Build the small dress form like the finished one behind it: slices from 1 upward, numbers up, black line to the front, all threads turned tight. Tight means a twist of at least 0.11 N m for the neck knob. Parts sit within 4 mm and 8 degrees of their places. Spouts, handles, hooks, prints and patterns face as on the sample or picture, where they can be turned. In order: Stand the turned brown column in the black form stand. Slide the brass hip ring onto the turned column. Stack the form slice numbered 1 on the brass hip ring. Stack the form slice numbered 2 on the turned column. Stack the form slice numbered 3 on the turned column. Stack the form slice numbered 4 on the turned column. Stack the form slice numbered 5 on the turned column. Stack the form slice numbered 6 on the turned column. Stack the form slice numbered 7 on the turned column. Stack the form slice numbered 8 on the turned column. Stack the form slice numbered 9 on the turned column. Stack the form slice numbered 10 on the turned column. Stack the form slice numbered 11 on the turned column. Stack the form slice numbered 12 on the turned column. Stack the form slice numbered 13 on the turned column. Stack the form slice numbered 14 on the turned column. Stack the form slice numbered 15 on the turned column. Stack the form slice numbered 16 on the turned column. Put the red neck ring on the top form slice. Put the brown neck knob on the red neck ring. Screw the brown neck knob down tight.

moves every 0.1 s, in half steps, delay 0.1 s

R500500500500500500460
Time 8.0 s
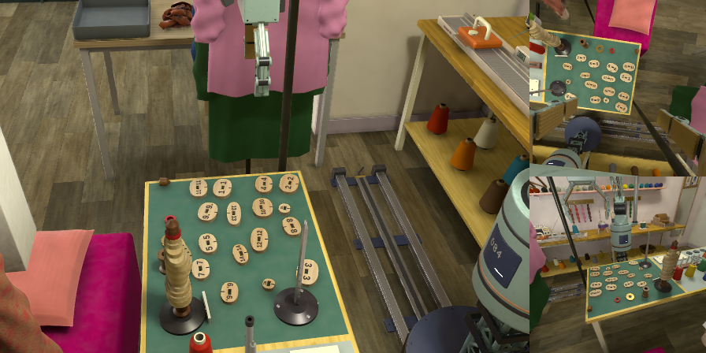C540 R503662541500600500483500599176e603525508

R496506495500498500460
R490514489499496503460
R479528473499492504500
R469542457499486509460
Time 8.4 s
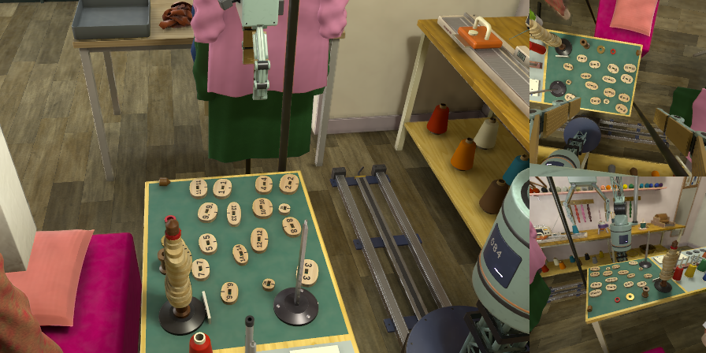C540 R502664540499600500481500598159e603525508

R459556444497482511460
R455562439496482514460
R452566436496480514460
R452566436494480514460
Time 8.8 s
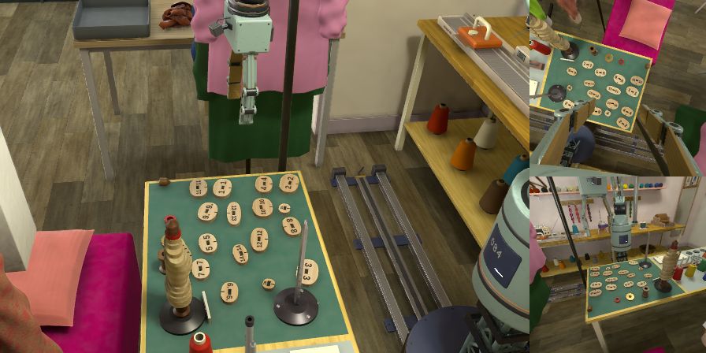C540 R493677527492600497468500595101e597528505

R452566436492480515460
R452566436492480515472
R451566434492478515500
R451568434492478515500
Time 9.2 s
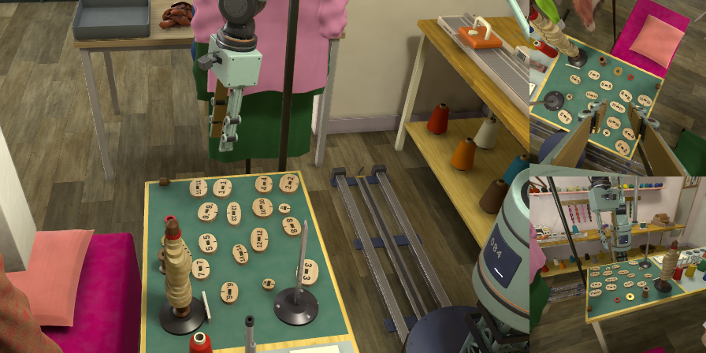C540 R483689515486599493456500590052e588535502

R452568436492480515500
R452566436490480514500
R451566434490480514500
R452566436490480514500
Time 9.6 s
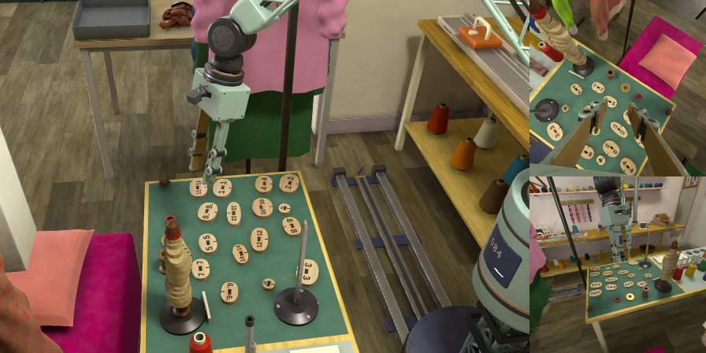C540 R472706499479596484441500580052e577543499

R451566434490480514500
R451566434490480514500
R452566436489480512500
R455562439487480513500
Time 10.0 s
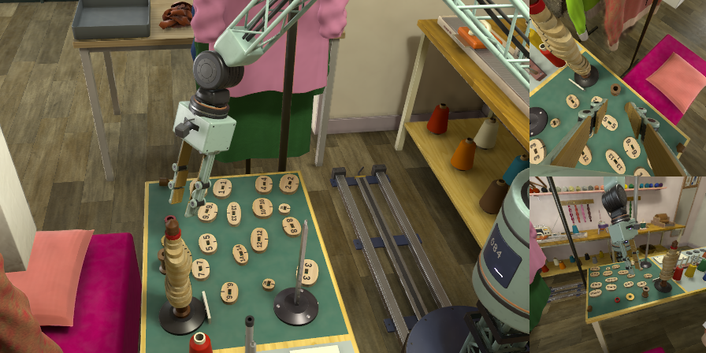C540 R461721484475594475429500570052e565555496

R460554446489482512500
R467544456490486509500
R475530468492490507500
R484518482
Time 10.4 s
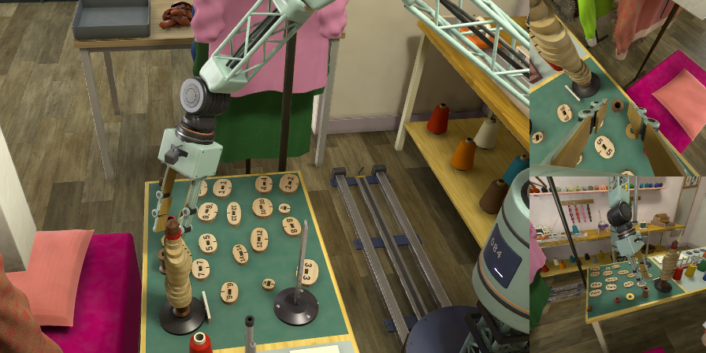C540 R453732474474590466421501561052e556568494

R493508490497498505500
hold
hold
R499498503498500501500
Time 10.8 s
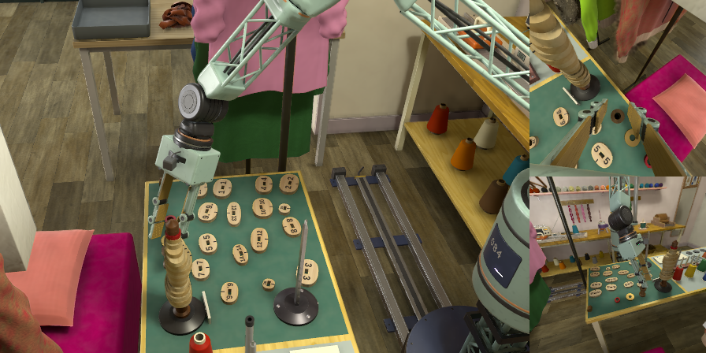C540 R452734472473589464420500559052e554571494

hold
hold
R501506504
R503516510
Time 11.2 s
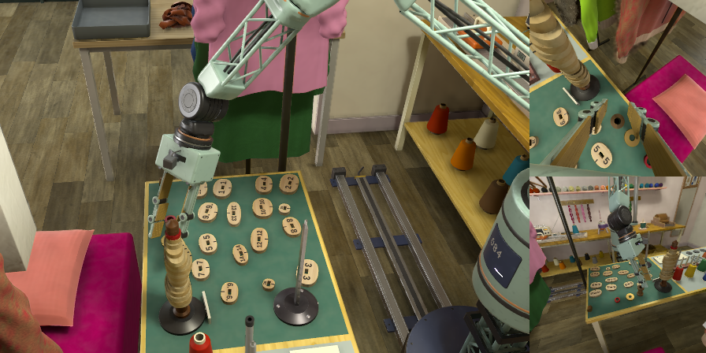C540 R452734472473589463420500559052e554571494

R504530513
R504540513
R503542510500498500500
R501532504
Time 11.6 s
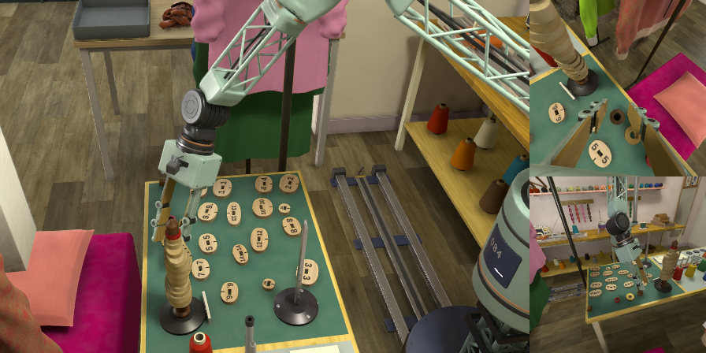C540 R453739474473589463419500559052e552574496

R500520500
R500516500
R500510500
hold
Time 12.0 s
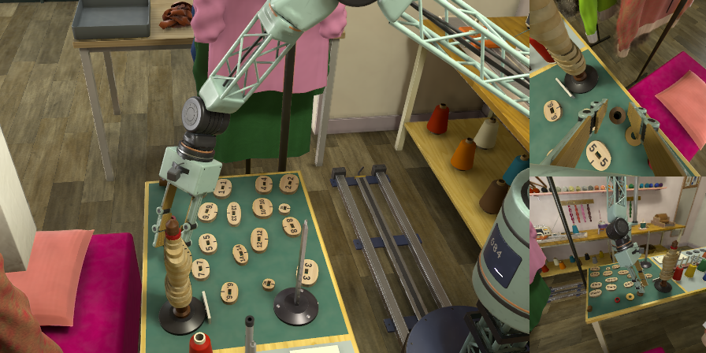C540 R453745475474589463419500559052e549578497

hold
R500500500500500500473
hold
hold
hold
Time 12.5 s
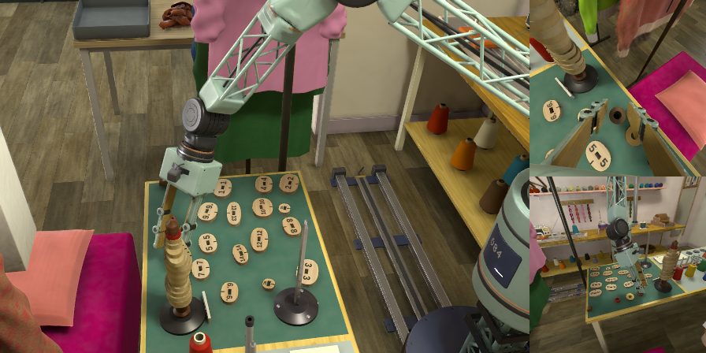C540 R453746475473589463419500559043e549578497

hold
hold
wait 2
R500496500
R500490500
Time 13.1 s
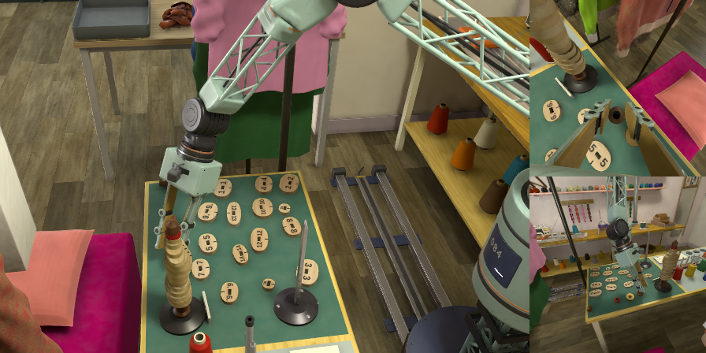C540 R453746475473589463419500559037e549578497

R500478500
R504464499
R522442491500494500500
R543428484500486500500
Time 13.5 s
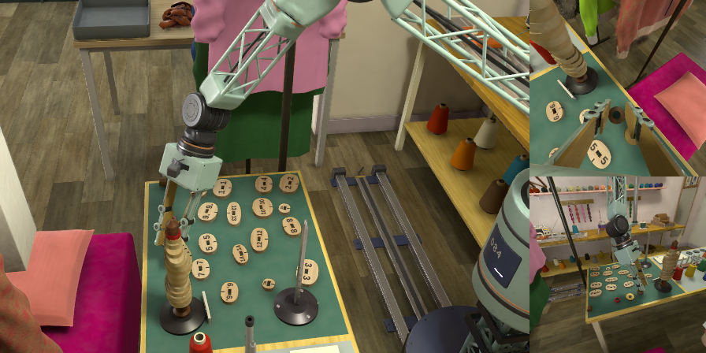C540 R453741475473589463419500559037e551575497

R560420479501480497500
R569422474501476496500
R572424470499474496500
R573424472499474496500
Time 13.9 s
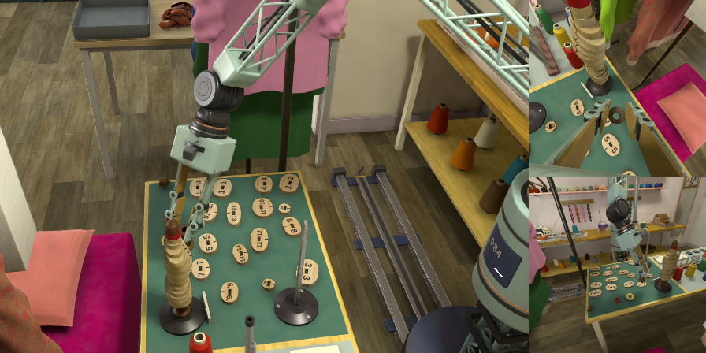C540 R465725471477589461412498548037e561560495

R573426472498474494500
R575426472498474494500
R575426472499474496500
R575424472499474496500
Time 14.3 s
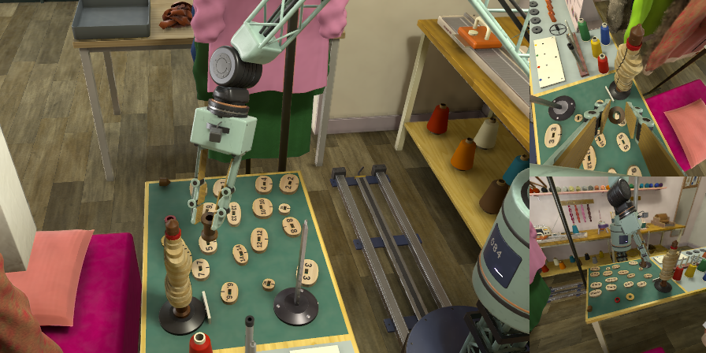C540 R481708464484589458405498532037e574546492

R575424472498474494500
R573426472498474494500
R573426472498474494500
R575424472499474496500
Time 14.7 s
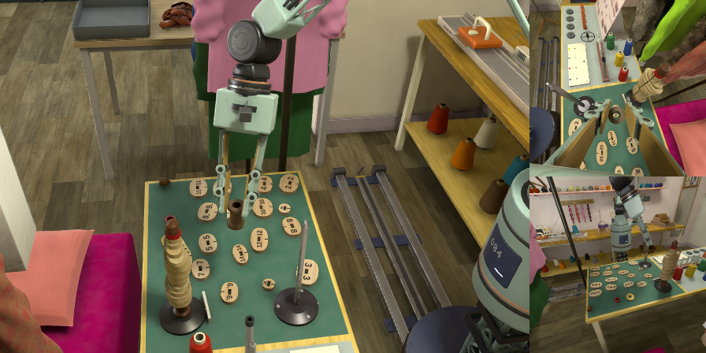C540 R497692458492589456401498515037e588533489

R577426471499474496500
R577430471499474496500
R579438471498476494500
R581448470498480494500
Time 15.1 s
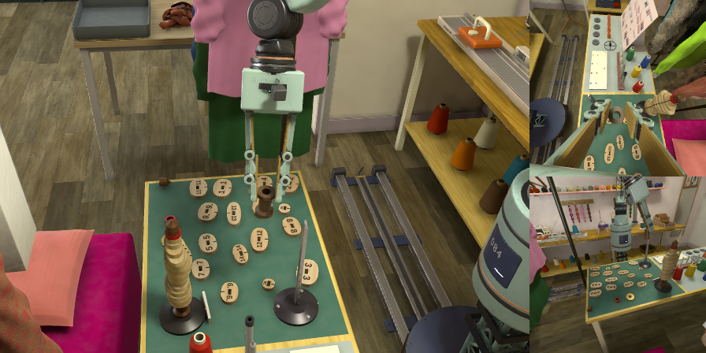C540 R513676452500589455400498497037e603522485

R571466473499484496500
R560482479499488496500
R541496485
R524500490
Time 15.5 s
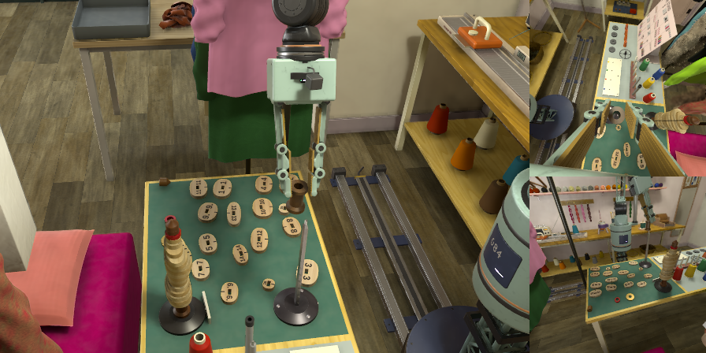C540 R527668447505590456401499487037e615516482

R511502496
R504502499
hold
hold
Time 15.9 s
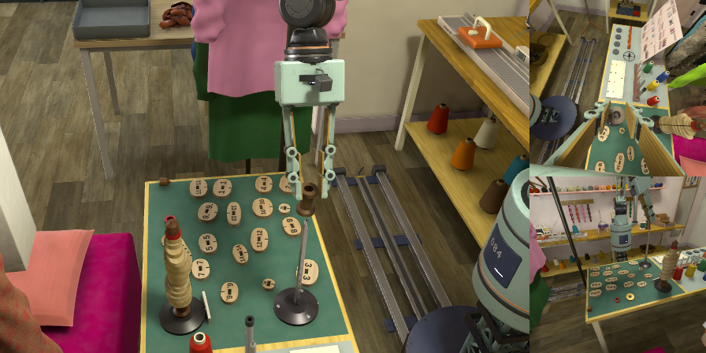C540 R532667445507589455401500485037e616515481

R501502489501500497500
R502504480
R502512480501500497500
R501518491
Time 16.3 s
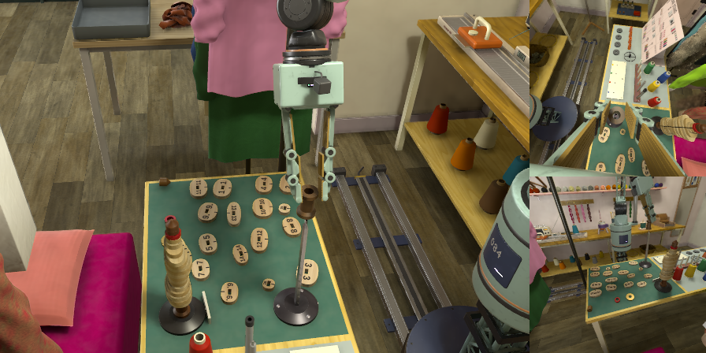C540 R532668443508589456401502485037e615515480

R501524496500500500500
R502526499
R500526500
R498528501
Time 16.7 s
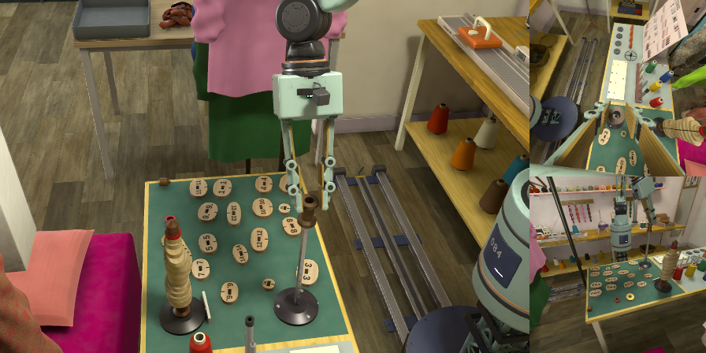C540 R533673442509589456401502484037e612517479

R500540500
R500554500
R500574500
R500590500
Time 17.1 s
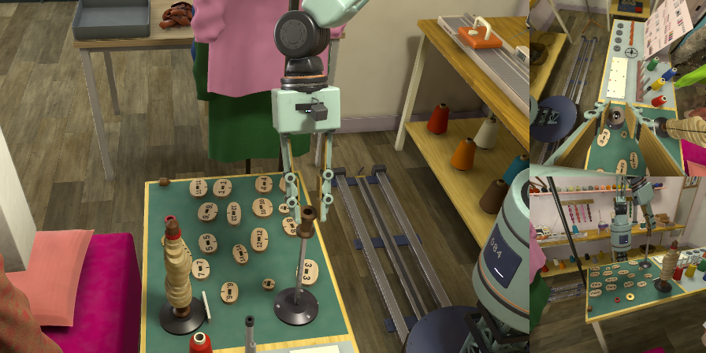C540 R533682442509589456401502484037e606520479

R500596500
R500596500
R500596500
R500596500
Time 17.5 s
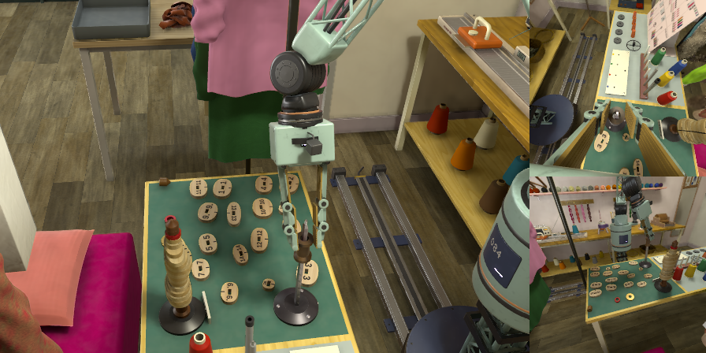C540 R533702442510589455401503484036e591530480

R500596500
R500596500
R500592500
R500584500
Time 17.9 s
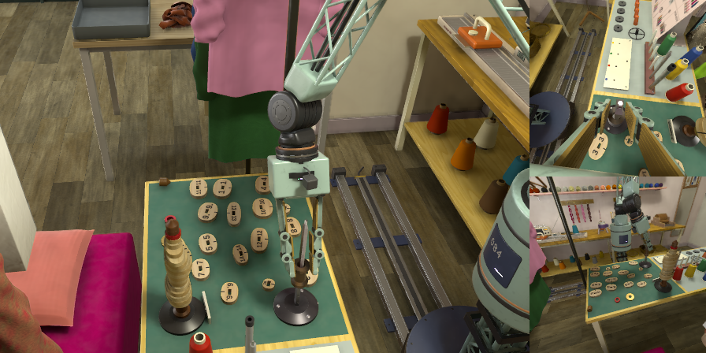C540 R533724442510589455401503484036e576543480

R500566500
R500550500
R500532500
R500520500503500501515
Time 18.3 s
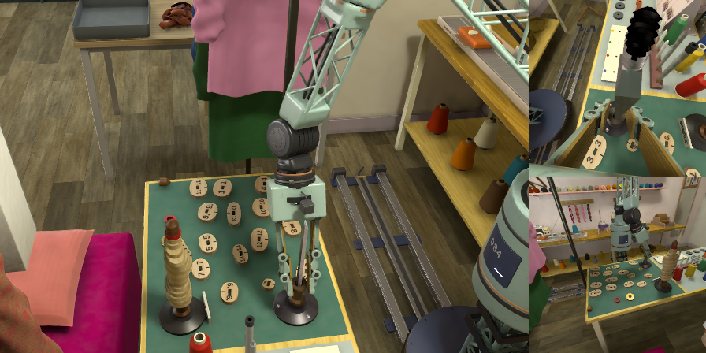C540 R533738442509589456401503484036e566553479

hold
R500502500500500500500
hold
hold
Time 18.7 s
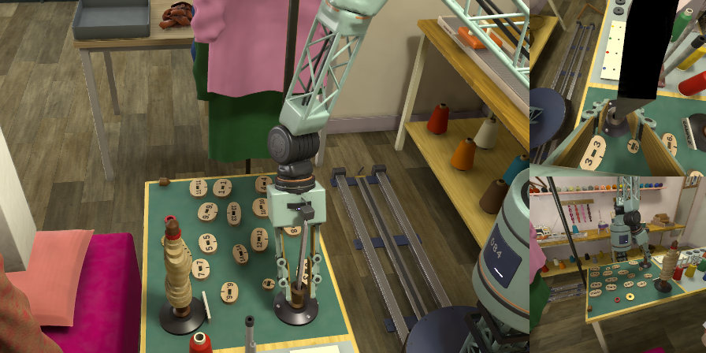C540 R533742441509589456401502484050e565555479

hold
hold
hold
R497496511
R492494528
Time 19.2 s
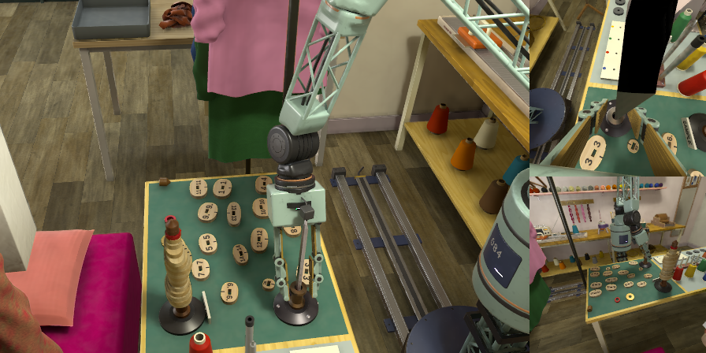C540 R533742442509589456401502484052e565555479

R479490551500504500500
R461488567500506500510
R441490571500510500500
R425494566500514500500
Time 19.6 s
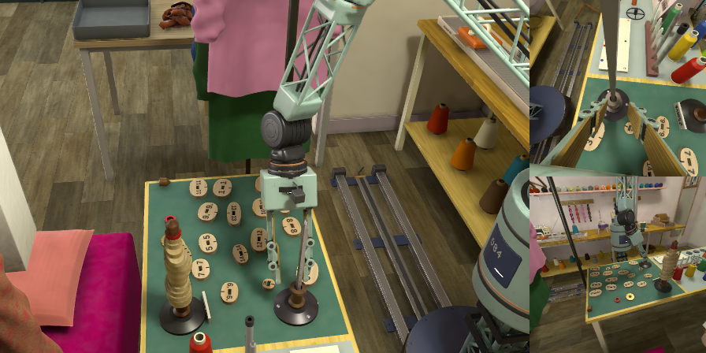C540 R526739454507589456401502488052e565555487

R413498557500518500500
R405500551501520502500
R402502548501520504500
R403502546501520504500
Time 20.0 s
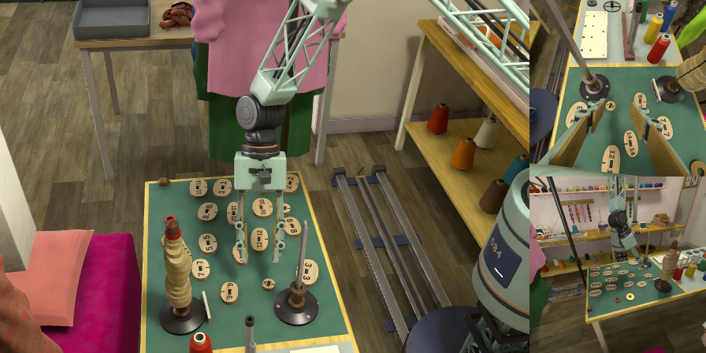C540 R507739466503589455400503500062e562559496

R403502546501520504500
R403502546501520504500
R403502546502520506500
R401500546500520506500
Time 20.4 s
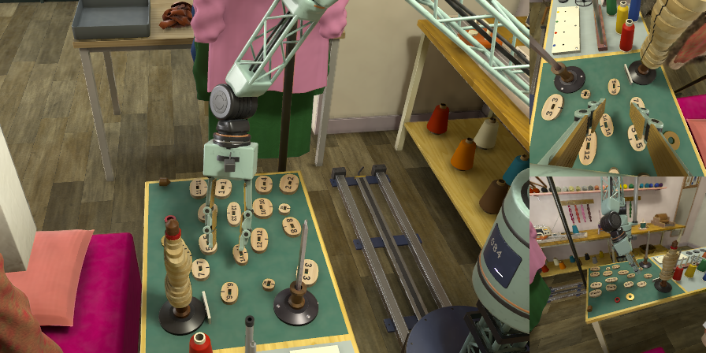C540 R486739476497589455401503514062e557567502

R401500546500520506500
R403504546500522506500
R407508543502520506500
R411512543502518506500
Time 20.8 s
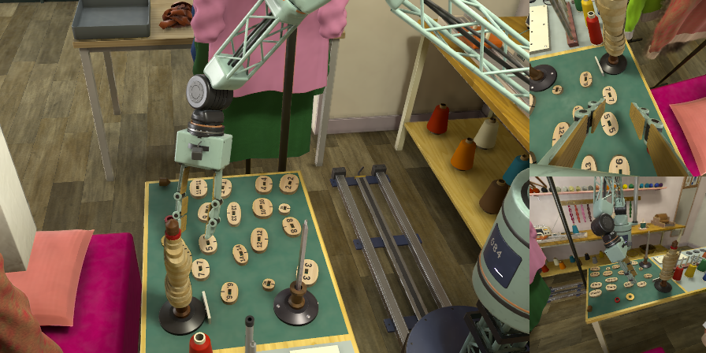C540 R466740487490589456404503528062e553575508

R427518536500512506500
R446520528500508506500
R461518517
R478514509501504504500
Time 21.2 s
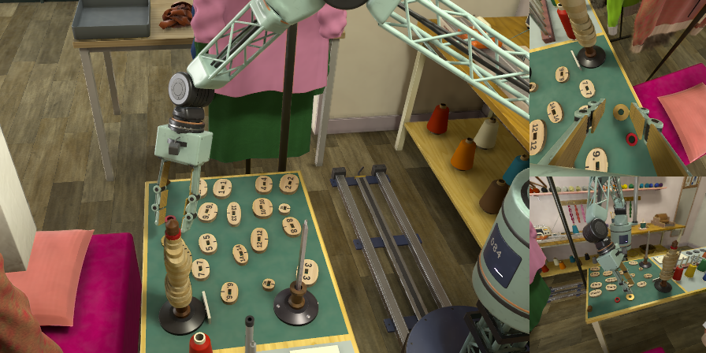C540 R452743495486589457406502534062e548586512

R490506503
hold
hold
hold
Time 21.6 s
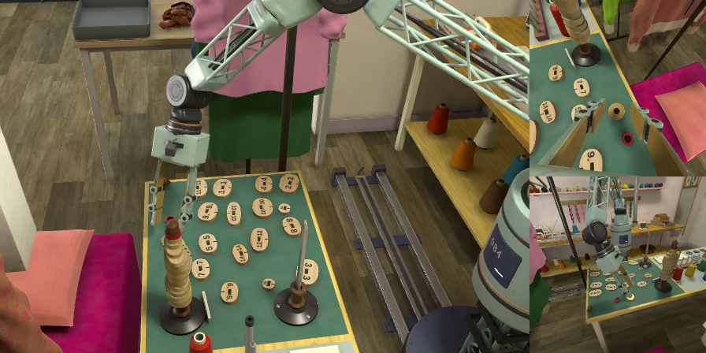C540 R449744495484589457406501535062e546588512

R499512496
R498524494
R498538492
R498542494
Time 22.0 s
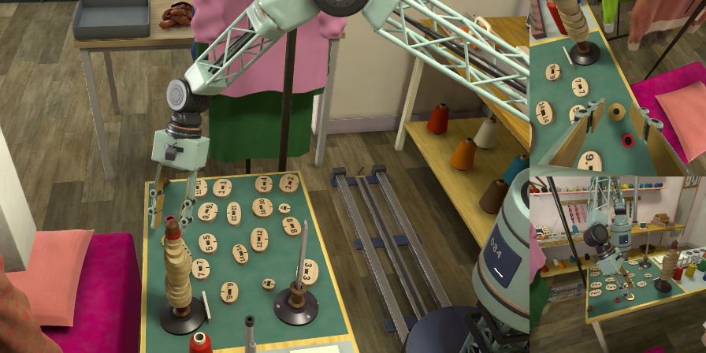C540 R449748495484589458406500535062e546590512

R499538496
R499528498
R500518500
R500516500
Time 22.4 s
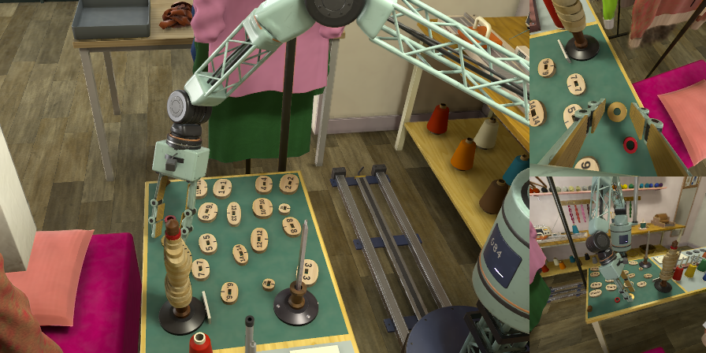C540 R449755494484589457406500535062e543595512

hold
hold
hold
R500500500500500500473
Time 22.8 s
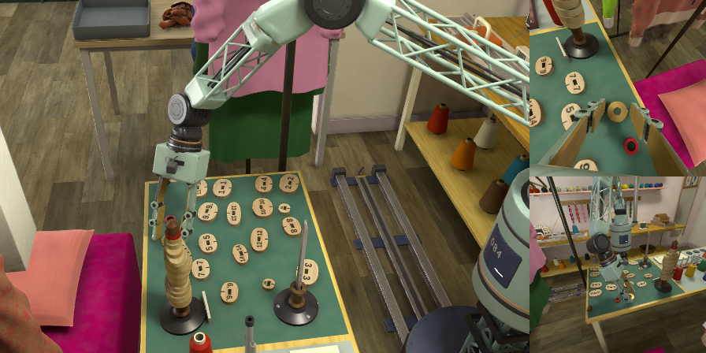C540 R449757494484589458406500535062e542596512

hold
hold
hold
hold
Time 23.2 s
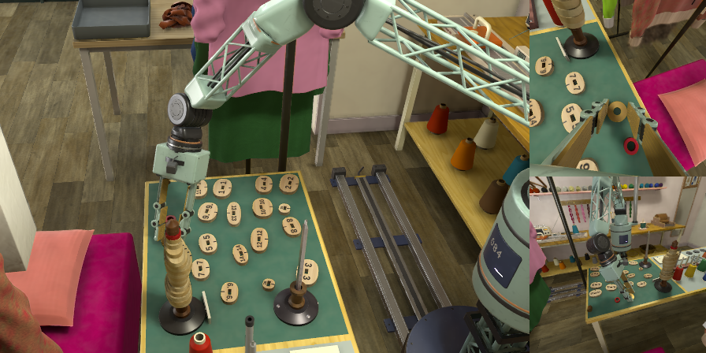C540 R449757494484589457406500535047e542596512

hold
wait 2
R500496500
R500490500
R500478500
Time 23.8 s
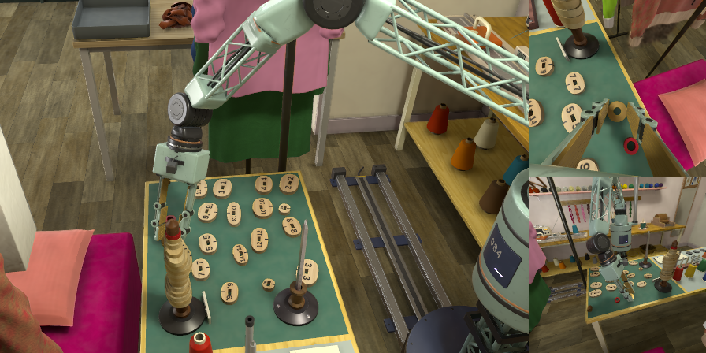C540 R449756494484589457406500535046e543596512

R504464499
R522446489500496500500
R541432476500492500500
R556424465499488498500
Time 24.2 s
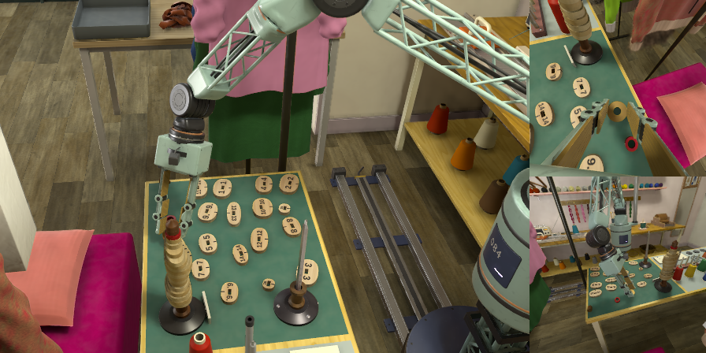C540 R452747492484589457406499534046e545590511

R565426460501484496500
R570430457501484496500
R573430458499484496500
R573430458499484496500
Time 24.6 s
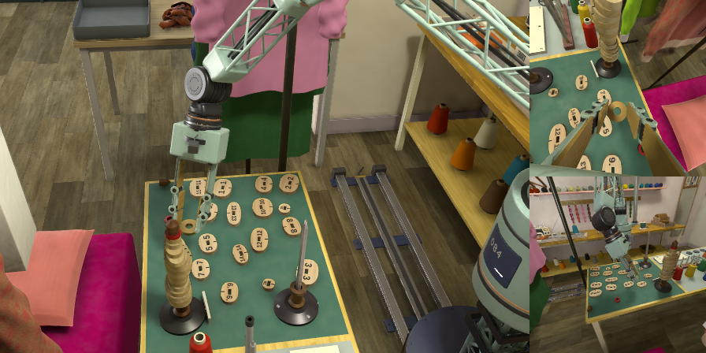C540 R466731484487589457403498525046e555571506

R570432457498482494500
R572432456498482494500
R572432456499484496500
R573430458497484497500
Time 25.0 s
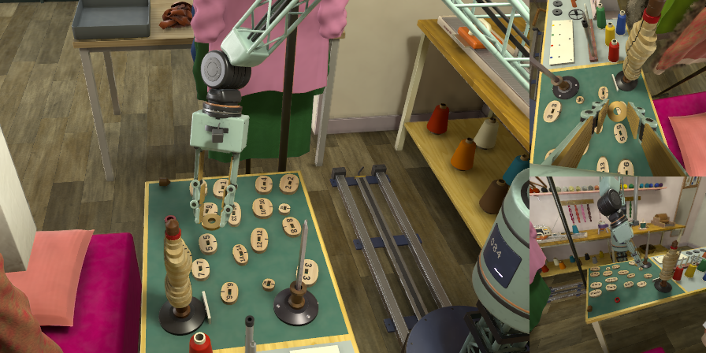C540 R482717474492589456401498515046e566556500

R570430457499482496500
R571432458498482494500
R570432457498484494500
R571432458499484496500
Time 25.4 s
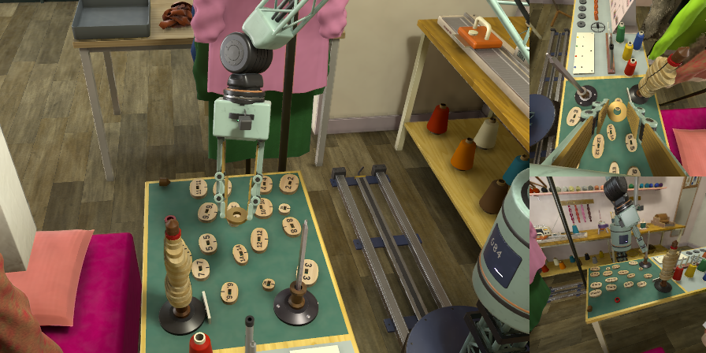C540 R498702465497589455400499504046e578542494

R572430456499484496500
R574432455499484496500
R574438455499484496500
R576446455499484496500
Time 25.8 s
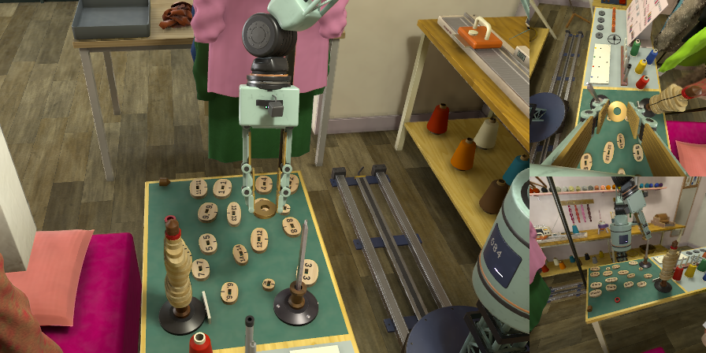C540 R511689457501590456400499494046e593529488

R574454457497486497500
R565470460497490497500
R553484468
R537496478498496494500
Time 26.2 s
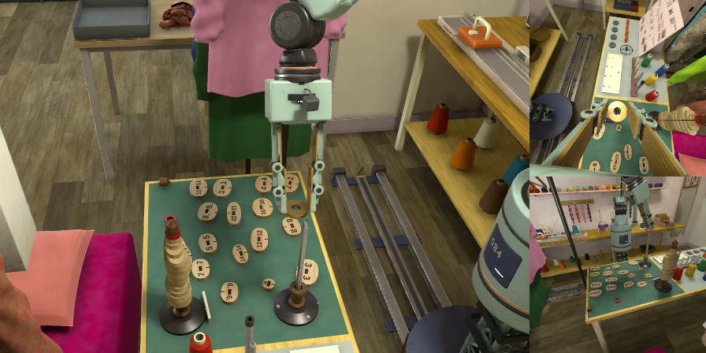C540 R528679447505589456401498486046e606520483

R523502486
hold
R502500499
hold
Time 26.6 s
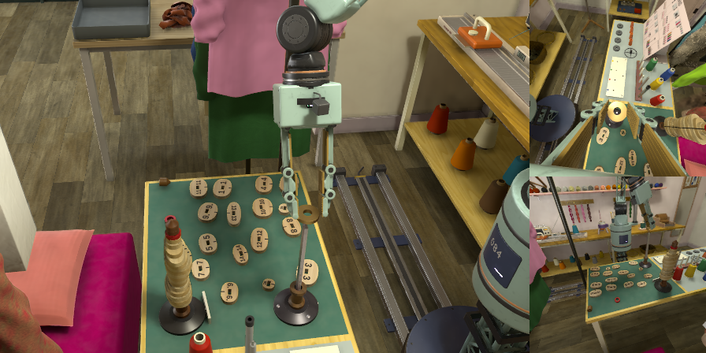C540 R533679444508589455401501484046e608519481

hold
R500510500
R501518502499500503500
R500524500
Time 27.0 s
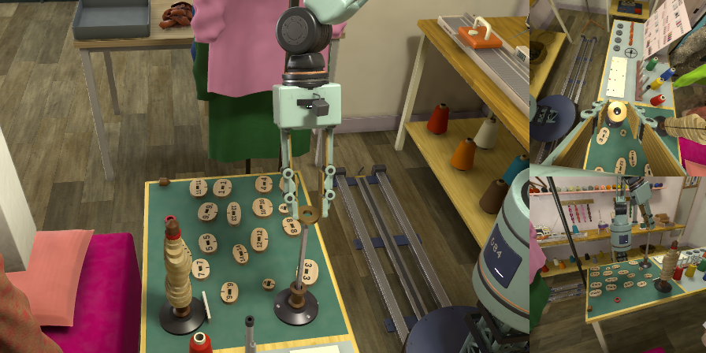C540 R533680444508589455401500484046e608519481

R501524502
R500526500
R500526500
R500532500
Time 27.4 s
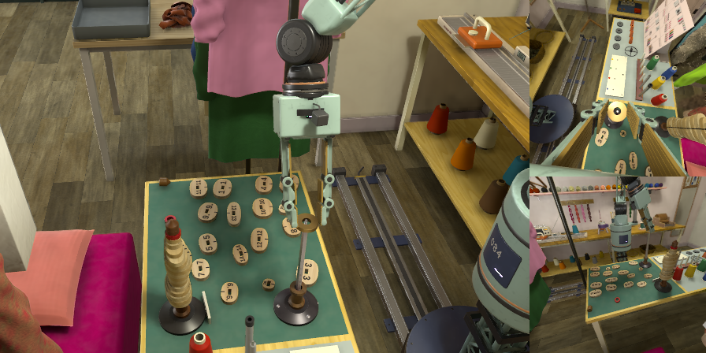C540 R533686444507589454401500484046e604521482

R500544500
R500564500
R500580500
R500592500
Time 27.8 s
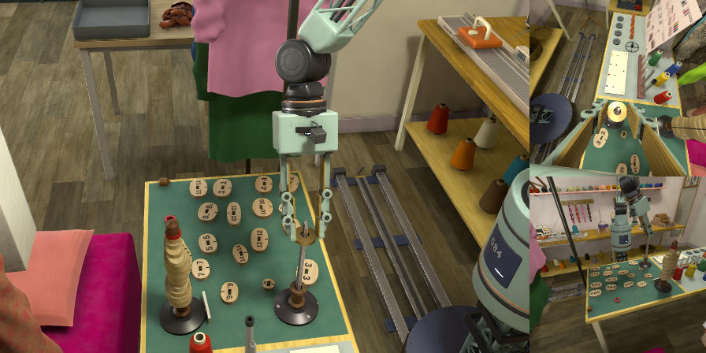C540 R533697444507589454401499484046e598526482

R502594499
R500594500
R500592500
R501588502
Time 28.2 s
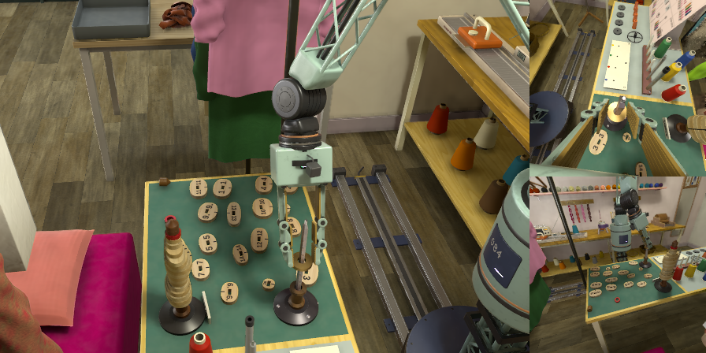C540 R533718444507588454401500484045e583537482

R501580502
R501562502
R500546500
R502528499
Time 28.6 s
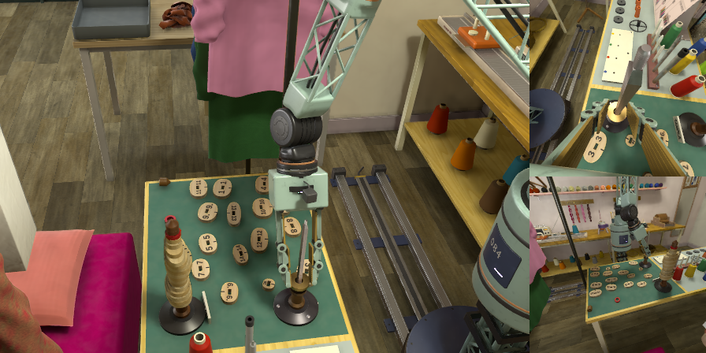C540 R533734444507588454401500484045e570549482

R500518500500500500515
R500508500500500500500
hold
R502500499
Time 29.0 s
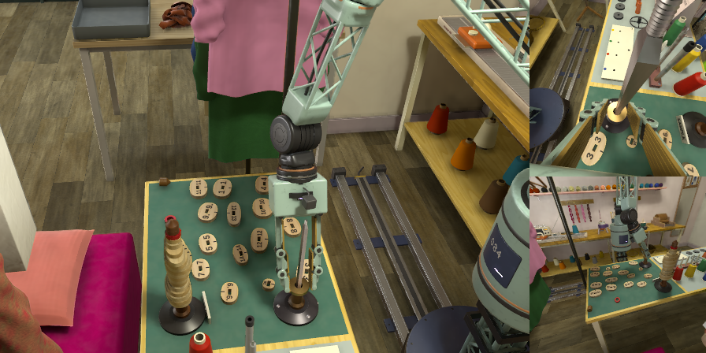C540 R532738444507588454401500484054e567552482

hold
hold
hold
hold
R496498514
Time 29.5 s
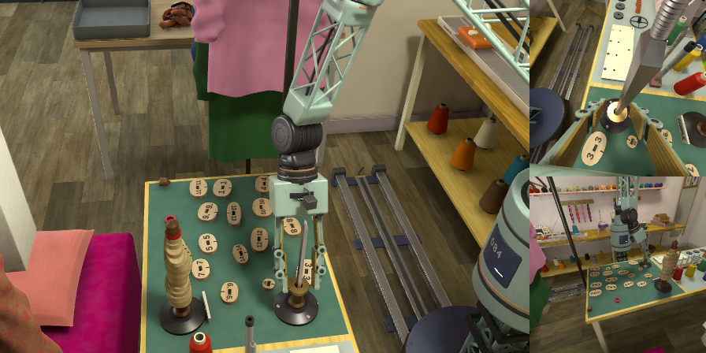C540 R533738444507589454401500484060e567552482

R493494530502502499500
R483490558504508501500
R473490578511516501532
R461494594517528501500
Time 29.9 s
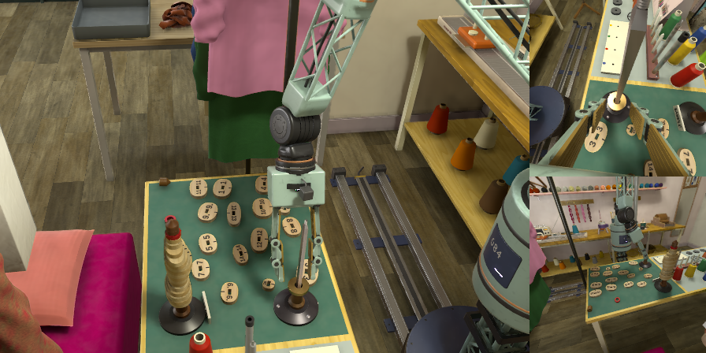C540 R530736453505590456401500488060e568551486

R452498593523538501500
R451502583527540500500
R453504570527538498500
R456506558524536496500
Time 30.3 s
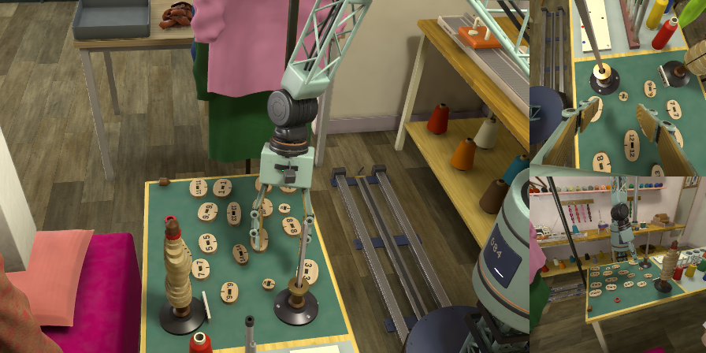C540 R520736472496595469401500515093e572548493

R461504555524532496500
R465504549522530495500
R467506548522528495500
R467506548519528494500
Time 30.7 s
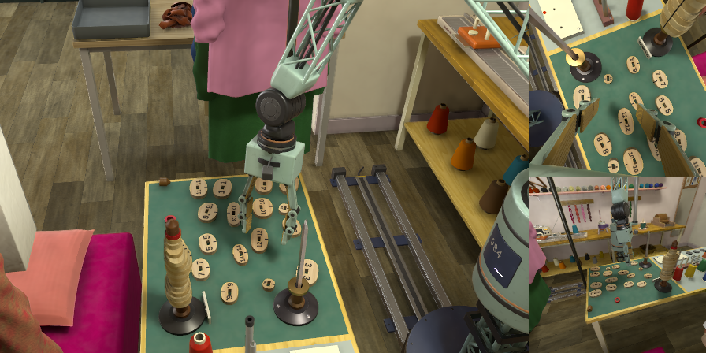C540 R512737484495599484408501538092e571549492

R465504547518530492500
R462504552520532491500
R460506559522534489500
R456506567523538486500
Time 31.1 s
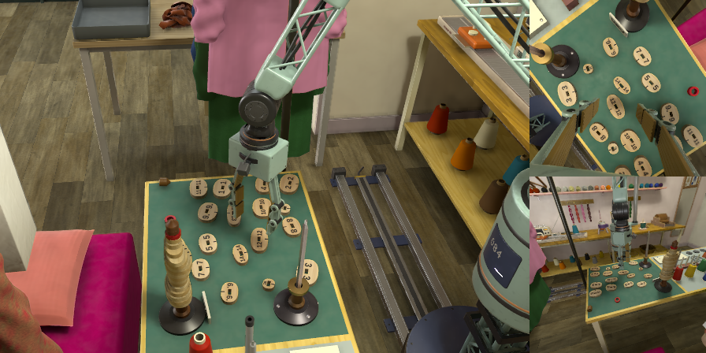C540 R505738495500600497419501558092e568552492

R449506575524544482500
R443508583524548478500
R440510588522550476500
R442510588519550475500
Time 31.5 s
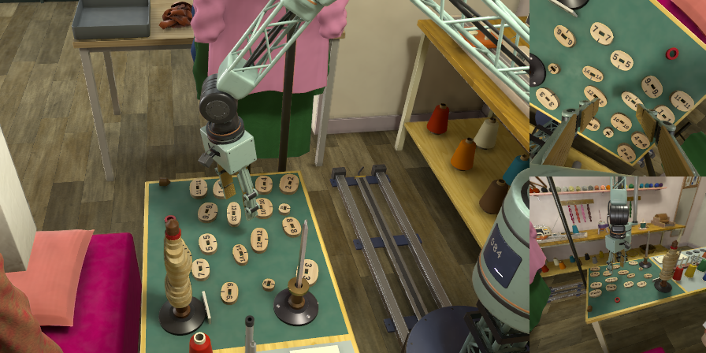C540 R493739512516598509443502582093e558564495

R446510580517546476500
R450510573514542477500
R454510567512538479500
R459510562508532480500
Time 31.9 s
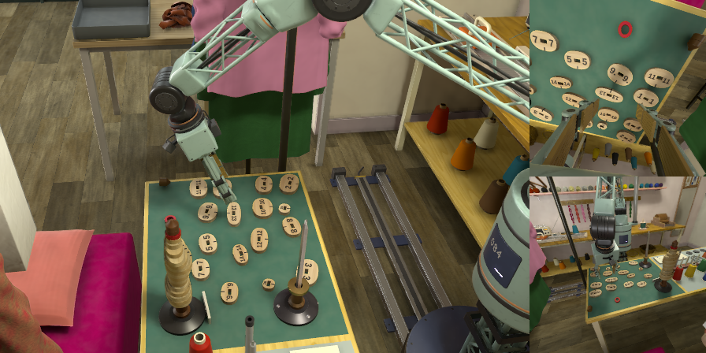C540 R482740529538592508475502597093e545589504

R464514551505528484500
R467514548504524486500
R469516548504522486500
R470520545503518489500
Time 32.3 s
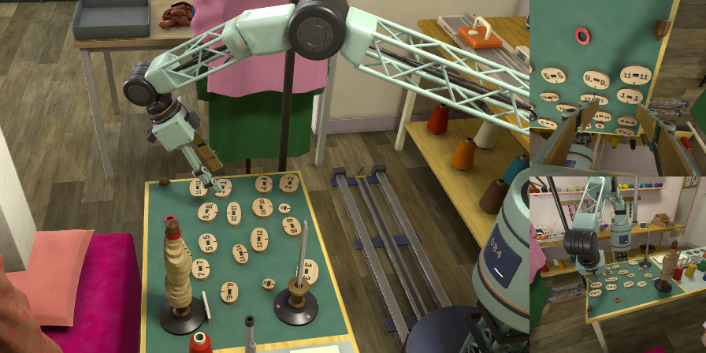C540 R474742541550587501496501600093e536615515

R475524540501512491500
R483520526501506496500
R490516514
R496508506
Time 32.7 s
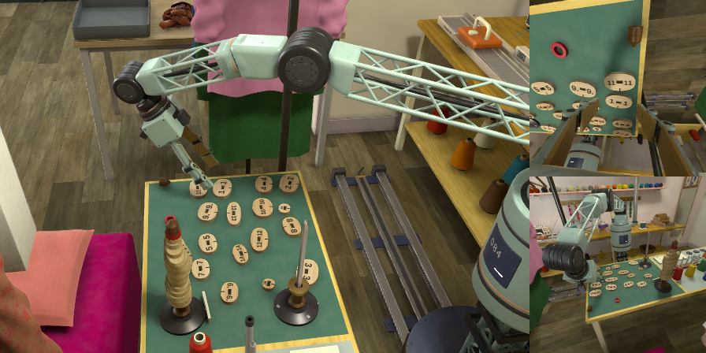C540 R469746548554584497505500600093e533639522

hold
hold
hold
R508502499
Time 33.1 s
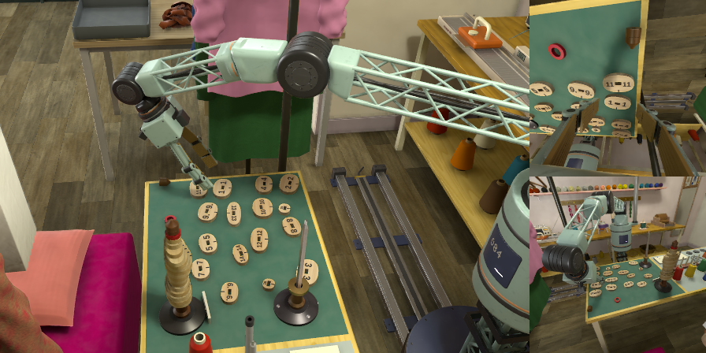C540 R469747549554584498504500600093e532643522

R519504500
R535510499500502500500
R546516498
R539524498
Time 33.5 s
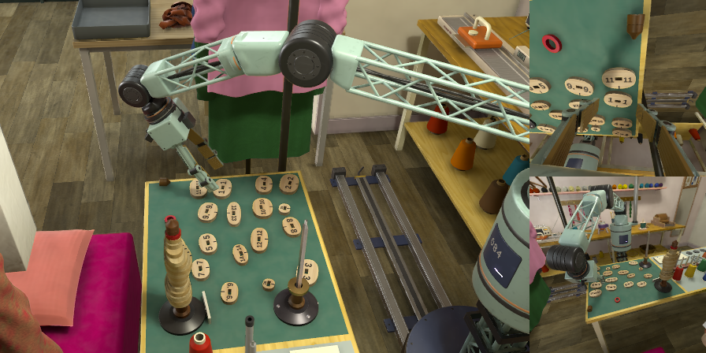C540 R475749549555583497505500600092e533636522

R520528498
R506528500
R500522500
R498516501
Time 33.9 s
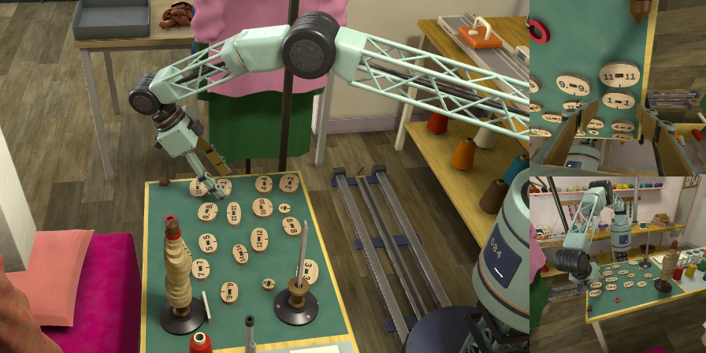C540 R479755549555584497505500600093e534631523

R500512500
R500508500
hold
hold
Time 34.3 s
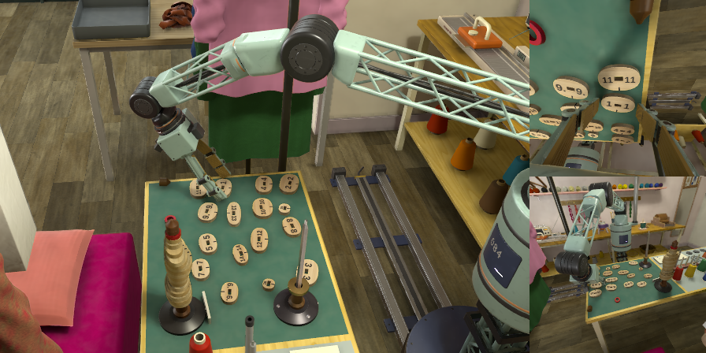C540 R479757549555584497505500600093e534633523

R500498500500500500475
hold
R500500500
hold
hold
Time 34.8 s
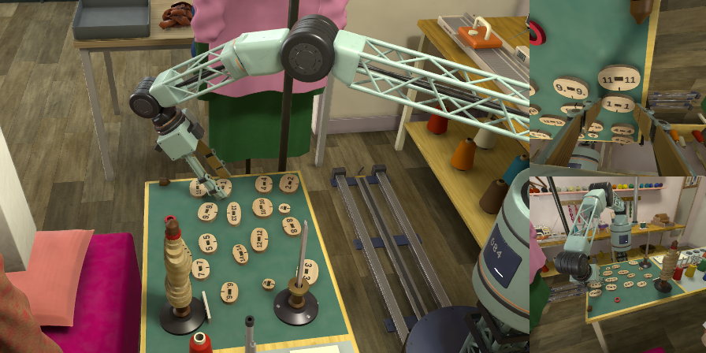C540 R479757549555584497505500600080e534633523

hold
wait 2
R500498500
R500492500
R500476500
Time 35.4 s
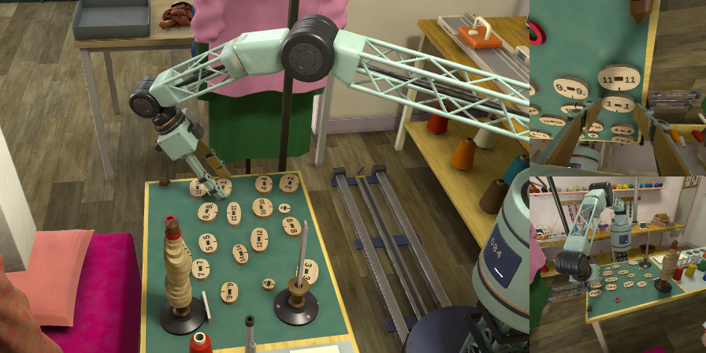C540 R479757549555584497505500600079e534633523

R503460495
R512444473
R526434450500496500500
R535430432
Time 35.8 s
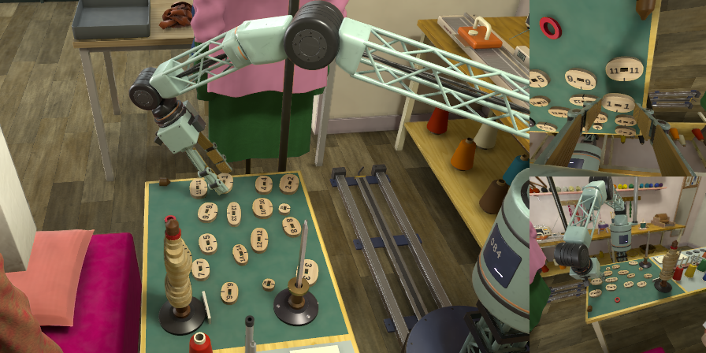C540 R481748545554584497505500600079e535624521

R538430423500494500500
R539434418
R541436418499496498500
R541438418499496498500
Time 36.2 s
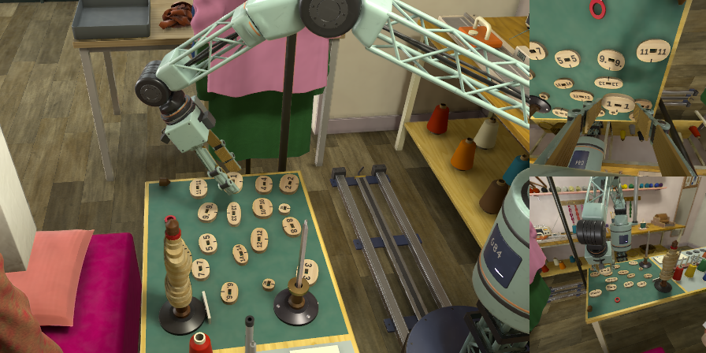C540 R488735530553585500501499600079e541600510

R541436418497496497500
R541436418497496497500
R541436418497496497500
R540436416499496498500
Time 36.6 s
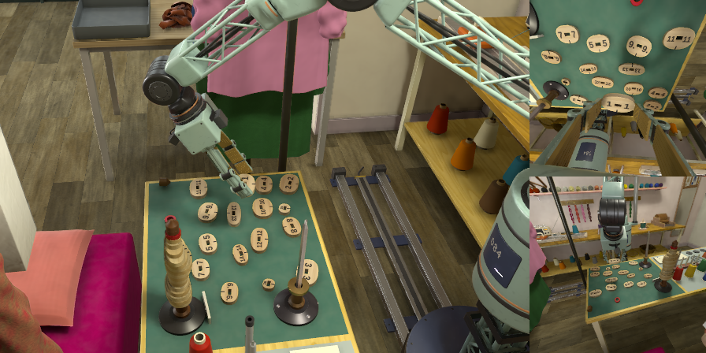C540 R498720510553585503496499600079e548581498

R540438416499496498500
R541438418499496496500
R541438420497494497500
R543436417497496497500
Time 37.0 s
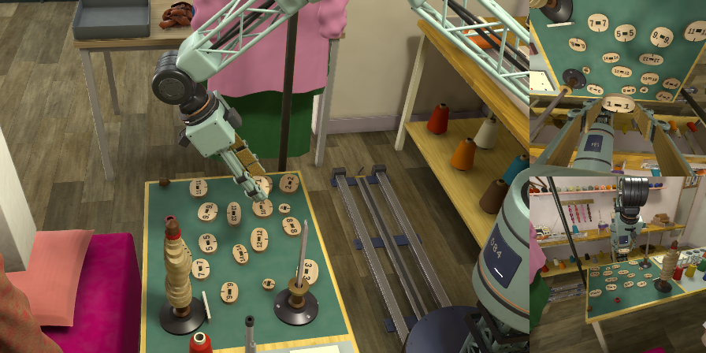C540 R507706492552585506492498600079e557565486

R543436417499496496500
R541438418499496496500
R540440416497496497500
R540440416497496497500
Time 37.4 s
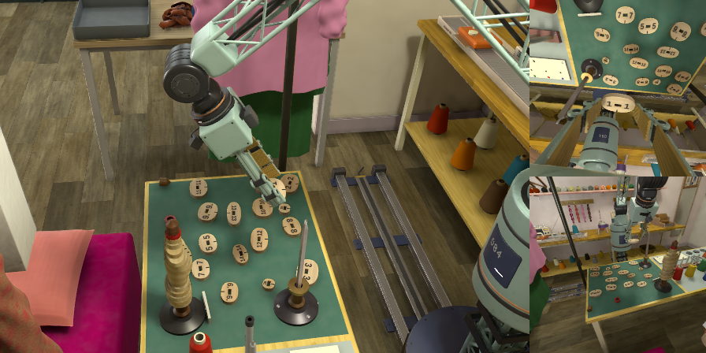C540 R516693475551585508487498599079e567553475

R540442416497496499500
R542450415499496498500
R542458415499498496500
R537474425
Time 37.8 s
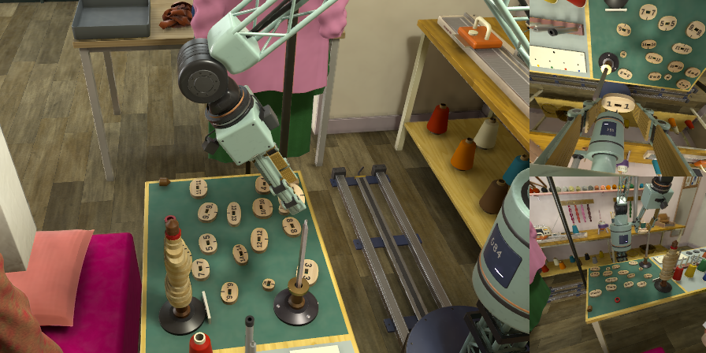C540 R525681456550586510484498599079e577543464

R530486438497500497500
R520498458
R512502473
hold
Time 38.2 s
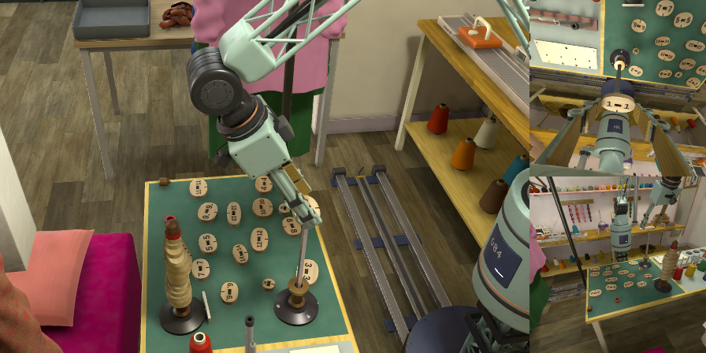C540 R531679445551585510483499598079e583539457

R501500497
hold
hold
R500510500
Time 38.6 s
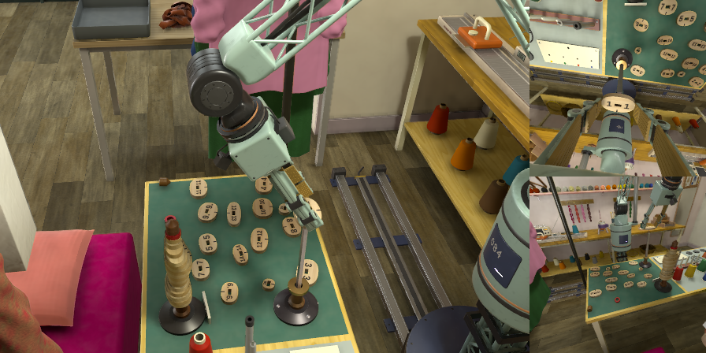C540 R531679444552585509483500599079e582539457

R500520500501498502500
R498524501
R500524500
R500526500
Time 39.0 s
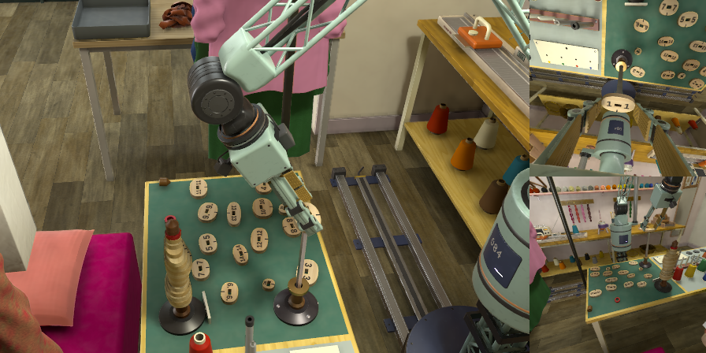C540 R531683444551585510483499598079e581541456

R500526500
R500530500
R500540500
R500560500
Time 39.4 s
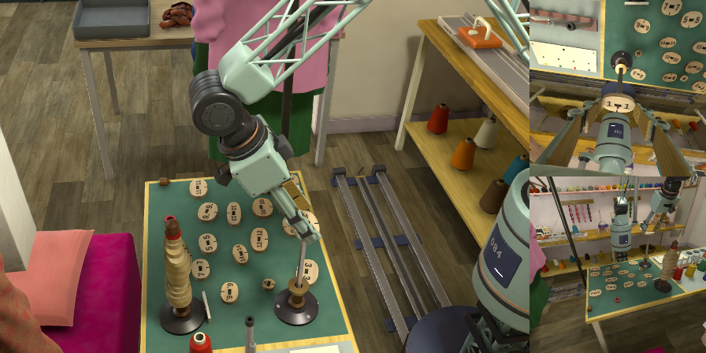C540 R531689444551586510483499598079e579543456

R500580500
R500590500
R500592500
R500592500
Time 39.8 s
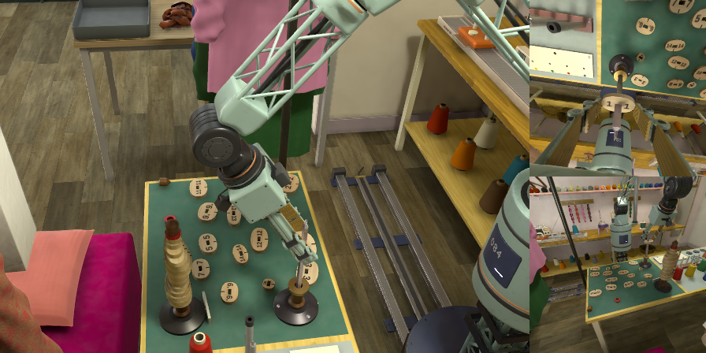C540 R531704444552585510483499598079e571551454

R500590500
R501586502
R500578500
R502560499
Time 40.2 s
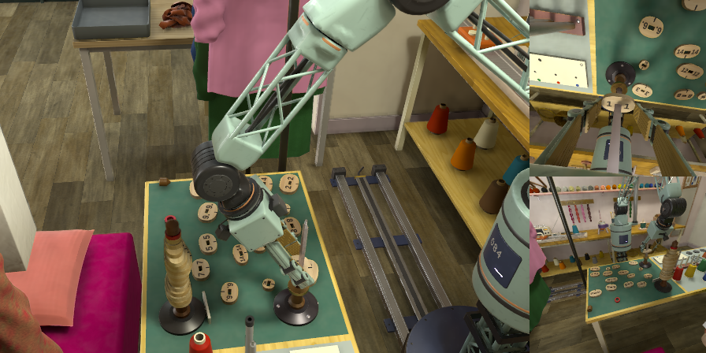C540 R531726444552585510483499598079e562562452

R500544500
R500528500
R500518500501502502515
R500508500
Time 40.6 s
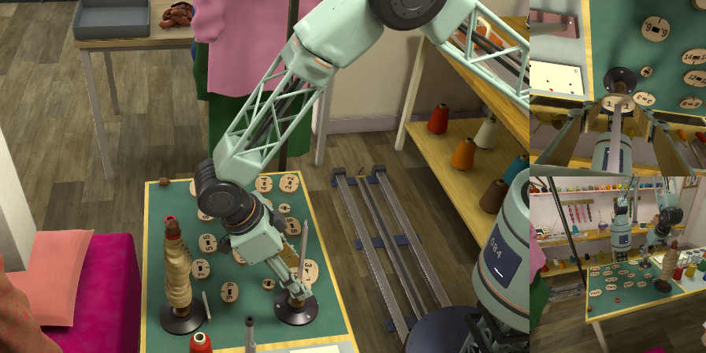C540 R531735444551585510483499598079e558568451

hold
hold
hold
hold
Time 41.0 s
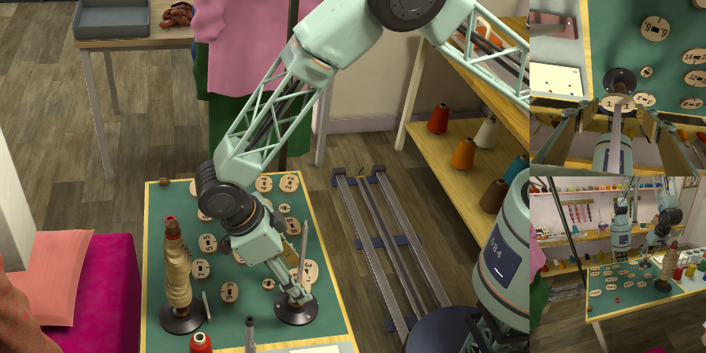C540 R531736444551586510483499599094e557569451

R500486500
R497468499
R484444497
R466432498502502499500
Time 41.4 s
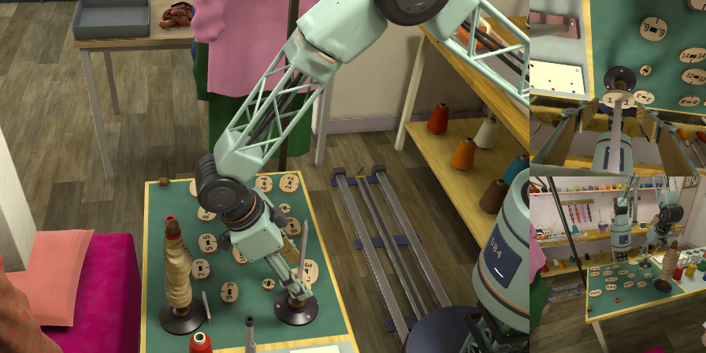C540 R531731444551586510483499599094e559567451

R449452523513514506500
R447488551526528515474
R469512579538540519500
R496518598545548521500
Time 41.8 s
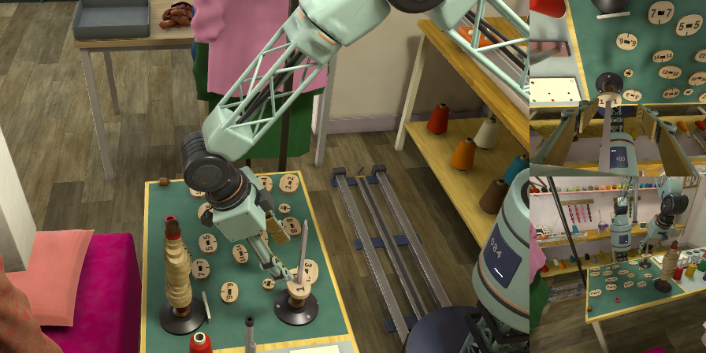C540 R521723449547588512494489599094e561563454

R510520610546550527500
R511520614545550530500
R513518613543548530500
R513518611541546531500
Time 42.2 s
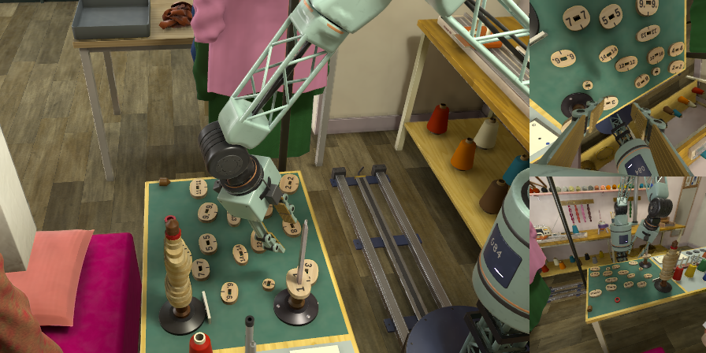C540 R522727474537589526540460582068e562559461

R513518611538546532500
R513518613534544533500
R513520613530544535500
R513518611528544535500
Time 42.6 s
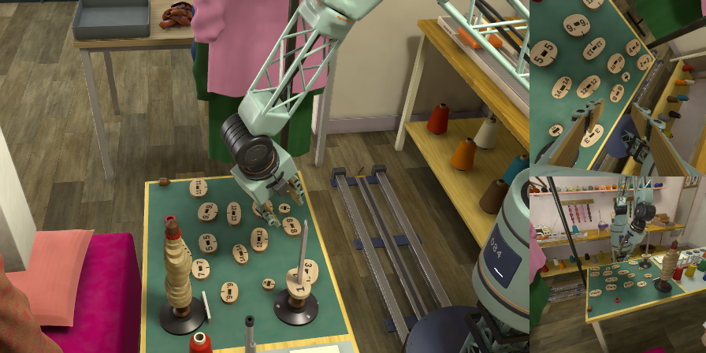C540 R525732499528589537574456551068e564556471

R513518611524544534500
R513520611522542535500
R513520611518542536500
R513520611514544536500
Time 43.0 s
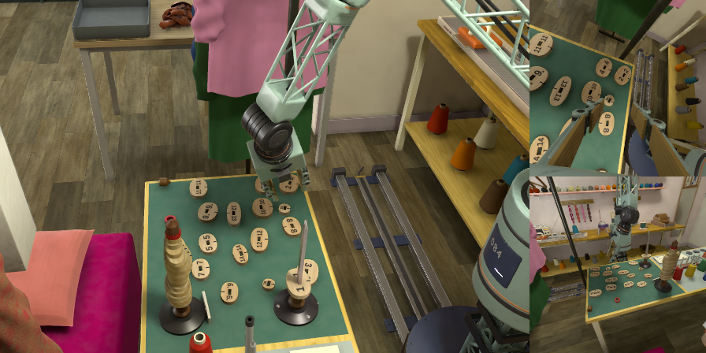C540 R528736523519589542595472516068e565555483

R514520609510542532500
R512524603509536529500
R509528587507524523500
R505528568505514515500
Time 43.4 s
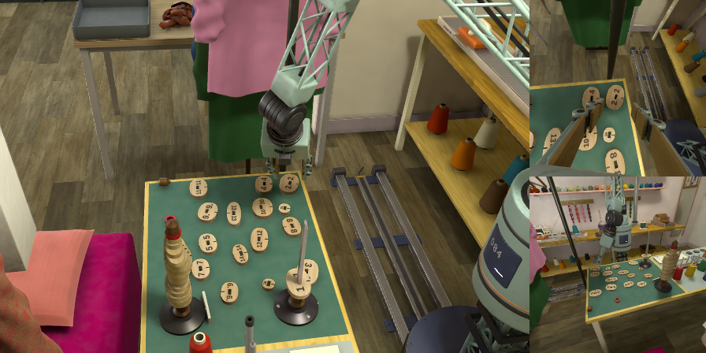C540 R530740546511590543599494486068e566555500

R503522543504508507500
R502516525
R499508511
hold
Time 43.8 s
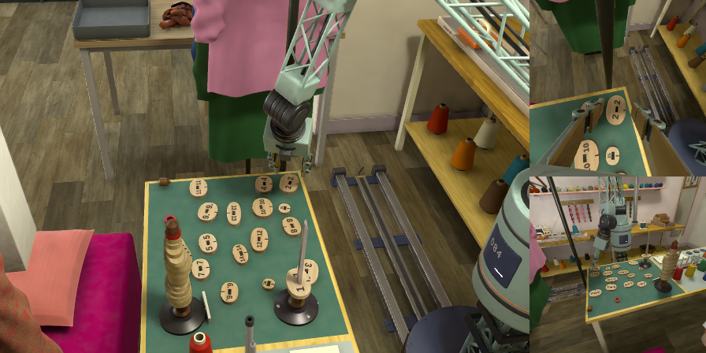C540 R531745554510589544598499481068e565559508

hold
hold
R501512504
R502524506501500502500
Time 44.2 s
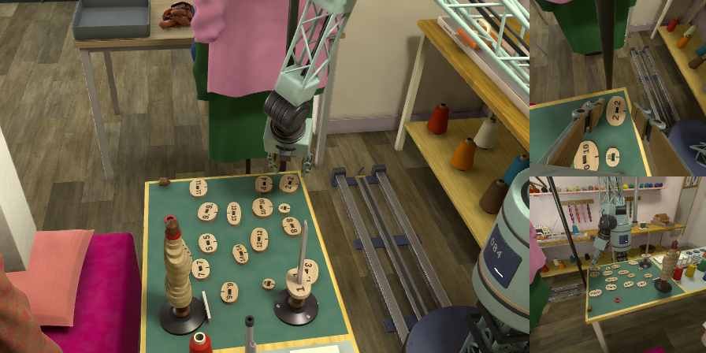C540 R530745554509589544598499481068e564559508

R502538506
R501542504
R501536502
R500526500
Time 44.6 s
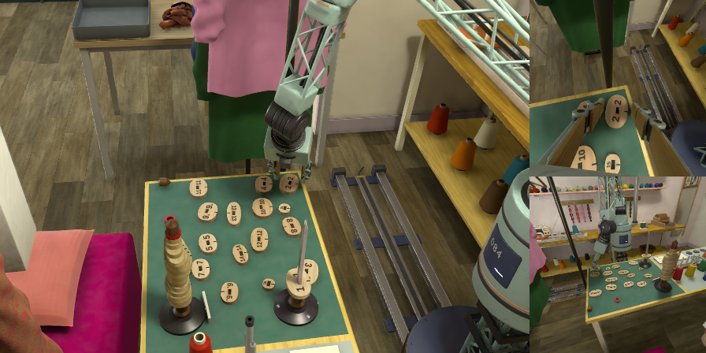C540 R531753555509589545598500481068e560565509

R500516500
R500516500
hold
hold
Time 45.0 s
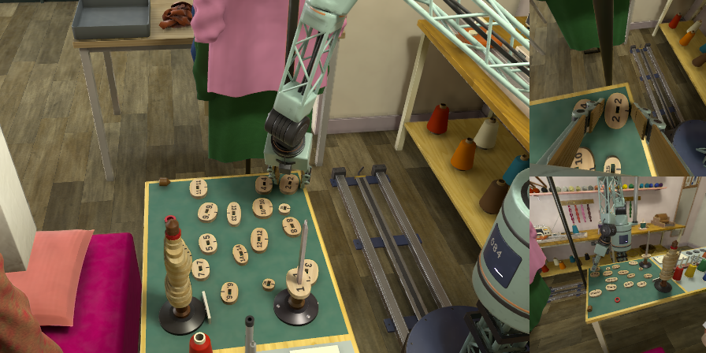C540 R531757555509589545598500481068e558569510

hold
R500500500500500500477
hold
hold
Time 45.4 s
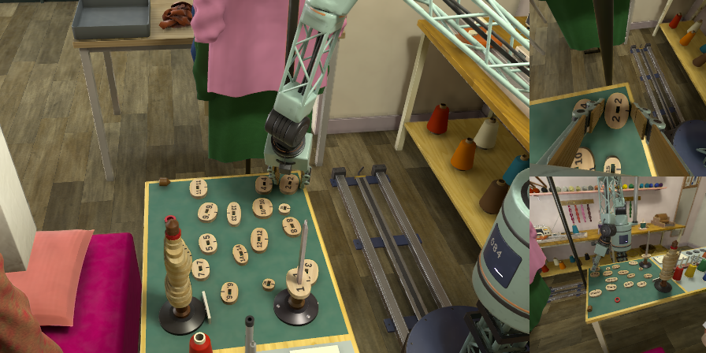C540 R531757555509589545598500481063e558569510

hold
hold
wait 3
R500496500
R500490500
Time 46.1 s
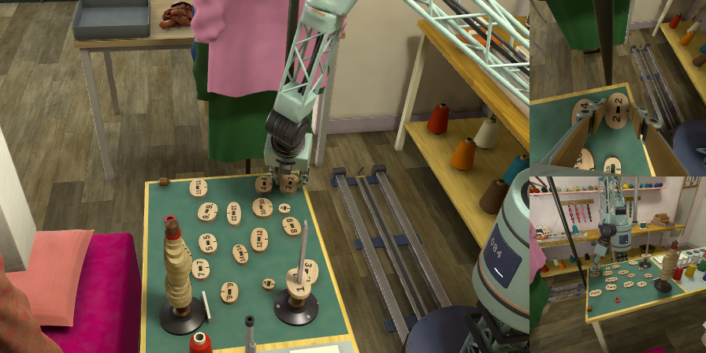C540 R531757555509589545598500481056e557569510

R500478500
R501464496
R500444473500496500500
R500428448500494500500
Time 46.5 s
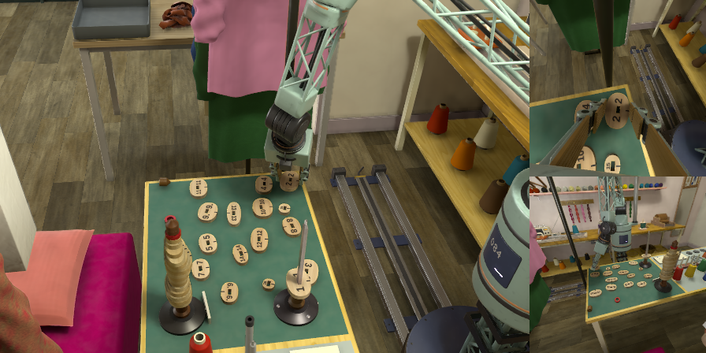C540 R531752555508589545598500481056e560565509

R502424428499494498500
R502430422499494496500
R503432417499492496500
R502432413499492498500
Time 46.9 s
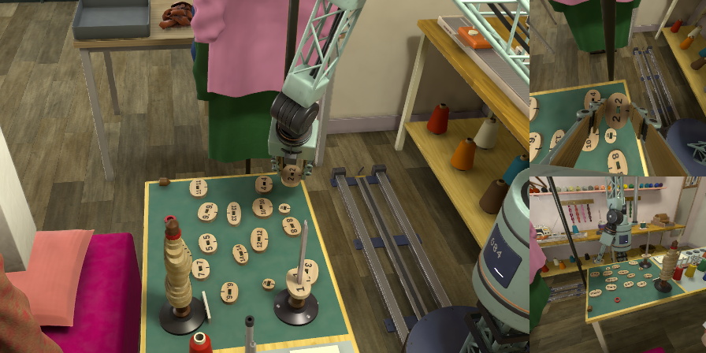C540 R531737541505589545599501487056e569551497

R502432413499492498500
R500432414499492498500
R500432414499492496500
R502432413499492496500
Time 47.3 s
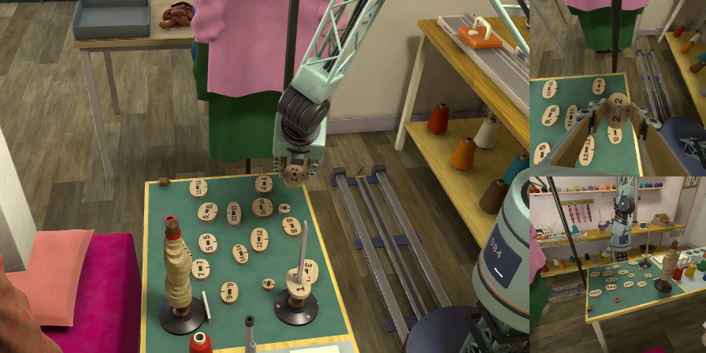C540 R531721523502589546600501494056e580539483

R502434415499492498500
R502432415497492499500
R500432414497492499500
R500432414499492496500
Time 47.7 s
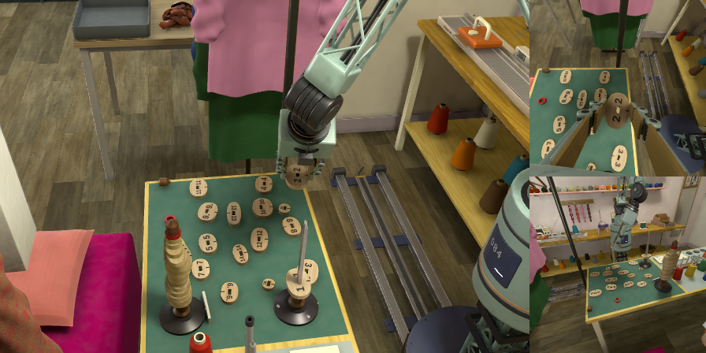C540 R532706504499589546600501501056e592529471

R502432413499492496500
R500434414499492498500
R502434413497492499500
R501436411497492499500
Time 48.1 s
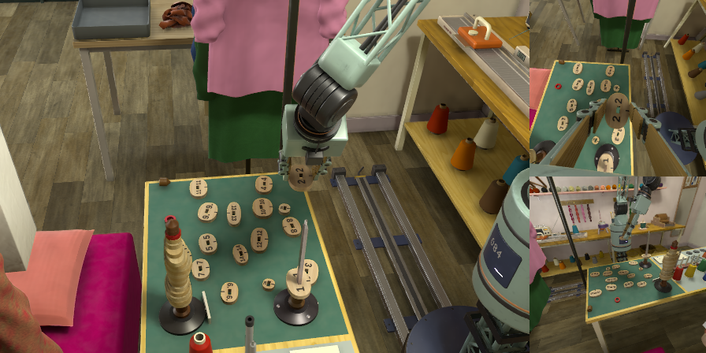C540 R532691485496589546600500508056e605522462

R500442408499494498500
R500452401499494498500
R499470399499494498500
R500486401
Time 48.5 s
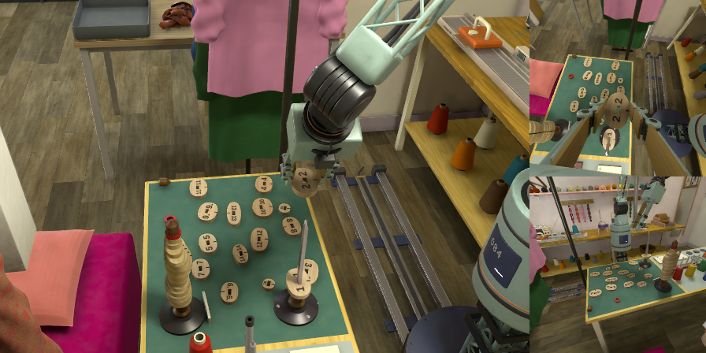C540 R532678465494589546599500513056e614518454

R498502415497496499500
R501512430
R500514454
R500512473
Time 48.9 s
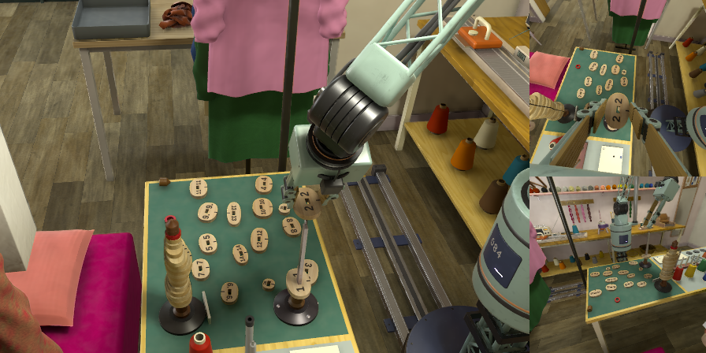C540 R532677447493589546599500516056e615520445

R501506489
hold
hold
R498510501
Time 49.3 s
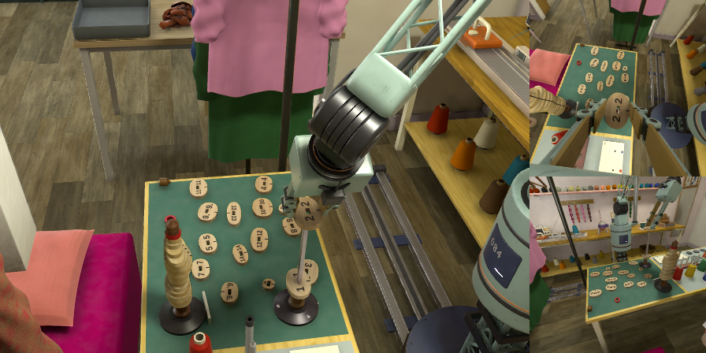C540 R532679443493589545599500516056e614521443

R497520499
R497526499
R500526500
R500528500
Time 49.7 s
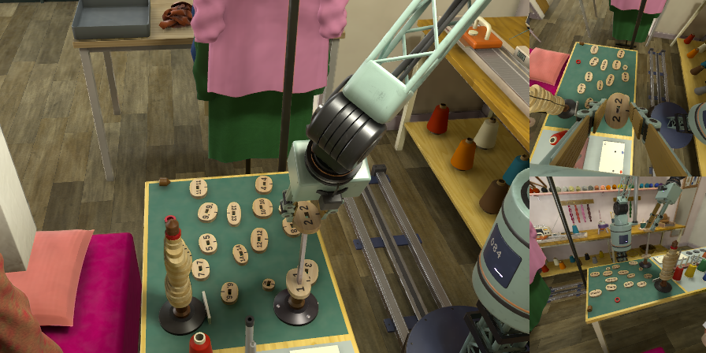C540 R532682443493589545599499516056e611522442

R500530500
R502540499
R500556500
R500576500
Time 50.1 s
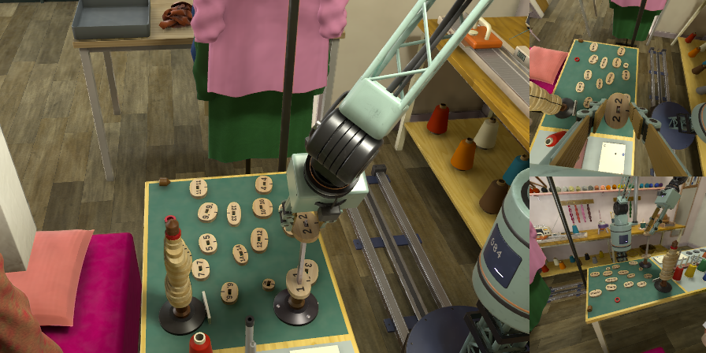C540 R532690443493589545599500516056e607525440

R500590500
R500598500
R502598499
R502594499
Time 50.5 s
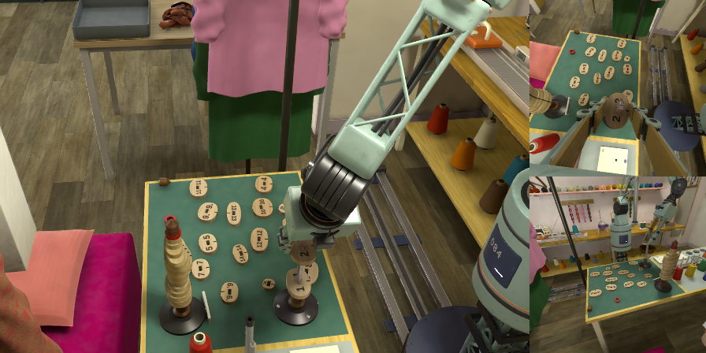C540 R532709443494589546599499516056e596535434

R500586500
R500572500
R500552500
R502532499
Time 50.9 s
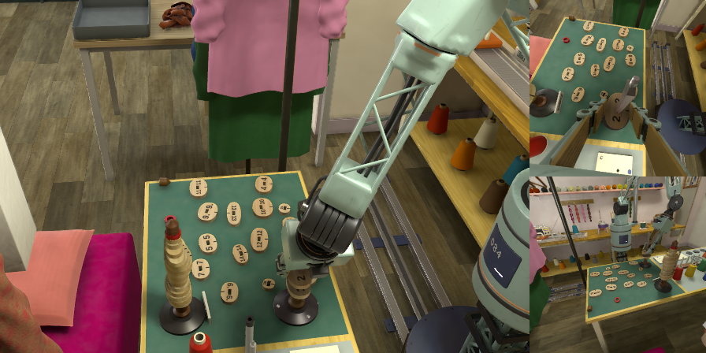C540 R532728443494589546599499516056e585547428

R502520499499500503514
R500508500
R500502500
hold
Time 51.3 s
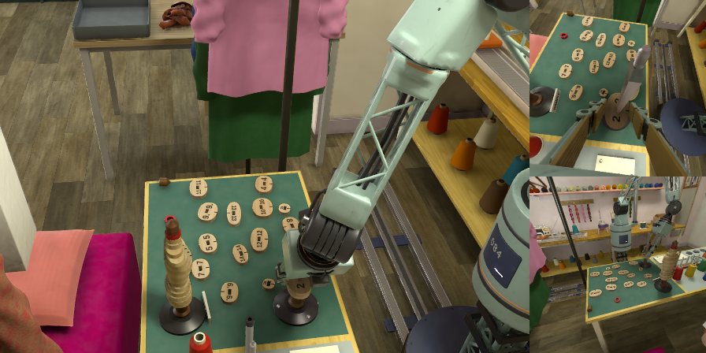C540 R532733443492589545599500516063e582550426

hold
hold
R500486500
R498468501497500499500
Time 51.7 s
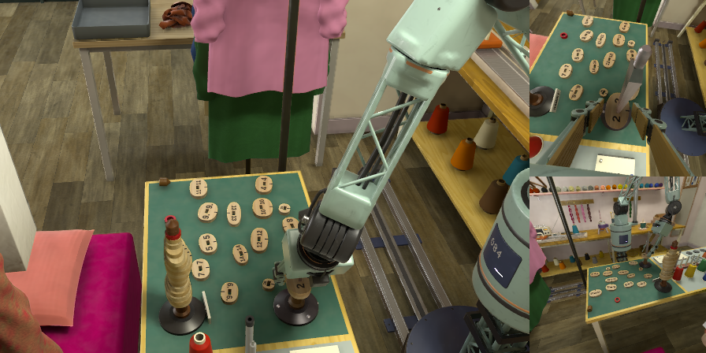C540 R532733443493589545599500516070e582550427

R498440507491500499500
R499426517484500497500
R498440528473500494500
R495466531462500491500
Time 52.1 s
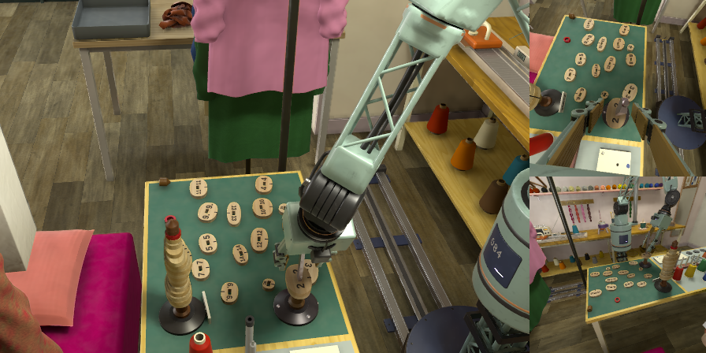C540 R532719445493593537599500516070e589540434

R495488537460502492500
R500496538462504493500
R501506537467506494497
R505514541469510495500
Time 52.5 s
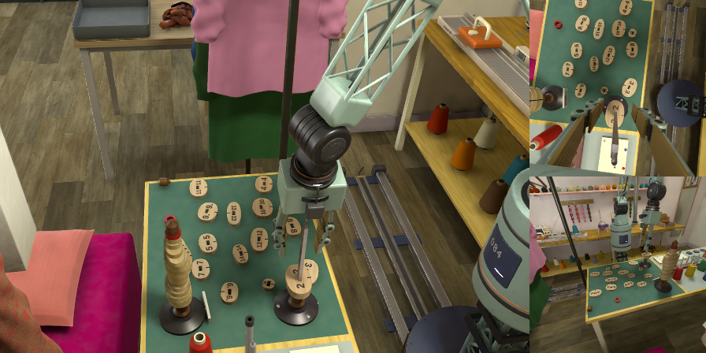C540 R532717452498599514599500515070e592532455

R512520543470512497500
R515528546472512498500
R520532548474514498500
R522536548475518500500
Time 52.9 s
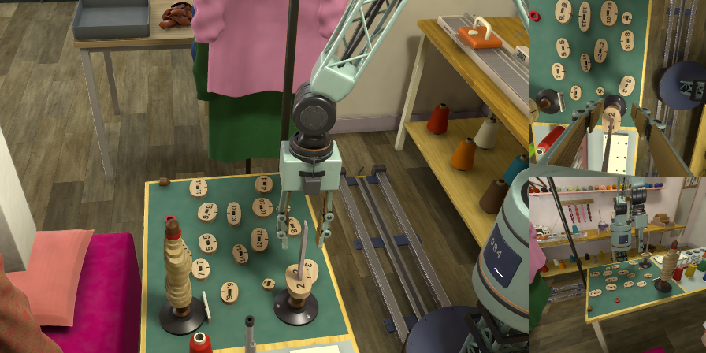C540 R534722462501599490600500506067e588532472

R522540548477518499500
R522544548479516500500
R520554544480516502500
R519560540482516502500
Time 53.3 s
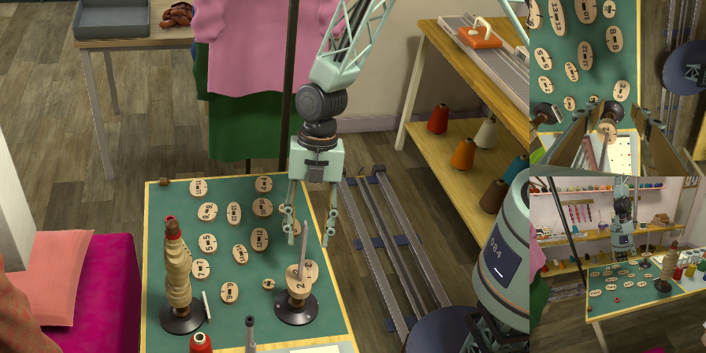C540 R538730471499597475600500495067e582538489

R514564531488512502500
R509562520492508501500
R506546511496504501500
R501528504
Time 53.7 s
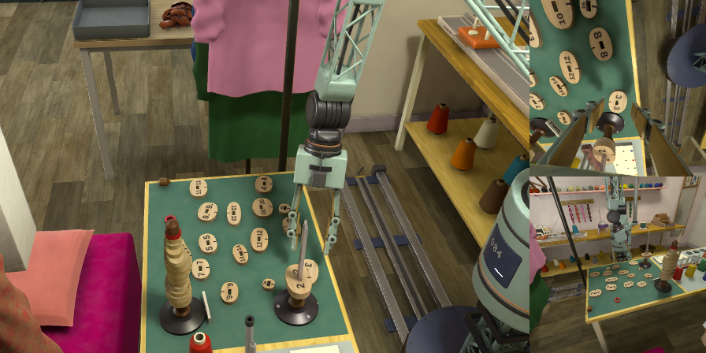C540 R542745479495593464599499485067e572549503

R502512499
hold
hold
hold
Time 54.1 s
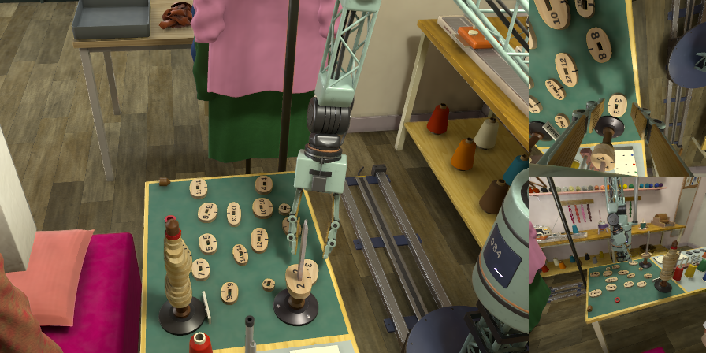C540 R542747479494593464599500485067e569553504

R498504486
R498510473
R494522462
R494532462
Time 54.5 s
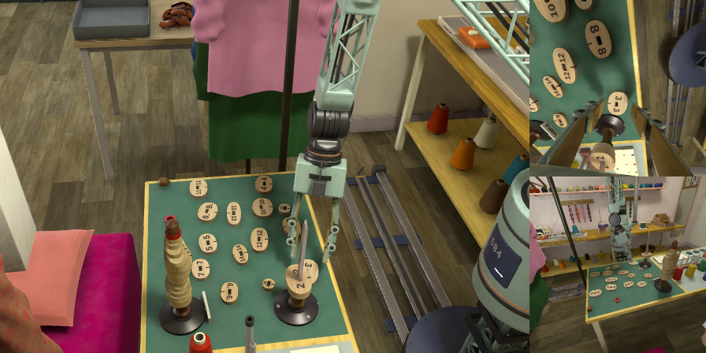C540 R541749475495593465599500485067e568553502

R496532474
R499528492
R500520500
R499518503
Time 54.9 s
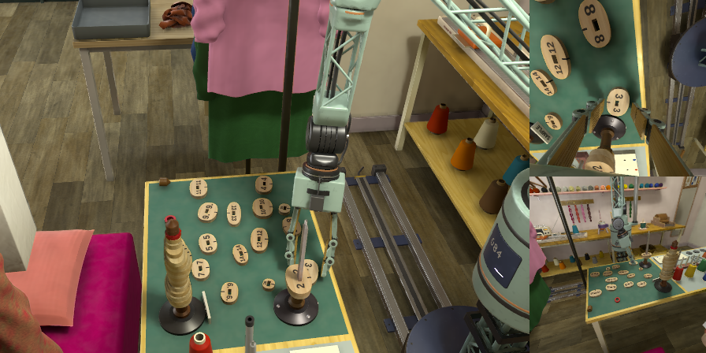C540 R541755471495593465599500485067e563559498

hold
R500502500
hold
R500500500500500500475
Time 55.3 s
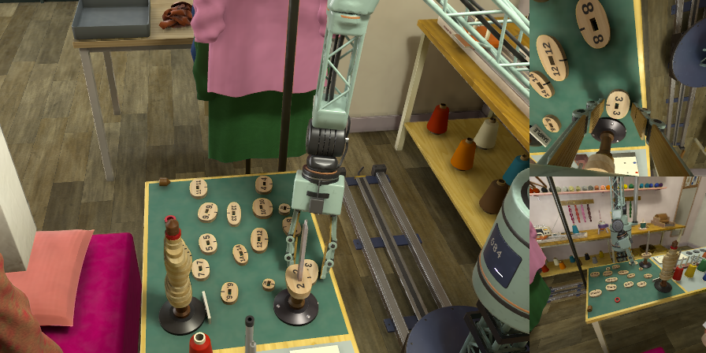C540 R541757471495593465599500485067e561561498

hold
hold
hold
hold
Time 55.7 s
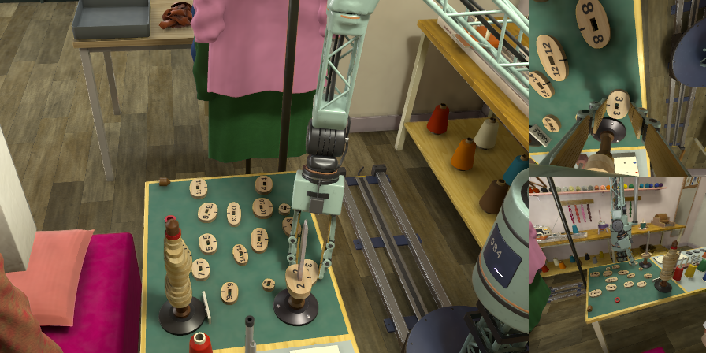C540 R541757471495593465599500485055e561561498

hold
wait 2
R500496500
R500490500
R500478500
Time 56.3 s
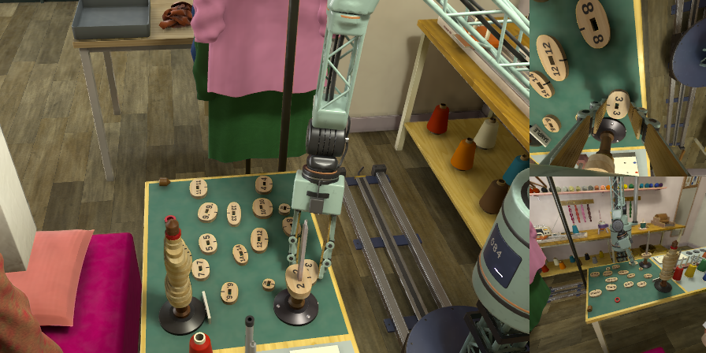C540 R541757471495593465599500485054e561561498

R501464504
R507446523
R513430542500498500500
R519420553501488502500
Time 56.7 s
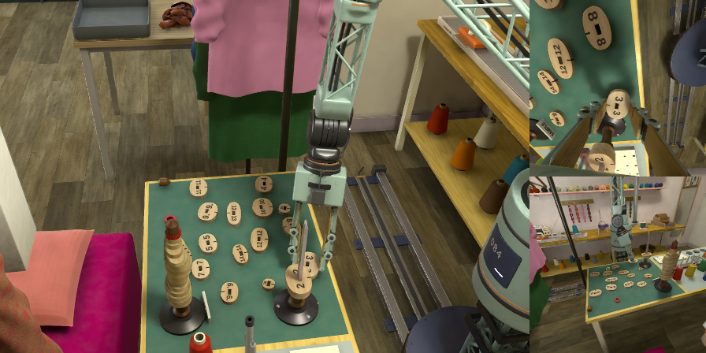C540 R541749473494594465599501485054e567554499

R517418553501474504500
R510430532504454507500
R502444508505438509500
R496454489504432511500
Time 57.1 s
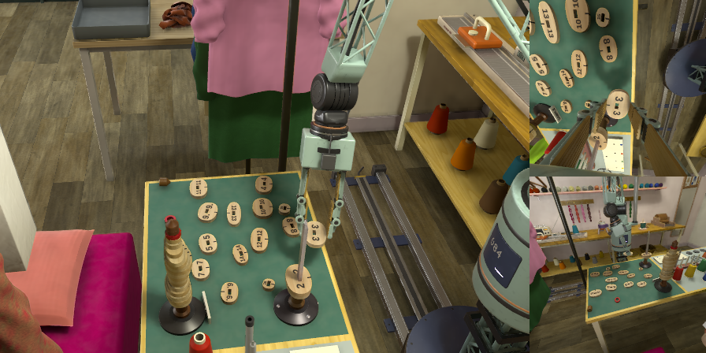C540 R544732483496593465600506504054e582540505

R495456485502430512500
R496460482502430512500
R495460483502432512500
R494458481502432512500
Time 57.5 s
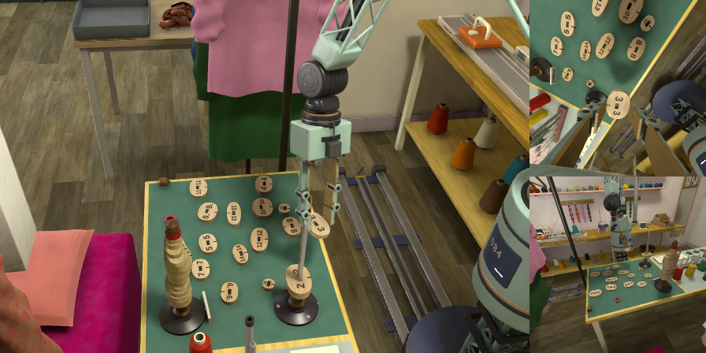C540 R544722480505595468583514554054e588534498

R494458481501432510500
R496458482501432510500
R495460483501432510500
R495458483502432508500
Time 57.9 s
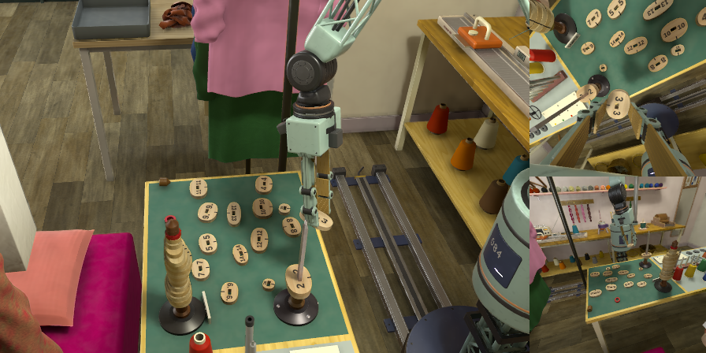C540 R543712476512596474544519588054e592530491

R495458483504432507500
R494458481506432506500
R494458481506432506500
R495458483506432504500
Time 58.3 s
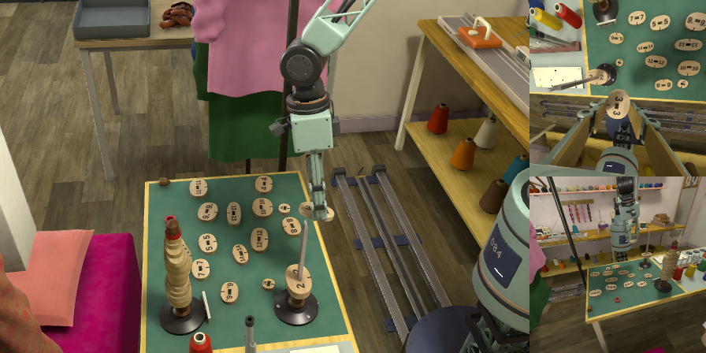C540 R541703472517597484492517598054e597526483

R495458483506432504500
R495458483508434504500
R496456480509432503500
R494456481511432503500
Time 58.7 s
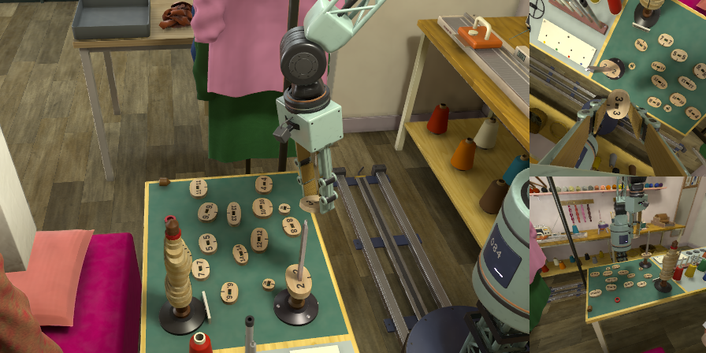C540 R540694469518598498443511581054e604522475

R495456483513434502500
R495454483515434501500
R494456481515432501500
R493456477517432501500
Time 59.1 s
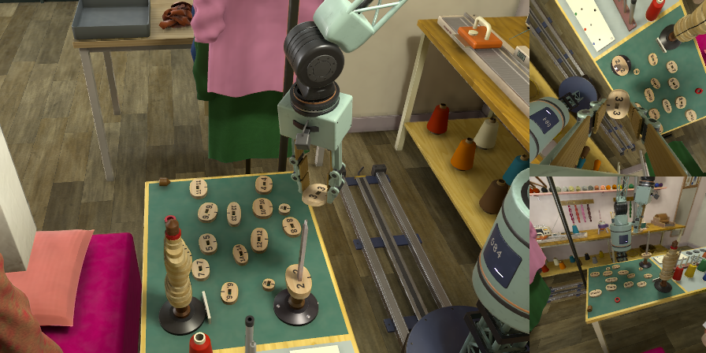C540 R539684465512598515410504543054e612518466

R491460471519436500500
R484476449518444503500
R477496428514456504500
R477512428509474501500
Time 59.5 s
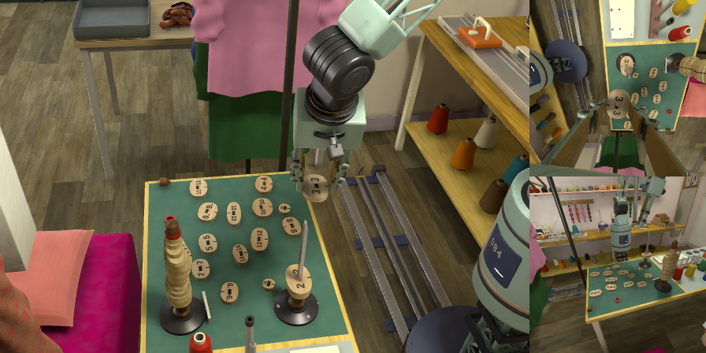C540 R537675457499595531400501496054e619515458

R481518441503488501500
R488516462
R493512477
R497506490
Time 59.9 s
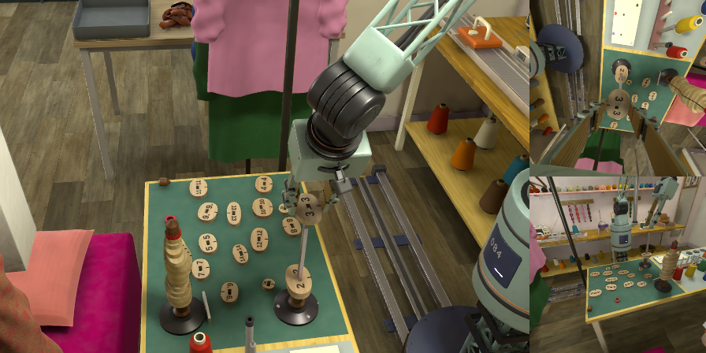C540 R532678444494593536402500483054e616518448

hold
hold
hold
R500510500497500499500
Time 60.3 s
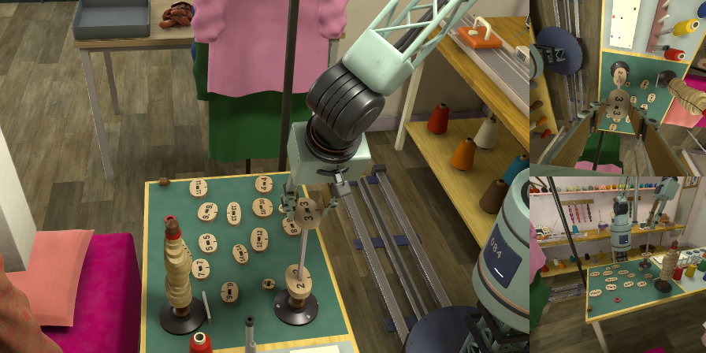C540 R532679443494594534401500483054e616518448

R498520501497500497500
R499526503
R501526502
R500526500
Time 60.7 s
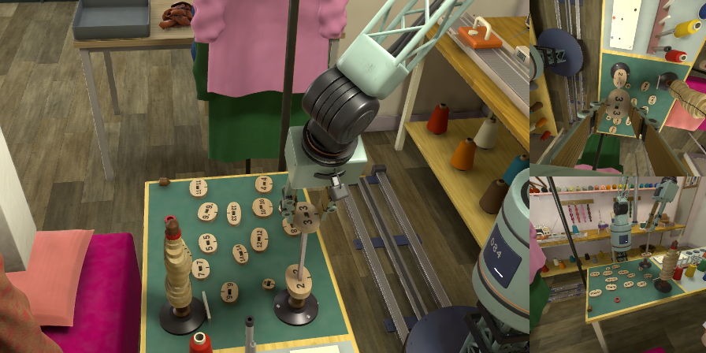C540 R532683443495594533401501483054e613520448

R499526498
R500534500
R500548500
R500570500498500501500
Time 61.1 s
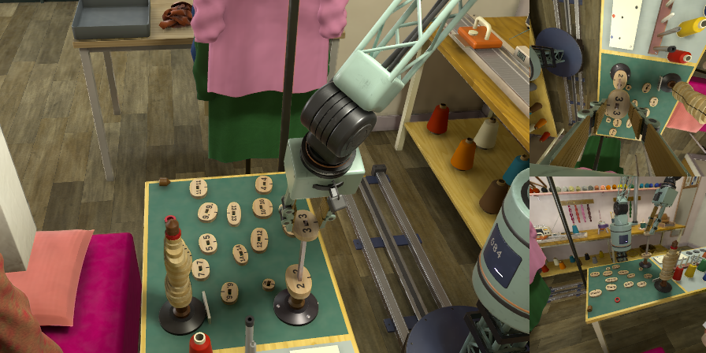C540 R532689443495594533401501483054e609522446

R500586500
R500594500
R500594500
R500590500
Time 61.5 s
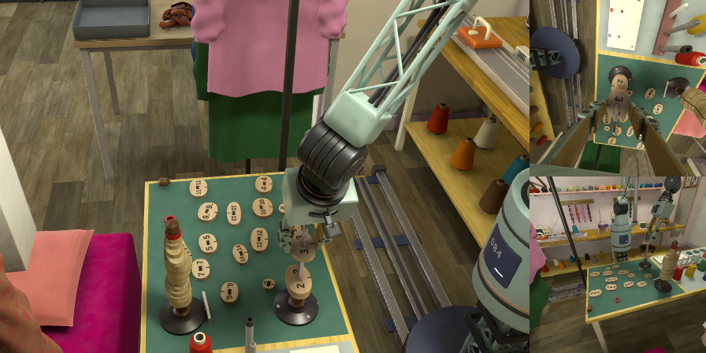C540 R532707443496594533401501483054e598531442

R500584500
R500568500
R500550500
R502530499
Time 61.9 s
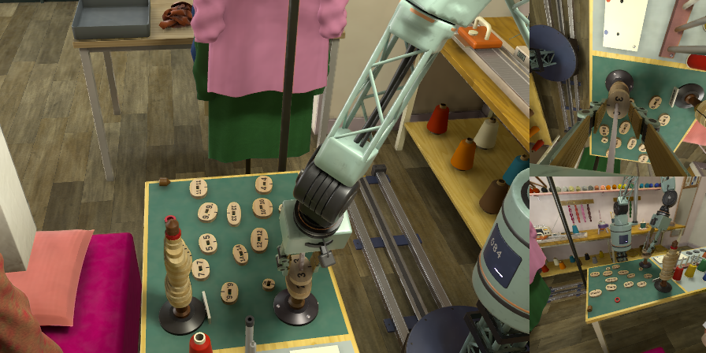C540 R532725443496594533401501483054e587541437

R500518500499500503514
R500508500
hold
hold
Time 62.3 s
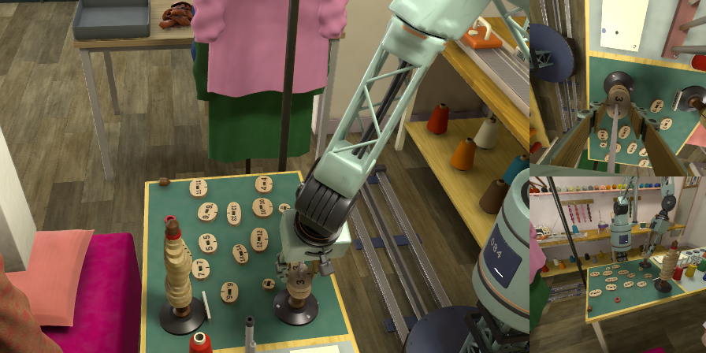C540 R532730443495594533401500483054e584544436

hold
hold
hold
hold
R501486502
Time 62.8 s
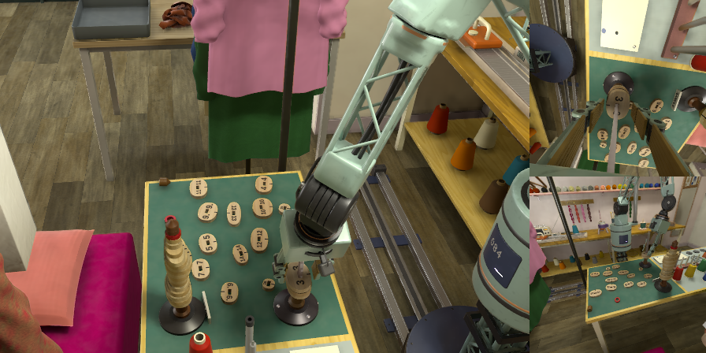C540 R532730443495594533401500483068e584544436

R499470504
R498446520
R493436542
R488452575
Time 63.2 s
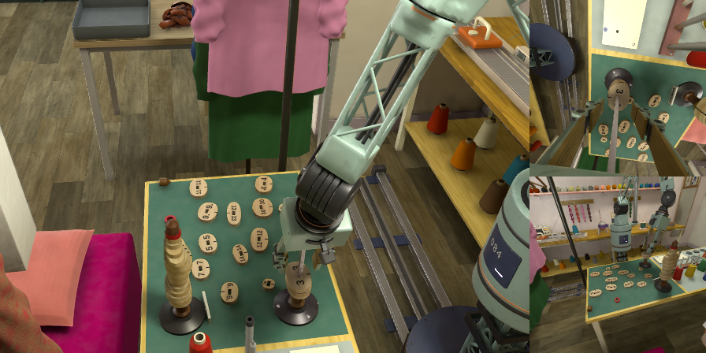C540 R531721446494594533401500483068e588539439

R483480598
R479496610
R480500609502502499496
R480510607502504499500
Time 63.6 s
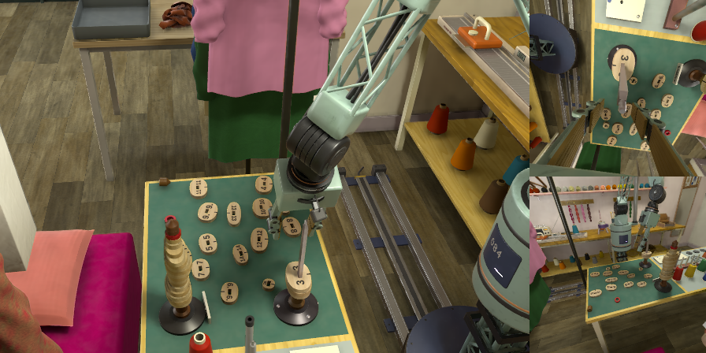C540 R528717464495595531401500483068e589534453

R478520608502504499500
R477530606501506502500
R479536603501506502500
R478540602501508502500
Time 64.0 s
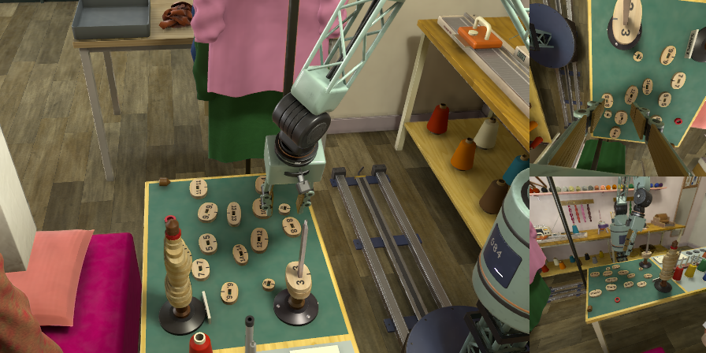C540 R523722490497595530401501487064e584537468

R478542602500508500500
R478542602499508503500
R476544602499508503500
R478542602501508502500
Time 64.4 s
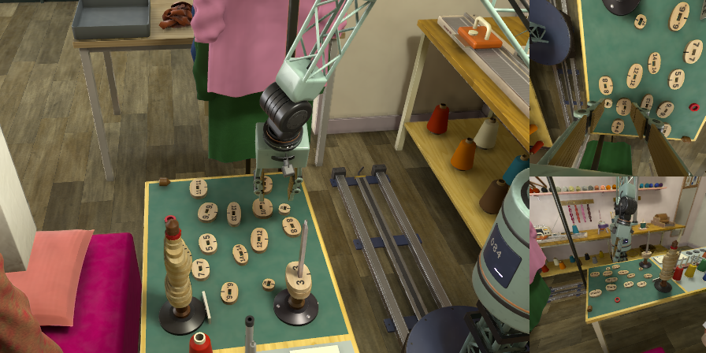C540 R519730513499596528400501493064e575544484

R475544600501508502500
R477544598499508503500
R477544593499506503500
R483542579
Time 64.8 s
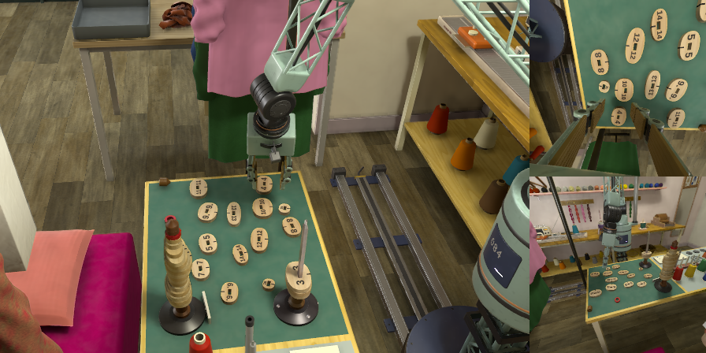C540 R514740534501597525400501500064e568553501

R487534559503502503500
R489526539
R493518523
R497510509
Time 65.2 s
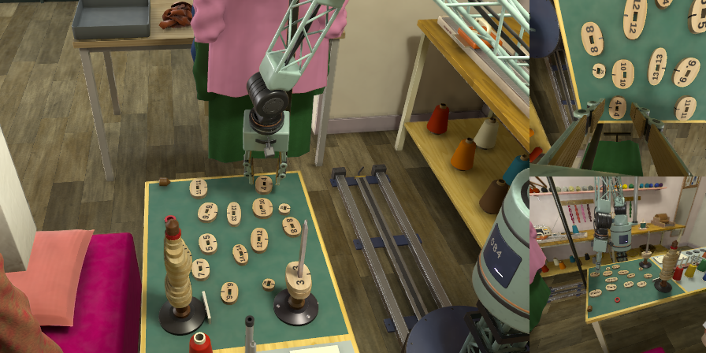C540 R512747546501597525400501501064e564560511

hold
hold
hold
R500504513
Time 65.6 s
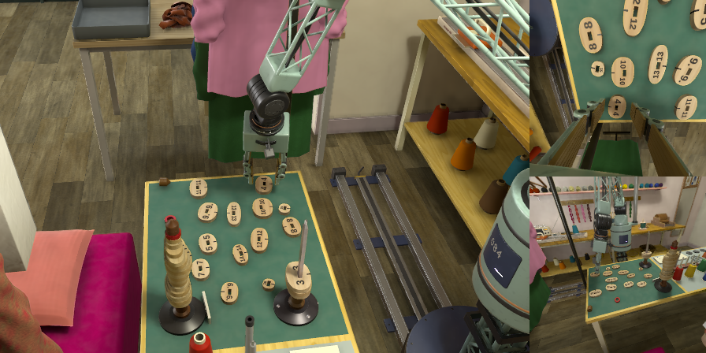C540 R511747546500597526400500501064e564561511

R500510525
R500524534500502500500
R500532534
R499534523
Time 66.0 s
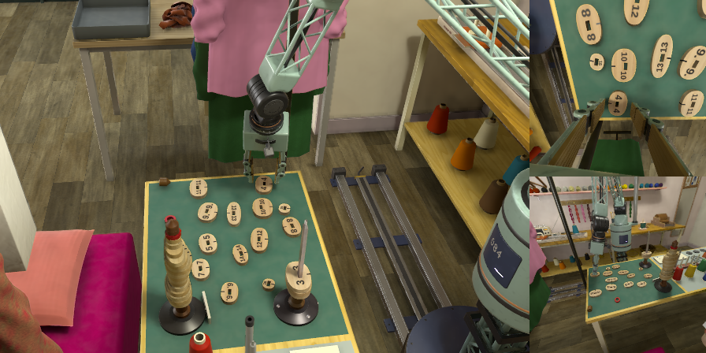C540 R511750551501597526400500501064e563563515

R501528508
R500520500
R499516498
hold
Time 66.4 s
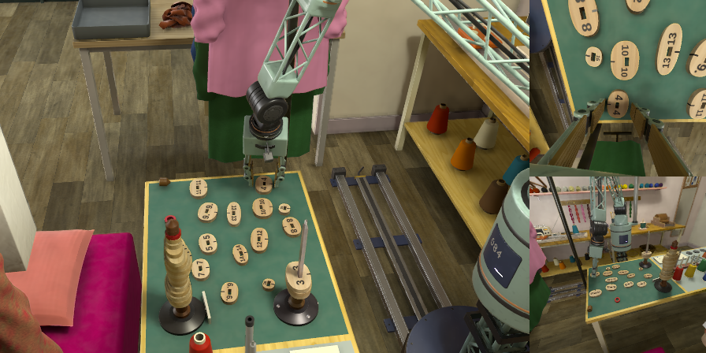C540 R511756554501597526400500502064e560568518

R500502500
hold
R500500500500500500475
hold
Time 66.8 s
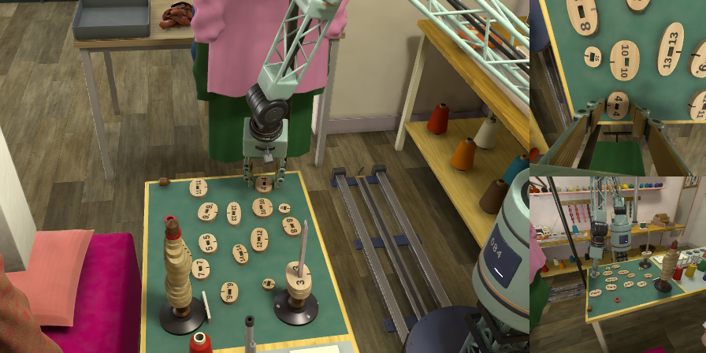C540 R511757554501597526400500502064e559569518

R500500500
hold
hold
hold
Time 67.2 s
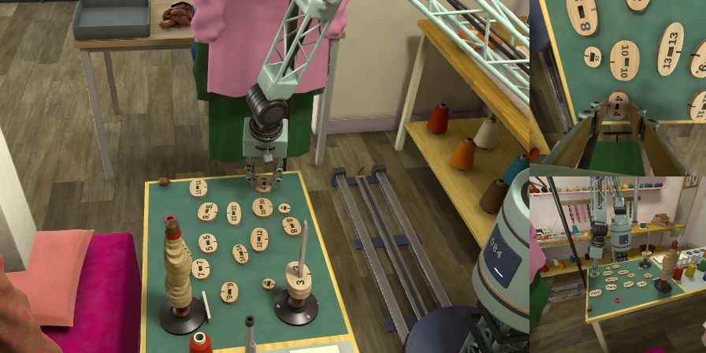C540 R511757554501597526400500502050e559569518

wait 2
R500498500
R500492500
R500476500
R501462496
R506444473500498500500
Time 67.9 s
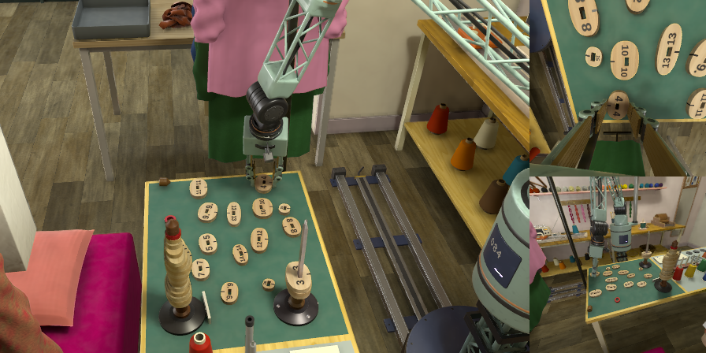C540 R511755554500596526400500502050e561567517

R509430449
R513424431499496498500
R515430422499496496500
R517432417499496496500
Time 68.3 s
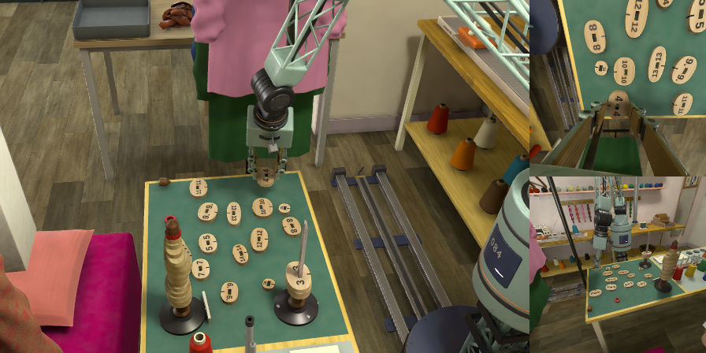C540 R513741544499596527400499499050e568555509

R517430415497496497500
R517432417497496497500
R516432417497496497500
R515432417497496497500
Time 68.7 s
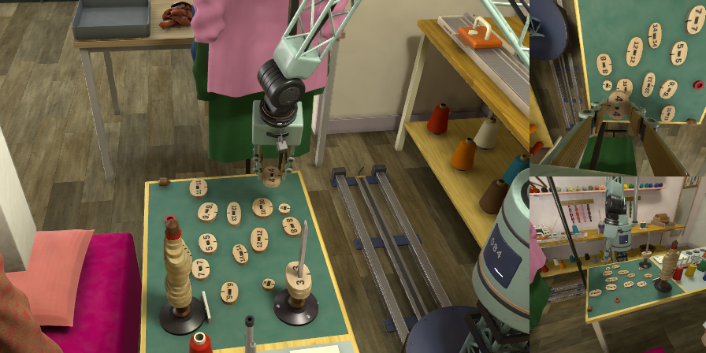C540 R516727528498596527400499496050e578542495

R517432417497496497500
R517432415497496499500
R515432415497496499500
R515432415497496497500
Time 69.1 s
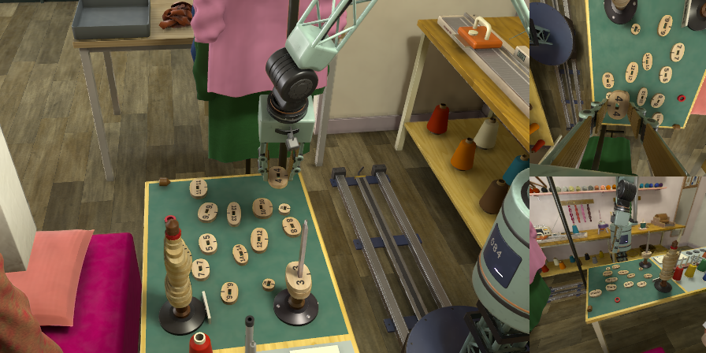C540 R520710508497596526400499492050e589531483

R515434415497496497500
R515434415
R517432415497496497500
R517432415497496497500
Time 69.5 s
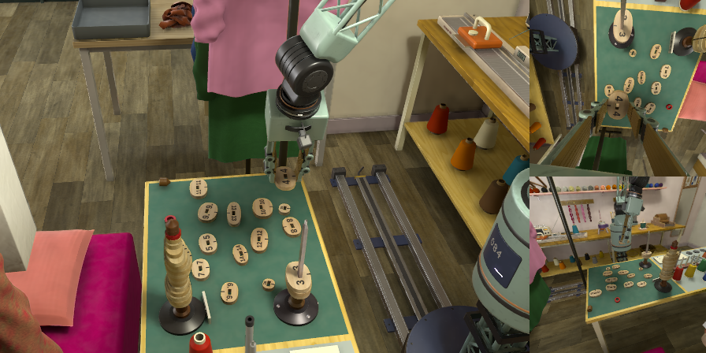C540 R523695489496596526401499489050e602523473

R516436413497496497500
R515442409497496499500
R516452405497496499500
R519468402
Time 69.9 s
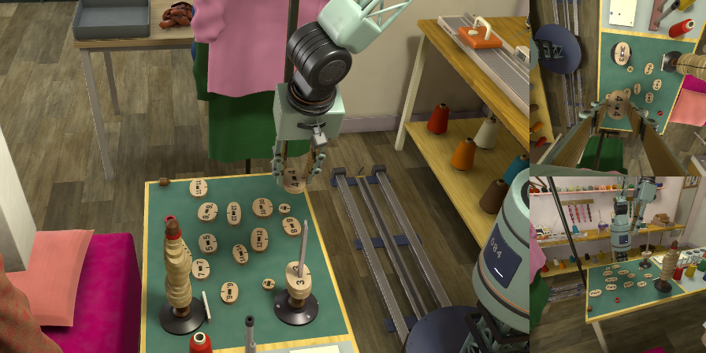C540 R527681471495597526401499486050e614517465

R517486402497498497500
R515502415
R512512431
R507514456
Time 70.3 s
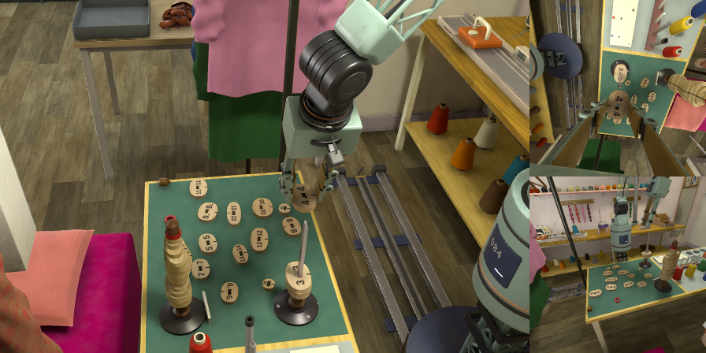C540 R531677450495596526401500484050e618516456

R504510473
R503506489
hold
hold
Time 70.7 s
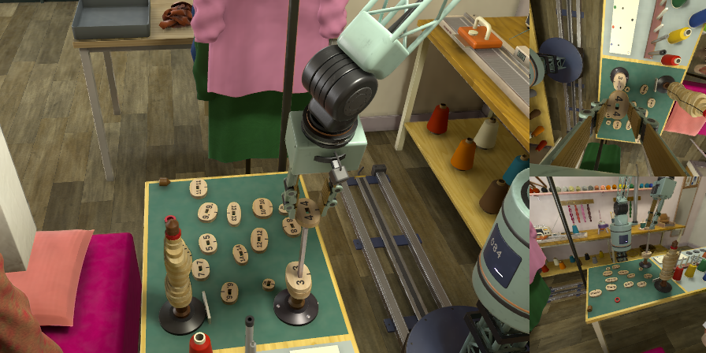C540 R532679443496597525401500484050e617517453

hold
R497510499
R497520499
R497526499
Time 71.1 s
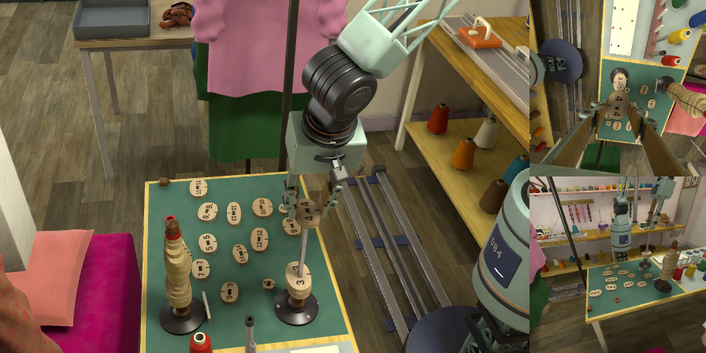C540 R532680444496597524401500484050e616517453

R500524500501498502500
R500524500
R502526499
R500532500
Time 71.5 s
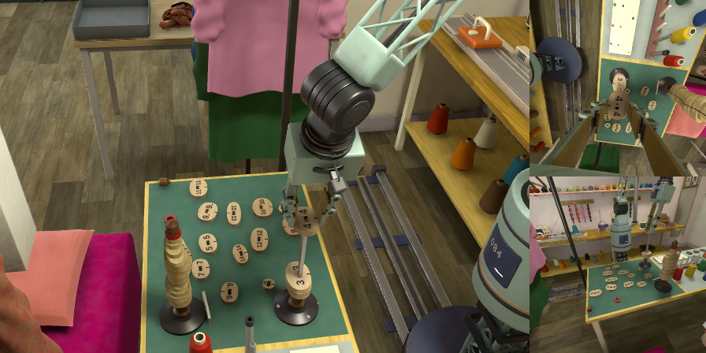C540 R532685443495597525401500483050e613519452

R500542500
R500562500
R500580500
R500590500
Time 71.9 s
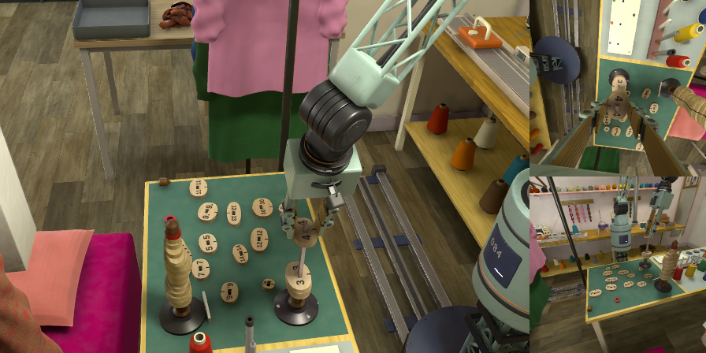C540 R532695443496597525401500484050e607523449

R500592500
R500586500
R500580500
R500562500
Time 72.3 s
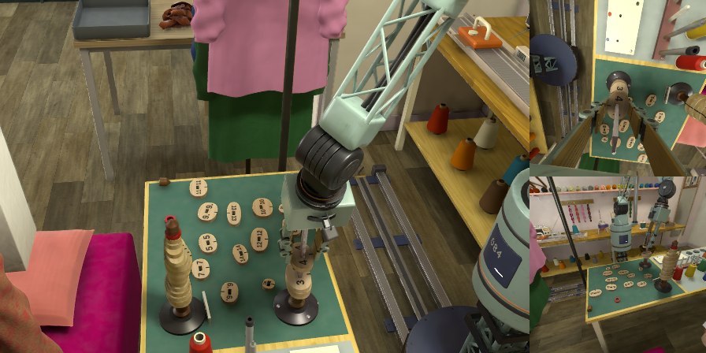C540 R532715443495597525401500483050e594533444

R500546500
R500528500
R500518500498500501514
hold
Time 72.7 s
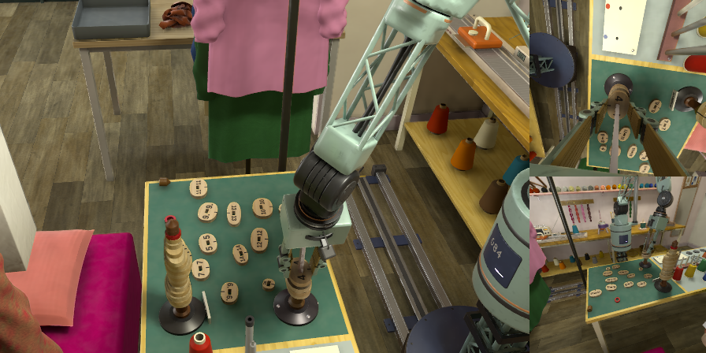C540 R532726443495597525401500483050e587539442

R500502500
hold
hold
hold
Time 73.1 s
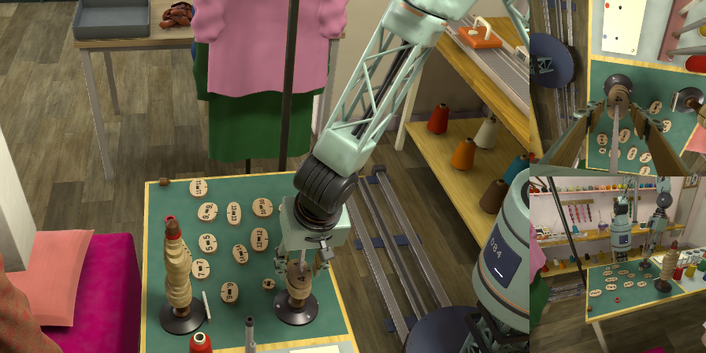C540 R532727444495597524401499483064e586540442

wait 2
R500486500
R499470503
R498446520
R493436542
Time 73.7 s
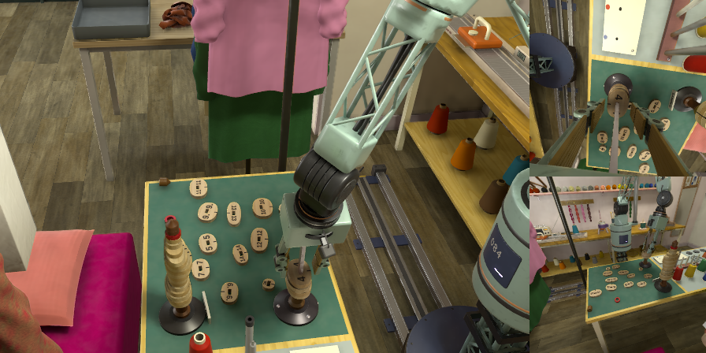C540 R532724444495597524401499483065e588538443

R485452572
R475482592499500498494
R454512592497500499500
R437528579493498498500
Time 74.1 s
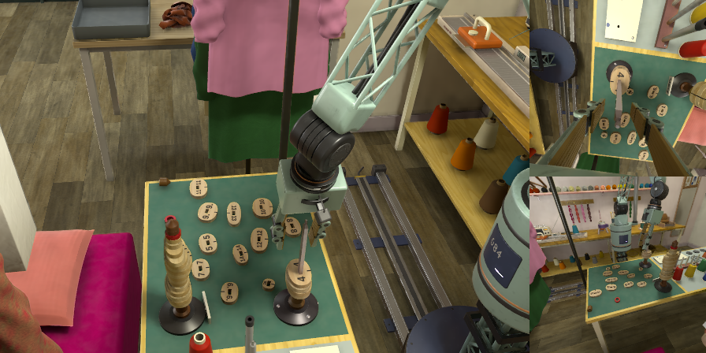C540 R529714458495597523401499483064e592532454

R420544559491496499500
R412552545491494499500
R409554536489494499500
R408556534487494500500
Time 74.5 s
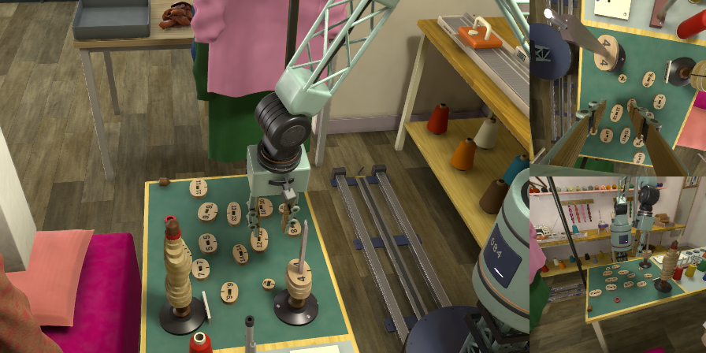C540 R513723472498599516402501480058e579541466

R408556534488494502500
R410556533488494502500
R412556533488494502500
R416554533490494503500
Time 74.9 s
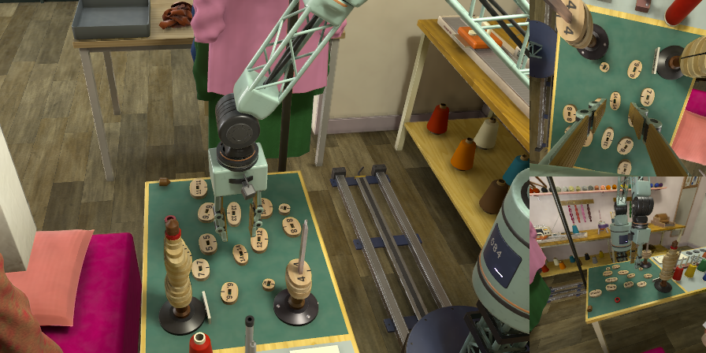C540 R493734479501600506403502476058e564556476

R430550531493496504500
R447540525495498504500
R466528519
R480518511
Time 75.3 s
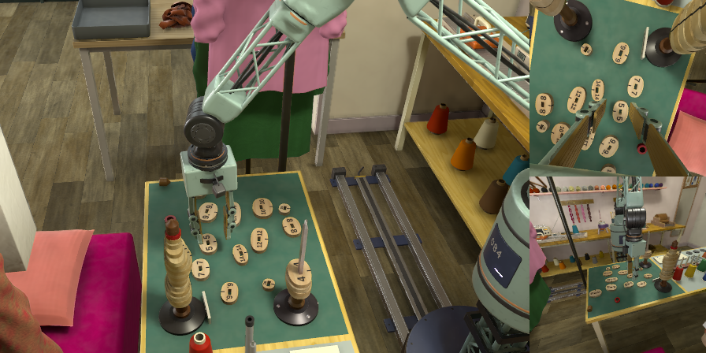C540 R478744486502600500404502473058e553570484

R493510504
hold
hold
hold
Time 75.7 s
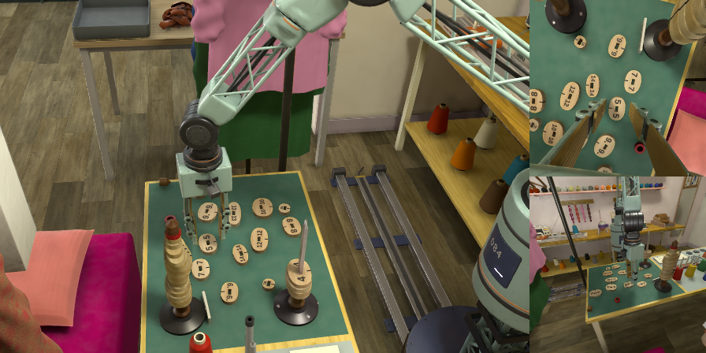C540 R476747487501600500404501473058e552573485

R498508507
R495518516
R494532521
R493538519501498502500
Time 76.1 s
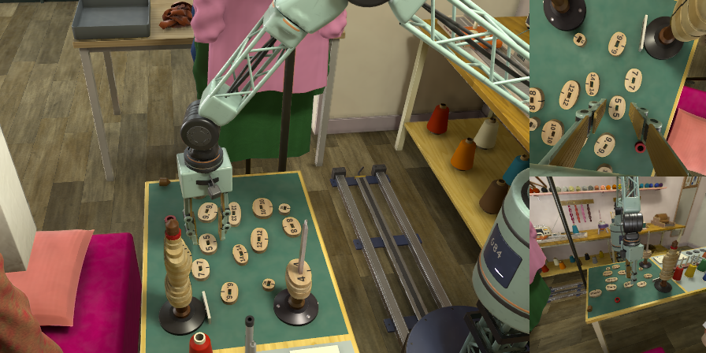C540 R475749489500600500404501473058e551574486

R497536511
R501528502
R500518500
R498514501
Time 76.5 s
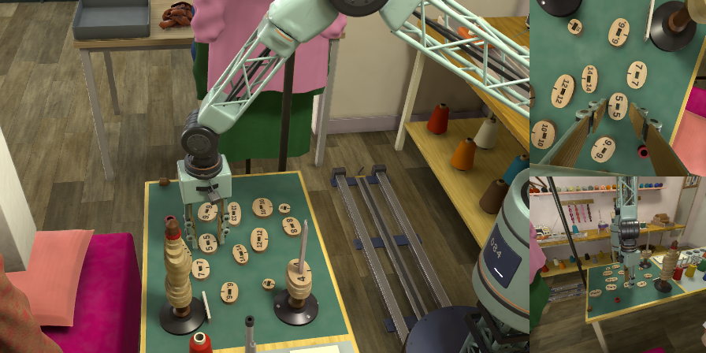C540 R475756492500600500404500472058e548579488

R500508500
hold
hold
R500500500500500500475
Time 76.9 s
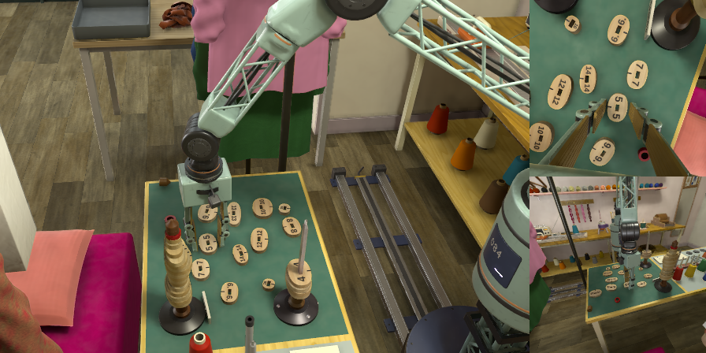C540 R474758492500600501404500472058e547580487

hold
hold
hold
hold
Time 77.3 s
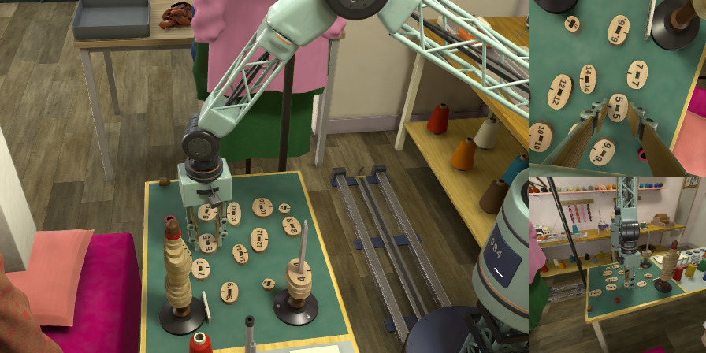C540 R474758492500600501404500472046e547580487

hold
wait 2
R500498500
R500492500
R500478500
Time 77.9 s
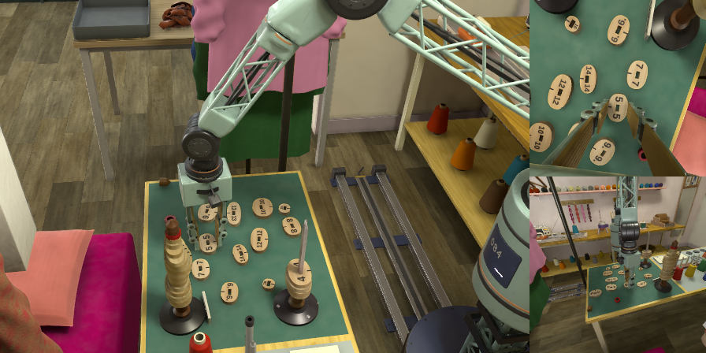C540 R474758492500600501404500472045e547580487

R501464497
R513440489
R526422477499502498500
R540412468499504498500
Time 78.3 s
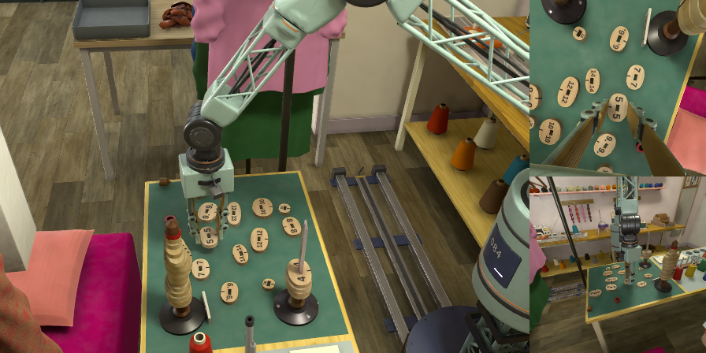C540 R476748490499600500404499473045e551574487

R547414462499504498500
R550414461
R550414459501502496500
R548414459501504496500
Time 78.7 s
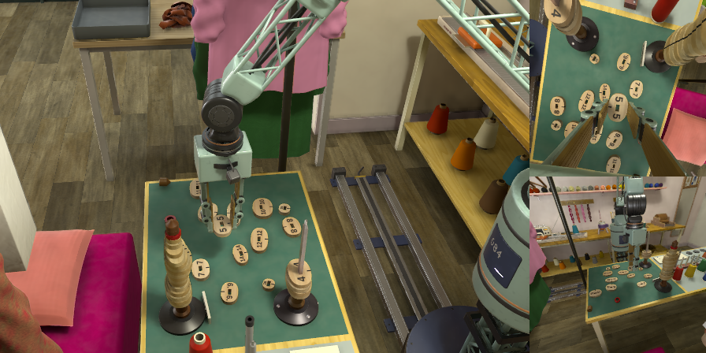C540 R486729482497600501403497475045e564556482

R550414459499504496500
R552414458499504496500
R550414459
R550414459499502496500
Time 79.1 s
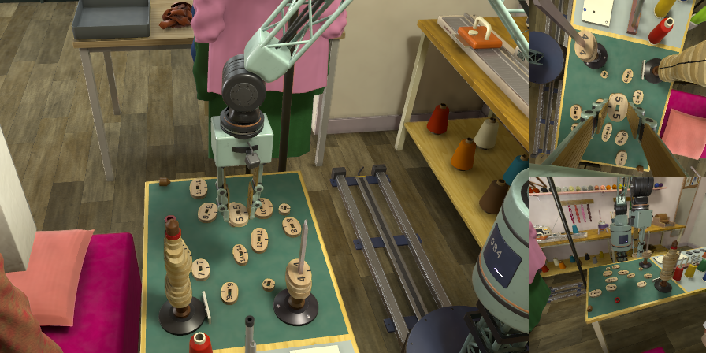C540 R497710473497600501402497478045e578541476

R550414459499504496500
R550416459499504496500
R553418456501504496500
R556424453
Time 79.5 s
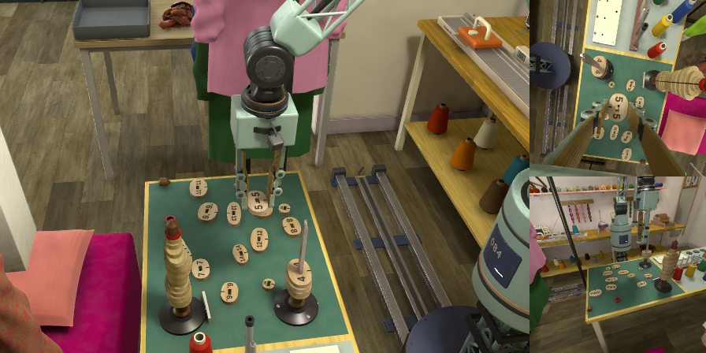C540 R507694465497600501402497480045e595528472

R563434448499502496500
R568452444499502496500
R570470442499502496500
R561494447
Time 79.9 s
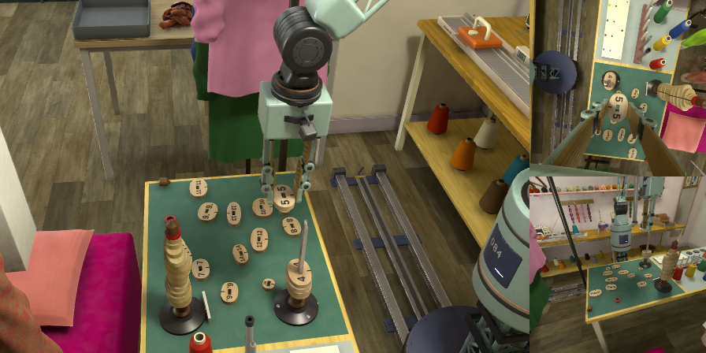C540 R522678453497600502402497482045e611518467

R550508459
R533512473
R520510483
R510506493
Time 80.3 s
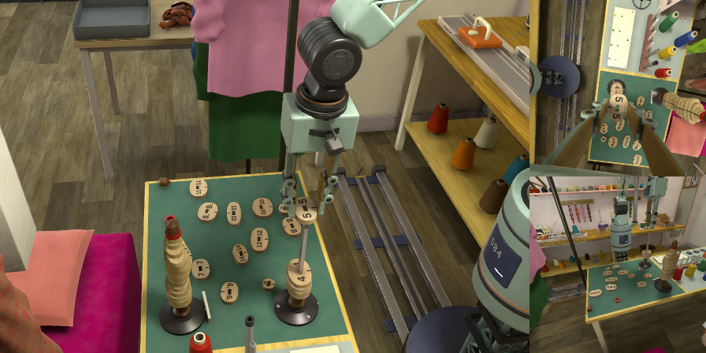C540 R532679445498600502402498482045e618515463

hold
hold
hold
R498510501500502500500
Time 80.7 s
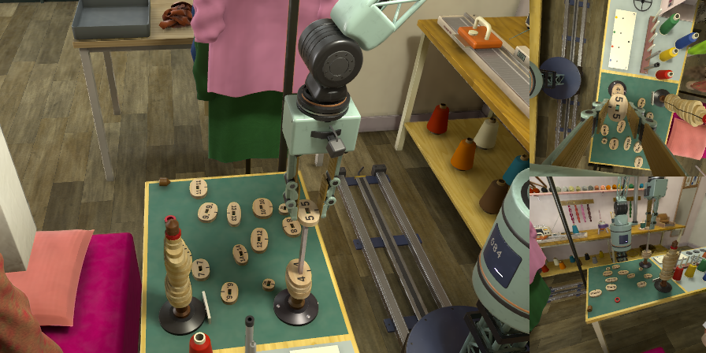C540 R532680444499600501402499482045e618515463

R498520501
R500524500
R500522500
R500522500
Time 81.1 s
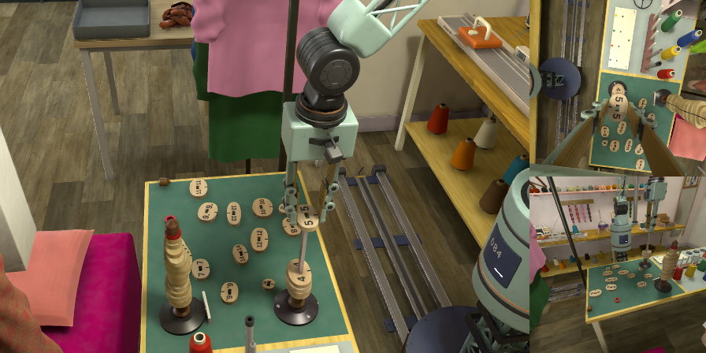C540 R532684444499600502401499483045e615516463

R500526500
R500530500
R500538500
R500556500
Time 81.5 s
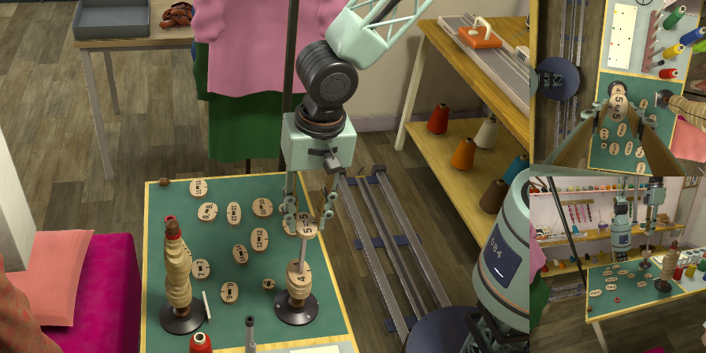C540 R532690444499600502401499483045e612518462

R500572500
R498586501
R500588500
R500584500
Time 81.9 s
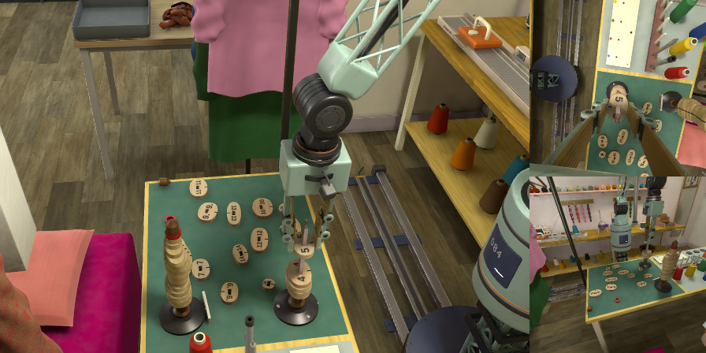C540 R532707444499600502401499483045e601525459

R500574500
R500556500
R500542500
R500528500
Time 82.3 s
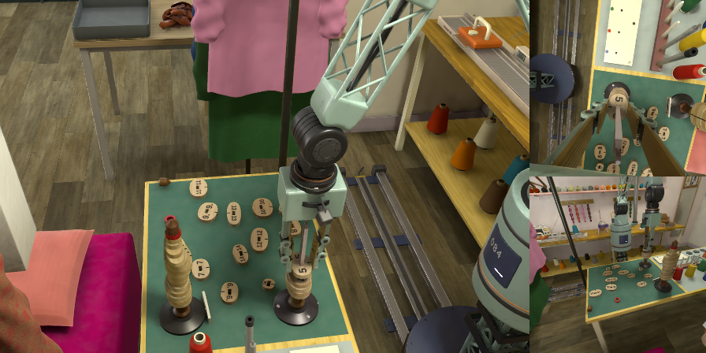C540 R532722444499600501401499483045e590533456

R500518500500500500514
hold
R500500500
hold
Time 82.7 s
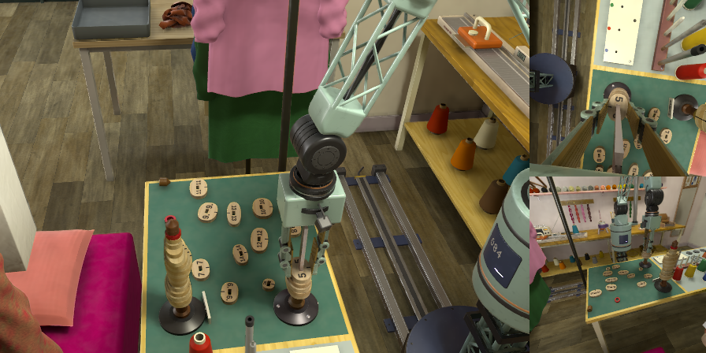C540 R532725444499600501401499483051e587536456

hold
R500500500
hold
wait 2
R498490507
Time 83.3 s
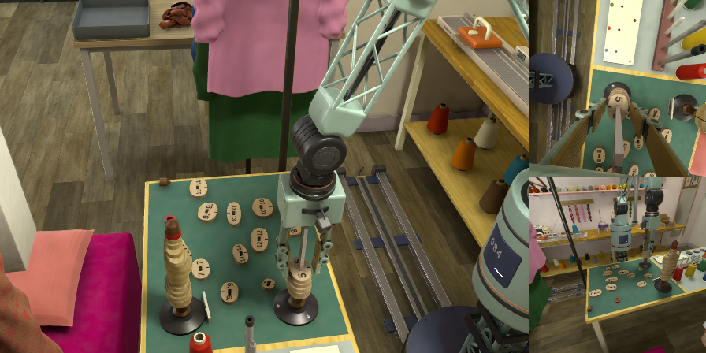C540 R532725444499600501401499483059e587536456

R498480520
R492478549
R483484573498500501500
R462498577496502499500
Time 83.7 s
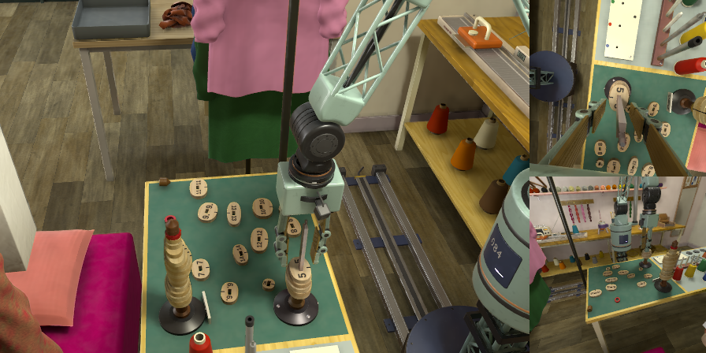C540 R532721449498600501401499483059e589534460

R439510564491506497495
R418526524486510496500
R407532490482512497500
R405536465483512499500
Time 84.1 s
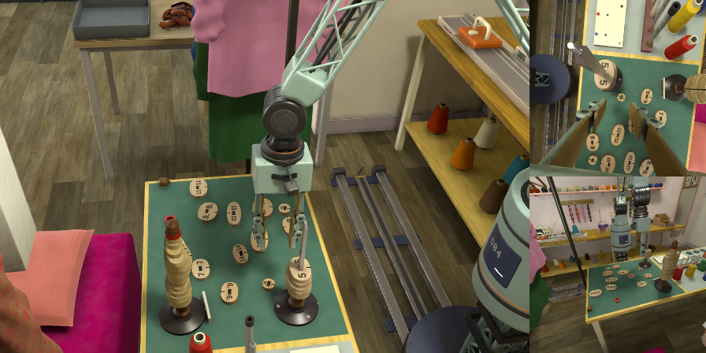C540 R517724461501600492401500489054e581539472

R407542460481510500500
R416550462482510502500
R427560469482510504500
R448562477487508504500
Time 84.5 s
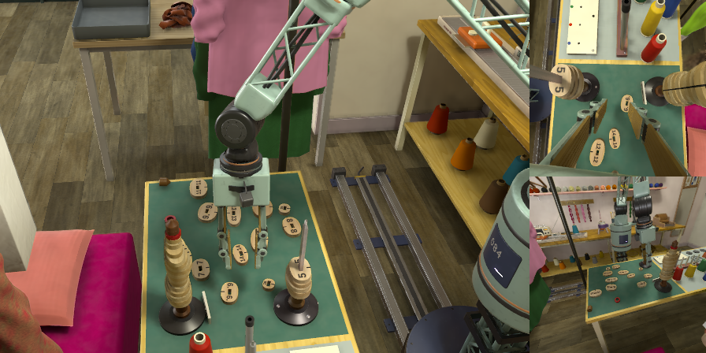C540 R498734454503598480400502496054e566553474

R470556484491504505500
R488540489
R496526495
R499512498
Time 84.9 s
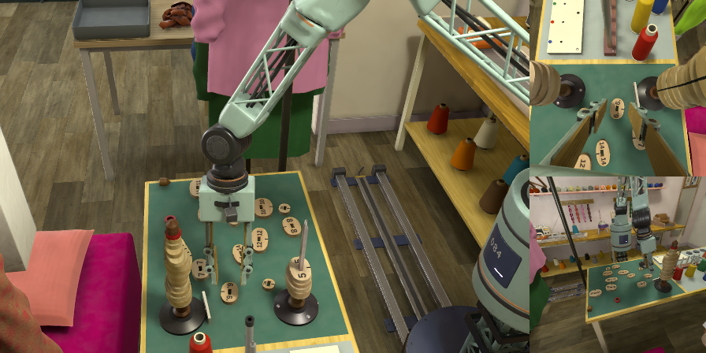C540 R492744451502597475400501498054e557565475

R502504499
hold
hold
R499510503
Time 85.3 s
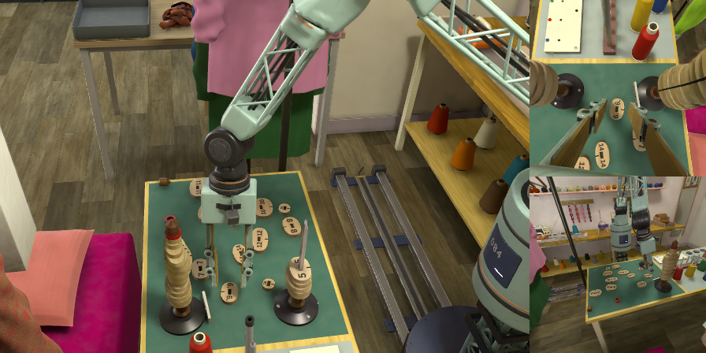C540 R492746451501597475400500498054e557565475

R499522504
R500536506
R502542506
R501538502498502501500
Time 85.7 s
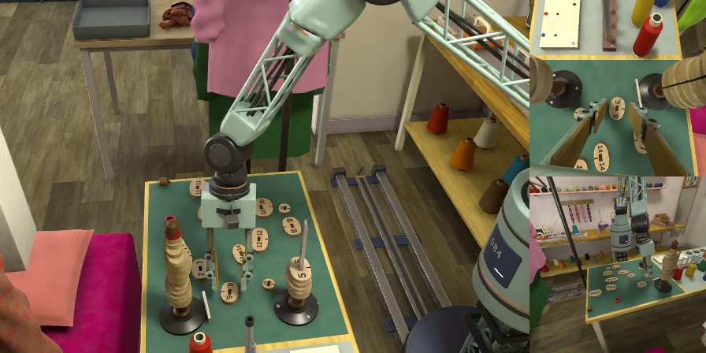C540 R492751452501597475400500498054e554568475

R498526501
R501518502
R500514500
R500508500
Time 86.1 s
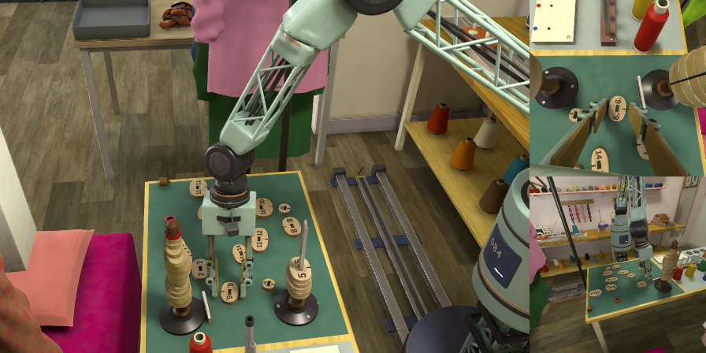C540 R492757452500597474400500499054e551573476

hold
R500500500500500500475
hold
hold
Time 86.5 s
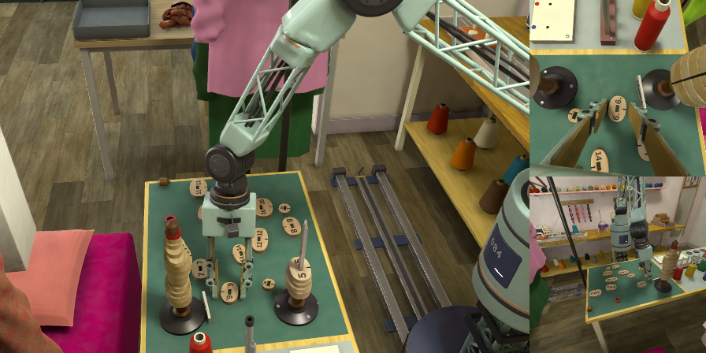C540 R492757452500597474400500499049e551574476

hold
hold
hold
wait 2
R500496500
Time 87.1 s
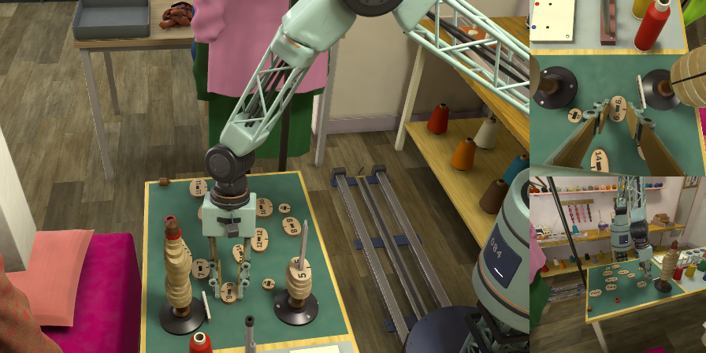C540 R492757452500597474400500499040e551574476

R500490500
R500478500
R502466499502504499500
R508448499506522498500
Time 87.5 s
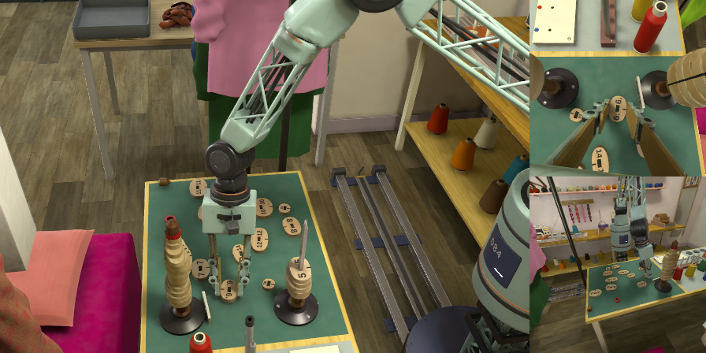C540 R492754452500597474400500500040e552572476

R511436496508544499500
R515436495510552499500
R513448496510550497500
R512456498509548495500
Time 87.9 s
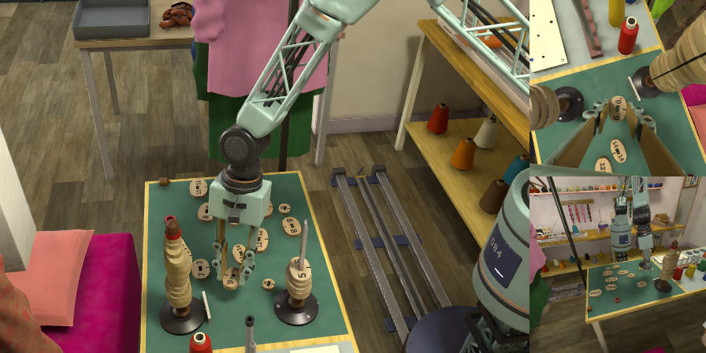C540 R494741452492598480405499531040e561559473

R512458498508546493500
R513460496508546493500
R512462498508546493500
R514462498506546494500
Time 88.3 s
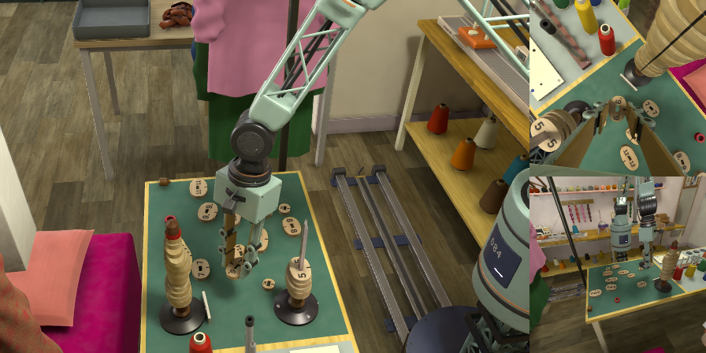C540 R497732451491599489422500563040e569551468

R513460496506548494500
R516456497506552492500
R515452495504558492500
R515448495503562495500
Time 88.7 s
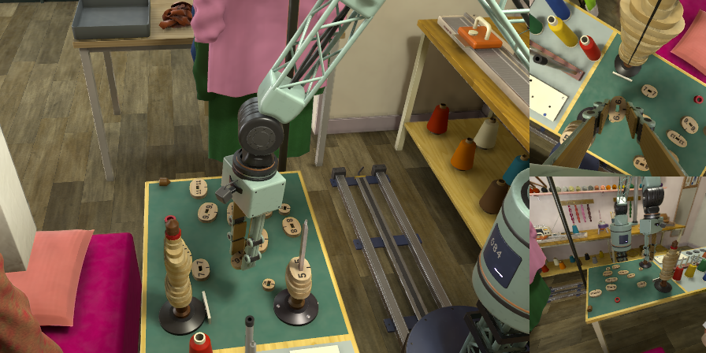C540 R500724451491600495446500584040e576544464

R518446496501566496500
R520444496501568497500
R520444496499568498500
R519444494500568500500
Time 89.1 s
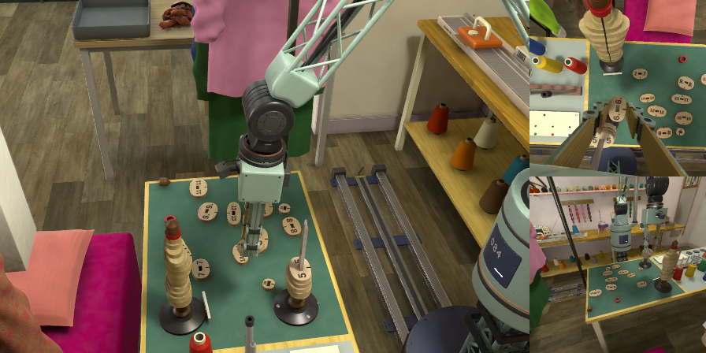C540 R504711450492600500500500600040e584537463

R518444496501566502500
R518446496503564503500
R518448496504562505500
R517450495506560506500
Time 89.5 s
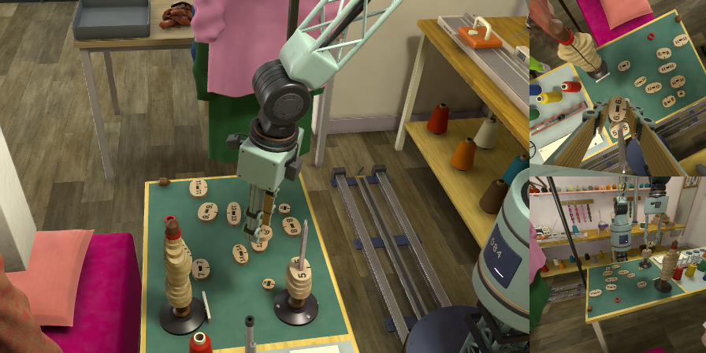C540 R508700449491600504542500591040e594529461

R518452496508558506500
R520454496508558506500
R527454493510558505500
R539454492510560505500
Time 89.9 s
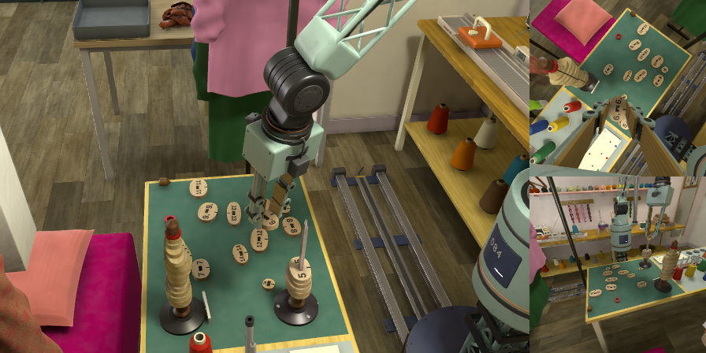C540 R513688448489598514581500559040e603524458

R555456487511560503500
R567466485511554501500
R566480483508536498500
R558496485503518497500
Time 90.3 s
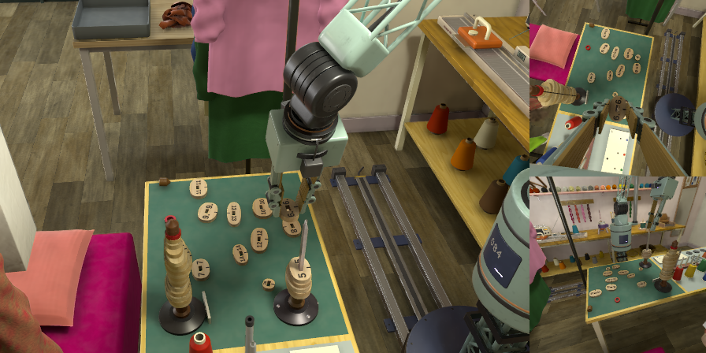C540 R525679445494597525598501521040e612519454

R539504492501508496500
R523504495
R510502499
hold
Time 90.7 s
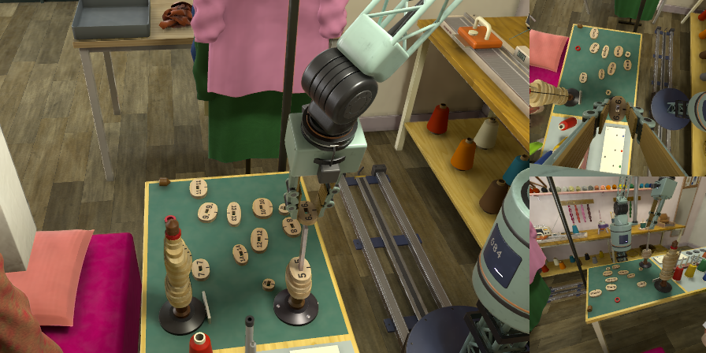C540 R532679443496596526599500516040e616517452

R500500500
hold
hold
R500510500
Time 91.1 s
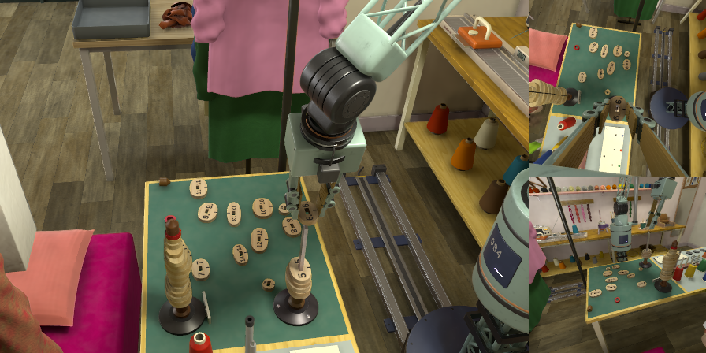C540 R532679443497597526599499516040e616517452

R500522500
R500528500
R502526499
R500524500499500503500
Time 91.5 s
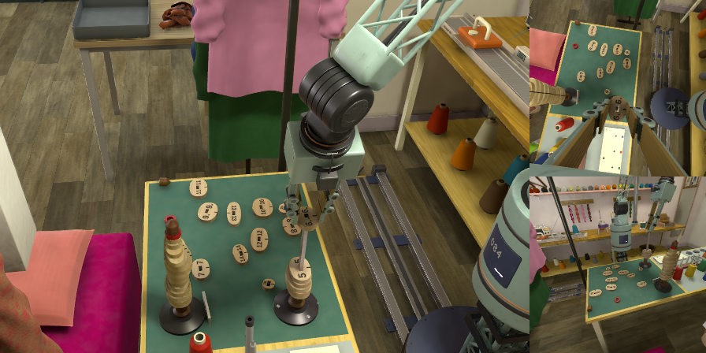C540 R532683443497596526599499516040e614519451

R500528500
R500538500
R500552500
R500572500
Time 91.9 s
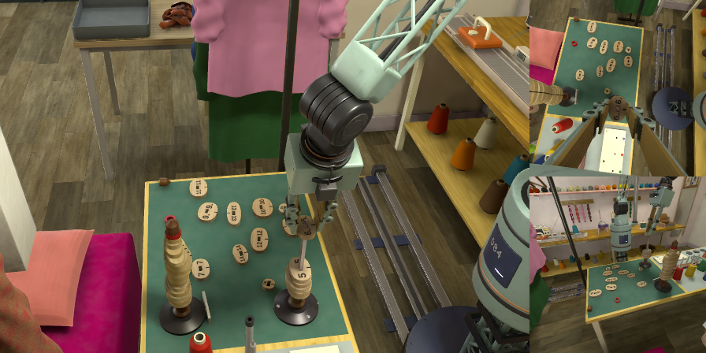C540 R532691443496597526599500516040e610521450

R500588500500500500500
R499594498
R499588498
R500568500
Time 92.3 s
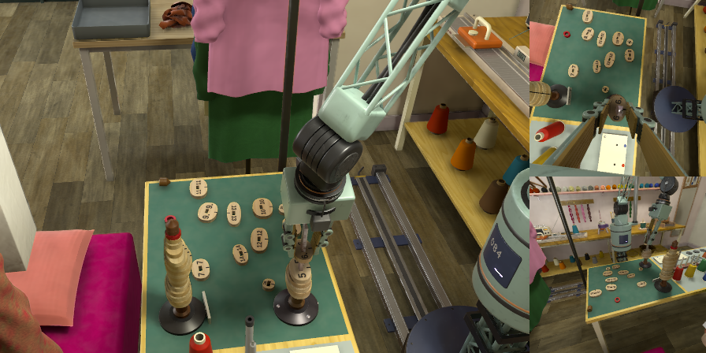C540 R532710443498596527599498515040e598530445

R502550499
R502532499
R500520500500500500514
R500508500
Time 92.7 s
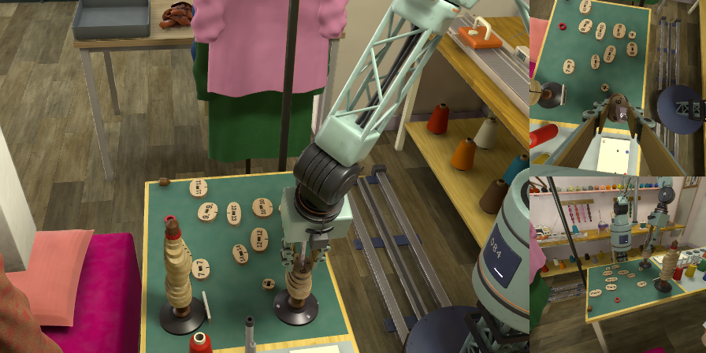C540 R533721443497597526599499516040e591536443

hold
hold
hold
hold
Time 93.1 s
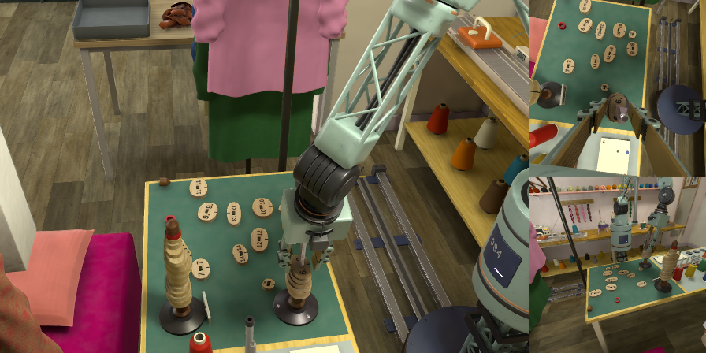C540 R533721443496596526599499516055e590537442

R500490506
R497480518
R493478544
R487484569
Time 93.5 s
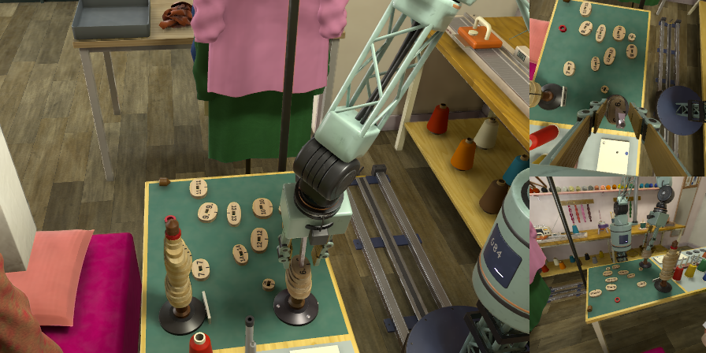C540 R532719446496596526599499516055e591536444

R472496584496500499500
R455508584491500499503
R433524568485500499500
R420536545480498498500
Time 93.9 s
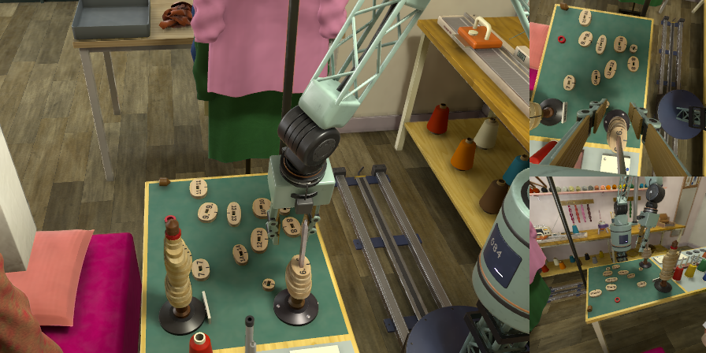C540 R525719464498598521599499516058e588534457

R410542527478496497500
R407546519476498497500
R406546515475498500500
R408546513473498500500
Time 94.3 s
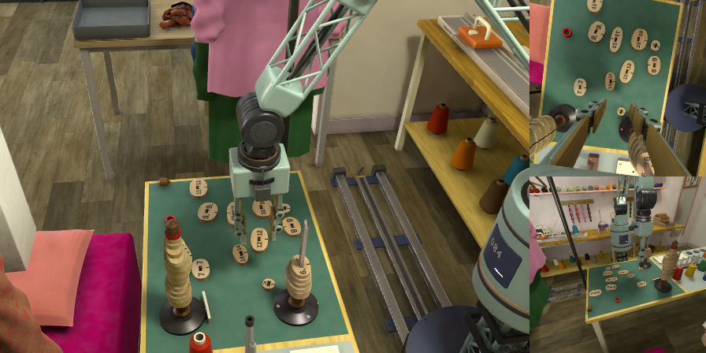C540 R505728469502600503598497518058e574545470

R408546513473498500500
R406548515473498500500
R413548515475498500500
R419546516477498501500
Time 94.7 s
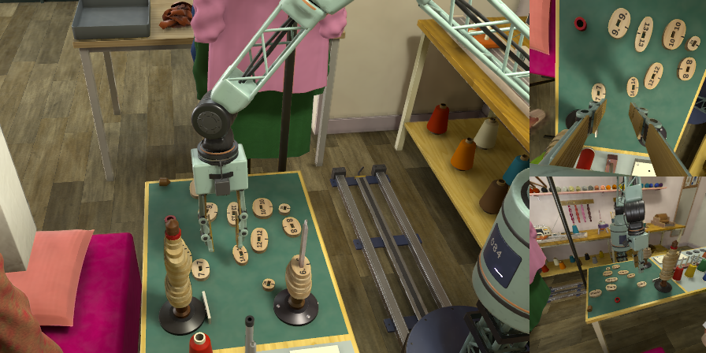C540 R485738473506599485598497520058e559562482

R433542513484500503500
R450534514491500505500
R469522508496500506500
R483514505
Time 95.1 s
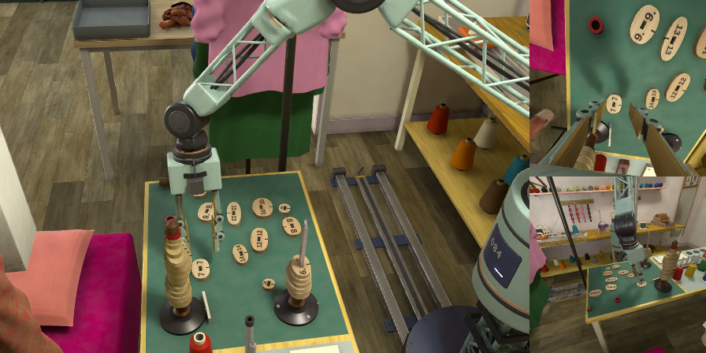C540 R472746477507597475598498521058e548579491

R494508502
hold
hold
hold
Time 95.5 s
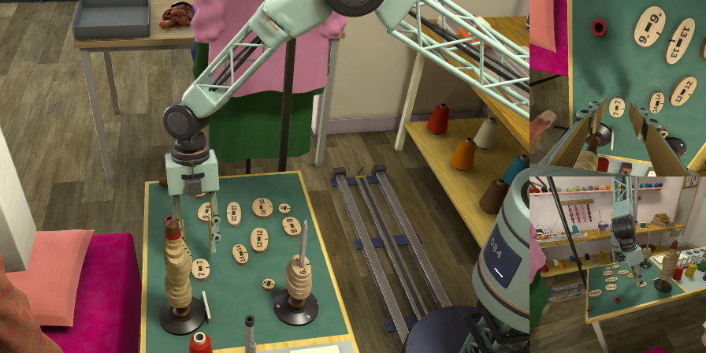C540 R470747477505597475598500521058e547581492

R499500498500500500500
hold
R503504489
R505510475
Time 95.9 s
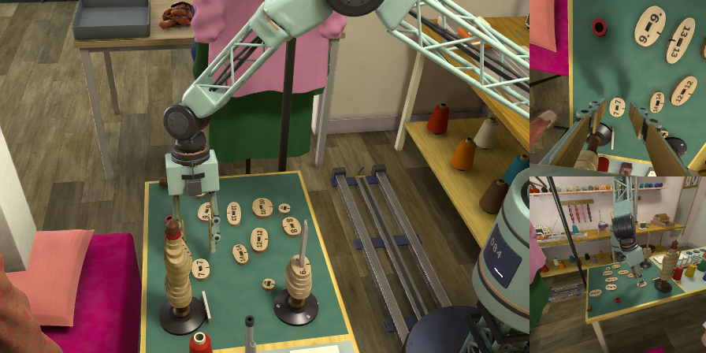C540 R470747477505597475598500521058e547580492

R506524467
R507534468
R504534480
R501526491
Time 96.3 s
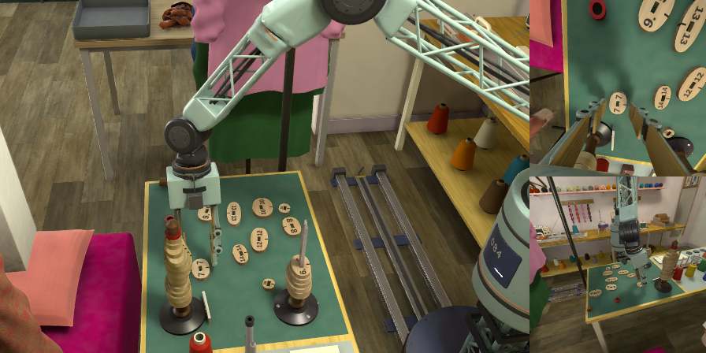C540 R472753470506597475598500521058e546583488

R500520500
R500516500
R500508500
hold
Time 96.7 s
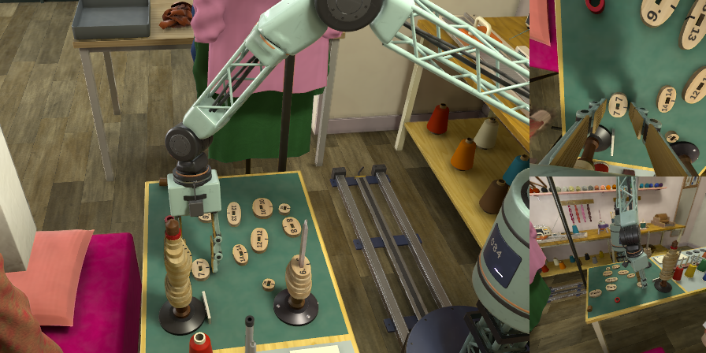C540 R472757470506597475598500521058e544586487

hold
R500500500500500500474
hold
hold
hold
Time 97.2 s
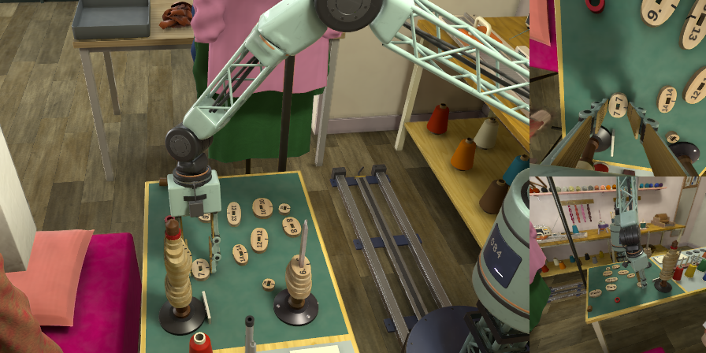C540 R472757470505597475598500521044e544586487

hold
hold
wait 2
R500496500
R500490500
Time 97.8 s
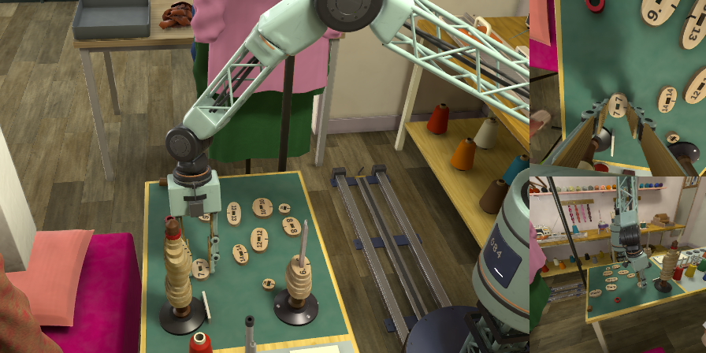C540 R472757470505597475598500521043e544586487

R500478500
R504464499
R517442495
R534422487
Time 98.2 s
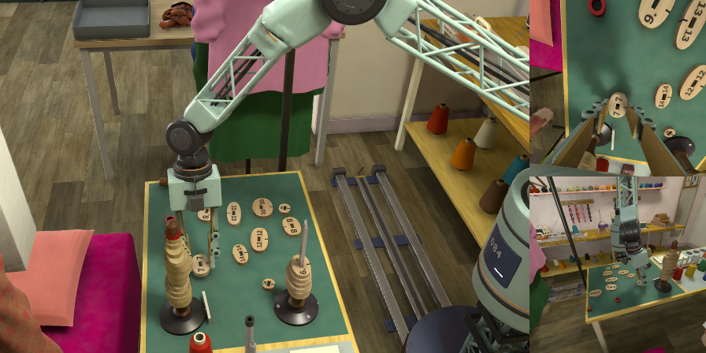C540 R473751470505597475598500521043e546583487

R548414480499500498500
R555414476
R561414474499502496500
R561414474
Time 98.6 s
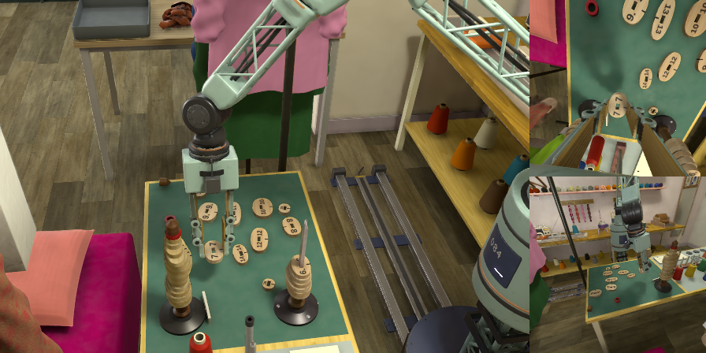C540 R483733465503597475598502520043e557565485

R561414474
R560416472500500494500
R563414474
R561414474
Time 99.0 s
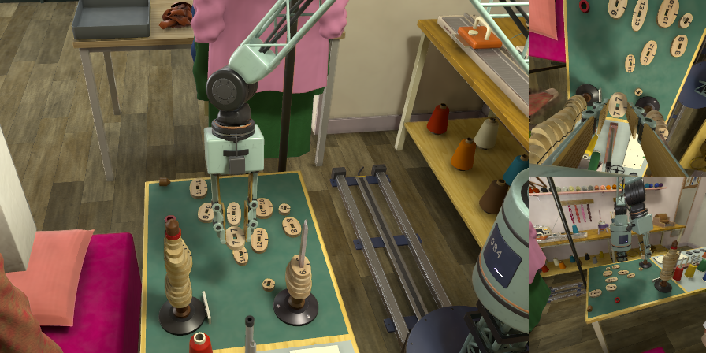C540 R496714460503597475598502518043e572547481

R561414474498500494500
R560416472
R563418474
R567420472499502496500
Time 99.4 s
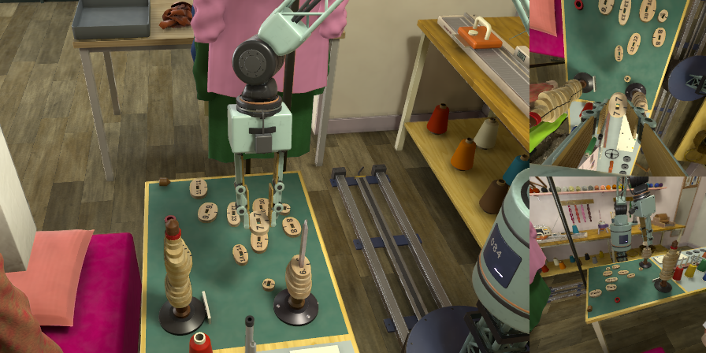C540 R510696454503597475598501518043e588532478

R568428470
R570438469
R565458473
R555476476498500494500
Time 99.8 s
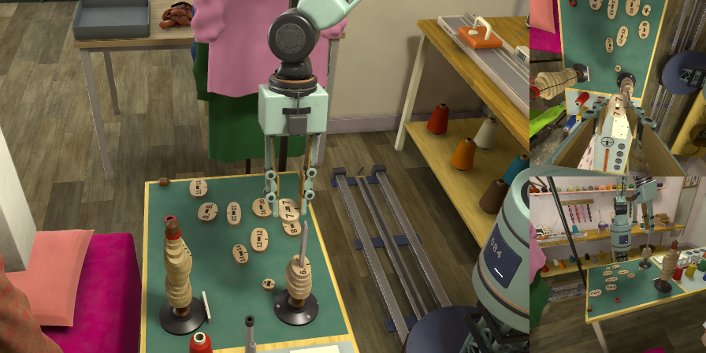C540 R525681448502597475599502516043e607520475

R538492481
R524502490
R510504497
hold
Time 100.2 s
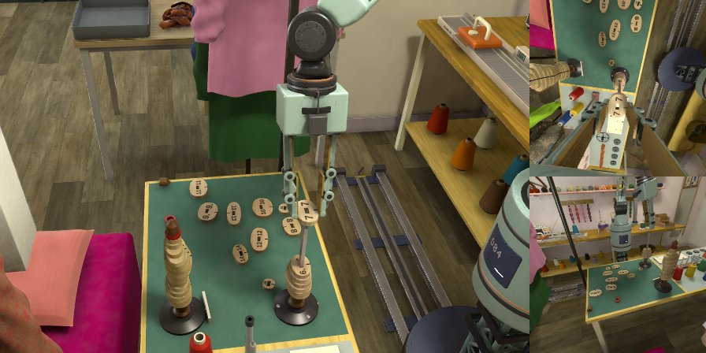C540 R532679445504597474599500516043e614516474

R500500500
hold
hold
R500508500
R502518499503500501500
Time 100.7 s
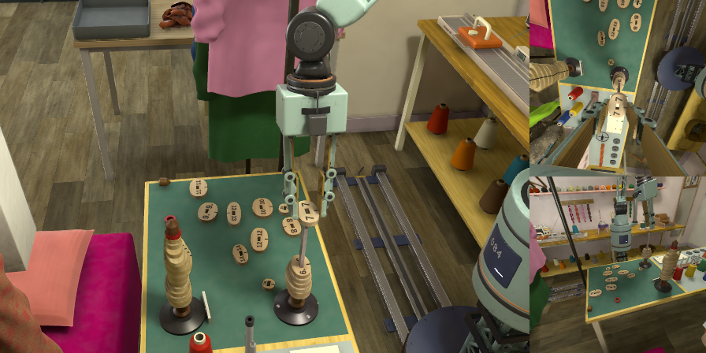C540 R532679445505596474599499516043e613516474

R499526498
R500526500
R500526500
R500526500
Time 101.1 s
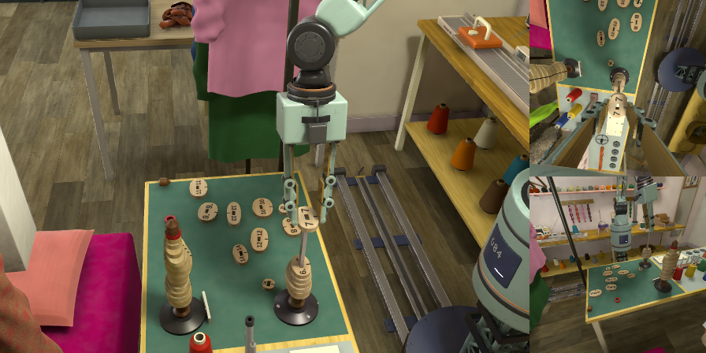C540 R533684444505597475599500516043e611518473

R500534500
R500546500
R500568500
R500582500
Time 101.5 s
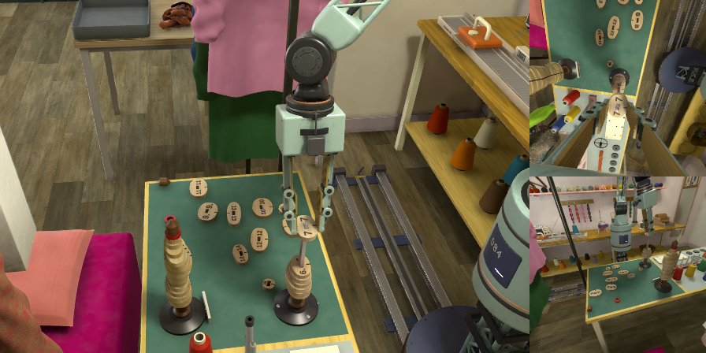C540 R532692445505597475599500516043e605521472

R500588500
R500582500
R500564500
R500546500
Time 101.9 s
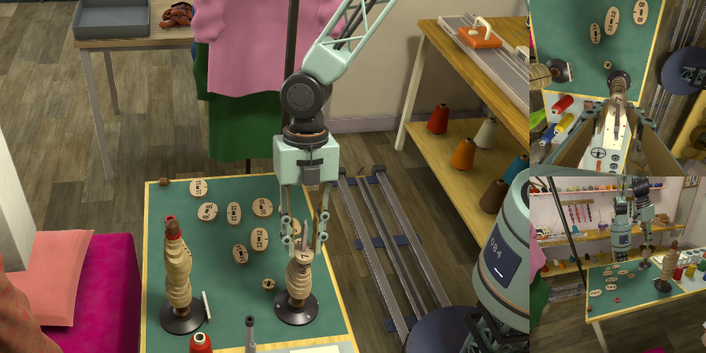C540 R533710444505597475599499517043e592530471

R502530499
R500520500500500500514
hold
hold
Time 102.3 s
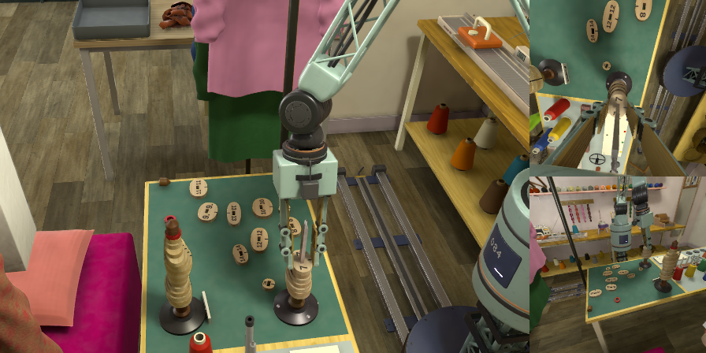C540 R533718444505597475599499516043e587534471

hold
hold
hold
R500500513
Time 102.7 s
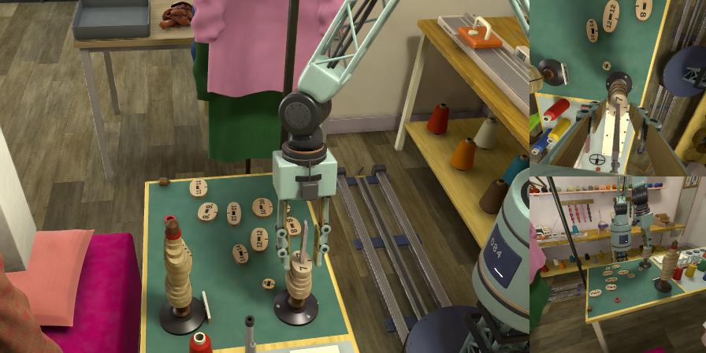C540 R532718444505597475599499516057e587534471

R497498528
R490494554
R486492576
R488500594504500501500
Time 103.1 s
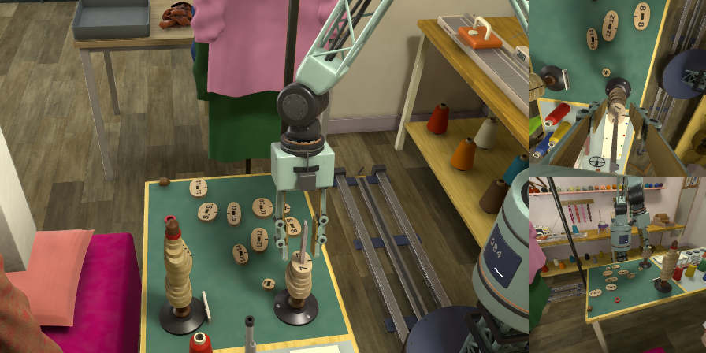C540 R531717453505597475599500516057e587534475

R491512602507498502504
R492528599509496501500
R496542598513496502500
R500552592516496503500
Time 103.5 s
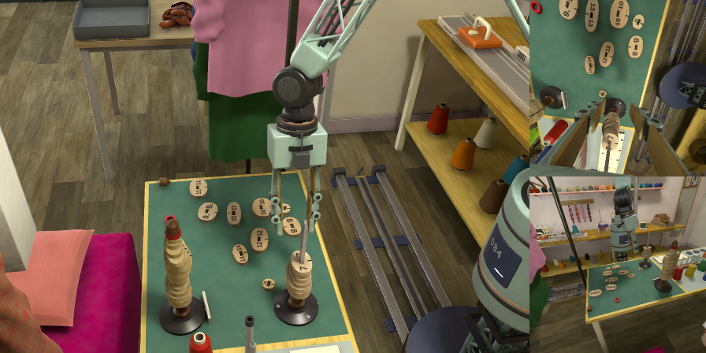C540 R529721475504597478598500518061e585535487

R503556589518494503500
R503560589518494503500
R503558587518496505500
R502556585518496505500
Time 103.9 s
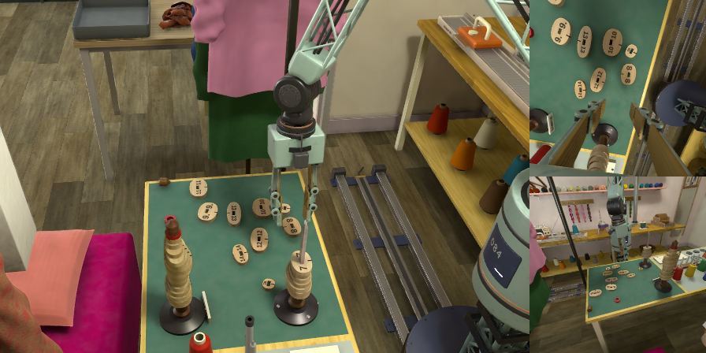C540 R530733494503599487597500522061e578542496

R502554579518494503500
R503546568516496503500
R503536554512496505500
R503524535509498503500
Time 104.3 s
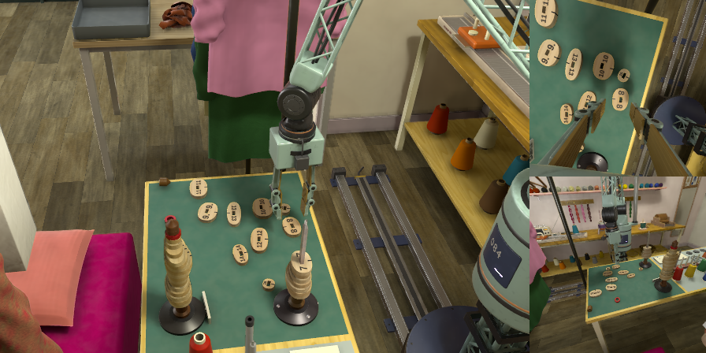C540 R530744511501600496597500525061e572549504

R500514521
R501506508506500500500
hold
hold
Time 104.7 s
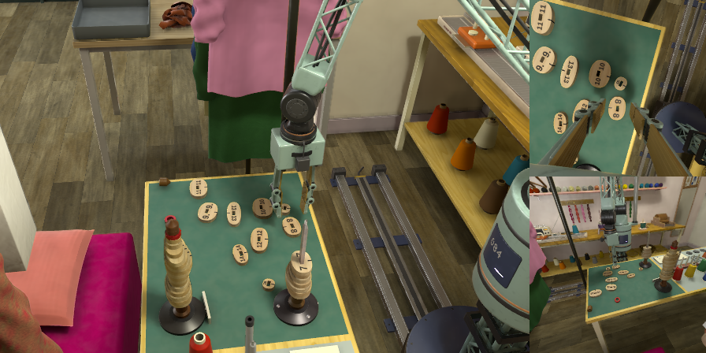C540 R530747515500600499597500526061e571551507

hold
R503508491
R505518484
R506532479
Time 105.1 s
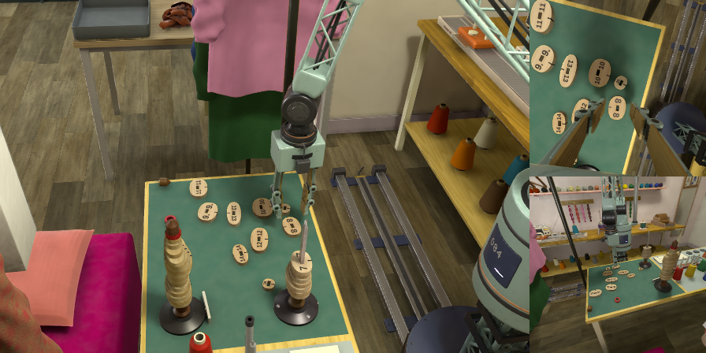C540 R531747514500600500597500526061e570552505

R505538482
R501536491
R501526497
R500518500
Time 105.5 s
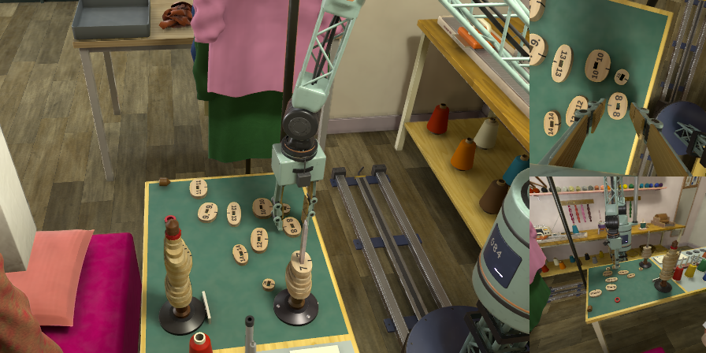C540 R532756510500600500597500526062e565557504

R500514500
hold
R500504500
hold
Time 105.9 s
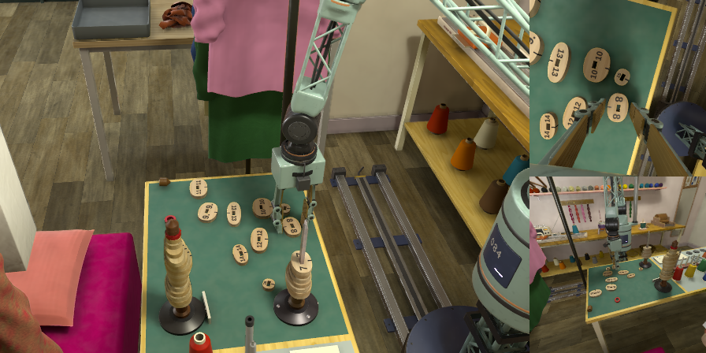C540 R532758510500600500597500526061e563560504

R500500500500498500474
hold
R500500500500500500500
hold
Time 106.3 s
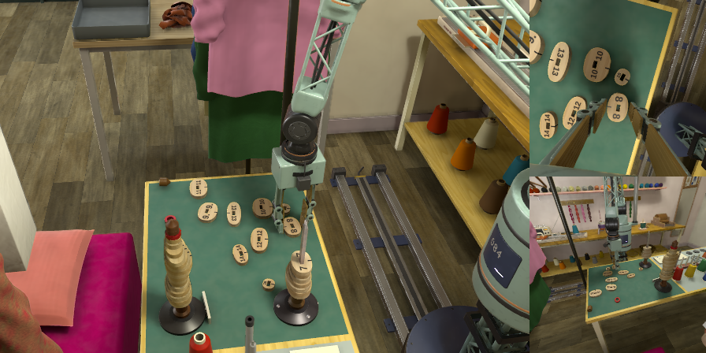C540 R532758510500600500596500527050e563560504

hold
hold
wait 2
R500496500
R500490500
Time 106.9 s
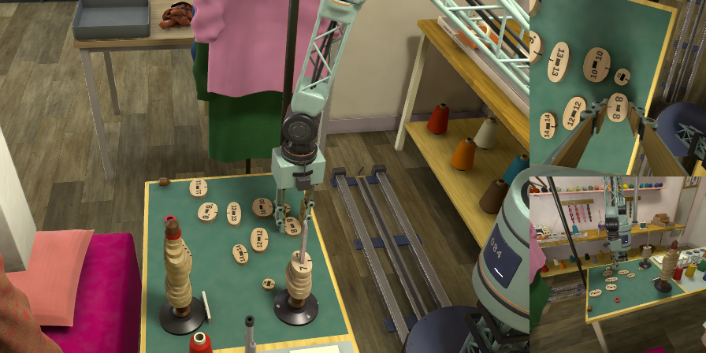C540 R532758510500600500596500527047e563560504

R500476500
R501460496500494500500
R501440483500472500500
R501426470500446500500
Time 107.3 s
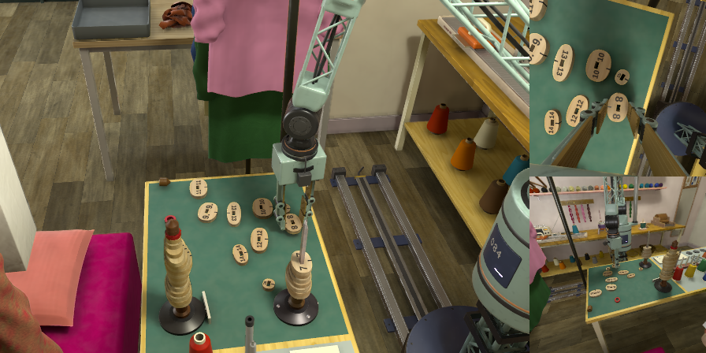C540 R532753510500600500596500528047e566556503

R500426462499434498500
R500430460499430498500
R500434460499428498500
R502434460499428498500
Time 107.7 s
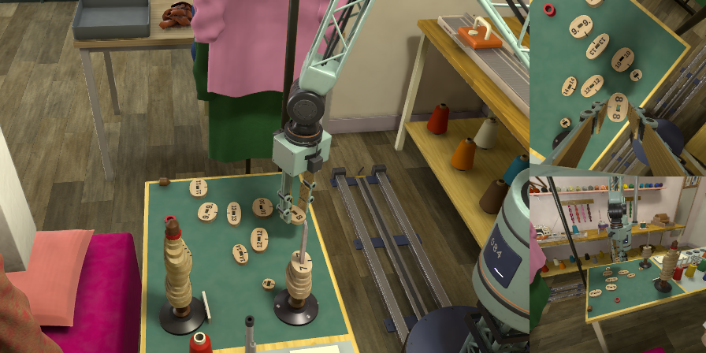C540 R532737503499600500573500568047e577543496

R500438460499428498500
R499438458499428498500
R500438460499428498500
R502436460497428497500
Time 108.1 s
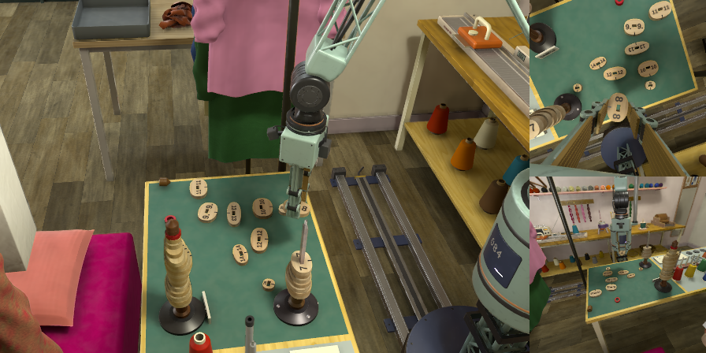C540 R532723494499600501526499597047e587534488

R502438460497428497500
R502438460497428499500
R500438460500428500500
R500436460499428498500
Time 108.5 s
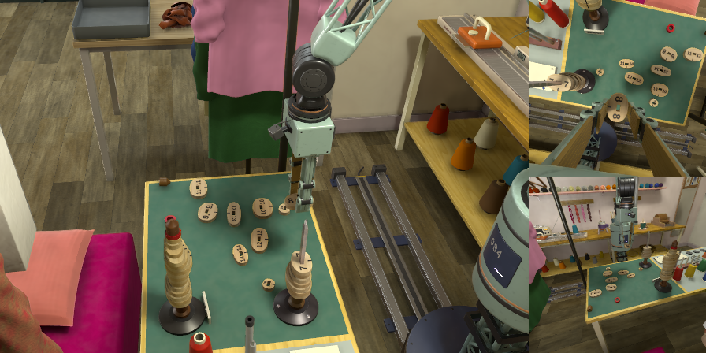C540 R532709485500600500471500596047e597526483

R500438460499428498500
R500438460497428499500
R501438458497428499500
R501438456499428498500
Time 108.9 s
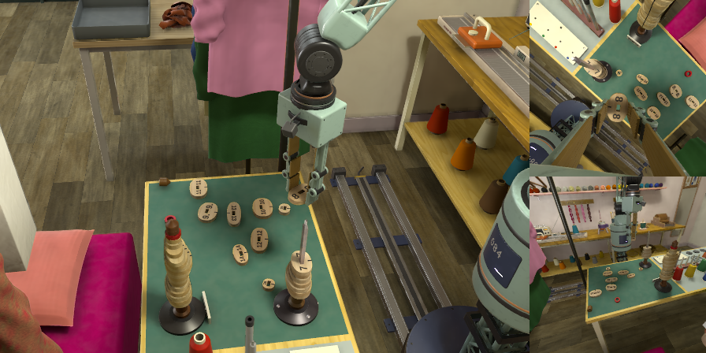C540 R532695476500600501425499566047e608519478

R500442448499428498500
R502448441499430498500
R500456427497432499500
R500468416497438499500
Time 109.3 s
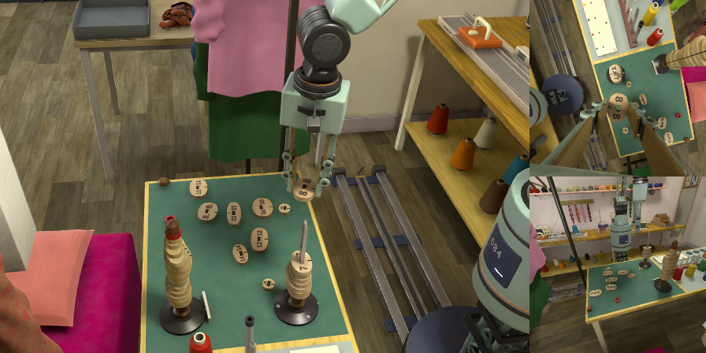C540 R533682465500600501401500517047e617515473

R501490418497458499500
R501506430497478499500
R500512454496492499500
R502512472
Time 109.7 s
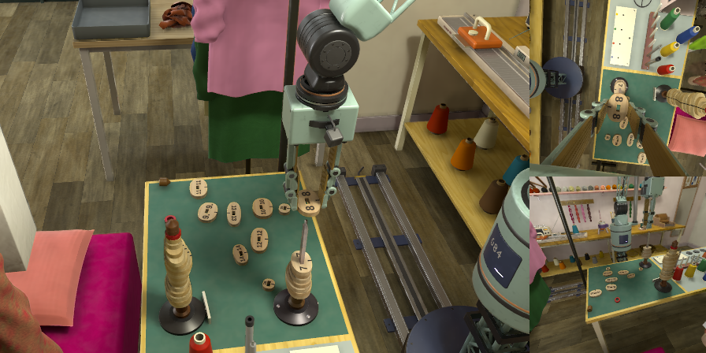C540 R533678448500600502401500483047e618514465

hold
hold
hold
hold
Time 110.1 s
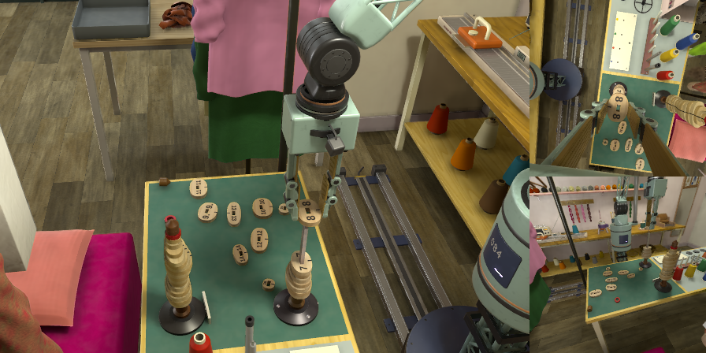C540 R533680444500600500402500483047e617515464

R499510498
R499520498
R497526499
R500524500
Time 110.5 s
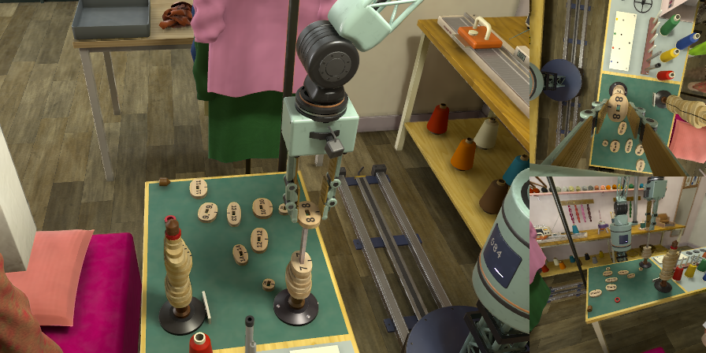C540 R533682444500600500401500483047e616516463

R500524500
R500526500
R500530500
R500538500
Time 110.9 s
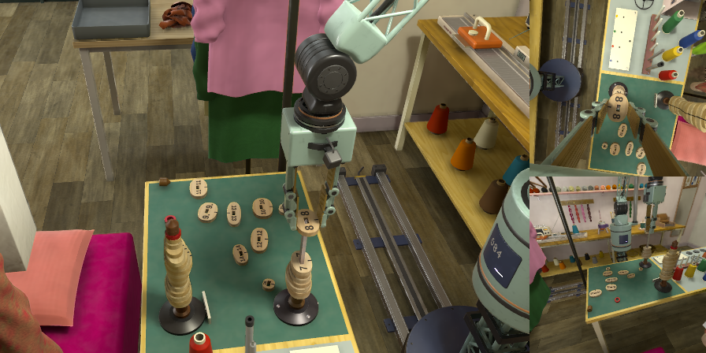C540 R533688444501600500401500483047e612518463

R500558500
R500576500
R500582500
R500576500
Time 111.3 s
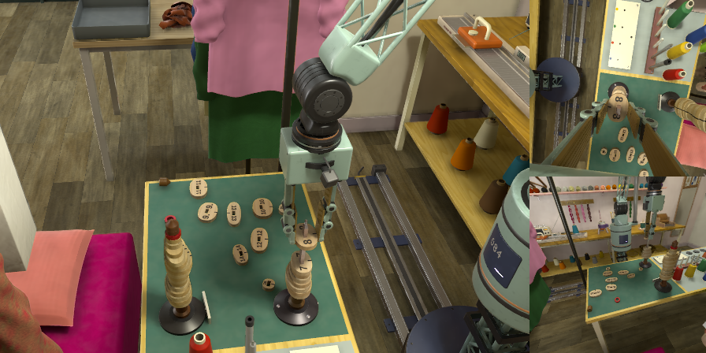C540 R533697444501600500401501483047e604523461

R502560499
R500544500
R500528500
R500518500501500502514
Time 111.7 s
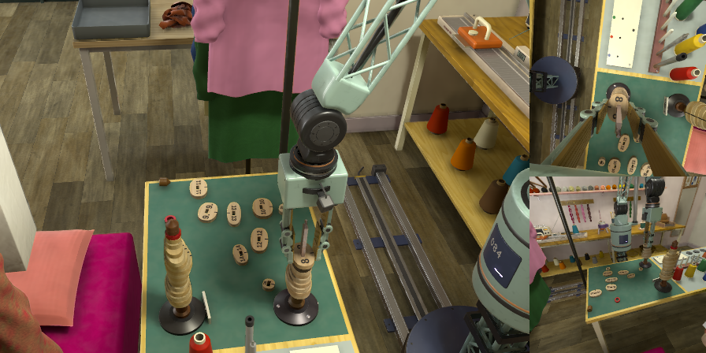C540 R533714444501600500401501483047e594530458

hold
R500502500
hold
hold
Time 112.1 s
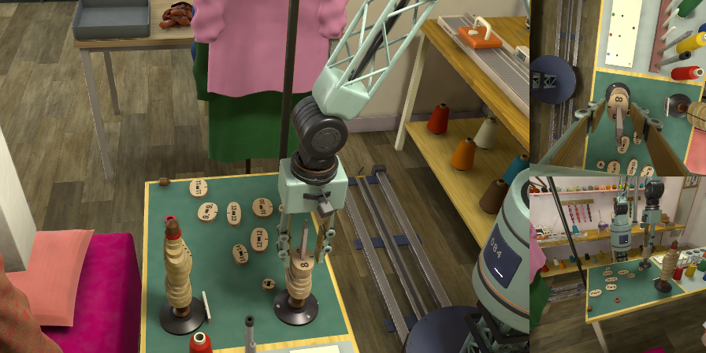C540 R533716444500600500401500483061e593531458

hold
R498498513
R495496531
R489494558
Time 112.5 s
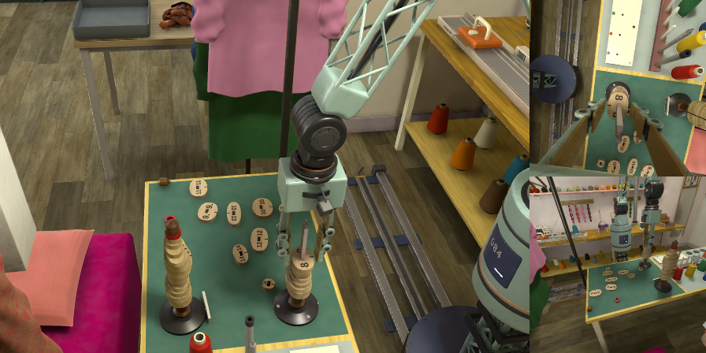C540 R532716446500600500401500483061e593531458

R481492579
R469498592500504500500
R457508596500506500505
R443522590502508499500
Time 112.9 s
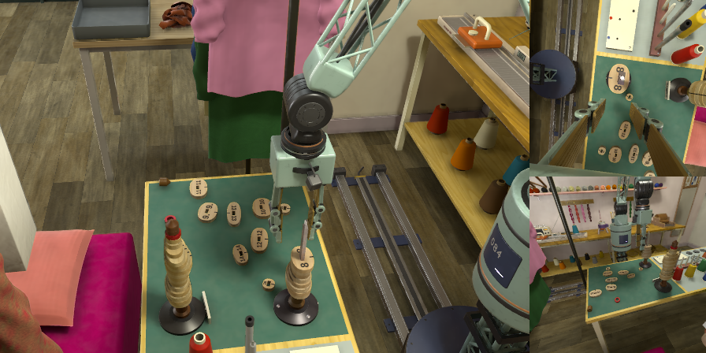C540 R527715463500600499401500485061e591530469

R433530580503510501500
R426536570503512501500
R423540567503512501500
R420544565505512503500
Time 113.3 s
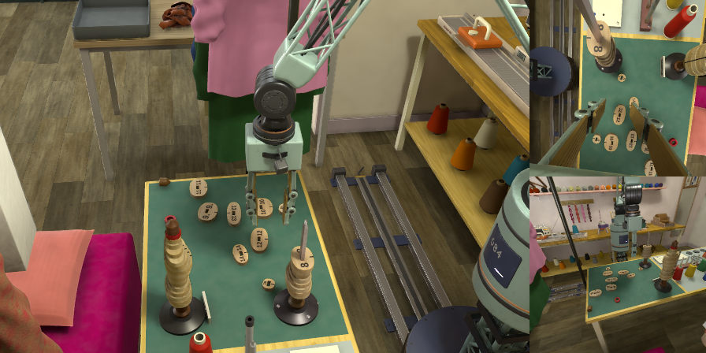C540 R513721480501600498400501492061e581539480

R423544567505512503500
R422542565504512505500
R422542565504512505500
R422540565504512505500
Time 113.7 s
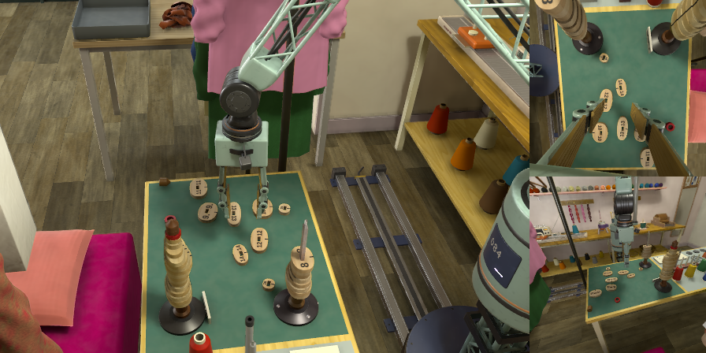C540 R496731495502600499400502501066e568551489

R422542565503512503500
R424544564501512504500
R429544561502510506500
R443540552504508505500
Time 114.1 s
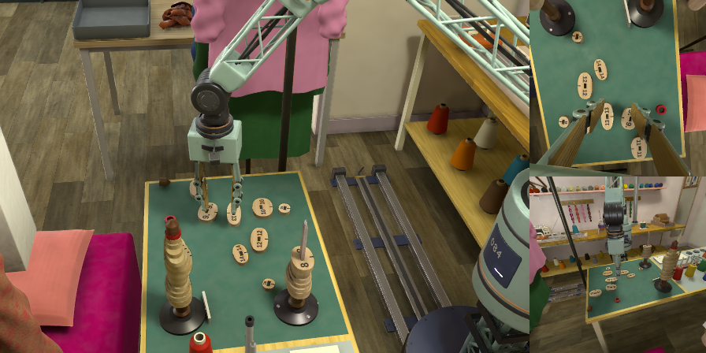C540 R480740509503600499401503510066e557566498

R456534539
R471526526
R482516516
hold
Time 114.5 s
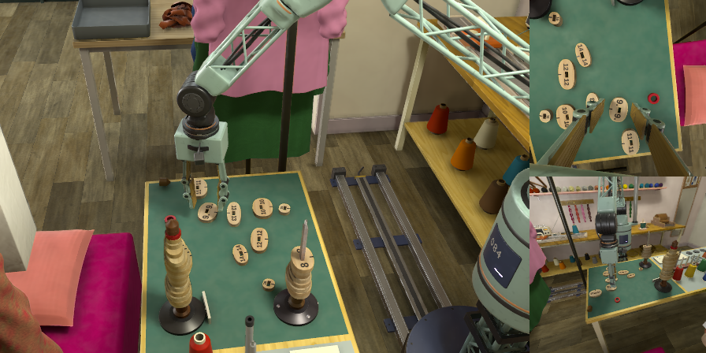C540 R471746517502600500401502513066e551576503

R498502501
hold
hold
R501510508
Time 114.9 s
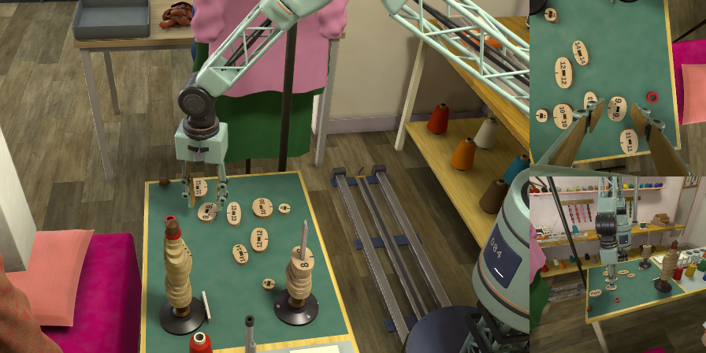C540 R471747518500600500401500513066e551577504

R502518518500502500500
R501532523
R502540518
R501536510
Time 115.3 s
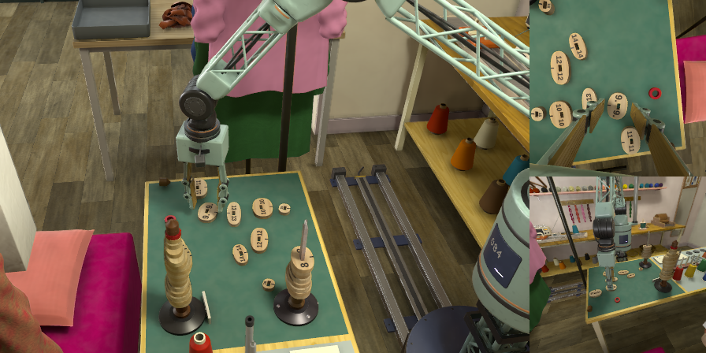C540 R471752521501600500401501514066e550580506

R501528504501500502500
R500518500
R500514500
R500508500
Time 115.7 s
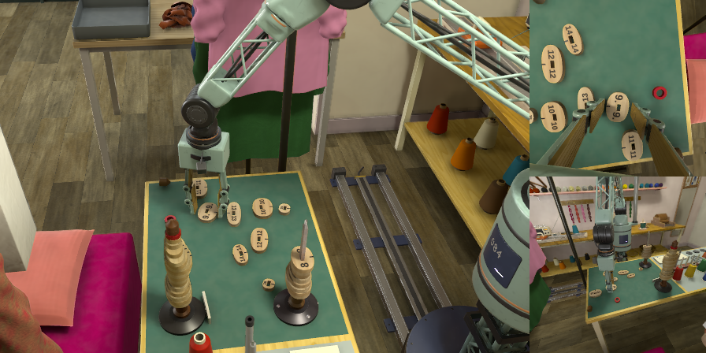C540 R471758522500600500401500514066e548584507

hold
R500502500500500500475
hold
R500500500
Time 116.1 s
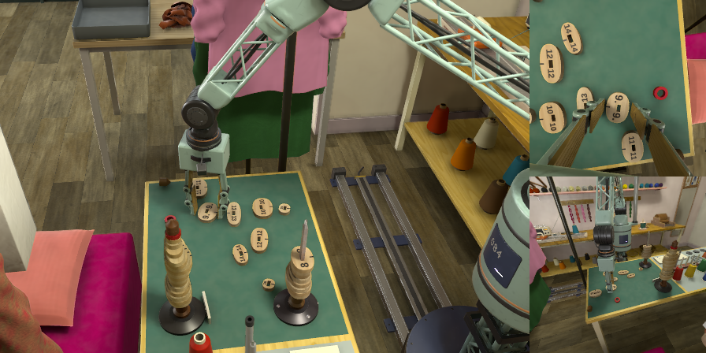C540 R471758522500600500401500514066e547584507

hold
hold
hold
hold
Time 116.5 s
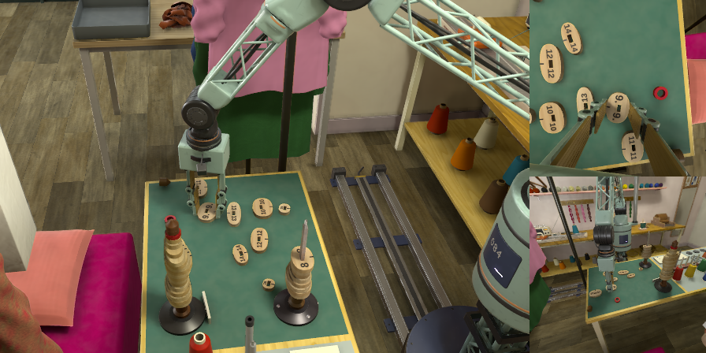C540 R471758522500600500401500514052e547584507

hold
R500496500
R500490500
R499476498
R503460495
R517440480500498500500
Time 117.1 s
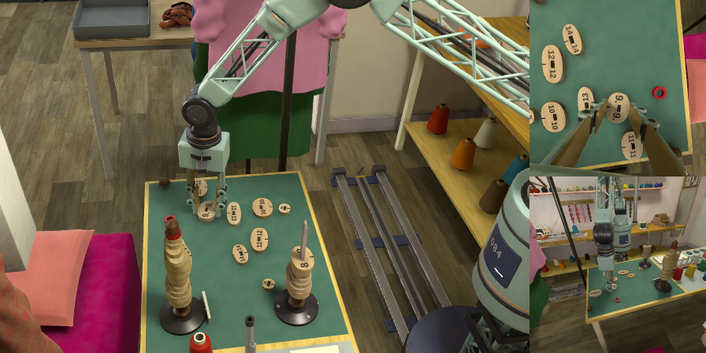C540 R471756522500600500401500514052e548583507

R532426462499494498500
R542418447499492498500
R546420439501492496500
R549424438501492496500
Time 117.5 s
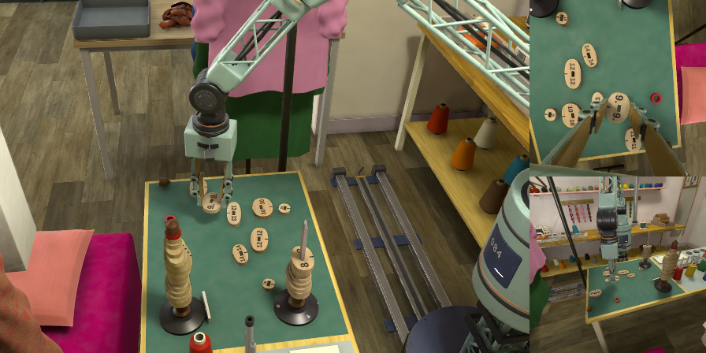C540 R477741515498600500401498510052e556568502

R551424435499492496500
R551424437499492496500
R551424435499490496500
R549426436498490494500
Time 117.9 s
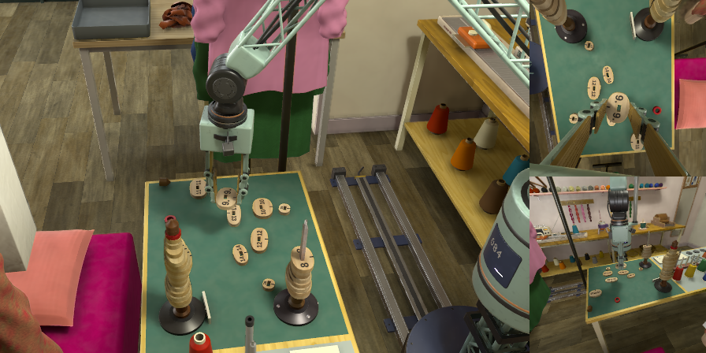C540 R488724501498600502400498504052e568552492

R551424435498492494500
R549424438499492496500
R549424436499492496500
R551424435499492496500
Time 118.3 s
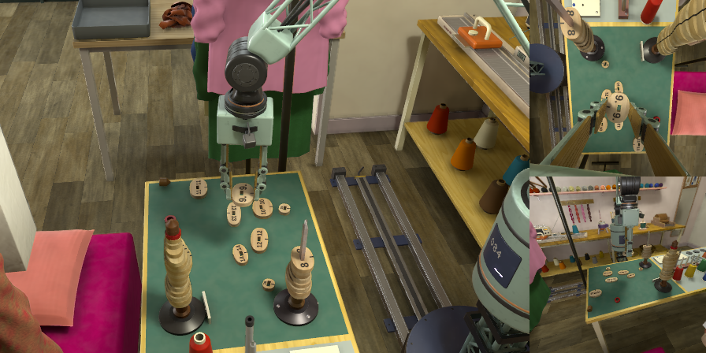C540 R499708487498600502400498497052e582537483

R551426435499492496500
R551424435497490497500
R551428435497490497500
R553434430499492496500
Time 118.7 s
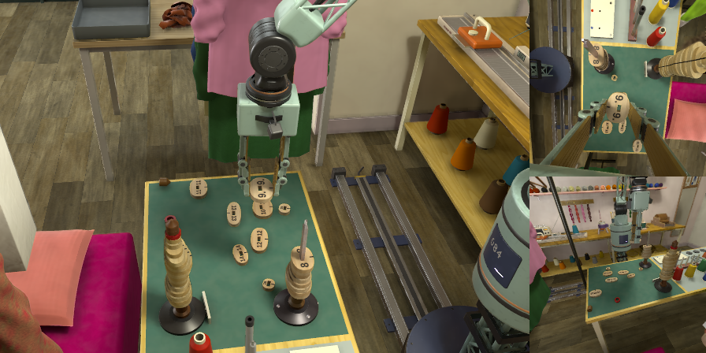C540 R510691473498600502400498491052e598525476

R558444425499494496500
R561462422499494496500
R561478422499494496500
R552496433
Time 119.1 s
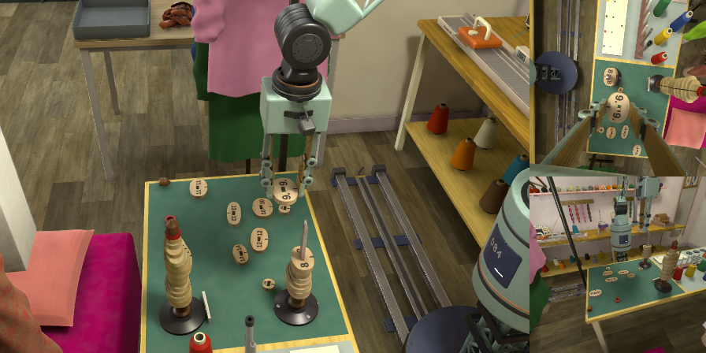C540 R523679457498600502401498485052e613517469

R542508447
R526514464
R516512478
R508506491
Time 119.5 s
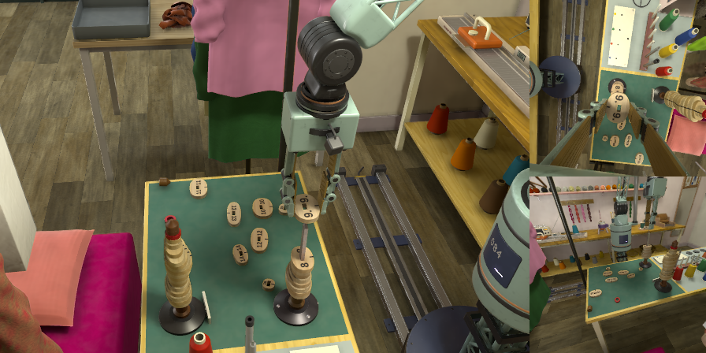C540 R532680446498600503401499484052e618515463

R501502497497498499500
hold
hold
R500508500500502500500
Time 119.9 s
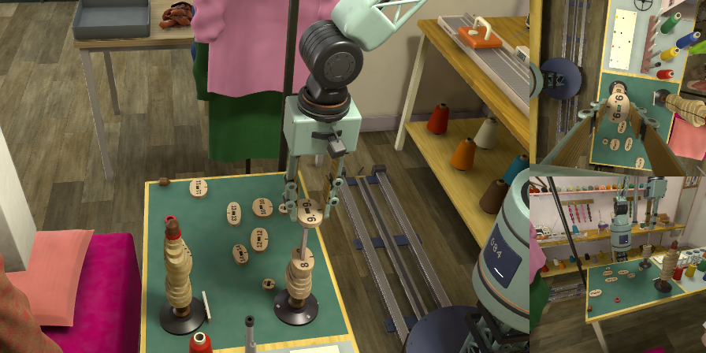C540 R533681444499600501401499483052e617515463

R500516500
R500524500498500501500
R500524500
R500522500
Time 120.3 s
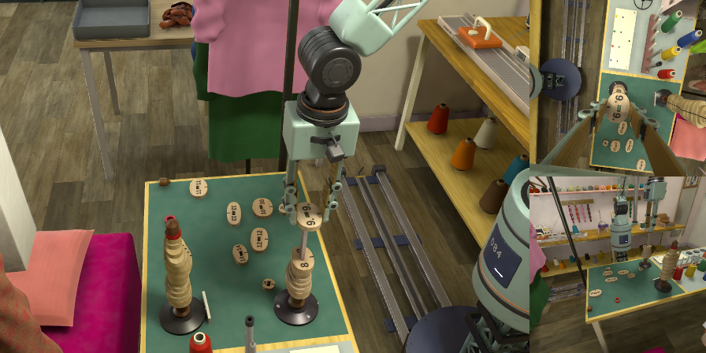C540 R533684444500600501401500484052e615516463

R501524497
R500528500
R500534500
R500550500
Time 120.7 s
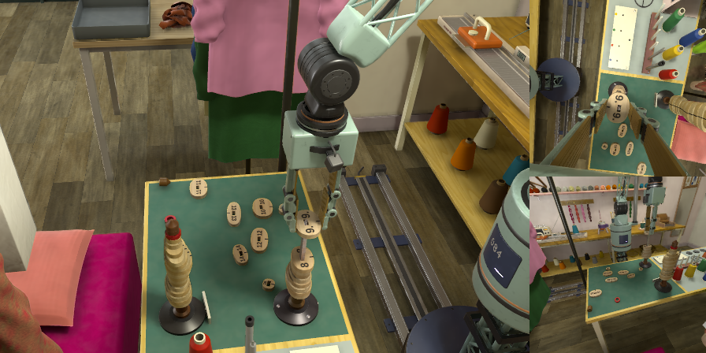C540 R533689444499600500401499484052e612518462

R500566500
R500574500
R500568500
R500556500
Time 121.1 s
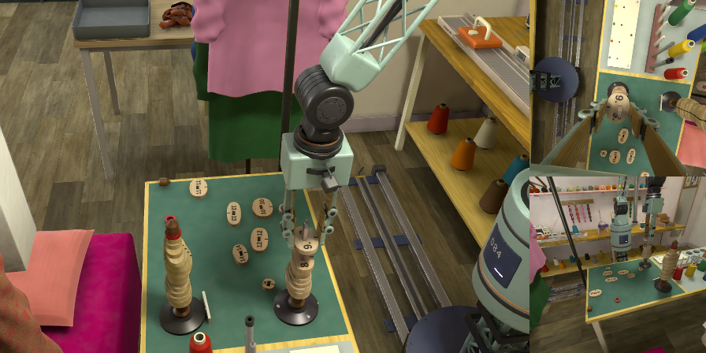C540 R533703444500600500401500484052e603524460

R500540500
R500524500
R500516500501500502514
R500508500
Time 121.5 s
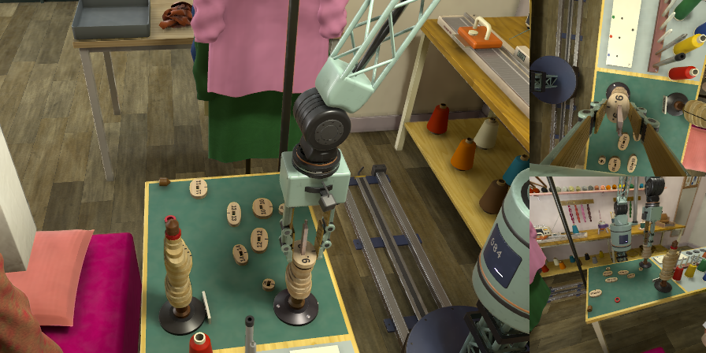C540 R533712444499600500401499484052e596528458

hold
hold
hold
hold
R498498513
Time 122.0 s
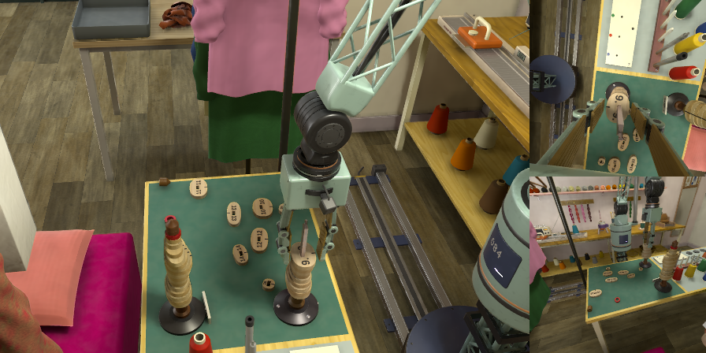C540 R533713444499600501401499484066e595529458

R495496529
R490496554
R485502576499500498497
R479516593499502498500
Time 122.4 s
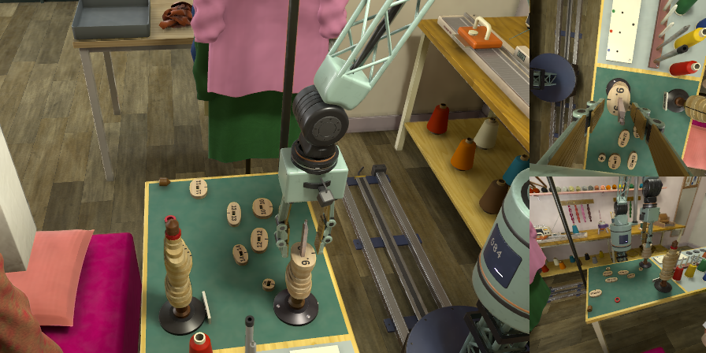C540 R532713450499600501401499484066e595528462

R474528596
R474540595503502501500
R473546593503502501500
R472550591503502501500
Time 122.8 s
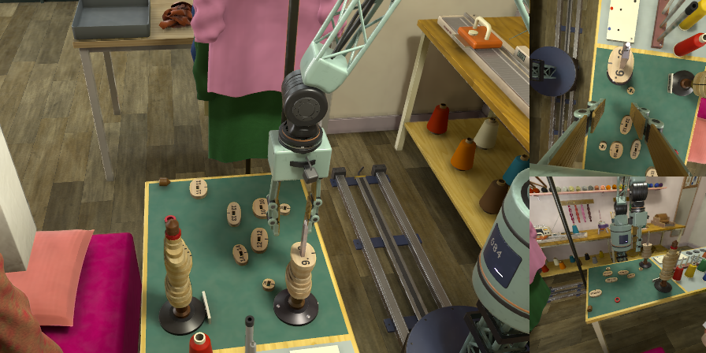C540 R528717468500600499401500484063e588533475

R472550591503504501500
R472550591
R472550591
R472550591504502501500
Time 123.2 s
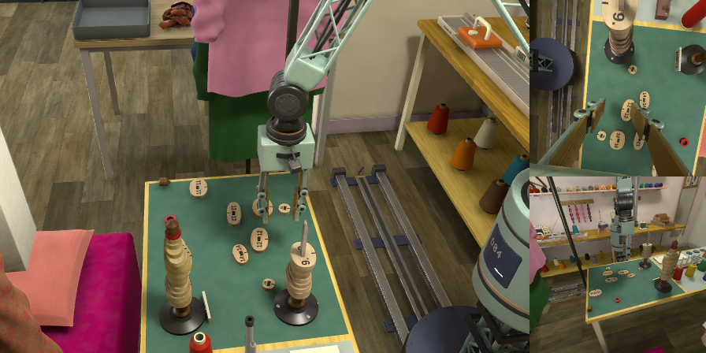C540 R521729491500600498401500487063e578541488

R472550591505504503500
R474550588
R474544584503502503500
R478538570503502501500
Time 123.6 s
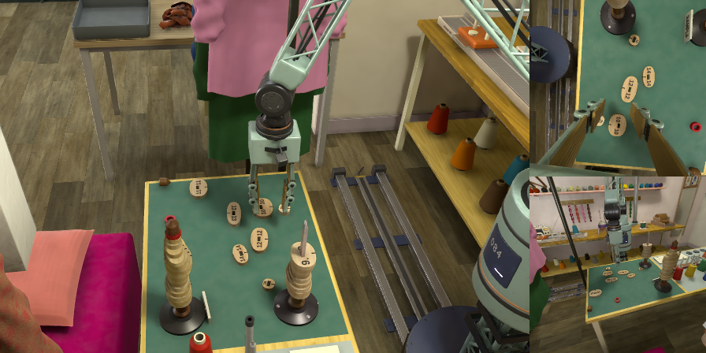C540 R515740510500600499401500488063e570551501

R484532555
R489520537
R492512521
R497504509
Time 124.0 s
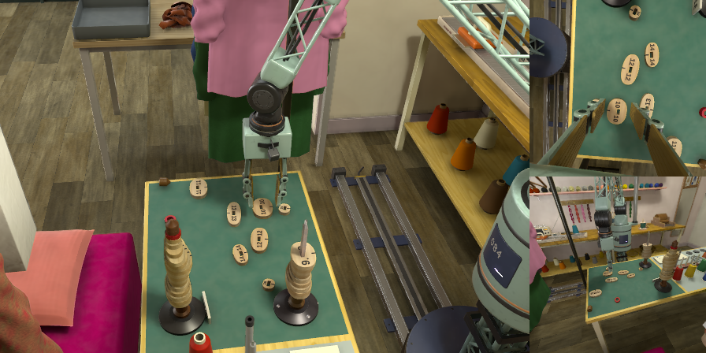C540 R511746523501600499401501489063e566558510

hold
hold
R499500498
hold
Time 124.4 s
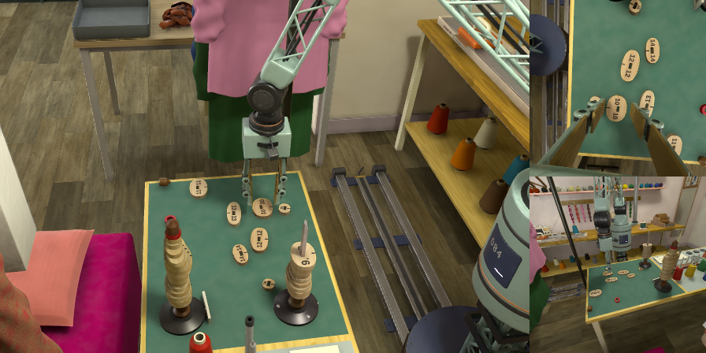C540 R511747524500600500401500489063e565559511

hold
R499508509
R499518517500502500500
R498532521
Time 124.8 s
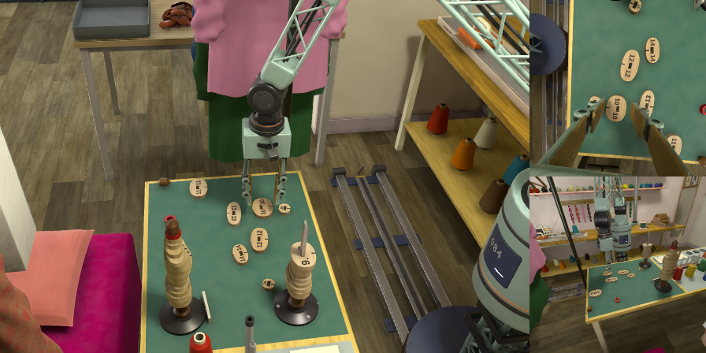C540 R511747525500600500401500489063e565559511

R498540520
R498536513
R499526504
R500518500
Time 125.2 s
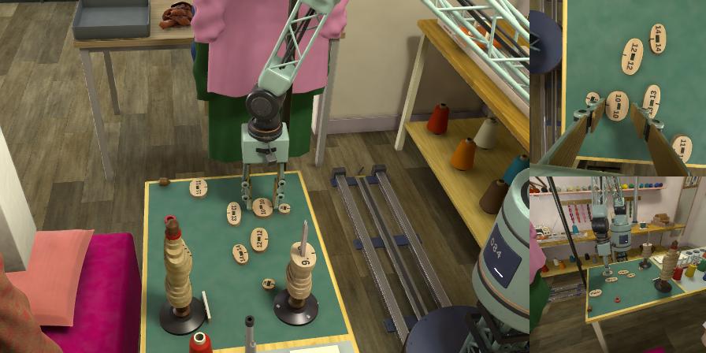C540 R510755529500600500400500490063e561565515

R500514500
R500508500
hold
hold
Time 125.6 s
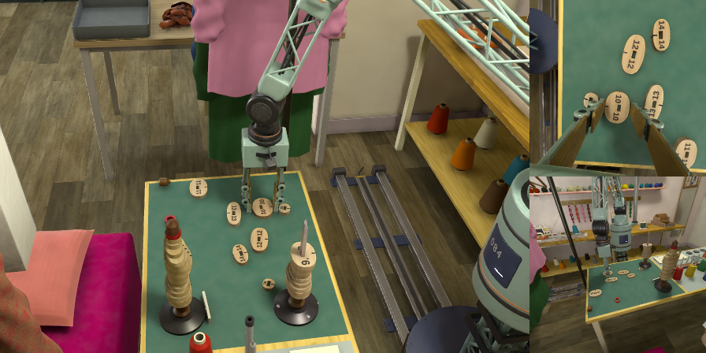C540 R510758529500600500401500490063e560567515

R500500500500500500482
hold
hold
hold
hold
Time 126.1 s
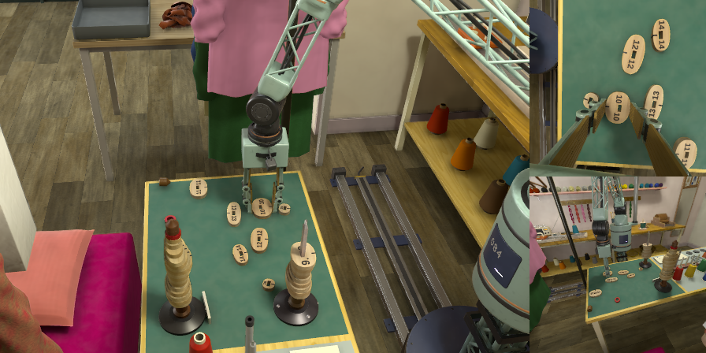C540 R510758528500600500401500490057e560567515

hold
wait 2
R500496500
R500490500
R502476499
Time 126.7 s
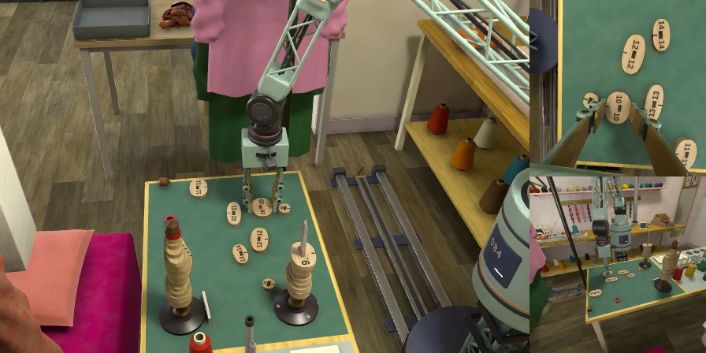C540 R510758529500600500401500490056e560567515

R503460495
R505436477
R511418456500498500500
R516412440
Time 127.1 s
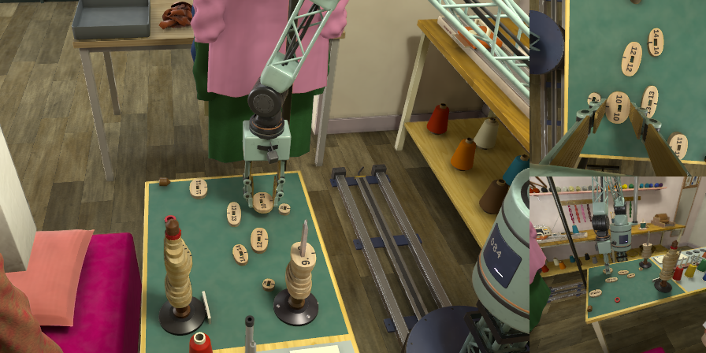C540 R511749527499600500400499490056e565560513

R518412433499498498500
R520416431499498496500
R519414429
R519416427497498497500
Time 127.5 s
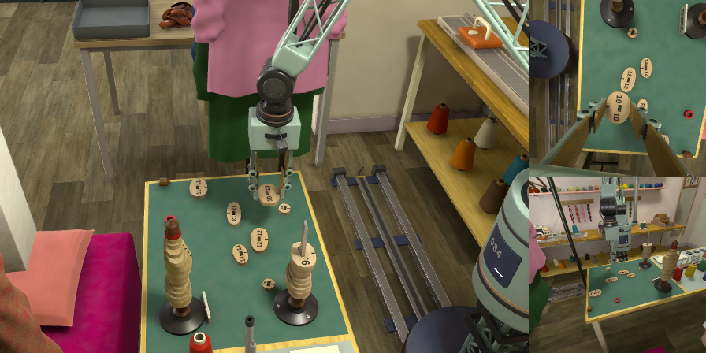C540 R515730513498600501401499489056e576544501

R519414429
R519414429497498497500
R519414429497496497500
R517416429
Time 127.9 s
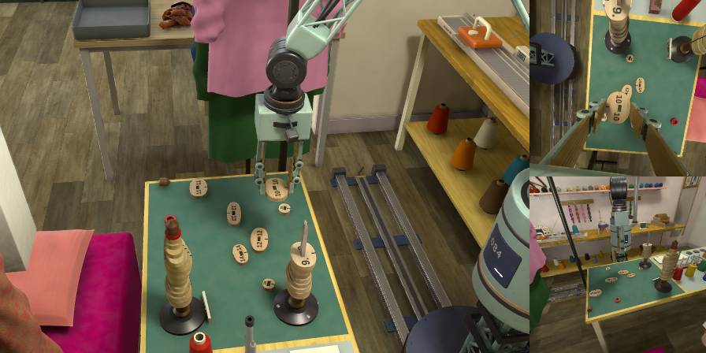C540 R519711497499600501401499487056e590531490

R519416429
R520420424497498497500
R521424422
R523436413
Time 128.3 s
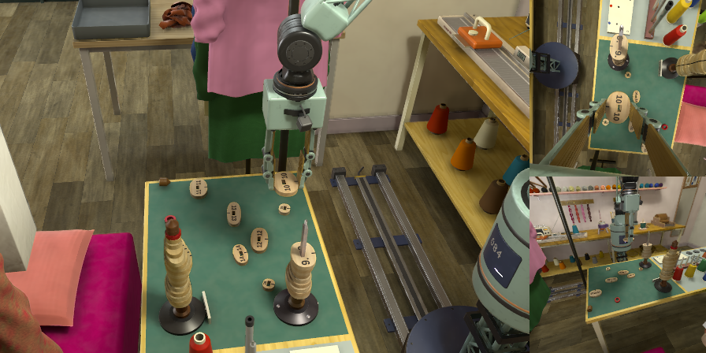C540 R523693481499600501401499486056e604521480

R526448405499498496500
R526464399
R527478401
R523492413
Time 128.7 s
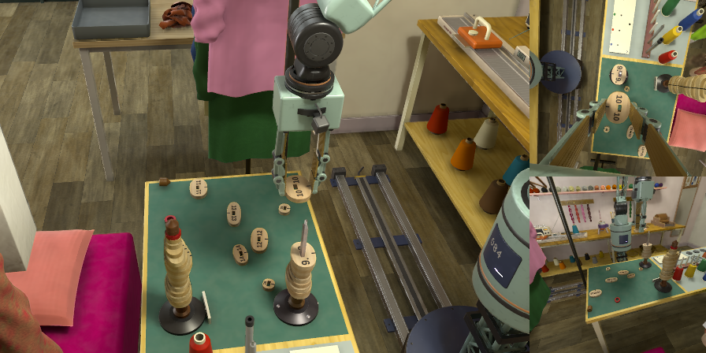C540 R529681461499600502401500485056e615516471

R519500429
R512504452
R508504472496500499500
R502504487
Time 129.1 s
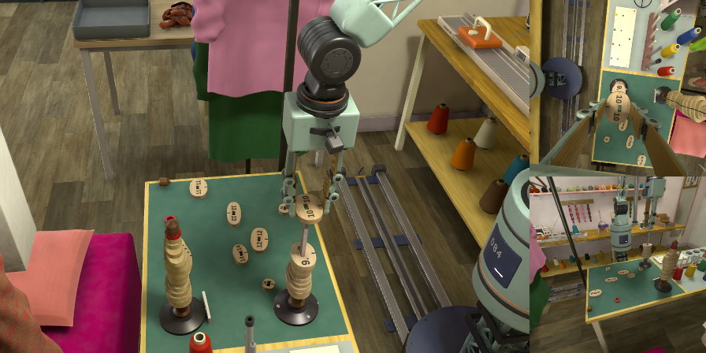C540 R533680446500600502401500485056e618515464

hold
hold
hold
R500510500
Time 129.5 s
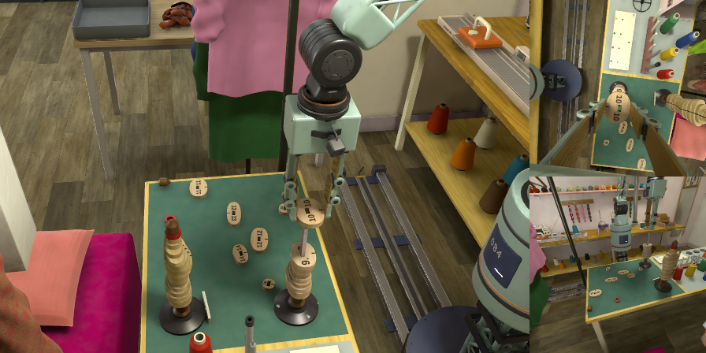C540 R534680444500600500401500484056e618515464

R500520500
R500526500
R500526500
R500526500
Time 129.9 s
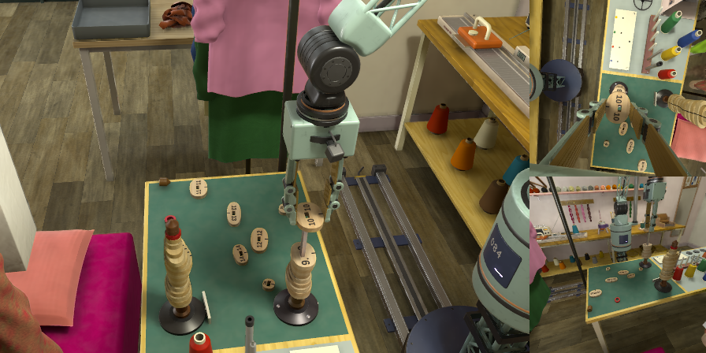C540 R534684445500600500401500484056e615516463

R500528500
R500536500
R500548500
R500566500
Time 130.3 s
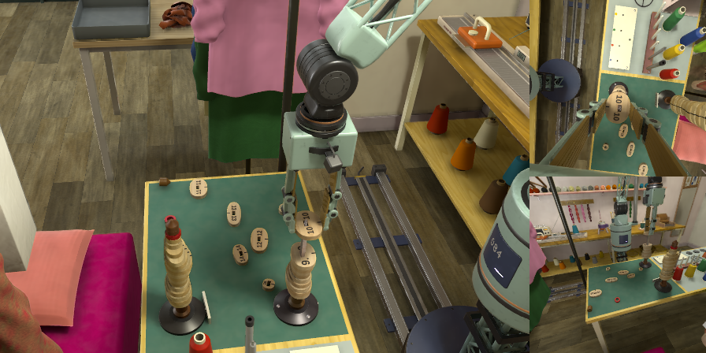C540 R534690444500600500401500484056e611519462

R500574500
R500566500
R500548500
R500530500
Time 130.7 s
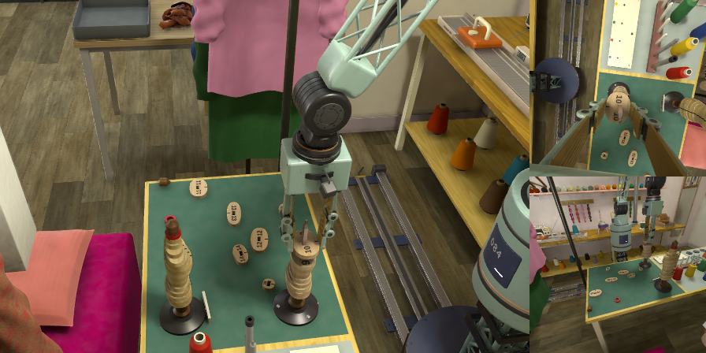C540 R533705444501600501401501484056e601525460

R500520500499500503514
hold
hold
hold
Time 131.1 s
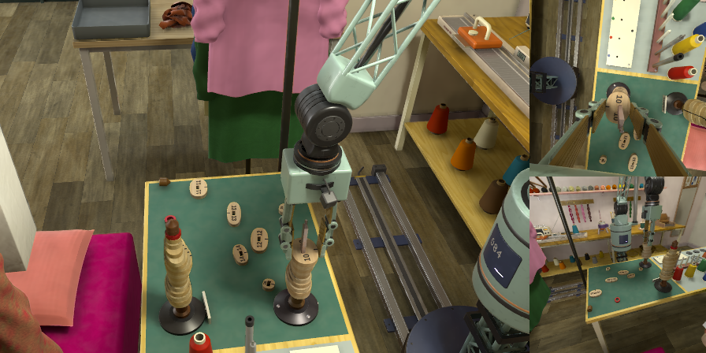C540 R533710444499600500401499484065e598527459

hold
hold
R498498513
R495496531
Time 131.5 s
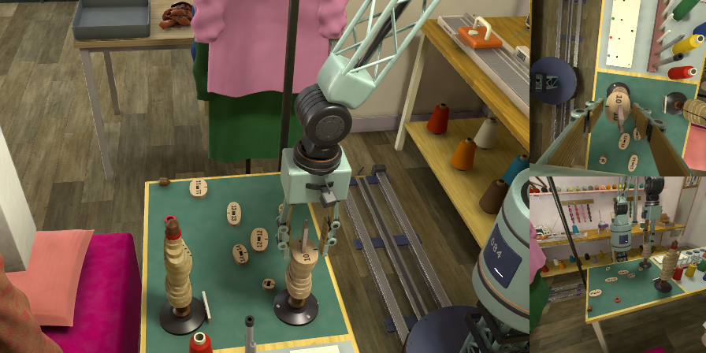C540 R533710445499600500401499484070e598527459

R489494558
R482494581
R472498595
R462506598502500499495
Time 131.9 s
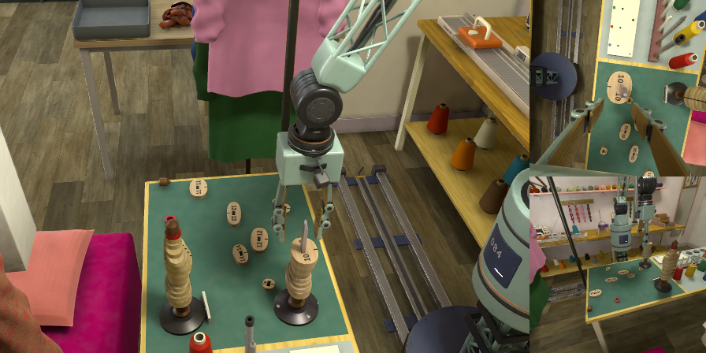C540 R530709459499600499401499484070e597527466

R450518594
R440528588
R432534583
R431538581
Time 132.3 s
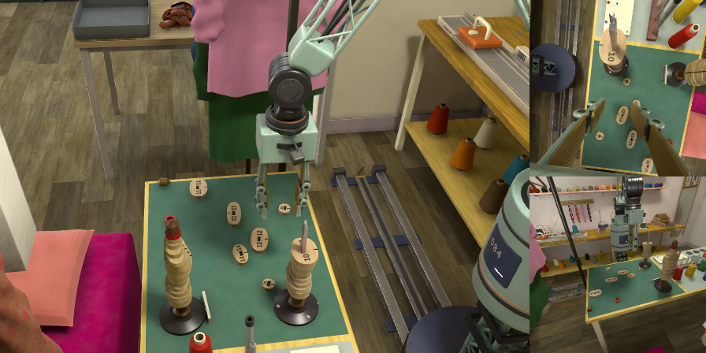C540 R519713479501600499401500484065e589532479

R430538577
R428538578503502503500
R428538578
R428540578
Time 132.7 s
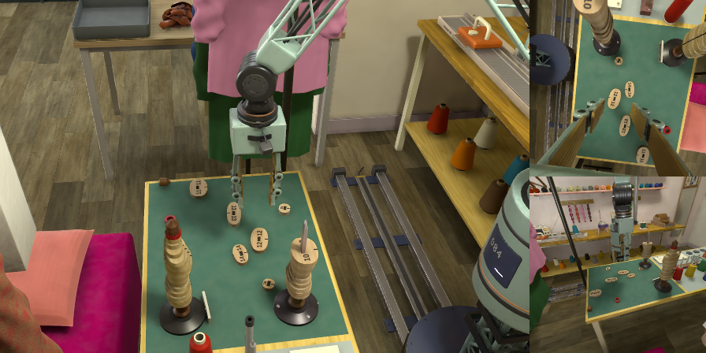C540 R504721496501600499401501485065e577542489

R430540577
R430540577
R430540577503502503500
R428540578
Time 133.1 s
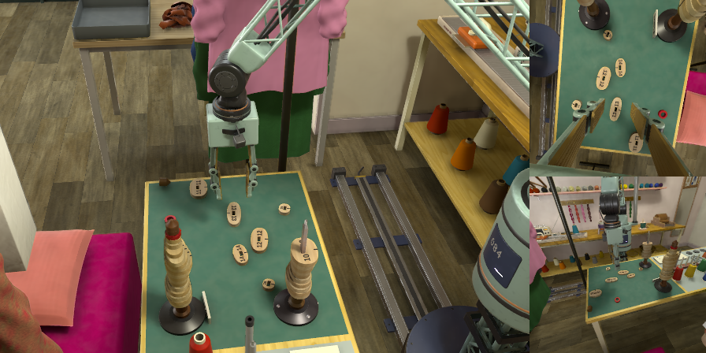C540 R489729513502600499401502485065e566555499

R428540578
R430540577
R431540574504502505500
R437542571
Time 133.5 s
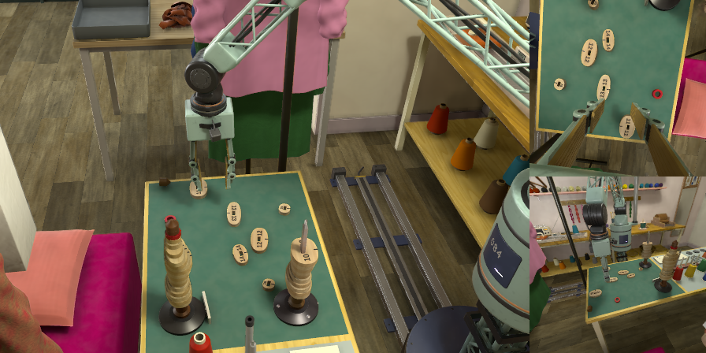C540 R474738529502600499401502486065e557570510

R447540559
R458534547
R472524530
R485516518
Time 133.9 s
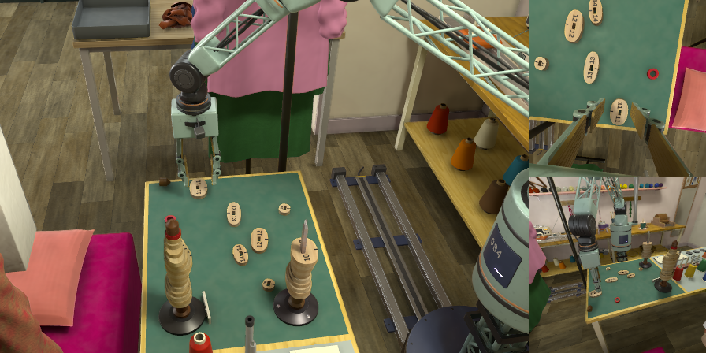C540 R464745542502600499401502487065e550584518

R494508506
hold
hold
hold
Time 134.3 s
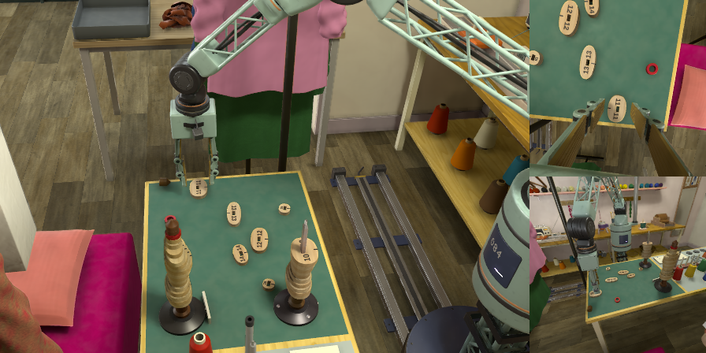C540 R463747543500600500401500487065e549586519

R499510509
R497518518
R497532522
R495538518
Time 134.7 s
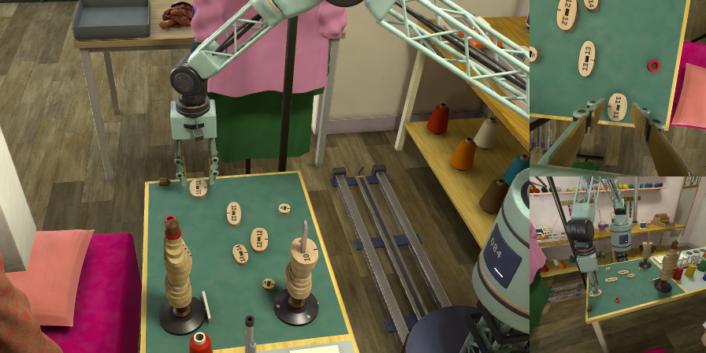C540 R462750546500600500401500487065e549588520

R497538511
R499528504
R500516500
R500516500
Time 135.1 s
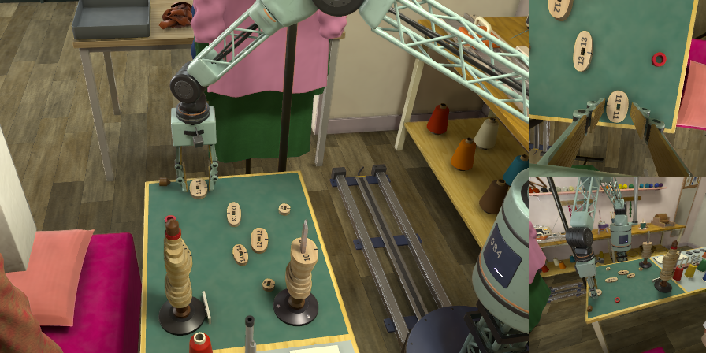C540 R462757548500600500401500487065e546594522

hold
hold
hold
R500500500500500500475
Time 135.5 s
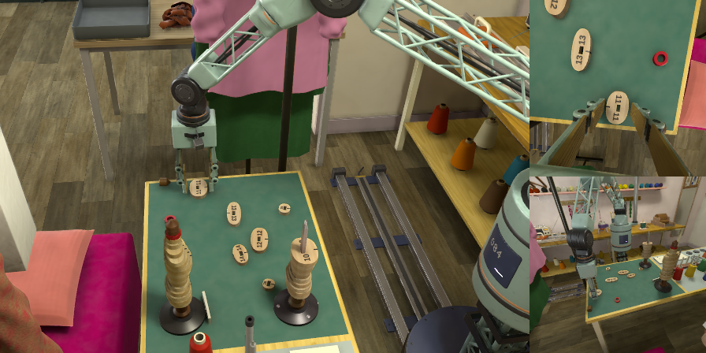C540 R462758548500600500401500487065e546595522

hold
hold
hold
hold
hold
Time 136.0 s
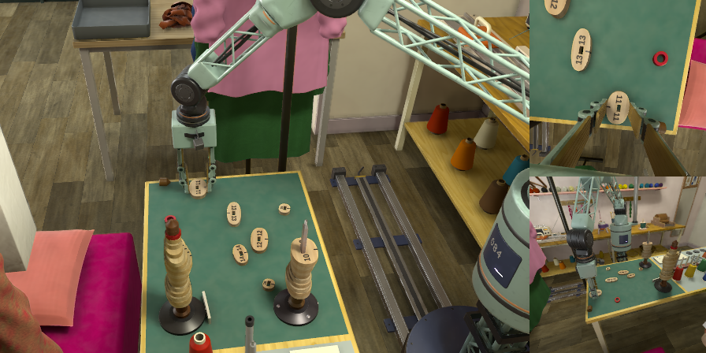C540 R462758547500600500401500487052e546595522

hold
hold
R500498500
R500492500
R500476500
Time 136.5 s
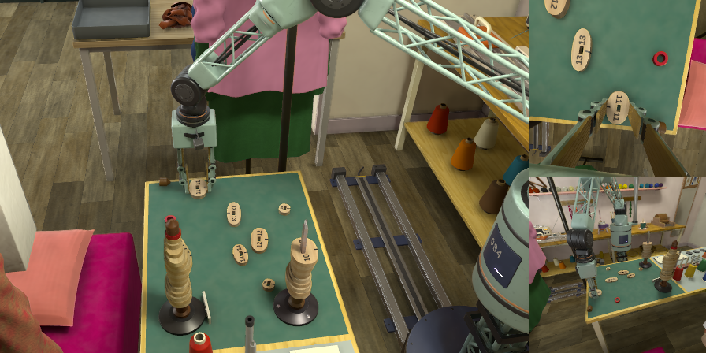C540 R462758548500600500401500487051e546595522

R503462495
R515444476500500500500
R530434457
R544428440
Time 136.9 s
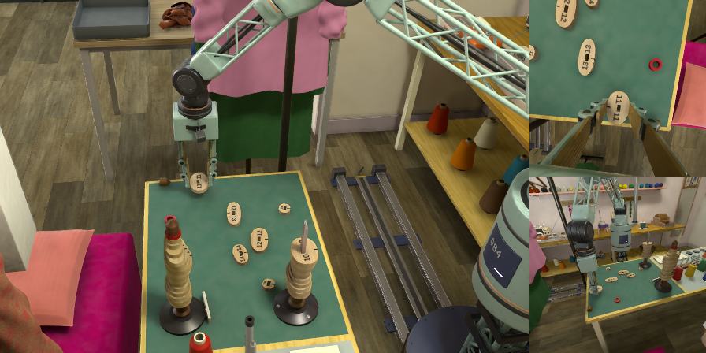C540 R463751546499600500401499487051e549588521

R547432430
R550436427499498496500
R550436427
R550436427
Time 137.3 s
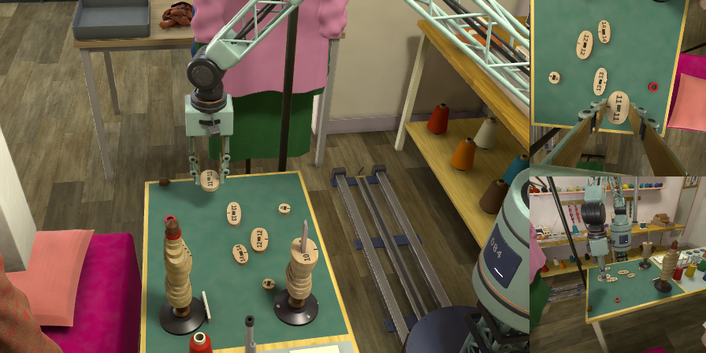C540 R474734529497600501401498486051e558569511

R550436425
R550438425
R552438427498498494500
R552436427
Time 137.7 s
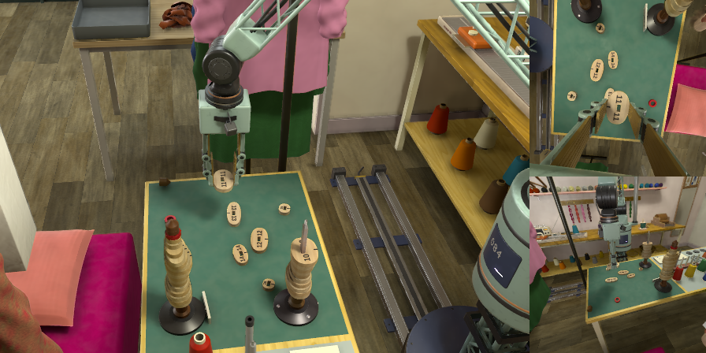C540 R485720513498600501401498486051e568553500

R550436427
R550438427
R550438425497498497500
R550436425
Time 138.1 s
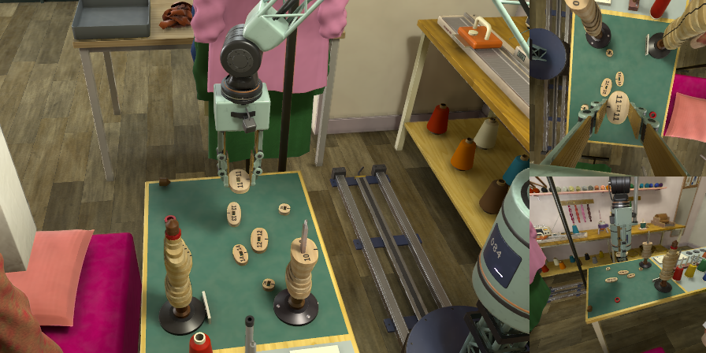C540 R497706497498600502401498485051e580540490

R550436427
R550438425
R550438425499498496500
R551438425
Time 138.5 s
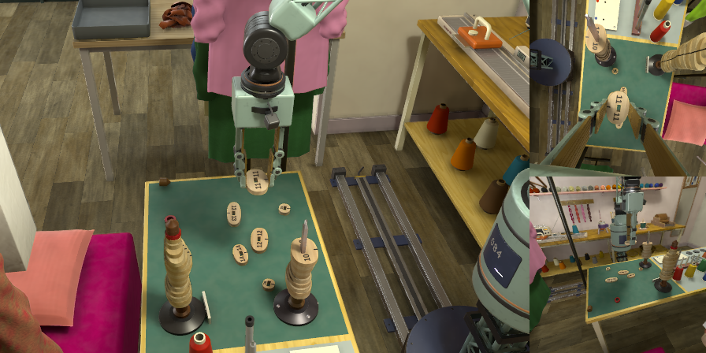C540 R508693481498600501401498485051e594528481

R551440425
R553448422
R555458417
R557474415497498497500
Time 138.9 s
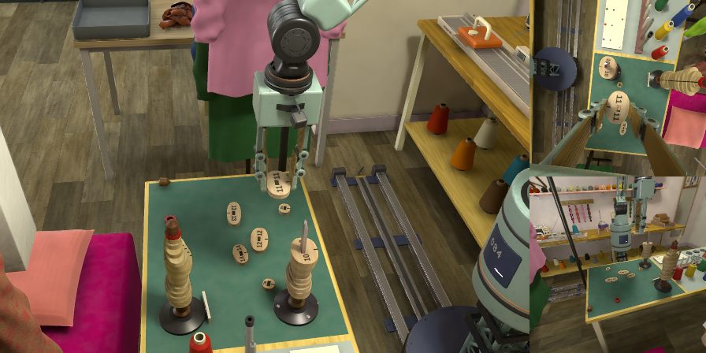C540 R519680465498600502401498484051e608519473

R555488417
R546504428
R537512444
R524514463
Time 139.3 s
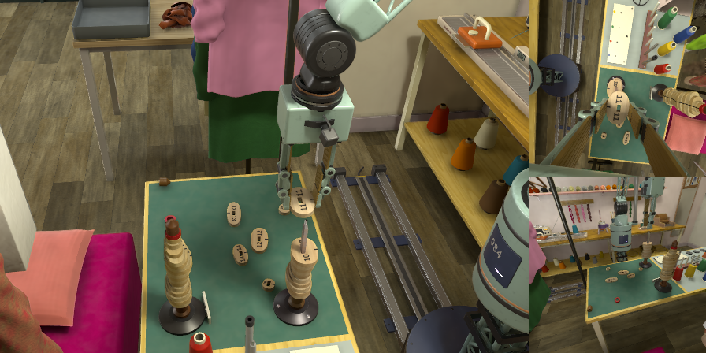C540 R529678450498600502401498483051e617515466

R514510479
R505504490
hold
hold
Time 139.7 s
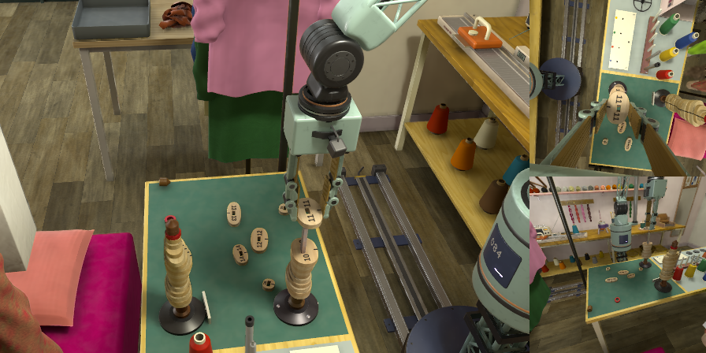C540 R533680444499600501401499483051e618515463

hold
R500510500
R500520500
R497526499
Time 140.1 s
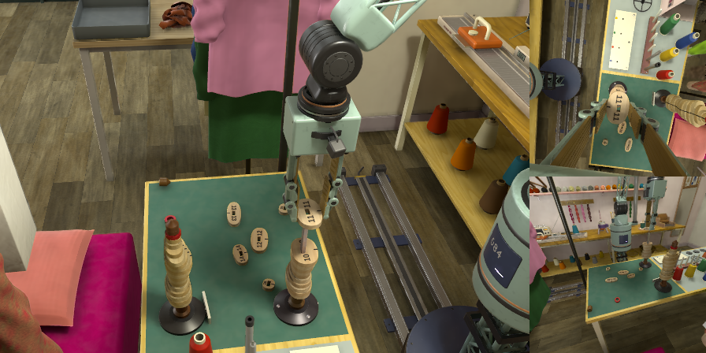C540 R533682444499600500401499483051e617515463

R499524498
R500524500
R501526502
R500532500
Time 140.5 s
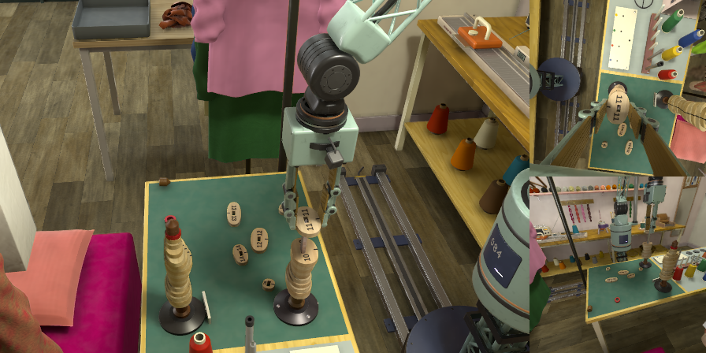C540 R533687444499600501401499483051e614517462

R500540500
R500556500
R500566500
R498560501
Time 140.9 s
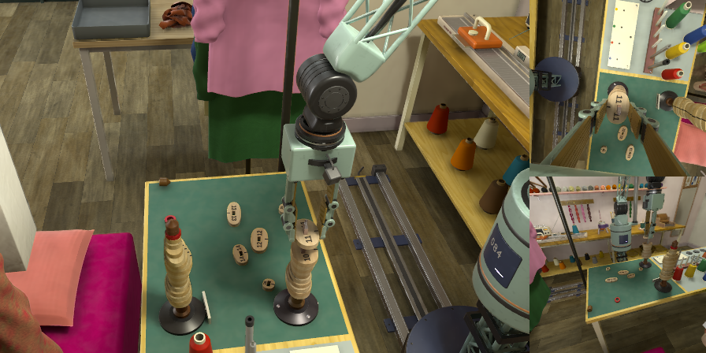C540 R533698444499600501401499483051e607521461

R500544500
R500526500498500501500
R500518500499500498514
R500508500500500500500
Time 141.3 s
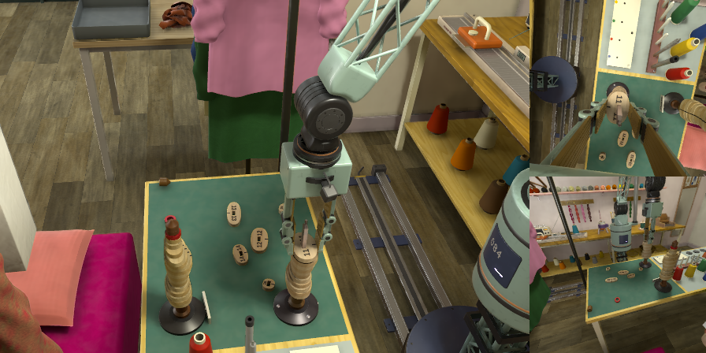C540 R533707444500600500401500483051e600525460

R500502500
hold
hold
hold
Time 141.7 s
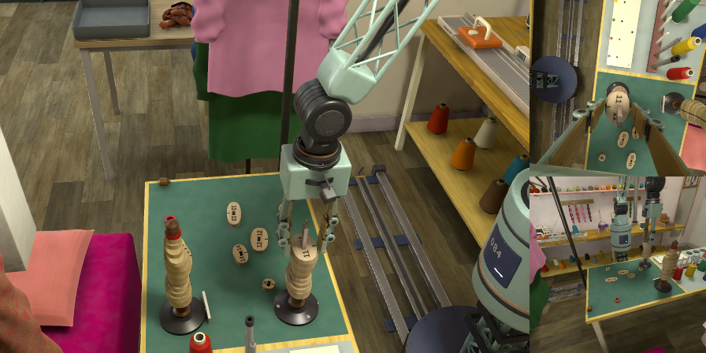C540 R533707444499600500401499483065e599526459

hold
hold
R498498513
R493496532
R488494561
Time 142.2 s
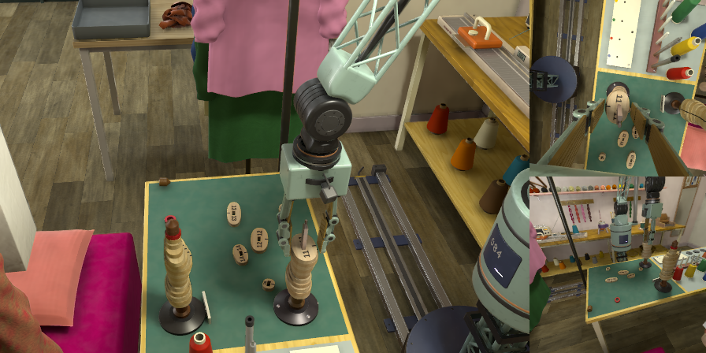C540 R533707445499600500401499483065e599526460

R483498585
R474516596500504500500
R465538593500506500493
R460564578502508499500
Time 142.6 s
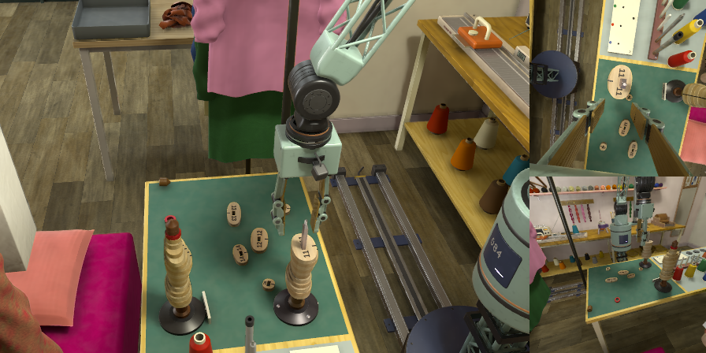C540 R529708462499600499401499484065e597526470

R460582565504510501500
R456592554504512501500
R457592549503512501500
R460590551503510503500
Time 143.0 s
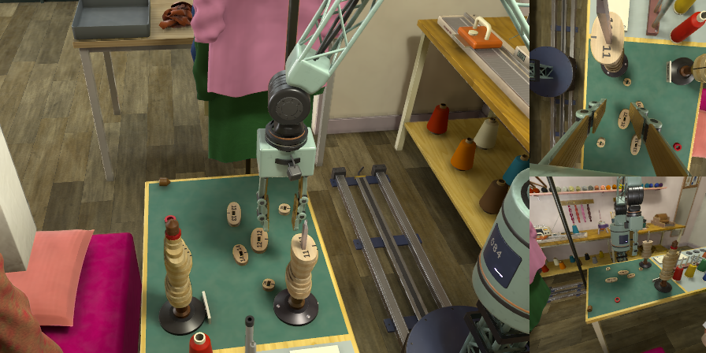C540 R520724477501600499400501491058e581538479

R461586550503510503500
R467572546503508503500
R473556540
R482534529
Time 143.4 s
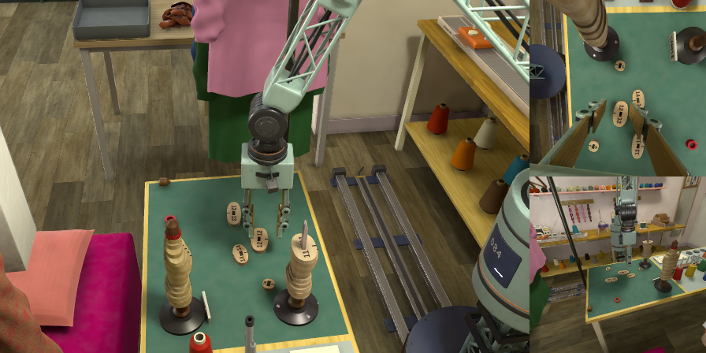C540 R512742488502600499400502498058e566553486

R489520518
R496510508
hold
R500500500501502502500
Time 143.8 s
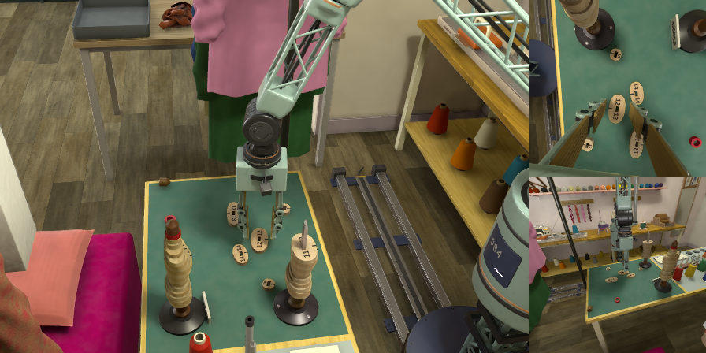C540 R509747492501600500400501498058e563558489

hold
hold
R501508508
R501518516
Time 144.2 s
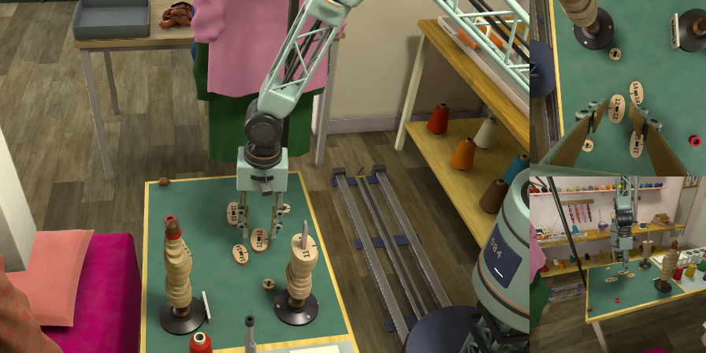C540 R509747492500600500400500499058e563557489

R500532521
R500538519
R499536511
R499526503
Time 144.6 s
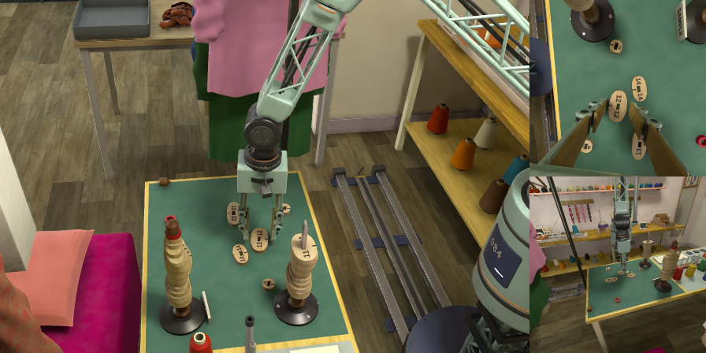C540 R509753496500600500400500499058e560562492

R500518500
R500516500
hold
hold
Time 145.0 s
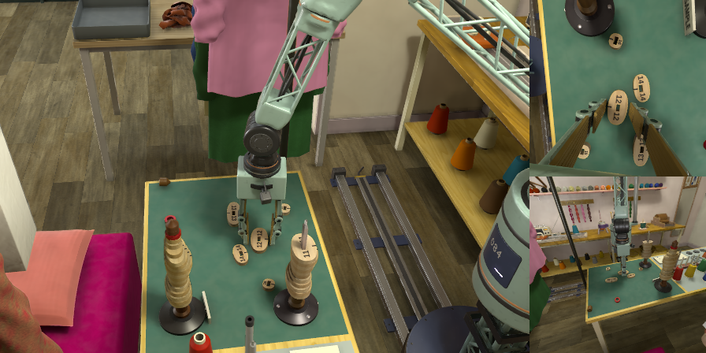C540 R509758497500600500400500499058e557566492

hold
R500500500500500500475
hold
hold
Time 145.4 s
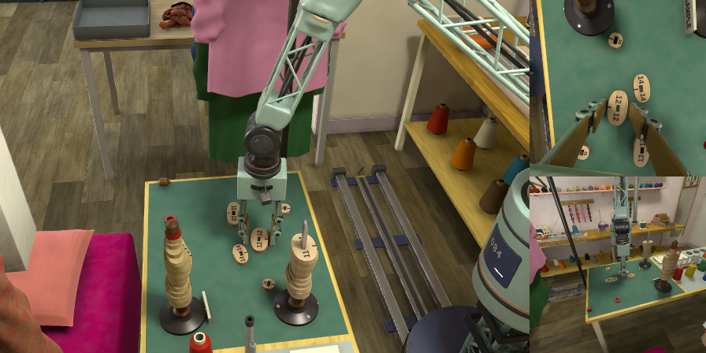C540 R509758497500600500400500499058e557566492

hold
hold
hold
hold
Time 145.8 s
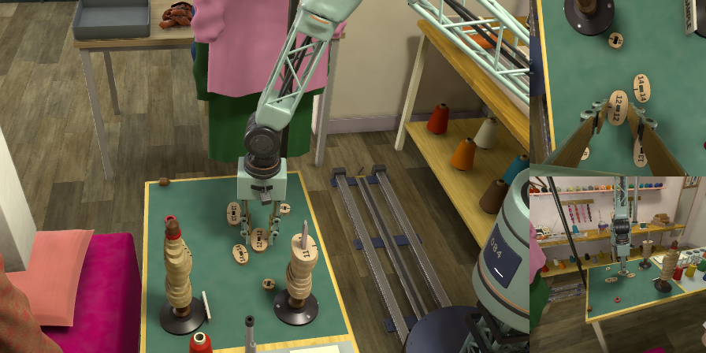C540 R509758497500600500400500499045e557566492

hold
R500496500
R500490500
R500478500
R499464498
R506440487500498500500
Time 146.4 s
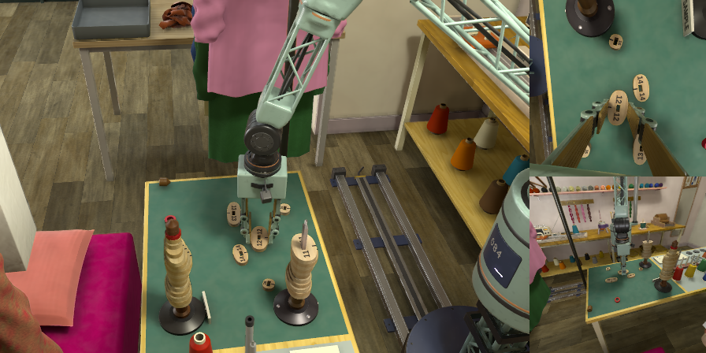C540 R509756497500600500400500499045e558564492

R513418475502496499500
R517406463501496497500
R518404458499494498500
R519406456499494496500
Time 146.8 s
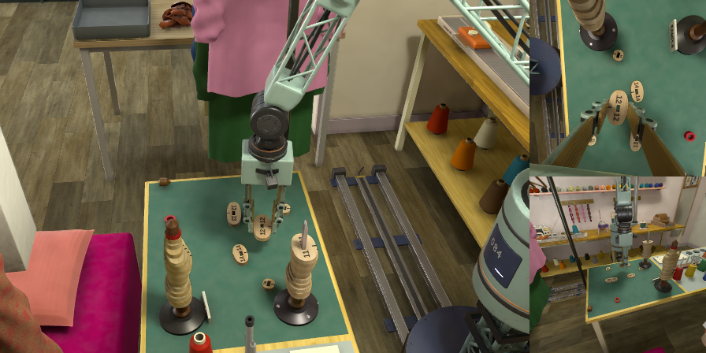C540 R511739492499600501400499497045e568551487

R521404453499494496500
R521406453499494496500
R521404453499494498500
R521404453499494498500
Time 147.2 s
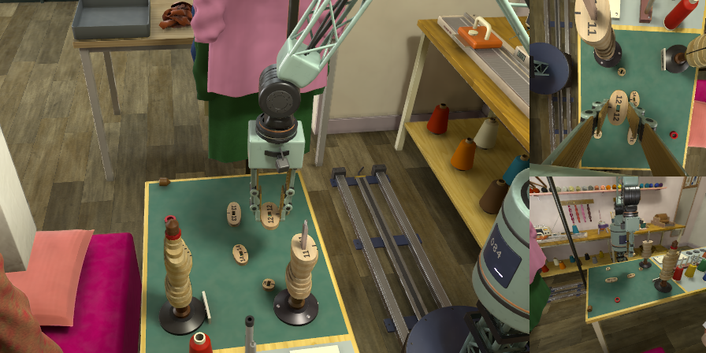C540 R516719482499600501400499493045e583536481

R521406453499494496500
R521406455499496496500
R520406452497496497500
R522412445497494497500
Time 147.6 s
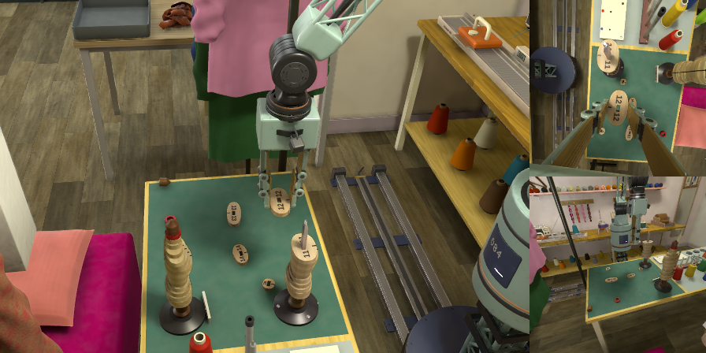C540 R520698472499600502401499489045e599524475

R526420437499494498500
R531440427499496498500
R536460421499496498500
R531488427
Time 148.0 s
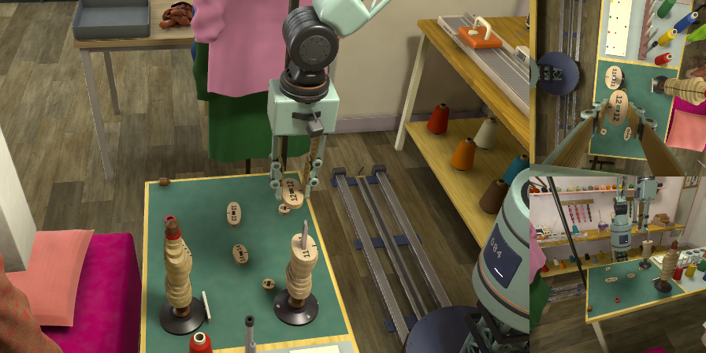C540 R526680458498600502401498485045e614516469

R527504439497498497500
R516514459
R512512477
R505506490
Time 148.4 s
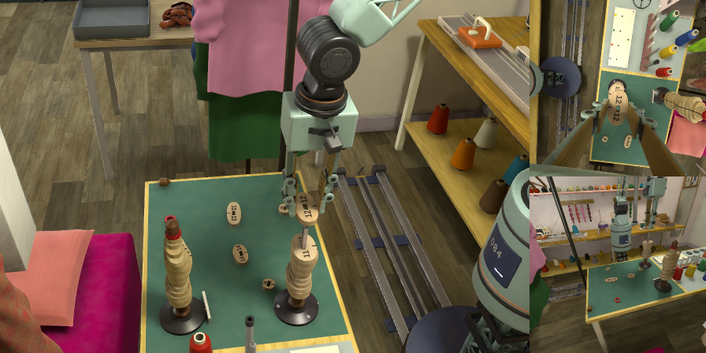C540 R532679445499600502401499483045e618515463

hold
hold
R500510500
R500520500
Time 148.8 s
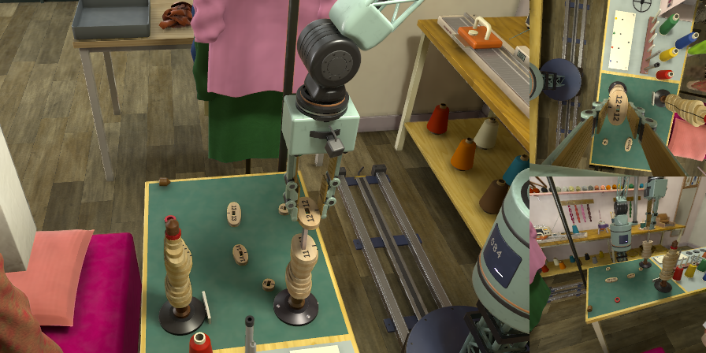C540 R533680444500600501401500484045e617515463

R500524500
R500522500498500501500
R498524501
R498526501
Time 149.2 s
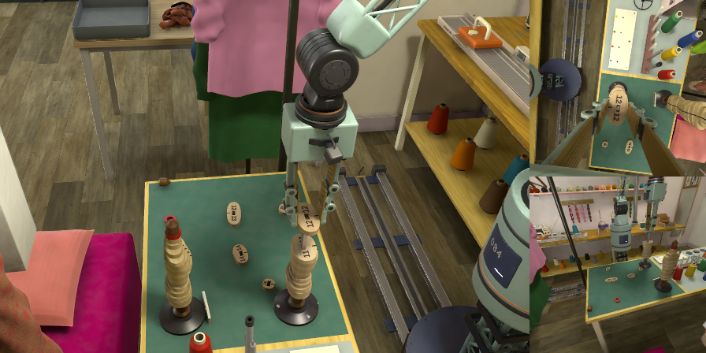C540 R533685444500600500401500484045e614517463

R500528500
R500532500
R500546500
R500556500
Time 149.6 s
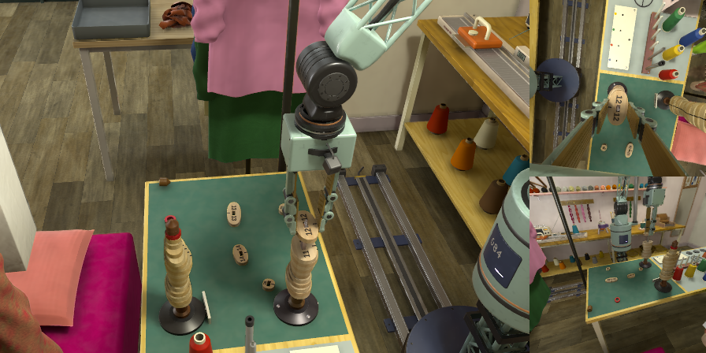C540 R533691444499600500401499484045e610519462

R500552500
R500538500
R500526500500500500500
R500518500500500500514
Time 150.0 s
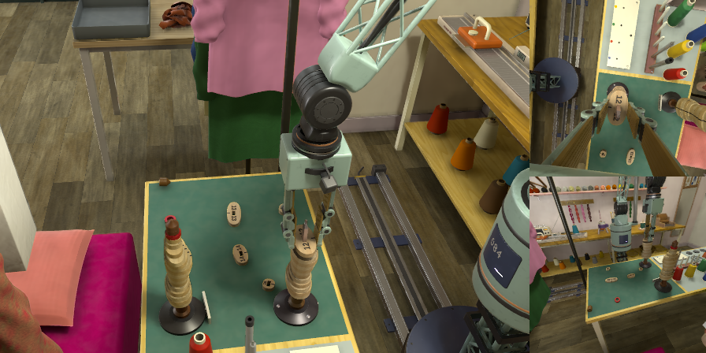C540 R533702444500600500401500484045e603524460

hold
hold
hold
hold
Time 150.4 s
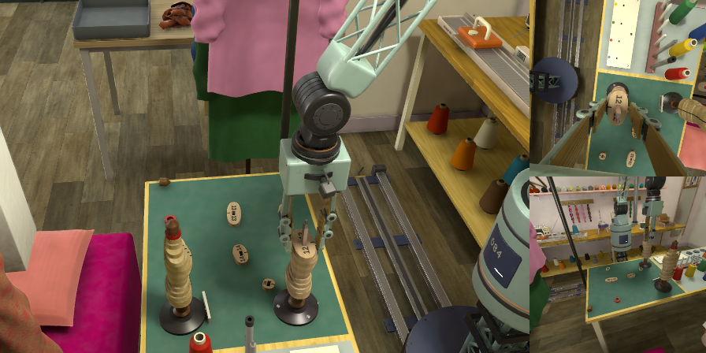C540 R533704444500600500401500484060e601525460

hold
R497498511
R496496527
R492494553
R486494574
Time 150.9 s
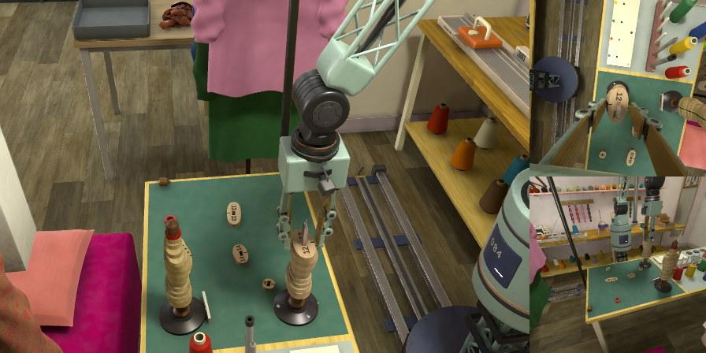C540 R532704446500600500401500483060e601524462

R476502590
R469512592502502499492
R462530590
R457544583503502501500
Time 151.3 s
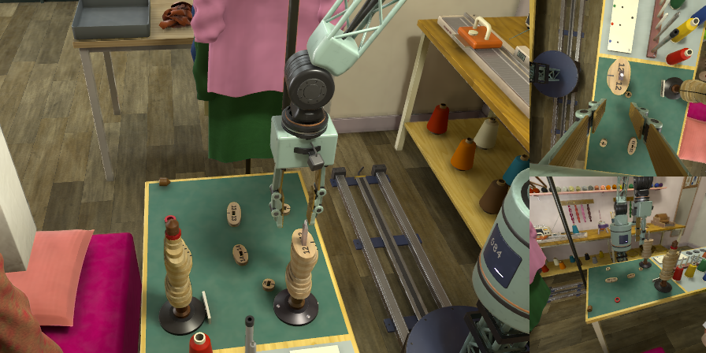C540 R527704465500600499401500484060e598525472

R452554574503504501500
R451558568
R447562565505504503500
R448562567
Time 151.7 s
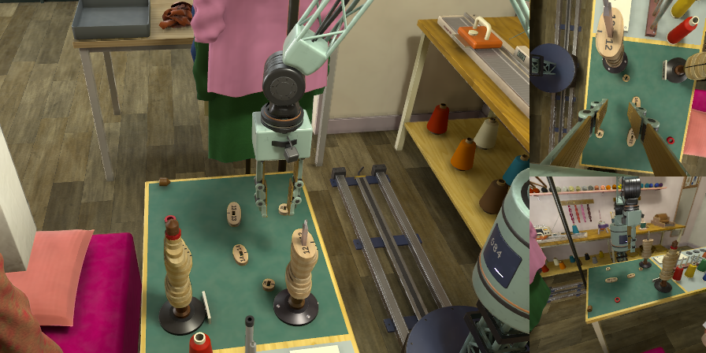C540 R519713480501600498401501486052e585535482

R448562567503504503500
R448560567
R448560567503504503500
R449562565
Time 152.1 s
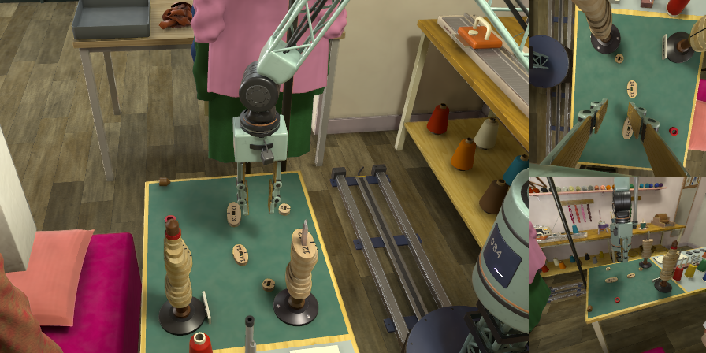C540 R506728496502600499401501489052e572547491

R449560565503504503500
R454556559
R461546550504502505500
R469538539504502505500
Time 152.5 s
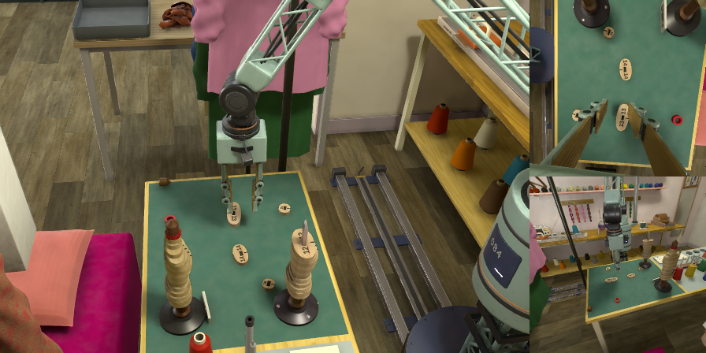C540 R496741510502600499400502491052e562560500

R479524526
R486516515501502504500
R494506506
hold
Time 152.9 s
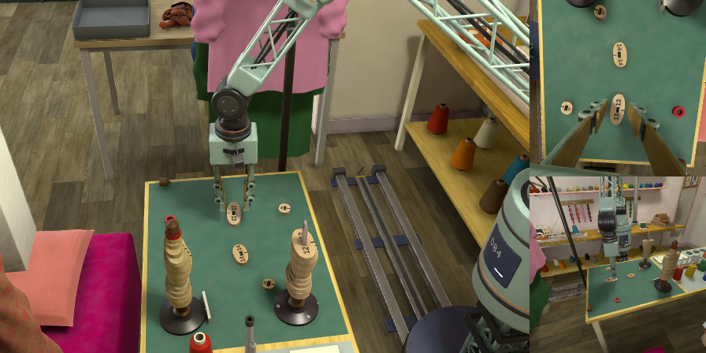C540 R491747517501600500400501493052e558566504

hold
hold
R500508506
R499518517
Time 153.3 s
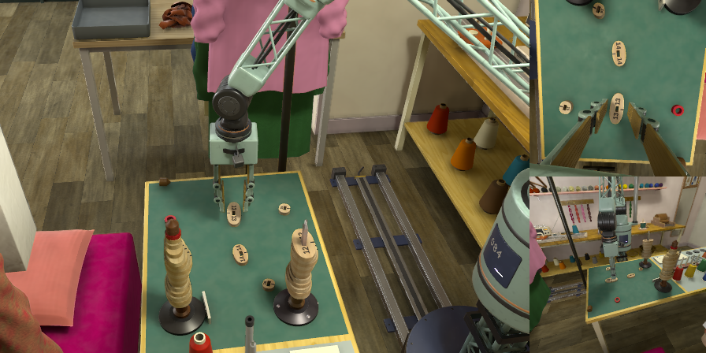C540 R491747517500600500400500493052e558566504

R498530521
R498538520
R497536511
R499528504
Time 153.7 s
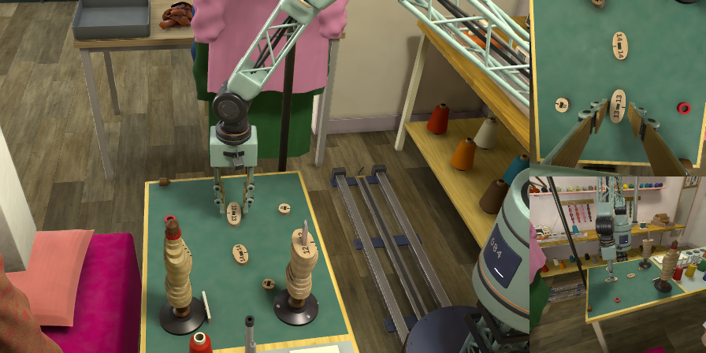C540 R490753521500600500400500493052e555571507

R502518499
R500514500
hold
hold
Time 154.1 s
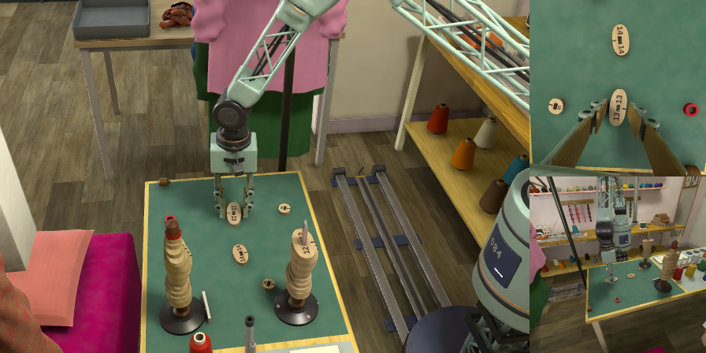C540 R490758521500600500400500493052e553574508

R500500500
R500500500500500500475
hold
R500500500
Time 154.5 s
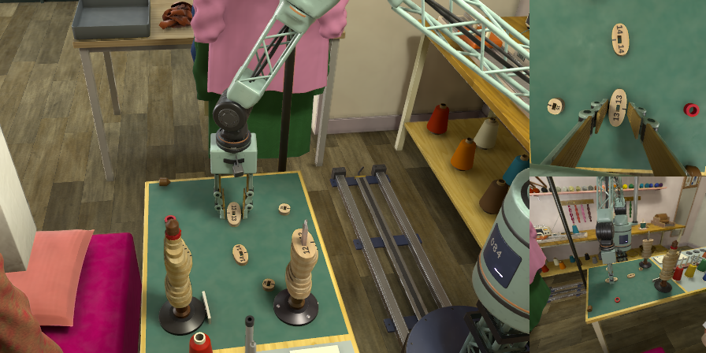C540 R490758521500600500400500493045e553575508

hold
hold
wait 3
R500498500
R500492500
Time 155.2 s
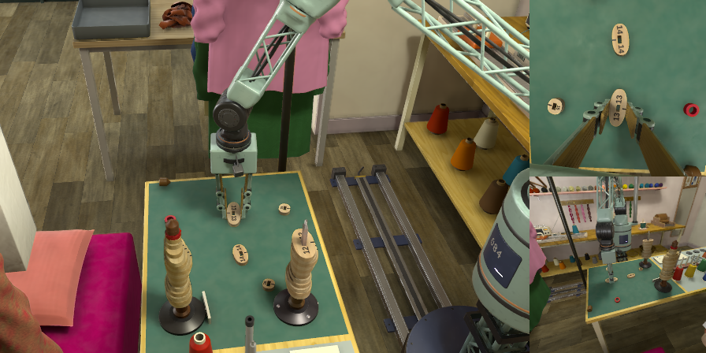C540 R490758521500600500400500493038e553574508

R500478500
R501464497500504500500
R510446484500524500500
R517432469501544497500
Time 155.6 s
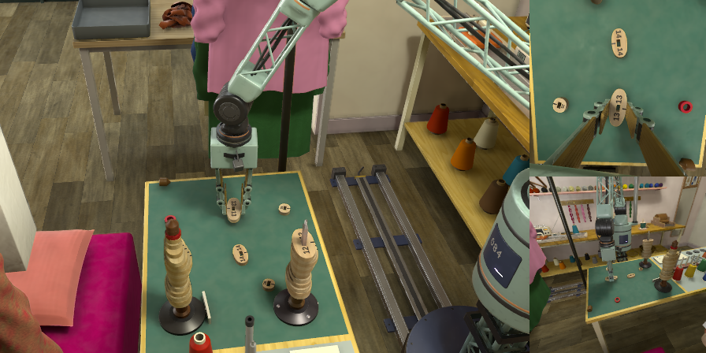C540 R491752521499600500400499496038e555571508

R524426457501558497500
R526432452499566498500
R528438449499568498500
R526438452499568496500
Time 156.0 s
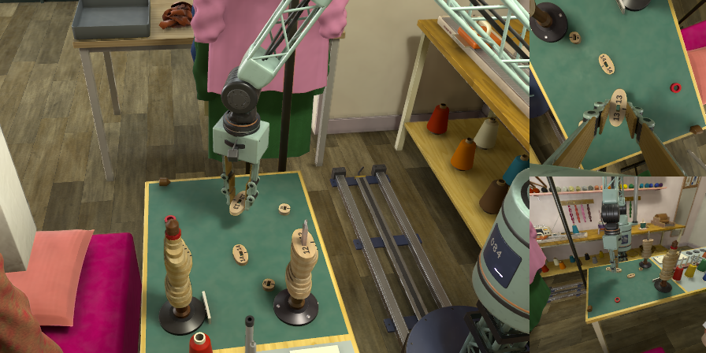C540 R496737511499600501409498541038e564558501

R525440452499568496500
R526440452497568497500
R526440450497568499500
R526440450497568497500
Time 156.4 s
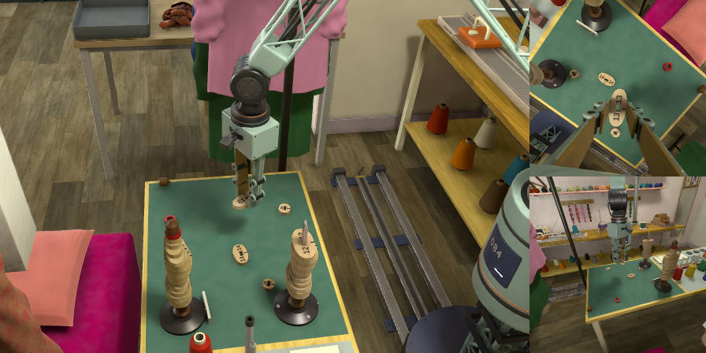C540 R501724501499600501441499581038e573547493

R526442452499568496500
R526440452499568496500
R526440452499570498500
R526440452497570499500
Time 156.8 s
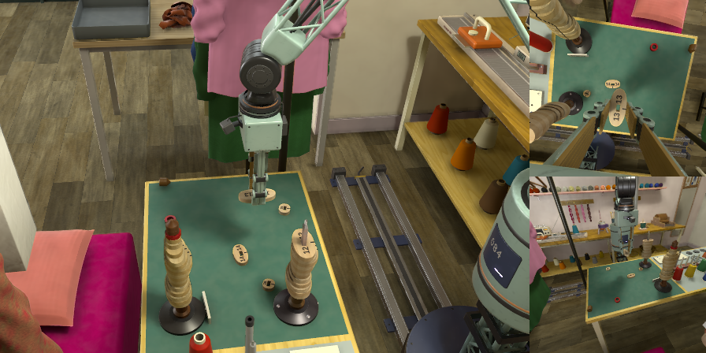C540 R507711490500600501490499599038e582537486

R526440450497568499500
R526440452497566497500
R526440452497568497500
R526440452497568497500
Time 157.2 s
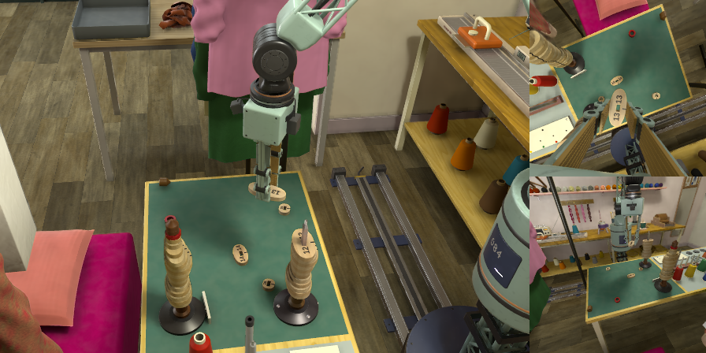C540 R513697479500600501541500591038e593528480

R527440447497568497500
R528442445499568496500
R530446438499568498500
R537452431497566499500
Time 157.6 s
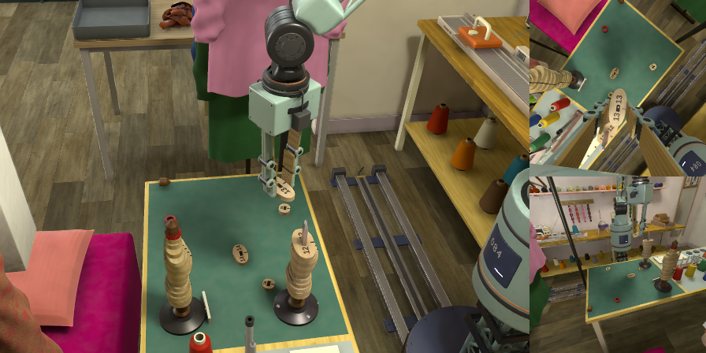C540 R519684468500600500581500558038e605521475

R543466423497560499500
R543480419497548499500
R536498428497530497500
R530508444497514497500
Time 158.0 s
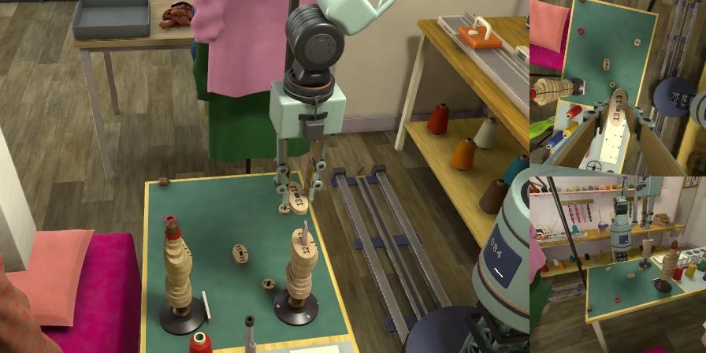C540 R528678451499600500598501521038e615516468

R520514464
R512510479497502499500
R503506491
R501502497497500499500
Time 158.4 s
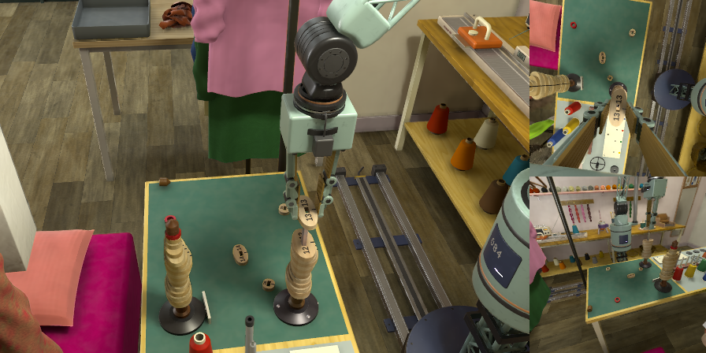C540 R532680444500600500599500516038e617515464

R500500500
hold
R500502500
R500510500
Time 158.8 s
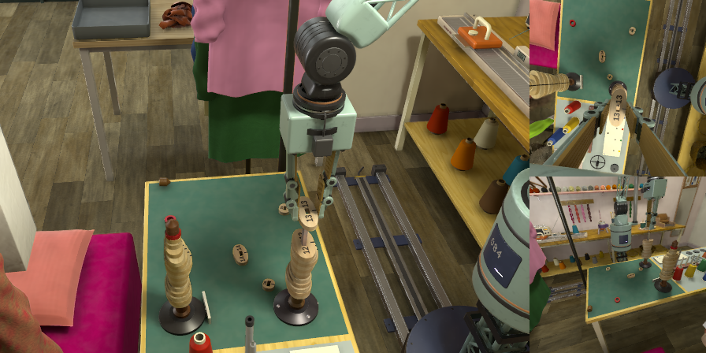C540 R532680444501600499599500517038e616516464

R500518500
R500524500
R500526500
R500528500
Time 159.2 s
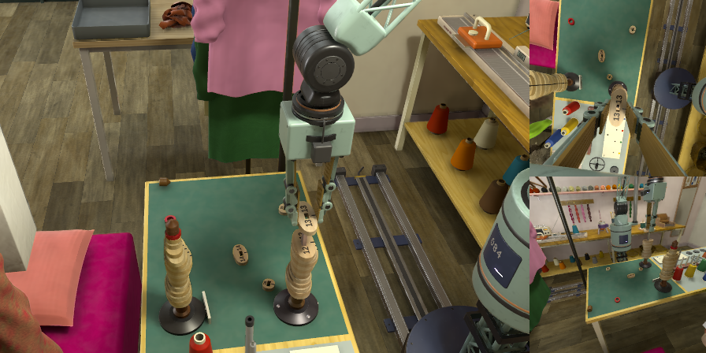C540 R532684444501600499599499517038e614517464

R500528500
R500536500
R500546500
R500550500
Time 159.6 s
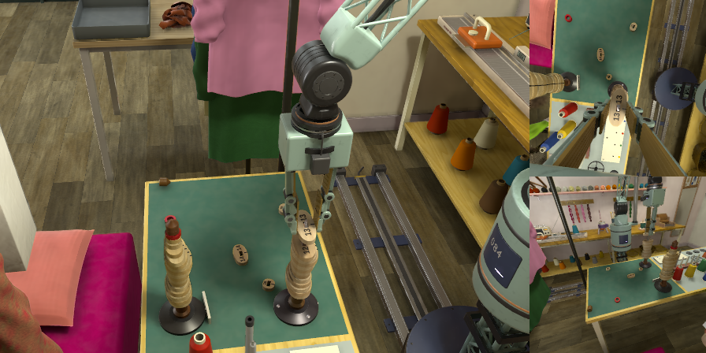C540 R532690444501600499599499517038e610519463

R500544500
R500532500
R499520498500500500514
R500508500
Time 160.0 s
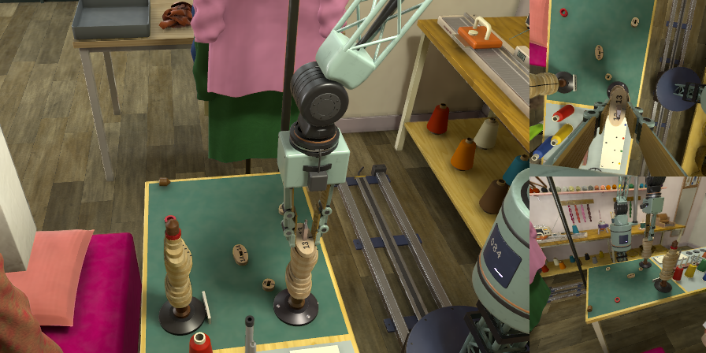C540 R532700444501600499599499517038e603523461

hold
R500500500
hold
hold
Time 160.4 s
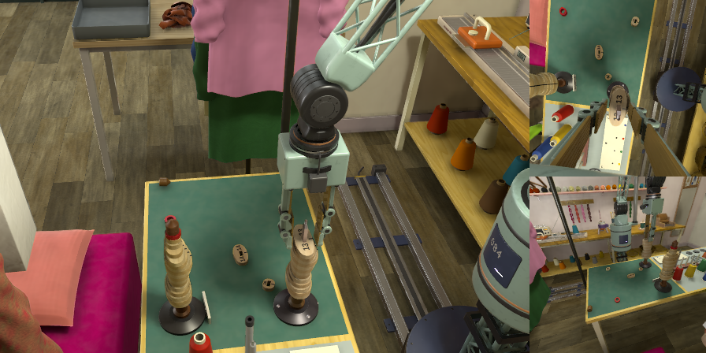C540 R532701444501600499599499517053e603524461

R498498513
R495496529
R489494558
R481496579
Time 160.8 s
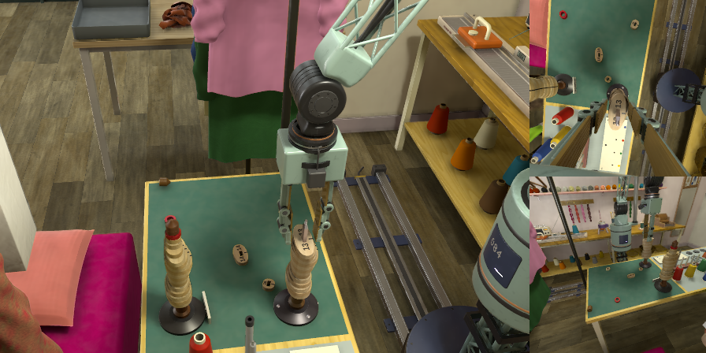C540 R531700448501600499599499517053e603523463

R470512589500498500500
R460534586502496499496
R451558570504494501500
R448576553504494501500
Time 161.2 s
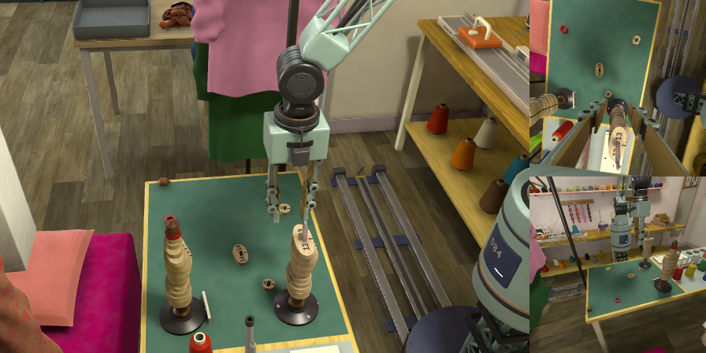C540 R524705467502600498598499519053e597526473

R443586537503494503500
R441590533503492503500
R445588530503492503500
R443588531502494506500
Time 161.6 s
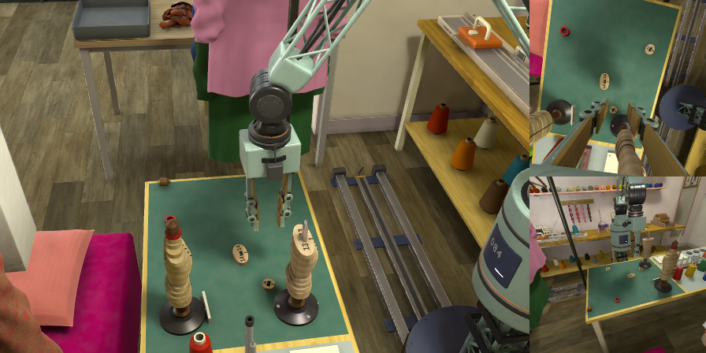C540 R512723476502600499597498524049e580540478

R443584533502494506500
R448578534502494506500
R453568532
R466552530501498504500
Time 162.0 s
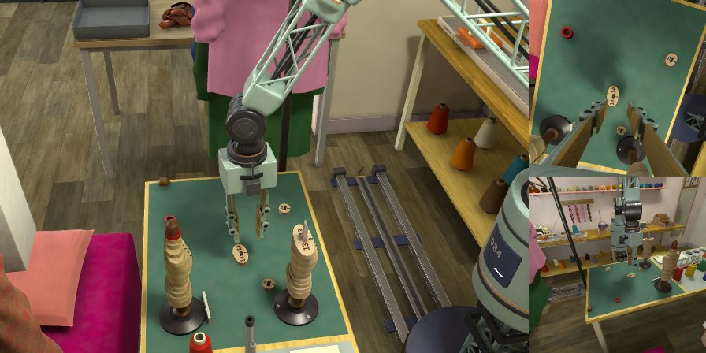C540 R500740483502600499596498528049e565555482

R475532521501498504500
R487520513
R494508506
hold
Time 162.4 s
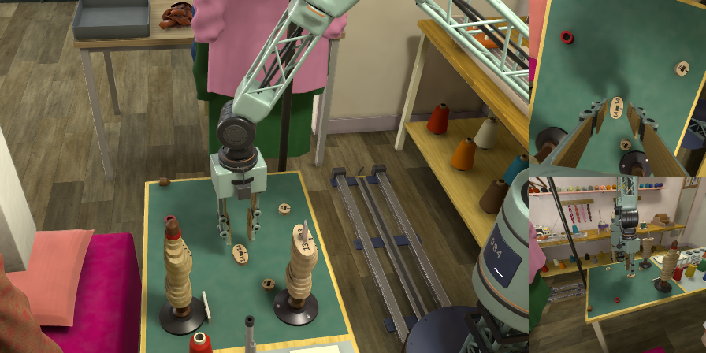C540 R496747487501600499596499529049e559563485

hold
hold
R503508491
R505518482
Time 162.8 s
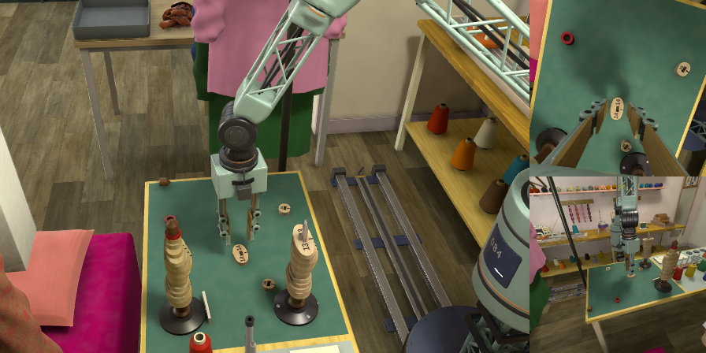C540 R496747487500600500596500529049e559563485

R506532479
R507540481
R505536488501500502500
R503526495
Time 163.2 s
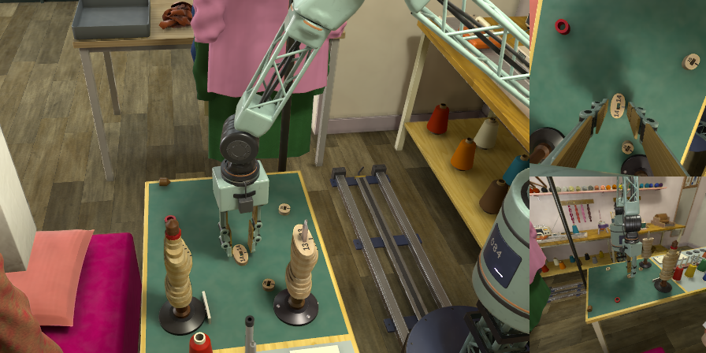C540 R497754483500600500596500529049e556567483

R500518500
R500516500
R500508500
hold
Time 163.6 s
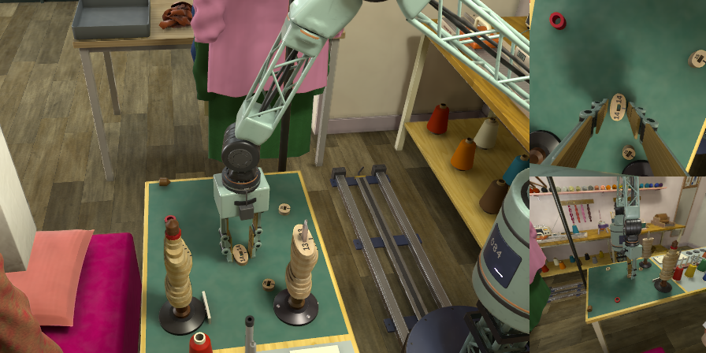C540 R497758483500600500596500529049e554570482

hold
R500500500500500500475
hold
hold
hold
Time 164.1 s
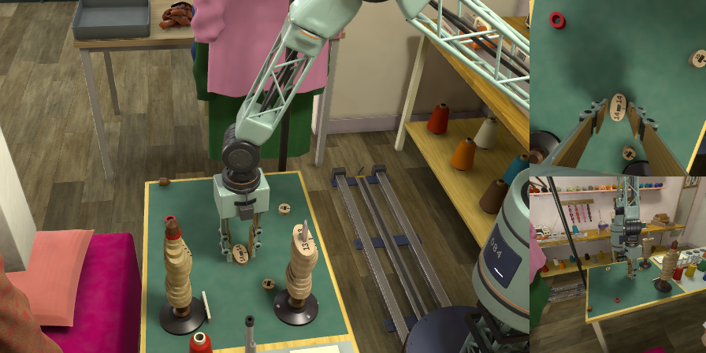C540 R497758483500600500596500529047e553570482

hold
hold
hold
hold
R500496500
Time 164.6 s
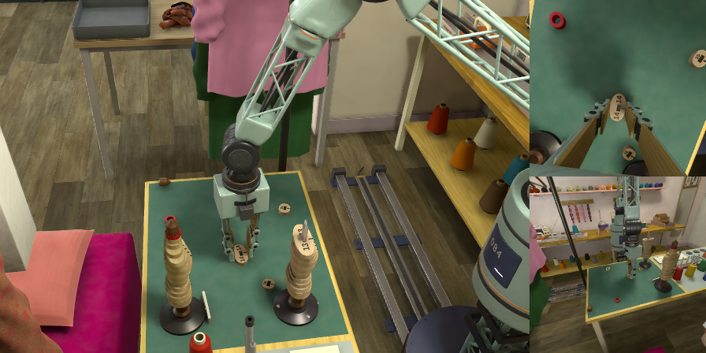C540 R497758483500600500596500529035e553570482

R500490500
R500478500
R502464499
R508442493
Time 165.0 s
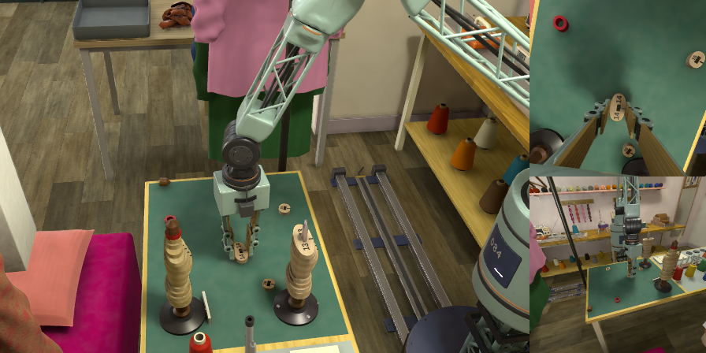C540 R497755483499600500596501529035e555568482

R515420482499502498500
R523406474499504498500
R526404471499504498500
R528404468499504498500
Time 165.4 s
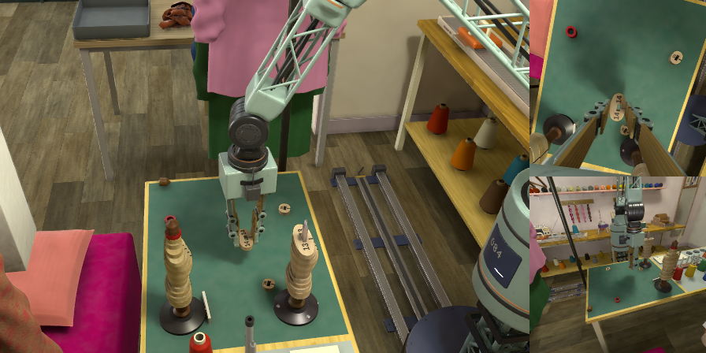C540 R501737479498600500596502527035e564555480

R529404466499506496500
R529406466
R529404467499504496500
R531404467499506496500
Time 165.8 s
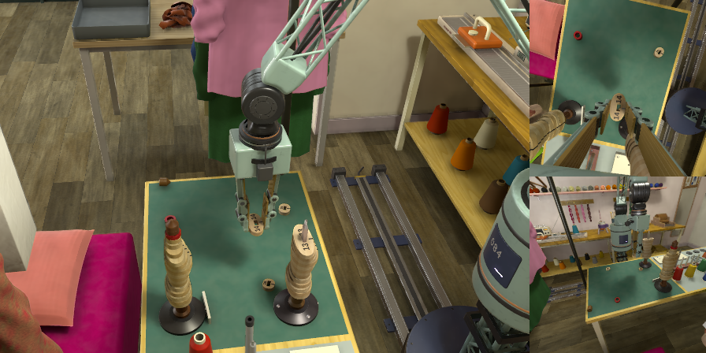C540 R507716472498600500597502524035e579540476

R531404467
R529404466499504496500
R530404463499504496500
R535412457499506496500
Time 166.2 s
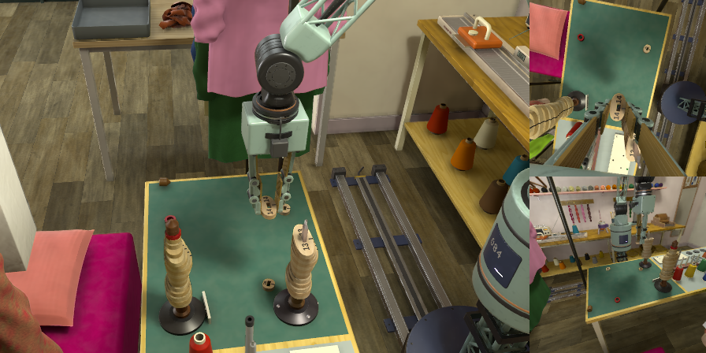C540 R514695464498600500598502521035e595527472

R543420451
R551438442499504498500
R556460438
R549488442
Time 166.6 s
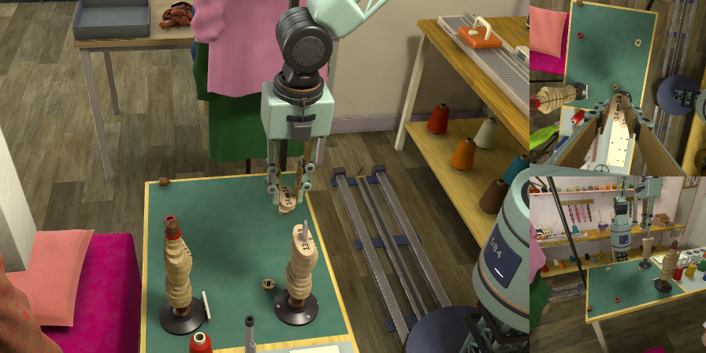C540 R524679453498600500598502517035e611518468

R540506454499500496500
R528512468
R517510480
R508506491
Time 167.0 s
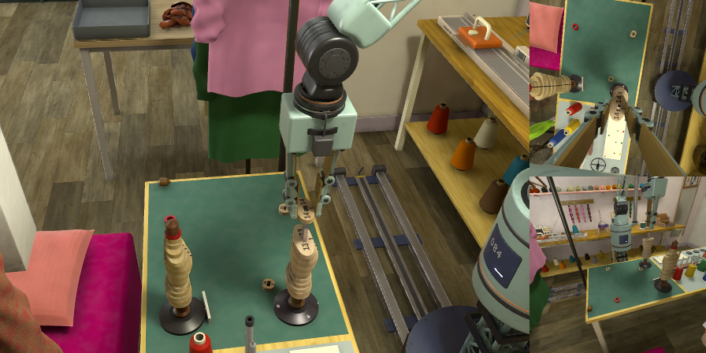C540 R532680444499600501599501517035e617515464

hold
hold
hold
R499508498
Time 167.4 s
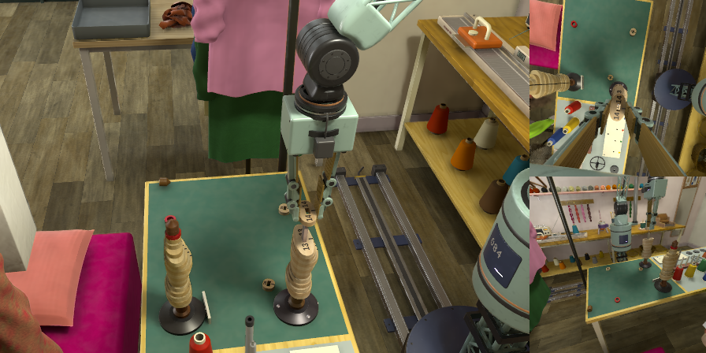C540 R532680444500600500599500517035e617515464

R500518500
R500524500
R500524500
R500524500
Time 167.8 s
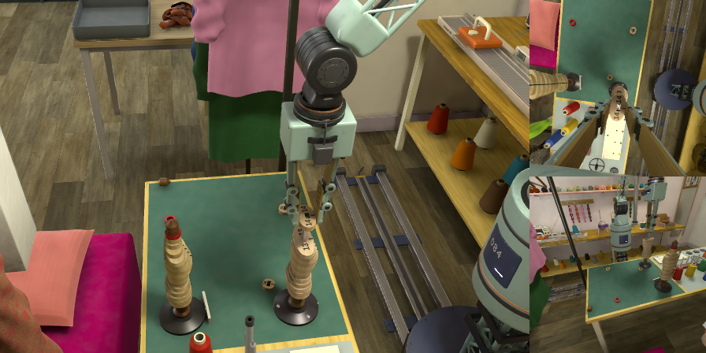C540 R532684444500600500599500517035e615517463

R500526500
R500530500
R499534498
R500540500
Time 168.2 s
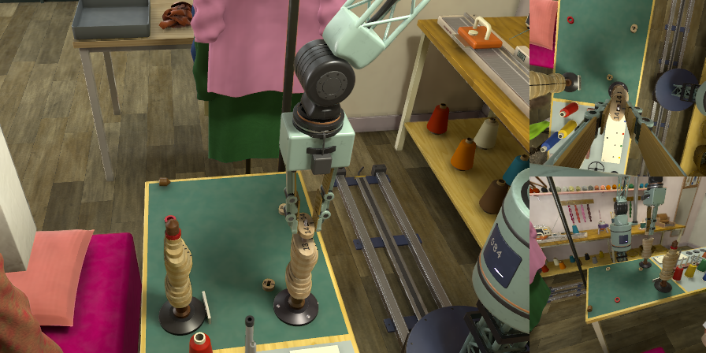C540 R532690444500600500599500517035e611519462

R500538500
R500530500
R499518498501502502514
hold
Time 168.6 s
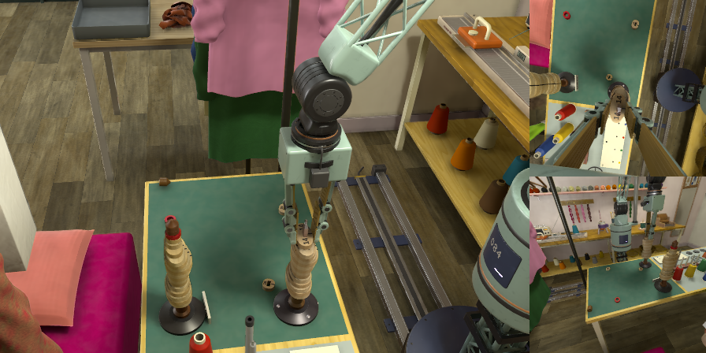C540 R532698444500600500599500517035e606522461

R502502499500500500500
hold
R500500500
hold
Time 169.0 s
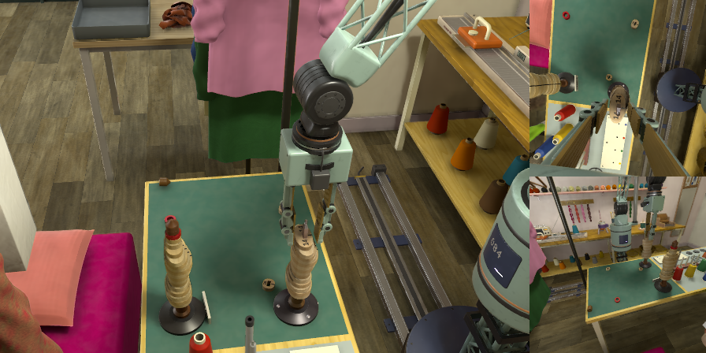C540 R532698444500600500599500516050e605522461

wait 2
R498498513
R495496531
R493498557
R490506579500504500495
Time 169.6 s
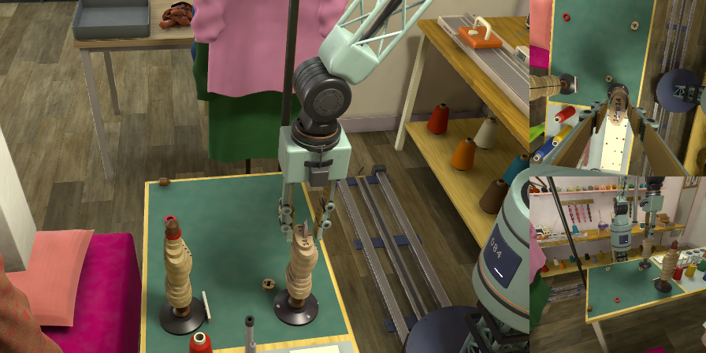C540 R532698447500600500599500517050e605522462

R489522592500506500500
R493538595500506500500
R495550594502508499500
R496556594503510501500
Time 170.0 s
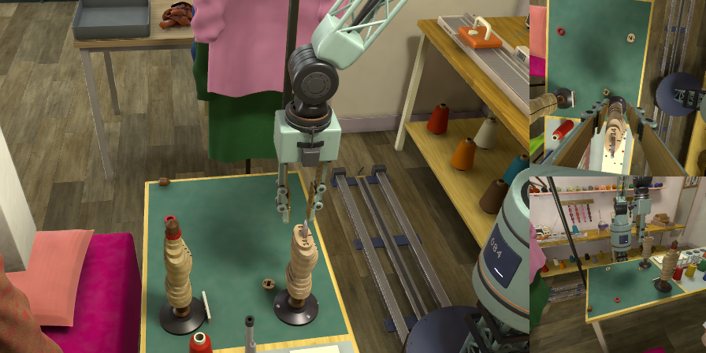C540 R530702465500600498599500513045e601524473

R497560589503510501500
R497560589504510501500
R497562589504510501500
R497562589504510501500
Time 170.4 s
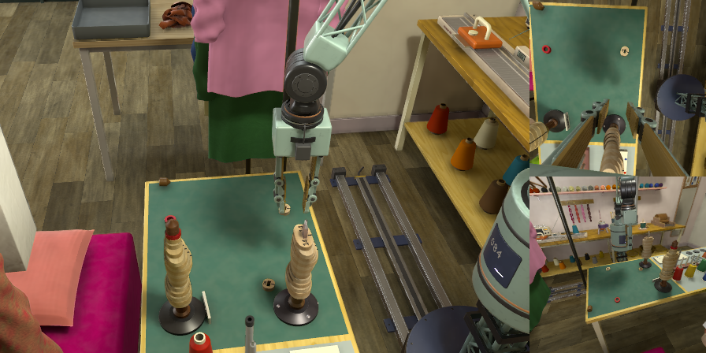C540 R529715485500600498600500506045e591530484

R497560589504510501500
R499560589504508501500
R497560589503508503500
R497560589503510503500
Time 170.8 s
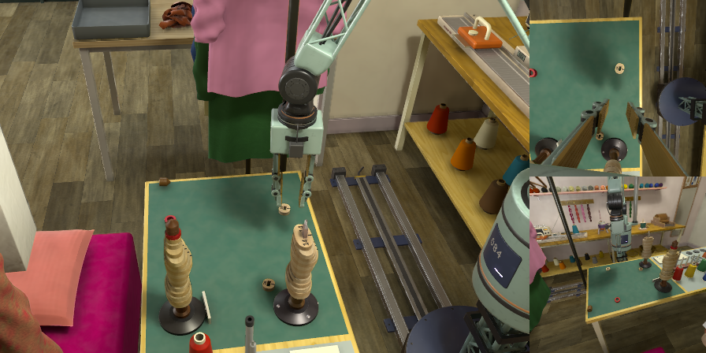C540 R528728504501600498600499499045e582539497

R496558587504510501500
R497556581504508501500
R497548570504508501500
R499536555504506501500
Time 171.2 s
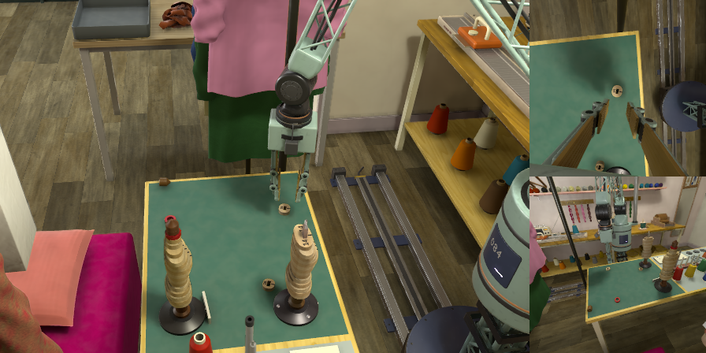C540 R528741523500600498600499492045e575549512

R497524537504504501500
R498516521
R499506509
hold
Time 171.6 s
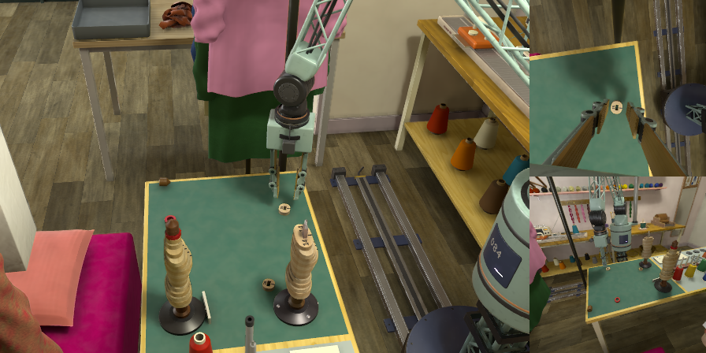C540 R527747532501600499599499489045e572554518

R500500500
hold
R501502497
R499508492
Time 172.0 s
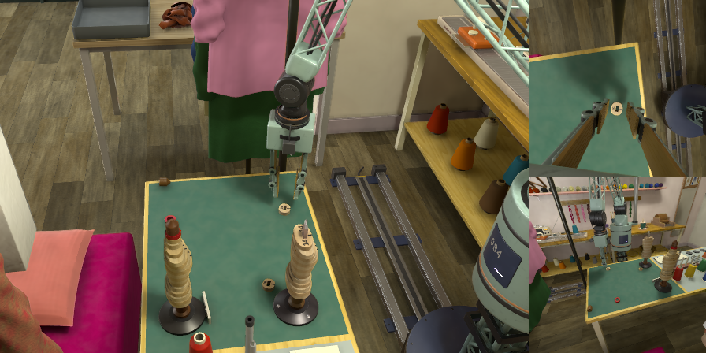C540 R527747532500600500599500489045e571554518

R499516484
R498530480500498500500
R498540480
R498538488
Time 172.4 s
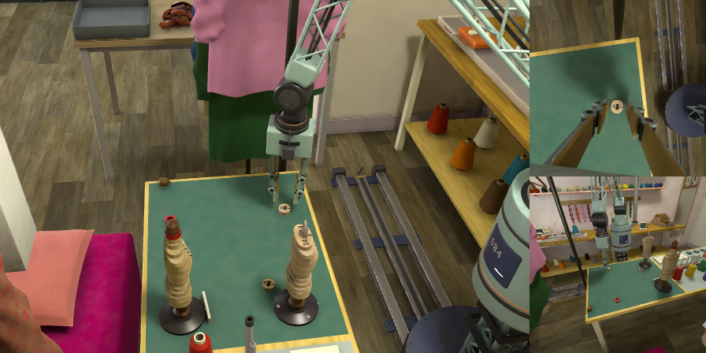C540 R527750529500600500599500489045e569556517

R501526497
R501518502499500503500
R498516501
R500508500
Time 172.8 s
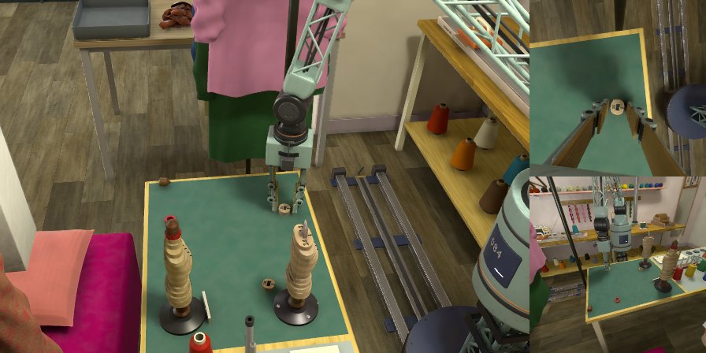C540 R527757528500600500599500490045e565561517

hold
hold
R500500500500500500475
hold
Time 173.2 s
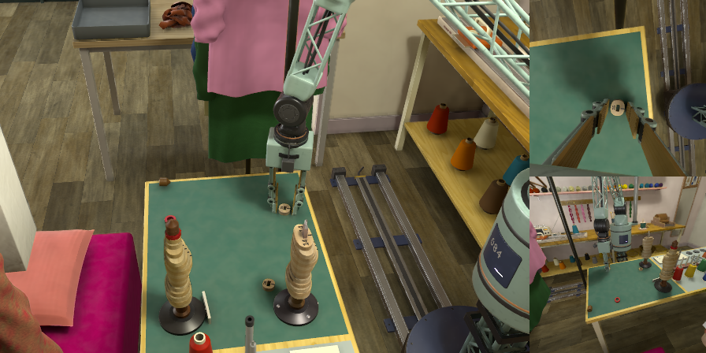C540 R527758528500600500599500490045e564562517

hold
hold
hold
hold
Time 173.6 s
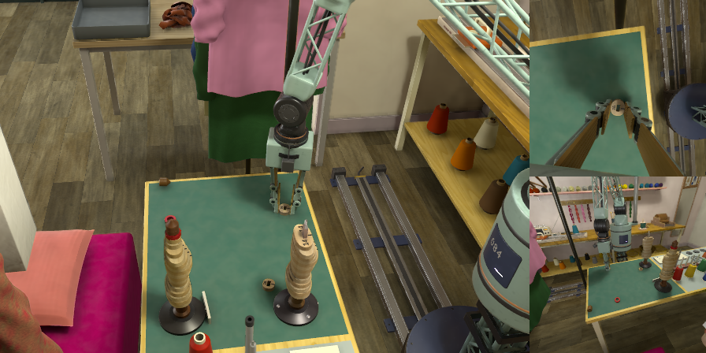C540 R527758528500600500599500490032e564562517

hold
hold
R500496500
R500490500
R500478500
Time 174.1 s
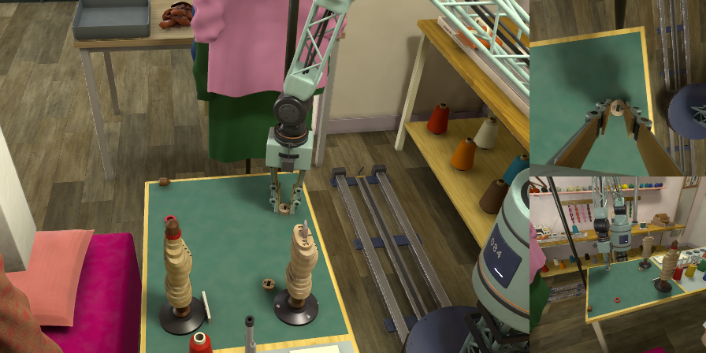C540 R527758528500600500599500490031e564562517

R501464496
R503442476500498500500
R502428455500494500500
R503422438499492498500
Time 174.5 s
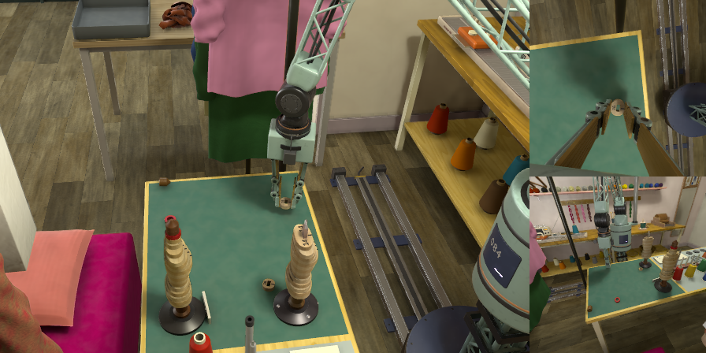C540 R527748525499600500600501491031e569555514

R504424427499492496500
R505424423499492498500
R504424421499492498500
R505426423497492497500
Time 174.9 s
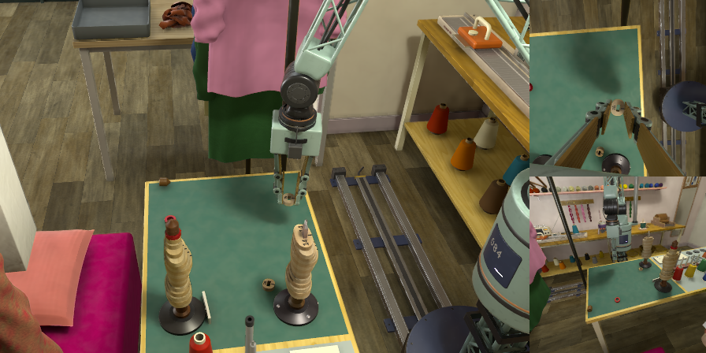C540 R528731509498600501600502497031e579542501

R506426420497492497500
R506426420495492497500
R506426420496492499500
R505426423497490499500
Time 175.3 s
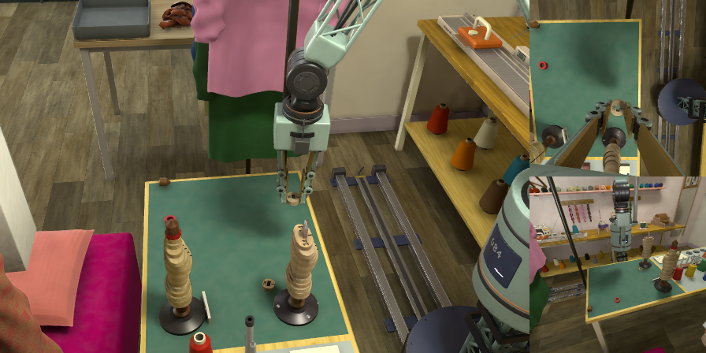C540 R529714492499600501600501503031e591531488

R504426421497490499500
R504426421497492497500
R506426420497492497500
R503428419497492497500
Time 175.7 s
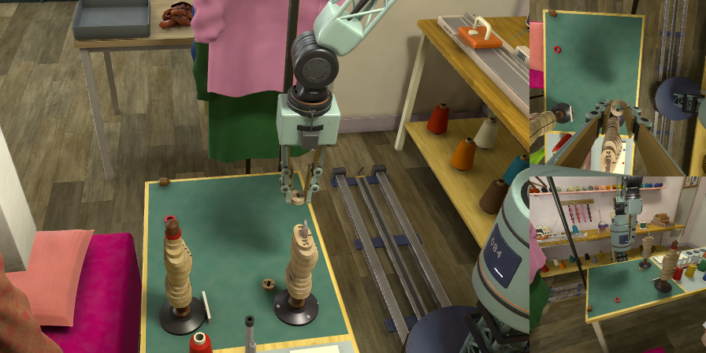C540 R530698475499600501600501509031e603522478

R503432417496492499500
R504440415496492499500
R506448414497494499500
R503466423497496497500
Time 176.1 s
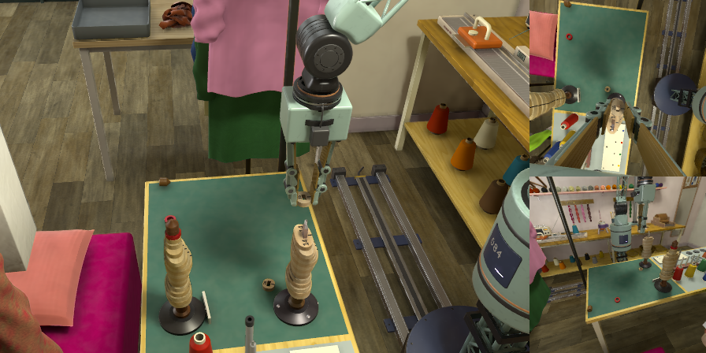C540 R532685459499600501599501515031e614516470

R503484436497496497500
R501496456
R502502472
R500502487
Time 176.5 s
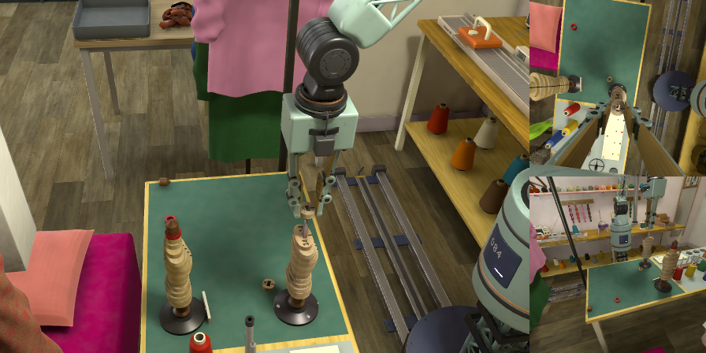C540 R532680445500600501599500517031e617515464

hold
R500502500498500501500
hold
hold
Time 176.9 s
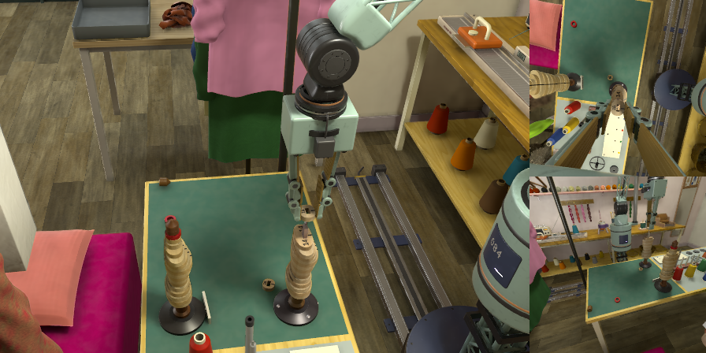C540 R532680444500600499598500517031e617515464

R500508500
R500520500502500499500
R499528498
R499526498
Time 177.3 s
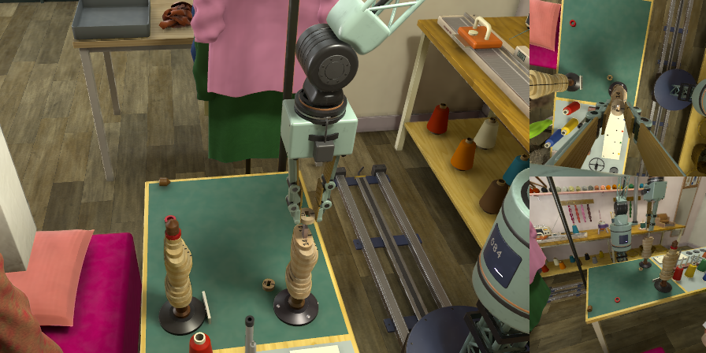C540 R532683444500600500598500517031e615516463

R500526500
R500528500
R500532500
R500534500
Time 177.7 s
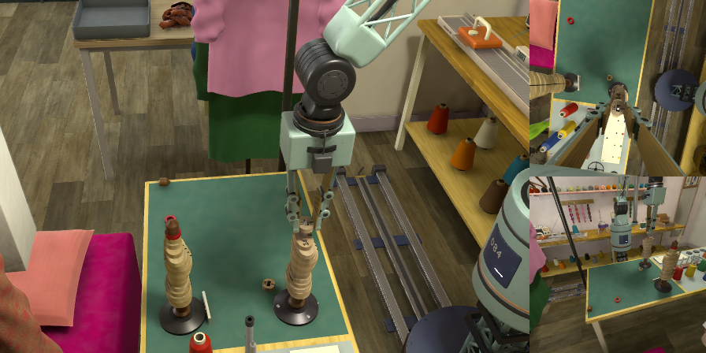C540 R532689444500600500599500517031e611518462

R500530500
R500520500500500500514
R500510500
hold
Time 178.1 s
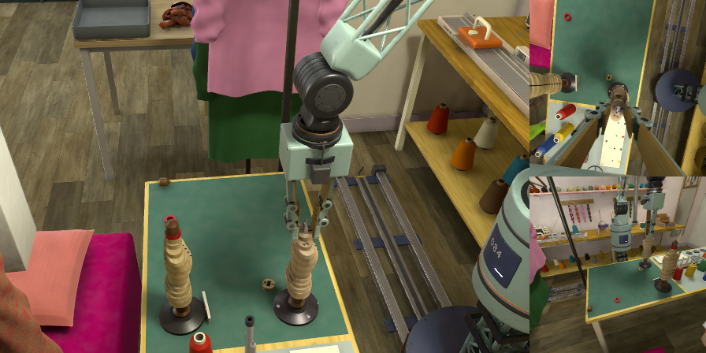C540 R532695444500600500599500517031e607521461

hold
hold
hold
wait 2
R498498513
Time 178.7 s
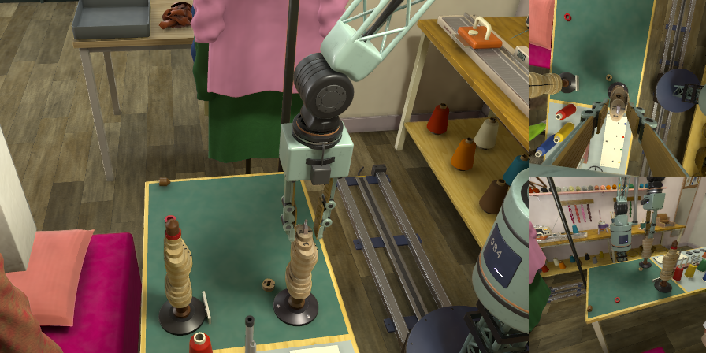C540 R532695444500600500599500517046e607521461

R496496533
R489496562497502499500
R483500583496502499497
R477528587489508497500
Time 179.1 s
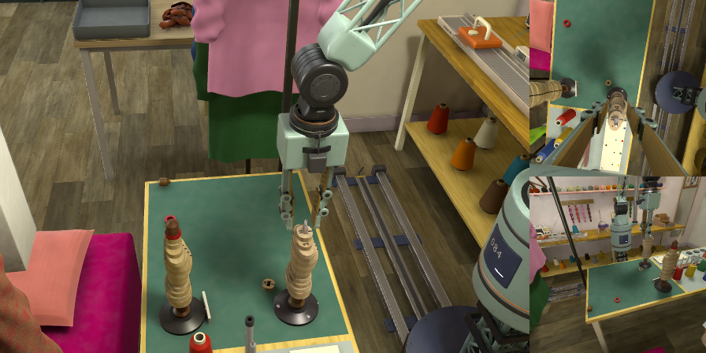C540 R531694453500600499599500516046e607520465

R476558575480512498500
R474588550474516498500
R478598524472518498500
R480602509471520501500
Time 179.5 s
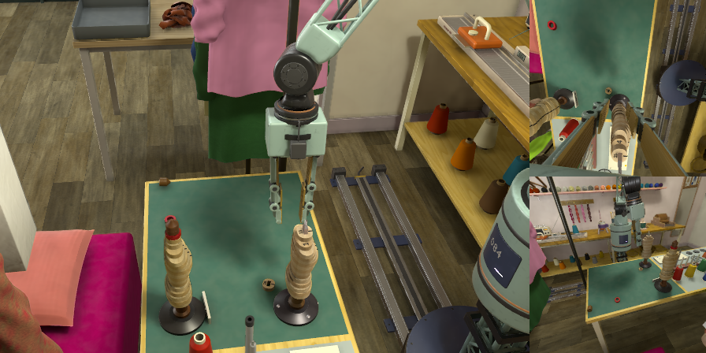C540 R526708467502598483600499507042e595527479

R482602508469520502500
R482598510470518503500
R479596507470518505500
R480588504473518507500
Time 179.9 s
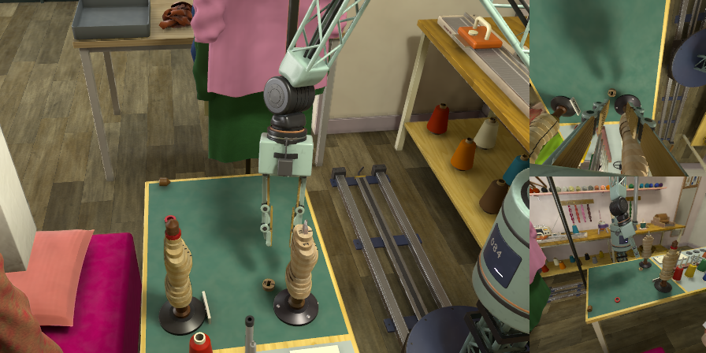C540 R521730469499592461600499494042e576544493

R485576505477516505500
R489558504481512506500
R492536502487508506500
R498518501
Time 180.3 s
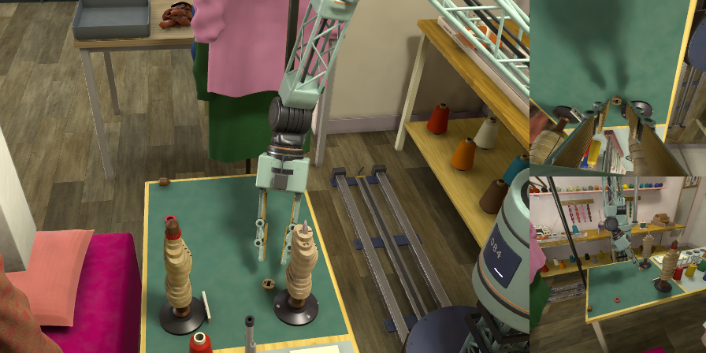C540 R518745470492585448599500484043e563561506

R499506498498502501500
hold
hold
hold
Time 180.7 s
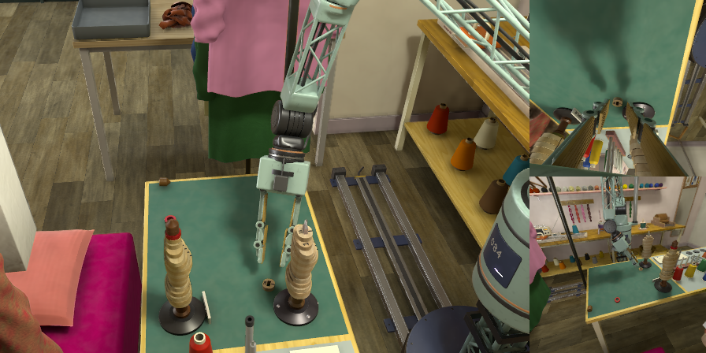C540 R518747470490584446598500482042e561564508

hold
R499504490
R497506478
R494512462
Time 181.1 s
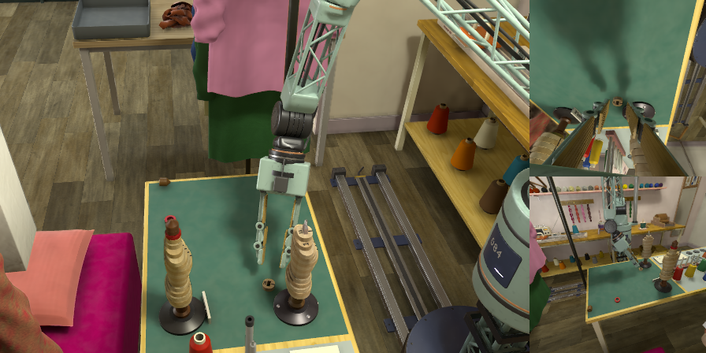C540 R518747469490584446598500482043e561564507

R492518454
R493526464
R496530480
R498526494
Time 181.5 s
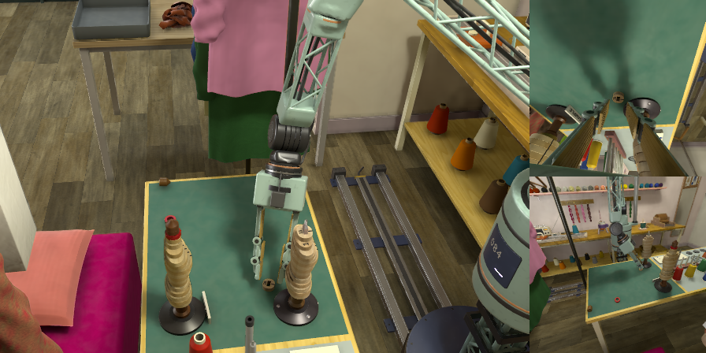C540 R516752461491584447598500483042e557567501

R499522498
R500516500
R500512500
R500508500
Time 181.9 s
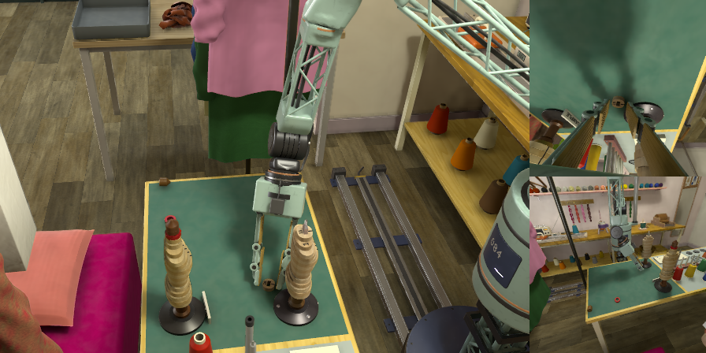C540 R516756460491584446598500483042e554571501

hold
hold
R502500499500500500475
hold
R500500500
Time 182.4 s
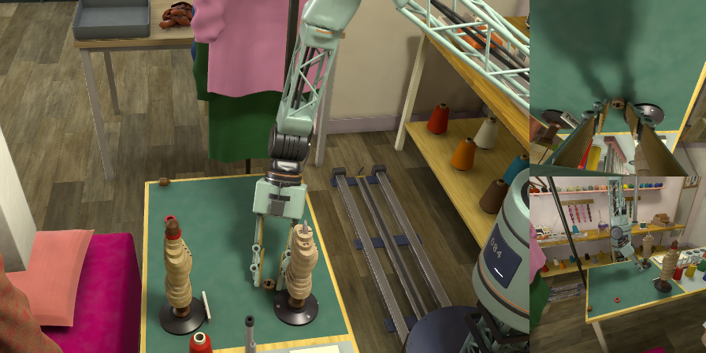C540 R516757460490584446598500483043e554572501

hold
hold
hold
hold
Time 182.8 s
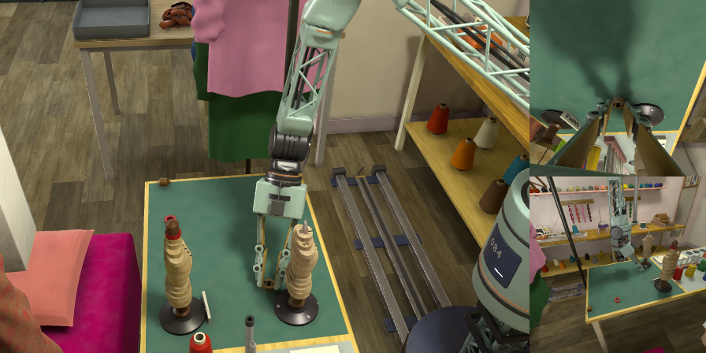C540 R516757460490584446598500483028e554572501

hold
R500496500
R500490500
R500478500
R500462500
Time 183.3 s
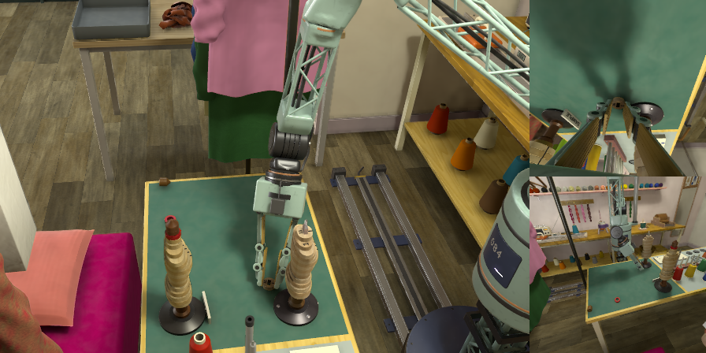C540 R516756460490584446598500482028e554571501

R500436500
R500412500500496500500
R498398501500492500500
R499394503499488498500
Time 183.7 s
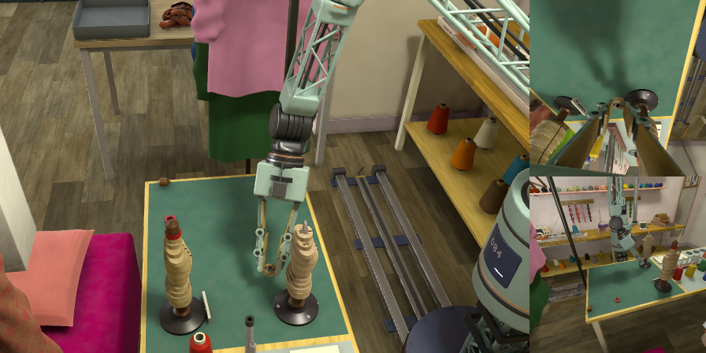C540 R516740460490584447599501484028e562560500

R497394503499484498500
R497392503499482498500
R497392503497482499500
R497392503497482499500
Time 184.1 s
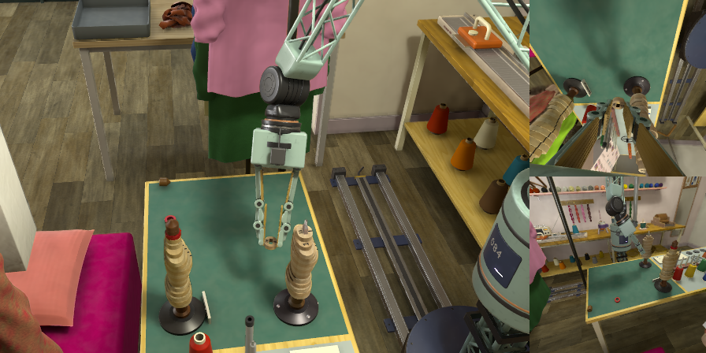C540 R516716461496585447600501494028e576544497

R497394503497482499500
R499394498499480498500
R513396487499480498500
R527404474499482498500
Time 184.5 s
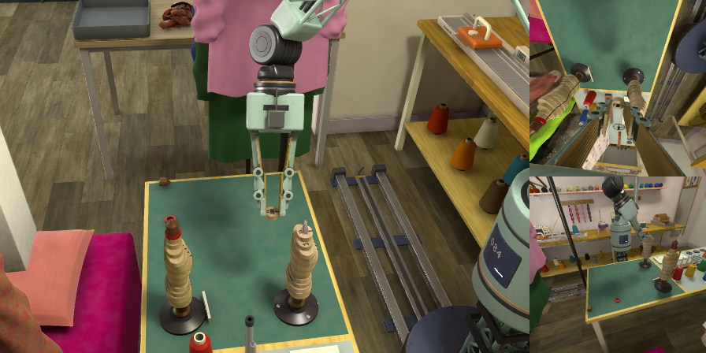C540 R516693461503585447600501508028e588533495

R547426456497486499500
R558454444497490499500
R558480444497494499500
R549494455497496497500
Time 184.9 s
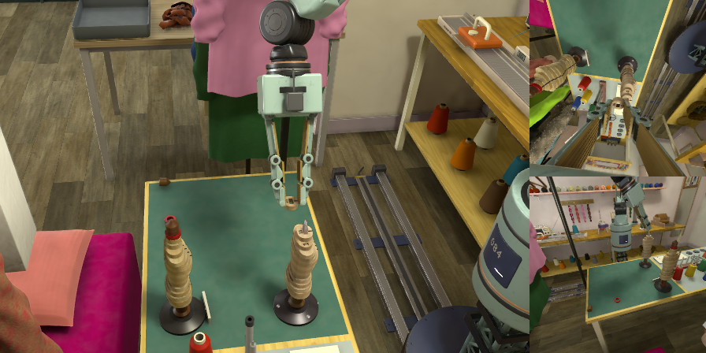C540 R526679451507585448599502516028e601524489

R534502468
R519504481
R510502493
hold
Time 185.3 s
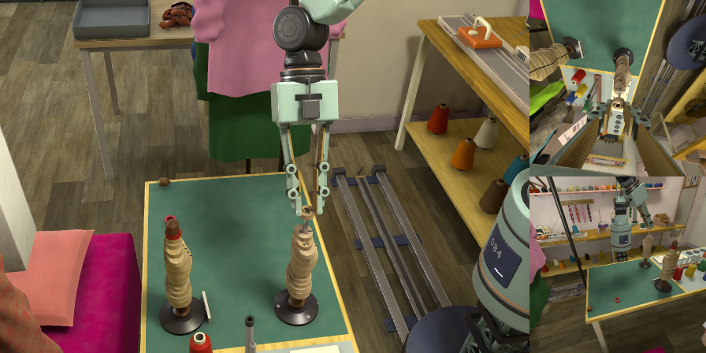C540 R532679445508584447598501517028e605521485

hold
hold
R500510500
R500518500502500499500
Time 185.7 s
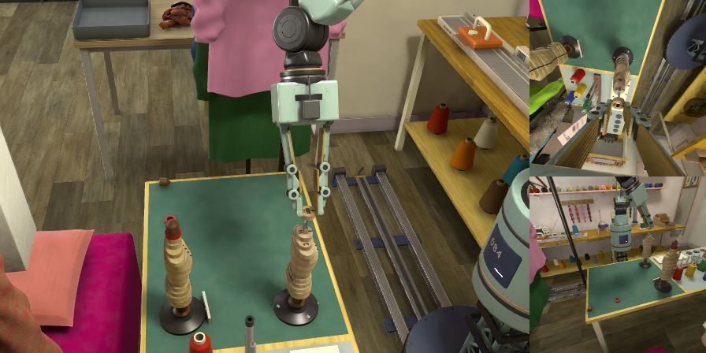C540 R533679445509584447598501517028e605521485

R497520499
R498518501
R500520500
R500520500501500502500
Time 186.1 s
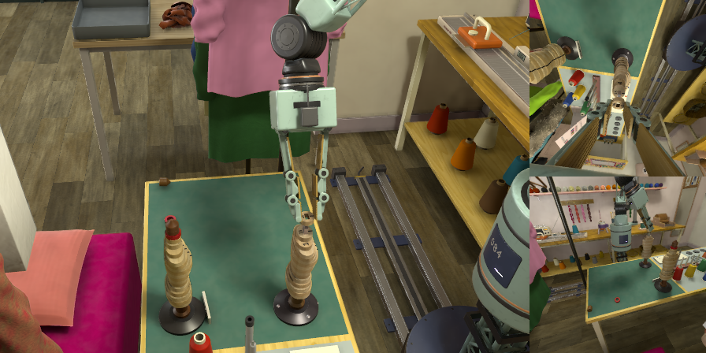C540 R532683445509584447598500518028e602523485

R500518500
R500518500
R500520500
R500520500
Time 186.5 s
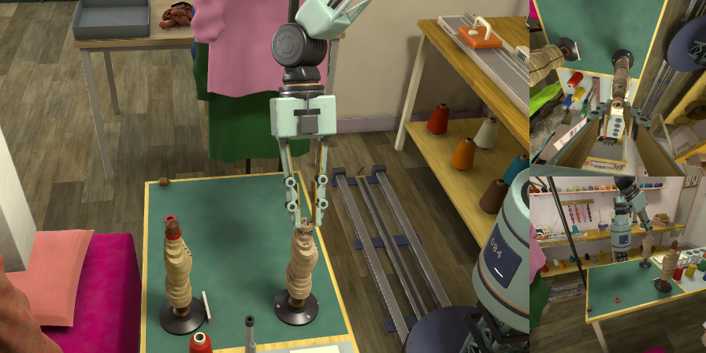C540 R532688445509585447598501518028e600524485

R500516500
R500514500499500498514
hold
hold
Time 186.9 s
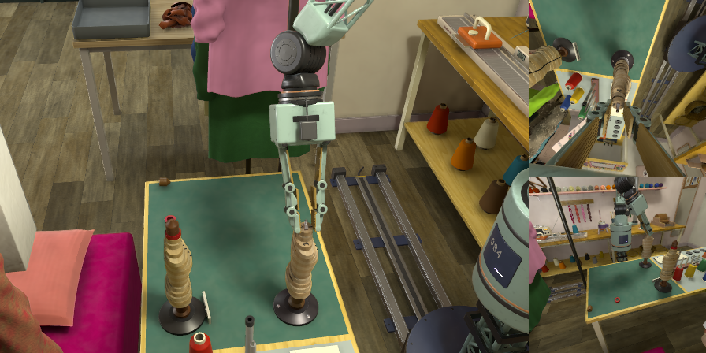C540 R532691445509584447598500518028e597526486

hold
hold
hold
hold
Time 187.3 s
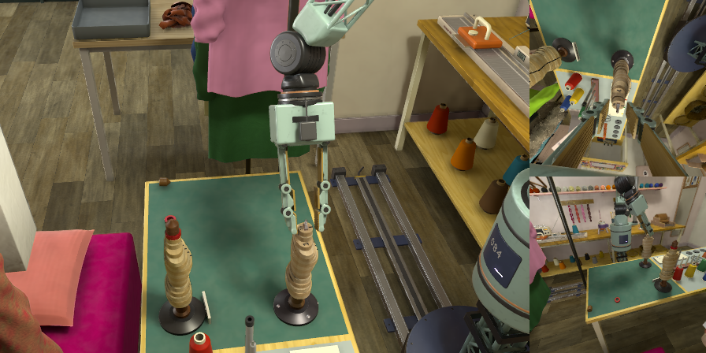C540 R532691445509584447598500518043e597526486

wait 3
R497498511
R492496528503498501500
R479498553505490503500
R464506570509480503500
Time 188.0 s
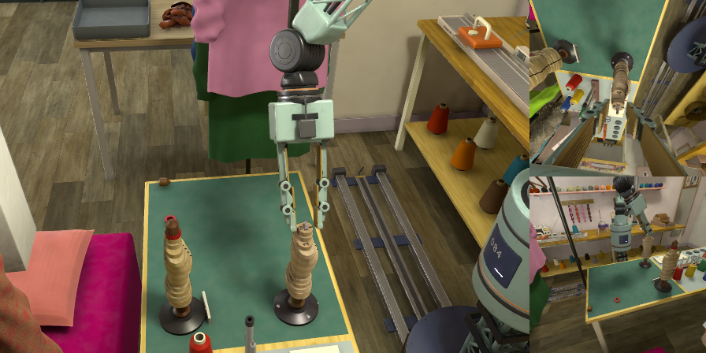C540 R532691448509585448598501518043e597526487

R444524575516468503500
R431538566523458507500
R420550557529450512500
R420554551528446516500
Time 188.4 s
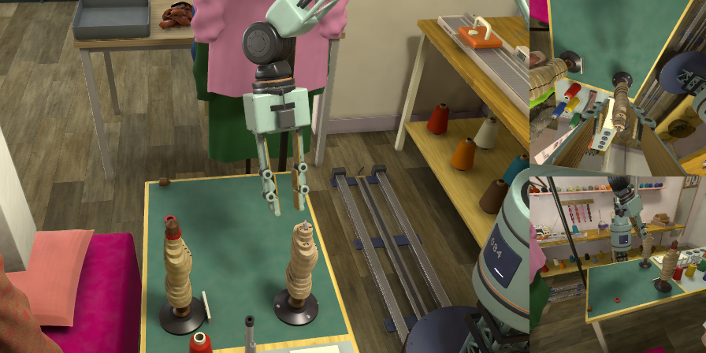C540 R521695463516590459592501540043e588533490

R417558548527444519500
R417558550526444521500
R417556548520446523500
R419554547516446524500
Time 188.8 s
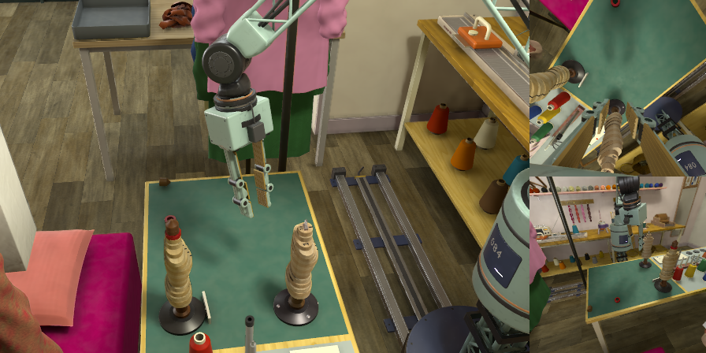C540 R503707474518597483568500574043e575544485

R417556550514444523500
R419556547511444520500
R417556548508446518500
R417554548505446517500
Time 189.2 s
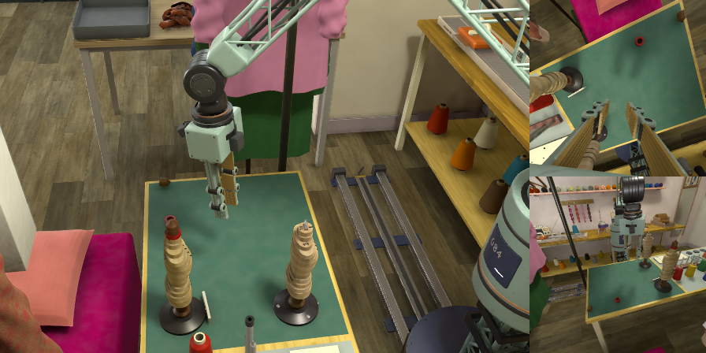C540 R485718485510599496532501595043e565555485

R417556548502444514500
R417558550502444512500
R417556550501446510500
R419554547501446508500
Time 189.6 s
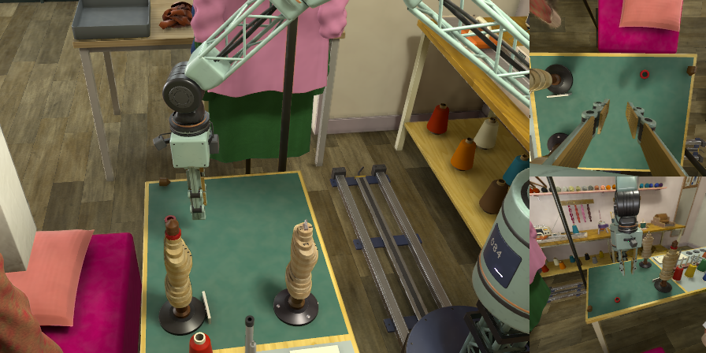C540 R470729494504600499496501600043e554569490

R420556547502446506500
R424554543502448506500
R436546537502456506500
R449536531502466506500
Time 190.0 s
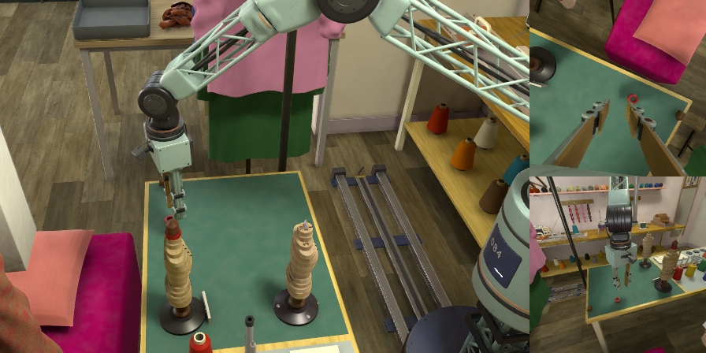C540 R453740504503600499457502590043e544588496

R464524520500478506500
R478516511499486504500
hold
R498502501501498504500
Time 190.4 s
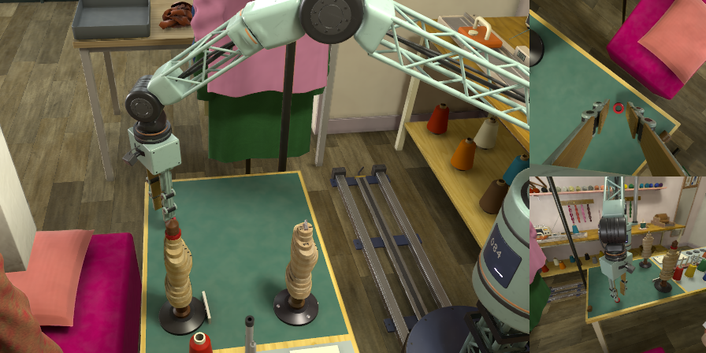C540 R443747510502600499437502577043e539598499

R500500500
hold
R500502500
R506506504
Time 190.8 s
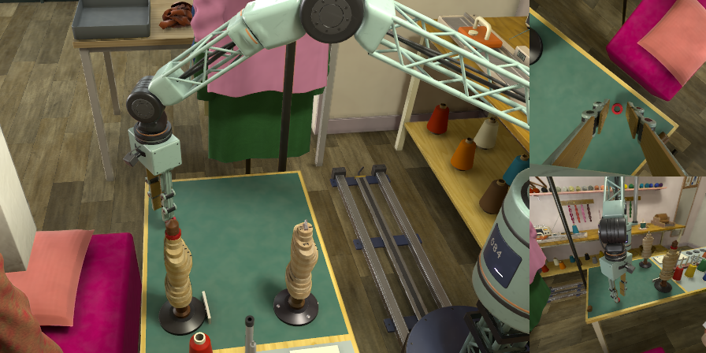C540 R442747510500600499436501577043e540597499

R512516511
R515530514
R514540512
R509536508
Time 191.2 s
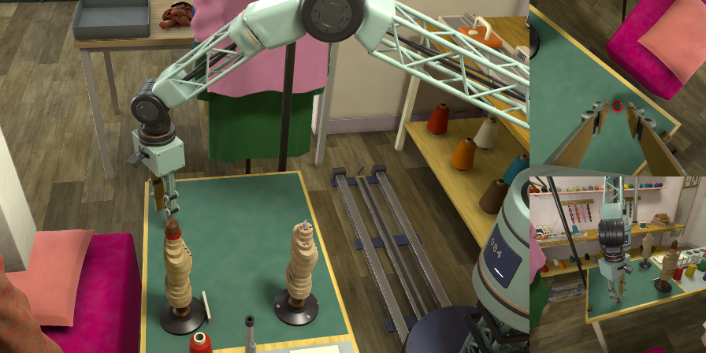C540 R445751512500600499436501577043e540598500

R503526503502500499500
R501520502
R500516500
R500506500
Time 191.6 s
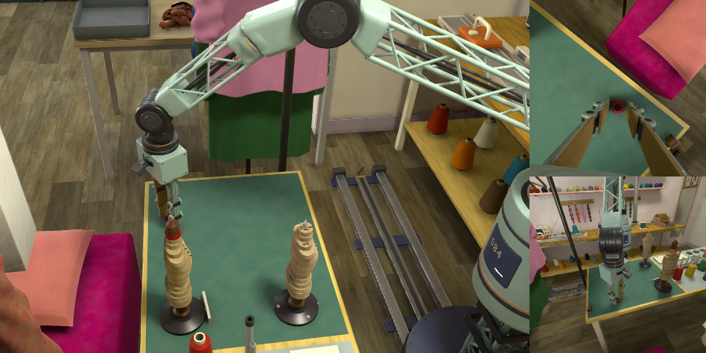C540 R446757513501600500436500577043e538601501

hold
R500500500
R500500500500500500475
hold
hold
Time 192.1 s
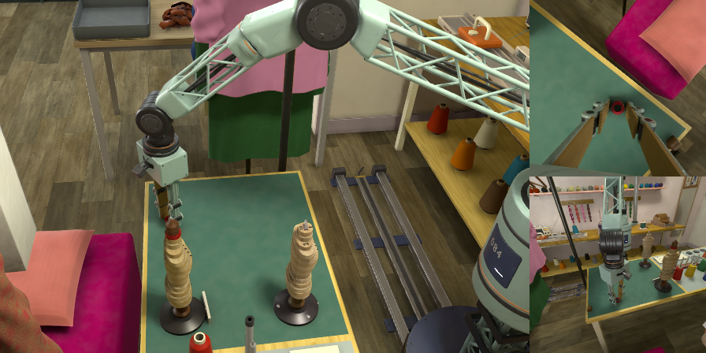C540 R446758513500600500436500577043e538602500

hold
hold
hold
hold
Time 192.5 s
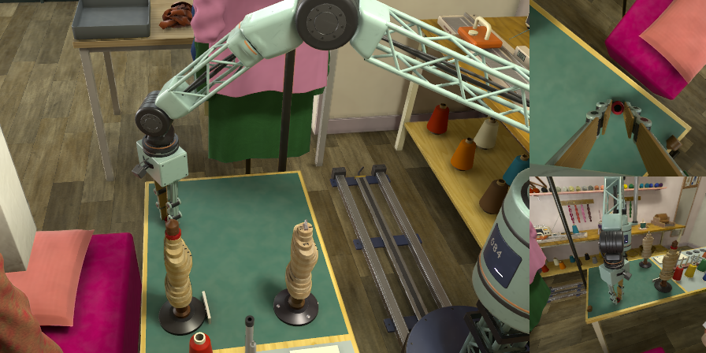C540 R446758513500600500436500577030e538602500

hold
R500496500
R500492500
R500478500
R503466497
R520446485500492500500
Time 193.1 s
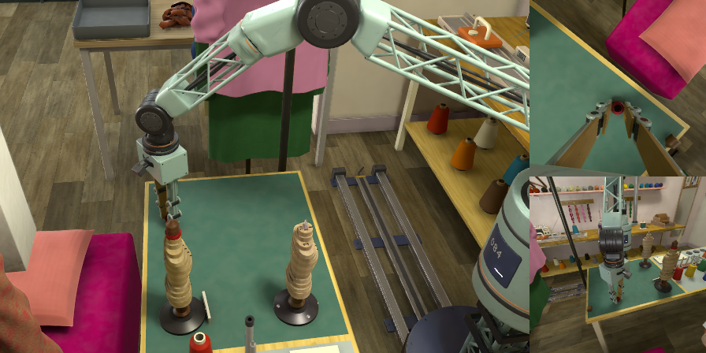C540 R446756513500600500436500577030e539600500

R538436469500484500500
R555430455500480500500
R563434448501476496500
R569436446500474494500
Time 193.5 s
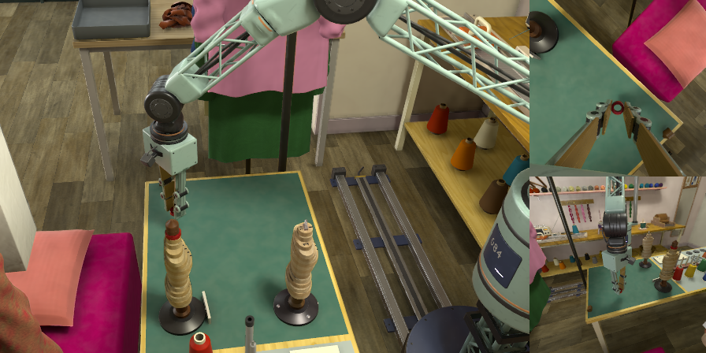C540 R453743507498600500429498570030e546584497

R569436446498474494500
R568438445498474494500
R568440444498474494500
R570440444500474494500
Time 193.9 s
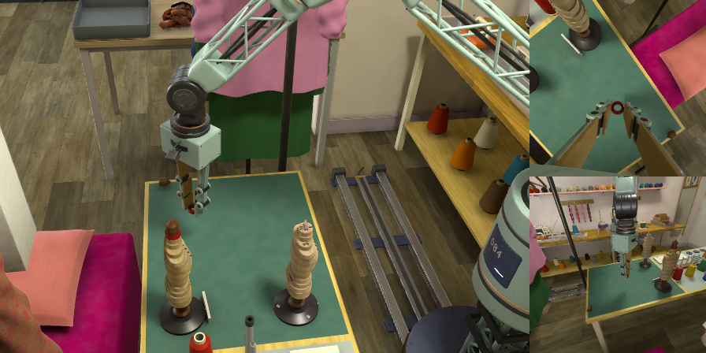C540 R468729496498600501417498555030e557565489

R568438444498474494500
R566438445498474494500
R569438446498474494500
R570438444500474494500
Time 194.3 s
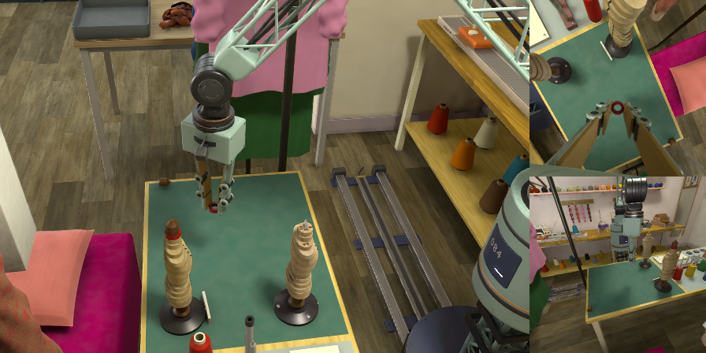C540 R483716484498600501407498538030e569550482

R568438444500474494500
R568440444498474494500
R569438446498474494500
R569438446499474496500
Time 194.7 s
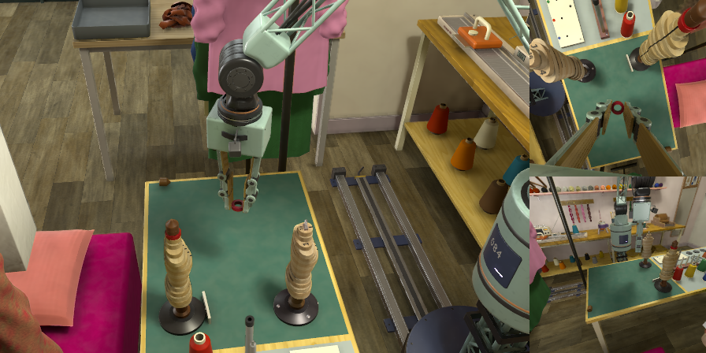C540 R498702472499600501402498519030e584536475

R568438444499474496500
R568442444499474496500
R570444442498474494500
R570452442500478494500
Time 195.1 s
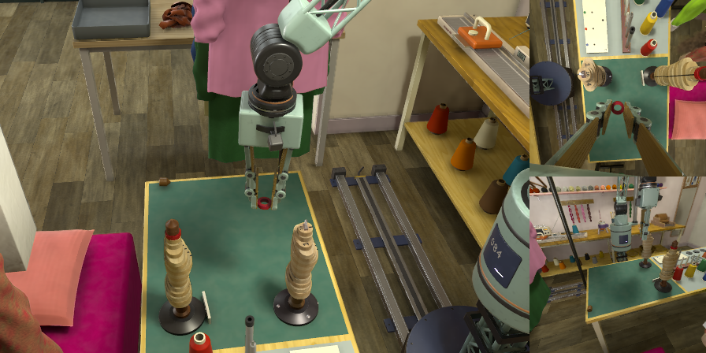C540 R511691461498600501400498502030e600524469

R570460444500482494500
R560476451499486496500
R548488459497490497500
R533498471
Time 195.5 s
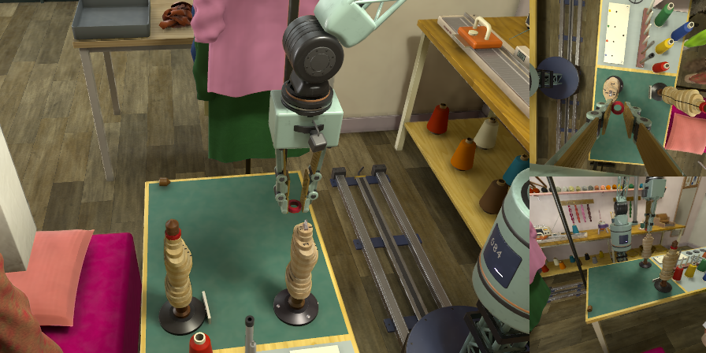C540 R527680448498600502401499485030e614517465

R520502483
R508504493
R501502497
hold
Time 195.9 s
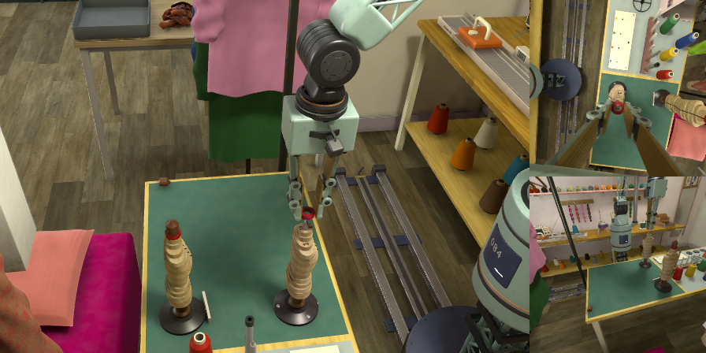C540 R533680444500600500401500483030e617515463

hold
R500510500503500501500
R499518498504500501500
R499522498
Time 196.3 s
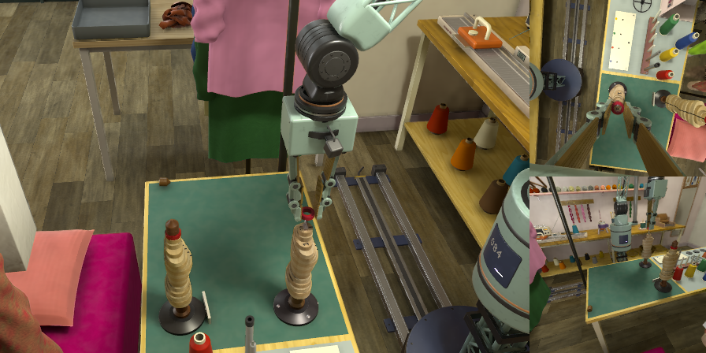C540 R532681444500600501401500483030e616516463

R500522500
R501522502
R500522500
R500518500
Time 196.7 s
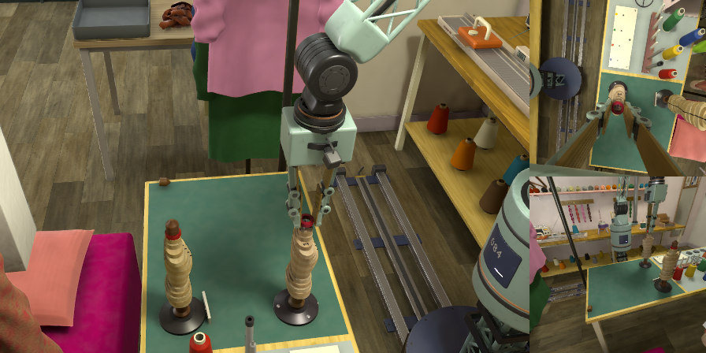C540 R532686444500600502401501483030e613518462

R500514500500500500514
R500508500
hold
hold
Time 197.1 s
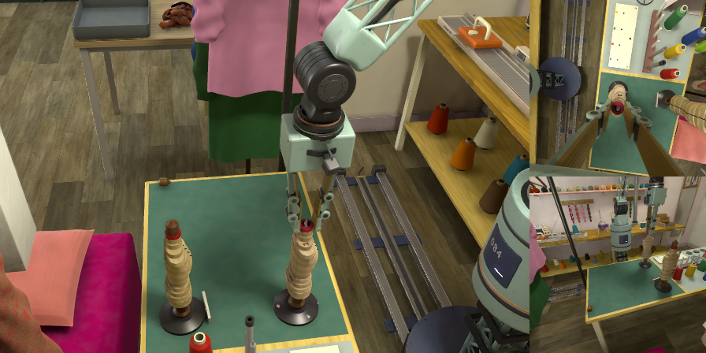C540 R533689444500600502401501483031e611519461

hold
hold
R498498513
R493496530
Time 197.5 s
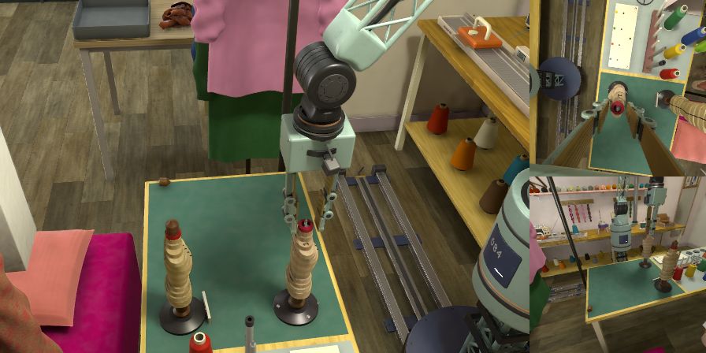C540 R532689444500600502401501483044e611519461

R480496557500506500500
R468500576500514500494
R452514587500522500500
R441528586500528500500
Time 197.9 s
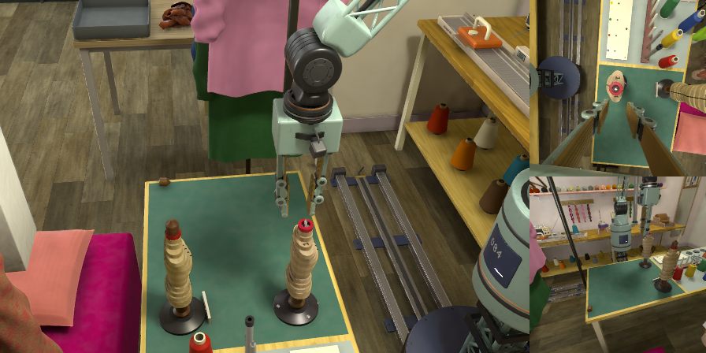C540 R527689457500600501400501490042e609519467

R433538580503534501500
R432542576503538501500
R431544574503538501500
R430546575501538504500
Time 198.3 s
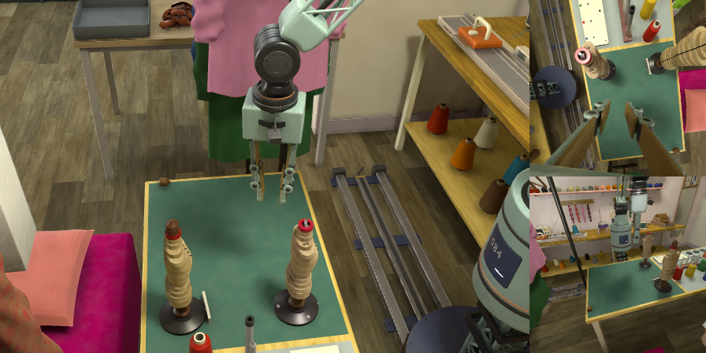C540 R513697475502600500401502516038e596527476

R429544573499540504500
R429544573500540506500
R430546575498538507500
R431544573496538508500
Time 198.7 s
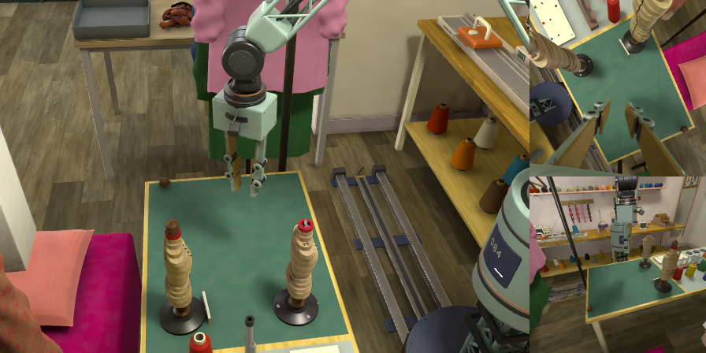C540 R499705489502600498409502541038e582538486

R430544575495538510500
R429546573494538513500
R429544573490540516500
R429546573490540516500
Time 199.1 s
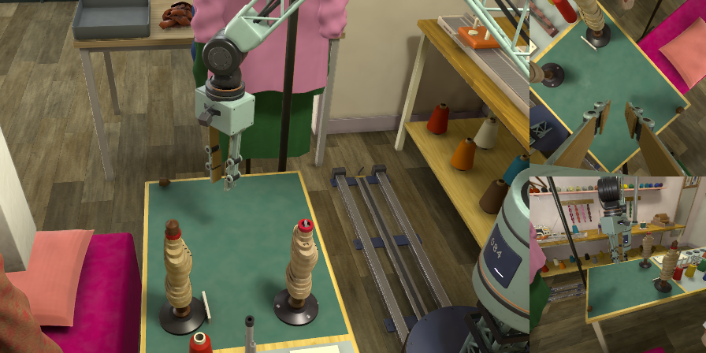C540 R482716507495600492427502568038e571549498

R429544573489538518500
R427544574490538522500
R427544574491540526500
R428544571492540528500
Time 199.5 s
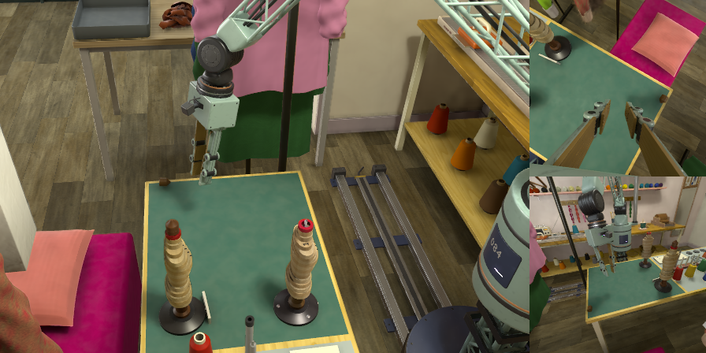C540 R467726524482597487449502586038e565560511

R429544573492540528500
R429542573494540527500
R431544573496536527500
R435544567497532524500
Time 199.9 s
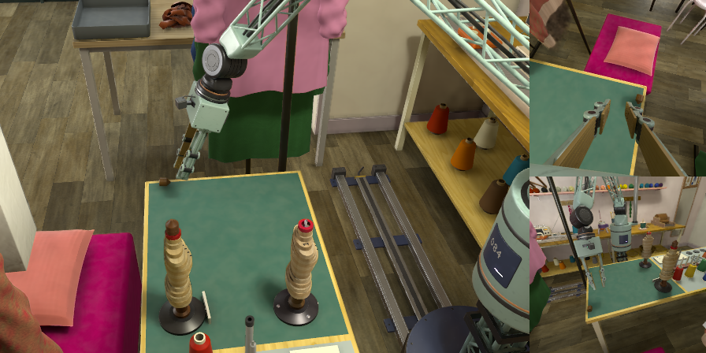C540 R452735539462592489476501597038e560569522

R445540558500524519500
R455532544502514514500
R469524527503508510500
R480516515
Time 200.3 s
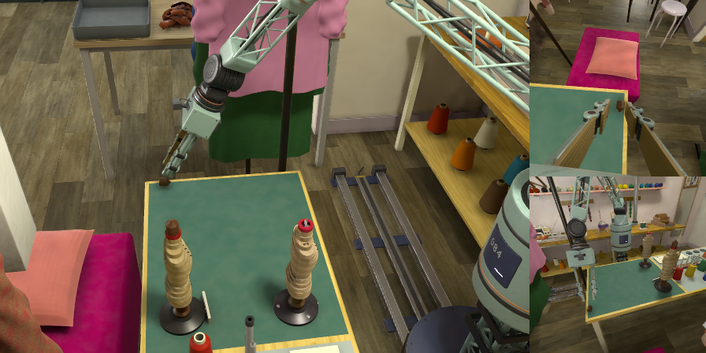C540 R442743551452588495490501600038e556580529

R491506505
hold
hold
hold
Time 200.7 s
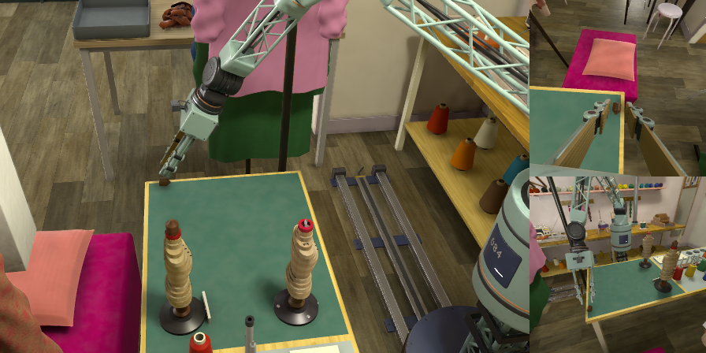C540 R440745553451587496491500600038e554583530

hold
R496510499
R491522499
R489538499
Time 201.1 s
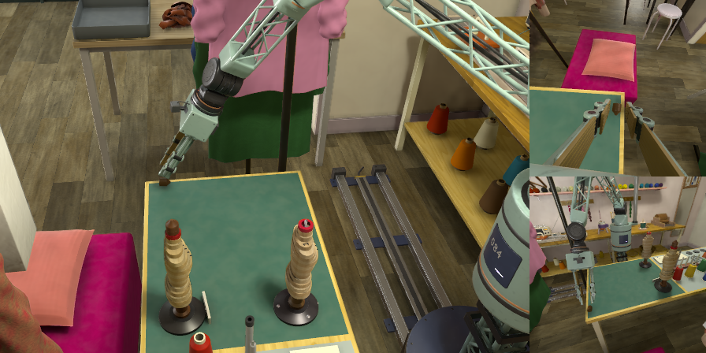C540 R439746553450587496491500600038e554583529

R491542499
R496538499
R497526499
R500518500
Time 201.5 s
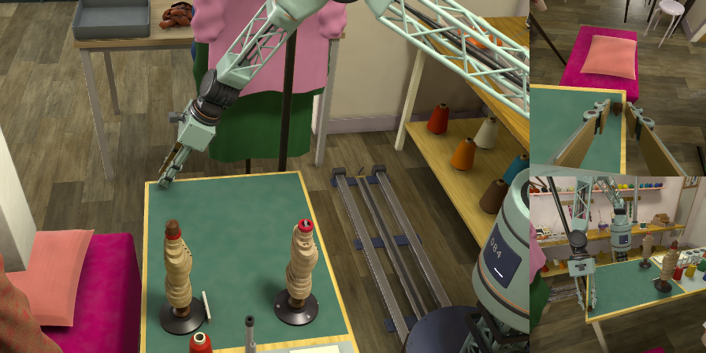C540 R438754552451587496491500600038e551590530

R500514500
R500506500
hold
hold
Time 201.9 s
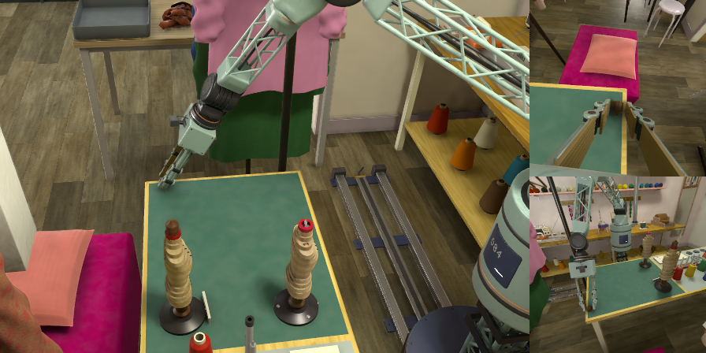C540 R438757552450587496491500600038e550592530

R500500500500500500473
hold
hold
hold
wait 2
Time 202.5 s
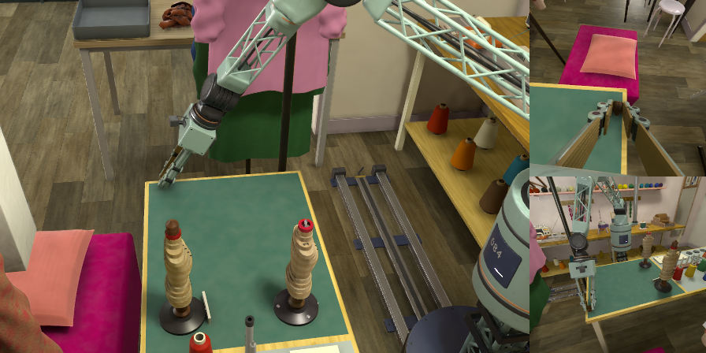C540 R438757552450587496491500600025e550592530

hold
hold
R500496500
R500490500
R500478500
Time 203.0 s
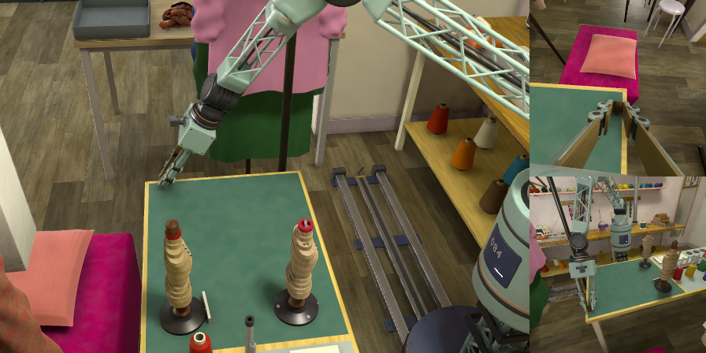C540 R438757552450587496491500600025e550592530

R502464499
R505444496499500498500
R510430491500502494500
R517436480501504489500
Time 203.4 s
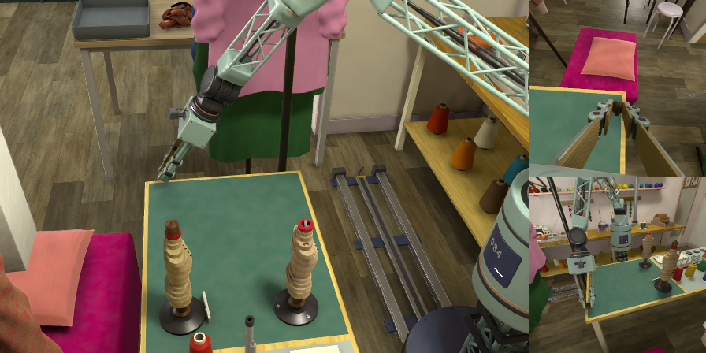C540 R438749552450587496491500600025e553586529

R522454472501506485500
R527466466501506483500
R533468464500506481500
R541466457501508477500
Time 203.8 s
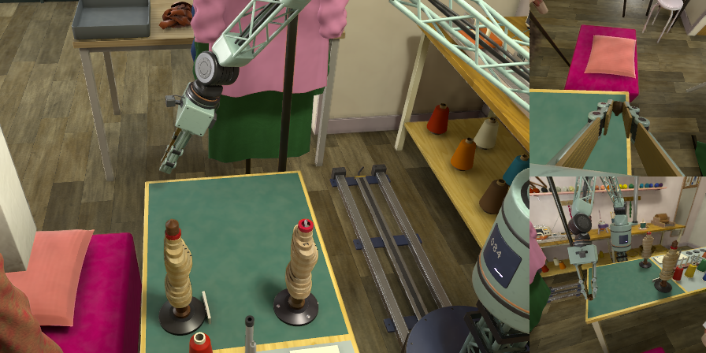C540 R442737547457590498495500600025e556576523

R548466447499512471500
R554462439500514466500
R558458433499514463500
R565456429498514461500
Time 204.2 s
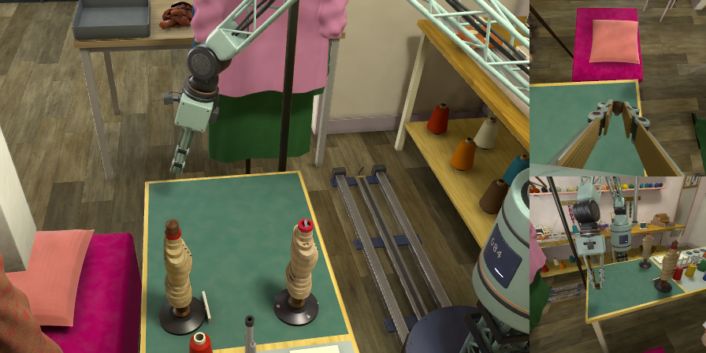C540 R451730537471596500502501600025e559568514

R567456426497514459500
R566456424495514459500
R564456425493516458500
R566456424491516459500
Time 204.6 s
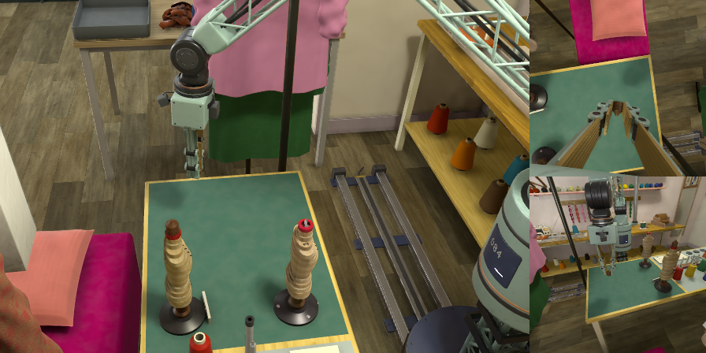C540 R466719520499600501514500599025e560564503

R566456424491516459500
R565456422489516459500
R566456424487516458500
R566456424485516459500
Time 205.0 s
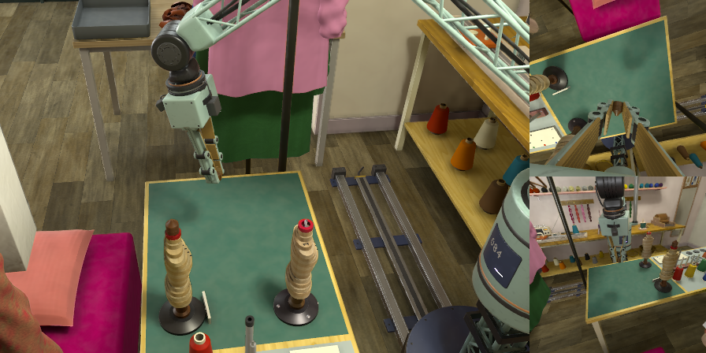C540 R478710506522597495525499597025e558564496

R565456422483516459500
R565454422483516459500
R564454425483516461500
R564454425481516462500
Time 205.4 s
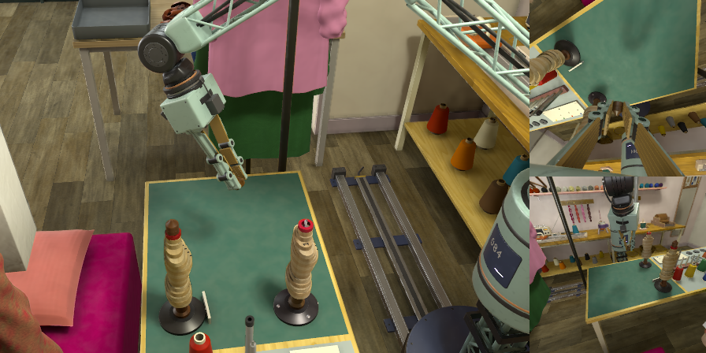C540 R494699487547586482537500593025e556567493

R566454424480516462500
R565456422479516461500
R565456422478516463500
R565460422479516467500
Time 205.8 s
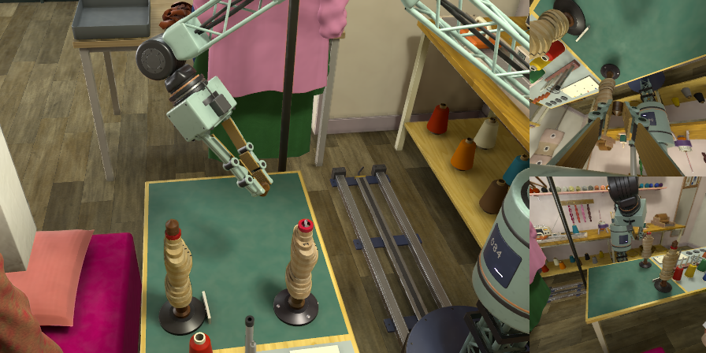C540 R508689471563570466547499588025e555568491

R564466425480514471500
R559476429483512474500
R550486440488508481500
R540494454490506488500
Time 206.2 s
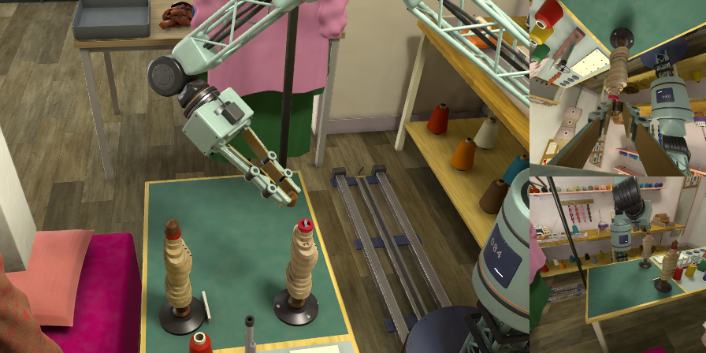C540 R522682455571551452556500583025e556567489

R528500468
R515504481
R505502490499500498500
R501500497
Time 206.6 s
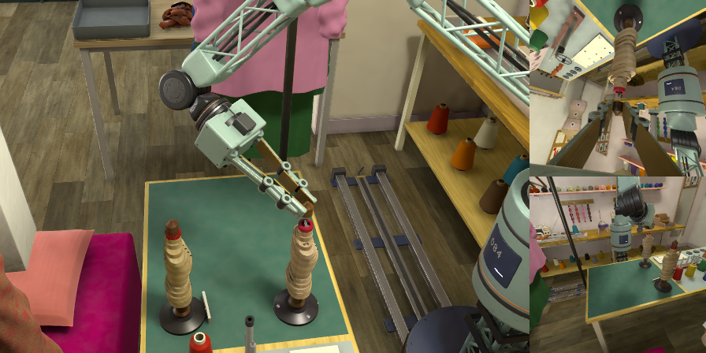C540 R529681447573545448558500582025e556566487

hold
hold
R500508500504500505500
R500514500507500508500
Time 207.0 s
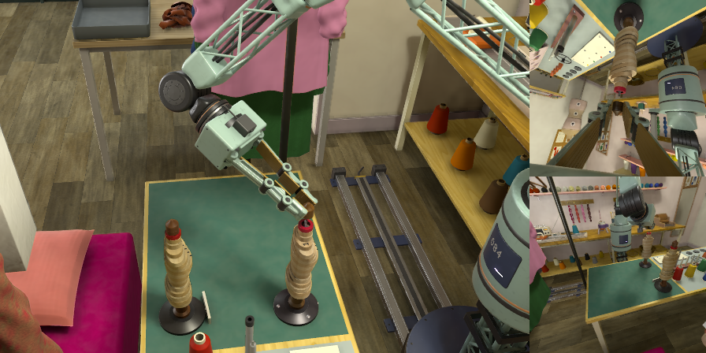C540 R529681447573545449558500582025e556566486

R500514500505500509500
R500512500
R502510499
R500510500503500501500
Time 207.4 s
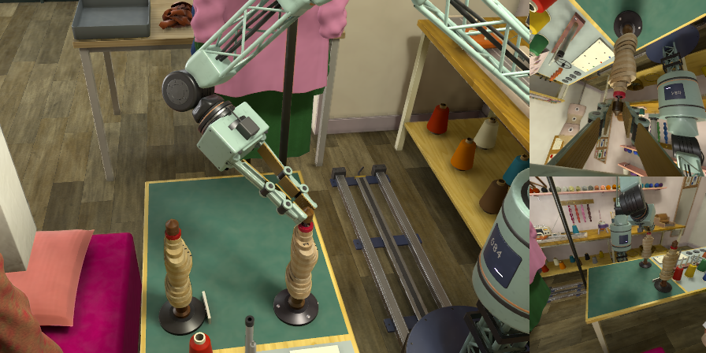C540 R529684447571550450558501582025e558564486

R500508500
R500504500
hold
hold
R500502500
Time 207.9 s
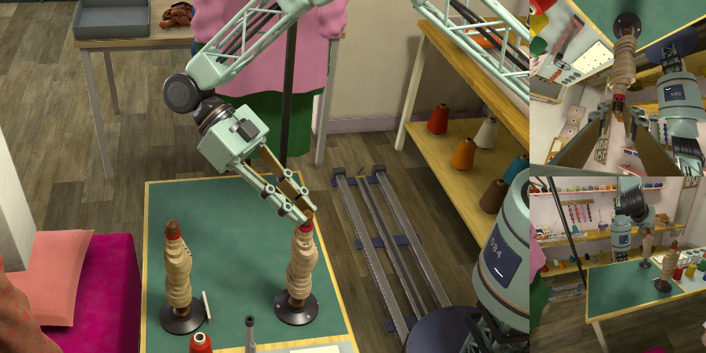C540 R529686447570551450558500582025e557564485

R500506500500500500514
hold
hold
hold
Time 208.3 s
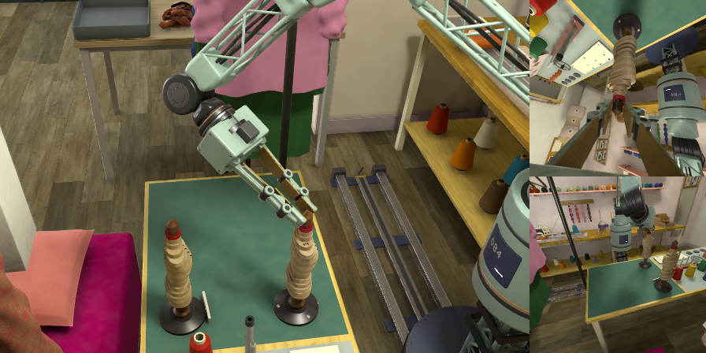C540 R529686447570551450558500582029e557565485

hold
R500498500504494505500
R499498498509484514500
R502496493514470525500
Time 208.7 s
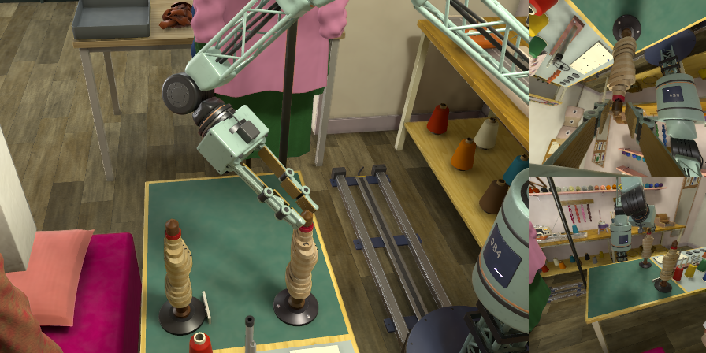C540 R529686447571552452556500583039e558564485

R503496491518458536500
R505494488519448546500
R506494492516442551500
R506496492513438553500
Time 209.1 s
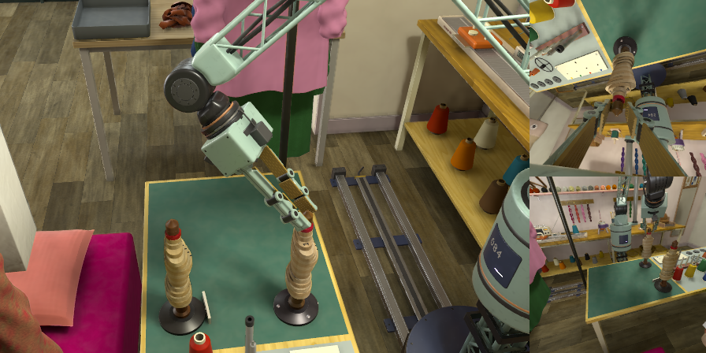C540 R530686445563575482526502597039e567552471

R506496494506436553500
R507494496499436551500
R508494498494436548500
R506496498489434544500
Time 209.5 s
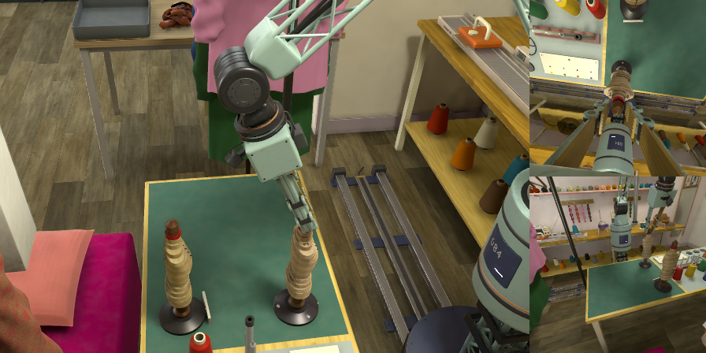C540 R531685444534594506478502598039e589534459

R506498500485432538500
R505498503484432530500
R505498503484436522500
R500498500487446513500
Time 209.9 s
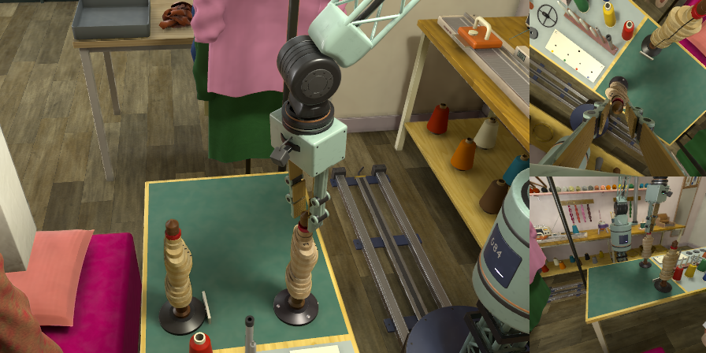C540 R532685444506600505433500574039e609520460

R501500502492458507500
R500500500495472504500
R501500502498484501482
R500500500500492500500
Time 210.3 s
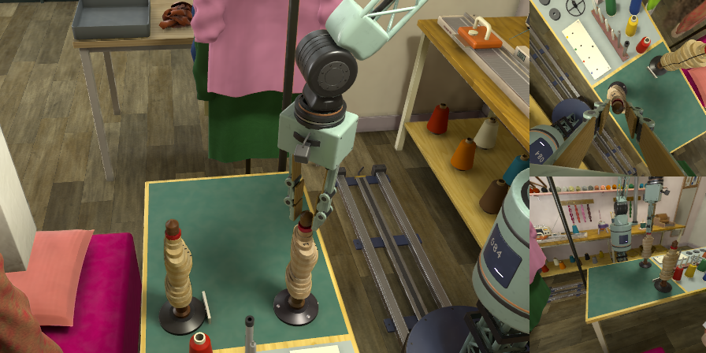C540 R533685444500600500414500552039e614517463

hold
hold
hold
hold
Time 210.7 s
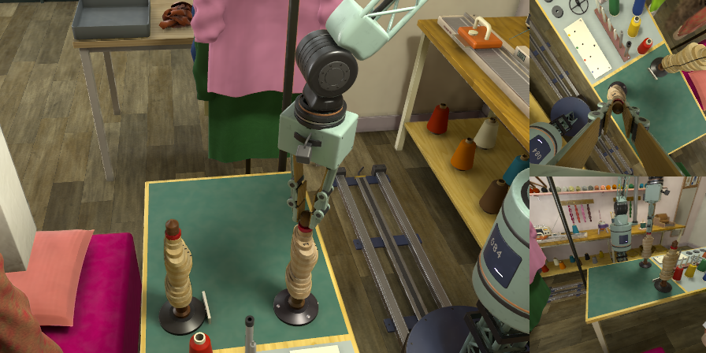C540 R533685444500600500413500550025e614517463

R500500500500534500494
R500500500500570500500
R498500501500582500500
R498500501498580501500
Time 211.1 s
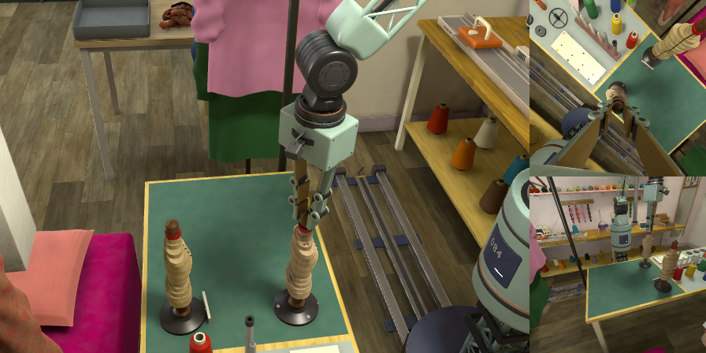C540 R533685444500600500435500576025e614517463

R498500501498580501500
R498500501500580500500
R498500501500580500500
R498500501500580500500
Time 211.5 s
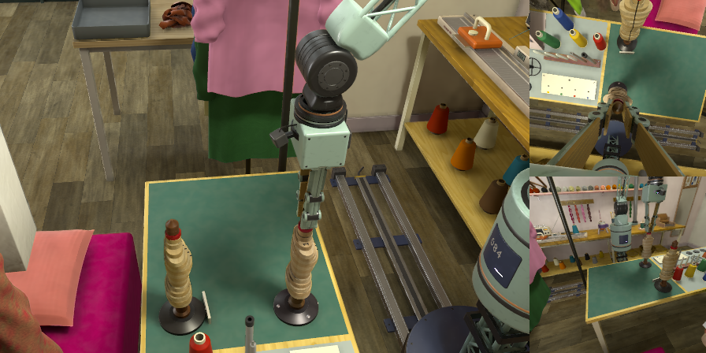C540 R533685444500600500490500600025e614517463

R498500501500580500500
R498500501500582500500
R498500501501582502500
R499500503501580502500
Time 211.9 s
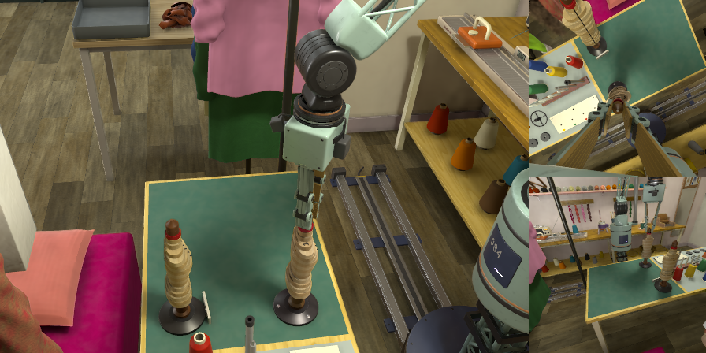C540 R533685444500600500550500586025e614517463

R499500503500580500500
R499500503500580500500
R499500503500580500500
R499500503501580502500
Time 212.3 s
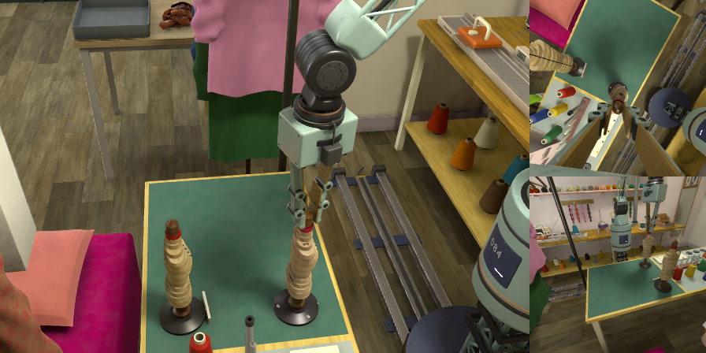C540 R533685444500600500587500549025e614517463

R499500503500582500500
R501500502502580499500
R501500502500580500500
R501500502500580500500
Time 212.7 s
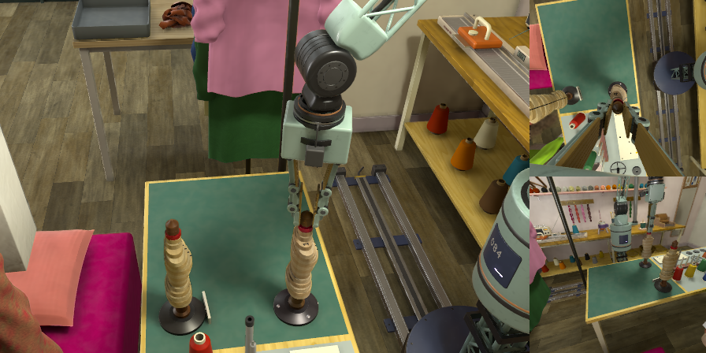C540 R532685444500600500598500482025e614517463

R501500502500582500500
R501500502502580499500
R501500502502580499500
R501500502500580500511
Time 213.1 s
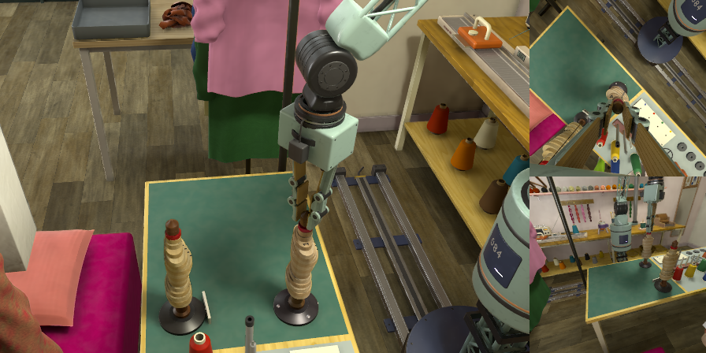C540 R532685444500600500570500428025e614517463

R501500502500556500500
R501500502500524500500
hold
R500500500500498500500
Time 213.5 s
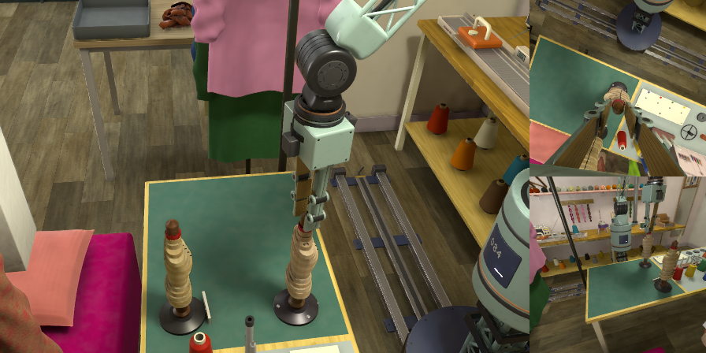C540 R532685444500600500541500409036e614517463

R500500500500474500500
R500500500500442500500
R500500500500422500500
R500500500500418500500
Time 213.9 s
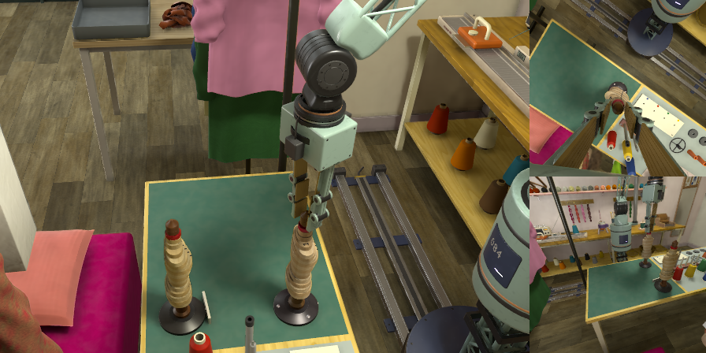C540 R532685444500600500566500425036e614517463

R500500500500420500500
R500500500500420500500
R500500500500418500500
R500500500500418500500
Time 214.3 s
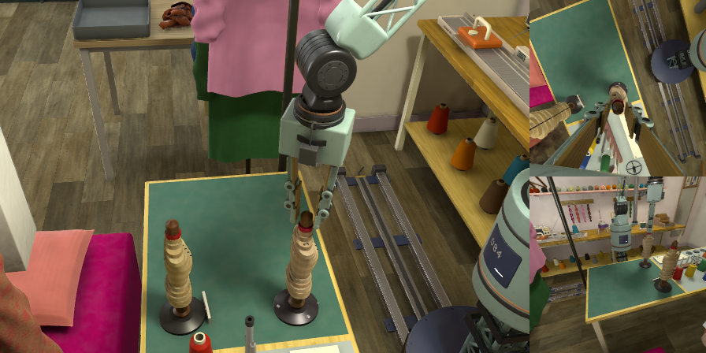C540 R532685444500600500597500477036e614517463

R500500500500420500500
R500500500500420500500
R500500500500420500500
R500500500500420500500
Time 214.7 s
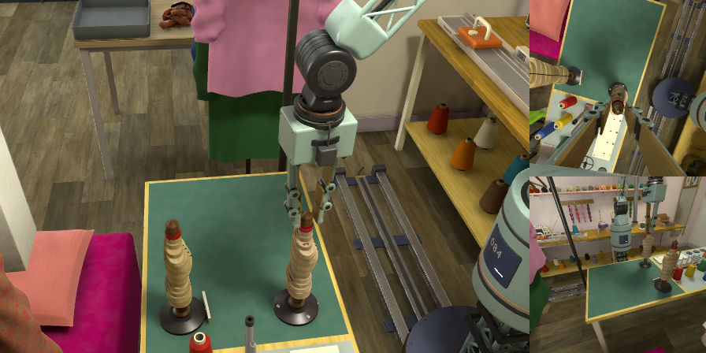C540 R532685444500600500592500538036e614517463

R500500500500420500500
R500500500500420500500
R500500500500418500500
R500500500500418500500
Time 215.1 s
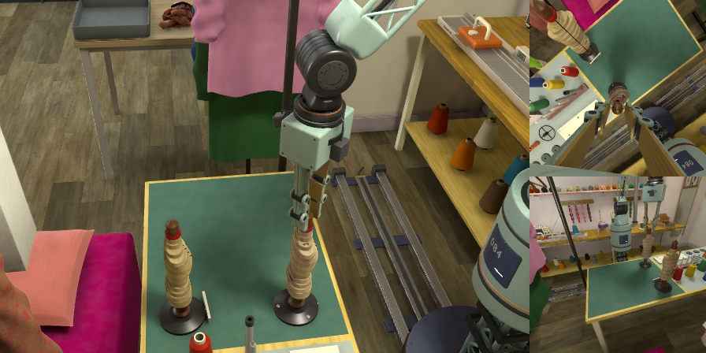C540 R532685444500600500553500585036e614517463

R500500500500420500500
R500500500500420500500
R500500500500420500500
R500500500500420500500
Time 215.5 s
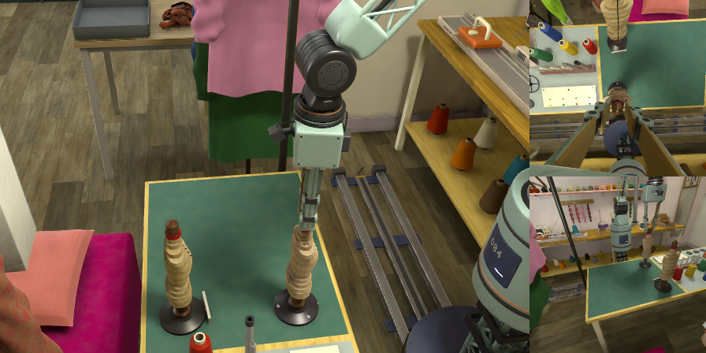C540 R532685444500600500494500600036e614517463

R500500500500420500500
R500500500500420500500
R500500500500420500500
R500500500500418500500
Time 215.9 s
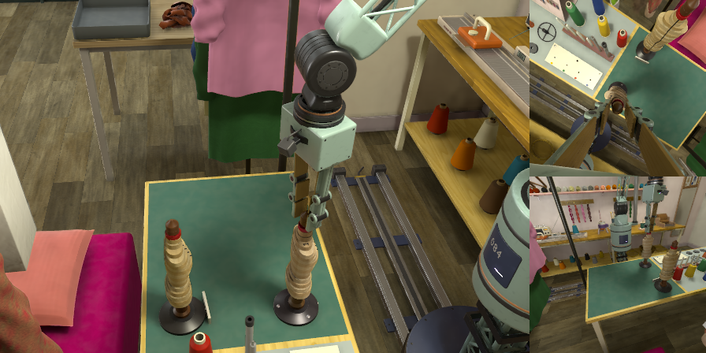C540 R532685444500600500438500578036e614517463

R500500500500418500500
R500500500500420500500
R500500500500420500500
R500500500500420500500
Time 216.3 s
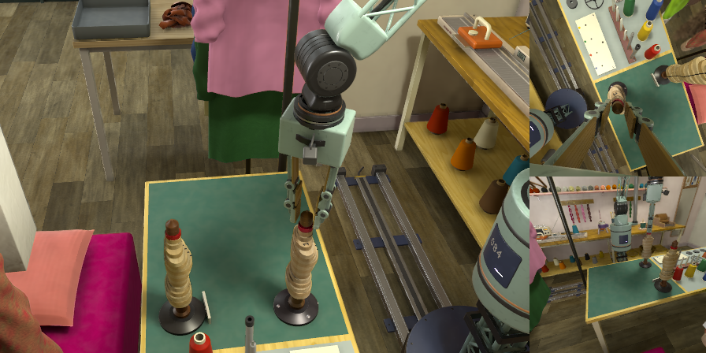C540 R532685444500600500404500527036e614517463

R500500500500420500500
R500500500500420500500
R500500500500420500500
R500500500500420500500
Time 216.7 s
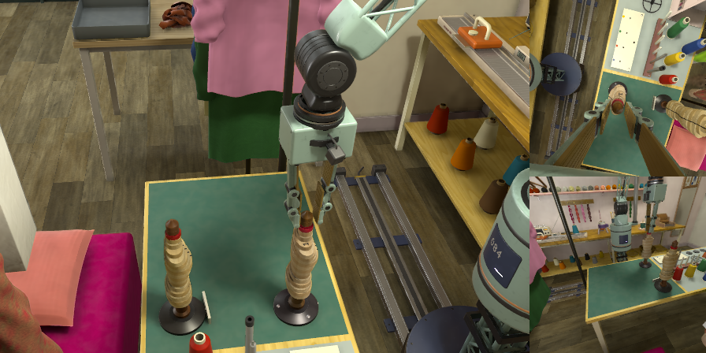C540 R532685444500600500406500467036e614517463

R500500500500420500500
R500500500500420500500
R500500500500418500500
R500500500500418500500
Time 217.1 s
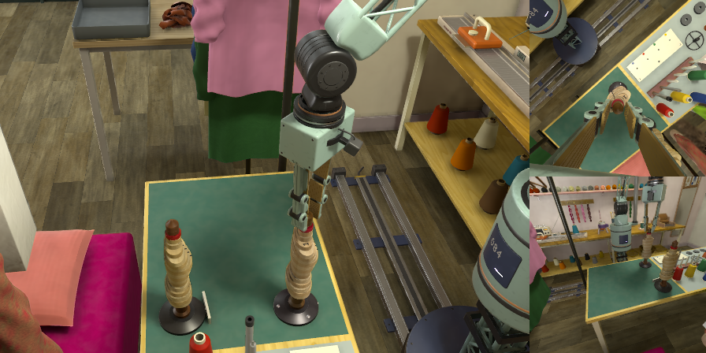C540 R532685444500600500443500418036e614517463

R500500500500420500500
R500500500500424500500
R500500500500450500500
hold
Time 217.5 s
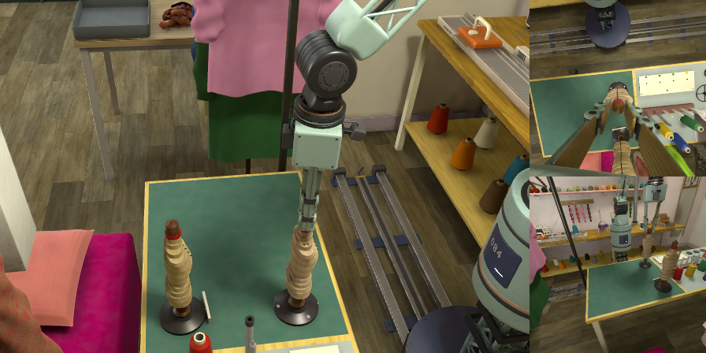C540 R532685444500600500497500400036e614517463

hold
R500500500500500500485
hold
hold
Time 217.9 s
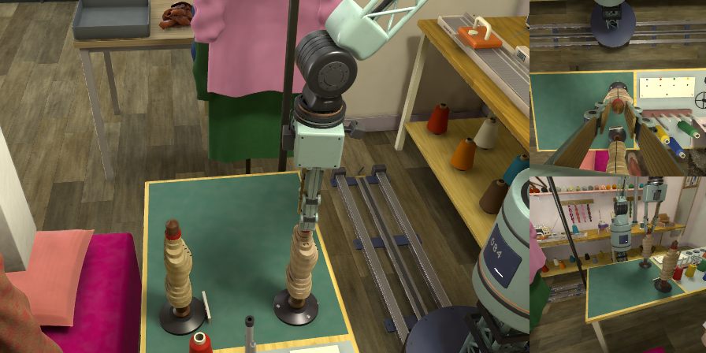C540 R532685444500600500501500400035e614517463

hold
hold
hold
R500500500500502500495
hold
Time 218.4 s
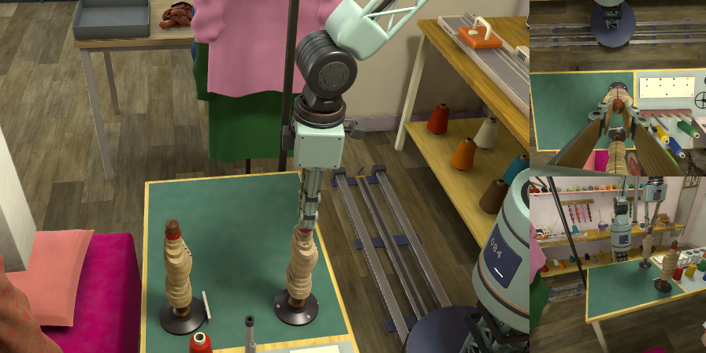C540 R532685444500600500500500400024e614517463

R501500502500500500500
hold
hold
R500500500500534500500
R500500500500568500500
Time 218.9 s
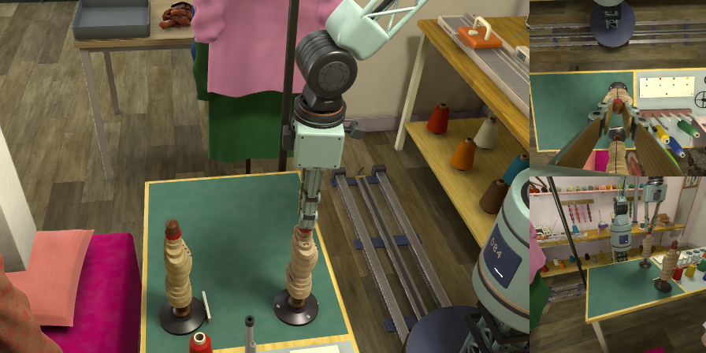C540 R532685444500600500497500400024e614517463

R500500500500580500500
R501500502500582500500
R501500502500582500500
R500500500500580500500
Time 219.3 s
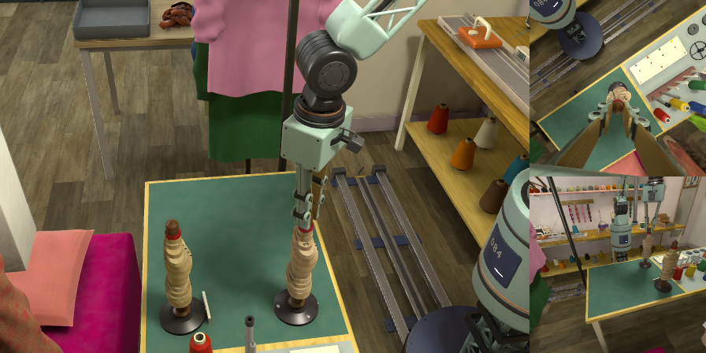C540 R532685444500600500440500420024e614517463

R500500500500580500500
R500500500500580500500
R500500500500580500500
R500500500500582500500
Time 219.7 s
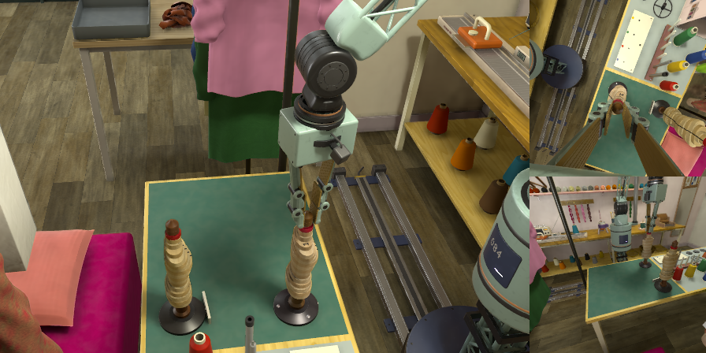C540 R532685444500600500405500469024e614517463

R500500500500582500500
R500500500500580500500
R500500500500580500500
R500500500500582500500
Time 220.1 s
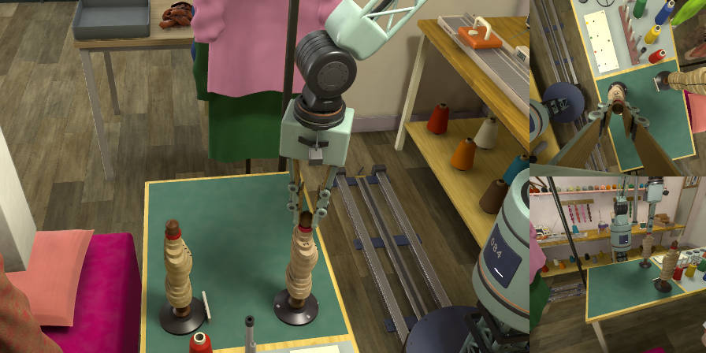C540 R532685444500600500403500523024e614517463

R500500500500582500500
R500500500500580500500
R500500500500580500500
R500500500500580500500
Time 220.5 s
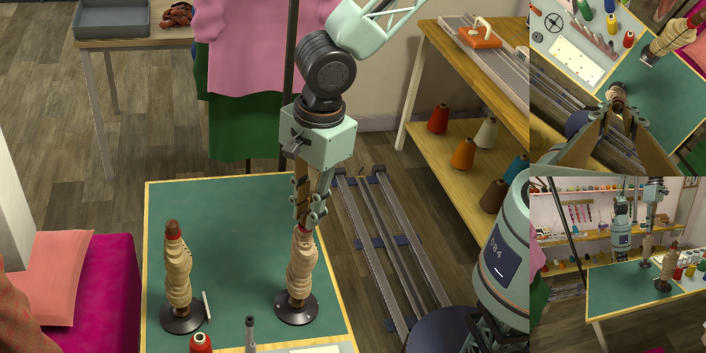C540 R533685444500600500440500580024e614517463

R500500500500580500500
R500500500500580500500
R500500500500582500500
R498500501500582500500
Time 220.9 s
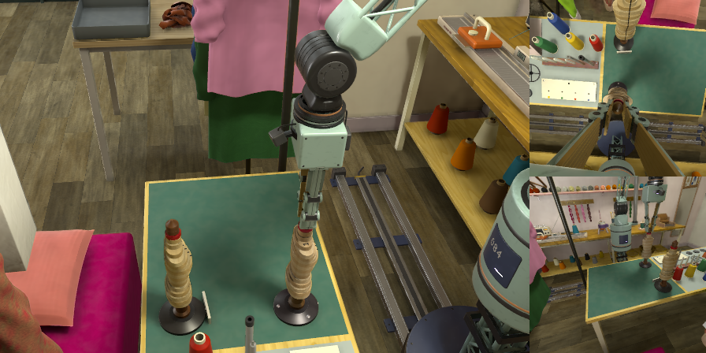C540 R533685444500600500498500600024e614517463

R498500501500580500500
R500500500500580500500
R500500500500580500500
R500500500500580500500
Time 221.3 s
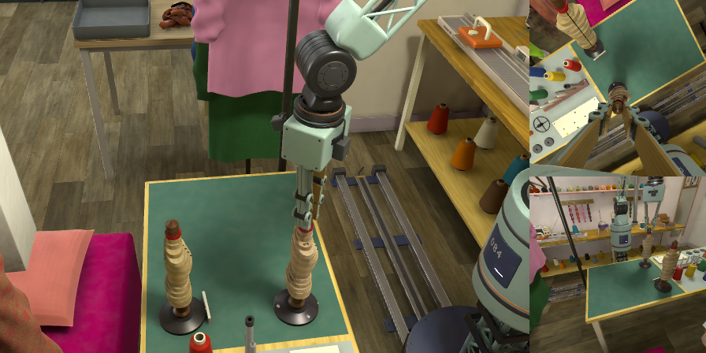C540 R533685444500600500556500583024e614517463

R499500503500580500500
R501500502500580500500
R501500502500582500500
R500500500502582499500
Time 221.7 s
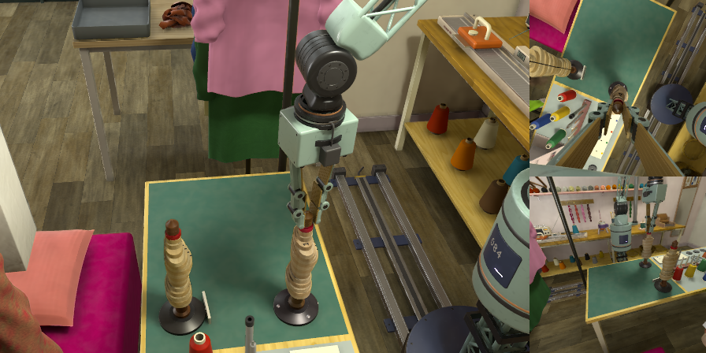C540 R532685444500600500594500535024e614517463

R500500500502580499500
R501502502500580500500
R501502502498580501500
R501502502500580500500
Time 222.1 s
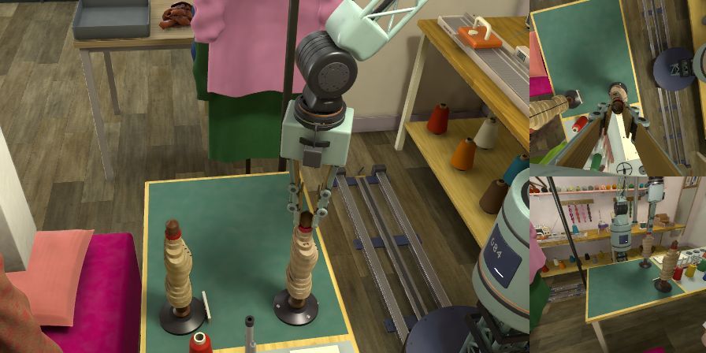C540 R532685444500600500597500474024e614517463

R501502502502580499500
R501502502500582500500
R501502502500582500500
R501502502500570500512
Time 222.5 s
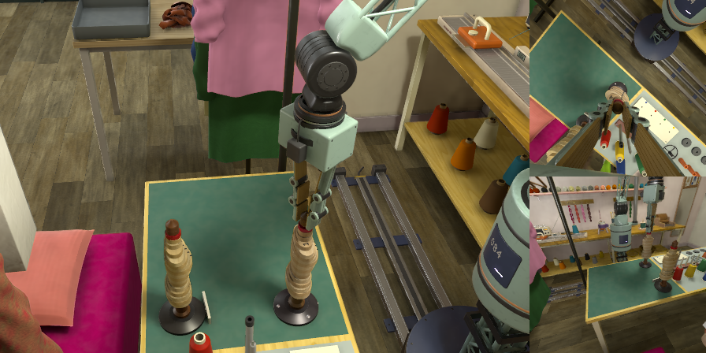C540 R532685444500600500563500423024e614517463

R501502502500540500500
hold
R500500500
hold
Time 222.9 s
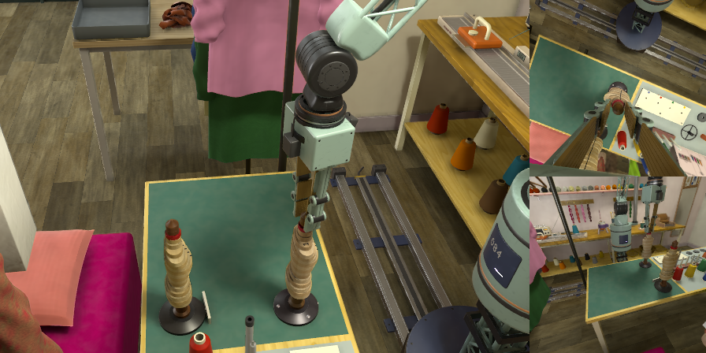C540 R532686444500600500542500409036e614517463

hold
R500500500500488500500
R500500500500458500500
R500500500500432500500
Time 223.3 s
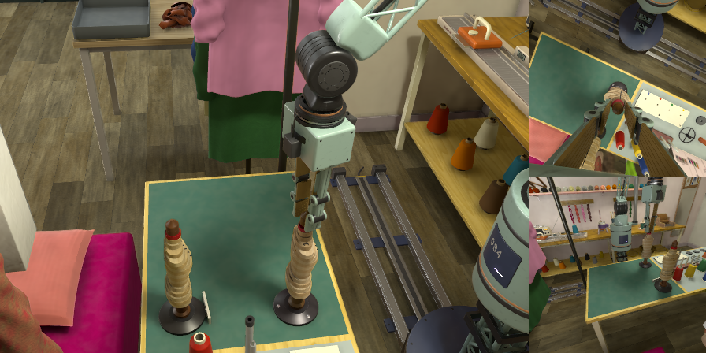C540 R532685444500600500549500413036e614517463

R500502500500420500500
R500500500500418500500
R500500500500420500500
R500500500500420500500
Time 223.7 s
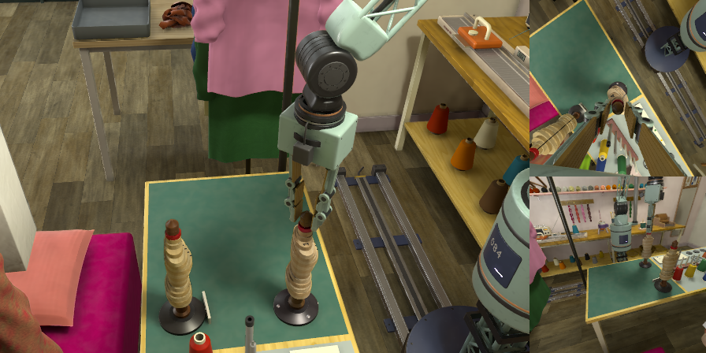C540 R532685444500600500590500456036e614517463

R500500500500420500500
R500500500500420500500
R500500500500418500500
R500500500500418500500
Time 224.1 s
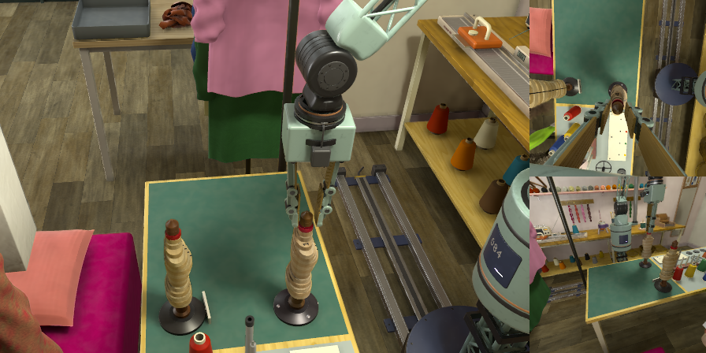C540 R533685444500600500599500516036e614517463

R500500500500420500500
R500500500500420500500
R500500500500420500500
R500500500500420500500
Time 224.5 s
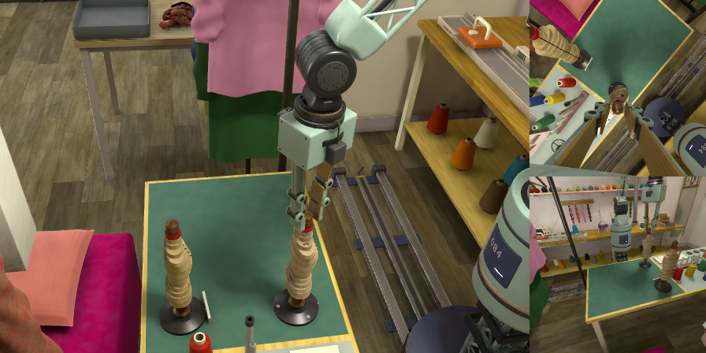C540 R532686444500600500571500570036e613517463

R500500500500420500500
R500500500500420500500
R500500500500420500500
R500500500500418500500
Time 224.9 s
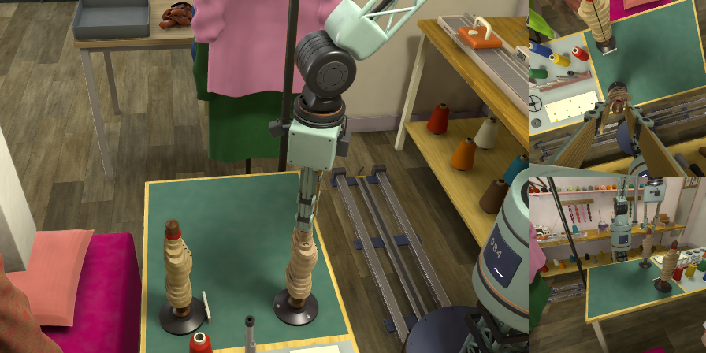C540 R533685444500600500518500598036e613517463

R500500500500418500500
R500500500500420500500
R500500500501420502500
R500500500500420500500
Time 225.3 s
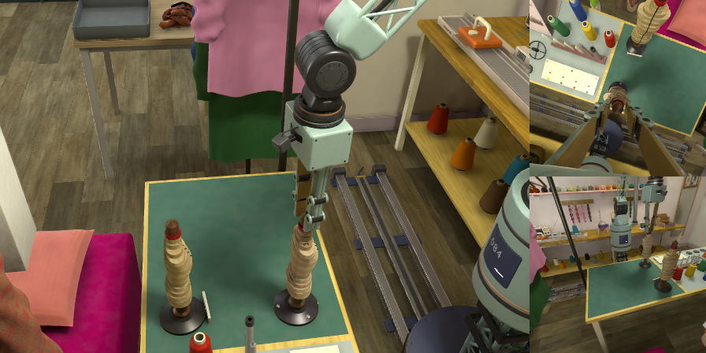C540 R533685444500600500464500593036e613517463

R500500500500420500500
R498500501500420500500
R500500500500420500500
R500500500500418500500
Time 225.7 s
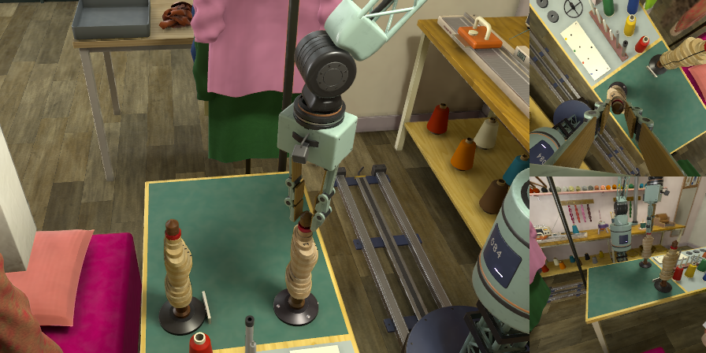C540 R532685444500600500413500549036e613517463

R500500500500418500500
R500500500500420500500
R500500500500420500500
R500500500500420500500
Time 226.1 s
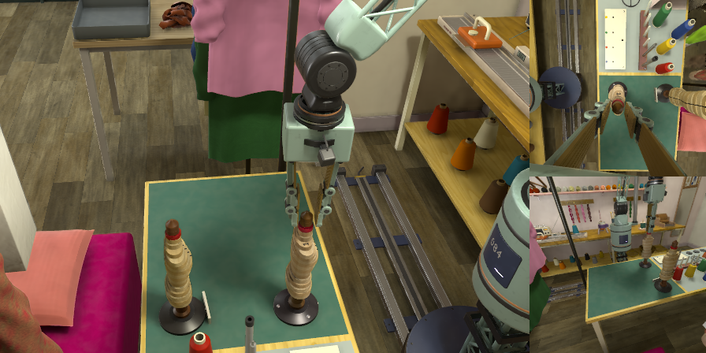C540 R532685444500600500401500489036e613517463

R500500500500420500500
R500500500500420500500
R500500500500420500500
R500500500500420500500
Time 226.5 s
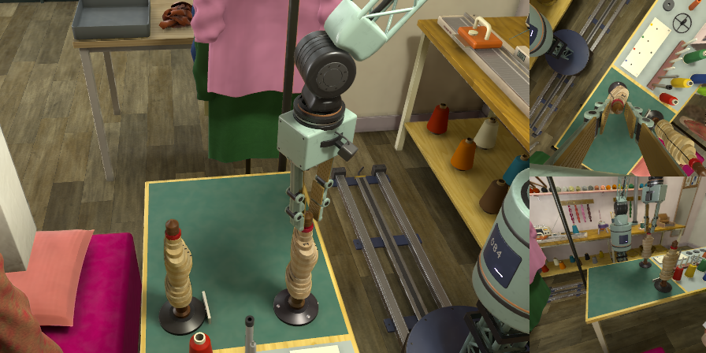C540 R532686444500600500425500433036e613517463

R500500500500418500500
R500500500500420500500
R500500500500420500500
R500500500500436500500
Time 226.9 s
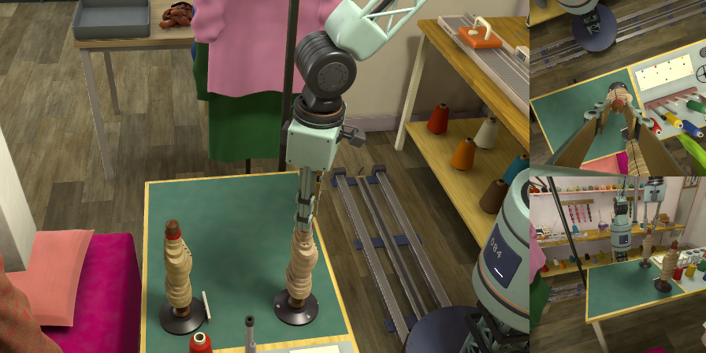C540 R532685444500600500478500403036e613517463

R500500500500468500500
R500500500500492500500
R500500500
R500500500500500500485
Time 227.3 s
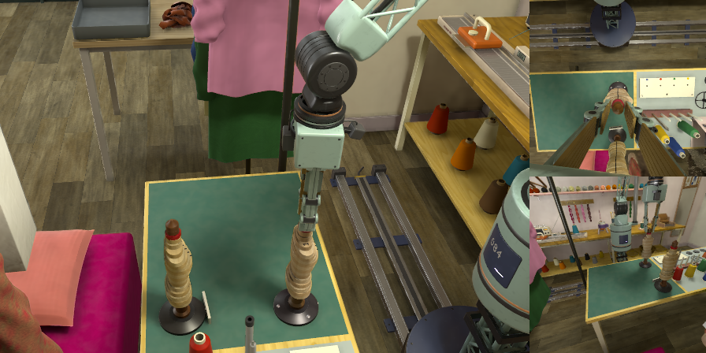C540 R532685444500600500500500400036e613517463

hold
hold
hold
hold
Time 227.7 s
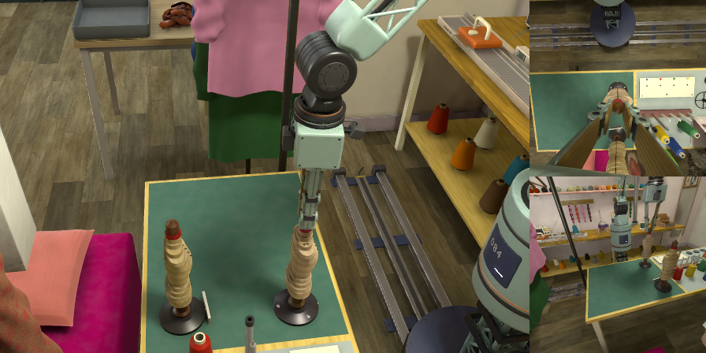C540 R532685444500600500500500400025e614517463

hold
R500500500500500500494
hold
hold
R501500502500536500500
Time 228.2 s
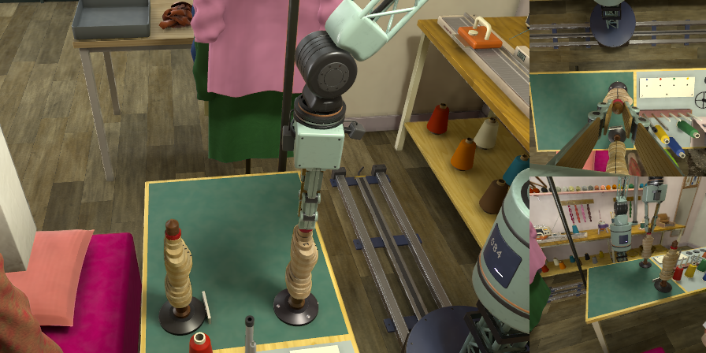C540 R532685444500600500500500400025e614517463

R501500502500570500500
R501500502500580500500
R500500500500580500500
R500500500500582500500
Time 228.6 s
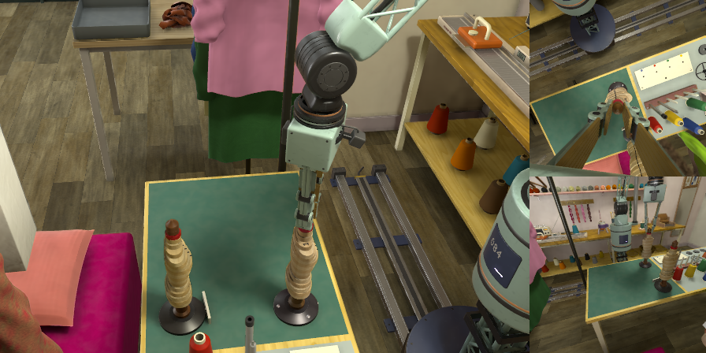C540 R532685444500600500461500408025e614517463

R500500500500582500500
R500500500500582500500
R500500500500580500500
R500502500500580500500
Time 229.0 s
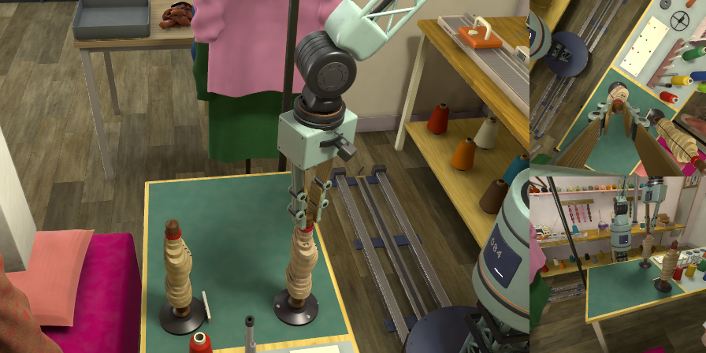C540 R532685444500600500414500449025e613517463

R500502500500582500500
R500502500500580500500
R500502500500580500500
R500502500500580500500
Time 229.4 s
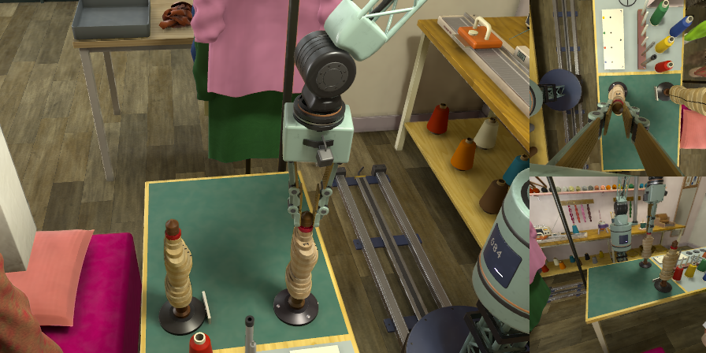C540 R532685444500600500400500508025e613517463

R500502500500580500500
R500502500500582500500
R500502500500582500500
R500502500500580500500
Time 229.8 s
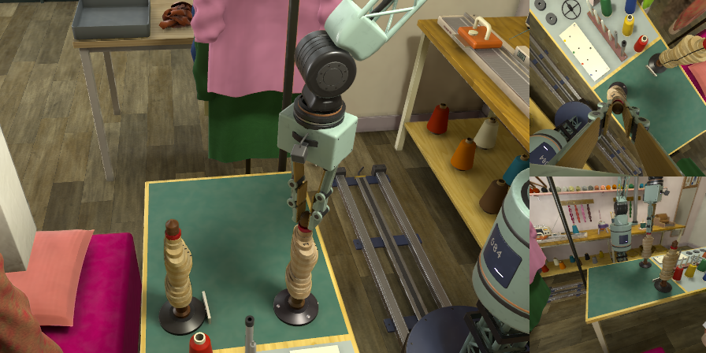C540 R532686444500600500423500564025e613517463

R500502500500580500500
R500502500500580500500
R500502500500580500500
R500502500500580500500
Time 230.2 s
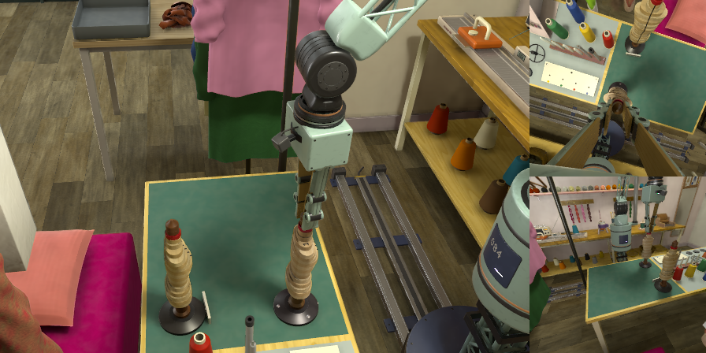C540 R533686444500600500475500597025e613517463

R500502500500582500500
R498502501500582500500
R498502501500580500500
R498502501500580500500
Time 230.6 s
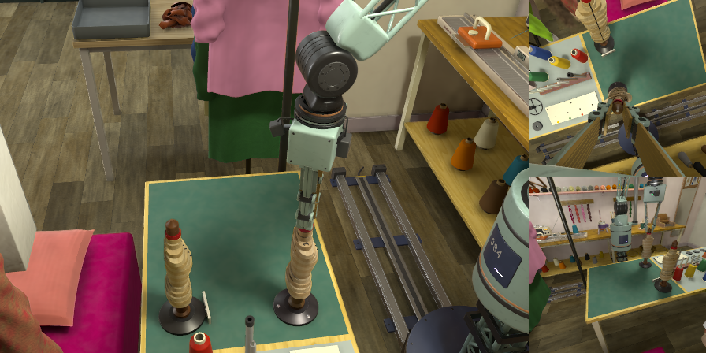C540 R533686444500600500528500596025e614517463

R500502500500580500500
R500502500500580500500
R500502500500580500500
R499502503500582500500
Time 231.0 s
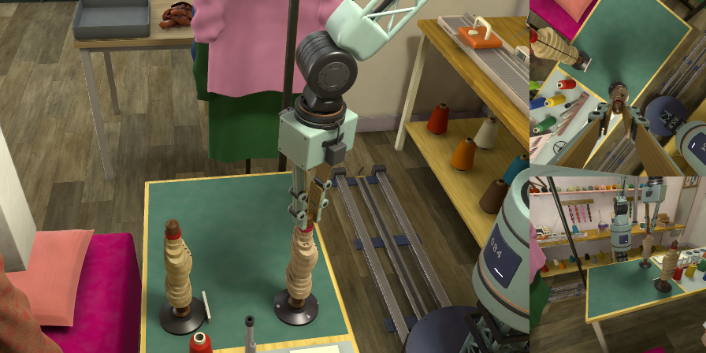C540 R533686444500600500583500556025e614517463

R499502503500582500500
R501502502500582500500
R500502500500580500500
R500502500500580500500
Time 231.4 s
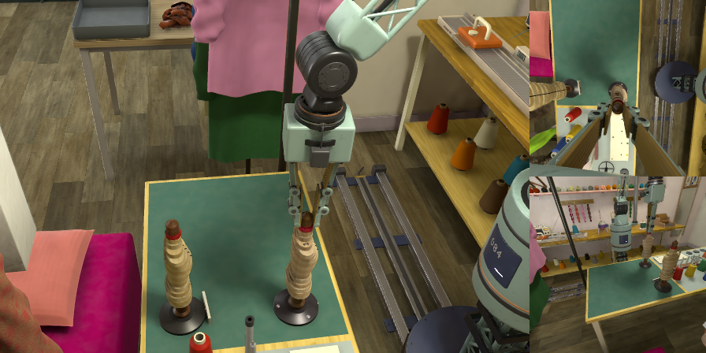C540 R532686444500600500600500497025e614517463

R501502502499580498500
R501502502500580500500
R501502502500582500500
R500502500502582499500
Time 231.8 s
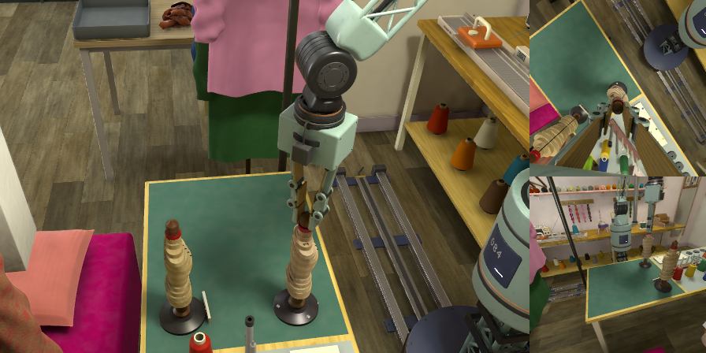C540 R532686444500600500580500440025e614517463

R501502502499570498511
R501502502500538500500
R501502502500512500500
hold
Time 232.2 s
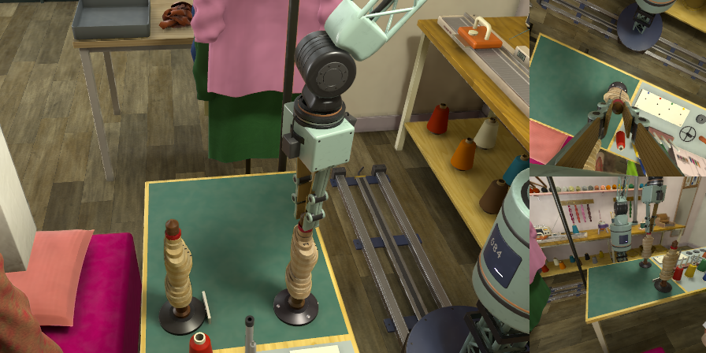C540 R532686444500600500542500409028e613517463

R500500500500488500500
R500498500500458500500
R499500498500430500500
R500500500500420500500
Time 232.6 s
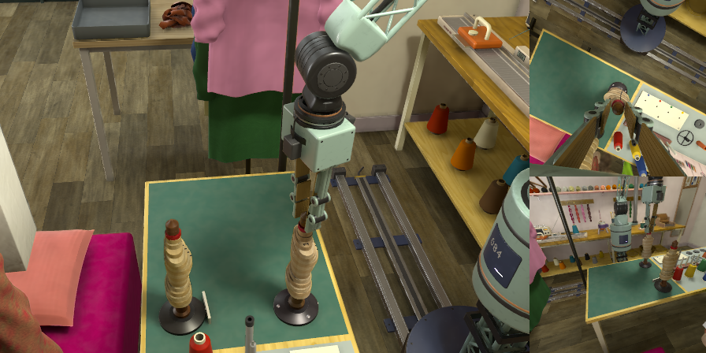C540 R533686444500600500554500416036e613517463

R500500500500418500500
R500500500500418500500
R500500500500420500500
R500500500500420500500
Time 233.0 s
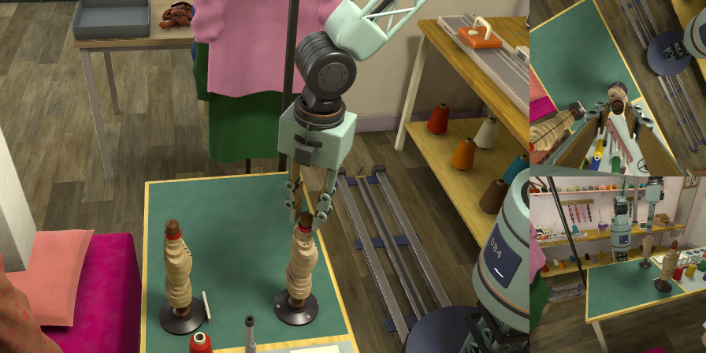C540 R532686444500600500593500463036e613517463

R500500500500420500500
R500500500500420500500
R500500500500418500500
R500500500500420500500
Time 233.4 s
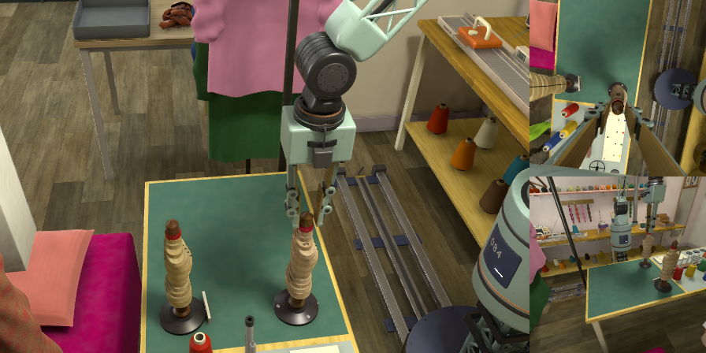C540 R532686444500600500597500523036e613517463

R500500500500420500500
R500500500500420500500
R500500500500418500500
R500500500500420500500
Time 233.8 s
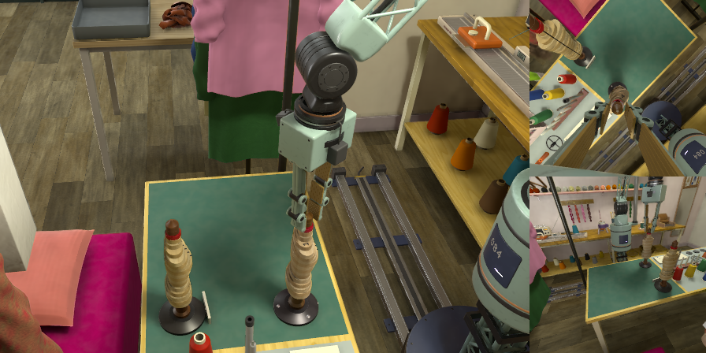C540 R533686444500600500566500575036e613517463

R500500500500420500500
R500500500500420500500
R500500500500420500500
R500500500500420500500
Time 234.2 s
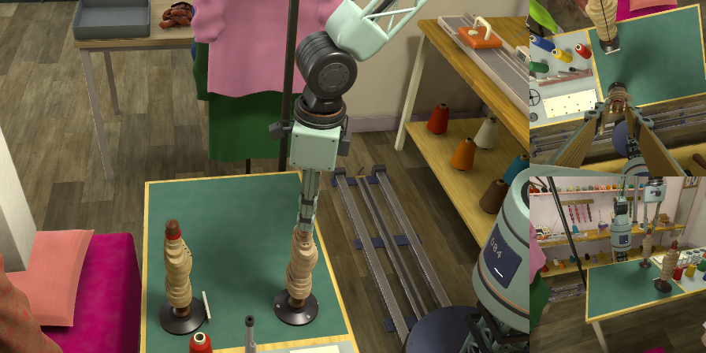C540 R532686444500600500510500600036e613517463

R500500500500418500500
R500500500500418500500
R500500500500420500500
R500500500500420500500
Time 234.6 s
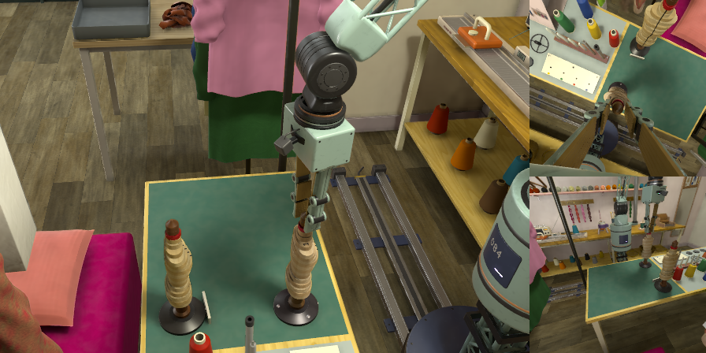C540 R533686444500600500450500587036e613517463

R500500500500420500500
R500500500500420500500
R500500500500420500500
R500500500500418500500
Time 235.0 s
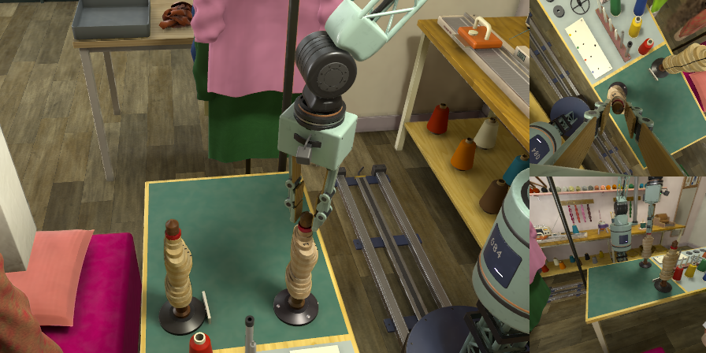C540 R533686444500600500409500542036e613517463

R500500500500420500500
R500500500500420500500
R500500500500420500500
R500500500500420500500
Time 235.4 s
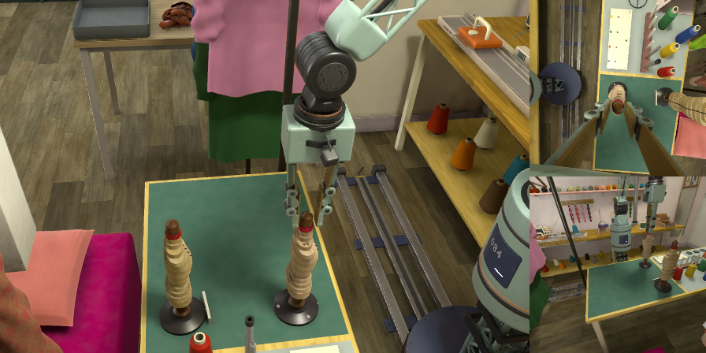C540 R532686444500600500402500481036e613517463

R500500500500418500500
R500500500500418500500
R500500500500420500500
R500500500500420500500
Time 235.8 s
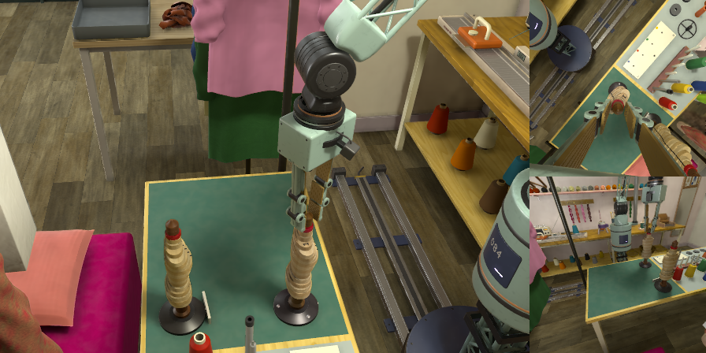C540 R533686444500600500431500428036e613517463

R500500500500420500500
R500500500500420500500
R500500500500436500500
R500500500500468500500
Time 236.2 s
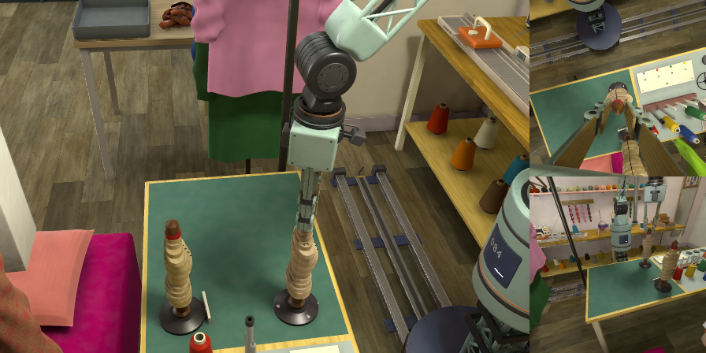C540 R533686444500600500486500401036e613517463

hold
R500500500500500500500
R500500500500500500485
hold
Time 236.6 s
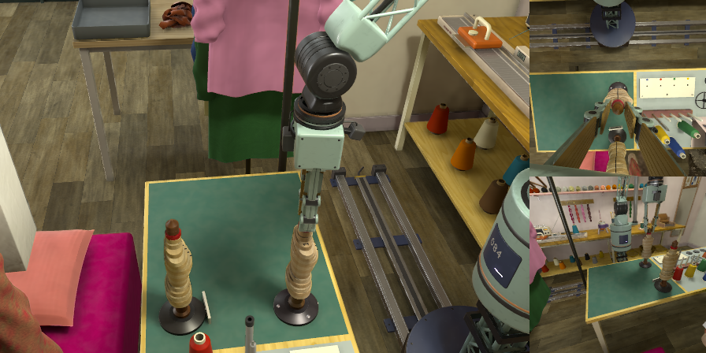C540 R533686444500600500500500400036e613517463

hold
hold
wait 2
R498500501500500500495
hold
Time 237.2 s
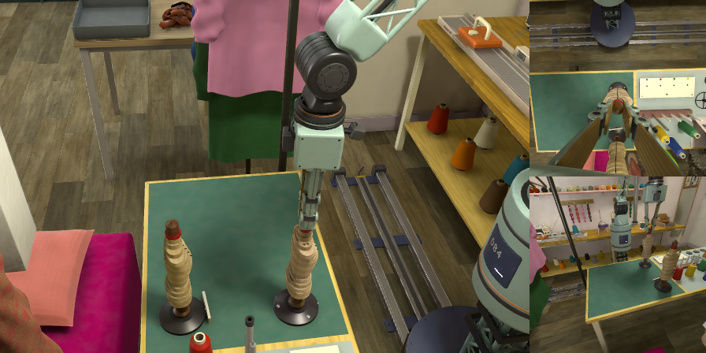C540 R533686444500600500500500400024e613517463

hold
R500500500500534500500
R500500500500570500500
R498500501500582500500
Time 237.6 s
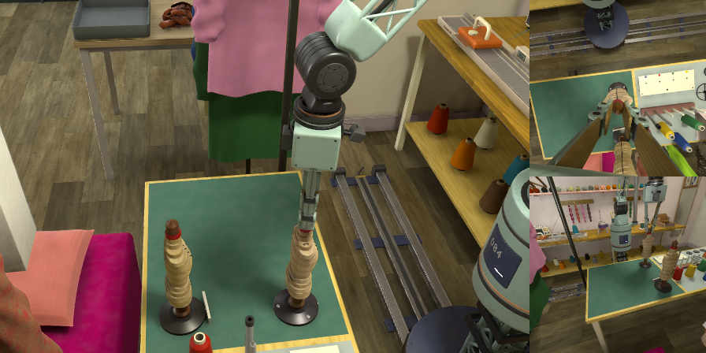C540 R533686444500600500483500402024e613517463

R499500503500580500500
R499500503500580500500
R500500500501582502500
R500500500501582502500
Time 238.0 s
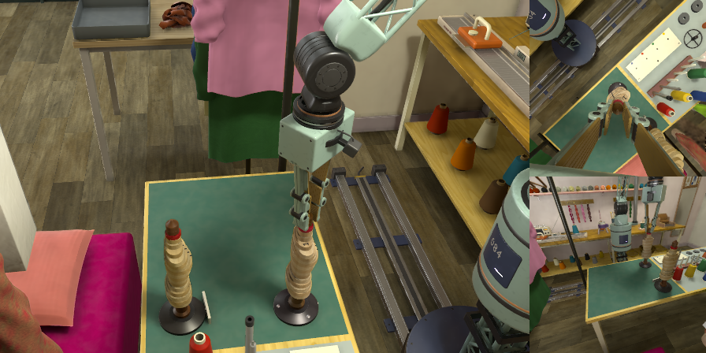C540 R532686444501600500428500430024e613517463

R501500502500580500500
R499500503500580500500
R501500502500580500500
R501500502500580500500
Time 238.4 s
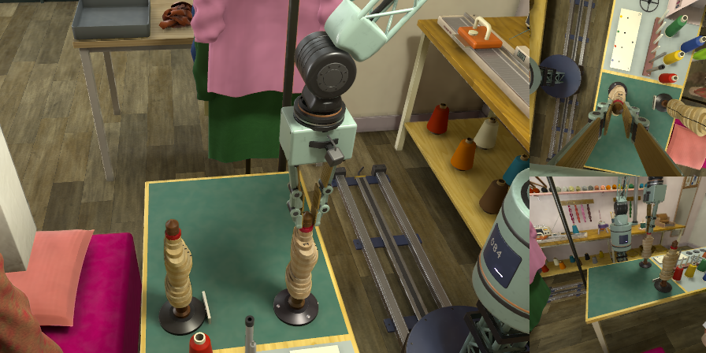C540 R532686444500600500401500485024e613517463

R501500502500582500500
R501500502500582500500
R501502502500580500500
R501502502500580500500
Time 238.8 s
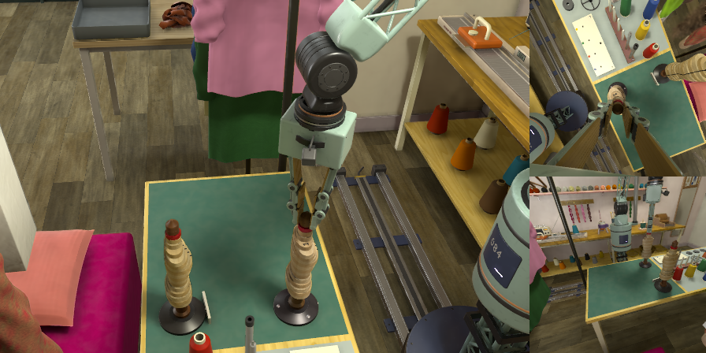C540 R532686444500600500411500545024e613517463

R501502502502582499500
R501502502499582498500
R501502502500580500500
R501502502500580500500
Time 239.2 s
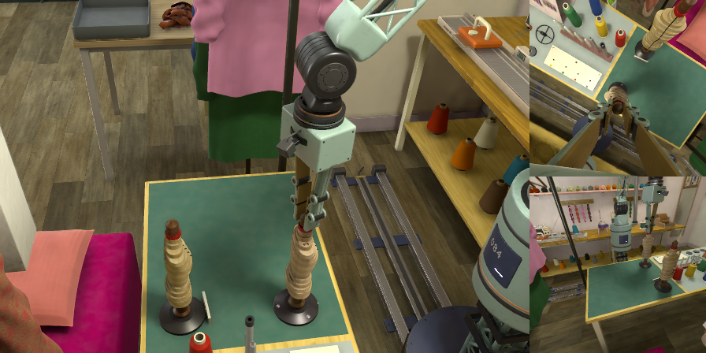C540 R532686444500600499453500589024e613517463

R500502500500580500500
R501500502499582498500
R500502500500582500500
R501502502500580500500
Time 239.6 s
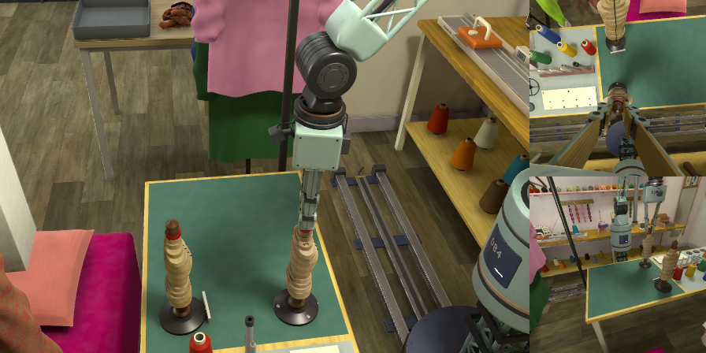C540 R532686444500600500513500599024e613517463

R500502500500580500500
R500502500499582498500
R500502500500580500500
R501502502500580500500
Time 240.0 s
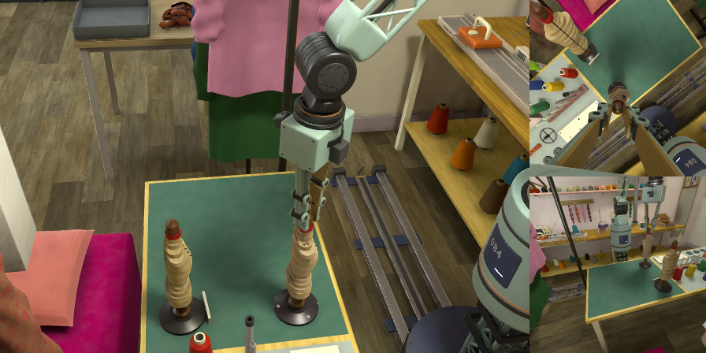C540 R532686444500600500563500578024e613517463

R500502500500582500500
R500502500500582500500
R500502500500580500500
R500502500500580500500
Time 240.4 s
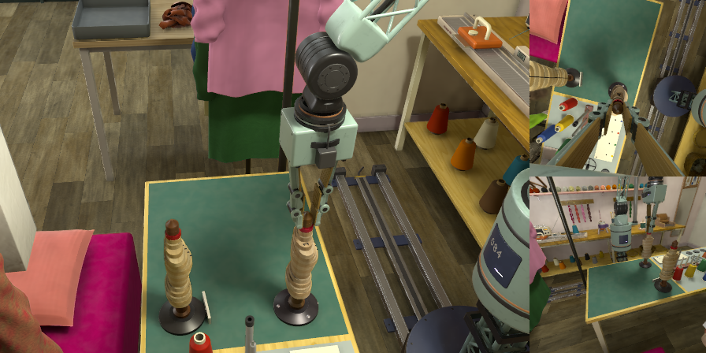C540 R532686444500600500598500520024e613517463

R500502500500580500500
R500502500500580500500
R500502500498582501500
R500502500498582501500
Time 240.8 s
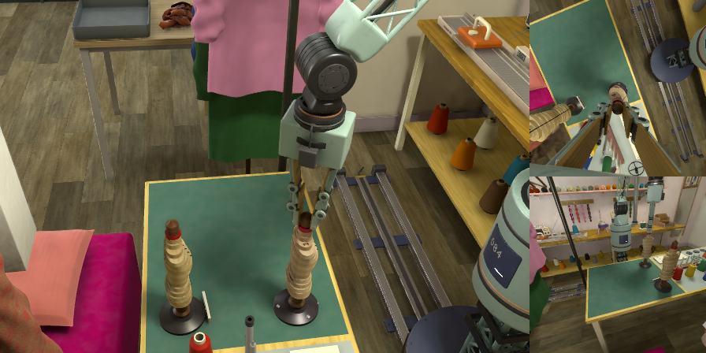C540 R532686444500600500592500460024e613517463

R500502500500580500500
R500502500499580498500
R500502500500570500511
R500502500500540500500
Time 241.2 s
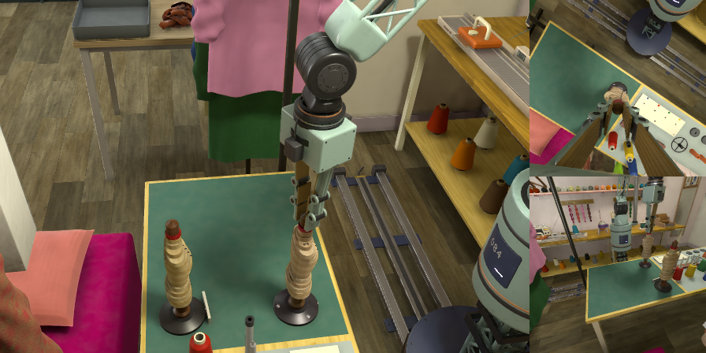C540 R532686444500600500552500415024e613517463

R500502500500512500500
R498500501
R500498500500490500500
R500498500500458500500
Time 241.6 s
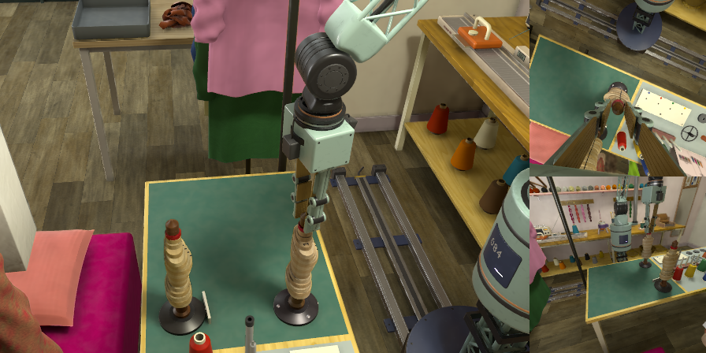C540 R532686444500600500542500409036e613517463

R500500500500430500500
R500500500500420500500
R500500500500418500500
R500500500500420500500
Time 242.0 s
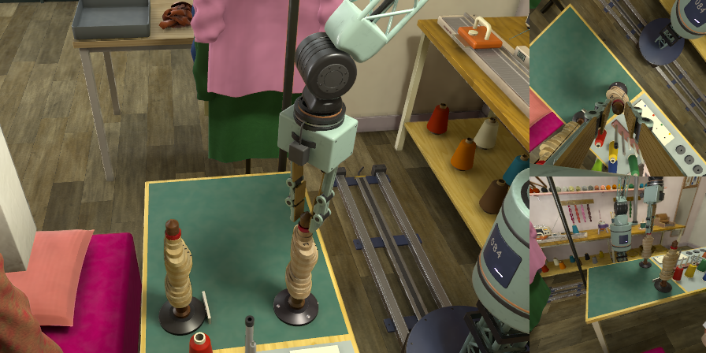C540 R532686444500600500582500442035e613517463

R500500500500420500500
R500500500500420500500
R500500500500418500500
R500500500500418500500
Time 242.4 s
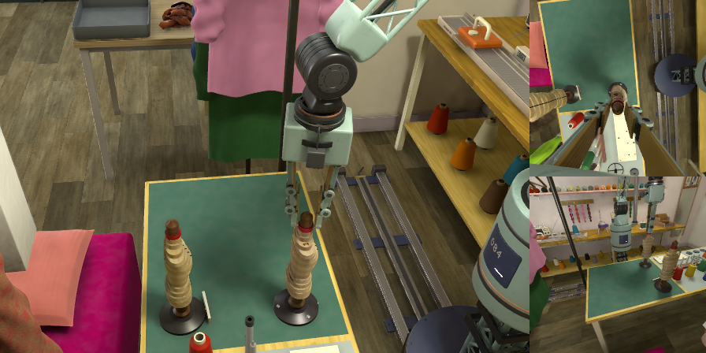C540 R532686444500600500600500500035e613517463

R500502500500420500500
R500500500500420500500
R500500500500420500500
R500500500500420500500
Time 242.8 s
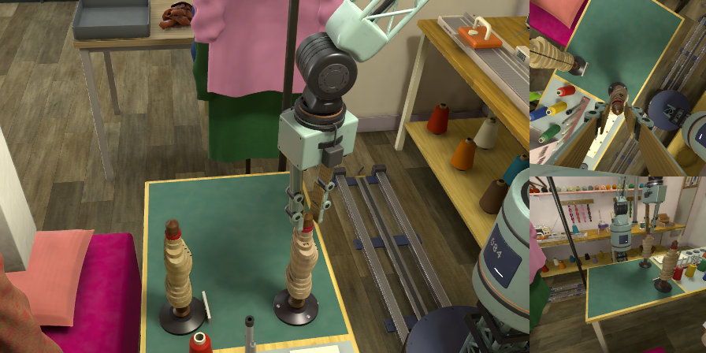C540 R532686444500600500581500558036e613517463

R500500500500420500500
R500500500500420500500
R500500500500418500500
R500500500500418500500
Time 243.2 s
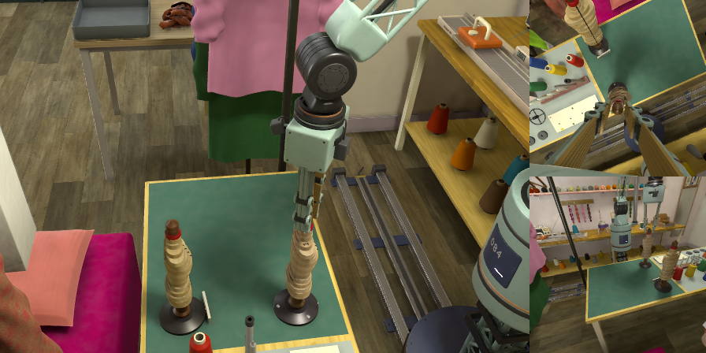C540 R533686444500600500532500595035e613517463

R500500500500420500500
R500500500500420500500
R500500500500420500500
R500500500500420500500
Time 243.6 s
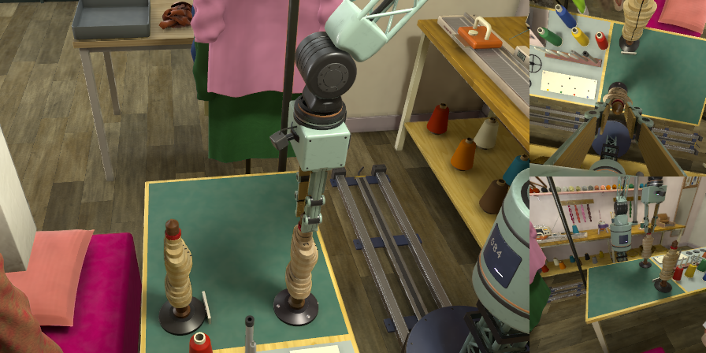C540 R533686444500600499479501598035e613517463

R500500500500420500500
R500500500500420500500
R500500500500420500500
R500500500501418502500
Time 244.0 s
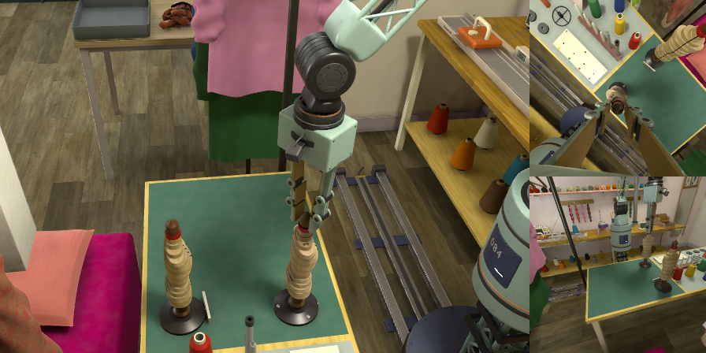C540 R532686444500600500421501562035e613517463

R500500500501418502500
R500500500500420500500
R500500500500420500500
R500500500500420500500
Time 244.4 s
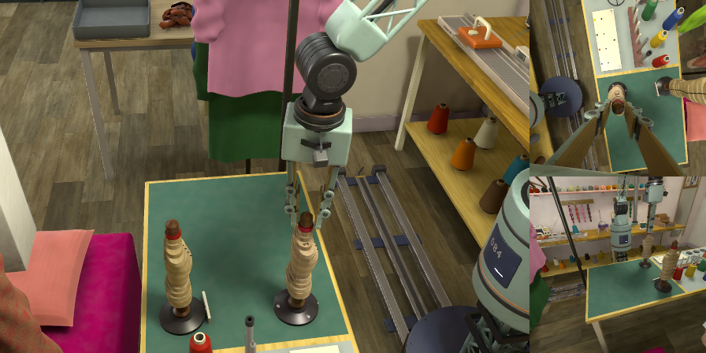C540 R532686444500600500400500504035e613517463

R500500500500420500500
R498500501500420500500
R500500500500420500500
R500500500500420500500
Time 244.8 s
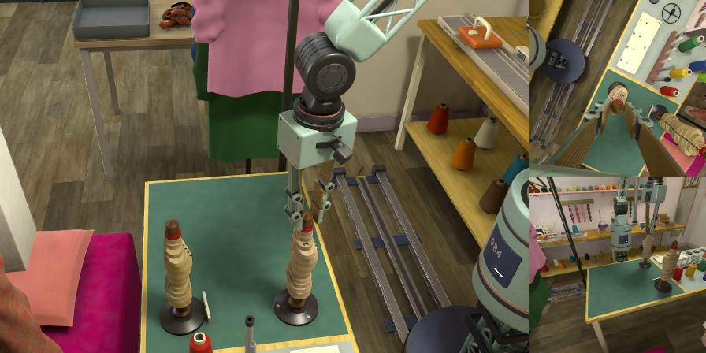C540 R532686444500600500416500446035e613517463

R500500500500420500500
R500500500500418500500
R500500500500418500500
R500500500500420500500
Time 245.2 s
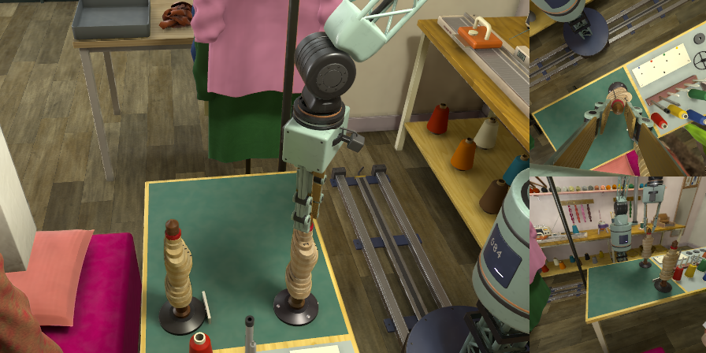C540 R532686444500600500463500407035e613517463

R500500500500436500500
R500500500500468500500
R500500500500492500500
hold
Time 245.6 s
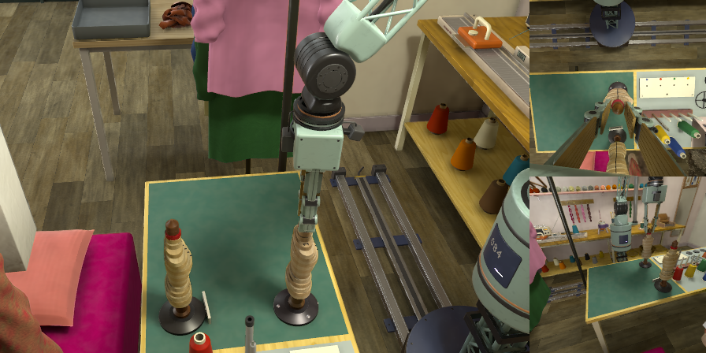C540 R532686444500600500500500400036e613517463

R500500500500500500485
R500500500
hold
hold
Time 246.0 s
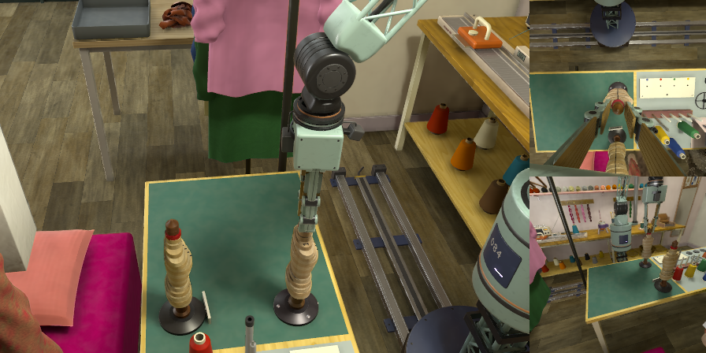C540 R532686444500600500501500400031e613517463

hold
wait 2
R500500500500502500495
hold
hold
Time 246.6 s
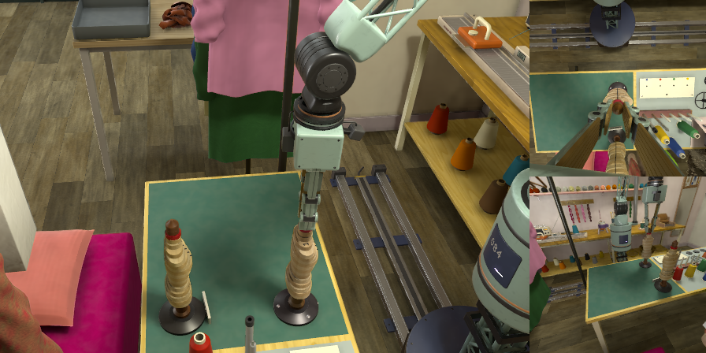C540 R532686444500600500500500400024e613517463

hold
hold
R500500500500534500500
R500500500500568500500
R500500500500580500500
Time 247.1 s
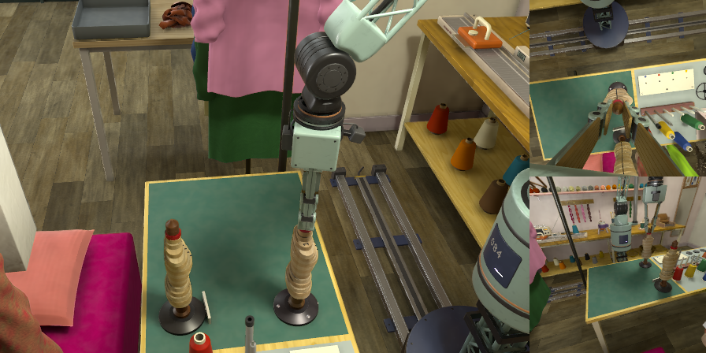C540 R532686444500600500482500402024e613517463

R500500500500580500500
R500500500500580500500
R501500502500580500500
R501500502500580500500
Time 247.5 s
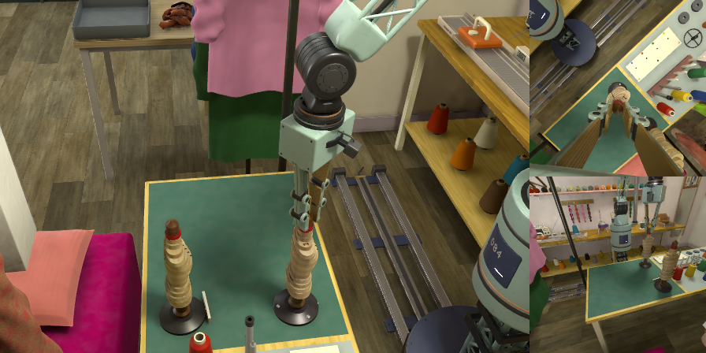C540 R532686444500600500429500430024e613517463

R500500500500582500500
R500502500500582500500
R500502500500580500500
R501502502500580500500
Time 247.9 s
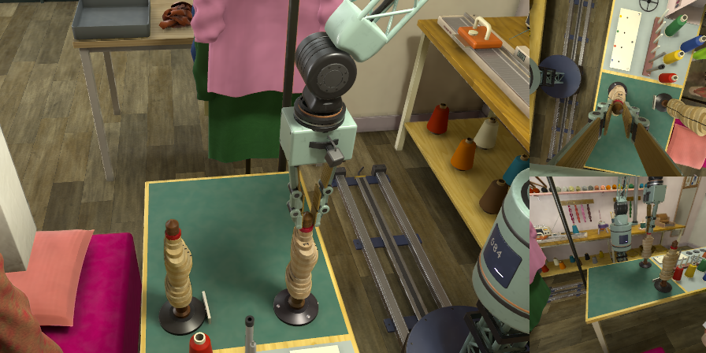C540 R532686444500600500401500485024e613517463

R501502502500580500500
R501502502500580500500
R500502500500582500500
R500502500502582499500
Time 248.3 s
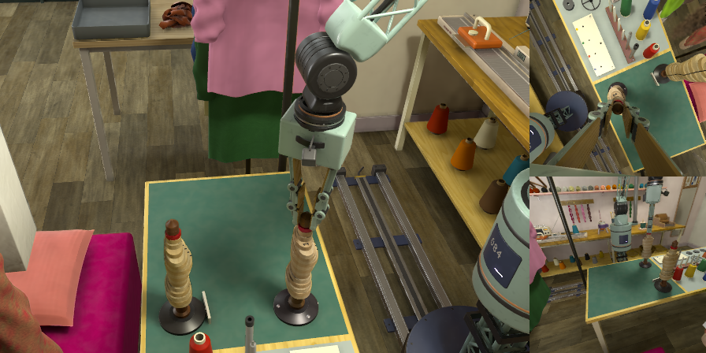C540 R532686444500600500411500545024e613517463

R501502502500580500500
R501502502500580500500
R501502502500580500500
R500502500499580498500
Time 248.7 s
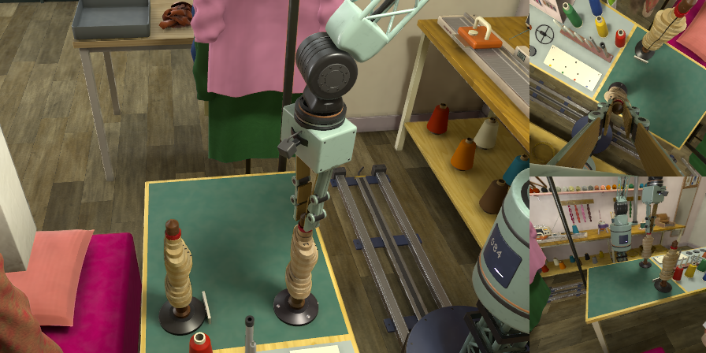C540 R532686444500600500453500588024e613517463

R500502500500582500500
R500502500500582500500
R500502500500580500500
R501502502500580500500
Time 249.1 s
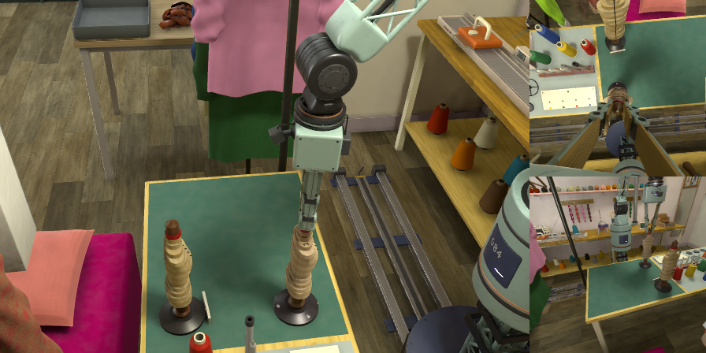C540 R532686444500600500513500599024e613517463

R501502502500580500500
R500502500500580500500
R500502500500582500500
R500500500500582500500
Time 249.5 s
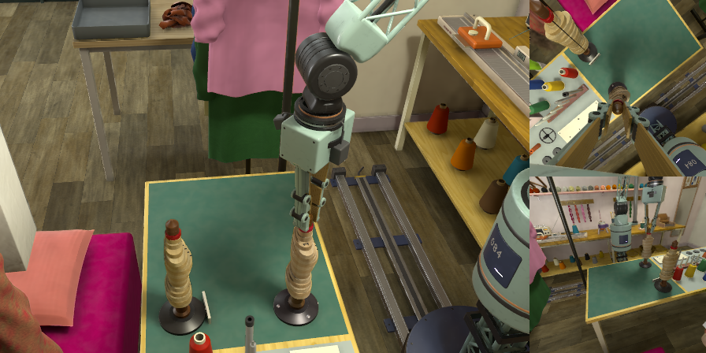C540 R532686444500600500568500573024e613517463

R501500502500582500500
R501500502500582500500
R500500500500582500500
R500500500500582500500
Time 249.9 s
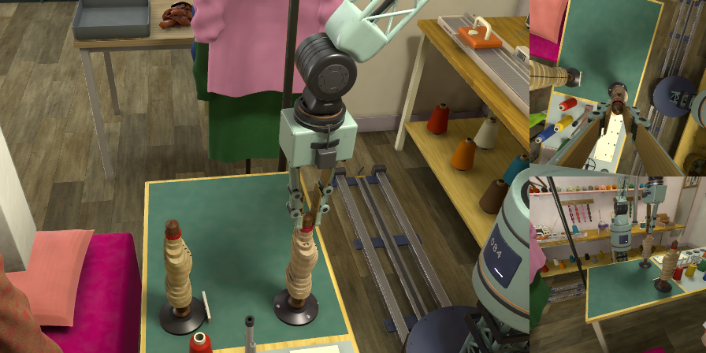C540 R532686444500600500598500521026e613517463

R500502500500582500500
R500500500500582500500
R500500500500582500500
R500500500500582500500
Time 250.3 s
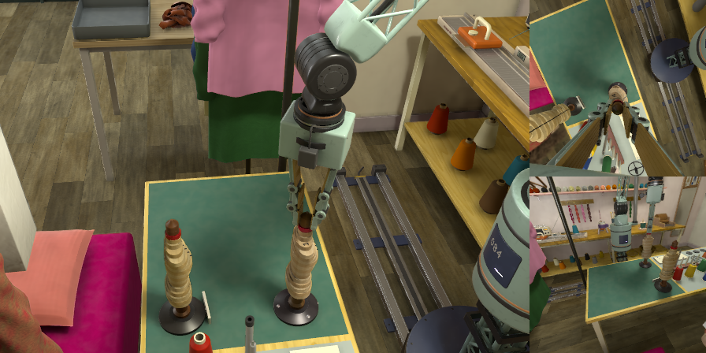C540 R533686444500600500592500460025e613517463

R500500500500582500500
R500500500500582500500
R498500501500572500500
R498500501500540500500
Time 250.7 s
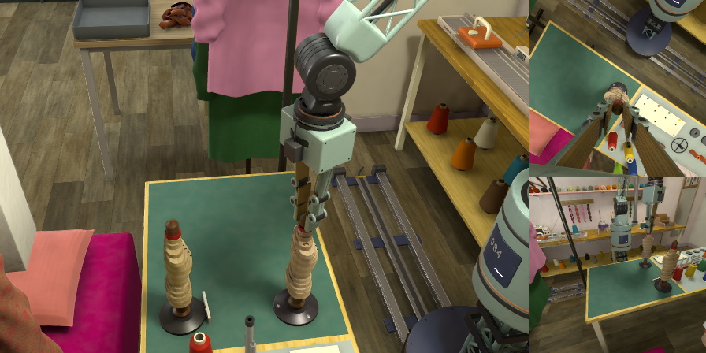C540 R533686444500600500552500415024e613518463

hold
R500500500501502502500
R500500500501502502500
hold
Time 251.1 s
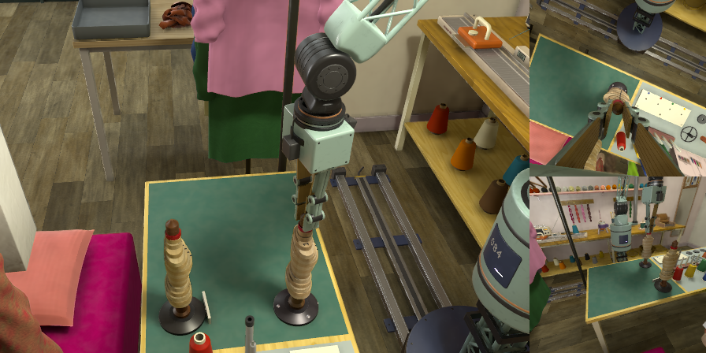C540 R533686444500600500543500410024e613517463

hold
R498500501500500500515
hold
hold
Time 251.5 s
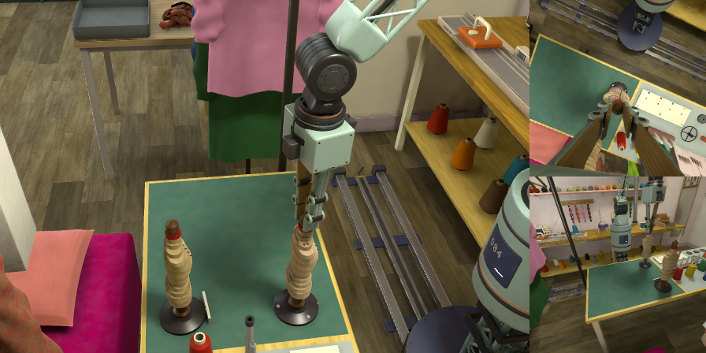C540 R533686444500600500543500410024e613517463

hold
hold
hold
R502498499500500500521
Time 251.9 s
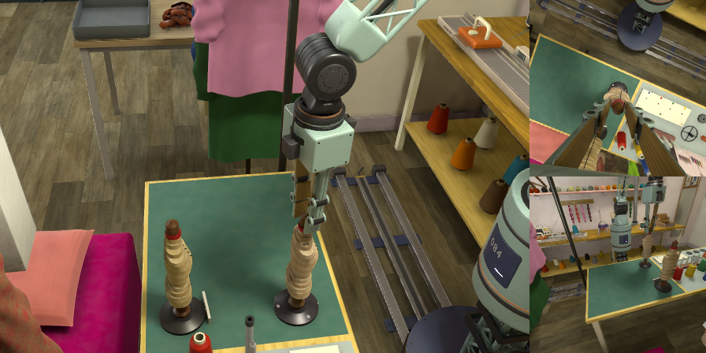C540 R532686444500600500543500409039e613517463

R502486499
R499468503
R494442506
R487428517
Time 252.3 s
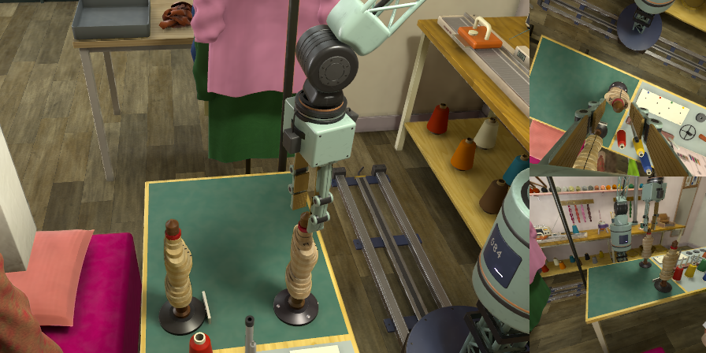C540 R532682445500600500543500409060e615516463

R472432536
R457446549
R455460550
R467470540
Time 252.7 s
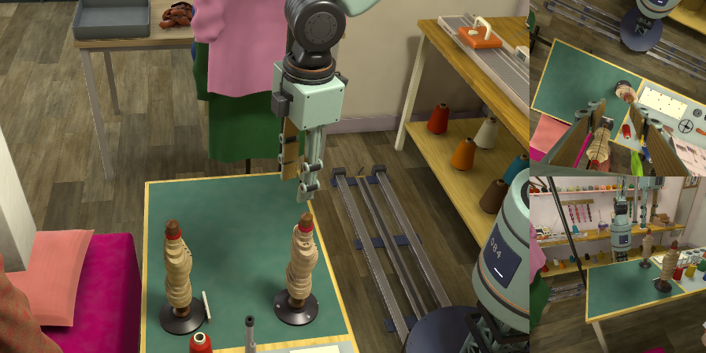C540 R525668452500600499543500410060e620513468

R477484526
R487492517
hold
hold
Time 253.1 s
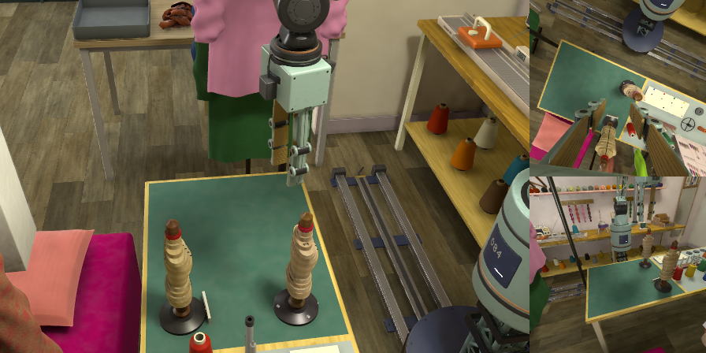C540 R521664458500600499543499409060e618514471

hold
hold
hold
hold
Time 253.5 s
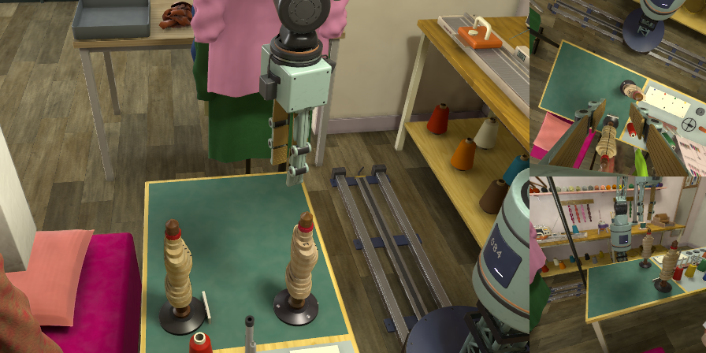C540 R521664458500600500543500409060e618514471

hold
hold
hold
hold
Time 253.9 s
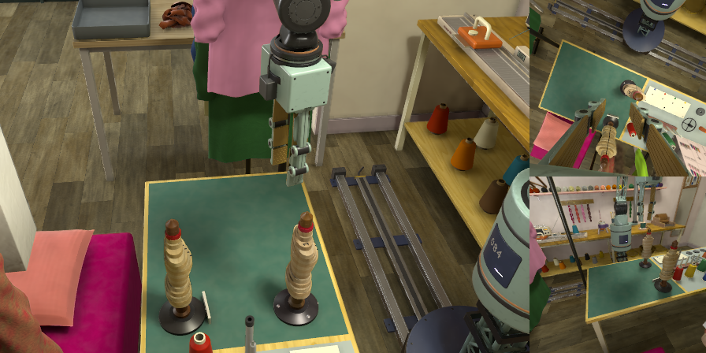C540 R521664458500600500543500409060e618514471

hold
hold
hold
hold
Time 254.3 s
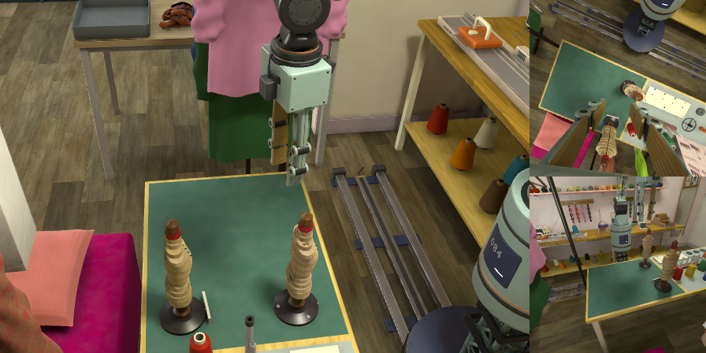C540 R521664458500600500543500409060e618514471

done
